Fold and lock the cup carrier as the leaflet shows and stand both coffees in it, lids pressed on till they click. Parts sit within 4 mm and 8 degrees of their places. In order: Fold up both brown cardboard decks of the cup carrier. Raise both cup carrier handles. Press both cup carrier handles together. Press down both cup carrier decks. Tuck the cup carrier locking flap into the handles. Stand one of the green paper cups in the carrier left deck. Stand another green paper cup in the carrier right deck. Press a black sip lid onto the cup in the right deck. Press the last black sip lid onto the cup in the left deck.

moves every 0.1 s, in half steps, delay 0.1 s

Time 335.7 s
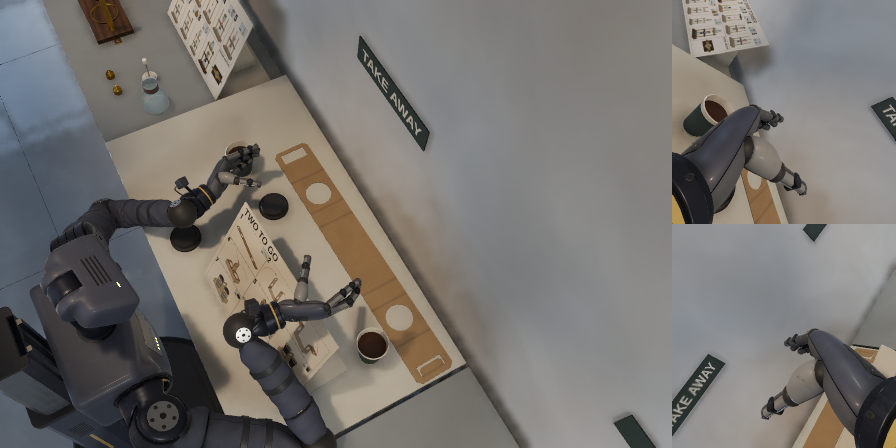C562 R512805387545499589589500455096t515488623i521606624m504606625r487607622l472604602e507855306 L463846477598489514513491401096t515512623i521394624m504394625r487393622l472396602e357894463

hold
R500498500 L500498500
R500492500e500492500 L500492500e500492500
R500484500e500484500 L500484500e500484500
R498476499e500476500 L500476500e498476499
R498470499e500470500 L500470500e498470499
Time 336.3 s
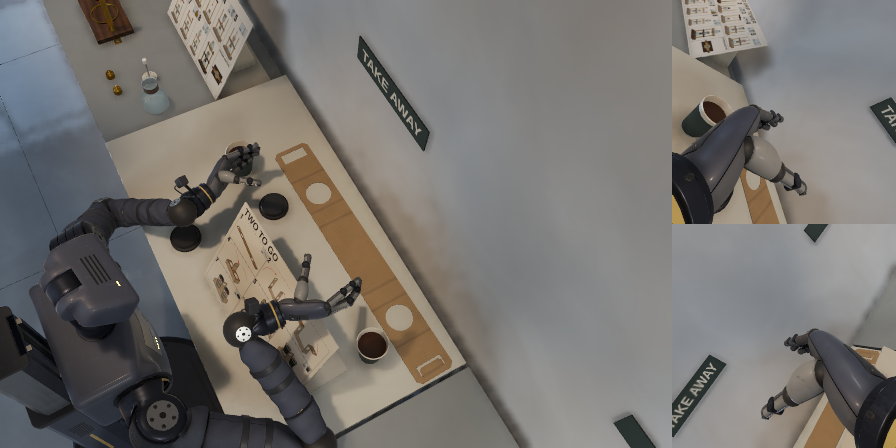C562 R512803387545499589589500455096t515488623i521606624m504606625r487607622l472604602e507852306 L463844477598489514513491401096t515512623i521394624m504394625r487393622l472396602e357891463

R500462500e500462500 L500462500e498462499
R500456500e500456500 L498456499e500456500
R500450500e500452503 L498450499e503454503
R500446500e502452504 L500446500e506454505
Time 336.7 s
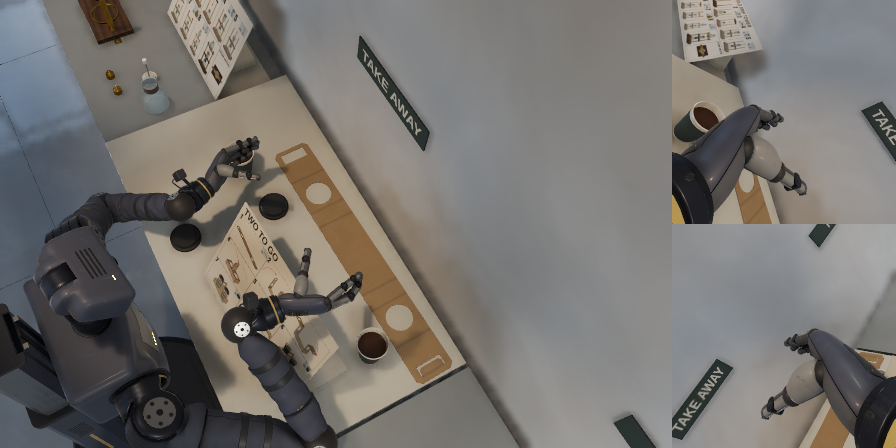C562 R512794387545499589589500455096t515488623i521606624m504606625r487607622l472604602e507843307 L463835477598489514513491401096t515512623i521394624m504394625r487393622l472396602e357883464

R500450500e502452504 L500450500e506456502
R500456500e502456501 L500456500e502458501
R500462500e498462499 L500462500e498460499
R500460500e498462499 L500460500e498460499
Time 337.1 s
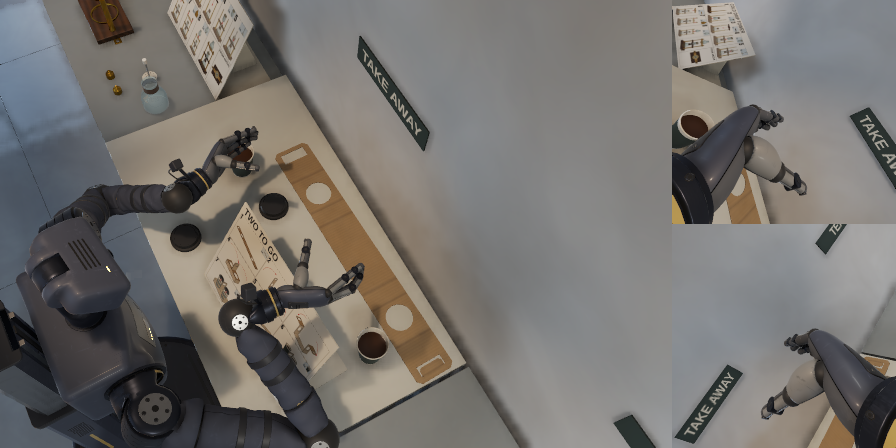C562 R512784387545499589589500455096t515488623i521606624m504606625r487607622l472604602e507833307 L463825477598489514513491401096t515512623i521394624m504394625r487393622l472396602e358873464

R500458500e500458500 L500458500e500458500
R498456499e500456500 L500456500e502458501
R498458499e500458500 L500458500e500458500
R500460500e498460499 L500460500e498458499
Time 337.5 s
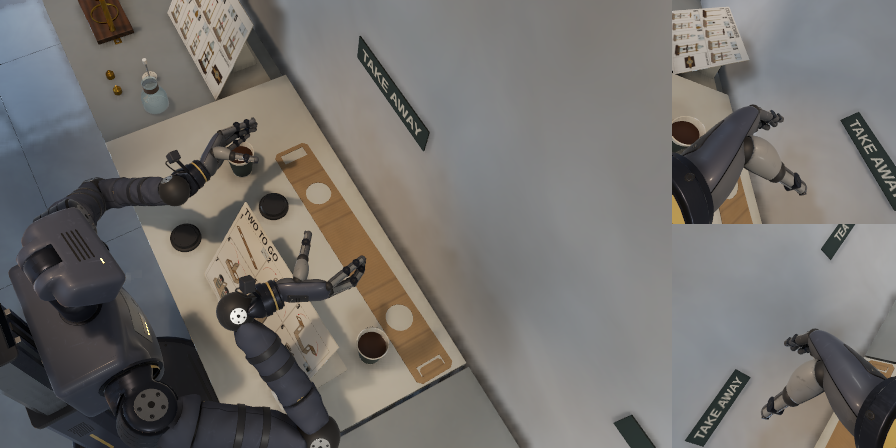C562 R512775387545499589589500455096t515488623i521606624m504606625r487607622l472604602e507824307 L463816477598489514513491401096t515512623i521394624m504394625r487393622l472396602e358864464

R500458500e500458500 L500458500e498458499
R500458500e500458500 L500458500e500458500
R500460500e500460500 L498458499e500458500
R500458500e500458500 L498456499e500458500
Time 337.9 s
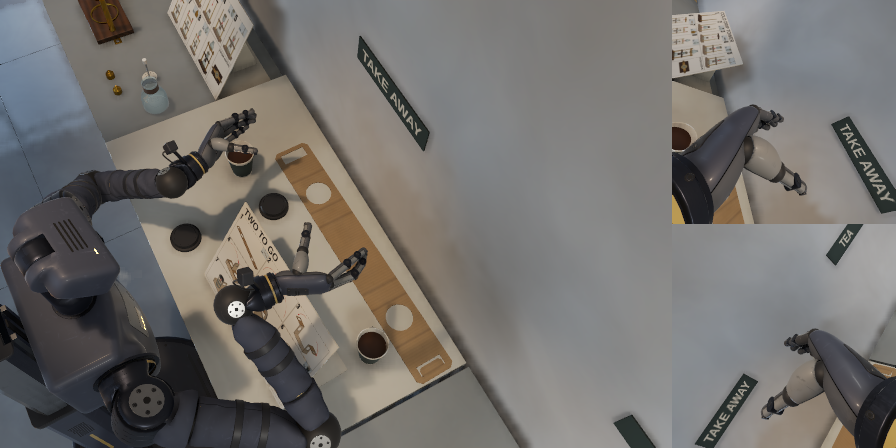C562 R512766387545499589589500455096t515488623i521606624m504606625r487607622l472604602e507816307 L463807477598489514513491401096t515512623i521394624m504394625r487393622l472396602e358855464

R500458500e500458500 L500458500e500458500
R500458500e500458500 L500460500e500458500
R500462500e498460499 L500462500e498460499
R500458500e500458500 L500458500e500458500
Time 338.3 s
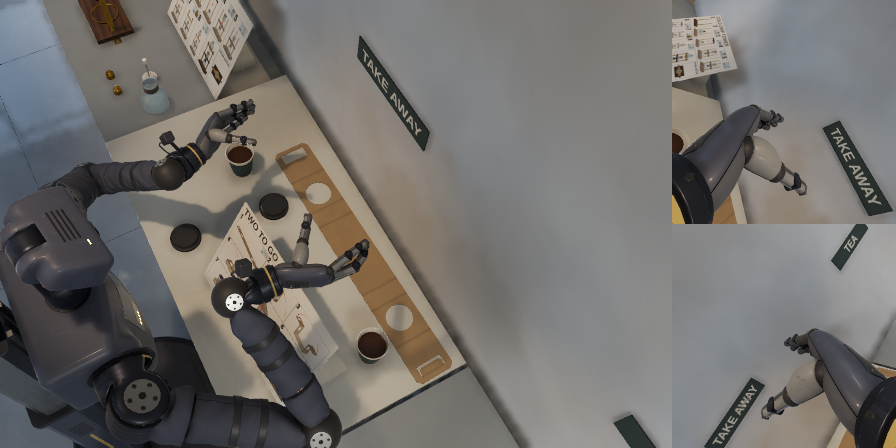C562 R512757387545499589589500455096t515488623i521606624m504606625r487607622l472604602e507807307 L463798477598489514513491401096t515512623i521394624m504394625r487393622l472396602e358846464

R498458499e500458500 L500458500e500458500
R498456499e500458500 L500456500e500458500
R500456500e500458500 L500456500e500458500
R500456500e500458500 L500456500e500458500
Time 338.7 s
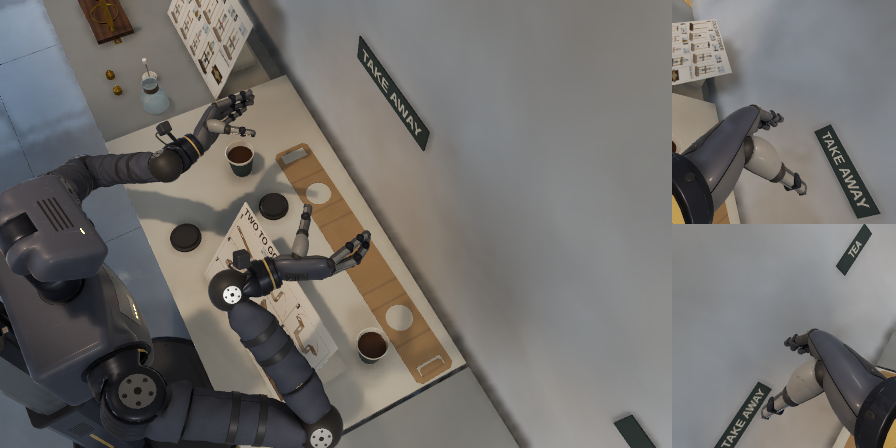C562 R512748387545499589589500455096t515488623i521606624m504606625r487607622l472604602e507798307 L463789477598489514513491401096t515512623i521394624m504394625r487393622l472396602e358837464

R500458500e500458500 L500458500e500458500
R500460500e498458499 L500460500e498458499
R500458500e500458497 L500458500e498458499
R500456500e500456500 L498456499e500456500
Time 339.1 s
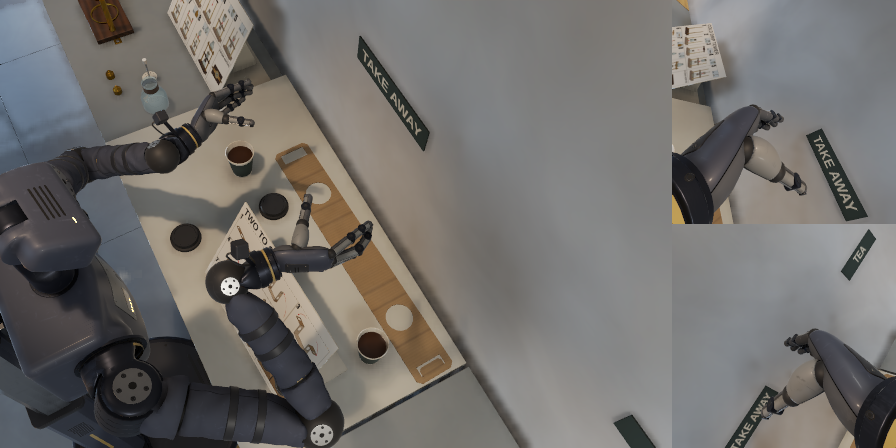C562 R512739387545499589589500455096t515488623i521606624m504606625r487607622l472604602e507788307 L463780477598489514513491401096t515512623i521394624m504394625r487393622l472396602e358828464

R498458499e500458500 L498456499e500458500
R500458500e500458500 L500458500e502458501
R500460500e500460500 L500460500e500460500
R500460500e500460500 L500462500e498460499
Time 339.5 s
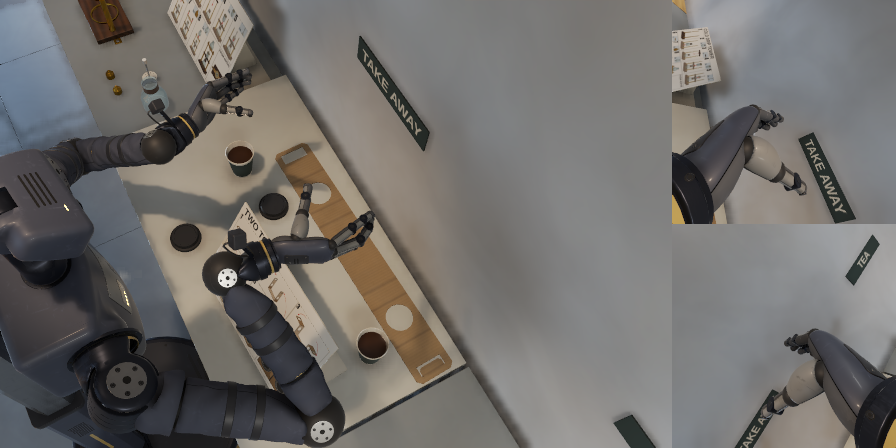C562 R512730387545499589589500455096t515488623i521606624m504606625r487607622l472604602e507779307 L463771477598489514513491401096t515512623i521394624m504394625r487393622l472396602e358819464

R500466500e498464496 L500464500e495460496
R500472500e498468493 L500472500e493462496
R498480499e498476496 L500480500e494472498
R498486499e498486499 L500488500e498486499
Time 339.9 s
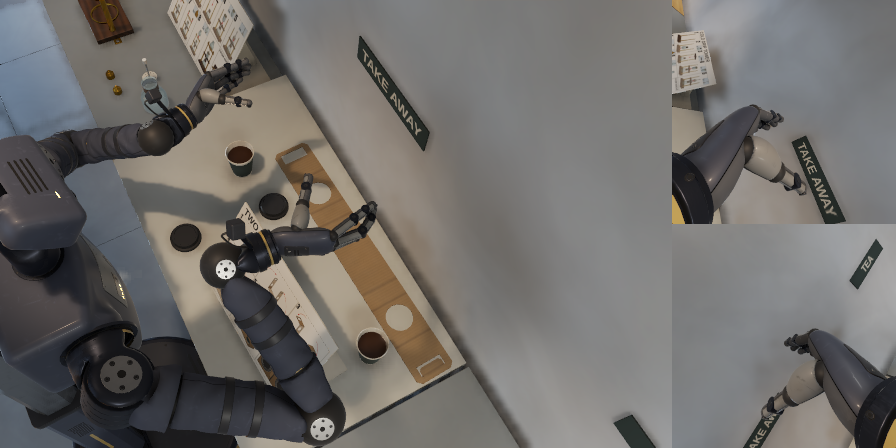C562 R512723387545499589589500455096t515488623i521606624m504606625r487607622l472604602e507773306 L463764477598489514513491401096t515512623i521394624m504394625r487393622l472396602e357812463

L500494500
hold
hold
hold
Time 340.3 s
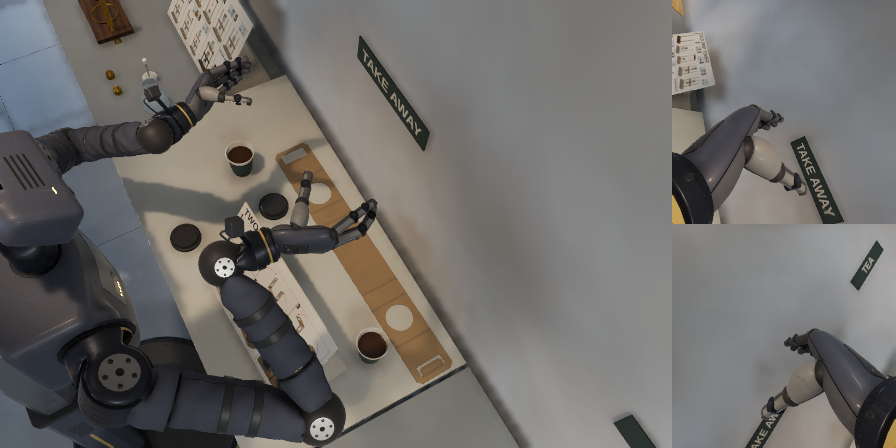C562 R512722387545499589589500455096t515488623i521606624m504606625r487607622l472604602e507772306 L463763477598489514513491401096t515512623i521394624m504394625r487393622l472396602e357811463

hold
hold
R500502503498500499500
R499508507491498495500
R497518513484498492500e503488484
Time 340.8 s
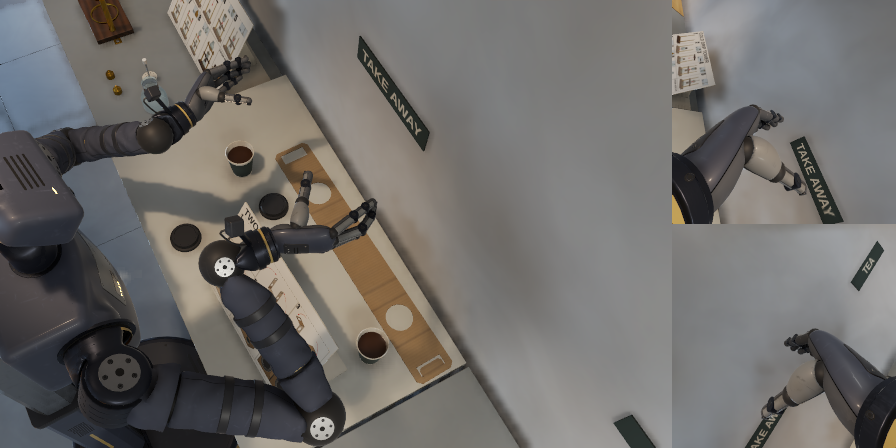C562 R512723388545501589589497455096t515488623i521606624m504606625r487607622l472604602e507772306 L463763477598489514513491401096t515512623i521394624m504394625r487393622l472396602e357811463

R496528517476496488500e502484478
R497538523469496485500e503484474
R498552524461494481500e500482469
R499566523455492479500e498480462
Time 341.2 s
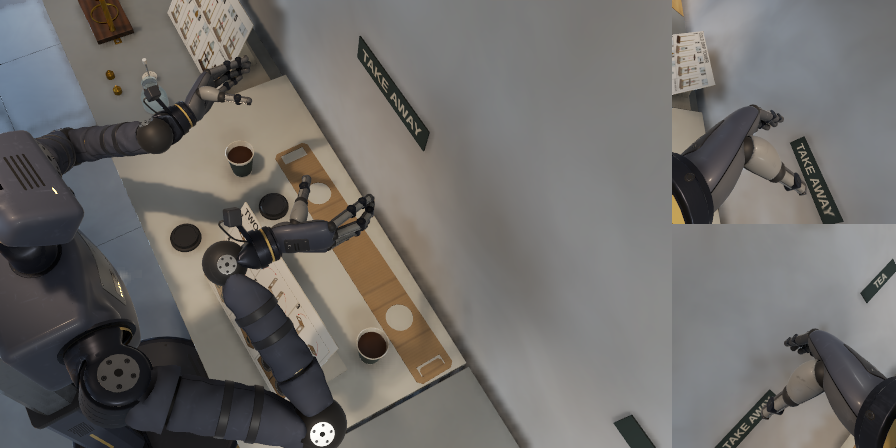C562 R512732392543516589589478461096t515488623i521606624m504606625r487607622l472604602e507768301 L463763477598489514513491401096t515512623i521394624m504394625r487393622l472396602e357811463

R503580518448492478500e496478461
R507592511444492480500e496474455
R509604502441492480500e495472449
R510614490440490482500e491472448
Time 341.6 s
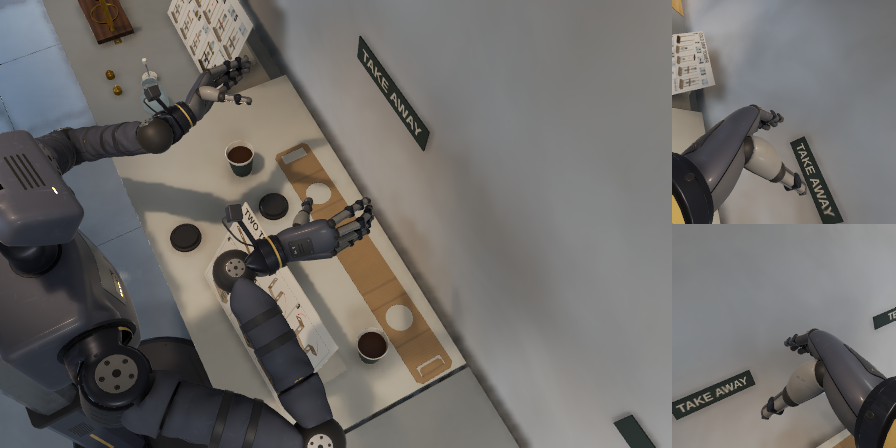C562 R513753395542543580585452481096t515488623i521606624m504606625r487607622l472604602e506764291 L463763477598489514513491401096t515512623i521394624m504394625r487393622l472396602e357811463

R513620477440490484500e488476446
R516622464441490487500e484478448
R513622453442488491500e480480445
R509620445444488495500e480480445
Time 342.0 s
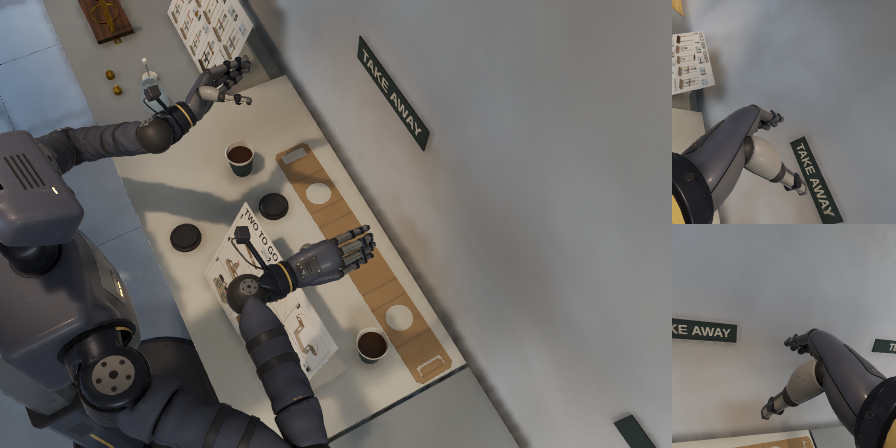C562 R516780387543569558580441511096t515488623i521606624m504606625r487607622l472604602e503759280 L463763477598489514513491401096t515512623i521394624m504394625r487393622l472396602e357811463

R504612439450490498500e480484452
R501602436456492500500e480486458
R497590438462492502500e480488458
R496576442466492503500e481490463
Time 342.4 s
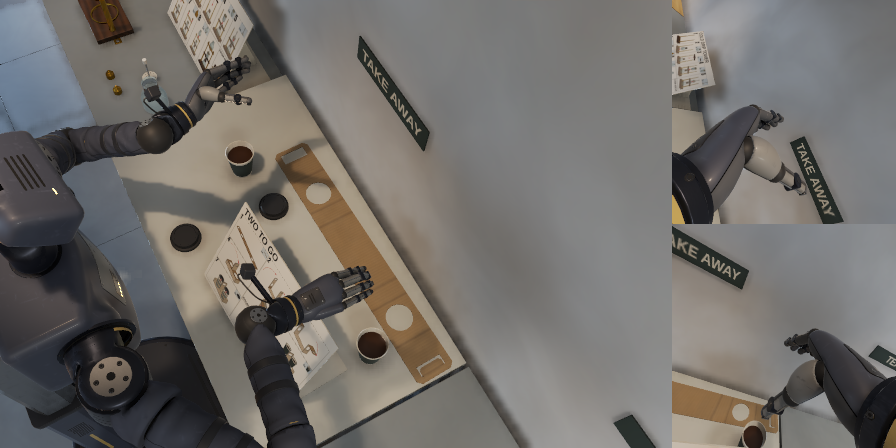C562 R516803373540585535578449535096t515488623i521606624m504606625r487607622l472604602e498756271 L463763477598489514513491401096t515512623i521394624m504394625r487393622l472396602e357811463

R494562451473492504500e483490473
R493546461479494503500
R495530475487496503500
R496518486493500502500
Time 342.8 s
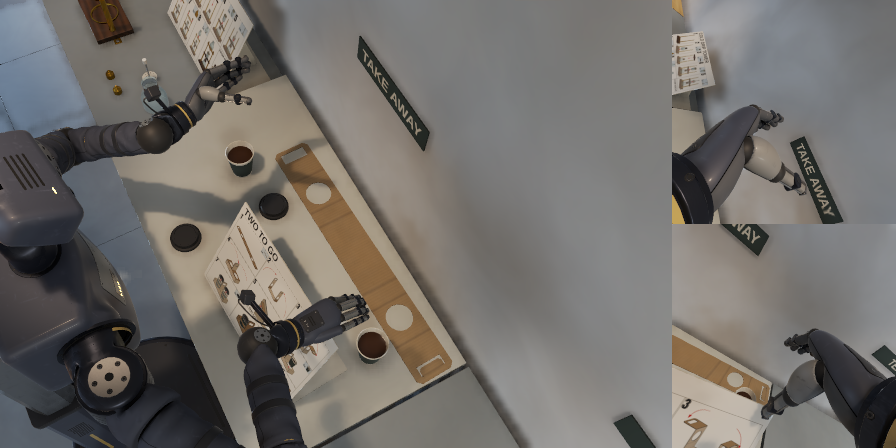C562 R515813363537590523577457546096t515488623i521606624m504606625r487607622l472604602e495755266 L463763477598489514513491401096t515512623i521394624m504394625r487393622l472396602e357811463

hold
R500500500499500502500
hold
hold
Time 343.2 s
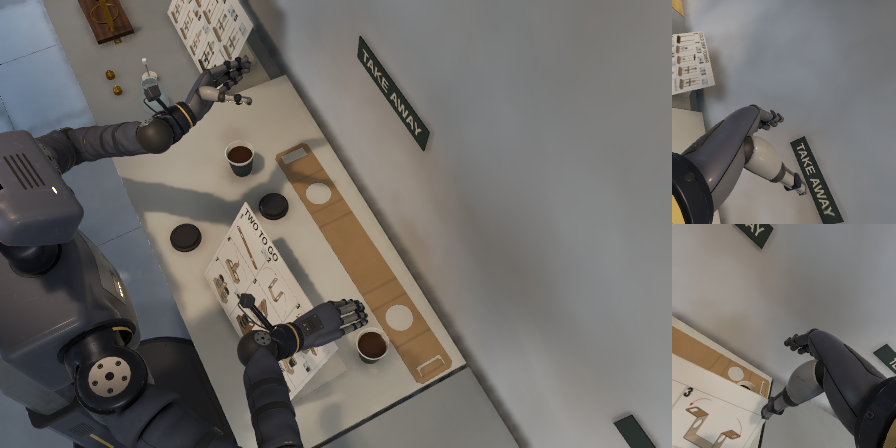C562 R514814363536591522578458547096t515488623i521606624m504606625r487607622l472604602e495755265 L463763477598489514513491401096t515512623i521394624m504394625r487393622l472396602e357811463

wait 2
L501500498502500501500
L508502491503504505500
L516504477510508510500e507488516
L528508463518514520500e510480526
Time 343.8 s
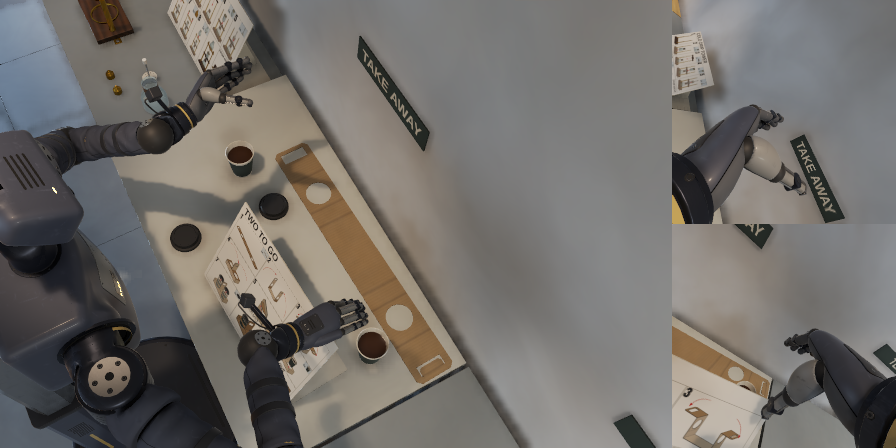C562 R514814363536591522578458547096t515488623i521606624m504606625r487607622l472604602e495755265 L465763475599493511511495401096t515512623i521394624m504394625r487393622l472396602e358810465

L534514453524518528500e510472532
L536522444530522533500e511462537
L534534440536524538500e510454542
L528546440541524544500e508446543
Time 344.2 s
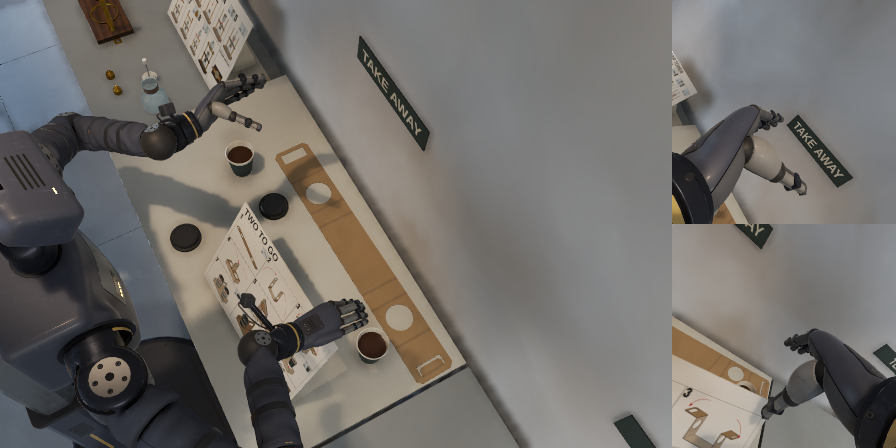C562 R515814363536591522578458547096t515488623i521606624m504606625r487607622l472604602e495756265 L473769463599515497495517402096t515512623i521394624m504394625r487393622l472396602e360803472

L519556446546524548500e506440543
L508566455549526551500e498436543
L495574468552524553500e494434539
L483580483551522555500e489430535
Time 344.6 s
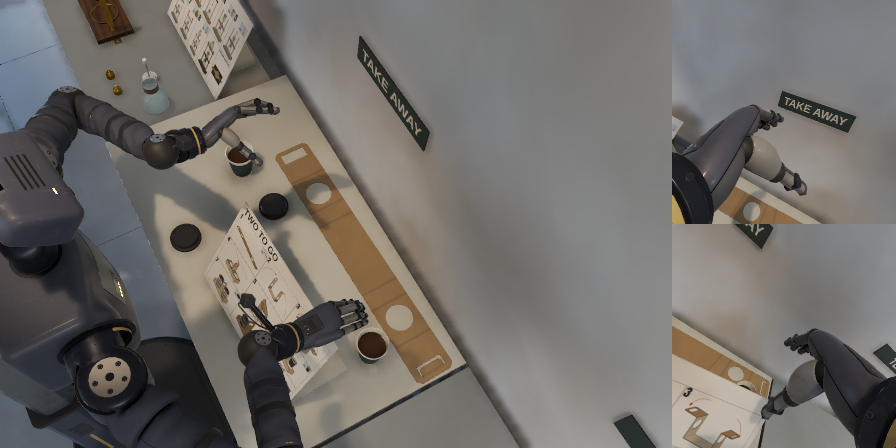C562 R515814363536591522578458547096t515488623i521606624m504606625r487607622l472604602e495755265 L474784453585552493467544416096t515512623i521394624m504394625r487393622l472396602e361790481

L471582497549520553500e486432530
L463578511546516551500e482438524
L457572521540514549500e480444518
L453564526536512545500e479448513
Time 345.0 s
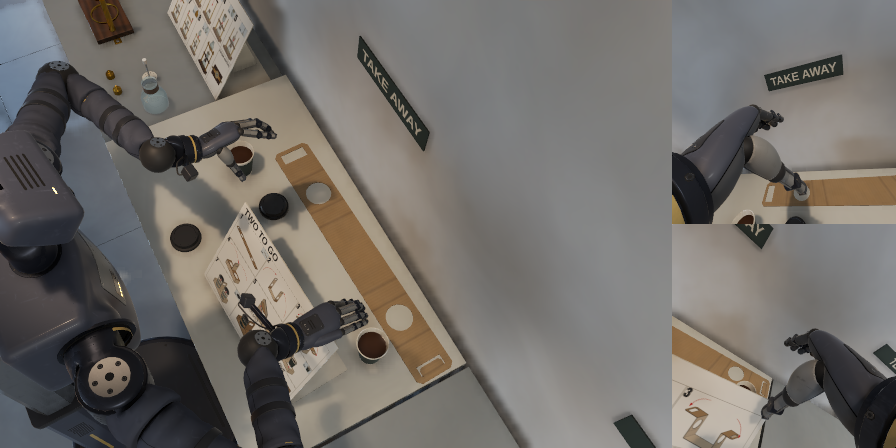C562 R515814363536591522578458547096t515488623i521606624m504606625r487607622l472604602e495755265 L466802455560580507439551439096t515512623i521394624m504394625r487393622l472396602e357777486

L454556527529510540500e481456510
L458544525523506532500e481466508
L465532520517504524500e485476503
L476522514512504517500e490482502
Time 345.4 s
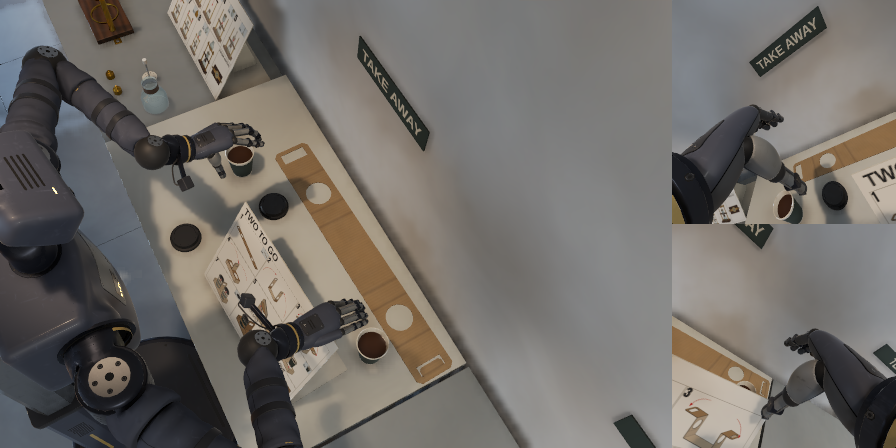C562 R515814363536591522578458547096t515488623i521606624m504606625r487607622l472604602e495755265 L456812461540590520425544451096t515512623i521394624m504394625r487393622l472396602e353769487

L486512507505502509500
L495504503502500504500
hold
hold
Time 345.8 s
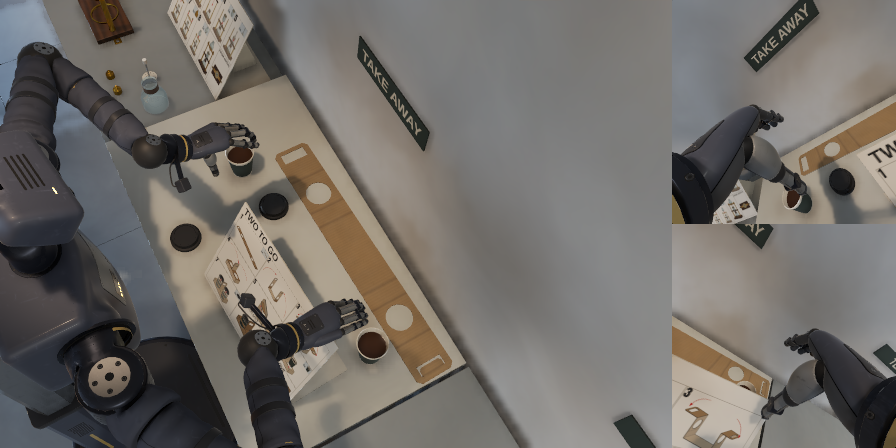C562 R515814363536591522578458547096t515488623i521606624m504606625r487607622l472604602e495755265 L454814462536591522422542453096t515512623i521394624m504394625r487393622l472396602e353768487

hold
B505500501
B517500505
B532500509
B545501513
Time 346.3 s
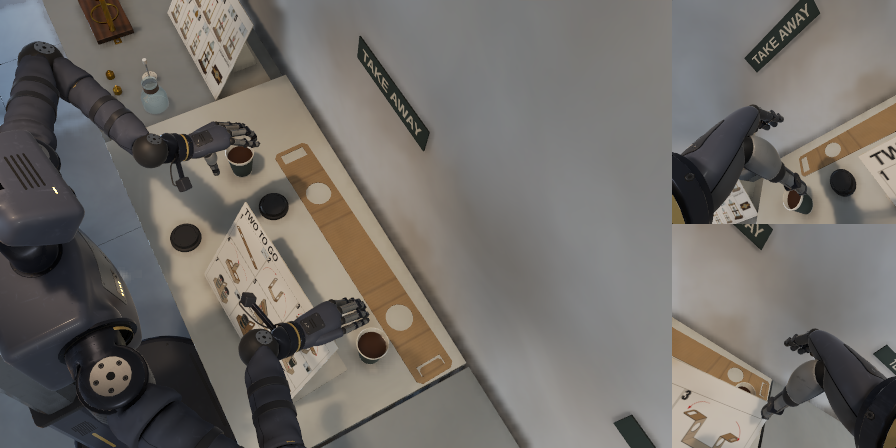C562 R517813365536590522577457547096t515488623i521606624m504606625r487607622l472604602e502755270 L456813464536590523423543452096t515512623i521394624m504394625r487393622l472396602e357768491

B554501516
B559501516
B559501515
B554501515
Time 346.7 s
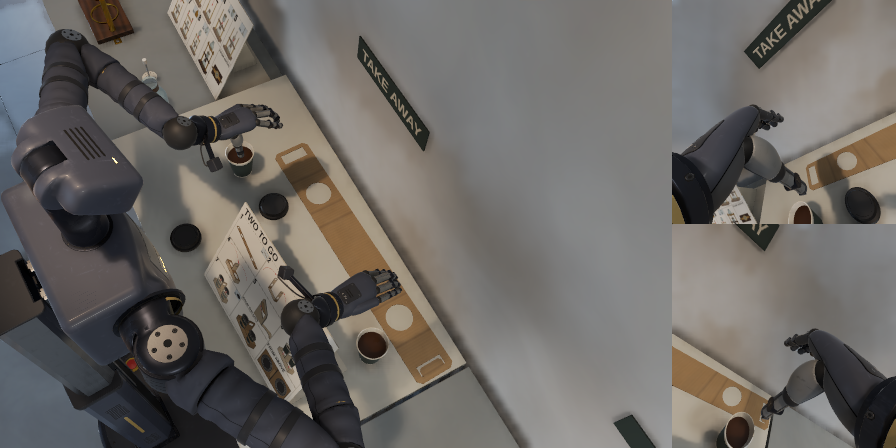C562 R537815385534591524575458551096t515488623i521606624m504606625r487607622l472604602e526755289 L472814481535591524425542449096t515512623i521394624m504394625r487393622l472396602e371768502

B544501512
B532500508
B517500504
hold
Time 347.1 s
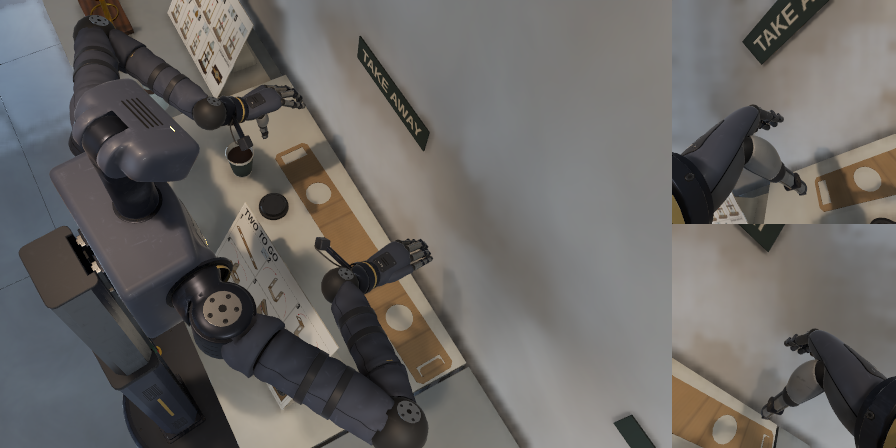C562 R551815400534591524574459553096t515488623i521606624m504606625r487607622l472604602e540755300 L483815493534591525427542446096t515512623i521394624m504394625r487393622l472396602e379768510

hold
hold
hold
hold
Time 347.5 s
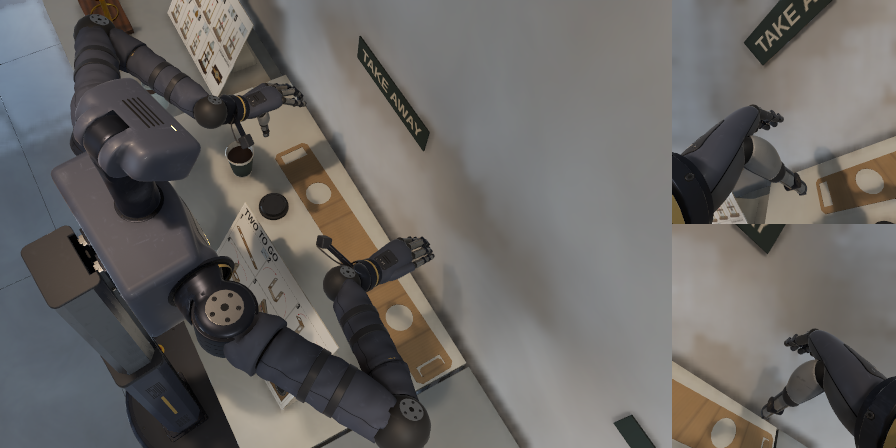C562 R550814399534591525573458553096t515488623i521606624m504606625r487607622l472604602e540755300 L481814492534591525427542446096t515512623i521394624m504394625r487393622l472396602e378768509

hold
hold
hold
E499503
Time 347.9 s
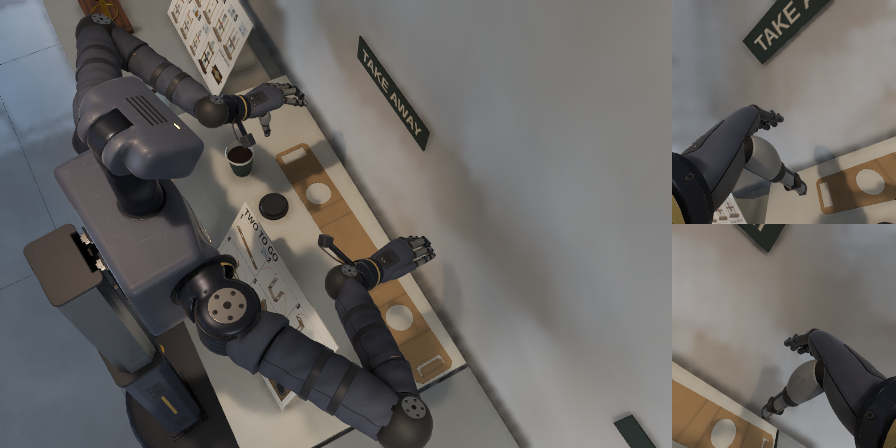C562 R551814399534591525573458553096t515488623i521606624m504606625r487607622l472604602e540755301 L482814493534591525427542446096t515512623i521394624m504394625r487393622l472396602e378768509

E490519
E478544
E468562
E469561
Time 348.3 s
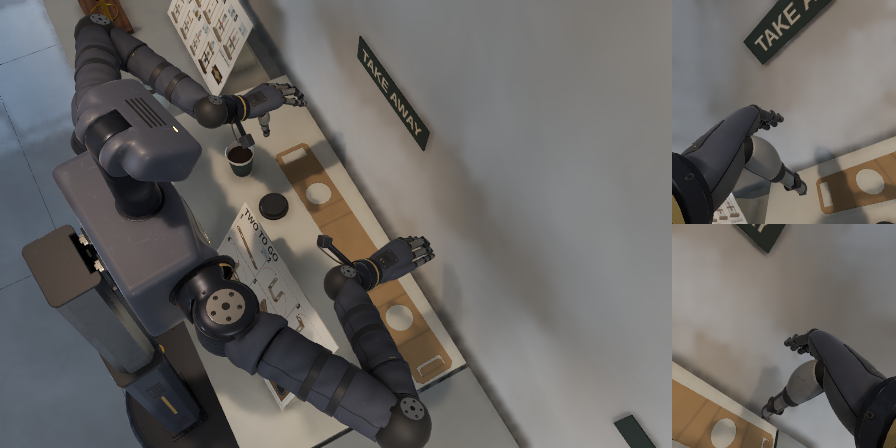C562 R551814399534591525573458553096t515488623i521606624m504606625r487607622l472604602e540755300 L482814493534591525427542446096t515512623i521394624m504394625r487393622l472396602e378768509

E479541
hold
hold
hold
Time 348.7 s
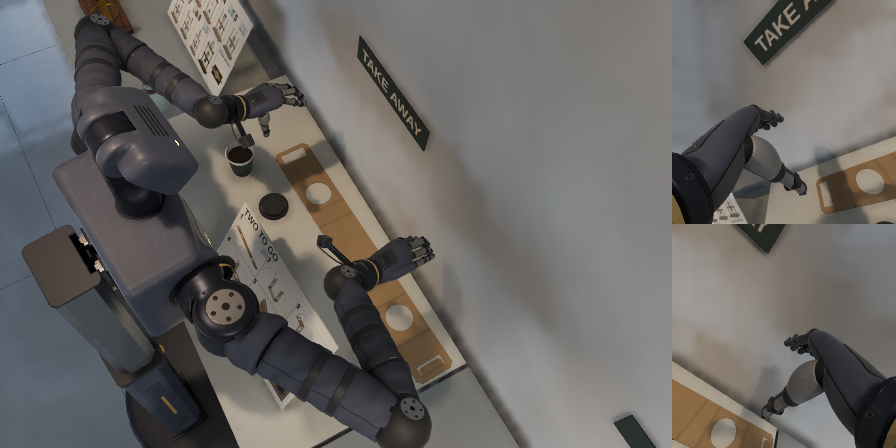C562 R550814399534591525573458553096t515488623i521606624m504606625r487607622l472604602e540755300 L482814493534591525427542446096t515512623i521394624m504394625r487393622l472396602e378768509

hold
hold
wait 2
Li499500500m500510500r500504501
Li497500500m500534493r500524499l501512505
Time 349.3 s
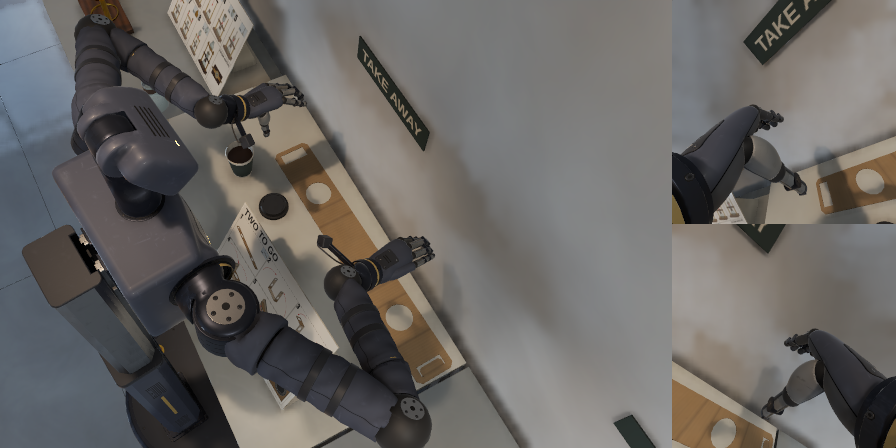C562 R550814399534591525573458553096t515488623i521606624m504606625r487607622l472604602e540755300 L482814493534591525427542446096t515512623i521394624m504394625r487393622l472396602e378768509

Li495500500m501555471r501558481l504543504
Li495500500m502549457r502559455l507563480
Lm502527462r503538450l506550456
Lm501508480r502511468l503522458
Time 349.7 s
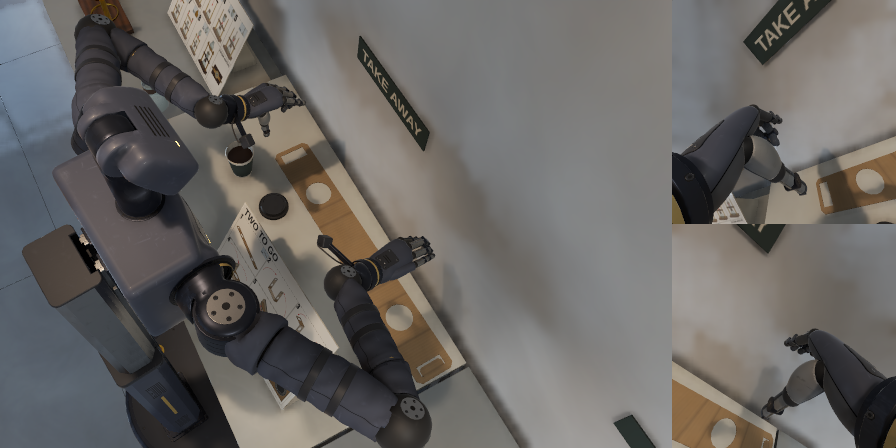C562 R550814399534591525573458553096t515488623i521606624m504606625r487607622l472604602e540755300 L482814493534591525427542446073t515512623i516395624m505453591r489456591l477452596e378768509

Lm501503492l500502476
Lm500500494l500499494
Lr500499495l500499496
Ri499500500m500493500r500499500
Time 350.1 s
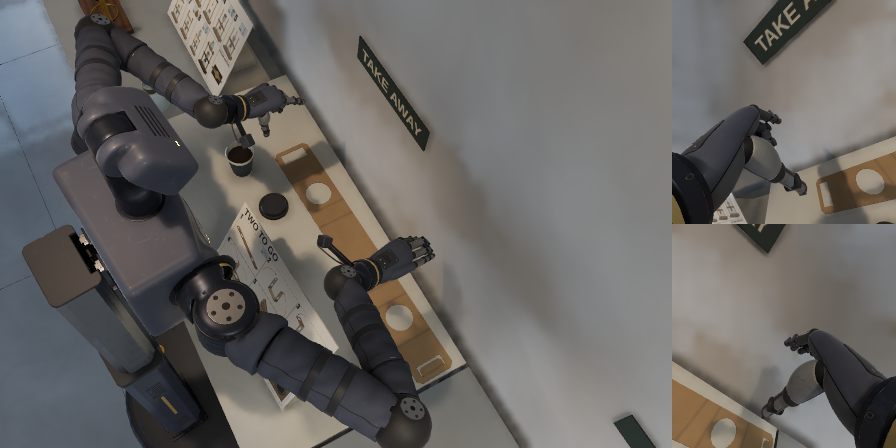C562 R551814399534591525573458553096t515488623i521606624m504606625r487607622l472604602e540755300 L482814493534591525427542446072t515512623i515395624m506457576r490461571l479462562e378768509

Ri497500500m500467494r500480501l501492504
Ri495500500m501445473r501448487l503463506
Ri495500500m502449457r502437457l507439486
Rm502472461r502458447l506446460
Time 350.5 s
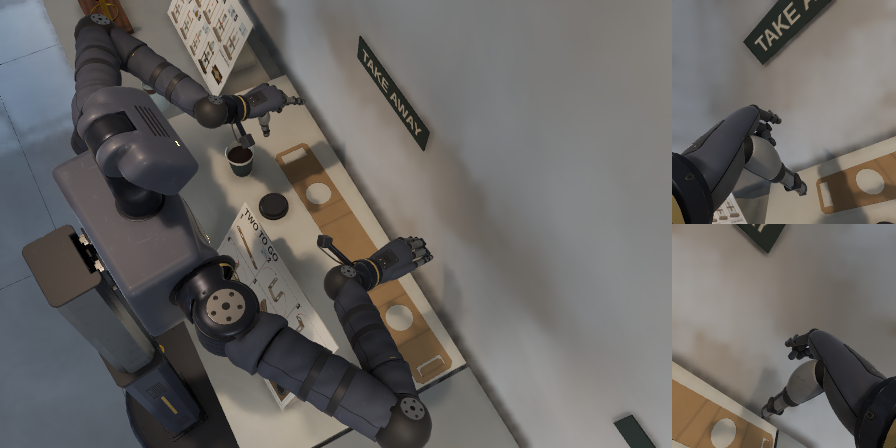C562 R550814399534591525573458553080t515488623i517605624m504560609r488568617l474580609e540755300 L482814493534591525427542446072t515512623i515395624m506456574r490460566l478461560e378768509

Rm501491478r502486461l505473456
Rm500497491r501499487l501496474
Rm500500494r500500498l500500491
Rt500502501i500494502r500500497l500501494 Lt500498501i500506502
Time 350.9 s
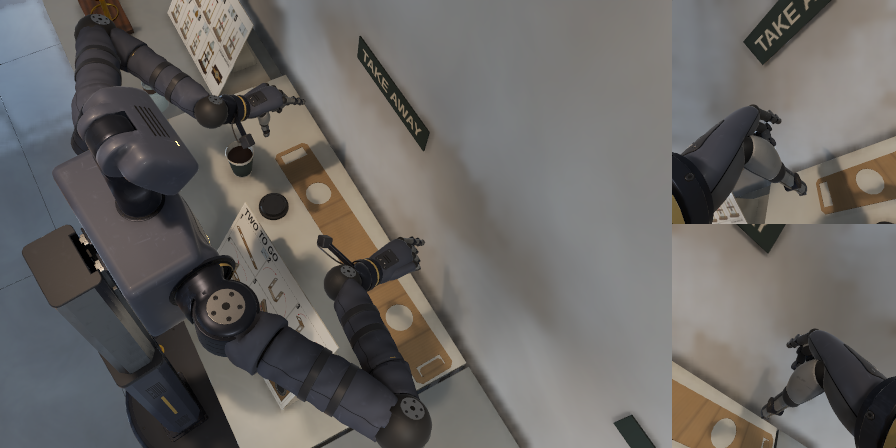C562 R550814399534591525573458553071t515488623i515605624m506543577r490540570l479539564e540755300 L482814493534591525427542446072t515512623i515395624m506456574r490460566l478461560e378768509

R510514500498500503500t500510501i500484500 L513512502499500502500t500490501i500516500
R522532501495502506500t500512501i500484498 L532526504496502505500t500488501i500516498
R535552503492504511500t500513501i500489495 L554544505493504510500t500487501i500511495
R545566506492504514500i501489484 L570556506492504514500i501511484
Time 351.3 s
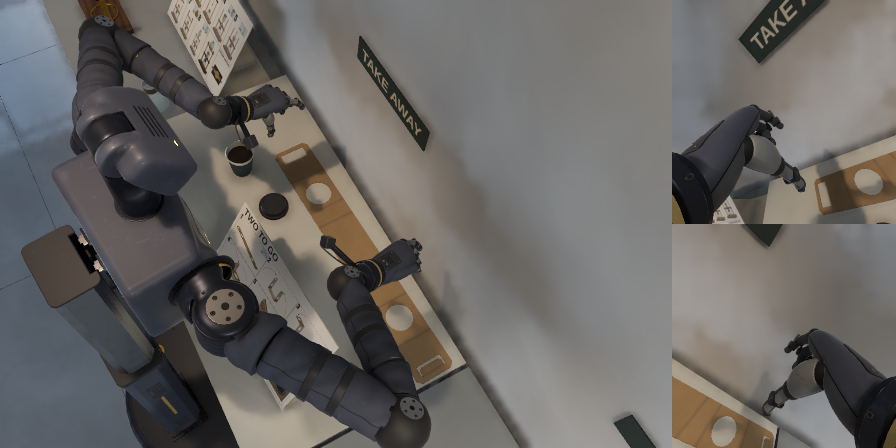C562 R553819399531592522575462554055t515497624i515589623m506544574r490540566l479539559e541756302 L486818493532592523425539446055t515503624i515411623m506456574r490460566l478461560e385772510

R548576506491504516500i501489485 L576566508492504514500t500496499i501511485
R546582504490504517500t500501497i501490489e516510536 L576568508491504513500t500499497i501510489
R542584504489504515500t500505493i500497496e518512540 L571572508489504515500t500495493i500503496e579526494
R536584504491504513500t500510486i500496500e515518541 L567576507489504515500t500490486i500504500e576524491
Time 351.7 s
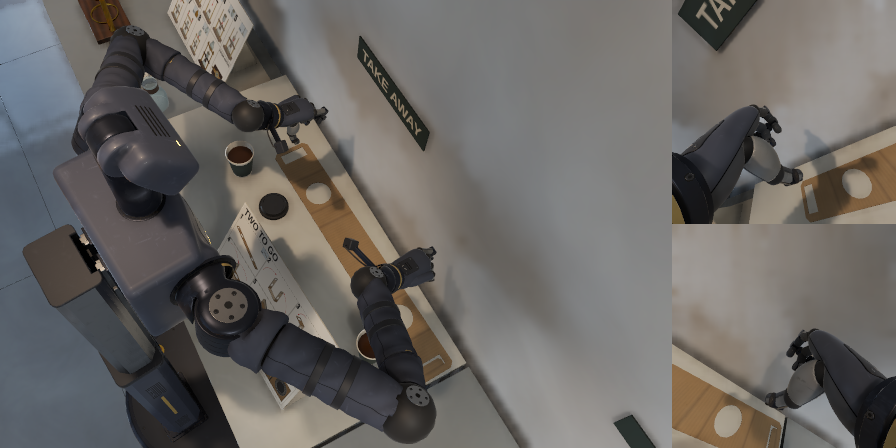C562 R563836400520597515581475554041t515504624i516576608m506544574r490540566l479539559e544759309 L502832495522596516420527446041t515496624i516424608m506456574r490460566l478461560e401779510

R528590503491504513500t500511484i500496500e512526541 L555584506491502513500t500489484i500504500e566530484
R523592502491502513500t501510488e511530543 L546590504492502511500t501490488e557534480
R516592502493502512500t501507496i500499500e508534543 L532596504492504511500t501493496i500501500e548534478
R512592501495504511500t500503500i501494498m500500499r500500499e505540544 L522600504493504512500t500497500i501506498m500500499r500500499l501500499e541534478
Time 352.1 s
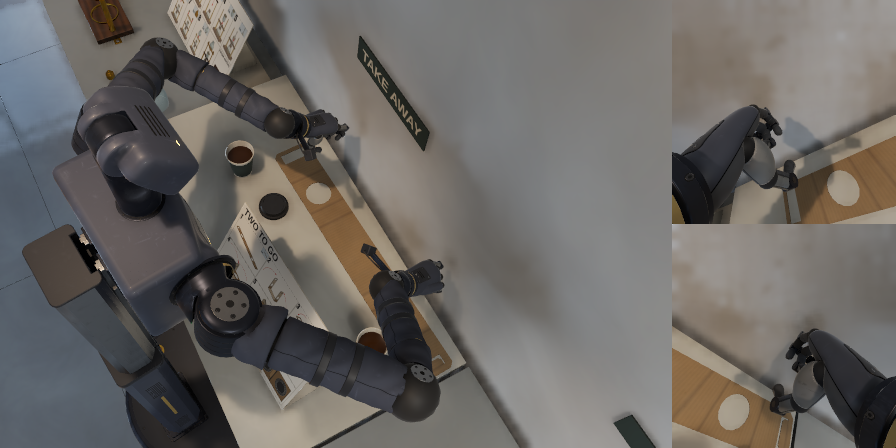C562 R569855401511599508584487553025t516518608i517572608m506544574r490540566l479539559e546765318 L513851496513599508417515446025t516482608i517428608m506456574r490460566l478461560e414785506

R506594502493504510500t500499500i500499500m500499500e502544544 L512602504495502511500t500501500i500501500m500501500r500501500l501500500e533534475
R502594501494502508500t500502498i500497499e497546545 L506602502494502508500t500498498i500503499m500501500r500500499e530538472
R502590501494502508500i500503501m500500501 L502600501494502508500i500497501m500500501r500500501e527536470
R500584500495502506500 L500598500494502508500e531536468
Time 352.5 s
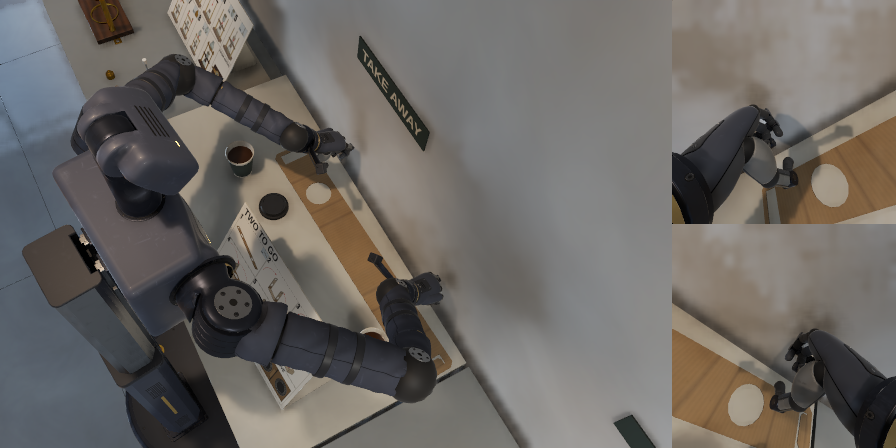C562 R569875401504600503585495552021t516520607i517569607m506543574r490540566l479539559e546775328 L515873496505600503415506448021t516480607i517431607m506457574r490460566l479461559e422793500

R500572500496502505500 L500584500495502506500
R500562500498500503500r500500501 L500570500496502505500
R502550501499500502500 L500554500
R500542500 L498544499
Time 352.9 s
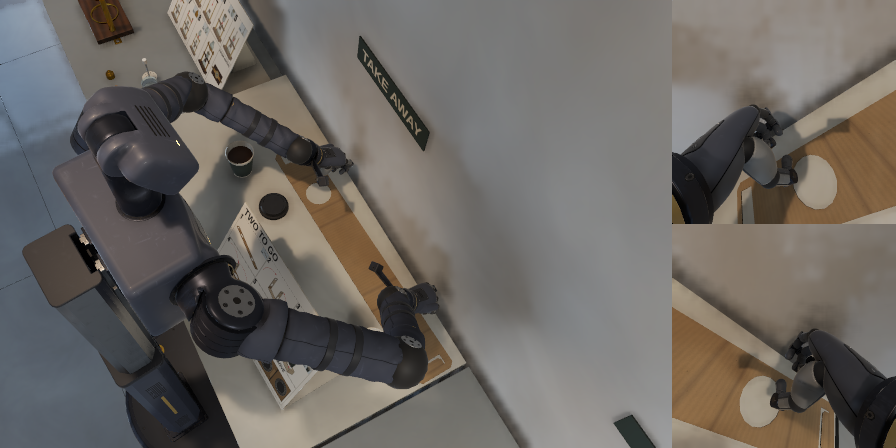C562 R570891401500600500586500551021t516522606i517571608m506544575r490540566l479539559e543784334 L515890496500600500414500449021t516478606i517429608m506457575r490460567l479461560e427799494

R500526500 L500528500
R500510500
R500502500 L501502498
hold
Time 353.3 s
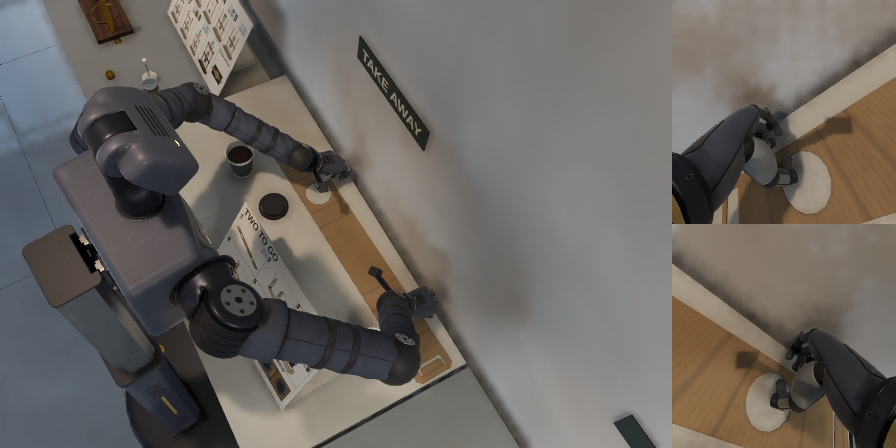C562 R570895401500600500586500551021t516522606i517571608m506544575r490540566l479539559e542787335 L515895496500600500414500449021t516478606i517429608m506457575r490460567l479461560e428801491

hold
hold
R501506498 L498506499
R502512497 L496514495
R502516497 L498516493
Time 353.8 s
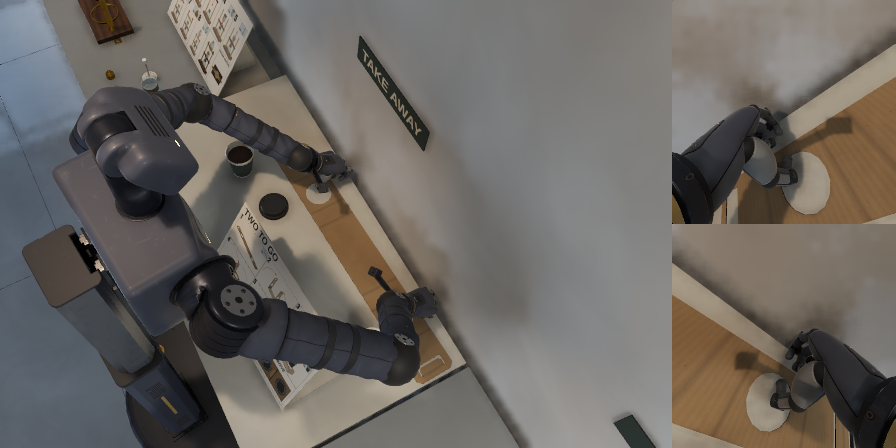C562 R570896401500600500586500551021t516522606i517571608m506544575r490540566l479539559e542788336 L515896496500600500414500449021t516478606i517429608m506457575r490460567l479461560e428802491

R501516498 L500516497
R500514500 L500514500
R497512500 L500512500
R497512500i499501501 L498512499i499499501
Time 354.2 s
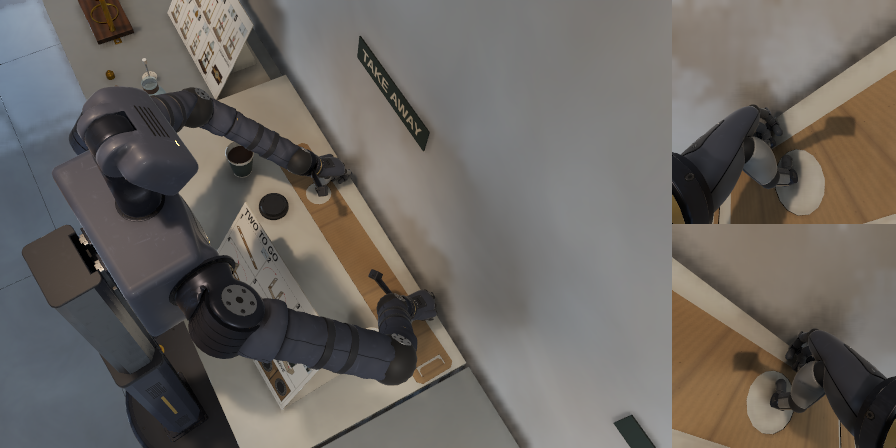C562 R570899400500600500586499551020t516522606i517571607m506544575r490540566l479539559e541789336 L515899495501600500414501449020t516478606i517429607m506457575r490460567l479461560e429804489

hold
Rt501500501 Lt501500501
Li499499502
Rt501503501i500497501 Lt501497501i500503501
R497508500t501504501i500496501 L500508500t501496501i500504501
hold
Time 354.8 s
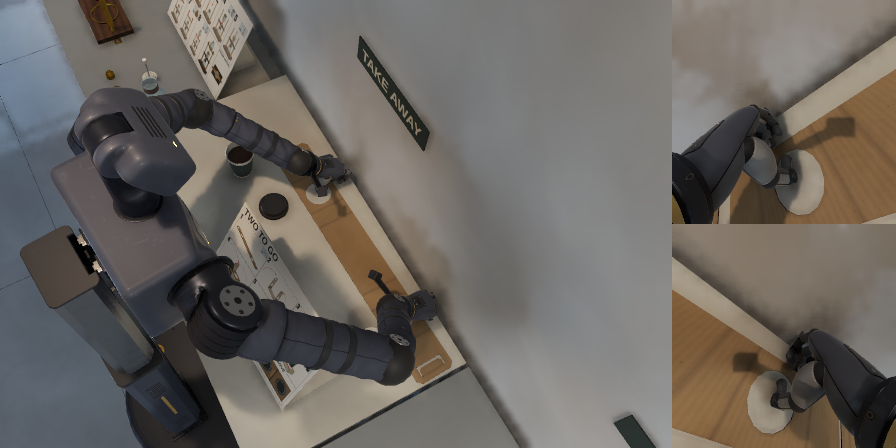C562 R570899400501600501586499551019t516523606i517570607m506544575r490540566l479539559e541789336 L515899495501600500414501449019t516477606i517430607m506457575r490460567l479461560e429804489

R500506500t501504501i500496501 L499506502t501496501i500504501
Ri500496501 Li500504501
Ri500496501 Lt501497500i501504501
Rt501503500i501496501 Lt501497500i501504501
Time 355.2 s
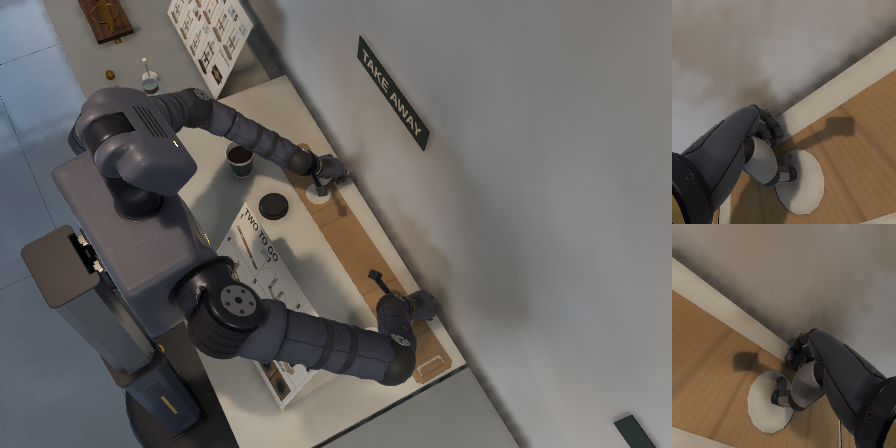C562 R570899400500600500586500551013t517526606i517566607m506544575r490540566l479539559e541789336 L515898495500600500414500449013t517474606i517435607m506457575r490460567l479461560e428804489

Rt501503500i501495500 Lt501497500i501505500
Rt501503500 Lt500497500
Rt500503500i500496500 Lt500497500i500504500
Rt500503501i500496501 Lt500497500i500504501
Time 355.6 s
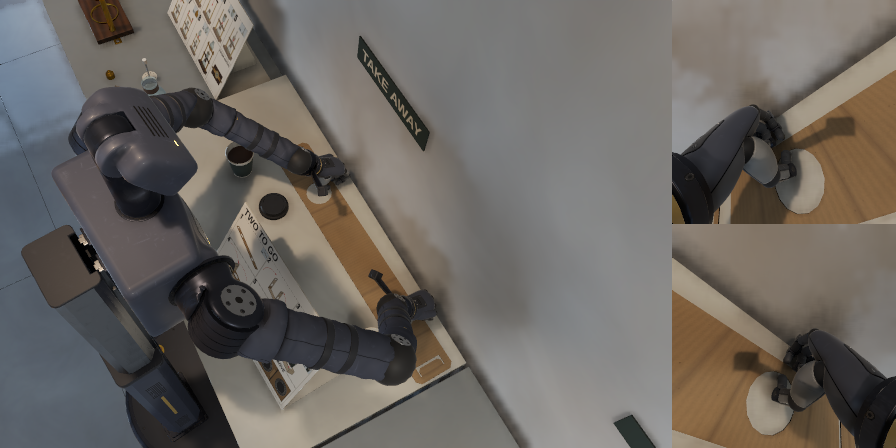C562 R570899400500600500586499551008t517529606i518562607m506544575r490540566l479539559e541789336 L515899495501600500414500449007t517470606i519439607m506457575r490460567l479461560e428804489

Rt500503500i500496501 Lt500499500i499500500
Rt500499500i500500501 L498508499t500499499i500501499m500500499r500500499l500500499
Rt500502499i500498499m500500499r500500499 L498508499t501496498i501504498m500500497r500500497l500500498
Rt501505498i501496498m500500497r500500497l500500497 Lt501495498i501506498l500500497
Rt501506498i501495498l501500497 Lm500500497r500500497
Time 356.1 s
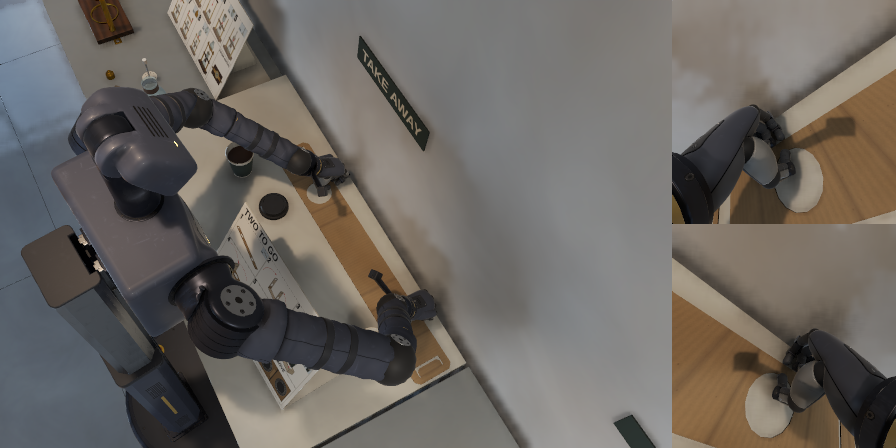C562 R570899400500600501586499551006t517531606i518560607m506544574r490540566l479539559e541789336 L515899495501600500414501449006t518469606i518439607m506456573r490460565l479461558e428804489

Rm500500497r500500497 Lm500500497r500500497l501500497
R497506500497500500500t501506497i501493497m500500497r500500497l501501498 L500506500502500501500m500500497r500500497
R494492501488500493500m500500497r500500497l500500498e509486519 L497498498505500504500
R490474503475500487500 L496490495508500506500m500500497r500500497l500500498
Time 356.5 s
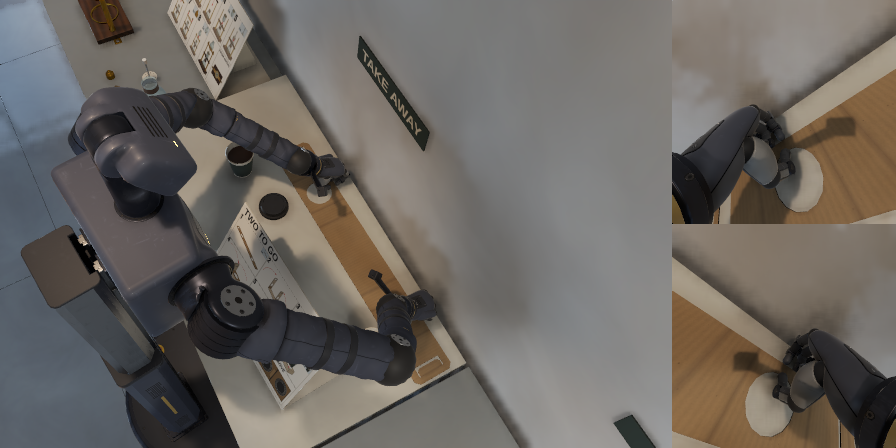C562 R570898400501600499586500551006t518532607i519561608m506544570r490540562l479540556e541788338 L515898495500600501414501449006t517469606i518439607m506456569r491460561l479461555e428804489

R491460506472500484500t500506497m500500497r500500497l500500498 L496486495510500507500
R487456508475500487500 L496488495509500504500
R485458511478500486500m500500497r500501497l500501498 L495492494506500502500t500495497i501507497m500500497r499499498l500499498
R484458515476500485500 L496496492503500502500e505494504
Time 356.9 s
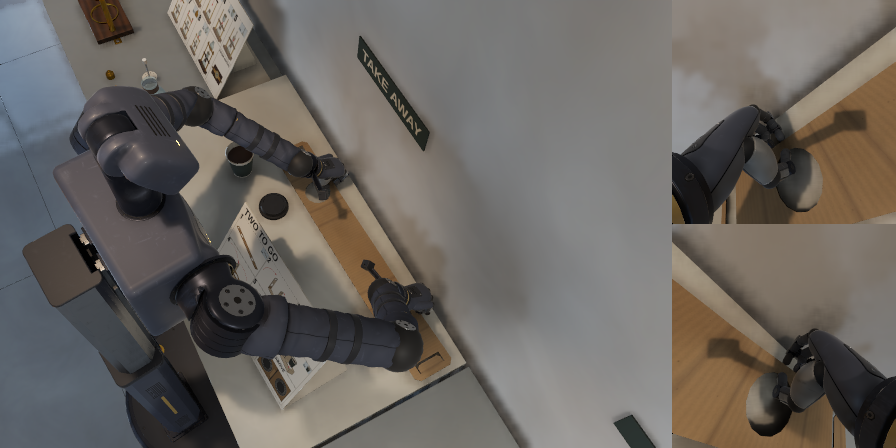C562 R568891400512597481586500551005t518532607i518560608m506544567r490540559l479540553e544783343 L513896495496600508414501449006t518469607i518439608m506456566r491460559l479461553e428803490

R480460520475500487500m500500497l500501498 L496498495
R478462523475500487500m500501498r499501499e501484553 L498498496m500499498r500499499l500499499
R477464525475500487500 L496498495502500501500
R478468526475500487500 L496496495503500502500
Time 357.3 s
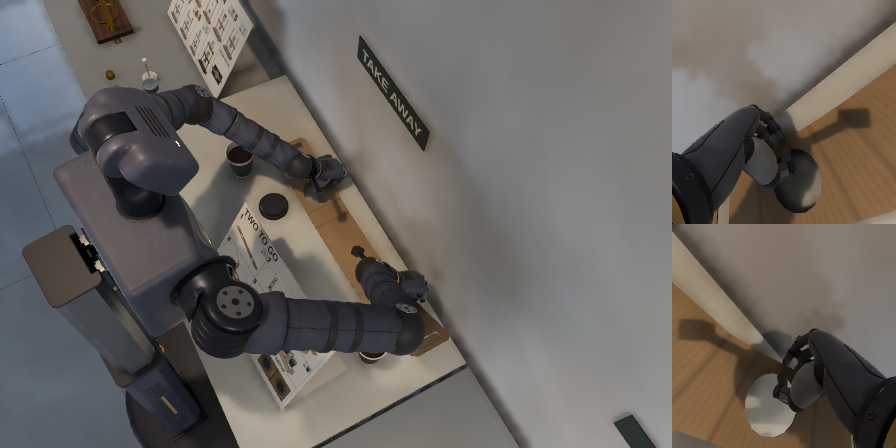C562 R565882403522591465586500551006t517532607i518560608m506544564r490541557l478541551e544780353 L513896494495599509414500449006t517468607i518439608m506456563r490459557l478459552e428802491

R479474525478500489500m500501499r500501499l500501499 L498494496505500504500r500499499l500499499
R485480524483500490500 L500492497505500504500
R491488516489500492500 L502486497508500503500
R496496505497500498500 L502480497511500505500
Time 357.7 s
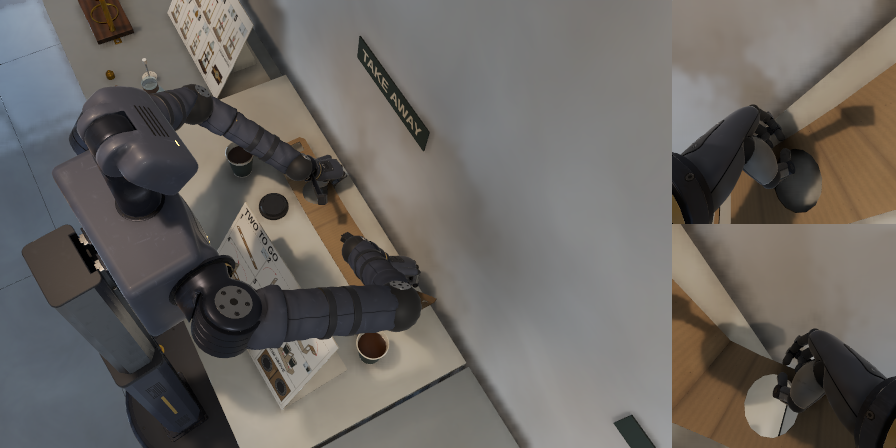C562 R562877408529583452586500551006t517532607i518560608m506545563r490542556l478542551e542781362 L512894493493599512414500449006t517468607i518440608m506455563r490458556l478458551e429802491

R504506491505500504500 L503472492516500509500
R511514481514500508500 L507468488519500511500
R515522473519500511500 L510464483521500513500
R516526472521500513500e510496453 L513464479522500514500
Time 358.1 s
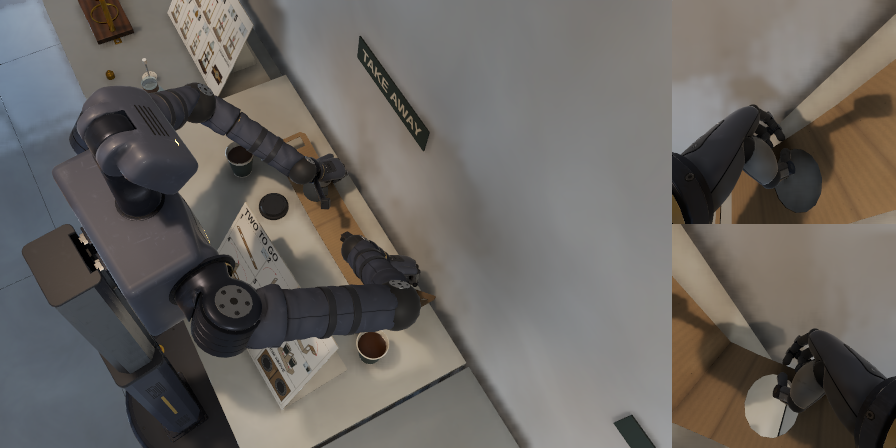C562 R563879406526586457586500551006t517532607i518560608m506545563r490542556l478542550e543781356 L513888492487596524414501449006t517468607i518439608m506455563r490458556l478458551e432800490

R515530473522500514500 L514466478522500514500
R513532479522500514500 L515468473522500514500
R510534483521500513500 L515472473522498514500
R508530486520500510500 L516476472521498513500
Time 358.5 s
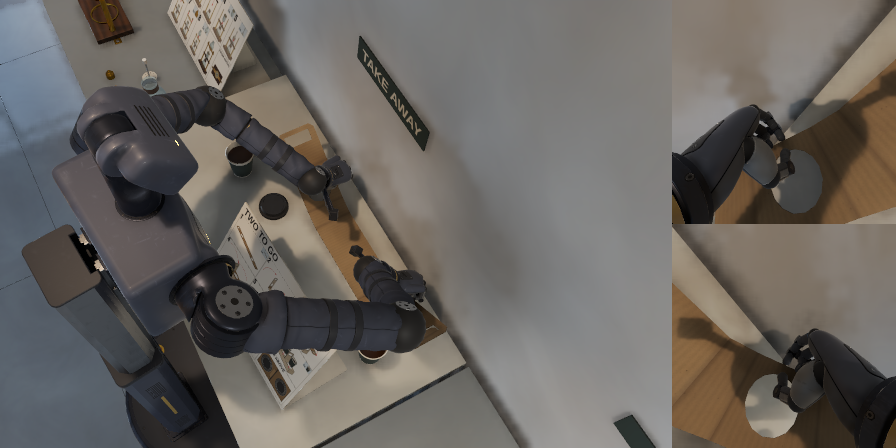C562 R566886401517594471586500551006t517532607i518560608m506545563r490542556l478542550e544782346 L515881488478589539414501449006t517468607i518440608m506455563r490458556l478458551e440799486

R507526488516500509500 L514482478517500510500
R507518490511500505500 L510486483513500509500t501496499i501503499r500499500
L506492492506500505500t500500502i500500503m500501512r500502510l501503509e520494490
R501502498502500501500 L501498498t500499503i500501503
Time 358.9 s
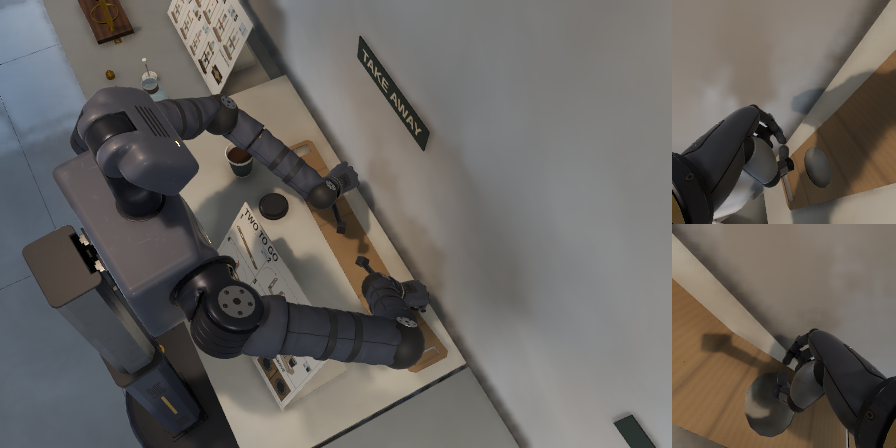C562 R567891399512597480586500551006t518532607i518560608m506545563r490542556l478542550e544784342 L518877484471582549414500449000t518463604i520447605m506456563r490458556l478458551e446799481

Lt499498502i499502502
Lt500496501i500503500
Lt500495500
L499500502498500499500t500505500i499492500
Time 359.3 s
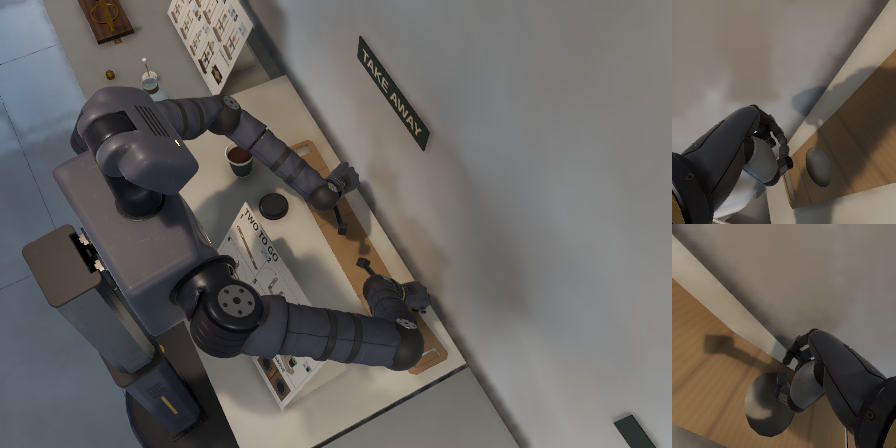C562 R567891399511597481586500551006t518532607i518560608m506545563r490542556l478542550e544783342 L518877484471582549414500449000t518461607i519448608m506457574r490460566l479461559e446799482

L500506507492500497500t499514500i498484500
L498512513486502492500t499517501i498482500
L495518521479502487500
L495520524473502485500t500506500
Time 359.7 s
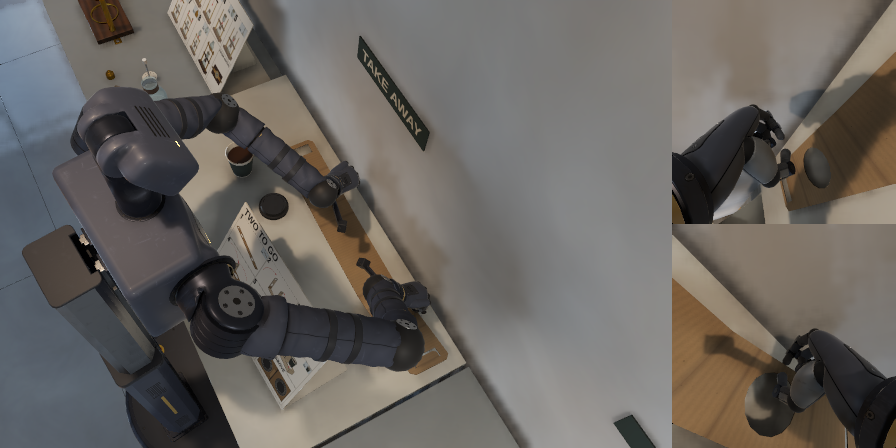C562 R567891399511597481586500551006t518532607i518560608m506545563r490542556l478542550e544783342 L518879486475587543414500450015t517474607i517431608m506456575r490460566l479461559e442799485

L495522526470504483500t500502499
L497524528469504482500
L495526526470504483500
L495524526470502483500
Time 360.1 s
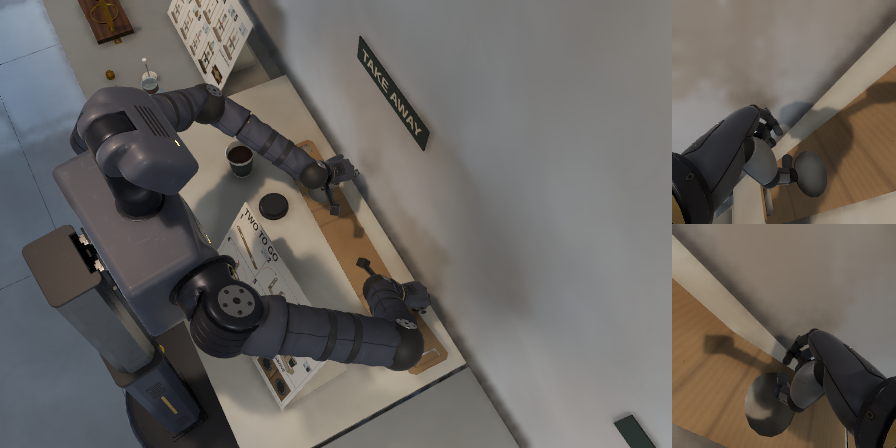C562 R567891399511597481586500551006t518532607i518560608m506545563r490542556l478542550e544783342 L517884490486596523412500452020t517477607i517428608m506456575r490460566l479461559e433799491

L495526526470502483500e470496518
L495530526473502485500
L496536519481502489500
L497540510488502493500
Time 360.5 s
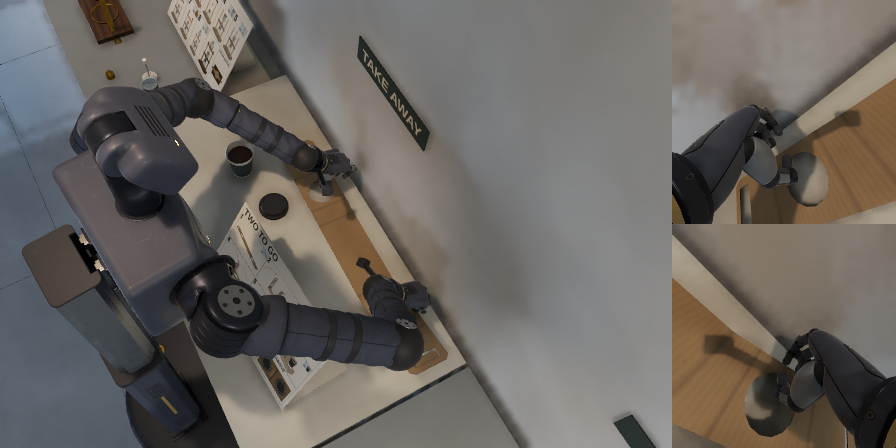C562 R567891399511597481586500551006t518532607i518560608m506545563r490542556l478542550e544783342 L517890495497600504412500453020t517477606i517428608m506456575r490460566l479461559e428800493

L500536503494502495500
L500528500
L500522500
L500516500
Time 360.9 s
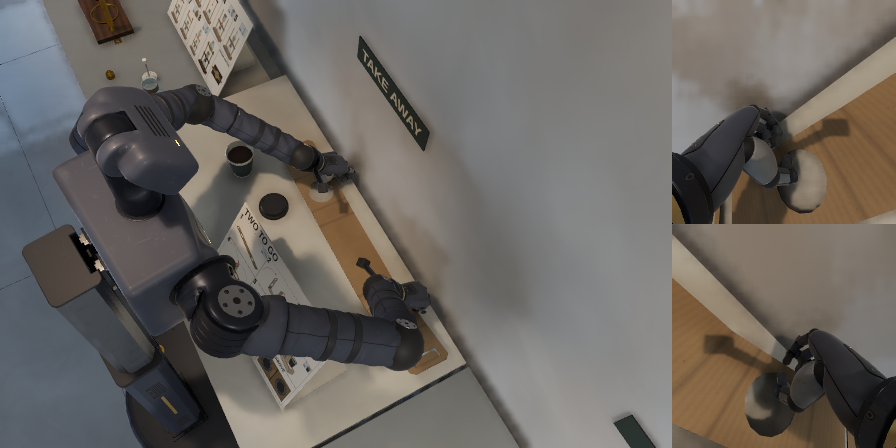C562 R567891399511597481586500551006t518532607i518560608m506545563r490542556l478542550e544783342 L517898496500600500411500454020t517477606i517428608m506456575r490460566l479461559e430803489

L500510500
hold
hold
Lt500498500i500501501
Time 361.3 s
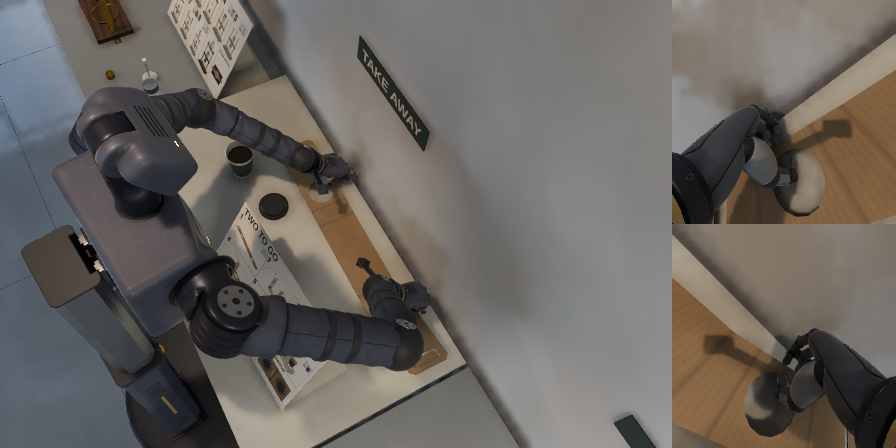C562 R567891399511597481586500551006t518532607i518560608m506545563r490542556l478542550e544783342 L517899496501600500411501454020t517478606i517429607m506456575r490460566l479461559e430803489

L498504499t500495500i500504501
L498506499
Lt501496500i501505500
L496508499i501505500
hold
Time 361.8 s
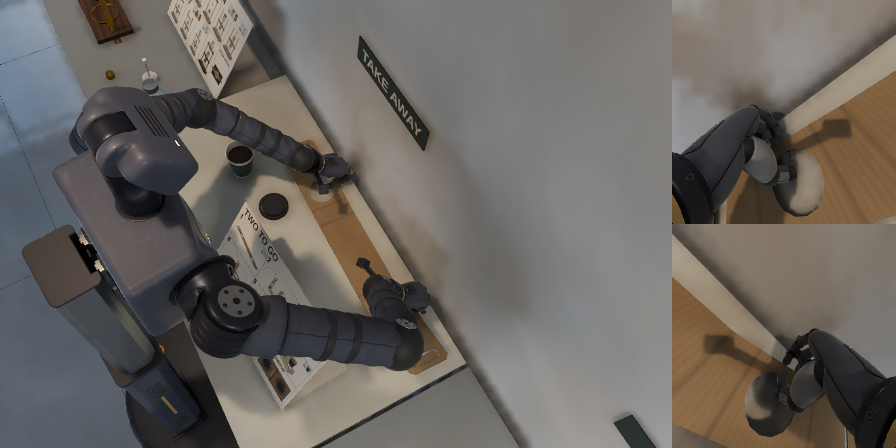C562 R567891399511597481586500551006t518532607i518560608m506545563r490542556l478542550e544783342 L517899496501600500411501454013t517473606i518434607m506456575r490460566l479461559e430803489

Rt499505498i501492496r500501500 Lt501498501i500504501
Lt500498501i500504501
Lt500497501i500504501
Lt500496500i500504500
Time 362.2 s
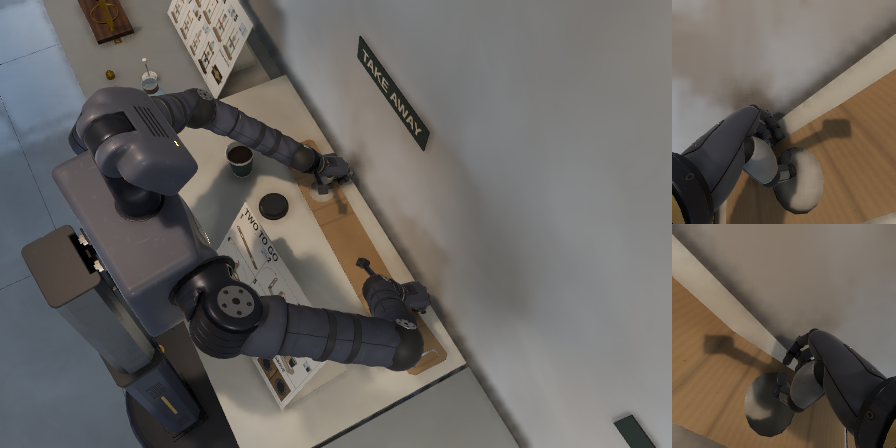C562 R567891399511597481586500551006t518532607i518560608m506545563r490543556l478542550e544783342 L517899496501600500411501454009t517471606i518438607m506456575r490460566l479461559e430803489

Lt500498500i500504500
Li500501499m500500499
Lt501497498i501503498m500500497r500499498l500500498
Lt501495498i501505498r500500497
Lm500500497l501500497
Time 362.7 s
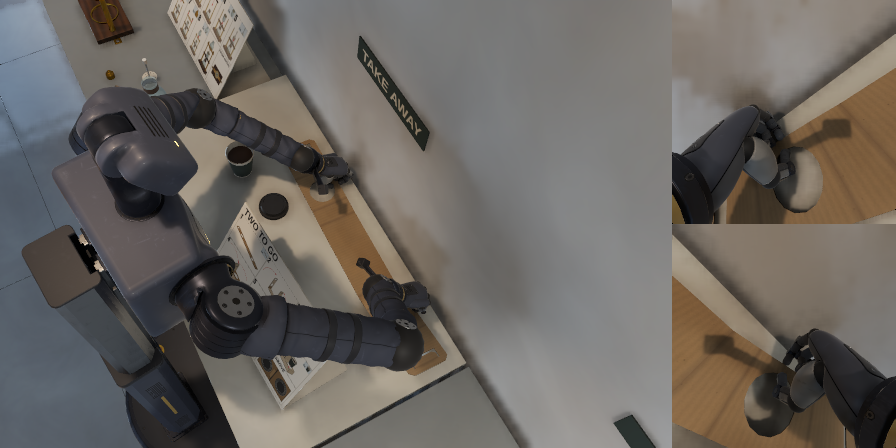C562 R567891399511597481586500551006t518532607i518560608m506545563r490543556l478542550e544783342 L517899496501600500411501454005t518468606i518439607m506456572r490460564l479461558e430803489

Lt500496499i501506499m500500497r500500497
L497504498503500502500m500500497r500500497l501499497
L498494496510500507500
L499482494519500511500t500496498m500500497r500500497l500500498
L504472495522500511500i501506497m500500497l500500498
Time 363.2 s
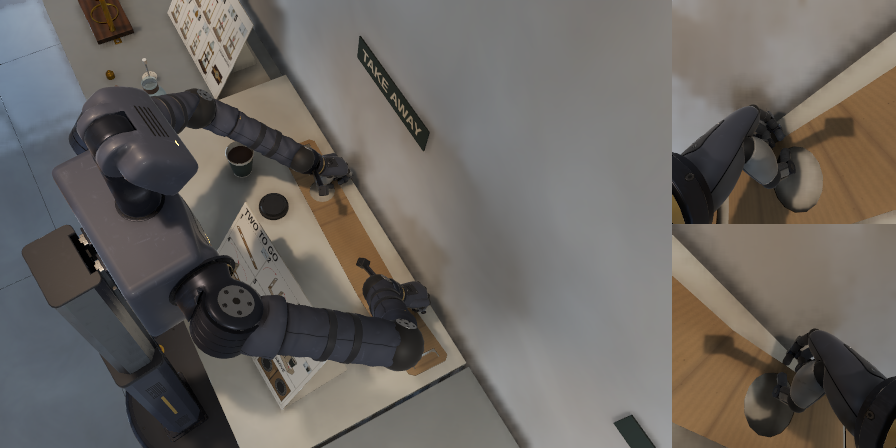C562 R567891399511597481586500551006t518532607i518560608m506545563r490543556l478542550e544783342 L517898496498600504411500454005t518468606i519440608m506456569r490460561l479460555e431803489

L505468494522500511500
L504466491522500511500m500500497r500499498l500499498e519484504
L507464488521500513500
L509464484521500513500
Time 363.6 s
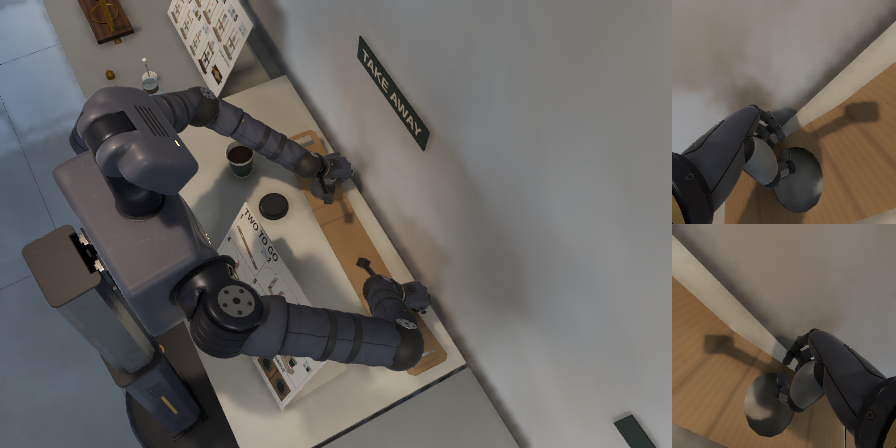C562 R567891399511597481586500551006t518532607i518560608m506545563r490543556l478542550e544783342 L517891495490597521411501454005t518468606i519440608m506456565r490459558l479460552e434800489

L509464482522500511500m500499498r499499498l500499499
L511466475523500512500i500504499m500499500r499499499
L513466472522500514500m500500501r499499500l500500501
L514470471521502513500t501497498m500500503r500500502
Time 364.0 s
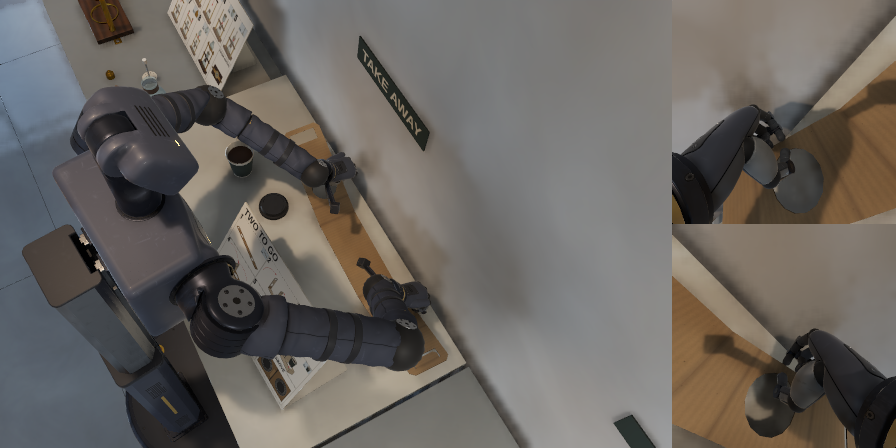C562 R567891399511597481586500551006t517532607i518560608m506545563r490543556l478542550e544783341 L519883492481591536412500453005t517468606i518440607m506455563r490458557l478459551e440799487

L516476472520502510500
L515480473517500510500
L512484477514500508500
L508492486m500500501r500500501l501500501
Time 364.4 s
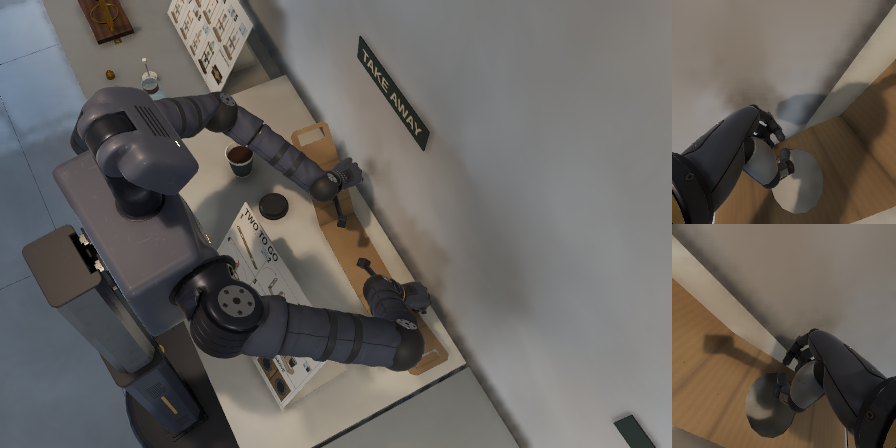C562 R567891399511597481586500551006t517532607i518560608m506545563r490543556l478542550e544783341 L521878487475584549411500454005t517467607i518440608m506456566r490458558l478459553e447799482

L502500494
L493510510491500496500
L484518518482498491500
L478526526477498488500
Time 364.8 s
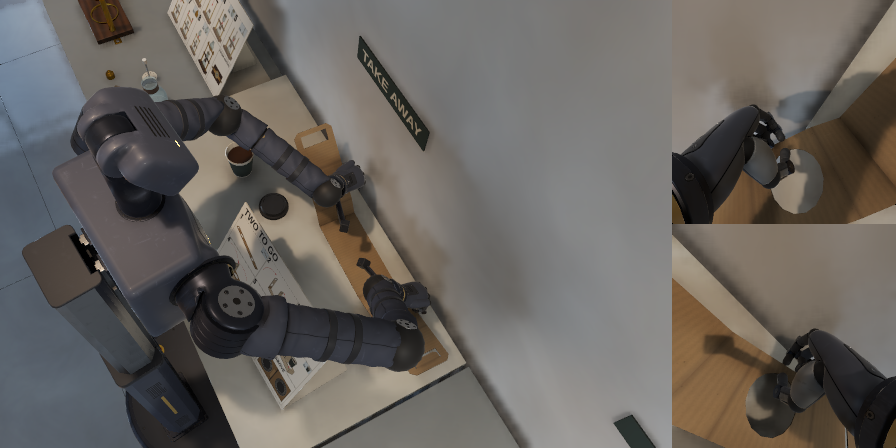C562 R567891399511597481586500551006t517532607i518560608m506545563r490543556l478542550e544783341 L521878487476585547411500454005t517468607i518440608m506456567r490459559l479459554e444799483

L477530525475498487500e460500530
L476532522475496487500
L478532516477496488500
L479532512480498490500
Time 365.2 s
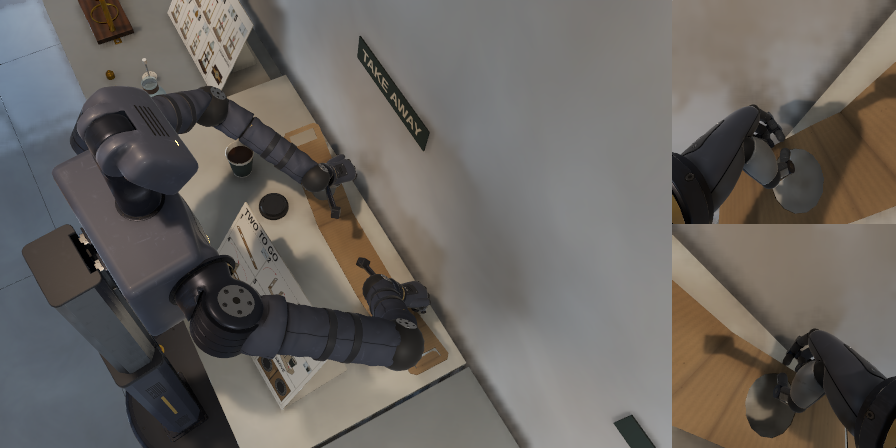C562 R567891399511597481586500551006t517532607i518560608m506545563r490543556l478542550e544783342 L516885492483594531412500452005t517468607i518441608m506456567r490459559l479459554e435800489

L483528510483498490500
L487520508488498493500
L492512504492498497500
L496506502497498498500
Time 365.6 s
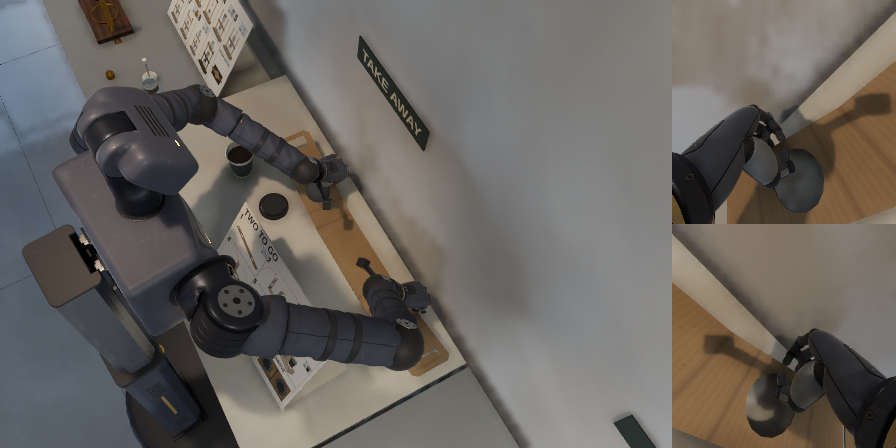C562 R567891399511597481586500551006t517531607i518560608m506545563r490543556l478542550e544783342 L514890493488597520413500451004t518467607i518441608m506456567r490459559l479459554e431801490

hold
hold
hold
Rt500503499i501496498 Lt500498499i500502499
Rt500500499i500499500 Lt499500500i500501500
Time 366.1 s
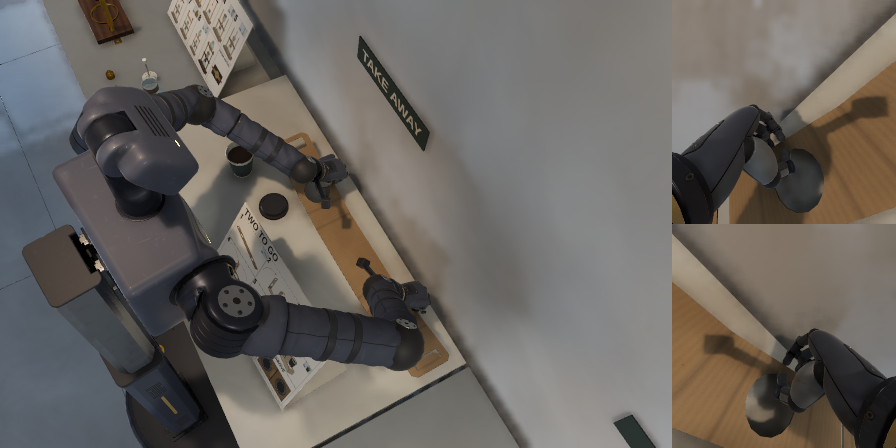C562 R567891399511597481586500551006t517531607i518560608m506545563r490543556l478542550e544783342 L513891493489598519413500450004t518467607i518441608m506456567r490459559l479459554e430802490

Rt500498500i500502500 Lt500502500i500498500
Rt500497500i500503500 Lt500503500i500497500
Rt500496500i499506500m500500501 Lt500505501i499495500
Rt500494501i499508500m500499505r500498503l500499501 Lt500508500i499491500m500500502r500500502l500501501
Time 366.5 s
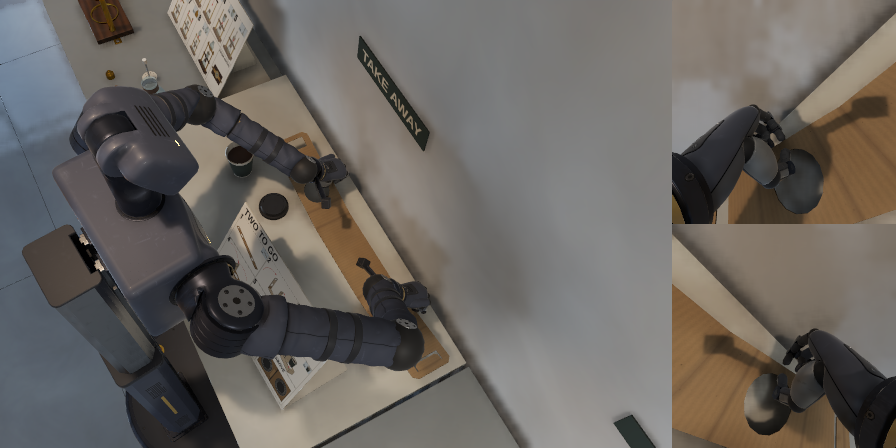C562 R567891399511597481586500551010t517529607i518562608m506545563r490543556l478542550e544783342 L513891493489597519413500450008t517470607i518438608m506456567r490459559l479459554e430802490

Rt500496500m500499506r500498506l501498505 Lt500508500i499493500m500501504l500500502
Rt500498499m500500506r500499504l501497505 Lt499507500m500501505l500500503
Rm500500506r500500503l501498506 Lt499504500m500501505r500500502l500500503
Rt500500499m500499505r500500502 Lr500500502
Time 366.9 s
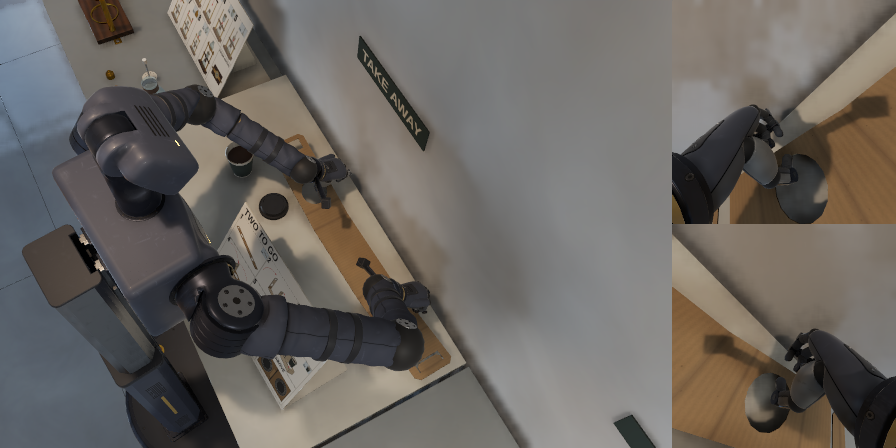C562 R567891399511597481586500551017t517524607i517569608m506545569r490541561l479539555e544783342 L513891493489597519413500450020t517479607i517431608m506457571r490459561l478460556e430802490

R500496500m500499504l500500503 L500496500t500500499m500500502r500500502l500500502
R500488500r500500502 L500488500t500499499r500500502l500500501
R500476500r500500502l500500502 L500476500t500498499r500500502
R500462500r500500502 L498462499t500497500l500501501
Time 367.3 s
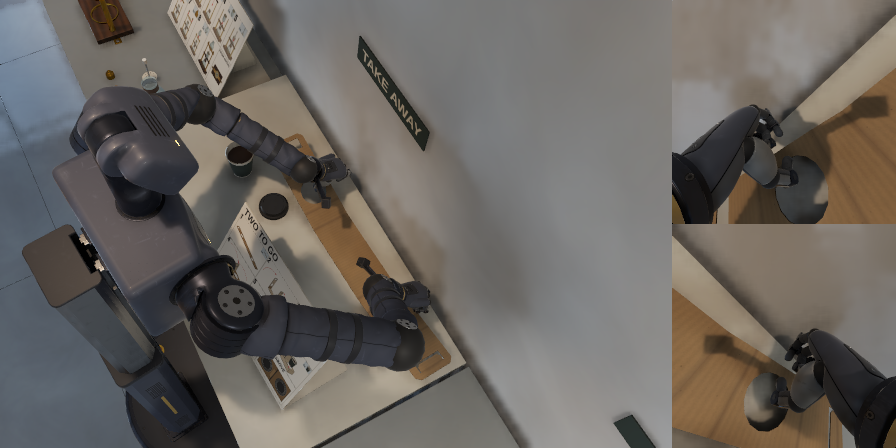C562 R567889399511597481586500551017t517524606i517569608m506544574r490541563l478539559e544782341 L513889493489597519413500450021t516479606i517431608m506457574r490459564l478460558e430801491

R497464500r500500502 L498464499t500497500r500501501
R500478500 L500480500r500501501l501501501
L500494500
hold
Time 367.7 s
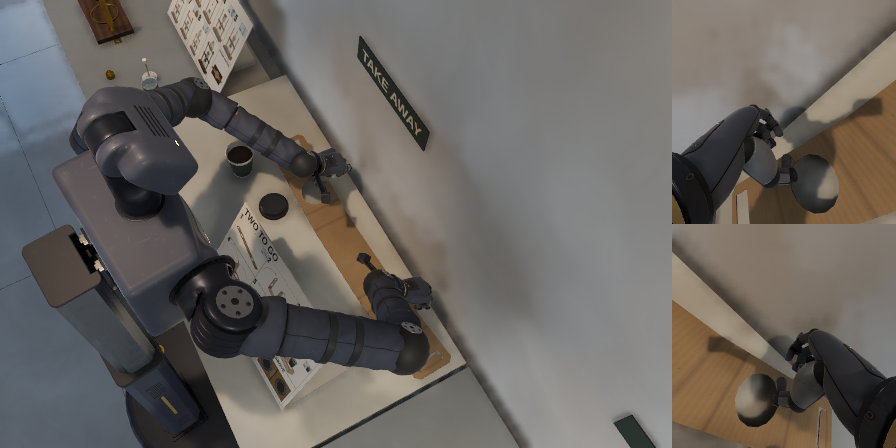C562 R567883399511597481586500551017t517524606i517569608m506544574r490541566l479539560e545779338 L513884493489597519413500450018t516476606i517431608m506457574r490460566l478461559e428799493

hold
hold
hold
Lt501500502i500499502m500500501
Lt501505509i499492511m499499512r500501505l500500501
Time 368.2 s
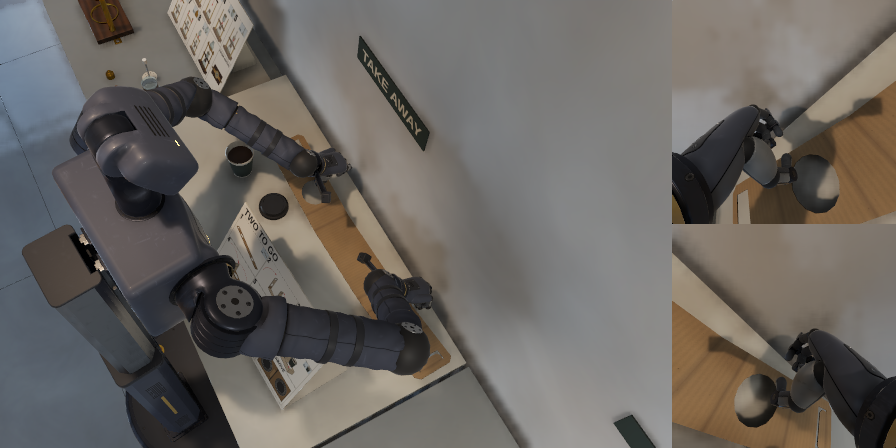C562 R567883399511597481586500551017t517524606i517569608m506544574r490541566l479539560e545779338 L513884493489597519413500450018t517476606i517430608m506457574r490460566l479461559e428799493

Lt502518517i501478517m498488533r499499525l501502514
Lt499530515i503471513m498458546r496474550l499490538
Lt498530507i504477505m499445538r497443549l495458546
Lt498518501i504489500m500455517r499441529l491439529
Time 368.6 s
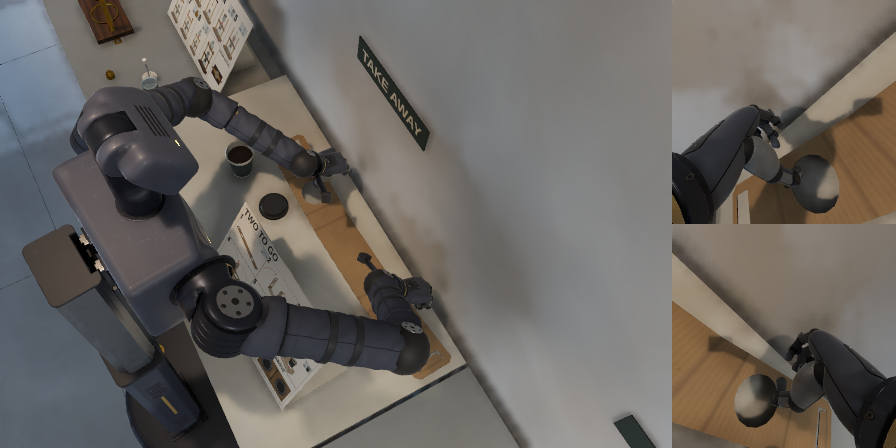C562 R567883399511597481586500551017t517524606i517569608m506544574r490541566l479539560e545779338 L513884493489597519413500450078t517504624i519400625m504421623r487437616l478451599e428799493

Lt498508499i502494499m500473503r501464507l494449506
Lm500488499r501484498l499475495
Lr500491498l501491496
Ll500494497
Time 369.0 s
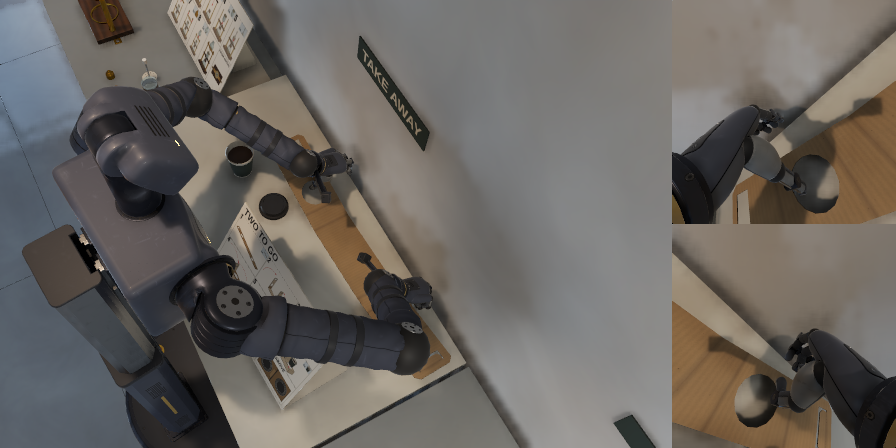C562 R567883399511597481586500551017t517524606i517569608m506544574r490541566l479539560e545779339 L513884493489597519413500450096t515512623i521394624m504394625r488397622l473400604e428799493

Rt501497504i499505506m500500505r500499502
Rt501487514i500516515m499503522r499498516l501498506
Rt500475517i501529515m498526543r498511541l501502528 Lr500499500
Rt500470512i503527509m498550543r497542553l497527546
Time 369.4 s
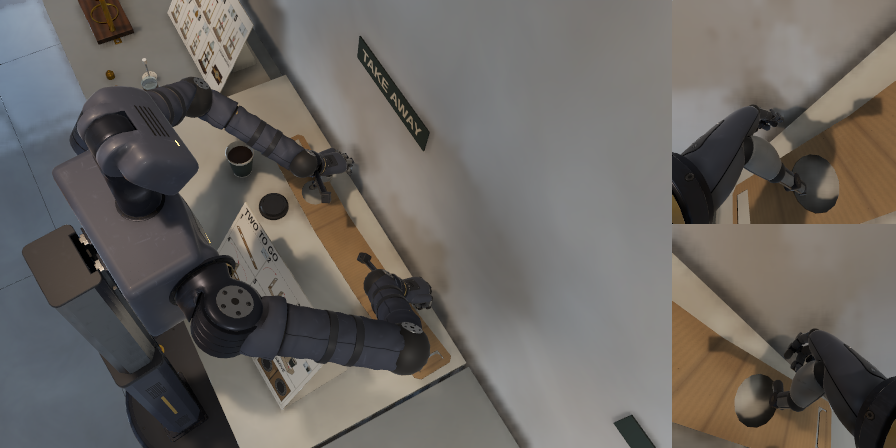C562 R567883399511597481586500551040t518512620i516587623m505547599r490539585l480536570e545779339 L513884493489597519413500450096t515512623i521394624m504394625r488394621l472396602e428799493

Rt500477504i504516502m499558527r498566537l492556538
Rt498489499i503507499m500534508r499554514l492557516
Rt497495499i502503499m500518500r500526500l495540496
Rr500510498l500517494
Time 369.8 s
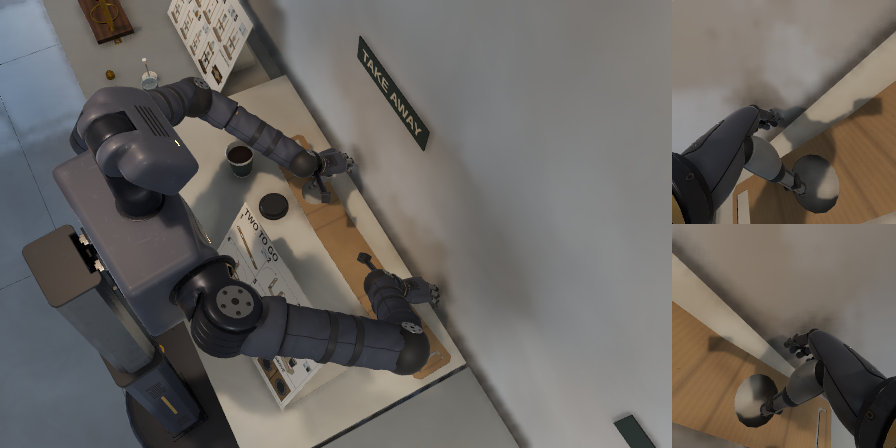C562 R567883399511597481586500551096t516489623i520605624m504602625r487603622l471596606e545779339 L513884493489597519413500450096t515512623i521394624m504394625r488393621l472396602e428799493

R500498500t499507501i501495501m500496500r500498499l501490503 L500498500t500497501i500506501m500504500r500504500l500502501
R502490494502506504500t500511501i500484501m500488500r500490499l501494503 L495490504497494500500t500489501i500516501m500512500r500513500l500509504
R505480486504514508500t500515501i500485501m500488500r500488500l501494503 L488478509493488500500i500515501m500513500r500513500l500508504e494484515
R508468479506520509500t500512500i500488500m500488500r500488500l501494501 L481466516487480501500t500487500i500512500m500512500r500512500
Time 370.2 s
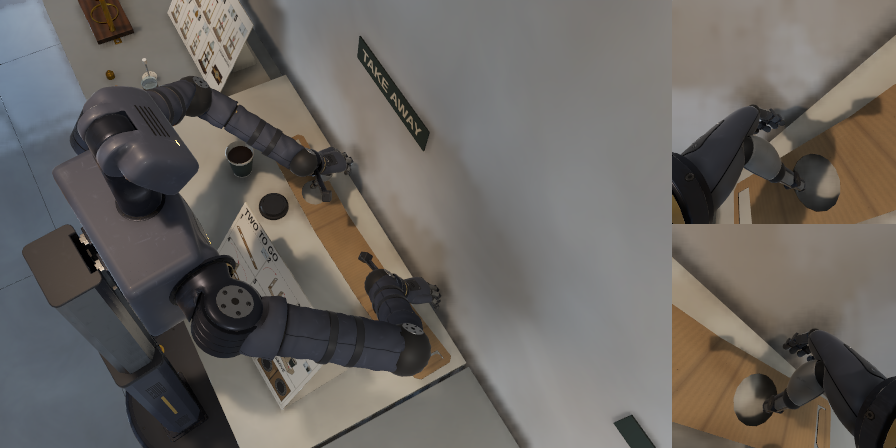C562 R567881398508598482588502547079t515499624i521591625m504594625r487595621l472594607e546778336 L512881494488598516416499446081t515503625i521408625m504404625r488404621l472403606e428797495

R507462473508526513500t500510500i500495500m500494500r500494500l501495502e508468469 L477458521484474501500t500489500i500505500m500511500r500511500l501507503
R510460470508528516500i500495500m500495500r500495500l500495501 L475454524483470500500t500495500i500505500m500505500r500506500l501510503
R512460469508530516500t500502500i500499500m500499500r500495500 L473456523483470500500t500495500m500505500r500505500
R512464467508530516500t500506500i500497500m500498500 L472460524483470500500t500496500m499500500l500504501
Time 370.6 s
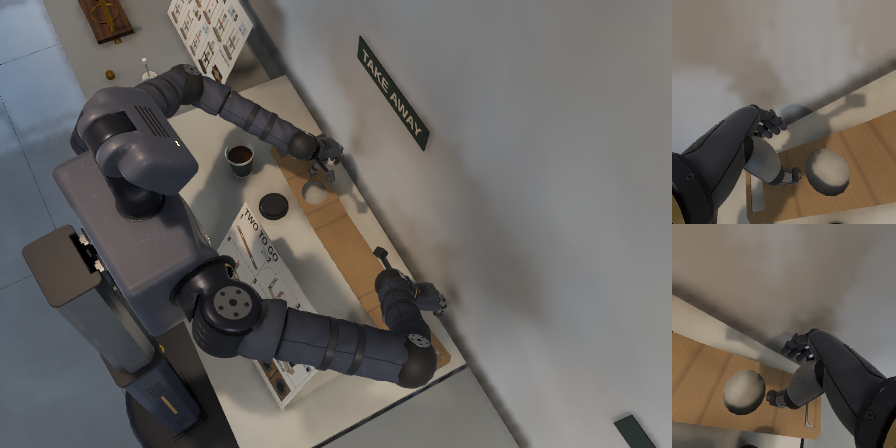C562 R569873392494599487595509529063t515509624i521585625m504587625r487587621l473587609e547771329 L507872498487599502428492431065t515494624i521415625m504413625r488413621l473413609e422793500

R512470464508530516500t500501500i500499500m500499500 L472464524483468500500t500498500m500502500
R512474464509530514500t500505500i500497500m500498500 L471470526483468500500t500498500i500502500
R512478464508530513500t500498500i501500500m500498500 L471474526482470501500i501500500
R510482463507530515500i500501500 L470480528482470501500i500499500m500501500
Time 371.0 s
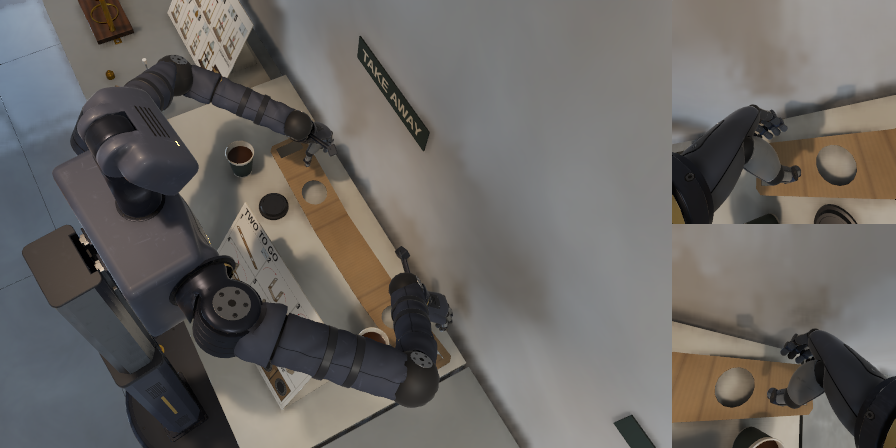C562 R571867385482598496598518507057t515512624i521583625m504585625r487585621l473587609e546767320 L501866502488598486446482418060t515491624i521417625m504415625r488415621l473413609e416790503

R511484461508530516500i500501500 L470484528483470500500i500499500
R512488459508530516500e494484468 L468488526483470500500e475486511
R512492459508530516500 L467492528483470500500
R512496459508530516500 L468494531483470500500
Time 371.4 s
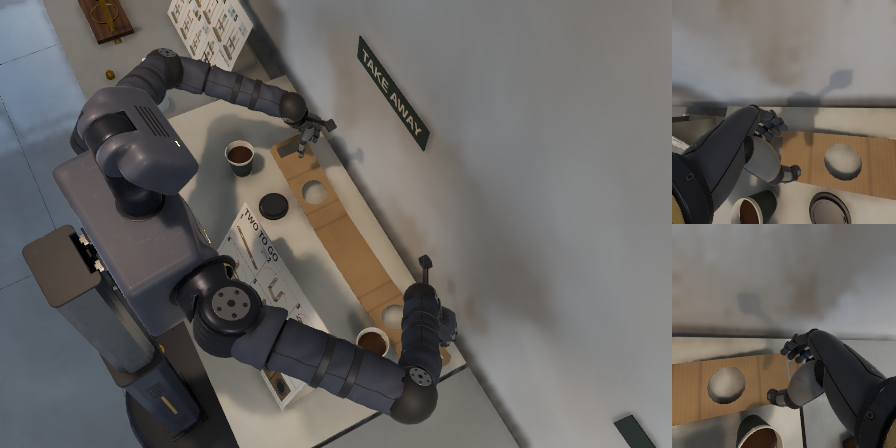C562 R573865377471595508595530487060t515510624i521584625m504585625r487585621l473587609e544764313 L494863508493596471465471411060t515490624i521416625m504416625r488415621l473413609e411787505

R511500458508530516500 L469498529483470500500
R509500457509530514500 L469500529483470500500
R510502455509530514500 L467502528483470500500
R512504457508530516500 L467502528483468500500
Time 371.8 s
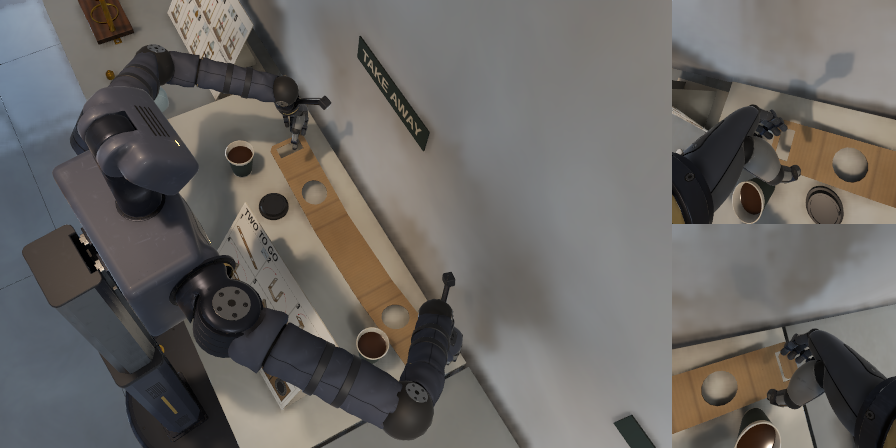C562 R575865368464591522586542469060t515510624i521584625m504585625r487585621l473587609e542764306 L488863514501591458486459410060t515490624i521416625m504416625r488415621l473413609e405787506

R511506458508530516500 L467502528481470499500
R508510462509530514500 L470508528480470500500
R508512466509530514500 L472512524482470501500
R506520468507530515500 L476520519483470500500
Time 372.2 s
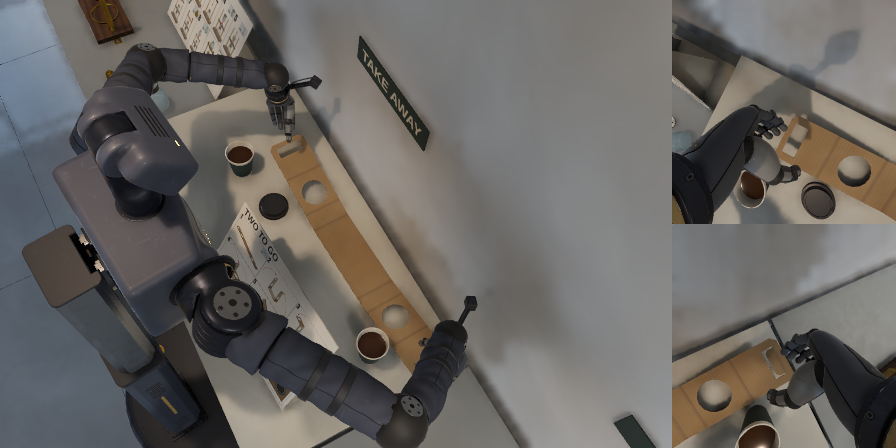C562 R577866361460584536571553455060t515510624i521584625m504585625r487585621l473587609e539764302 L482864519512584448506447416060t515490624i521416625m504416625r488415621l473413609e401787506

R505528474507528515500 L478526516483470500500
R500536480508528516500e501514508 L485534511483470500500
R499542484509530514500 L488544506483470500500
R497550490508530513500 L493552502483470500500
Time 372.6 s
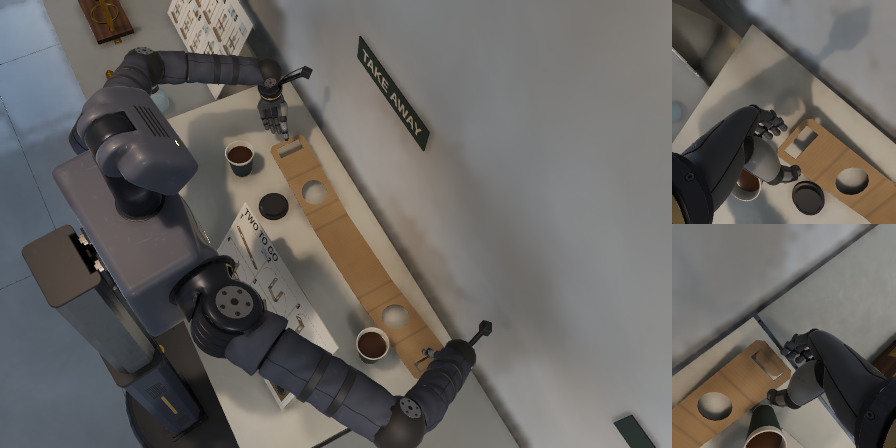C562 R577873357460577550554563444060t515510624i521584625m504585625r487585621l473587609e539767303 L479871521525577441523436426060t515490624i521416625m504416625r488415621l473413609e400790505

R495556496508528513500 L498556499484472501500
R496548499506522512500 L500548497487476501500e520520490
R498536499504516508500 L500536497493482500500
R498518499502510504500 L500518500496490499500
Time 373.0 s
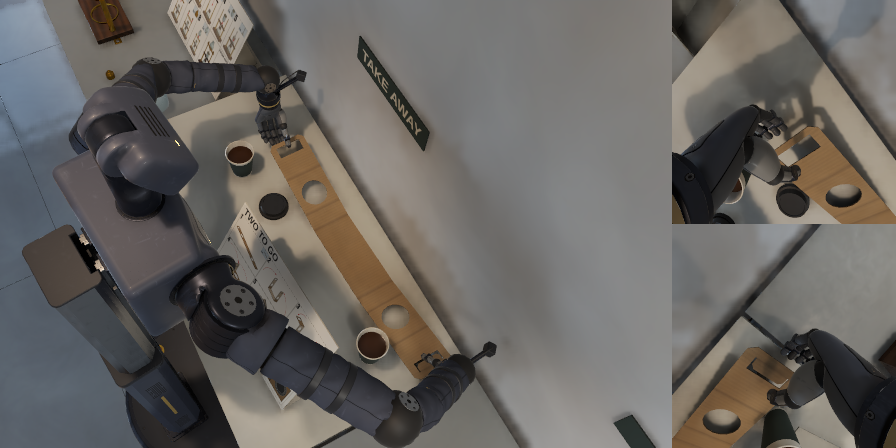C562 R577883356463571560538570440060t515510624i521584625m504585625r487585621l473587609e539774307 L479881521536571440535430438060t515490624i521416625m504416625r488415621l473413609e404794502

R497508500 L498508499
hold
L500500500
hold
hold
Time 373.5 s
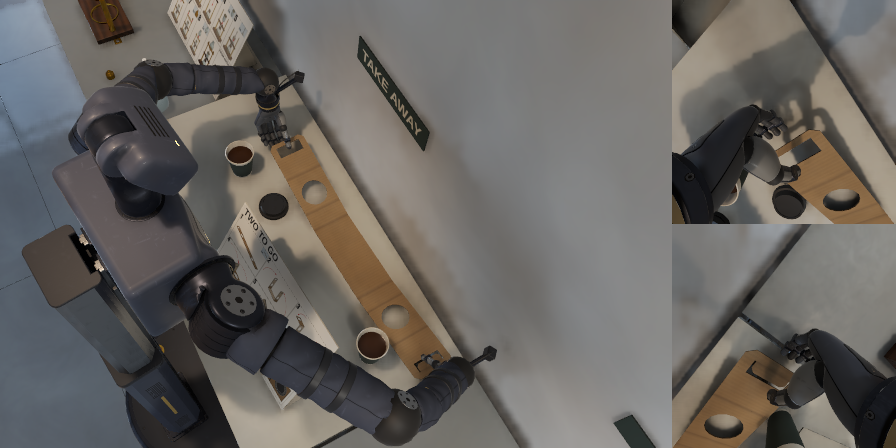C562 R576884357464571560537570439060t515510624i521584625m504585625r487585621l473587609e539775307 L479882520537571439536429439060t515490624i521416625m504416625r488415621l473413609e404795502

R493506512505500504500t500503500i500497500m500497500r500497500l500497500 L505508489497500498500t500497500i500503500m500503500r500503500l500503500
R487514525508500506500t500512500i500488500m500488500r500488500l500488500 L513514475492500497500t500488500i500512500m500512500r500512500l500511500
R482514539510500507500i500488500m500488500r500488500l500488500 L520516463491500496500i500512500m500512500r500512500l500511500
R480508545511500505500t500511500i500488500m500488500r500488500l500489500 L524510458490500493500t500489500i500512500m500512500r500512500l500511500
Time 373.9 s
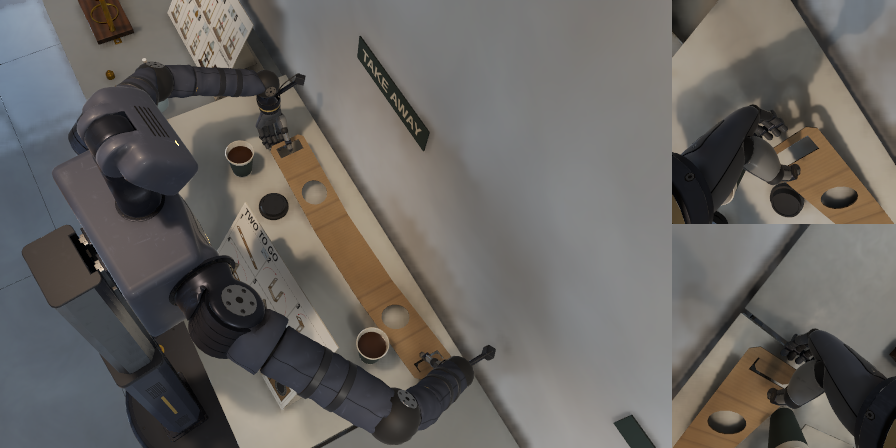C562 R574886360462568563535574442046t515516625i521577626m504578625r487578622l472579609e539778309 L481883517538568437535427442046t515484624i521423626m504423625r488422622l473421610e406797500

R479488539512500507500t500510500i500487500m500488500r500488500l500489500 L521496461490500493500t500490500i500513500m500512500r500512500l500511500
R483468530511500505500t500510500m500489500r500489500l500490500e503484492 L519476467489500495500t500491500i500511500m500511500r500511500l500511500
R489452519509500504500t500509500m500494500r500495500l500495500 L513460475491500496500t500491500i500506500m500505500r500505500l500505500
R489448515506500505500t500504500i500497500m500497500r500497500l500497500 L509452484492500494500t500496500i500503500m500503500r500503500l500503500
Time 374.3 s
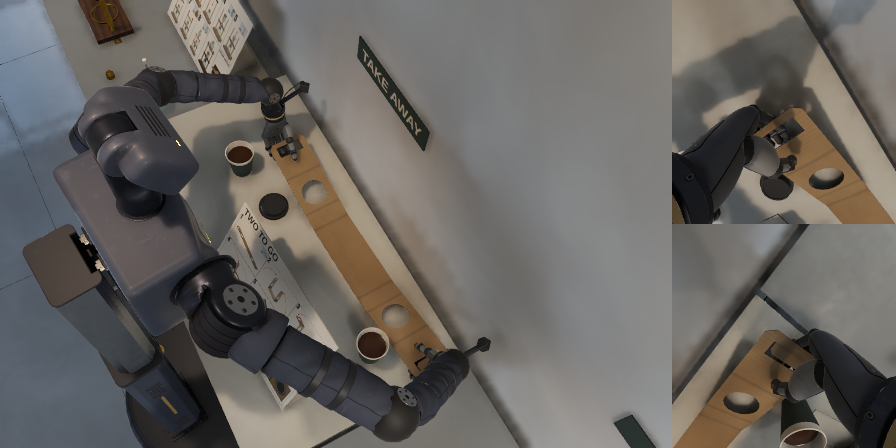C562 R571882368459561568532579448020t515528625i521563626m504563626r487563622l472566609e539776308 L485881509541561432532421448020t515472625i521437626m504437625r488437622l472434610e405797500

R489446515t500501499i500498499 L508446486t500500499
R491442518502500501500t500501500i500499500 L510444483497500498500t501496498i500504499m500503499
R489440519 L511442481t500499500i500500499m500501500l500501500
R486442522 L514444478i500499500
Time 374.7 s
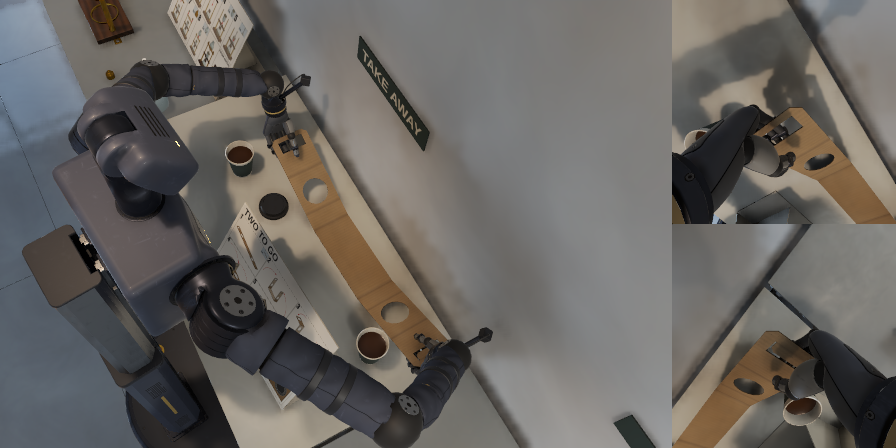C562 R568870372458559570530581450015t515531624i521561625m504562626r487562622l472564609e539769303 L487869505542558431530419450013t515468623i521440625m504439625r488438622l472436610e401794502

R485452524500498500500 L516456475502500501500
R484466525 L516472472e505488506
R485490527500500500500 L516492475
R485510527 L514510478
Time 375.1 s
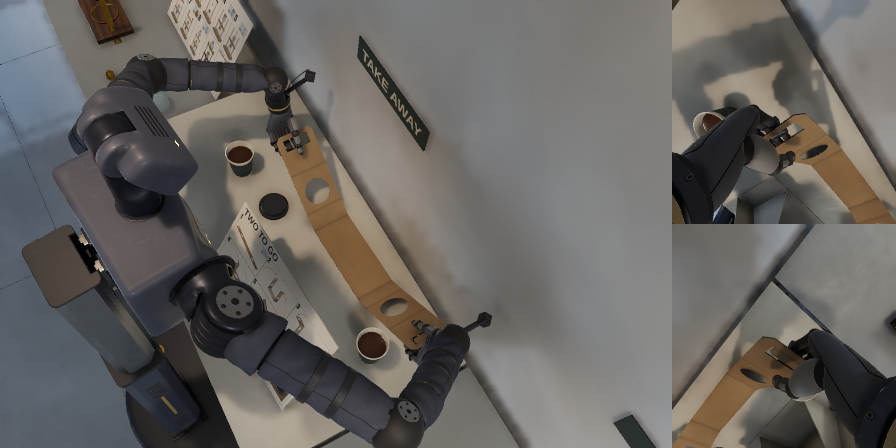C562 R565861377458559569531581450014t515532625i521561626m504562626r487562622l472564609e539766302 L491861500542559431530419449015t515468624i521438626m504439625r488438622l472436609e402791504

R486518522 L513518479
R488514516 L509514484
R494508508 L504506491
L501502496
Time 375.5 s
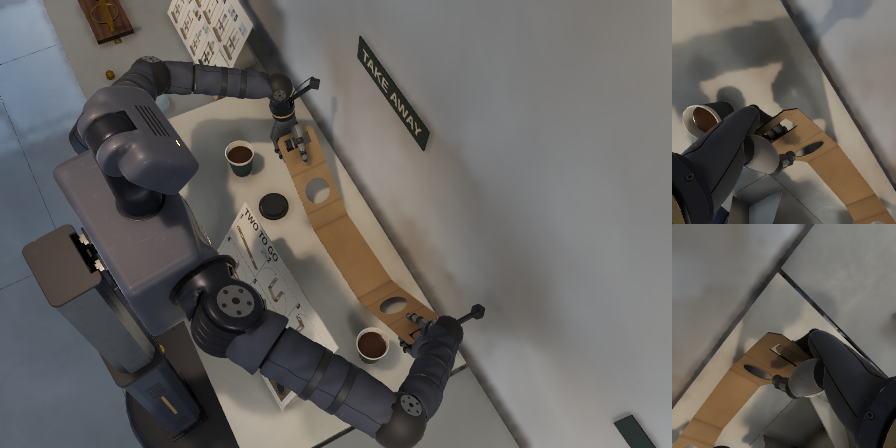C562 R563864381458559569530581450014t515532625i521561626m504562626r487562622l472564609e540768305 L493864496542559431530419450015t515468624i521438626m504439625r488438622l472436609e403793503

hold
hold
R501502498502496497500t500505500i500495500m500495500r500496500l500495500 L499502502502504497500t500496500i500505500m500505500r500504500l500505500
R501504498504492491500t500506500i500494500r500495500l500494500 L498504503503508492500t500495500i500506500r500505500l500506500
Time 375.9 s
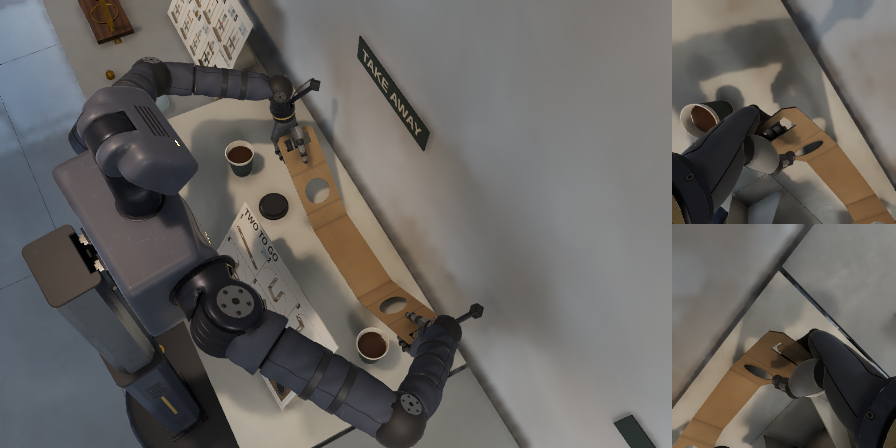C562 R563864381458559569531581450014t515532625i521561626m504562626r487562622l472564609e540768304 L493864496542559431530419449014t515468624i521438626m504439625r488438622l472436609e403793502

R501504496505492489500t500506500i500494500m500494500r500495500l500494500 L496506505505508489500t500495500i500506500m500506500r500505500l500506500
R501504496506492492500t500506500i500493500m500494500r500495500l501494500 L498504503507508490500t500495500i500506500m500506500r500505500l501506500
R501504498504496495500t500505500m500494500r500495500l501495500 L499502502t500496500i500506500m500506500r500505500l501505500
Rt500504498i500496498m500499499r500492500l500494500 Lt500495500r500505500
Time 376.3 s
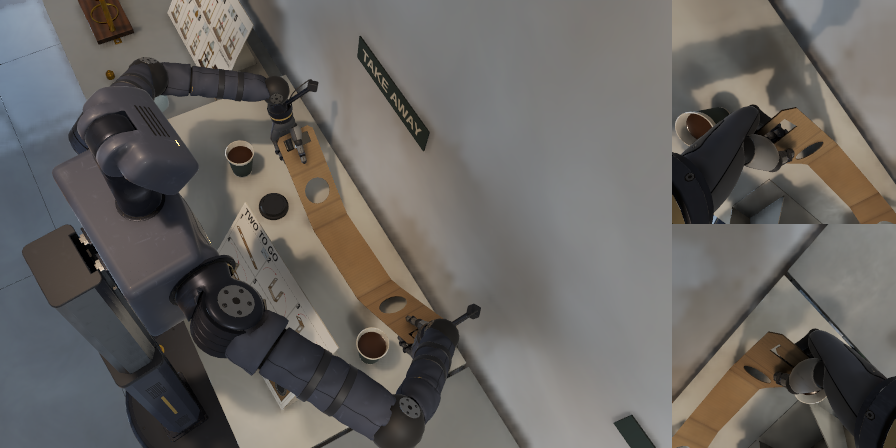C562 R563865380458559569539581455000t515539625i521555627m504554626r487555622l472556610e539769303 L493865497541559431521420444001t515462625i521446626m504447626r488445622l472444610e401794502

R500500500t501512495i499493496m500499498 Lt500496499i500504499m500501499r500507500l500506500
R499498502498500499500t502520491i499490495m500497497e503492502 Lt501488495i499507497m500502498r500506500
R496492505494500495500t502521491i499489495m500496498r501496498e508486509 L502492497506500502500t502480491i499511495m500504497
R493484510486500492500i499488495e508484509 L504482491514500508500t502479490i499512494m500505497r500503498
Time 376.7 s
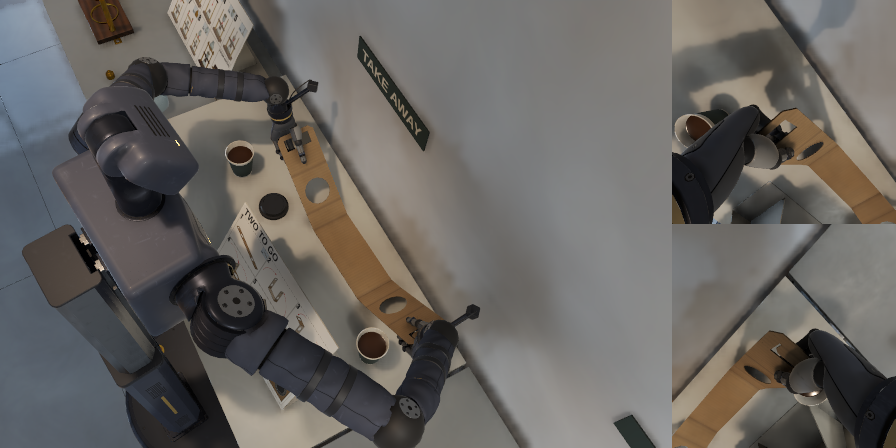C562 R563865380459560569540580454000t516541624i521554625m504553624r487550623l472551610e540767304 L493865497541559431522420444000t515461624i521448626m504449625r488451622l472450610e401793503

R488474516478500489500r501495498 L510472483522500514500i499513495m500505498r501504498
R485468524472500484500r501496498 L515466476527500517500t502480492
R483464530471500481500 L520464470527500517500
R480466535475500484500 L520466465525500516500i497513494
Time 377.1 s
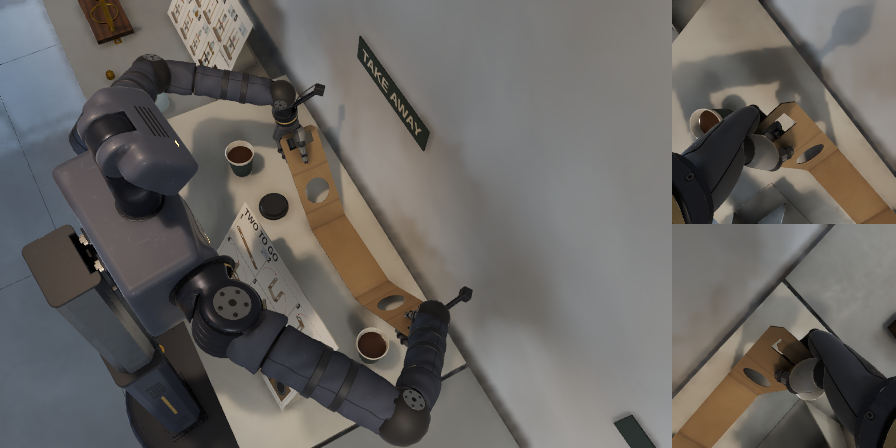C562 R561860384465574557547567442000t516541624i521554625m504552624r487549622l472551610e543763308 L495860493534574442529433432000t516460624i523448626m503449625r488452622l472451610e407791504

R475470541479500487500 L525470459521500513500
R472474549486500492500 L529474454514500508500
R467480555e518496550 L533482445e548502488
R462488562502500501500 L537488436500500500500e546506484
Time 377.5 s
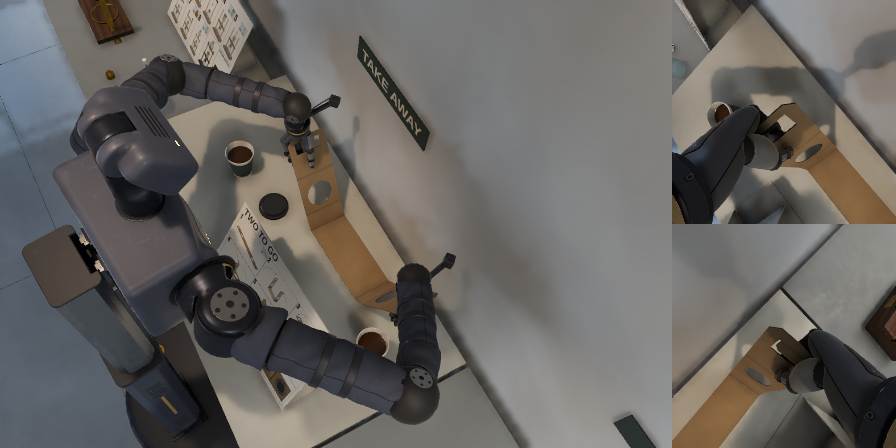C562 R556854392472584547552554434000t516541624i521553625m504552624r488549622l472551610e546762318 L500853485528584453534445423000t515460624i520448626m503449625r488452622l472451610e417791502

R459494569506502505500 L543494432492500497500e541512481
R458500574511502508500 L546500430488500493500e537518477
R457508572515500511500 L545510429484500491500e532524474
R459518569517500510500 L542518429483500490500e529528471
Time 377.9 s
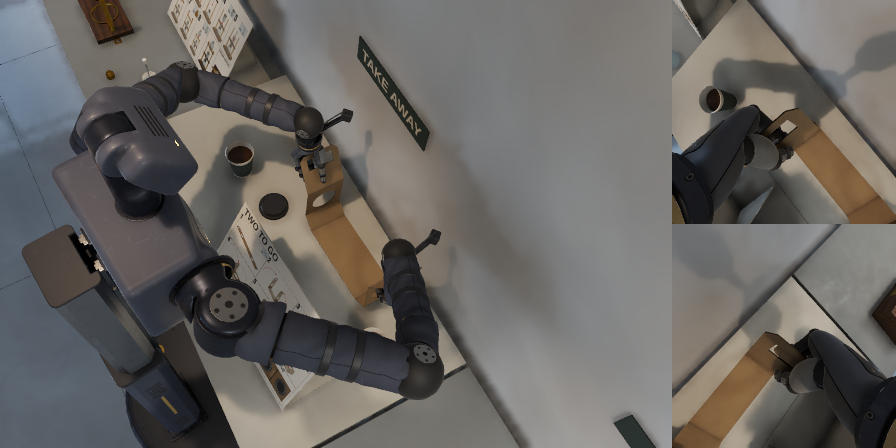C562 R547852407469580551550560437000t516541624i521553625m504552624r488549622l472551610e548764328 L509852470531580449532440426000t515460624i520448625m503450625r488452622l472451610e426795497

R459528566516500509500 L540528432484500491500e527528470
R461536563514500508500 L537536436486498492500
R466544560514500508500 L534546443486498492500
R471550550512502507500 L531550451489500492500
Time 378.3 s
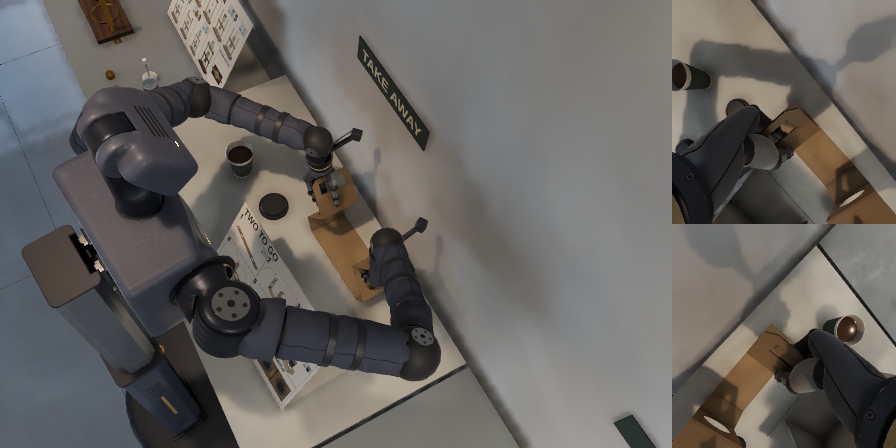C562 R538858421464572559546569444000t516541624i521553625m504552624r488549622l472551610e548772337 L517858456536572440528431434000t515460624i520448625m503450625r488452622l472451610e431801490

R475548541508502506500 L525548459492500494500
R481536529506500505500 L517538470495500496500
R499510504 L502510494497500498500
R513482479504502501500 L486482519497500498500t501479491i500512495m501503498
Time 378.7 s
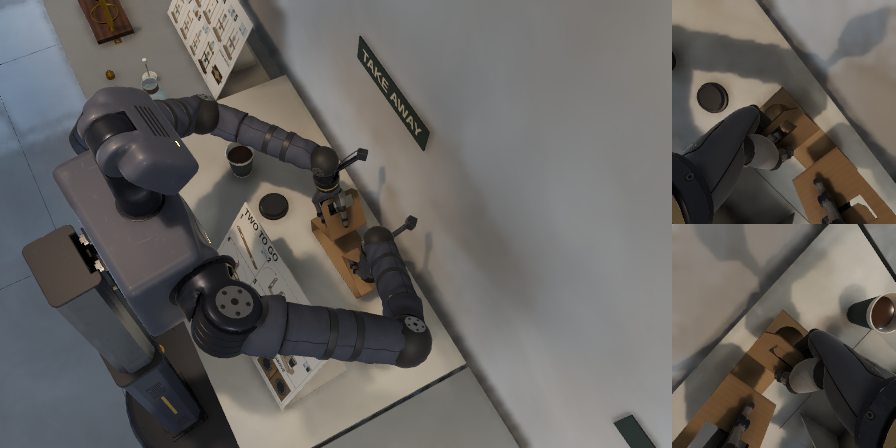C562 R533867429461567563543574449000t516541624i521553625m504552624r488549622l472551610e546778341 L522867448538567437525426437000t515460624i520448626m503450625r488452622l472451610e433805485

R524460461504502501500e508468452 L476460539495500496500
R529452450505500504500 L468452551494500498500
R535456442506500505500 L462456559492500497500e450474545
R537466436508500506500 L460466565491500496500e444474543
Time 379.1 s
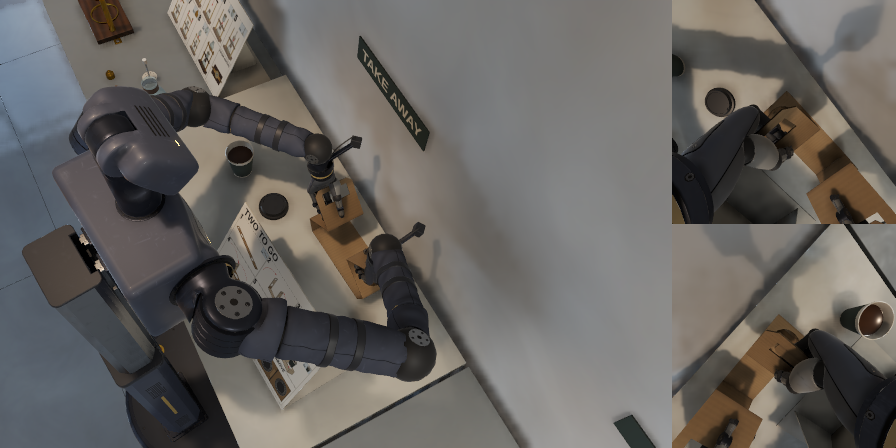C562 R539859420460564566542576451000t516541624i521553625m504552624r488550622l472551610e547771328 L517859457540564434524424440000t515460624i520448626m504449625r488452622l472451610e424801493

R541476431508500506500 L459476569492500494500
R544486430511500505500 L459486569490500493500
R542498429512500507500 L457498568488500493500
R540506432511500508500t501519492m501496498 L459506566488500493500
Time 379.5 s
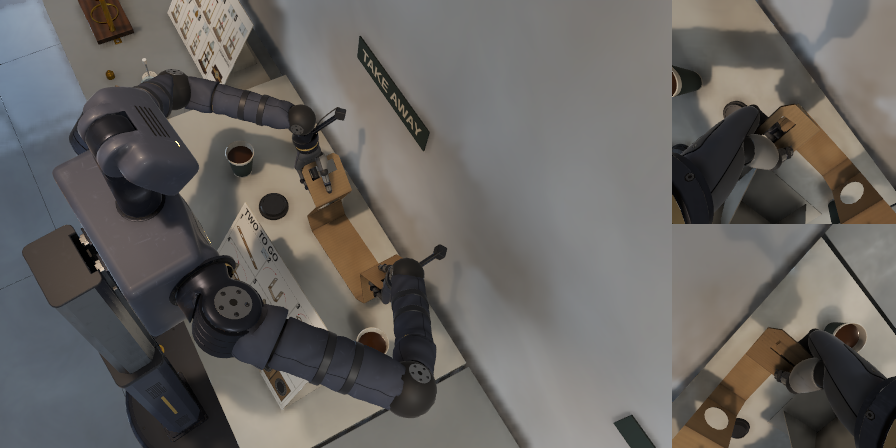C562 R548854406458558570539581457000t516541624i521553625m504552624r488550622l472551610e543768312 L508854471542558430520419445000t515460624i520448626m504449625r488452622l472451610e411797499

R533508445510500507500 L466508557489500495500
R524508461506500505500e491492476 L476508542492500497500
R514504478e495496489 L488504523497500498500
Re498498496
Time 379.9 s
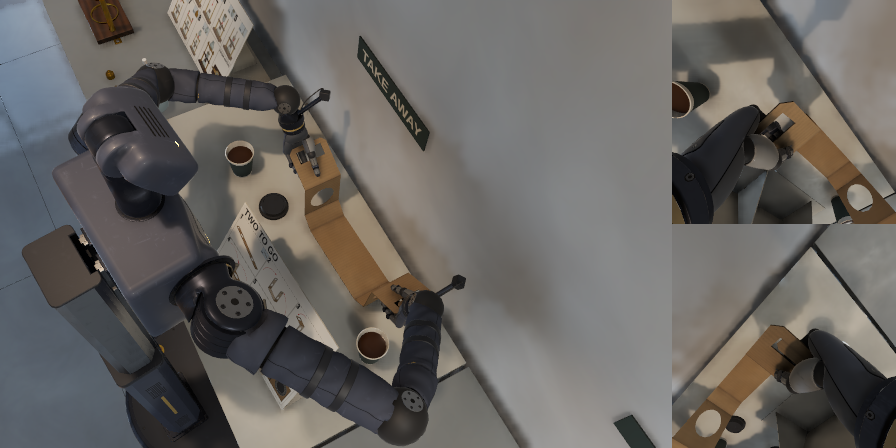C562 R554855395456551573535585462000t516541624i521554625m505552624r488549622l472551610e541767306 L502855482544551426518415451000t515460624i520447626m504449625r488452622l472451610e405796501

R500502497500500500500
R500500500 L498502499
R500500500
L500500500
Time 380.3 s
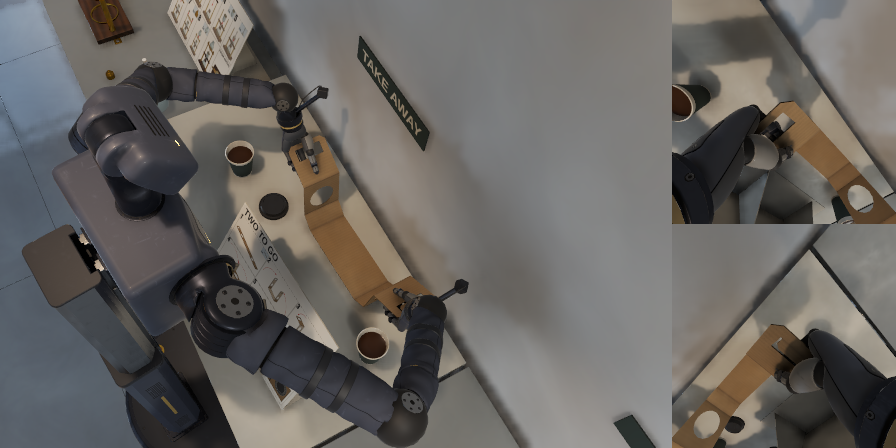C562 R554855395456551574535585462000t516541624i521553625m505552624r488549621l472551610e540767305 L502856482545551426517414451000t515460624i520447626m504449625r488452622l472451610e404796501

Rt501516493i499490496m500497498r500497499 Lt501483493i500511495m500503499
R499488502504500505500t500507498i500496499m500499500r500499499 L501488498494500498500t500493498i500505499m500501500r500501499
R497476500509502512500t500499500i500501500m500501500r500501500 L498476496487498498500t500501500i500499500m500499500r500499500
R502472494514502518500t500498500i500502500m500502500r500502500l500502500 L493472502478496496500t500502500i499499500m500498500r500498500l500498500
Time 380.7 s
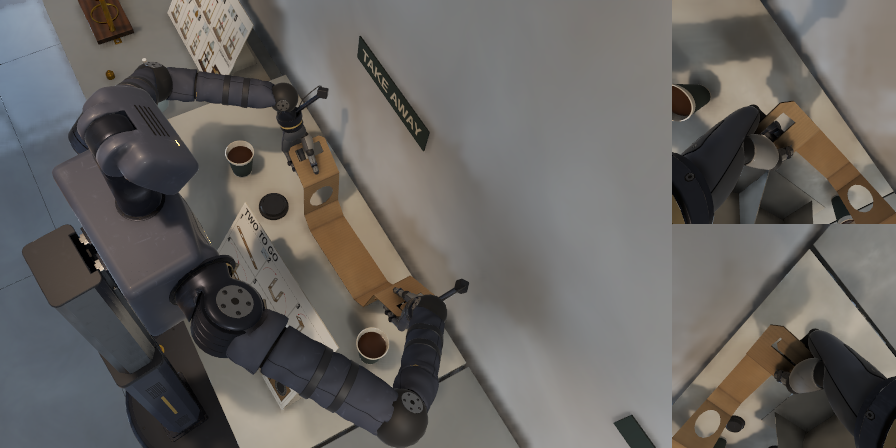C562 R554854395454549574533587463000t516540624i522555626m505552624r487549621l472551610e540767304 L502854482545548425517413454000t515460624i520446626m504449625r488452622l472451610e404795501

R507476488519502521500t500497500i500503500m500503500r500504500l500504500 L490476510472496494500t500503500i499496500m500497500r500496500l500496500
R513480485521504523500t500497500i500504500m500504500r500504500l500505500 L490480517469494492500t500503500i500496500m500496500r500496500l500495500
R514480488522504524500t499490500i500510500m500511501r500514500l500515500 L491480516467494491500t500510500i500489499m500489500r500484500l500484500
R498472509525502523500t499482500i500517499m500515500r500523500l500520500 L505472494468498489500t500518500i501482499m500486499r500481500l499478500
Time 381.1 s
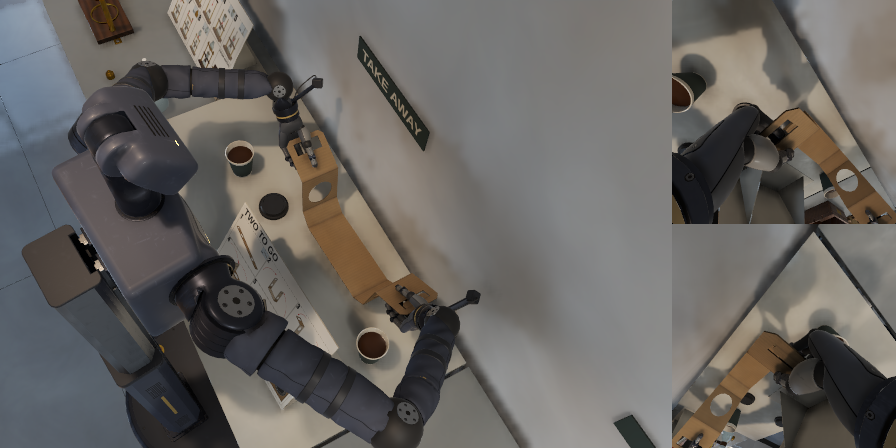C562 R556848393450531581518595475006t516537624i522558626m505556624r487553621l472555610e538769301 L500848484550530419514405473006t515464624i520442626m504445625r488447622l472447610e400796501

R478466536527500520500t499476500i500523499m500518500r500526500l500524500 L523466465471500486500t500524500i501477499m500477500r500472500l500473500
R467466555524500515500t500473500i499526499m500527500r500526500l500524499 L535466446476500485500t500527500i501475500m500475501r500472500l500476500
R463470560519500511500t500474500i499524500m500523502r500524500l499524496 L537470440481500489500t500527500i500475500m500473501r500477500l500475496e514516491
R462480562514500508500t500482500i500516500m499521500r500517500l501517496e509512522 L538480438486500492500t500517500i500483500m500480500r500482499l501484495e520516490
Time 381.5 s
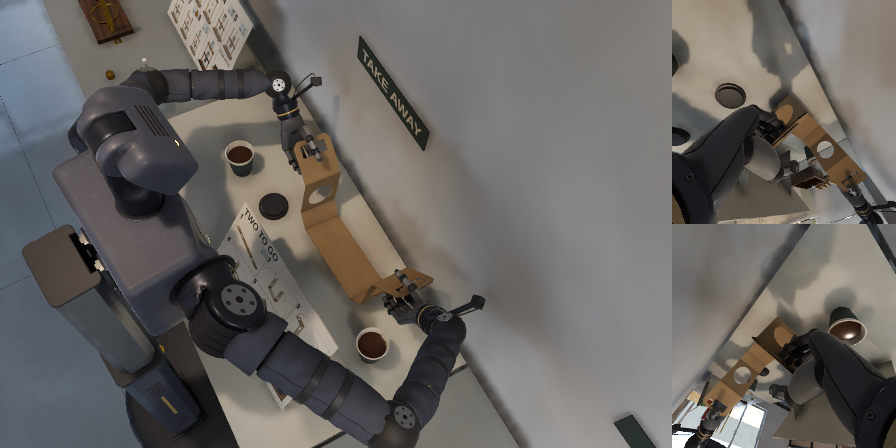C562 R551841401448509585505600492061t515509625i521586625m505583625r487585622l472586610e538772302 L505841476552509415505400492061t515492625i521414626m504417626r488414622l472414610e403800498

R460490565511500508500i500508500r500510500e511512528 L539490437490500493500e525520483
R460498565 L540500435492500494500l500497499e530520480
R457506565503500502500m500502500 L540506432l500498500
R460512565 L540512432
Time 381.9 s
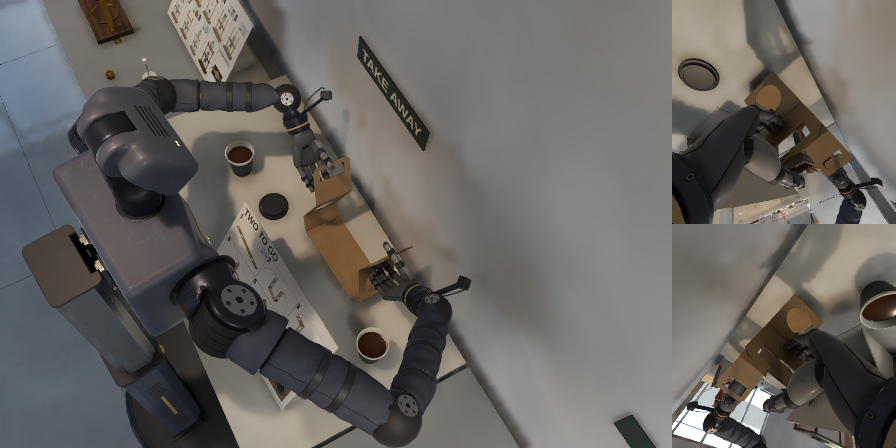C562 R543839415448501585500600499088t515495624i521598625m504598625r487599622l473597606e540775309 L513839462552500415500400500088t515505625i521402625m504402625r488401621l472401605e409804495

R461518563l499502499 L539516437
R464520556 L535520446
R471522546502500501500 L529522454
R478522536 L523522462498500499500
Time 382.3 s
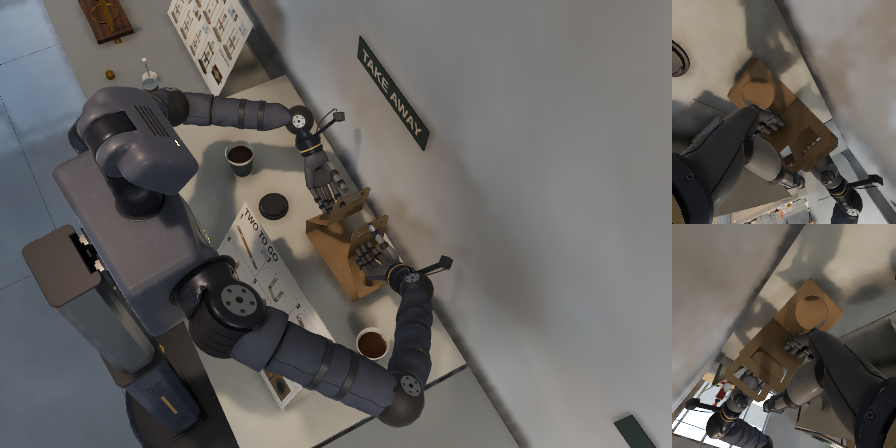C562 R535842428447500585500600500088t515495624i521598625m504599625r487599622l472596606e542780318 L521842450552500415500400500088t515505625i521402625m504402625r488401621l473403606e416808490

R481522529502500501500 L517520470497500498500
R487514518 L510516483
R494506508 L504508491
hold
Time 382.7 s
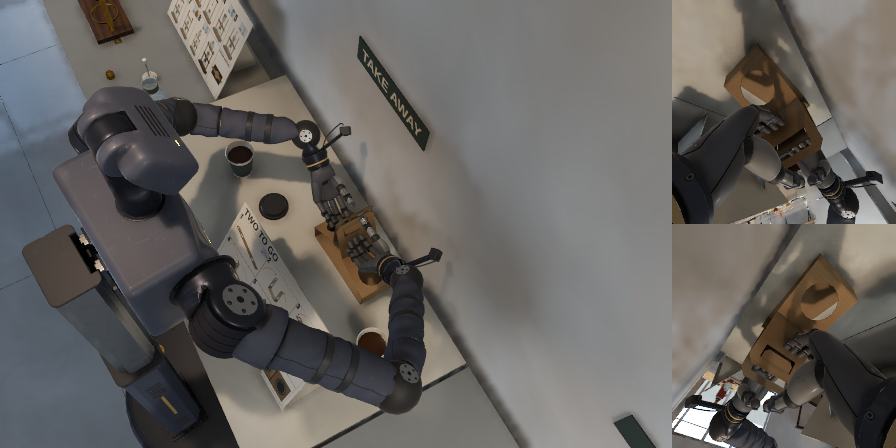C562 R532846433447499585499600501088t515495624i521598625m504599625r487599622l472596606e541783322 L525846444552498415499400501088t515505625i521402625m504401625r488401621l473403606e419810487

hold
R500520500503500502500t500502500i500497500m500497500r500499500l500497501 L501518496498498499500t500498500i500502500m500503500r500503500l500503501
R500540500t500511500i500489500m500489500r500490500l500489503 L504538491497498498500t500490500i500510500m500510500r500506500l500505502
R501554498t500511500i500488500m500488500r500489500l500487502 L507550488t500495501i500502500m500501500l499502501
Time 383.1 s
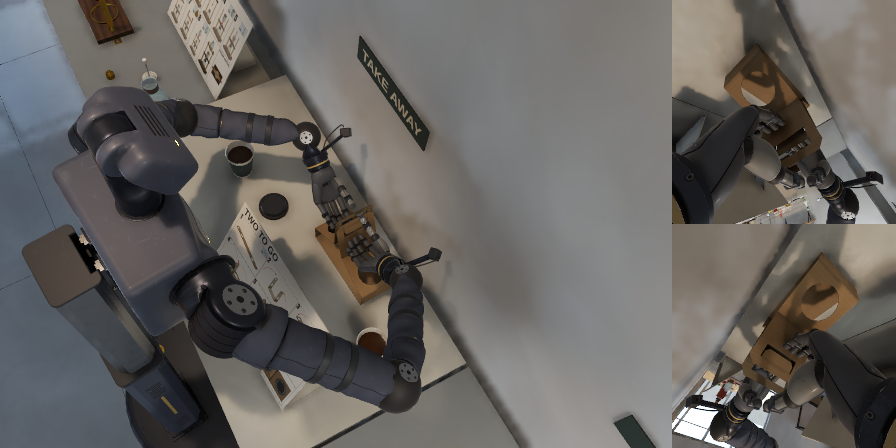C562 R531849433447497585498600502085t515497625i521596625m504596625r487598622l473593608e540787323 L525849443553498415499400502085t515503625i521403626m504403625r488403621l473406607e419812485

R504556498t500510500i500488500m500488500r500489500l500489500e487532518 L508552489t500487501i500506501m500503500r500506500l499500500
R502560494t500510500i500488500m500488500r500489500e485534517 L507552488t501483500i500508501m500504500r500506500l499501500
R503560492t500510500i500494500m500490500r500489500e483536517 L507550488t500487500i500508500m500505500r500504500l500501500
R503556492500500500500t500510500i500495500m500495500r500495500l499499500e483534517 L507548490t500492499i500505500m500504500
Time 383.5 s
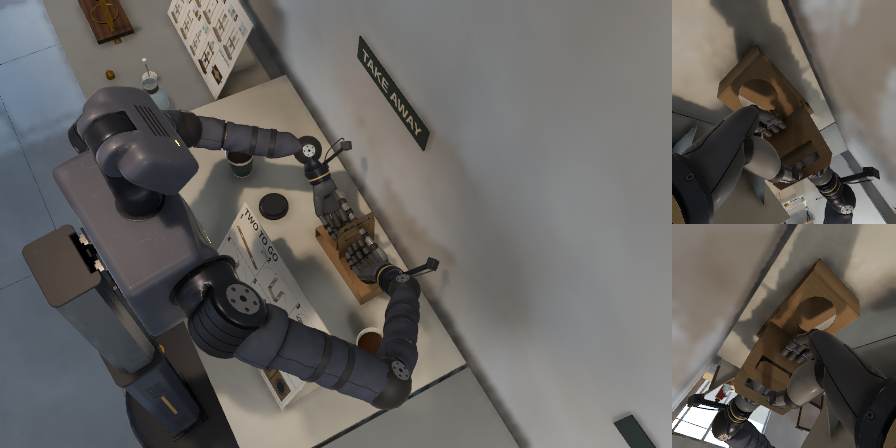C562 R532861432447497585498600502054t515511625i521580625m504580625r487583622l473579609e537794327 L526860441553497415498400503060t516487625i521413626m504410625r488411621l473411609e423815479

R504550495t500500499m500499500r500495500e484530518 L506542492t499510499i500497499
R501540498t500506499i500493499m500497499l500499500 L504532495m500499500
R500522500498500499500t501514498i500489499m500494499 L501518498
Rt501521496i500488498m500493499 L500504500502500501500
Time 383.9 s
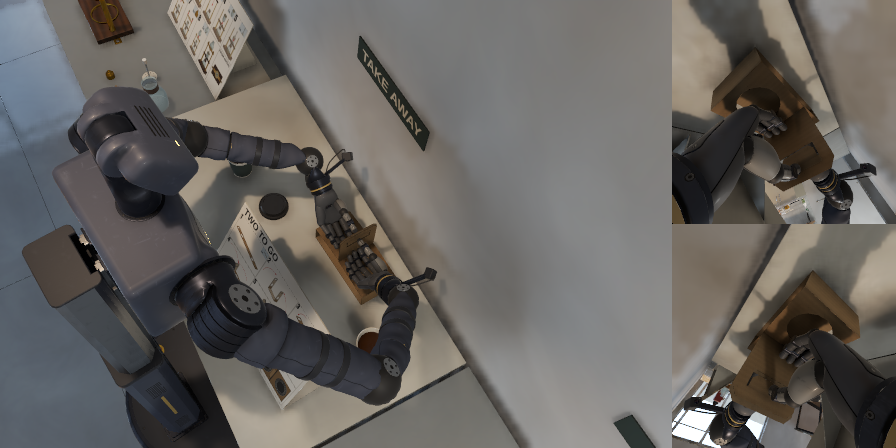C562 R533871431447497585498600503042t515518624i521574625m504575625r487576622l472578609e534799330 L528868439553497415498400503065t515493625i521412626m504412625r488411621l473413610e425817475

Rt500498501i500504501m500501501
Ri500508501m500504501
Rr500501499
R500502500 L501502498
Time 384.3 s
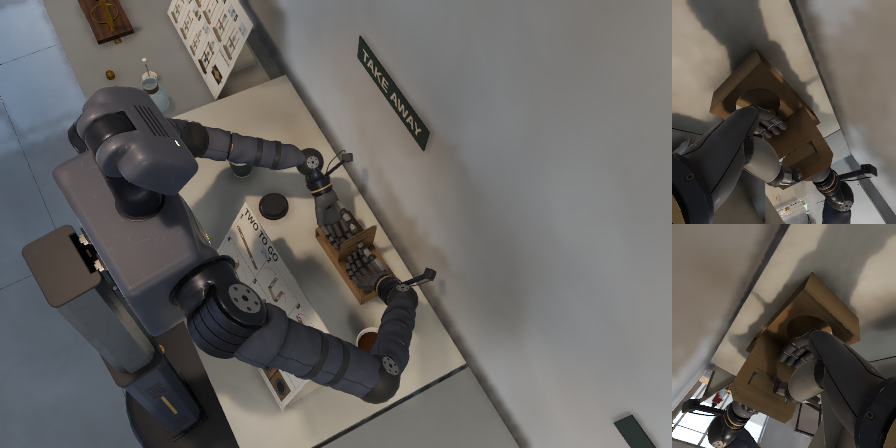C562 R533871431447498585499600502038t515521624i521574625m504574625r487575622l473578609e534799330 L527868439553498415499400502068t515495624i521412625m504412625r488411621l473413610e425817476

R499506502498500499500t500498500 L502506497502500501500m500498500
R499508502 L502510497
R499506502498500499500 L501508498502498501500
hold
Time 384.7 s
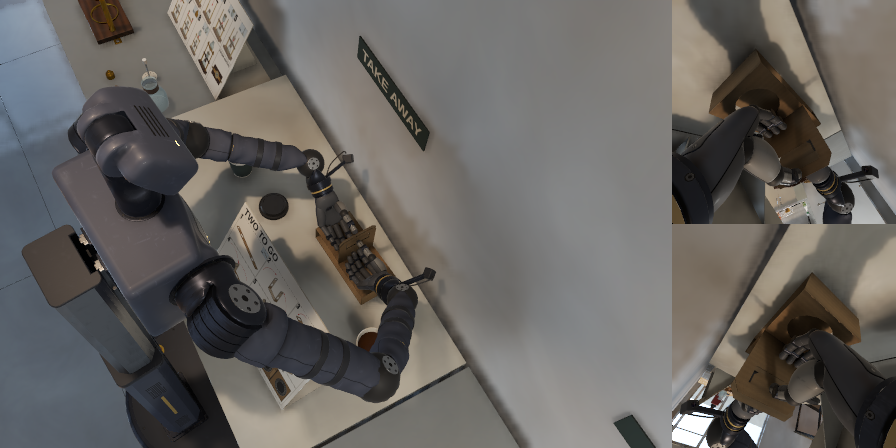C562 R532872432447499585499600501042t515519625i521575625m504575625r487576621l473578609e534799330 L528869439553499415499400501068t515495624i521412625m504411625r488411621l473413610e426817475

hold
R499500502494500495500 L501500498502500501500
R498500503488500493500r500500501 L502500497503500502500
R498498506486500492500
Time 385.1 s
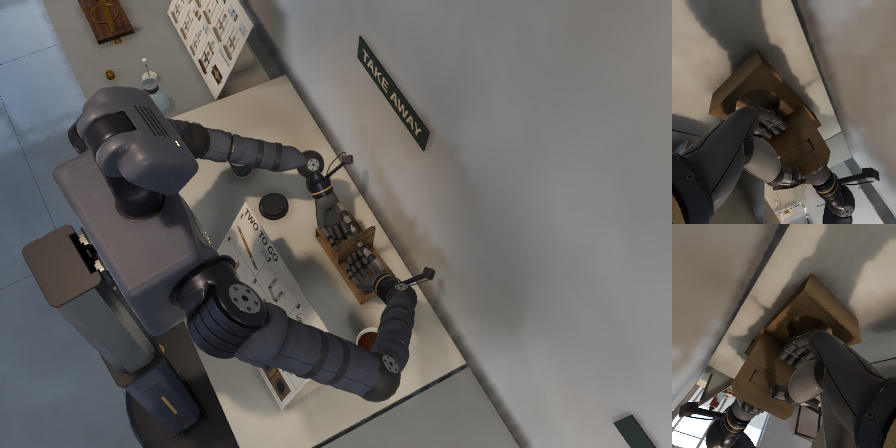C562 R532872432447503585502600498042t515518625i521575625m504575625r487576621l473578609e536797331 L528869439554500416500400500069t515495624i521412625m504411625r488411621l473413610e426816475

R495496506487500491500 Lm501500500
R494496508487500491500
R493496510488500493500t500501500 Lt501500500
Lm500501500
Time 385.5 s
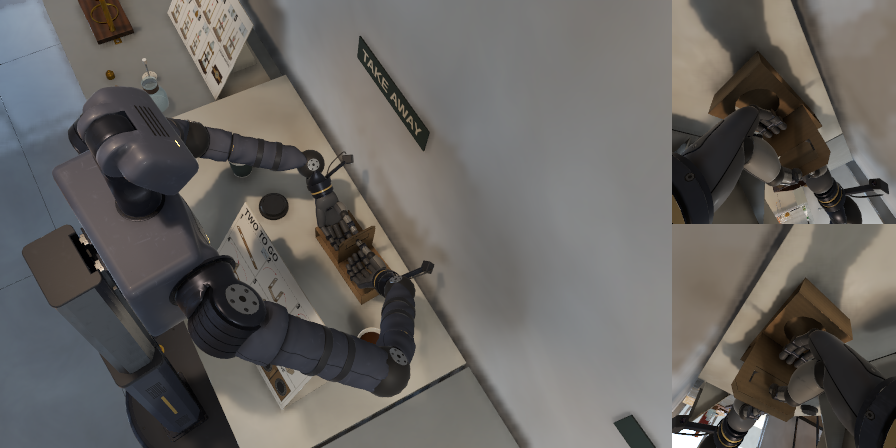C562 R533872432448514584508599488043t515518624i521575625m504575625r487576622l473578609e539791332 L528870440554501416501400499069t515495624i521412625m505411625r488411621l473413610e426816476

hold
R492500507498498499500 Lm499501500
hold
hold
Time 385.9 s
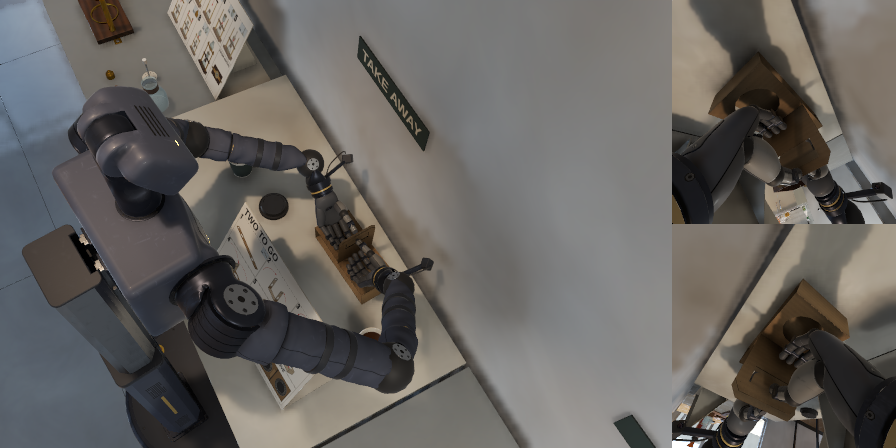C562 R533872432448516584509599486042t515518624i521575625m504575625r487576622l473578609e540790333 L528870440554501416501400499069t515495624i521412625m504411625r488411621l473413610e426816476

R494500508497498498500
R494498508492498497500
R494498508492498497500 Lm500501501
R494498508494498495500 Lt500500501
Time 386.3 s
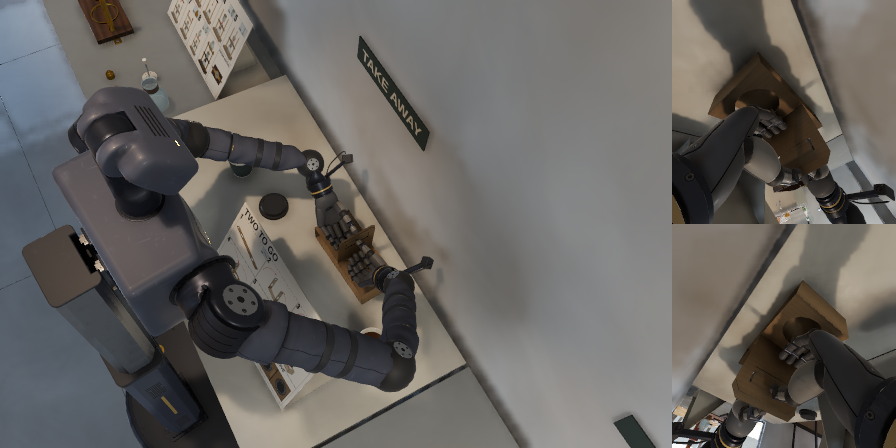C562 R533872432448519583510598484042t515518624i521575625m504575625r487576622l473578609e541788334 L528870440554501416500400499069t515495624i521411625m504411625r488411621l473413610e426816476

hold
R492500507497500498500 Lm500502500
hold
Rt501501500
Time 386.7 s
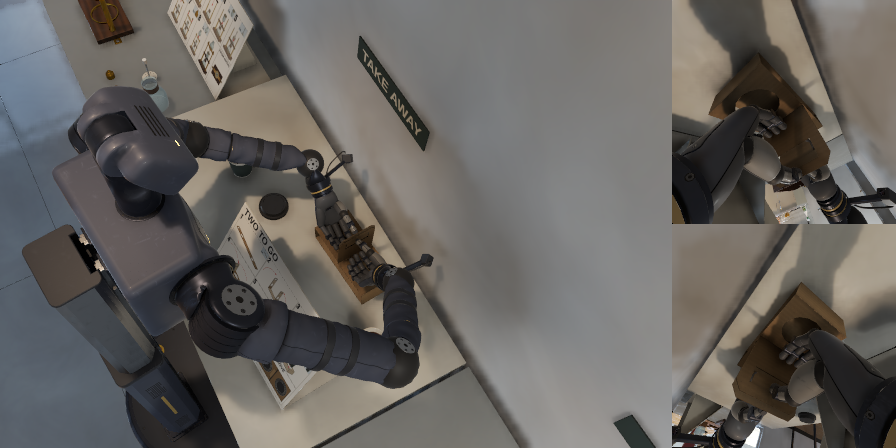C562 R533872431448522583512598482042t515518624i521575625m504575625r487576622l473578609e542787334 L528870440554501416501400499068t515495625i521411625m504411626r488411621l473413610e426816476

hold
R493500510496498499500 Lt501500499
R492500511494498498500
R491500513492498497500
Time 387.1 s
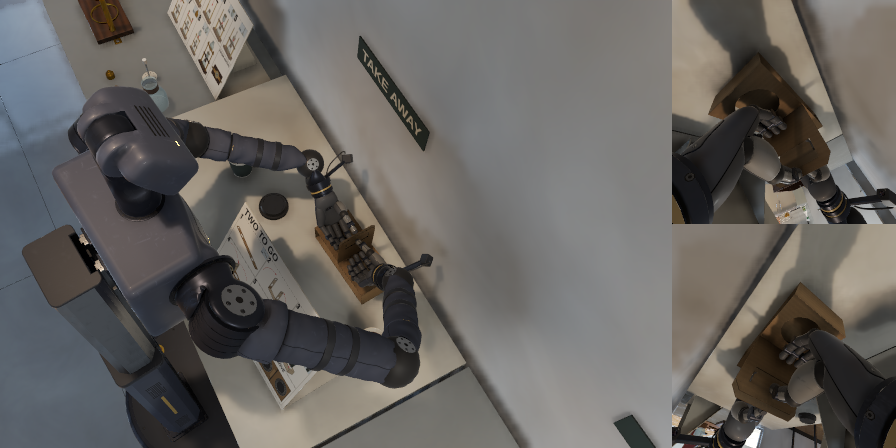C562 R533872432448523582512597480042t515519624i521575625m504575625r487576622l473578609e542786335 L528870440554501416501400499068t515494625i521411625m504411625r488411621l473412610e426816476

R489500512492500494500t501500501 Lm499502500
R490500510494500495500 Lt500501500
hold
Li501501500
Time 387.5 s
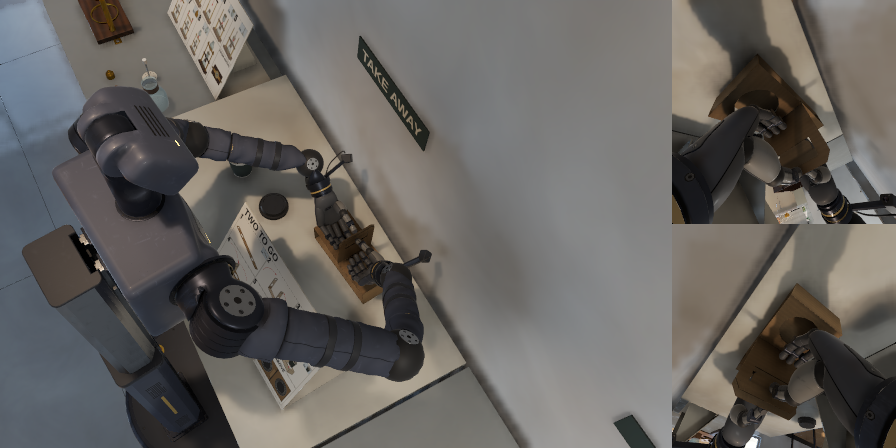C562 R533872432449528582515596476041t515519624i521575625m504575625r487576622l473578609e543784337 L527870440554501416501400499067t515494624i521411625m504412625r488411621l473412610e425816476

Rt500499500
R492500511 Lt500502501m500501500
Rt500498500
R493502510506496505500 L507494488t499503500
R494502508515496511500 L505494489498500499500t499503500i500501500
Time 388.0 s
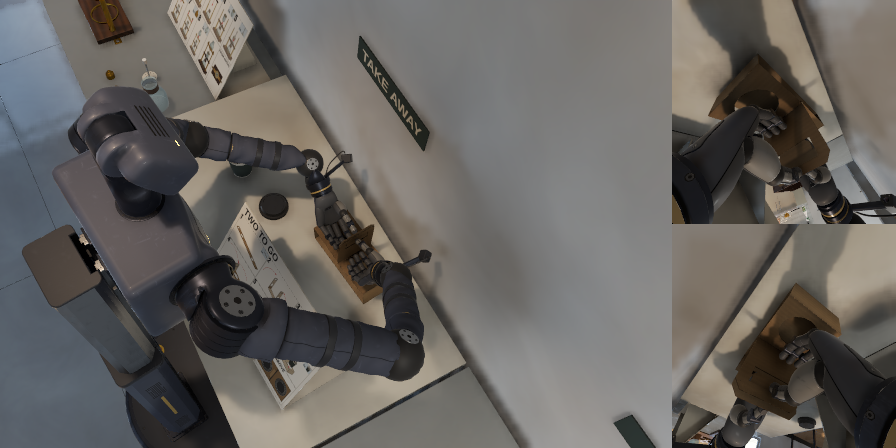C562 R533872432449527582515596477041t516520624i521575625m504575625r487576622l473578609e543785336 L527870440554501416501400499067t516494625i521411625m503412625r488411621l473412610e425816476

R495504504519496514500t500497501 L504494488498498499500m501500500
R499504502522496514500
R500506500522496514500 L502498494498498499500t499502500
R503506500522498514500t499500500 L502500497498498499500m500499500
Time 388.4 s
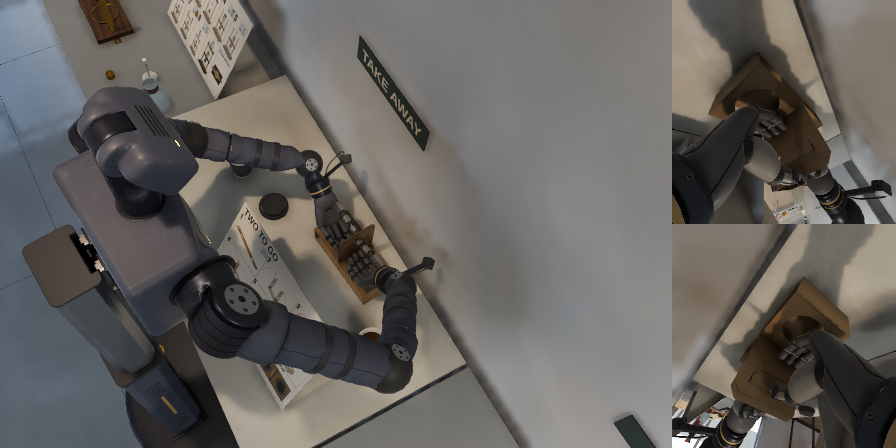C562 R533872432445510583505600492044t515517625i521575625m504575625r487576622l473578609e537796332 L528869439555500417500400500069t515496625i521413625m504413625r488411621l473412610e425817475

R503516500515500511500 L501512498t499500500m500498500
R502528497506500505500t500501499 L502526497500498500500t500499500i500499500
R503524492t500501499r500501499 L504524491t500498500
R507512488t500501500 L507510488
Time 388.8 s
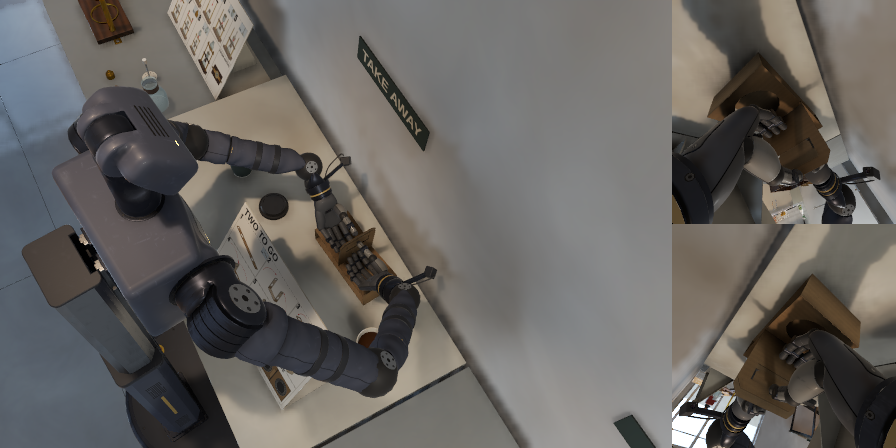C562 R533876432444499583499600501043t515518624i521575625m504575625r487575622l473578609e532802333 L528873439556499417500400501070t514496625i521412625m504411625r488412621l473412609e426818473

R504492491 L502490494
R500476497e514480488 L495472506r499498500
R498474506 L495474511
R497486508 L498488503
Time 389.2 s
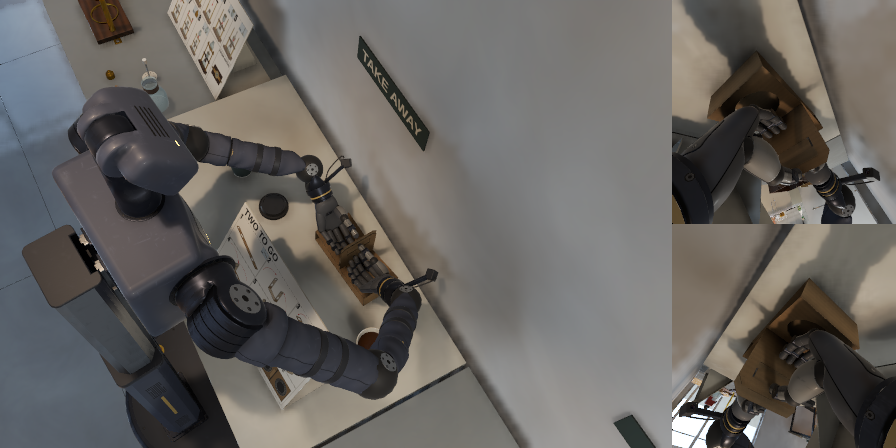C562 R534873430444499583500600500042t515518625i521575625m504575625r487576621l473578609e535798332 L528869439556499417500400501068t515495625i521412625m504411625r487411621l473412609e424817475

L501498498
R499500502
Lm499500501
hold
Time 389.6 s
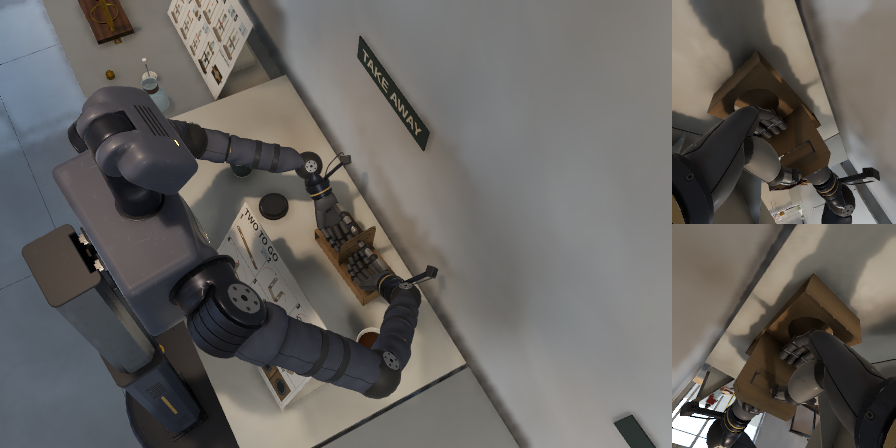C562 R533872431444499583499600501042t515518625i521575625m504575625r487576621l473578609e535799332 L528869439556499417500400501068t515495625i521412625m504412625r487411622l473412609e424817475

Rr500500501
hold
R498498499 Lm500499500
R501494496 L502500497
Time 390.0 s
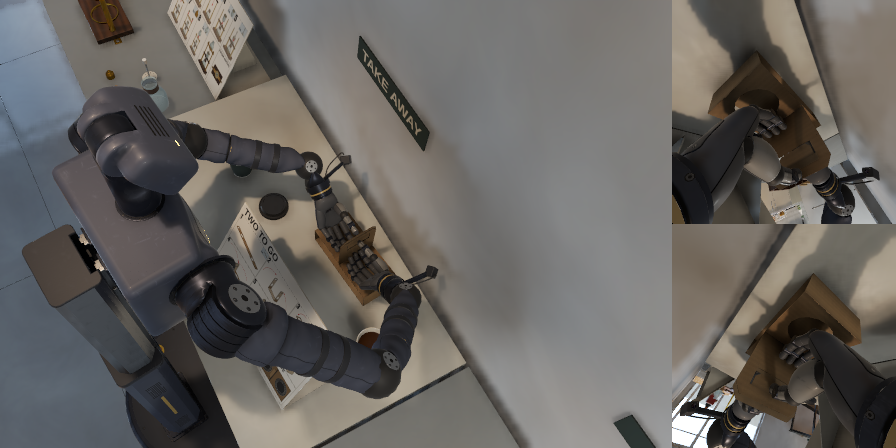C562 R533872431444499583499600501042t515518625i521575625m504575625r488576622l473578609e535798332 L528869439556499417500400501068t515495625i521412625m504412626r487411622l473412609e424817475

R504492495 L502500494m500499499
hold
L501500498
hold
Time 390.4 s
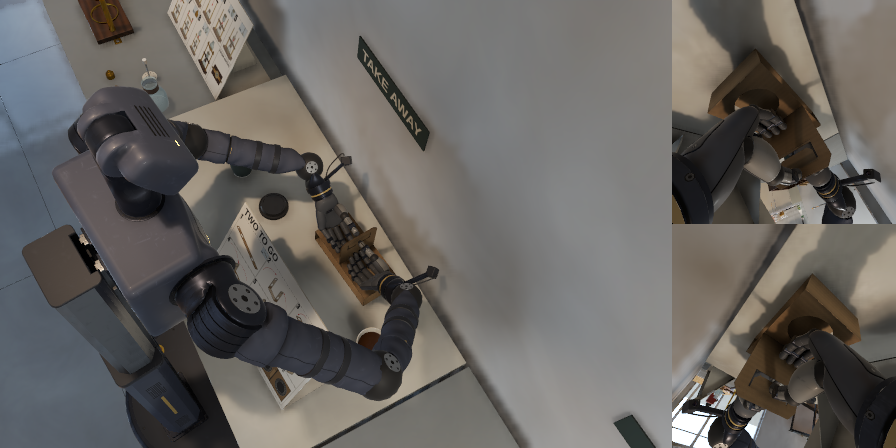C562 R533871431444499583499600501042t515518625i521575625m504575625r488576622l473578609e535798331 L529869438556499417500400501068t515495625i521412625m504412625r487411622l473412609e425817475

Lm501499500
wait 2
R499500502494500495500r500500499 L501500498502500501500
R498500503489500492500 Lm500499500
R496500505487500491500 L501500498503500500500
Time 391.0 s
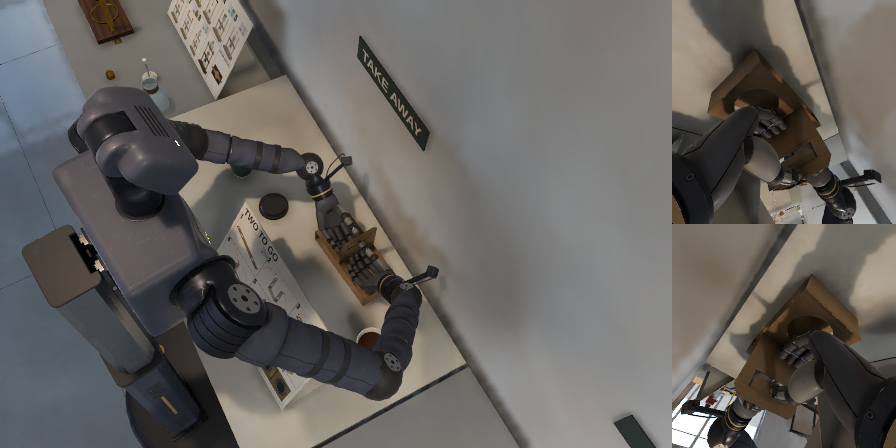C562 R533871431444503583502600498042t515518625i521575625m504575625r488576622l473578609e536796331 L529869438556500417500400500068t515495625i521412625m504412625r487411622l473412609e425817475

R495502506486500492500
R495502506486500492500
R495500506489500492500 Lm500499501
hold
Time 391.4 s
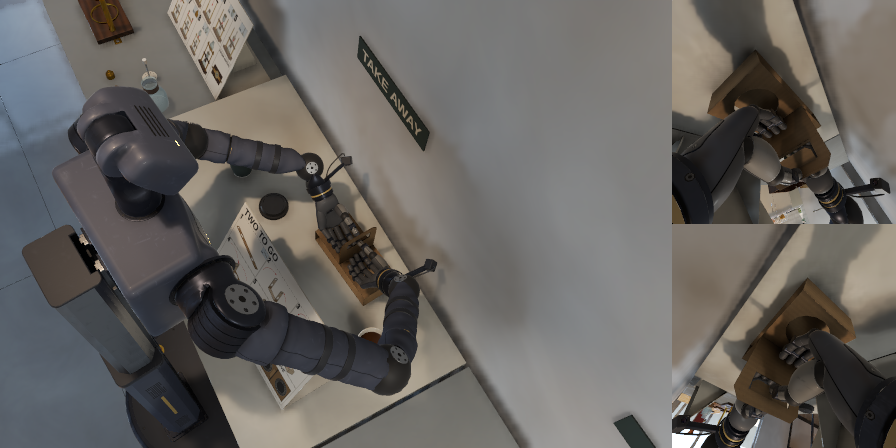C562 R533872431445514582508599488042t515518625i521575625m504575625r487576621l473578609e539791333 L529869438556501417500400499068t515495625i521412625m504412625r487411622l473412609e425817475

Lt500499500
Rt501500499
Rt501499499 Lt501499500
hold
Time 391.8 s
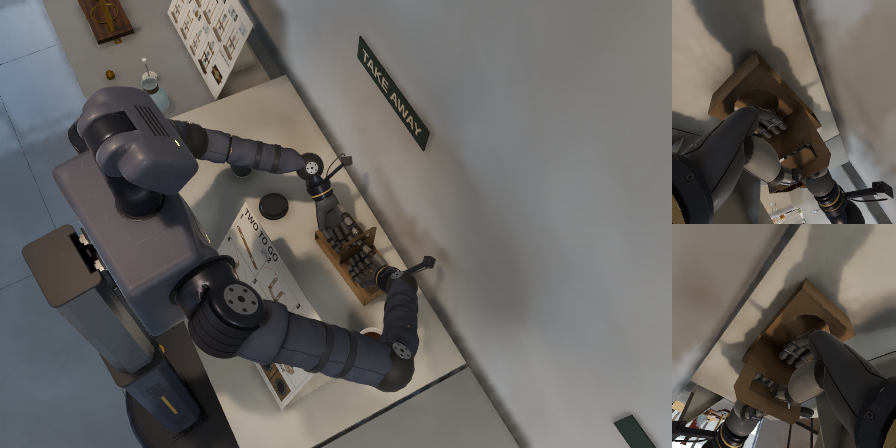C562 R533872432445516582509599487041t515519624i521575625m504575625r487576621l473578609e540791333 L529869438556501417500400499069t515495624i521412625m504411626r487411622l473412609e425817475

Rt500499500 Lm499500500
R502498491t500496501i500503500m500504500r500503500l500503500 L494496508t500503499i500497500m499496499r500497500l499495498
R510492473t499495501 L482490524
R520486453498500499500t500497501m500503500 L469486542t500503500m500498500
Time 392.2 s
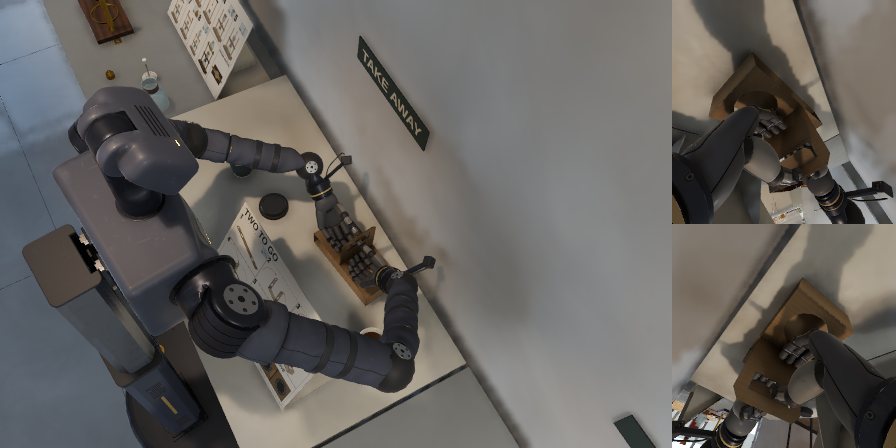C562 R534871429445516582509599487047t515516624i521578625m504578625r487578621l473580609e540790331 L527868440556501417500400499073t515497624i521409625m503408625r487409622l473410609e423817476

R524482441 L462484552502502501500
R517480443502494494500m500499500 L459482552507508498500
R504480454506484485500 L460478548516514492500
R498478466509478477500 L460480540524520488500
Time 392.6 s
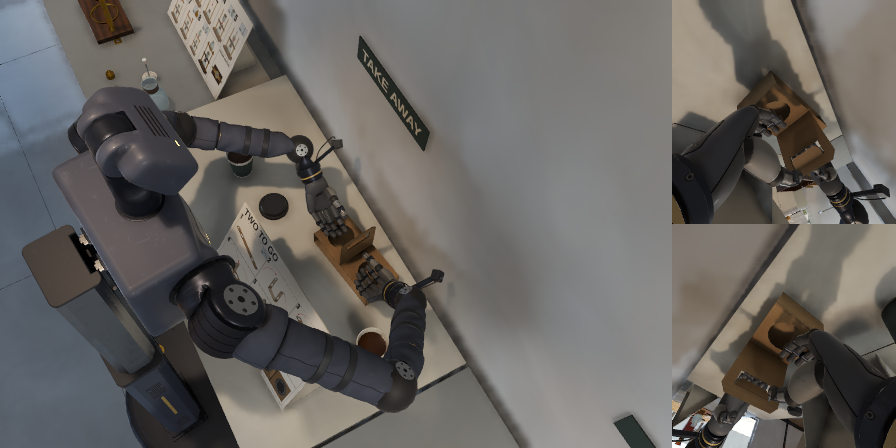C562 R537867418442518579515598489048t515515625i521578625m504578625r487579621l473581609e540786321 L519864450552505415498400493075t515498624i521409625m504408626r487408622l473410609e416814483

R494478471509476474500 L461482536528522489500e472472539
R493480472509476474500 L462484534528522489500
R493482475511476475500e501478476 L462484534528522489500
R495482476511476475500 L462488532525522489500
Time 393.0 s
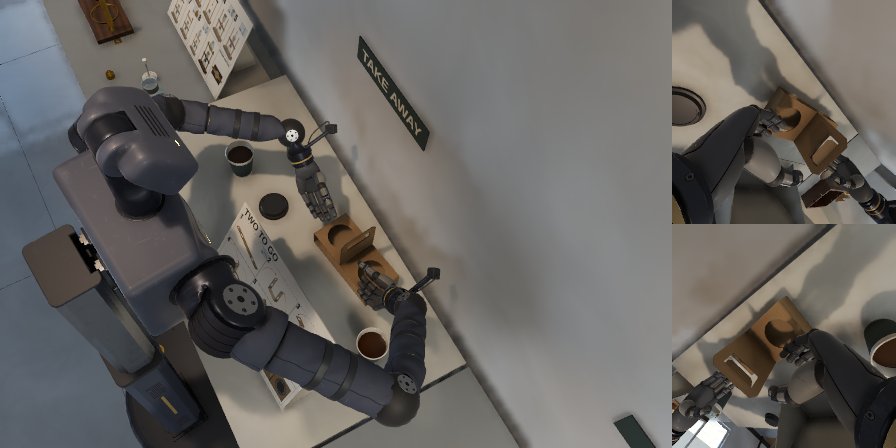C562 R535863412433525569534594500048t515515625i521578625m504578625r487579621l473581609e540781315 L510861458539519410487404474074t515498624i521409625m504408626r487408622l473410609e409808491

R496484475509476474500 L464488533525522489500
R496486475510476473500 L464490533528522489500
R497486473510476473500 L461492533528522489500
R500488473509476474500 L460494535527522487500
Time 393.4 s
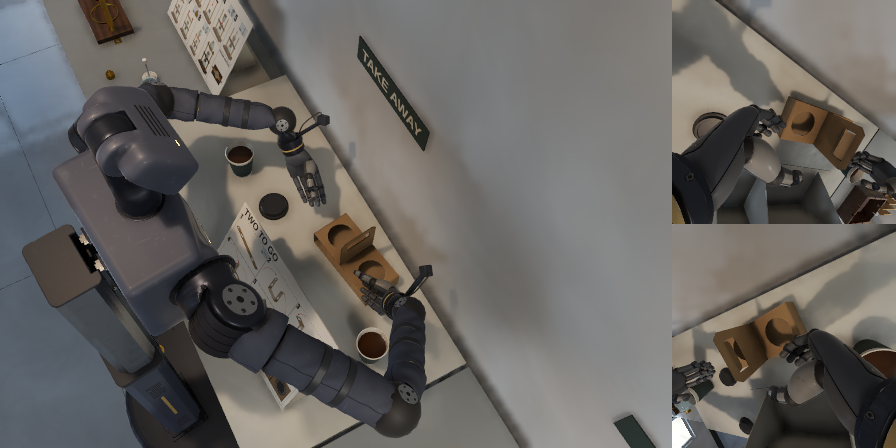C562 R534860406427534559551585514048t515515625i521578625m504578625r487579621l473581609e539777309 L502860465526535410473413459074t515498624i521409625m504408626r487408622l473410609e403803495

R503488472509476474500 L458496534527524487500
R503490472511476475500 L458498534528522489500
R507494470511476475500 L457500535527522490500
R507494470509476474500 L456502537525522489500
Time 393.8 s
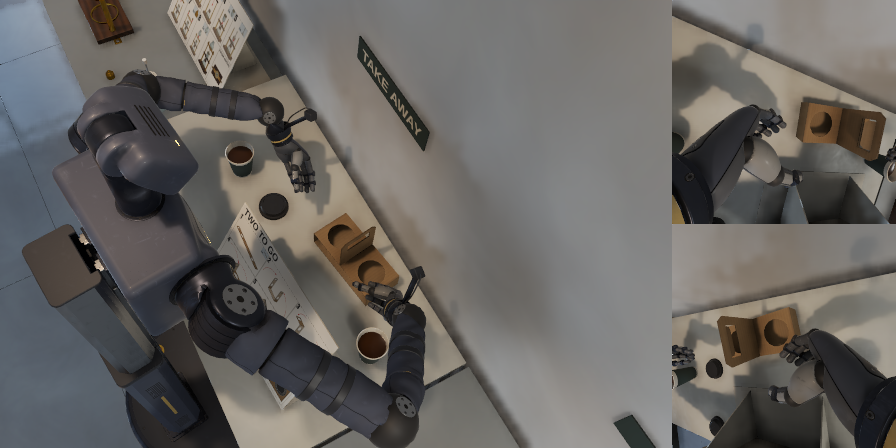C562 R535859399425544548562573530048t515515625i521578625m504578625r487579621l473581609e537775304 L492860473515551415459426448074t515498624i521409625m504408626r487408622l473410609e395798499

R507494470509476474500 L457504535527522487500
R507496470509476474500 L457504535528522489500
R507498470509476474500 L455502534527522490500
R508498469509476474500 L454502536525522489500
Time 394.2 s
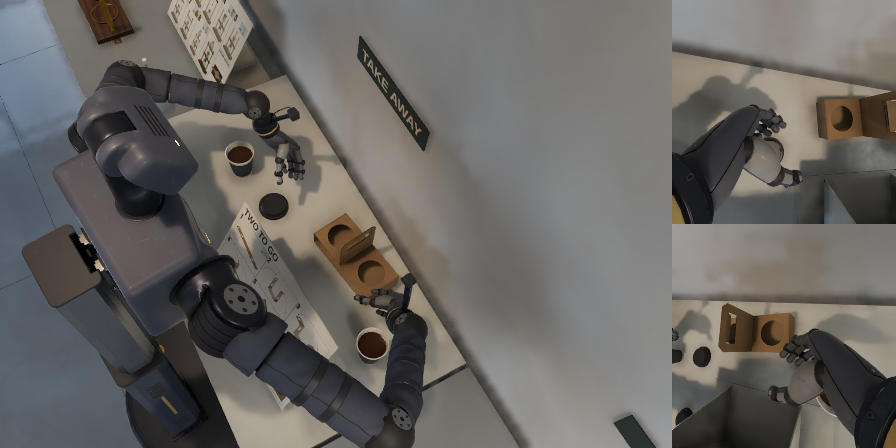C562 R537858392427556538568557546048t515515625i521578625m504578625r487579621l473581609e535773299 L483861481507566425444441442074t515498624i521409625m504408626r487408622l473410609e387793501

R507500470511476475500 L455504534527522487500
R507500470511476475500 L455502534528522489500
R504502471509476474500 L455502534528522489500
R505502469509476474500 L455504531527522490500
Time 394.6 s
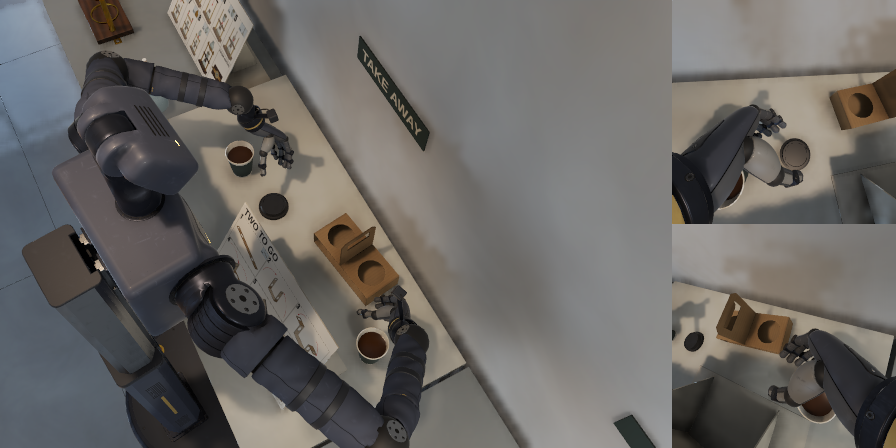C562 R539859386432567530567541562048t515515625i521578625m504578625r487579621l473581609e532772294 L473862489502580440430459442074t515498624i521409625m504408626r487408622l473410609e378787502

R504504471509476474500 L455504531525522489500
R504506471510476473500 L455504531527522487500
R501510471512476474500 L455504531528522489500
R502512470509476474500 L455504531528522489500
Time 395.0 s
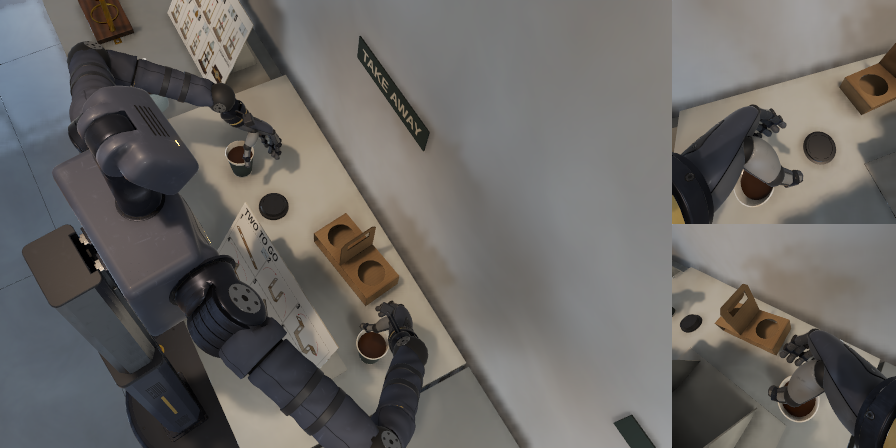C562 R540861379441577524561523576048t515515625i521578625m504578625r487579621l473581609e529771290 L463864496501590457418476448074t515498624i521409625m504408626r487408622l473410609e369780502

R504514471509476474500 L453506530527522487500
R504516471509476474500 L453508530525522489500
R501518471509476474500 L453510530525520489500
R502518477508478479500 L458508526524518491500
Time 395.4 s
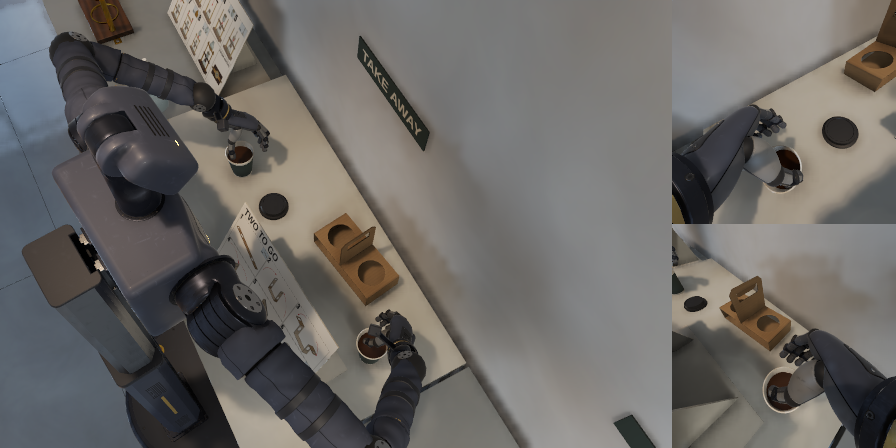C562 R541864373453586520550507586048t515515625i521578625m504578625r487579621l473581609e526772287 L453865503504597475409493459074t515498624i521409625m504408626r487408622l473410609e363773501

R501516481507484483500 L467508521518514493500
R501510488504490488500 L481504513511510495500
R502504494 L491502506
hold
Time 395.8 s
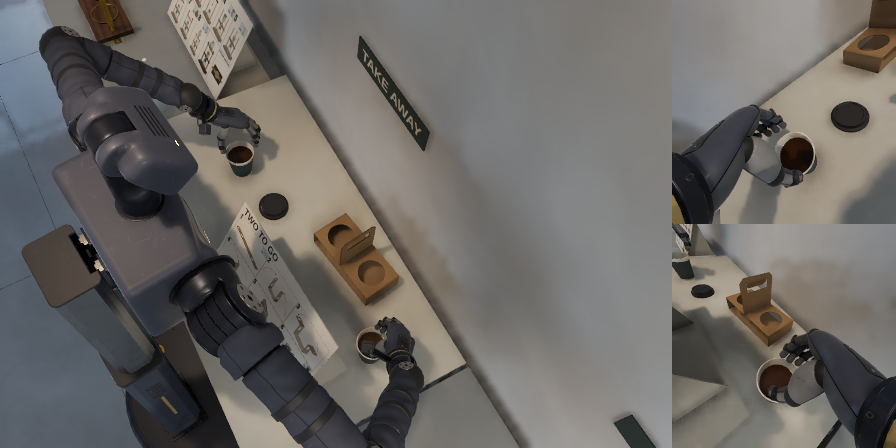C562 R541867370459589519543500590048t515515625i521578625m504578625r487579621l473581609e525773285 L448866507506598484406500466074t515498624i521409625m504408626r487408622l473410609e360770501

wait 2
Li500499500
Lt500503501i500495501m501498500r500507499l500498499
Lt500508500i501490500m501493500r501532490l502516502
Lt500512499i502489499m502488500r502549467l506543489
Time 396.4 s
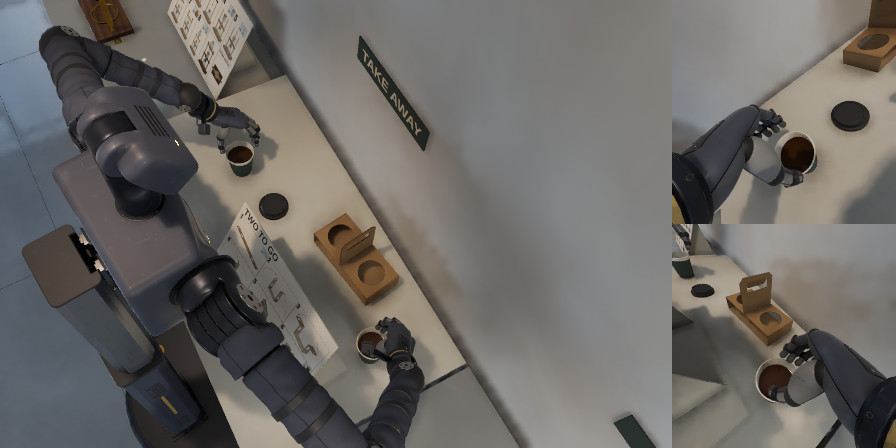C562 R541867370459589519543500590048t515515625i521578625m504578625r487579621l473581609e525773285 L448866507506598483406500466082t515502625i522403626m504406626r487420620l474415610e361770501

Lt500511498i502491498m502488499r503541451l506549464
Lr502519460l502530449
hold
Lm500499500l500498486
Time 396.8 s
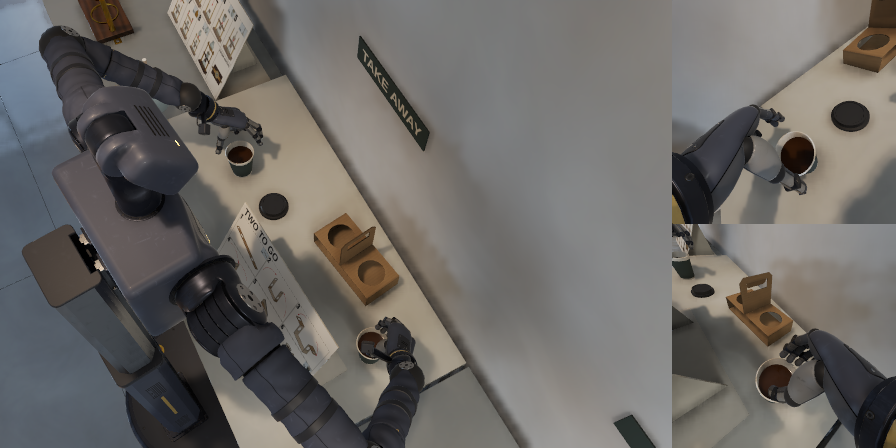C562 R541867370459589519543500590048t515515625i521578625m504578625r487579621l473581609e525773285 L448866507506598483406500466096t515512623i523394624m506394625r490460571l478462564e361770501

Lr500500495l501499496
Ll501500498
Rt500496500i500506501m500503500r500497500 Lr500500498
Rt500487501i501513502m501511502r501481492l501490499 Lr500500499l500500499
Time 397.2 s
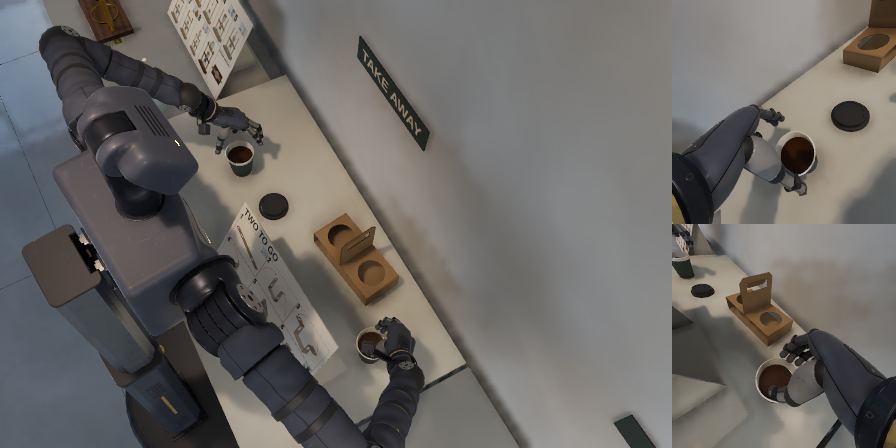C562 R541867370459589519543500590050t515514625i521580626m504578625r487578621l473581609e525773285 L448866507506598483406500466096t515512623i523394624m506394625r490460566l479461560e361770501

Rt500479499i502521500m501520501r502465473l504471490
Rt500478498i502520498m502523500r502467455l506460469
Rt500485497i502513497m502517498r502482456l505471457
Ri501507498r501495476l502488466
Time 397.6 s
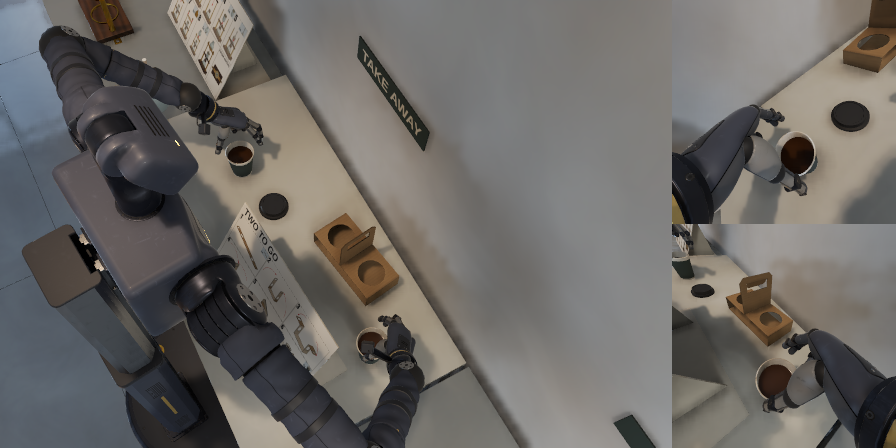C562 R541867370459589519543500590096t515490624i523603625m506603626r490540577l478540580e525773285 L448866507506598483406500466096t515513623i523394624m506394625r490460566l479461560e361770501

hold
Rt500499500i500501500m500501500r500500498
Rr500501496l501500495
Rr500500498l501500498
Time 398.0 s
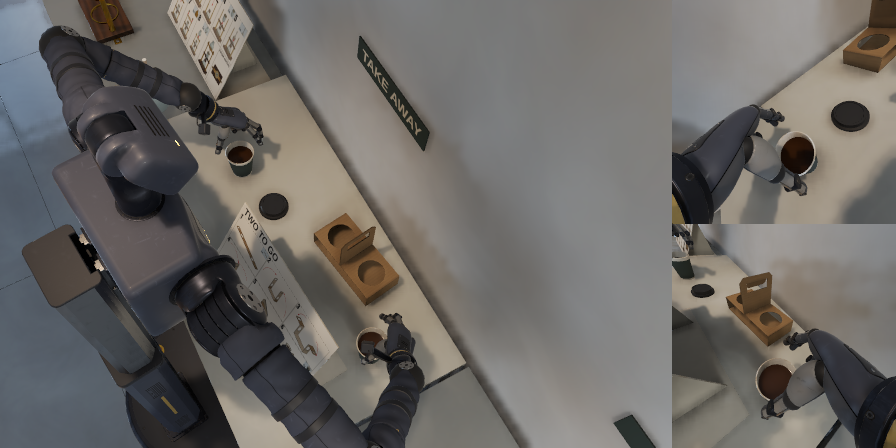C562 R541867370459589519543500590096t515487623i524606624m507606625r490540568l479539563e525773285 L448866507506598483406500466096t515513623i523394624m506394625r490460566l479461560e361770501

Rr500500498l501500498
R498508499t500505501i500492501m500495500l500500499 L500508500t500495501i500509501m500506500
R498524499 L500524500
R498538499t500504501i500493501m500495500e503522512 L498538499t500492501i500508501m500506500
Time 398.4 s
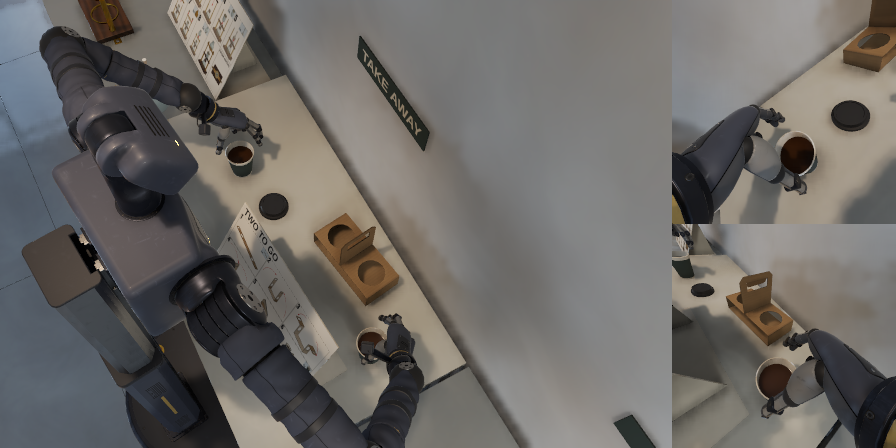C562 R541869370459589519543500590094t515492624i523599625m506602625r490540566l479539560e525774286 L448869507506598483406500466094t515509624i523402625m506398625r490460566l479461560e361771501

R500542500t500507500i500495500m500495500 L498542499t500493500i500506500m500506500
R500538500i500495500m500495500 L500538500t500494500i500506500m500506500
R498526499t500505500i500496500m500495500 L500526500t500494500i500505500m500506500
R500514500t500506500i500496500m500495500 L499514502t500493500i500506500m500506500
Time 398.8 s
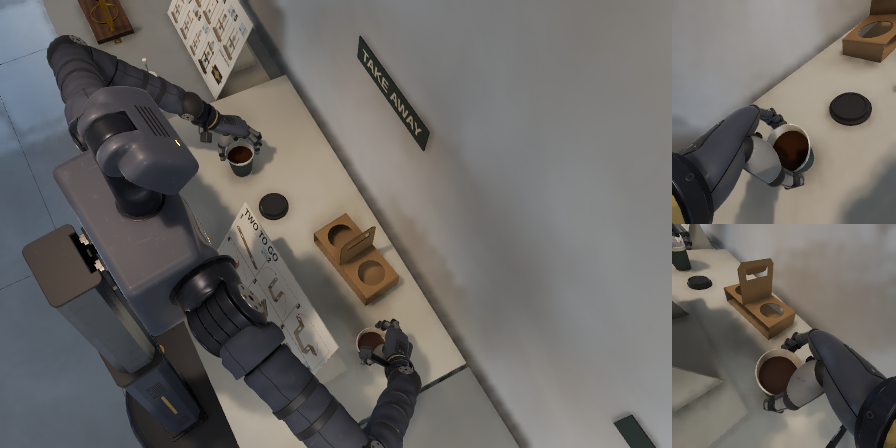C562 R541876370459589519543500590081t515498624i523593625m506597625r490540566l479539560e525779288 L448876507506598483406500466079t515501624i523409625m506405625r490460566l479461560e363777500

Rt500507500i500495500m500495500 Lt500493500i500506500m500505500
Rm500495500 Lt500494500i500506500m500505500
R500500500t500506500i500496500m500495500 Lt500499500i501500500m500505500
Rt500501500i500501500m500495500 L500500500m500505500
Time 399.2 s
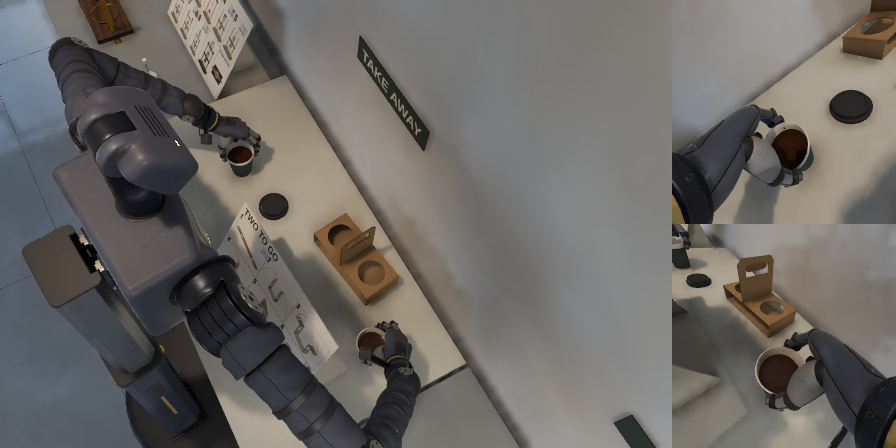C562 R541877370459589519543500590071t515504624i523589625m506590625r490540566l479539560e525780289 L448877507506598483406500466070t515497624i524412625m506412625r490460566l479461560e363777500

Rm500495500 Lm500501500
Rt500502500i500499500m500499500 Lt500493500i499504500m500501500
Rt500508500i500497500m500498500r500501499l500501499 Lt500487500i499506500m500504500r500500498l500500498
Rt500513500i500494500m500496499r500500497l501500497 Lt500483500i499508500m500506499r500500497l501500497
Rt500516500i500493500m500494499l501500497 Lr500500497
Rr500500497l501500497 Li499509500m500508499r500500497l501499497
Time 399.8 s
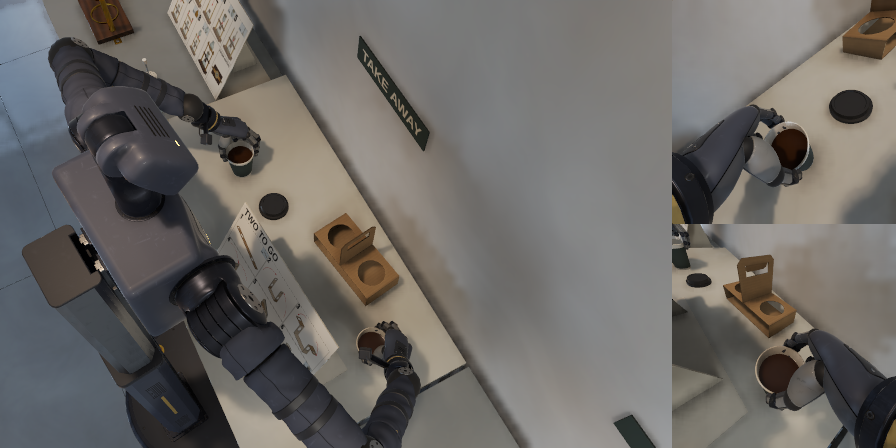C562 R541877370459589519543500590068t515506624i524589625m506588625r490540564l479539558e525780289 L448877507506598483406500466068t515495624i524412625m506412625r490460563l479461557e363777500

Rt501515500i499492500m500493500r500500497l501500497 Lr500500497
Rr500500497 Lr500500497l500500498
R498494499r500500497l500500498 L498492499r500500497l500500498
R498482499m500492499r500500497l500500498 L498472499
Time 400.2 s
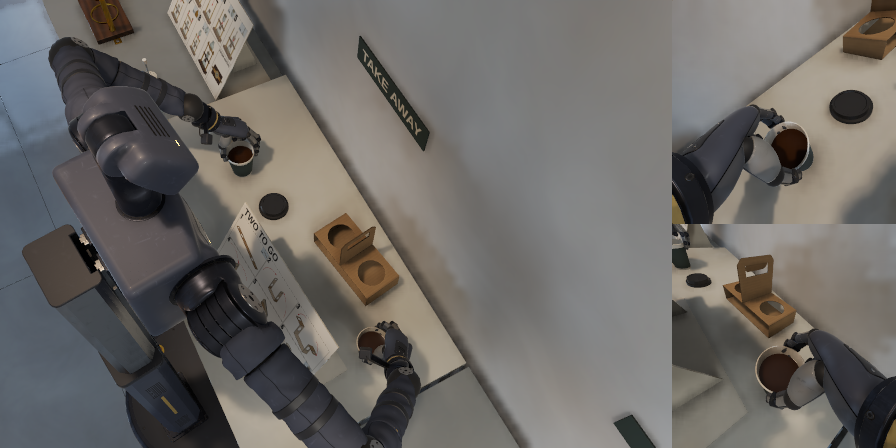C562 R541877370459589519543500590068t515506624i523589625m506588625r490540560l479539555e525780289 L448877507506598483406500466068t515495624i524413625m506413625r490461560l479461554e363777500

R500468503 L508454493r500499497l500499498
R501464508r500501498l500501498 L529450477e498486503
R501464516 L550460459e509510502
R500466527 L565474449500502500500m500507500r499499499l500499499
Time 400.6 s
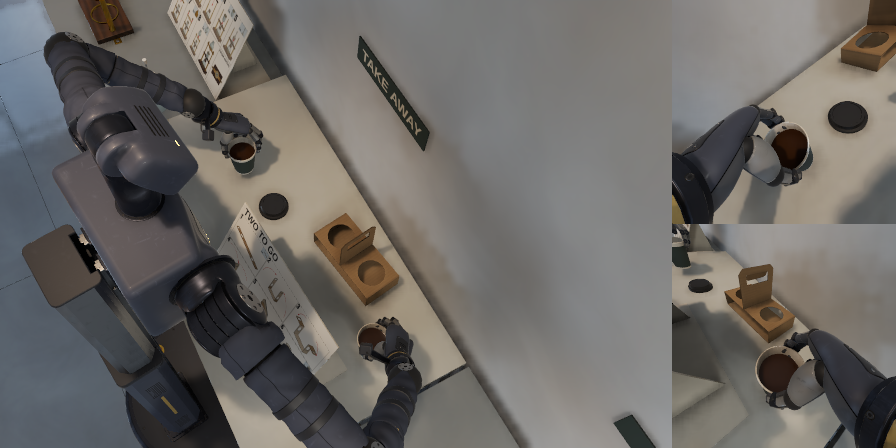C562 R541870372459589519543500590068t515506624i523589625m506588625r491540558l479540552e526775287 L454868502506598484406500466068t515495624i524413625m506413625r490460557l479460552e362775501

R503468537m500493499r499501499l500501499 L573486442
R502472548 L575490441500502500500
R500476554502498501500 L575490441501502498500r500498499l500499499
R501480556r500502499l500501499 L574488440
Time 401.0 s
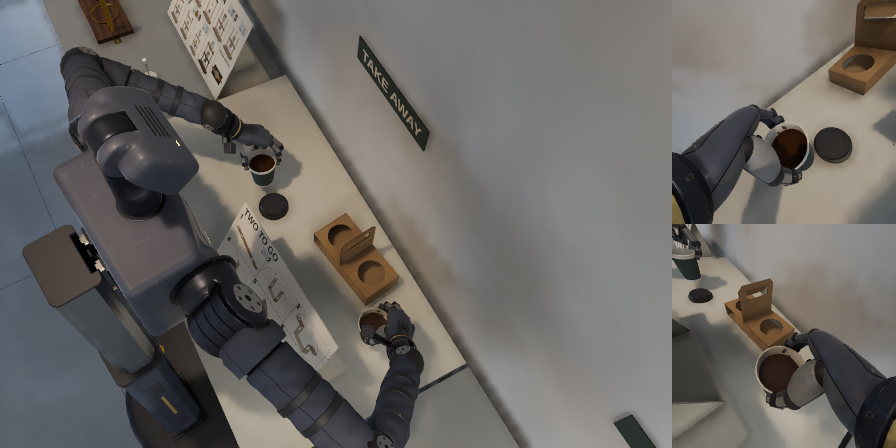C562 R541864381459589519543500591068t515506624i523589625m506588625r490541557l478541552e529775291 L469866490505599484405500468068t515495624i524413625m506413625r490459557l478458552e370787499

R500482557 L574486440500502500500
R500480557e527498537 L574484440500504500500
R500480557e527496537 L574482440
R502482558 L571482440
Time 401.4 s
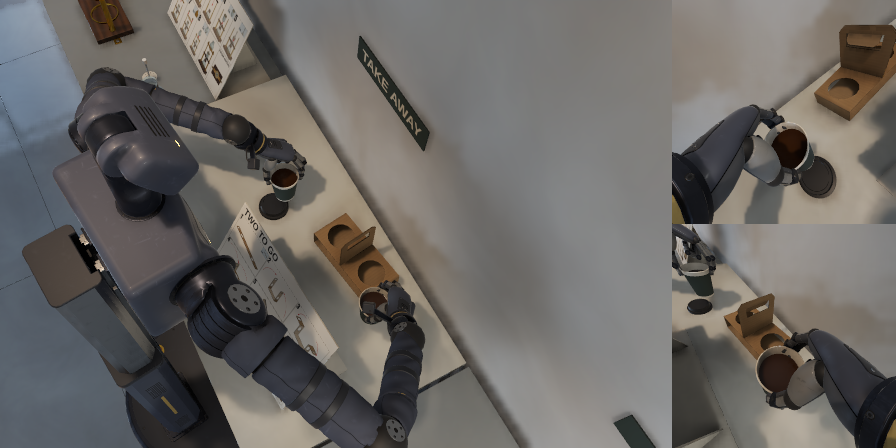C562 R542861394459589519542500591068t515506624i523589625m506588625r490543556l478542551e534775298 L485863477505599484405500469068t515495624i524413625m506413625r490457556l478458551e382800495

R500486557 L571484440500502500500
R500490557 L574484440500504500500
R499494559 L574486440e579534476
R501500560 L574492440500504500500e579528474
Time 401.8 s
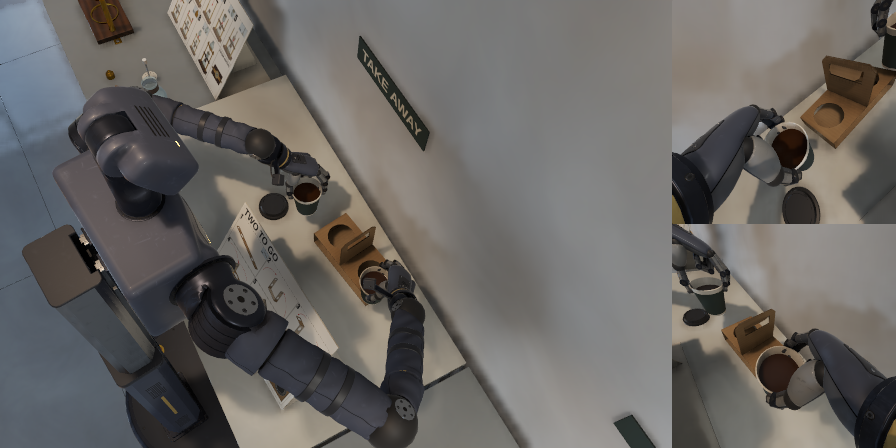C562 R542859406459589519542500591068t515506624i523589625m506588625r490543556l478542551e539776307 L501860464504599483404499471068t515495624i524413625m506413625r490457556l478458551e398809490

R501502556 L574496440e580526469
R501506550 L571500440498504499500
R501506543 L566502447
R500506534 L552506456501502498500
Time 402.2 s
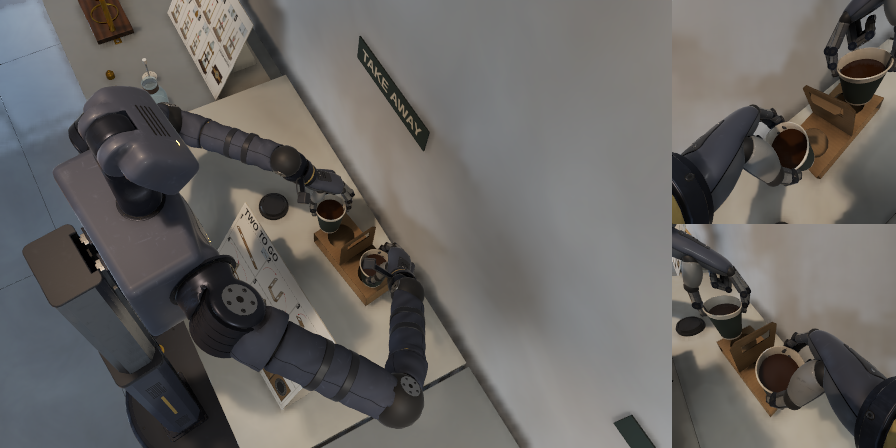C562 R542860417459589519542500591068t515506624i523589625m506588625r490543556l478542551e541779317 L516860452504598483404499474068t515495624i524413625m506413625r490457556l478458551e415814483

R499504524 L535506469501502498500
R499502514 L516504485
L505500496
hold
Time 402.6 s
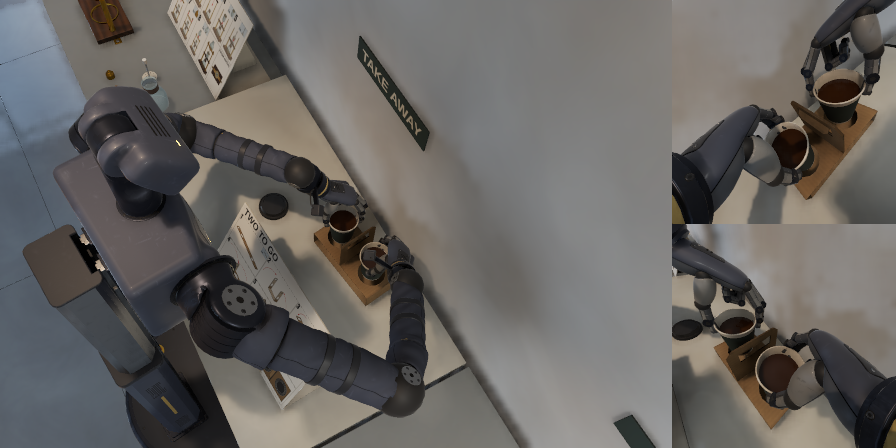C562 R542861421459589519542500591068t515506624i523589625m506588625r490543556l478542551e542781320 L521861448504598483403500474068t515495624i524413625m506413625r490457556l478458551e420815480

hold
hold
R498522499 L498520499
R497544498 L497542498
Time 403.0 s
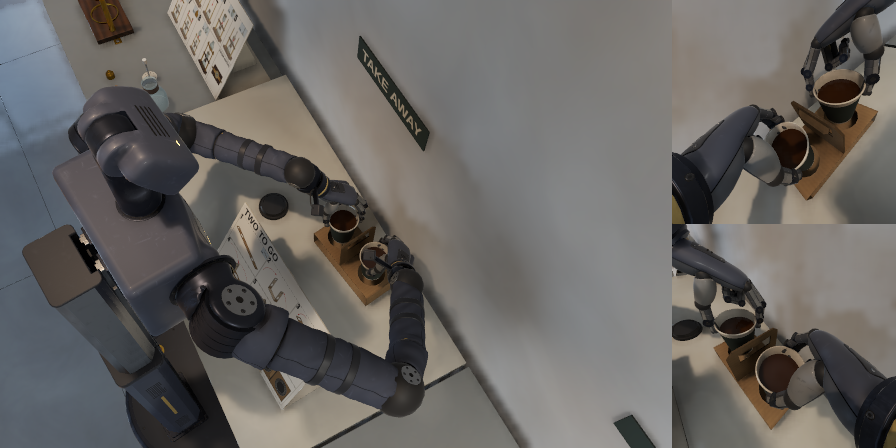C562 R542863421459589519542500591068t515506624i523589625m506588625r490543556l478542551e542782321 L521863448505598483403500474068t515495624i524413625m506413625r490457556l478458551e420816479

R497558498 L496558499
R500558500 L498556499
R500548500 L498546499
R500532500 L498530499
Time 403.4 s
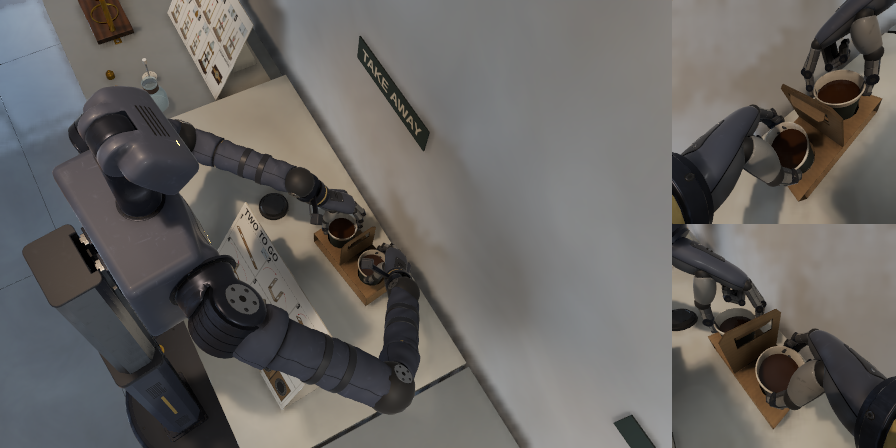C562 R542875421458589519542500591068t515506624i523589625m506588625r490543556l478542551e538790323 L521874448504598483403500474068t515495624i524413625m506413625r490457556l478458551e419818476

R500514500 L499514502
R498504499 L500502500
hold
hold
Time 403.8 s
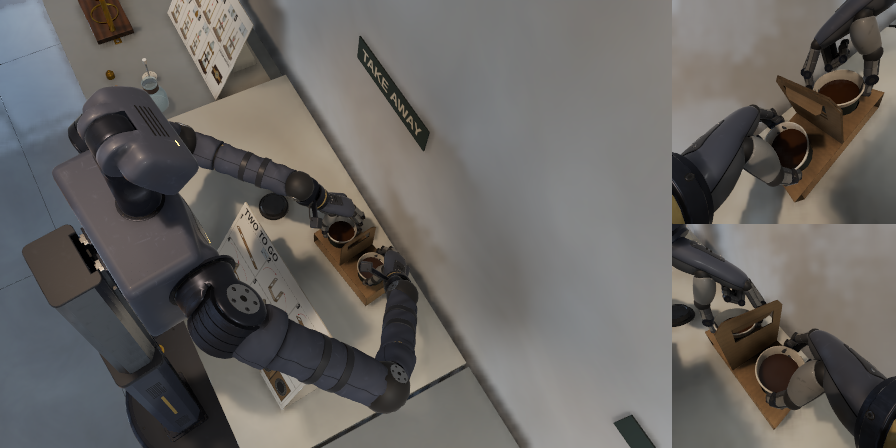C562 R542877421459589519542500591068t515506624i523589625m506588625r490543556l478542551e537792324 L521876448505598483403500474068t515495624i524413625m506413625r490457556l478458551e419819475

Rt501511500i500494500m500495500 Lt501488500i500506500m500506499
R500498500t500504500i500498500m500498500 Lt500496500i500502500m500502500
R498496499t500499500i500501500m500501500 L500496500t500501500i500499500m500499500
R498494499t500498500i500502500m500502500 L500494500t500502500i500498500m500498500
R500494500t500497500i500503500m500503500 L500492500t500503500i500497500m500497500
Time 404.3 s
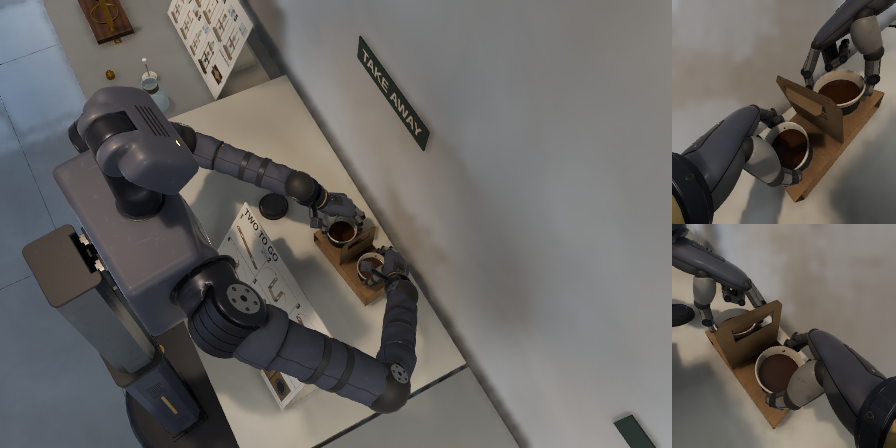C562 R542876421459589519542500591071t515504624i524590625m506590625r490543556l478542551e538791324 L521876448505598483403500474071t515497624i524411625m506411626r490457556l478458551e419819475

R500490500t500496500i500504500m500504500 L499490502t500504500i500496500m500496500
R500478500t500489500i500509500m500510500r500500503l500498504e512476497 L499480502t500511500i500489500m500489500r500500503l501502502
R501464498t500491500r500499504l500499503e518466493 L497468500t500508500r500501504l500501503
R509452487r500498507l501498506e514462478 L490456507502502501500r500502507l500501504e497484525
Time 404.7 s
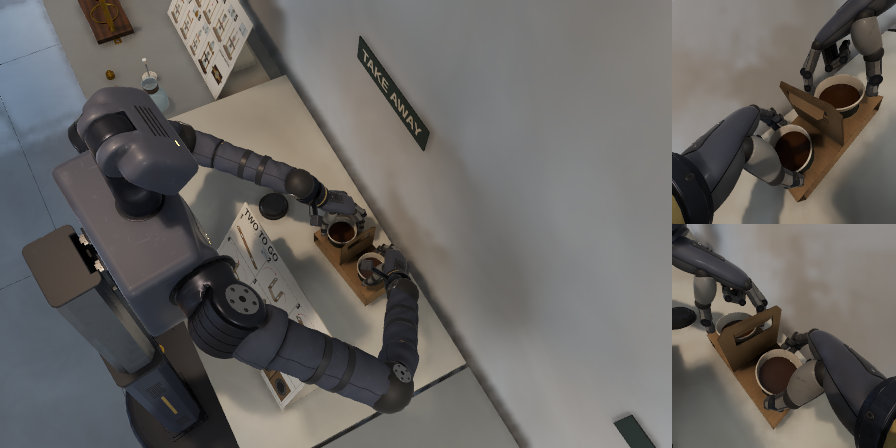C562 R542872421459589520542500591090t515494625i524599625m506598625r490542559l478540553e540787323 L521872448505598483403500474091t515507624i524400625m506401626r490458558l478459553e419818477

R520448470l501500503e504466461 L479454519502504501500i499499500r500501504l500501503
R540458445r500500503l500500503 L457470538504510501500r500499503l501502504
R554474423r500500502l500500502 L437494555507514500500r500500502
R560484412r500500502 L427512563507518500500m501500500r500500502l501501503
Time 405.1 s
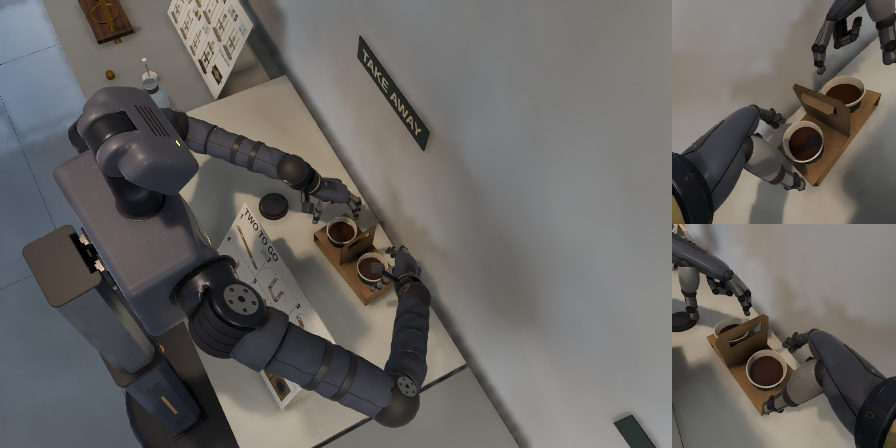C562 R550863410459589519542500591092t515493624i524600625m506600625r490541564l478540557e539782312 L512866456503599487402501481093t515507624i523399625m506400626r490458563l479461557e411813485

R561484411 L425522564506518502500
R560484412l500500501 L426530560506518502500r500501501
R560484412r500499501e487480461 L425536554507518500500r500501501l500500501
R560484412 L422542545509518502500
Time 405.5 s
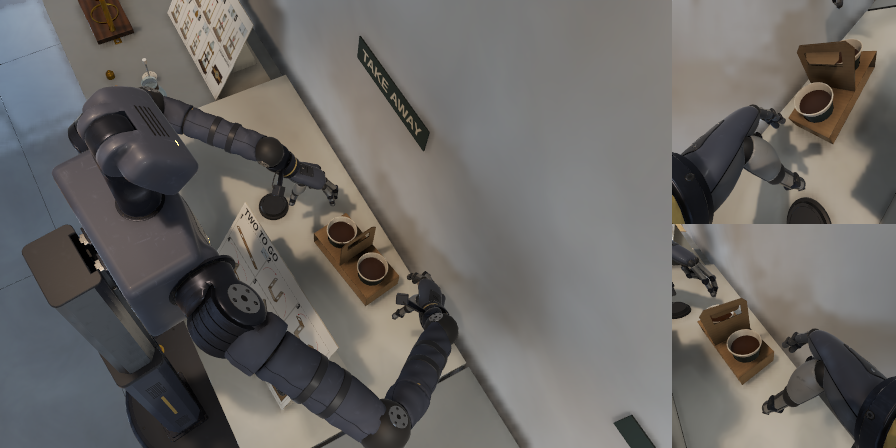C562 R562860391459589519542500591092t515493624i524600625m506600625r490541565l478540559e535779302 L497871469501600491400501494093t515507624i523399625m507400626r490459565l479461559e396805493

R559484417 L420546538509520502500r500500501
R547488433l501499501 L419546530509520502500
R536492452 L420544521507518500500
R517496473 L436536510506514499500
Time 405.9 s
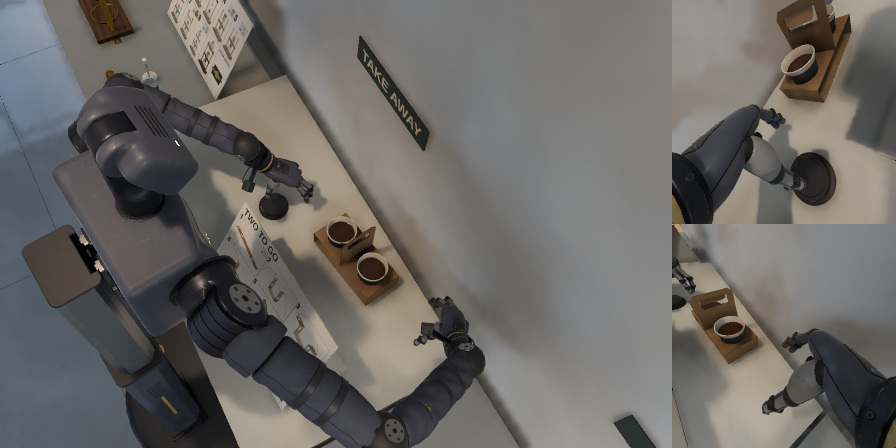C562 R573857376459589520542500591092t515493624i524600625m506600625r490540566l479539560e533777298 L479881475500600498400500508093t515507624i523399625m507400626r490460566l479461560e385799497

L453526503504510501500
R500500500 L476514502
L492506501
L498502499
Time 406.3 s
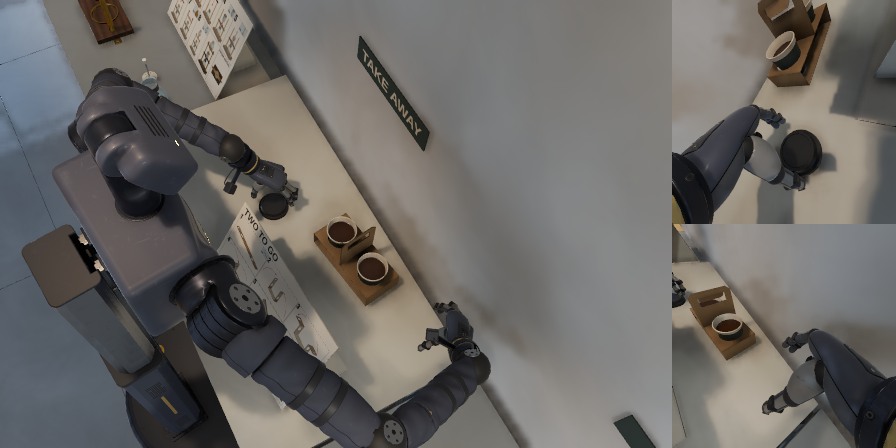C562 R573857375459589519542500591092t515493624i524600625m506600625r490540566l479539560e533777298 L473885476500600500401500513093t515507624i523399625m507400626r490459566l479461560e381798497

hold
hold
hold
L500512500t500494500i500506500m500504500
L498526499
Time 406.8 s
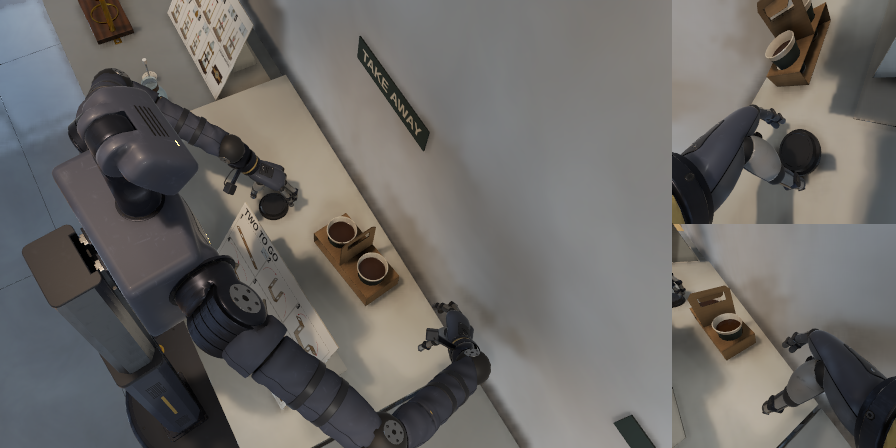C562 R573857375459589519542500591092t515493624i524600625m506600625r490540566l479539560e533777298 L473886476500600500401500513090t515506624i523401625m507400626r490459566l479461560e382798496

L498532499t500495500i500505500m500505500
L498528499t500495500i500505500m500505500
L498520499t500494500i500505500m500505500
L500512500i500505500m500505500
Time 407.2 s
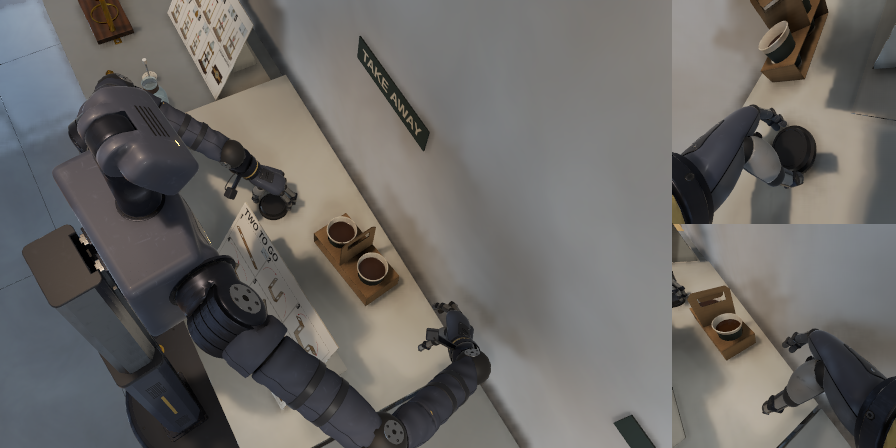C562 R573857375459589519542500591092t515493624i524600625m506600625r490540566l479539560e533777298 L473892476500600500401500513075t515498624i523409625m507407625r490459566l479461560e383801495

L500506500t500495500i500505500m500505500
L500502500t500495500i500505500m500505500
Lt500495500i500506500m500505500
Lt500499500i500501500m500505500
R500500500 Lt500498500i500501500m500501500
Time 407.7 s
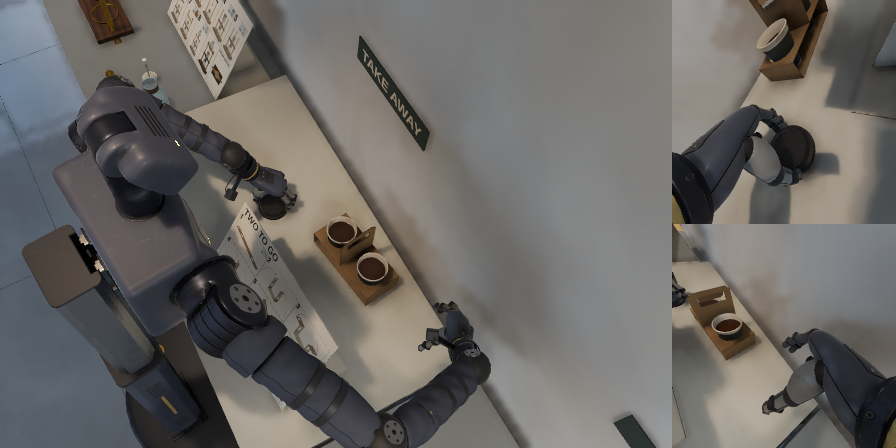C562 R573857375459589519542500591092t515493624i524600625m506600625r490540566l479539560e533777298 L473892476500600500401500513069t515496624i523413625m507411625r490459566l479461560e383801495

Lt501492500i500503500m500502499r500500499l500499499
Lt501487500i500506500m500505499r500500497l501500498
Lt501485500i500507500m500507499l501500497
Lr500500497l501500497
Lt501485500i499508500m500508500r500500497
L500498500r500500497l500500497
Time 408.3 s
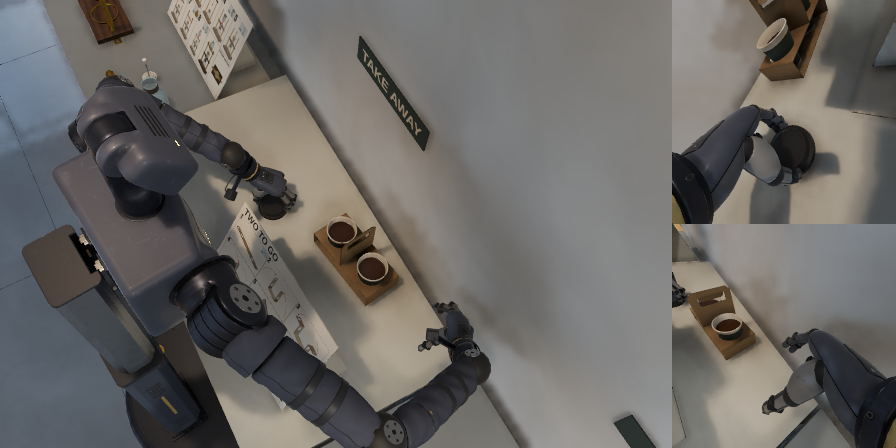C562 R573857375459589519542500591092t515493624i524600625m506600625r490540566l479539560e533777298 L473892476500600500401500513068t515494624i524413625m507410625r490460563l479461556e383801495

L500480500r500500497
L503458500e495478516
L522442497r500499497l500499498
L545436493
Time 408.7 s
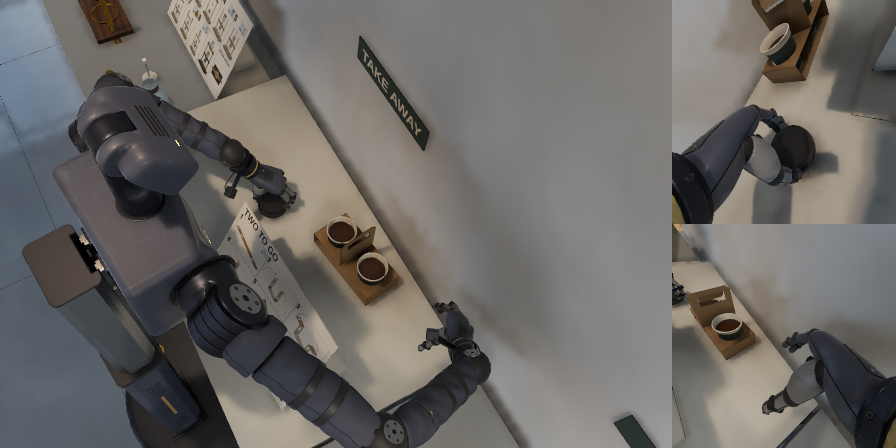C562 R573857375459589519542500591092t515493624i524600625m506600625r490540566l479539560e533777298 L473886476500600500401500513067t515494624i523413625m507411626r490460559l479461554e383798497

L567438487
L579440481r499499498l500499499
L583442472500498500500
L580444465
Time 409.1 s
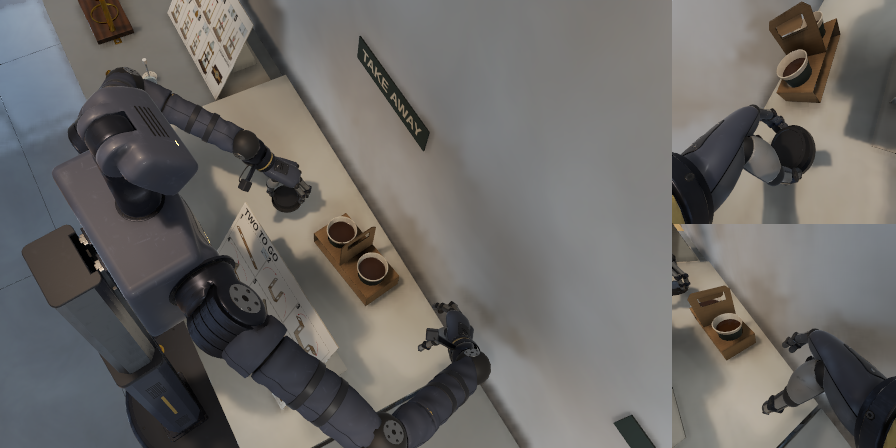C562 R574857375459589519542500591092t515493624i524600625m506600625r490540566l479539560e533777298 L488873472500600500401500512067t515494624i523413625m507411626r490458557l479460552e393799498

L574444457r500498499l500499499
L568442451
L564444443500498500500
L562446436
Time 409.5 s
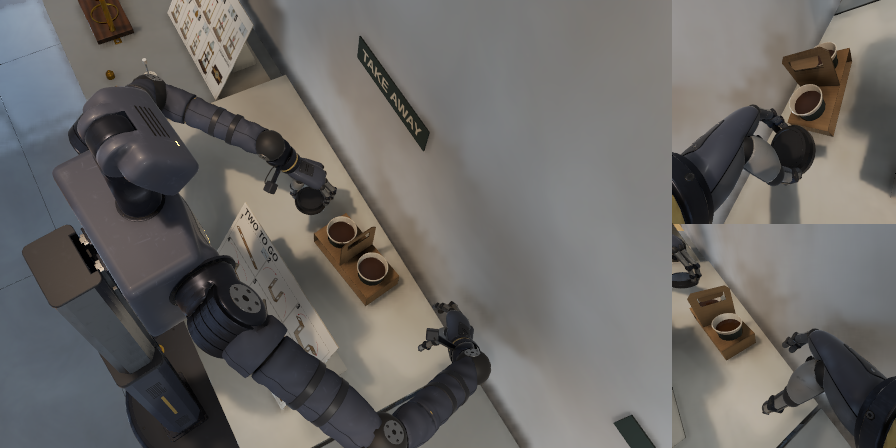C562 R574857375459589519542500591092t515493624i524600625m506600625r490540566l479539560e533777298 L503861463500600500401500512067t515494624i523413625m507411626r490457556l478458551e407803495

L560450432500498500500
L558452428501498498500e577510472
L559458427501496498500e579508466
L560466425
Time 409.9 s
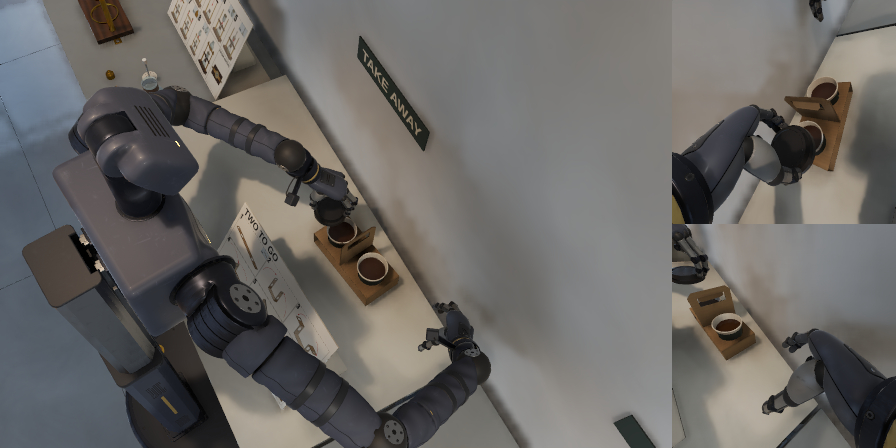C562 R574857375459589519542500591092t515493624i524600625m506600625r490540566l479539560e533777298 L516851448500600500400500510067t515494624i523413625m507411626r490457556l478458551e424806489

L563476425500498500500
L566486424500498500500
L569502426500496500500
L567522433
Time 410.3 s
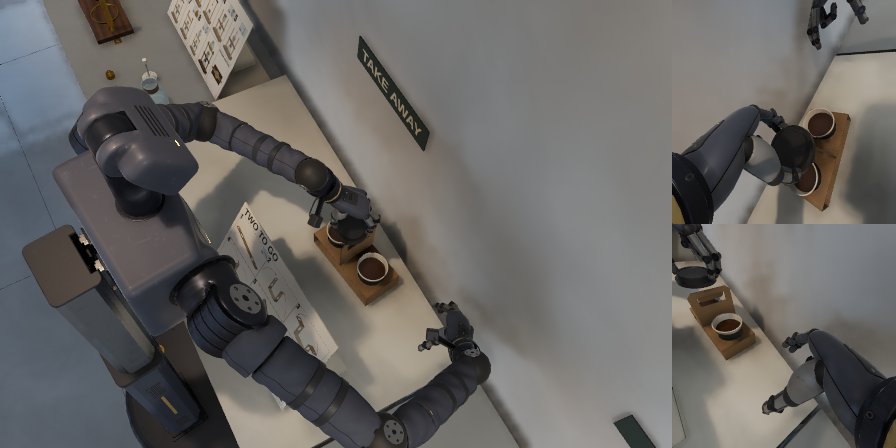C562 R574857375459589519542500591092t515493624i524600625m506600625r490540566l479539560e533777298 L530846432500600500400500508067t515494624i523413625m507411626r490457556l478458551e441808477

L556548447498496499500
L543566462e529510450
L523566479
L509554494501498498500
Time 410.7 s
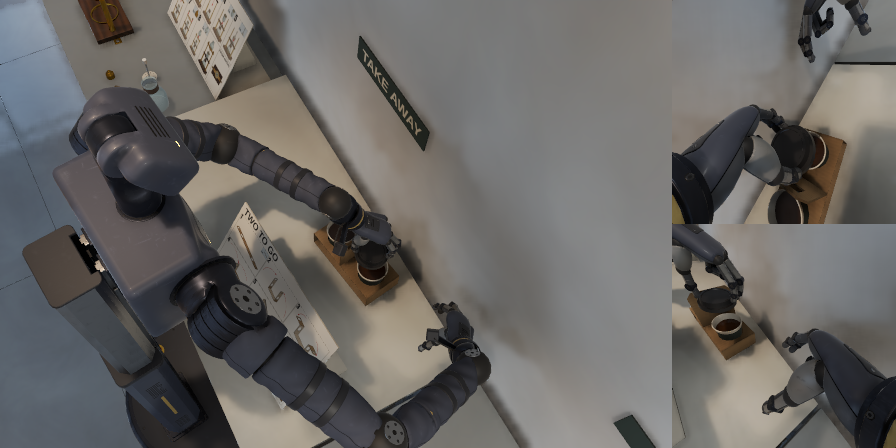C562 R574857375459589519542500591092t515493624i524600625m506600625r490540566l479539560e533777298 L541857421499600500400499505067t515494624i523413625m507411626r490457556l478458551e448809466

L500534500
L499512502
hold
hold
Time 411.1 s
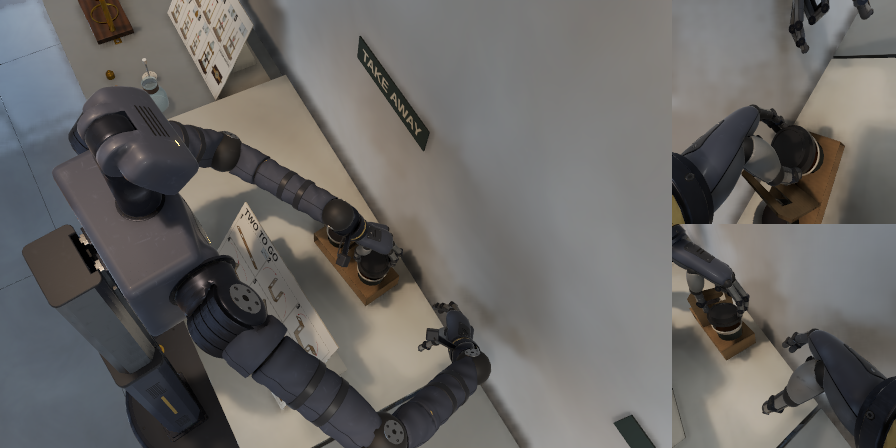C562 R574857375459589519542500591092t515493624i524600625m506600625r490540566l479539560e533777298 L541863421500600500400500504067t515494624i523413625m507411626r490457556l478458551e448811464

L496512499
L494526498
L496532499
L498530499
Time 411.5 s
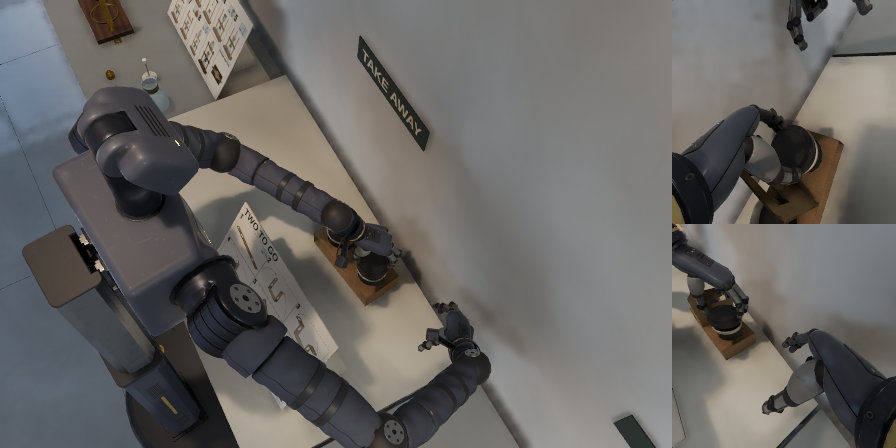C562 R574857375459589519542500591092t515493624i524600625m506600625r490540566l479539560e533777298 L541866421500600500400500504067t515494624i523413625m507411626r490457556l478458551e447812463

L500528500
L500528500
L497528500
L496536502
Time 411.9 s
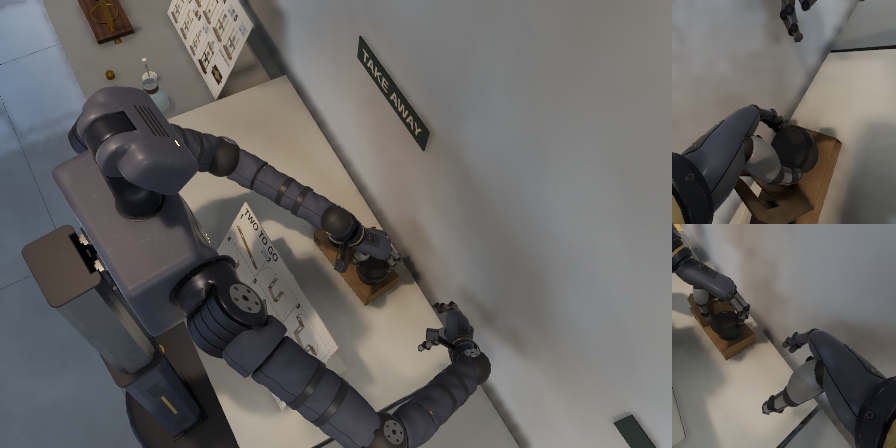C562 R573857375459589519542500591092t515493624i524600625m506600625r490540566l479539560e533777298 L541870421501600500400501505067t514495624i523414625m506412625r490457556l478458551e447813461

L496538502
hold
hold
L496518502t501491500i500503500m500503500
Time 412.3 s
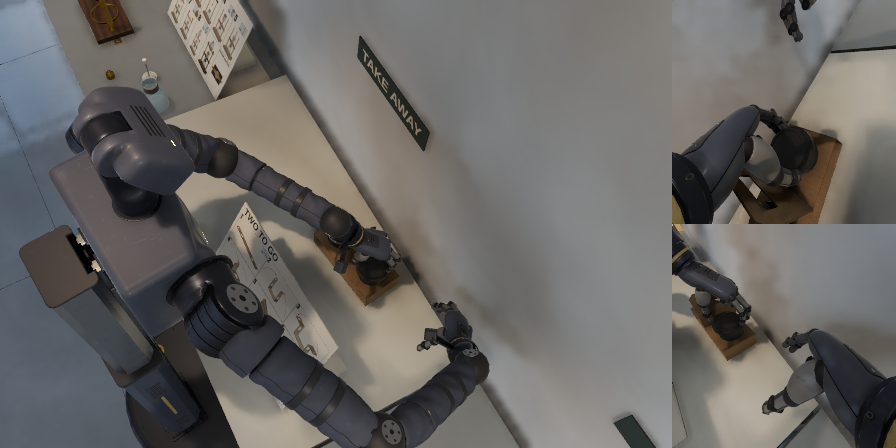C562 R573857375459589519542500591092t515493624i524600625m506600625r490540566l479539560e533777298 L541871421502600500400502505067t513496624i523415625m506412625r490457556l478458551e447813461

L499502502t500499500i500499500m500499500
L502498501t500502500i500499500m500499500
L500492500t500503500i500497500m500497500
L497474500t500504500i500496500m500496500e503490512
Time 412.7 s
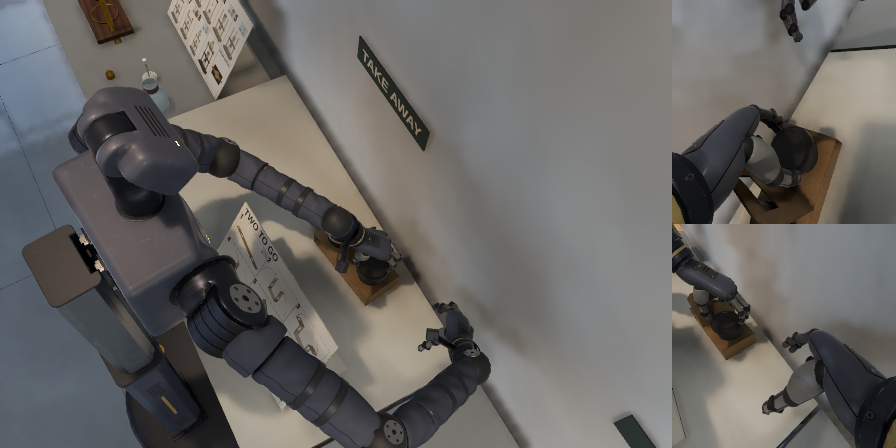C562 R574857375459589519542500591092t515493624i524600625m506600625r490540566l479539560e533777298 L542870420500600500400500505070t513498624i523414625m506411625r490457556l478458551e447813461

L494456501t501507500i500490500m500492500r500501502l500501501e503488520
L479442502t501508500i500488500m500490500r500504504l501503503e492492528
L456436502500498500500r500501504l501502505e477498535
L431440509t501502500r500502504
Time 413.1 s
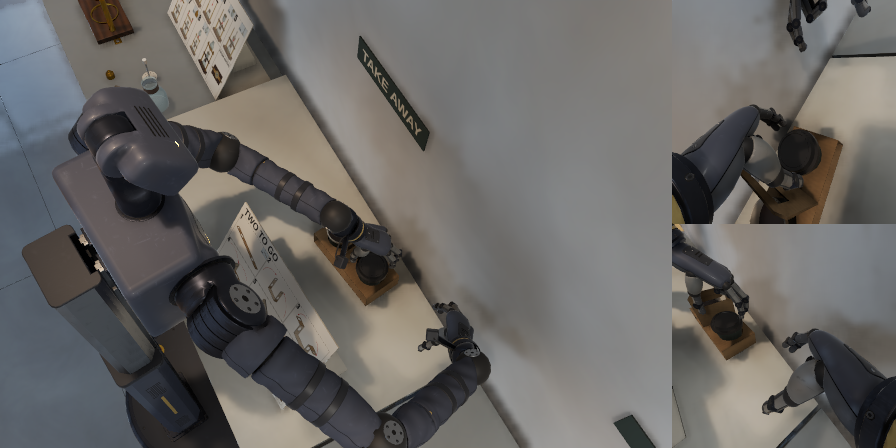C562 R574857375459589519542500591092t515493624i524600625m506600625r490540566l479539560e533777298 L538860421500600500400500504089t514506624i523402625m506402625r490459558l478460553e445811467

L414450516499496502500r500500506l500500502
L404464526l500499503
L404474533500496500500r500500504
L405490545l500500503
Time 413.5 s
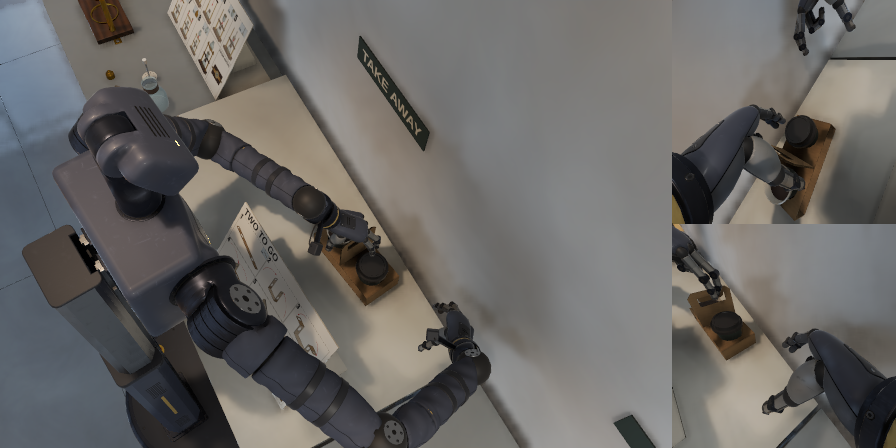C562 R573857375459589519542500591092t515493624i524600625m506600625r490540566l479539560e533777298 L520851425500600500400500502092t515506624i523400625m506399625r490459565l478460557e431813477

L409504553499498502500e411492554
L413518560500498503500e408484551
L418526561500498503500e405482545
L421534564500496500500l501500501e402478539
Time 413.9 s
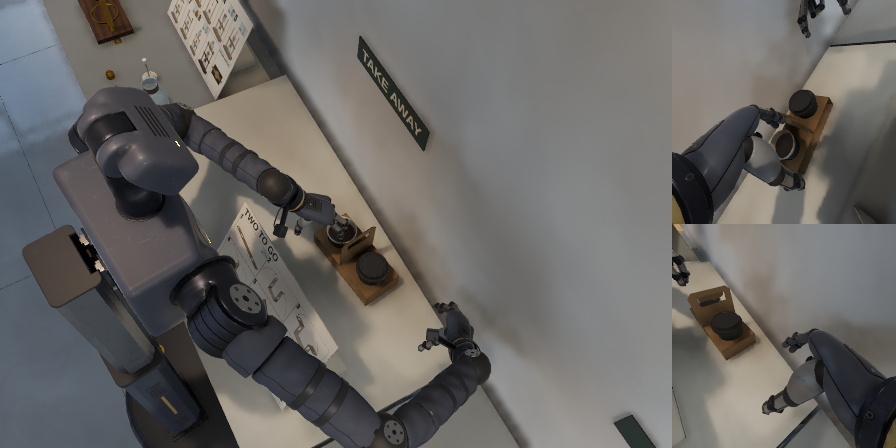C562 R574857375459589519542500591092t515493624i524600625m506600625r490540566l479539560e533777298 L501852436500600500400500500092t515506624i523400625m506399625r490460566l478461559e411811488

L422540562
L423544558500498500500
L422548552499498502500
L418550547499496502500
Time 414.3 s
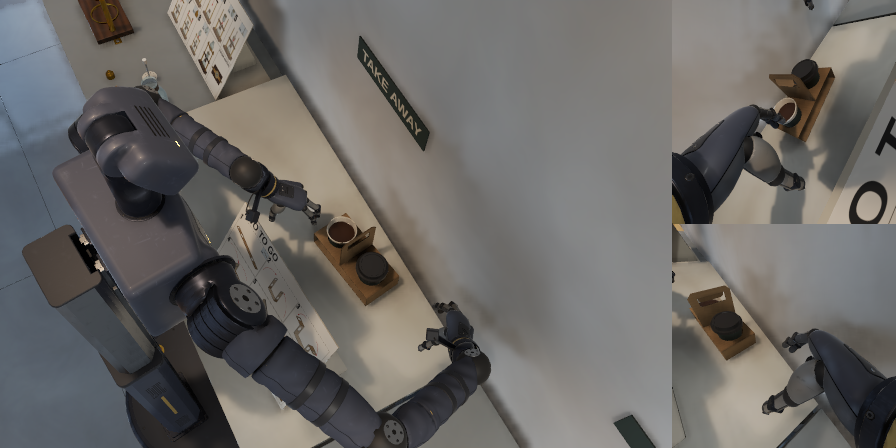C562 R573857375459589519542500591092t515493624i524600625m506600625r490540566l479539560e533777298 L485860449501600500400501498092t515506624i523400625m506399625r490460566l479461560e390804494

L416550537500496500500
L409548525502496501500
L406548513502496501500
L406544503500496500500
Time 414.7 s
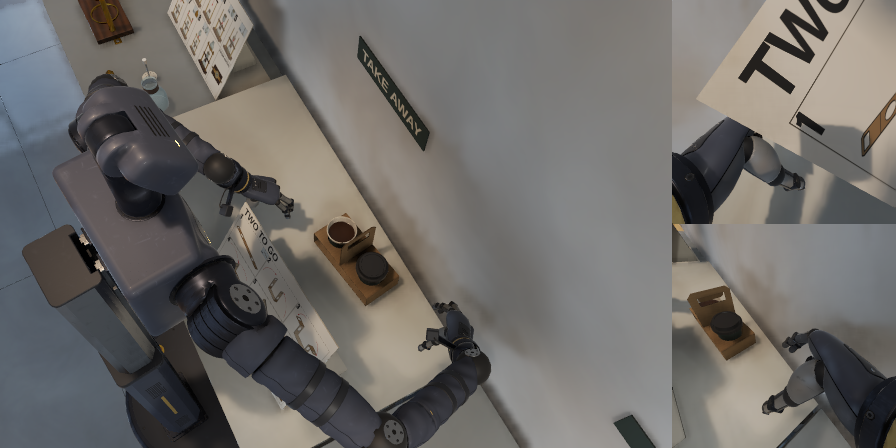C562 R574857375459589519542500591092t515493624i524600625m506600625r490540566l479539560e533777298 L466871456500600500400500495092t515506624i523400625m506399625r490460566l479461560e373798494

L404542496500496500500
L401536489500496500500e441468486
L400532484500496500500
L400528481500496500500
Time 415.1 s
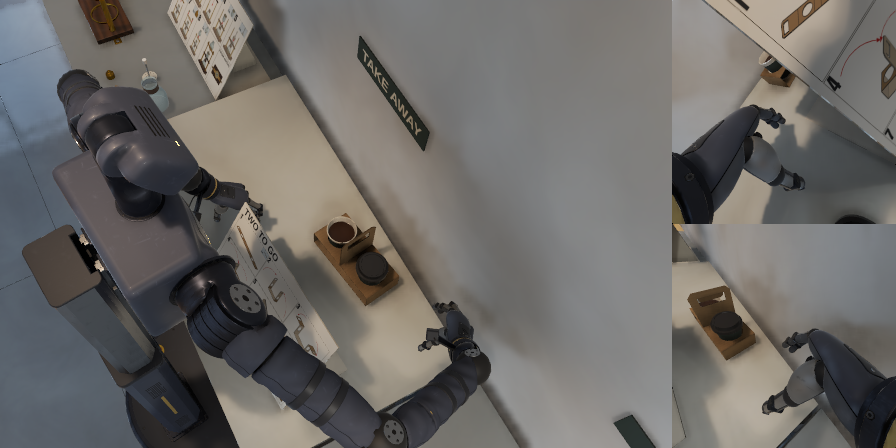C562 R573857375459589519542500591092t515493624i524600625m506600625r490540566l479539560e533777298 L445879455500600500400500492092t515506624i523400625m506399625r490460566l479461560e360791491

L398524480500496500500
L400520481500494500500
L404514482
L422508485500496500500
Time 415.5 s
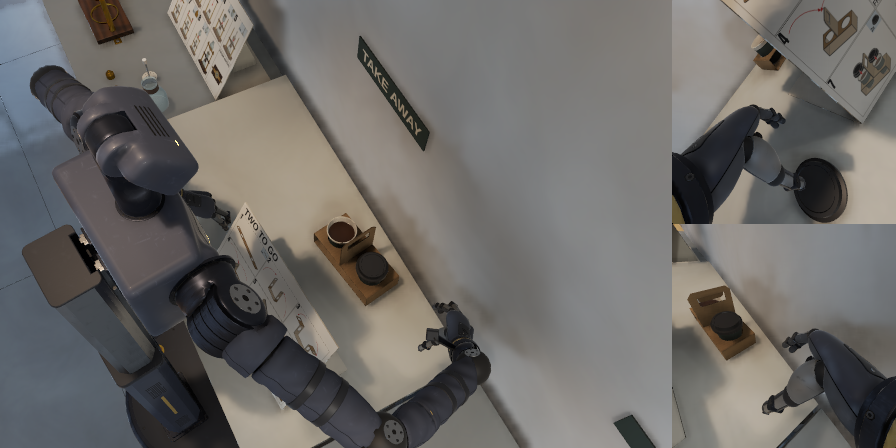C562 R573857375459589519542500591092t515493624i524600625m506600625r490540566l479539560e533777298 L424884451500600500401500488092t515506624i523400625m506399625r490460566l479461560e349784486

L444504491e486478499
L471502496
L488500499
L497500500
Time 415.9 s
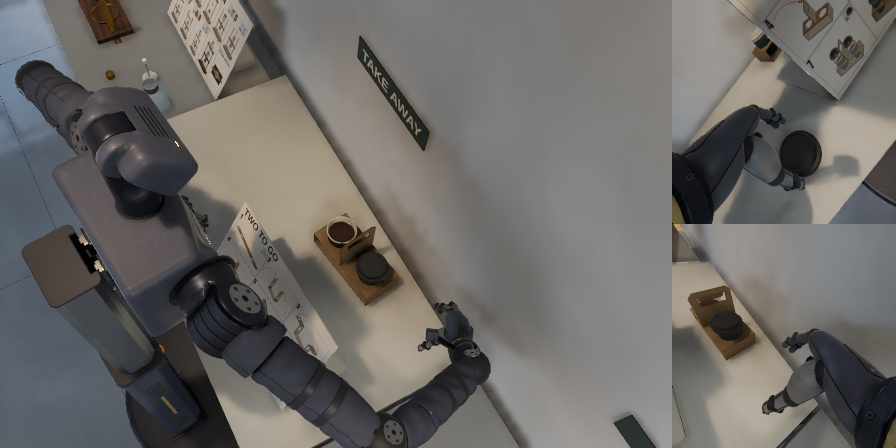C562 R573857375459589519542500591092t515493624i524600625m506600625r490540566l479539560e533777298 L414885449500600500401500487092t515506624i523400625m506399625r490460566l479461560e347781486

hold
hold
L500514500t500493500i501507500m500506500
L500526500
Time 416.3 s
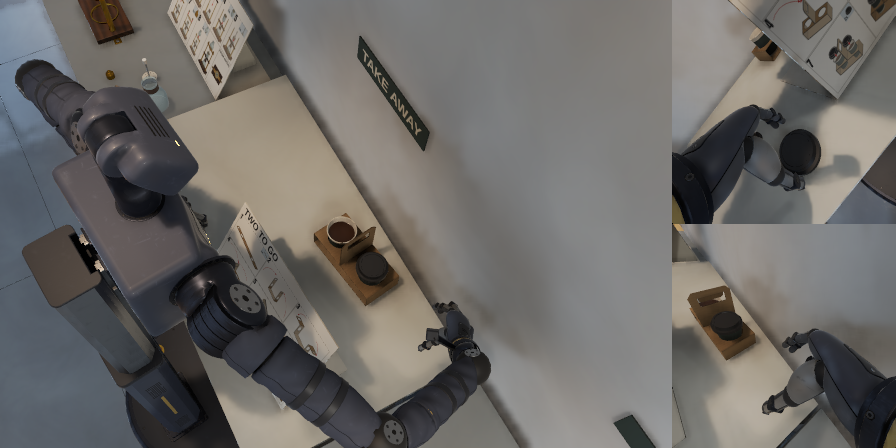C562 R574857375459589519542500591092t515493624i524600625m506600625r490540566l479539560e533777298 L413886449500600500401500487089t515505624i523401625m506401625r490460566l479461560e347781486

L501530498t500493500i500506500m500506500
L500528500t500493500i500506500m500506500
L500520500t500493500i500507500m500505500
L500512500500498500500t500493500i500506500m500505500
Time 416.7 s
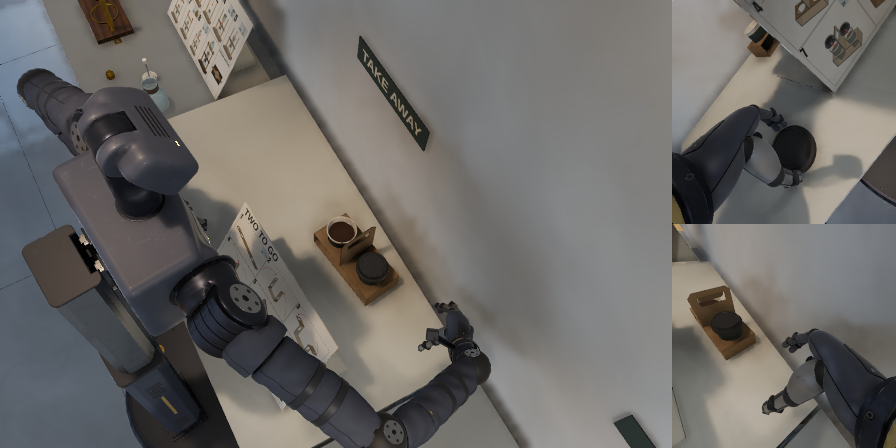C562 R574857375459589519542500591092t515493624i524600625m506600625r490540566l479539560e533777298 L413891449500600500401500487070t515495624i524411625m506409625r490460566l479461560e347786483

L500506500t500494500i500506500m500505500
Lt500499500i500501500m500505500
Lt501495500i500503500m500502500
Lt501489500i499505500m500504500r500500498l500500498
Lt501484500i499508501m500506500r500500497
Lt501484500l501500497
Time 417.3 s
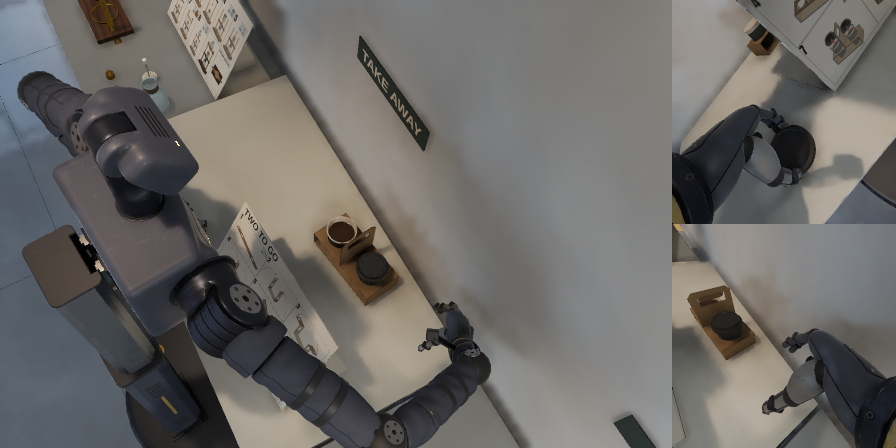C562 R574857375459589519542500591092t515493624i524600625m506600625r490540566l479539560e533777298 L414892449500600500401500486067t515494624i524413625m506411625r490460565l479461559e347786483

Lm500507499r500500497
Lr500500497l501500498
L500500500r500500497l500500498
L498480499
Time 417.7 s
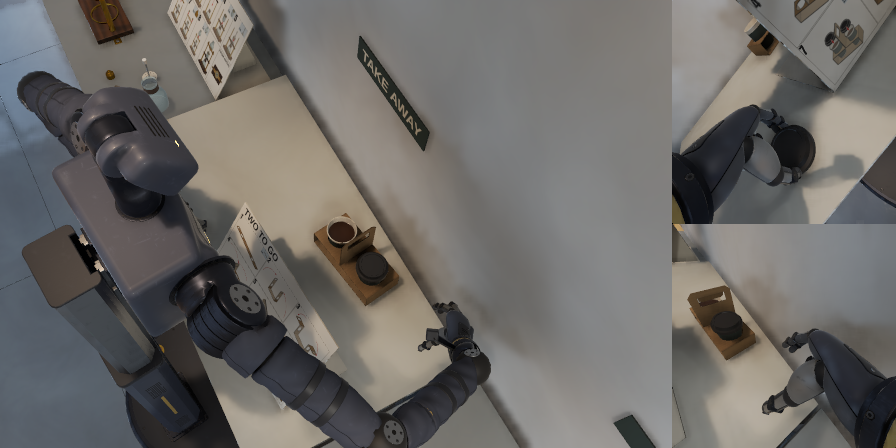C562 R573857375459589519542500591092t515493624i524600625m506600625r490540566l479539560e533777298 L414892449500600500401500486067t514493624i524413626m506411625r490460561l479461556e347786483

L503460502r500500497l500500498
L531458512500504500500i499509499l500499498
L562468523500506500500
L586480531500506500500m501505500r500499498l500499498
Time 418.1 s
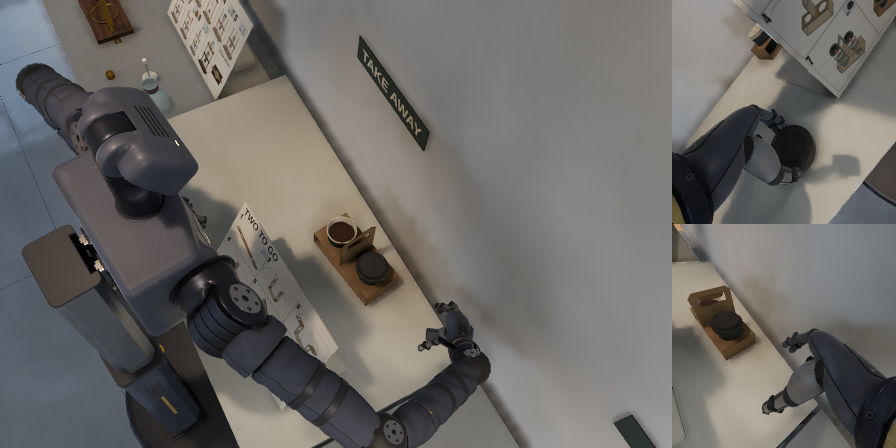C562 R573857375459589519542500591092t515493624i524600625m506600625r490540566l479539560e533777298 L418885450500600500401500488065t515493624i524412625m506412625r490460559l479460553e349783487

L598486535500508500500
L602486533500508500500
L601480527500506500500m500505500r499499499l500499499e557526527
L598470522500506500500
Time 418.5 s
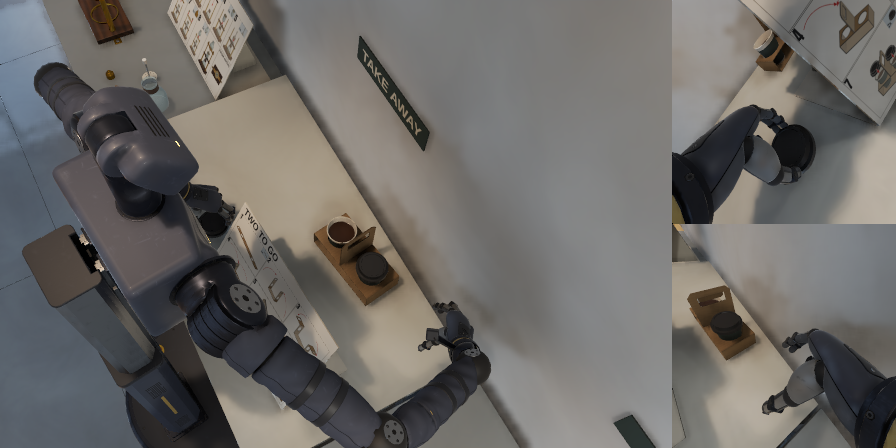C562 R574857375459589519542500591092t515493624i524600625m506600625r490540566l479539560e533777298 L438882457500600500400500493065t515493624i524412625m506412625r491459557l478459552e359789492

L597462519500506500500
L597454514r500498499
L595448510500502500500
L592448503
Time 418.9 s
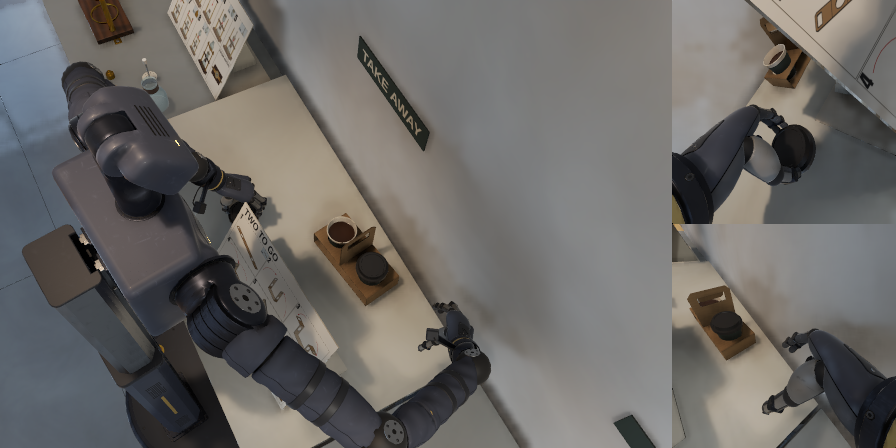C562 R574857375459589519542500591092t515493624i524600625m506600625r490540566l479539560e533777298 L459873461500600500400500497065t515493624i524412625m506412625r490458556l478458551e372793496

L594450497
L596454491500496500500
L596460484500492500500
L599472476500488500500e595542485
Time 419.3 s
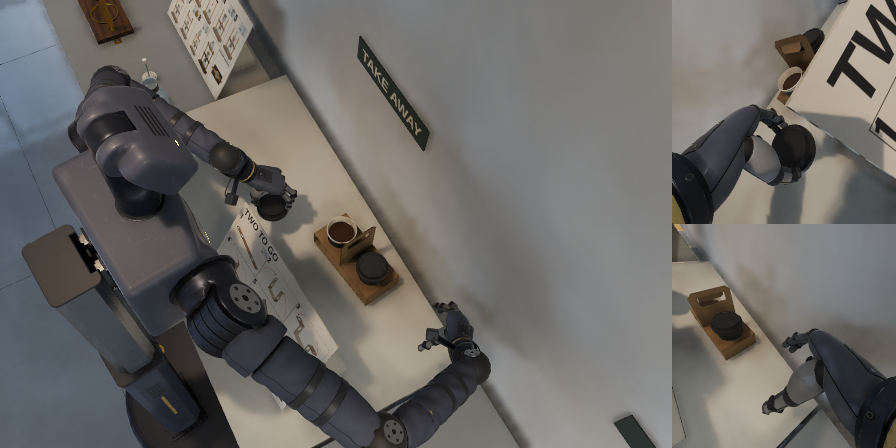C562 R573857375459589519542500591092t515493624i524600625m506600625r490540566l479539560e533777298 L479863460500600500400500495065t515493624i524412625m506412625r490457556l478458551e388800497

L601484470501486498500e601546475
L602496466501482498500e600548462
L600506465500480500500
L599510466500480500500
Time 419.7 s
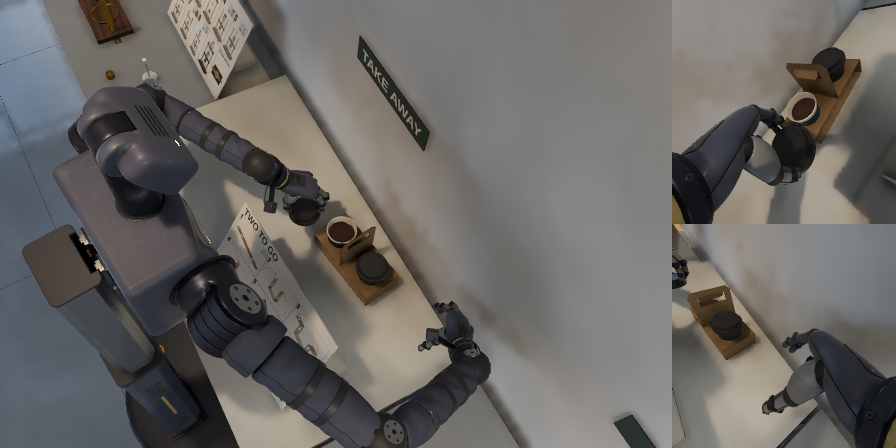C562 R574857375459589519542500591092t515493624i524600625m506600625r490540566l479539560e533777298 L501860453500600500401500484065t515493624i524412625m506412625r490457556l478458551e410809489

L594512470500480500500
L577508480501484498500
L555506489501488498500
L529504494
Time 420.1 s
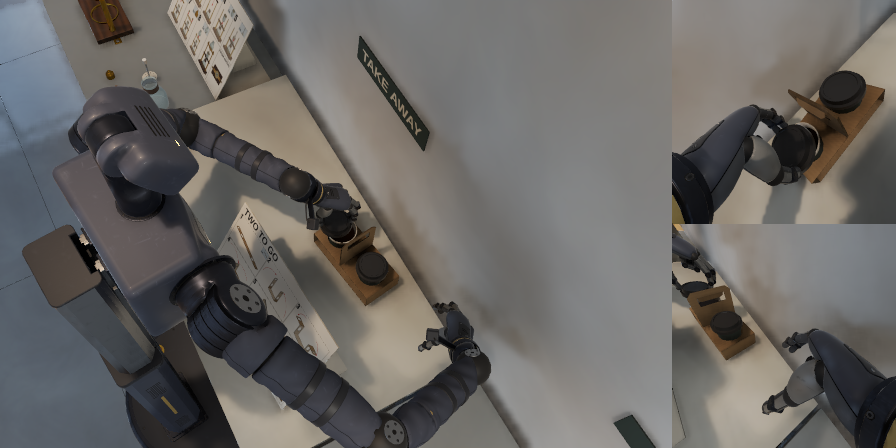C562 R574857375459589519542500591092t515493624i524600625m506600625r490540566l479539560e533777298 L519863448499600500404499471065t515493624i524412625m506412625r490457556l478458551e426814479

L511500498
hold
hold
hold
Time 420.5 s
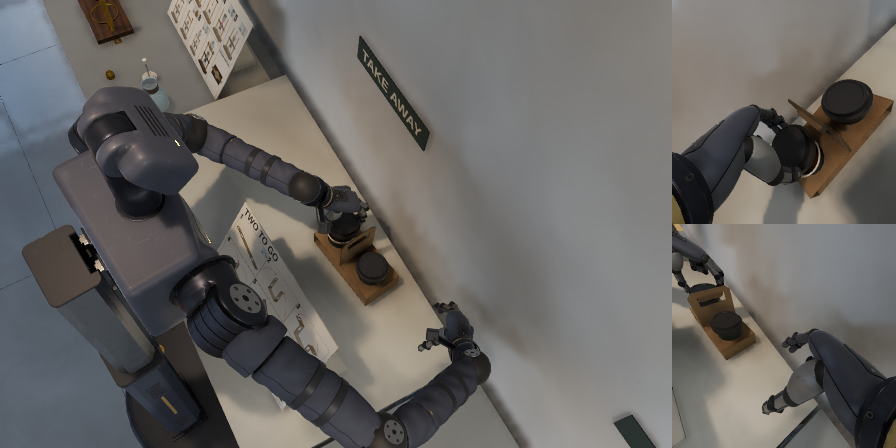C562 R573857375459589519542500591092t515493624i524600625m506600625r490540566l479539560e533777298 L522863447500600500405500470065t515493624i524412625m506412625r490457556l478458551e427814478

L494514501
L490526503
L492532501
L497530500
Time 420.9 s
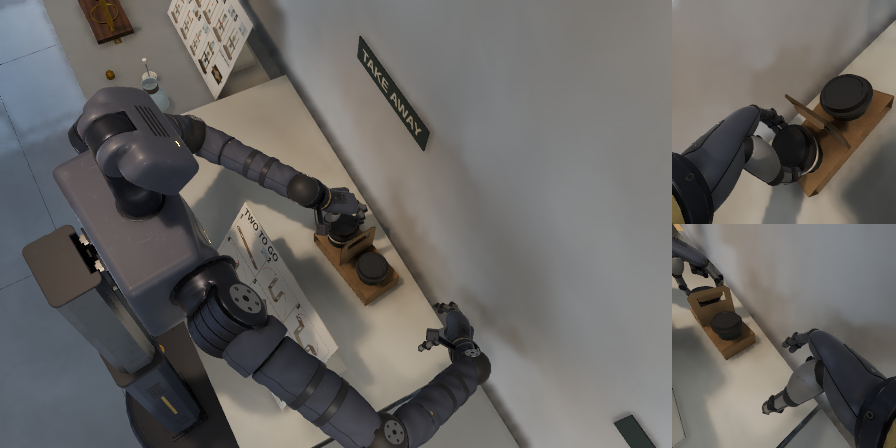C562 R574857375459589519542500591092t515493624i524600625m506600625r490540566l479539560e533777298 L521867448500600500405500470065t515493624i524412625m506412625r490457556l478458551e425815478

L498528499e498504496
L500528500e498502499
L499532502
L496538502
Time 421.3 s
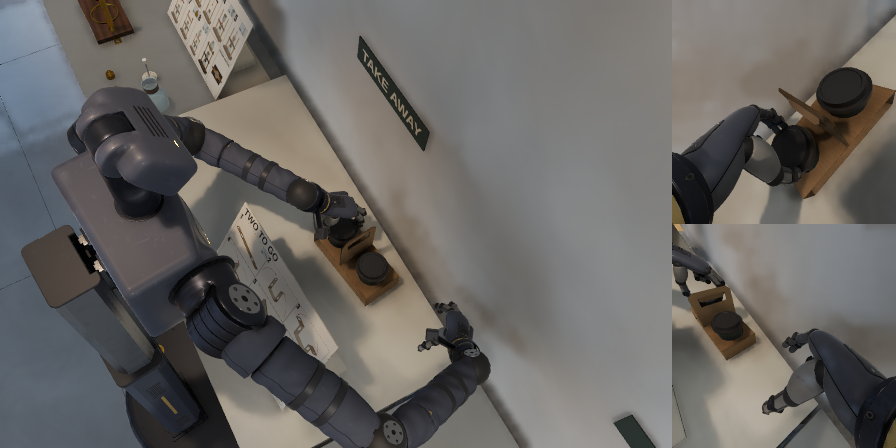C562 R573857375459589519542500591092t515493624i524600625m506600625r490540566l479539560e533777298 L521870447501600501405501470065t514494624i524414625m506414624r490457556l478458551e425816477

L496538502
hold
hold
hold
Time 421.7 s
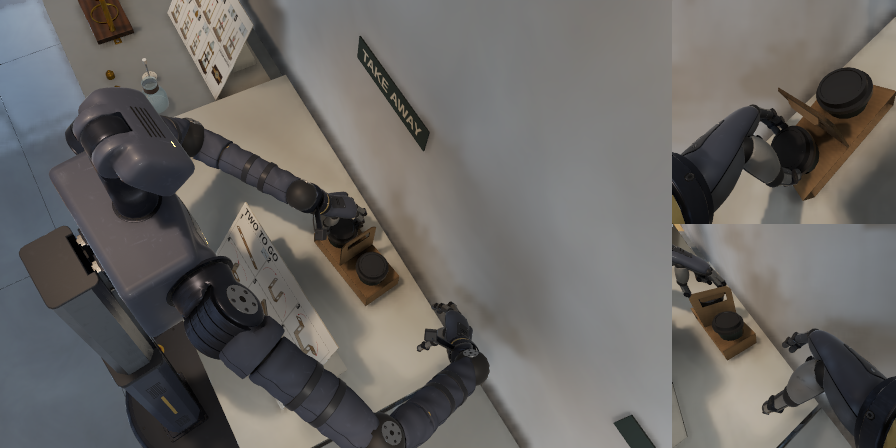C562 R573857375459589519542500591092t515493624i524600625m506600625r490540566l479539560e533777298 L521870447502600501405502470066t514495624i523415625m506414623r490457556l478458551e425816477

L496518502t501487500i500505500
L500502500t500496500i500502500m500501500
L502498501t500502500i500499500m500500499
L500494500t500503500i500498500m500498500
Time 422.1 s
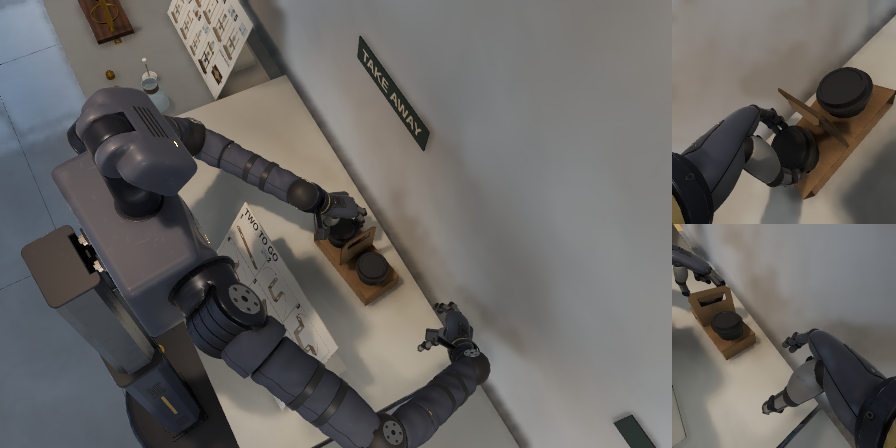C562 R574857375459589519542500591092t515493624i524600625m506600625r490540566l479539560e533778298 L522870447500600500405500470067t514496624i524414625m506414624r490457556l478458551e426816477

L498478499t500503500i500497500m500496500
L497460500t500504500i500496500m500495500
L488446503t501510500i500488500m500489501r500502504l501502502
L475438507t501508500m500490501r500501504l501503503
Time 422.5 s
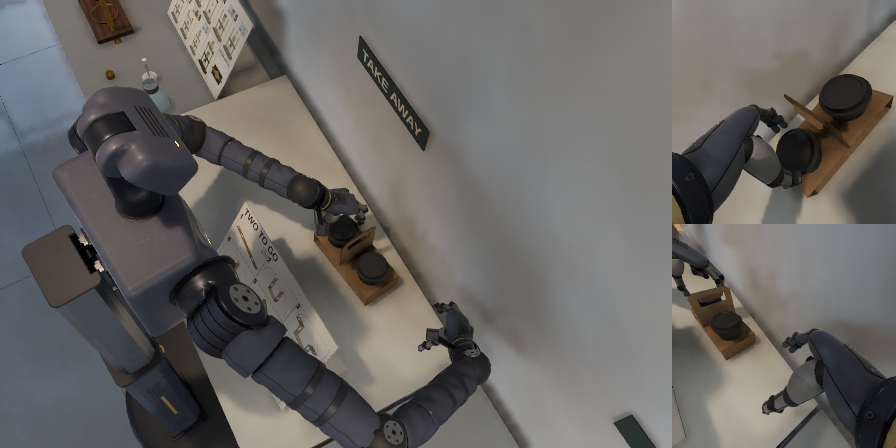C562 R574857375459589519542500591092t515493624i524600625m506600625r490540566l479539560e533777298 L520863448500600500405500470080t514502624i524408625m506407624r490457556l478459551e425814479

L461434509i500492500m500492501r500502507l500502505e477480535
L451432513r500500504l500501504
L446434513r500500504
L449440512r500500502l501500502
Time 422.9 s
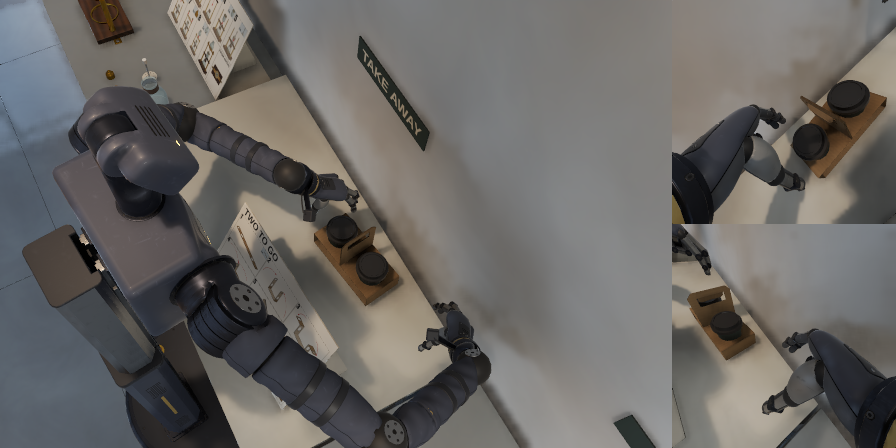C562 R574857375459589519542500591092t515493624i524600625m506600625r490540566l479539560e533777298 L511848450500600500405500470093t514507624i524399625m506400625r490459563l478461557e419810486

L460454510r500500502
L472468507l500500502
L485484504r500501501
L494494501r500501501
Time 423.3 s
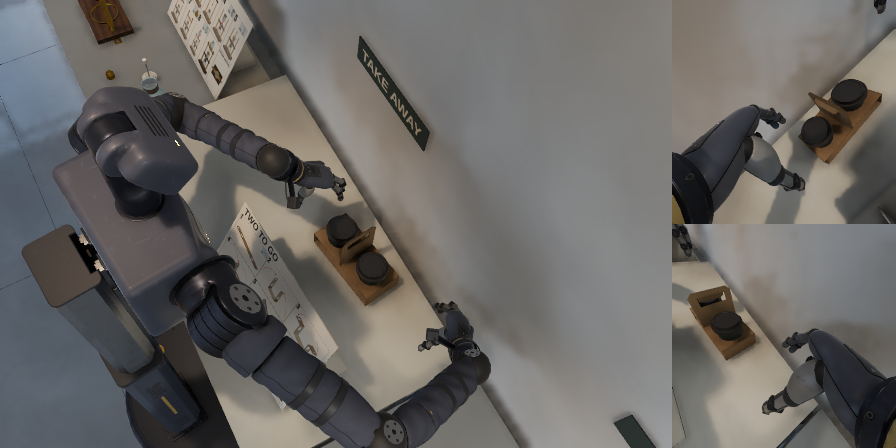C562 R574857375459589519542500591092t515493624i524600625m506600625r490540566l479539560e533777298 L504841452500600500405500470092t514507624i524400625m506400625r490459565l478461559e415808490

Lr500501501
hold
hold
hold
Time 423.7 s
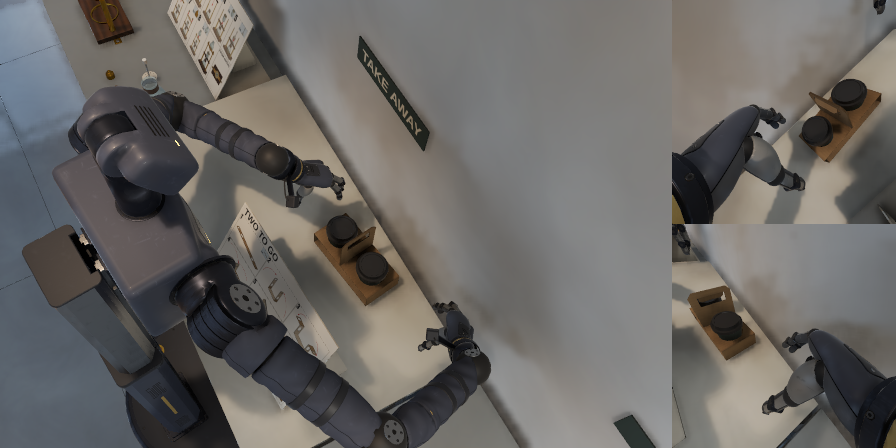C562 R574857375459589519542500591092t515493624i524600625m506600625r490540566l479539560e533777298 L504841452500600500405500470092t514507624i524400625m506400625r490460566l478461559e415808490

hold
hold
hold
hold
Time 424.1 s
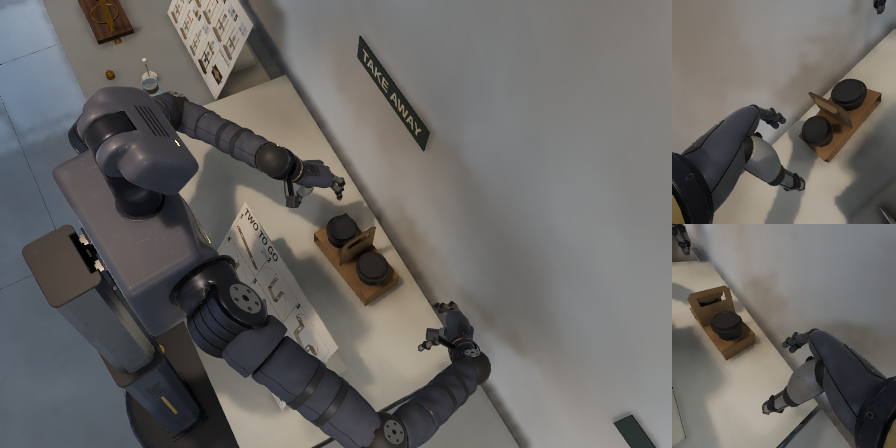C562 R574857375459589519542500591092t515493624i524600625m506600625r490540566l479539560e533777298 L504841452500600500405500470092t514507624i524400625m506400625r490460566l478461559e415808490

done
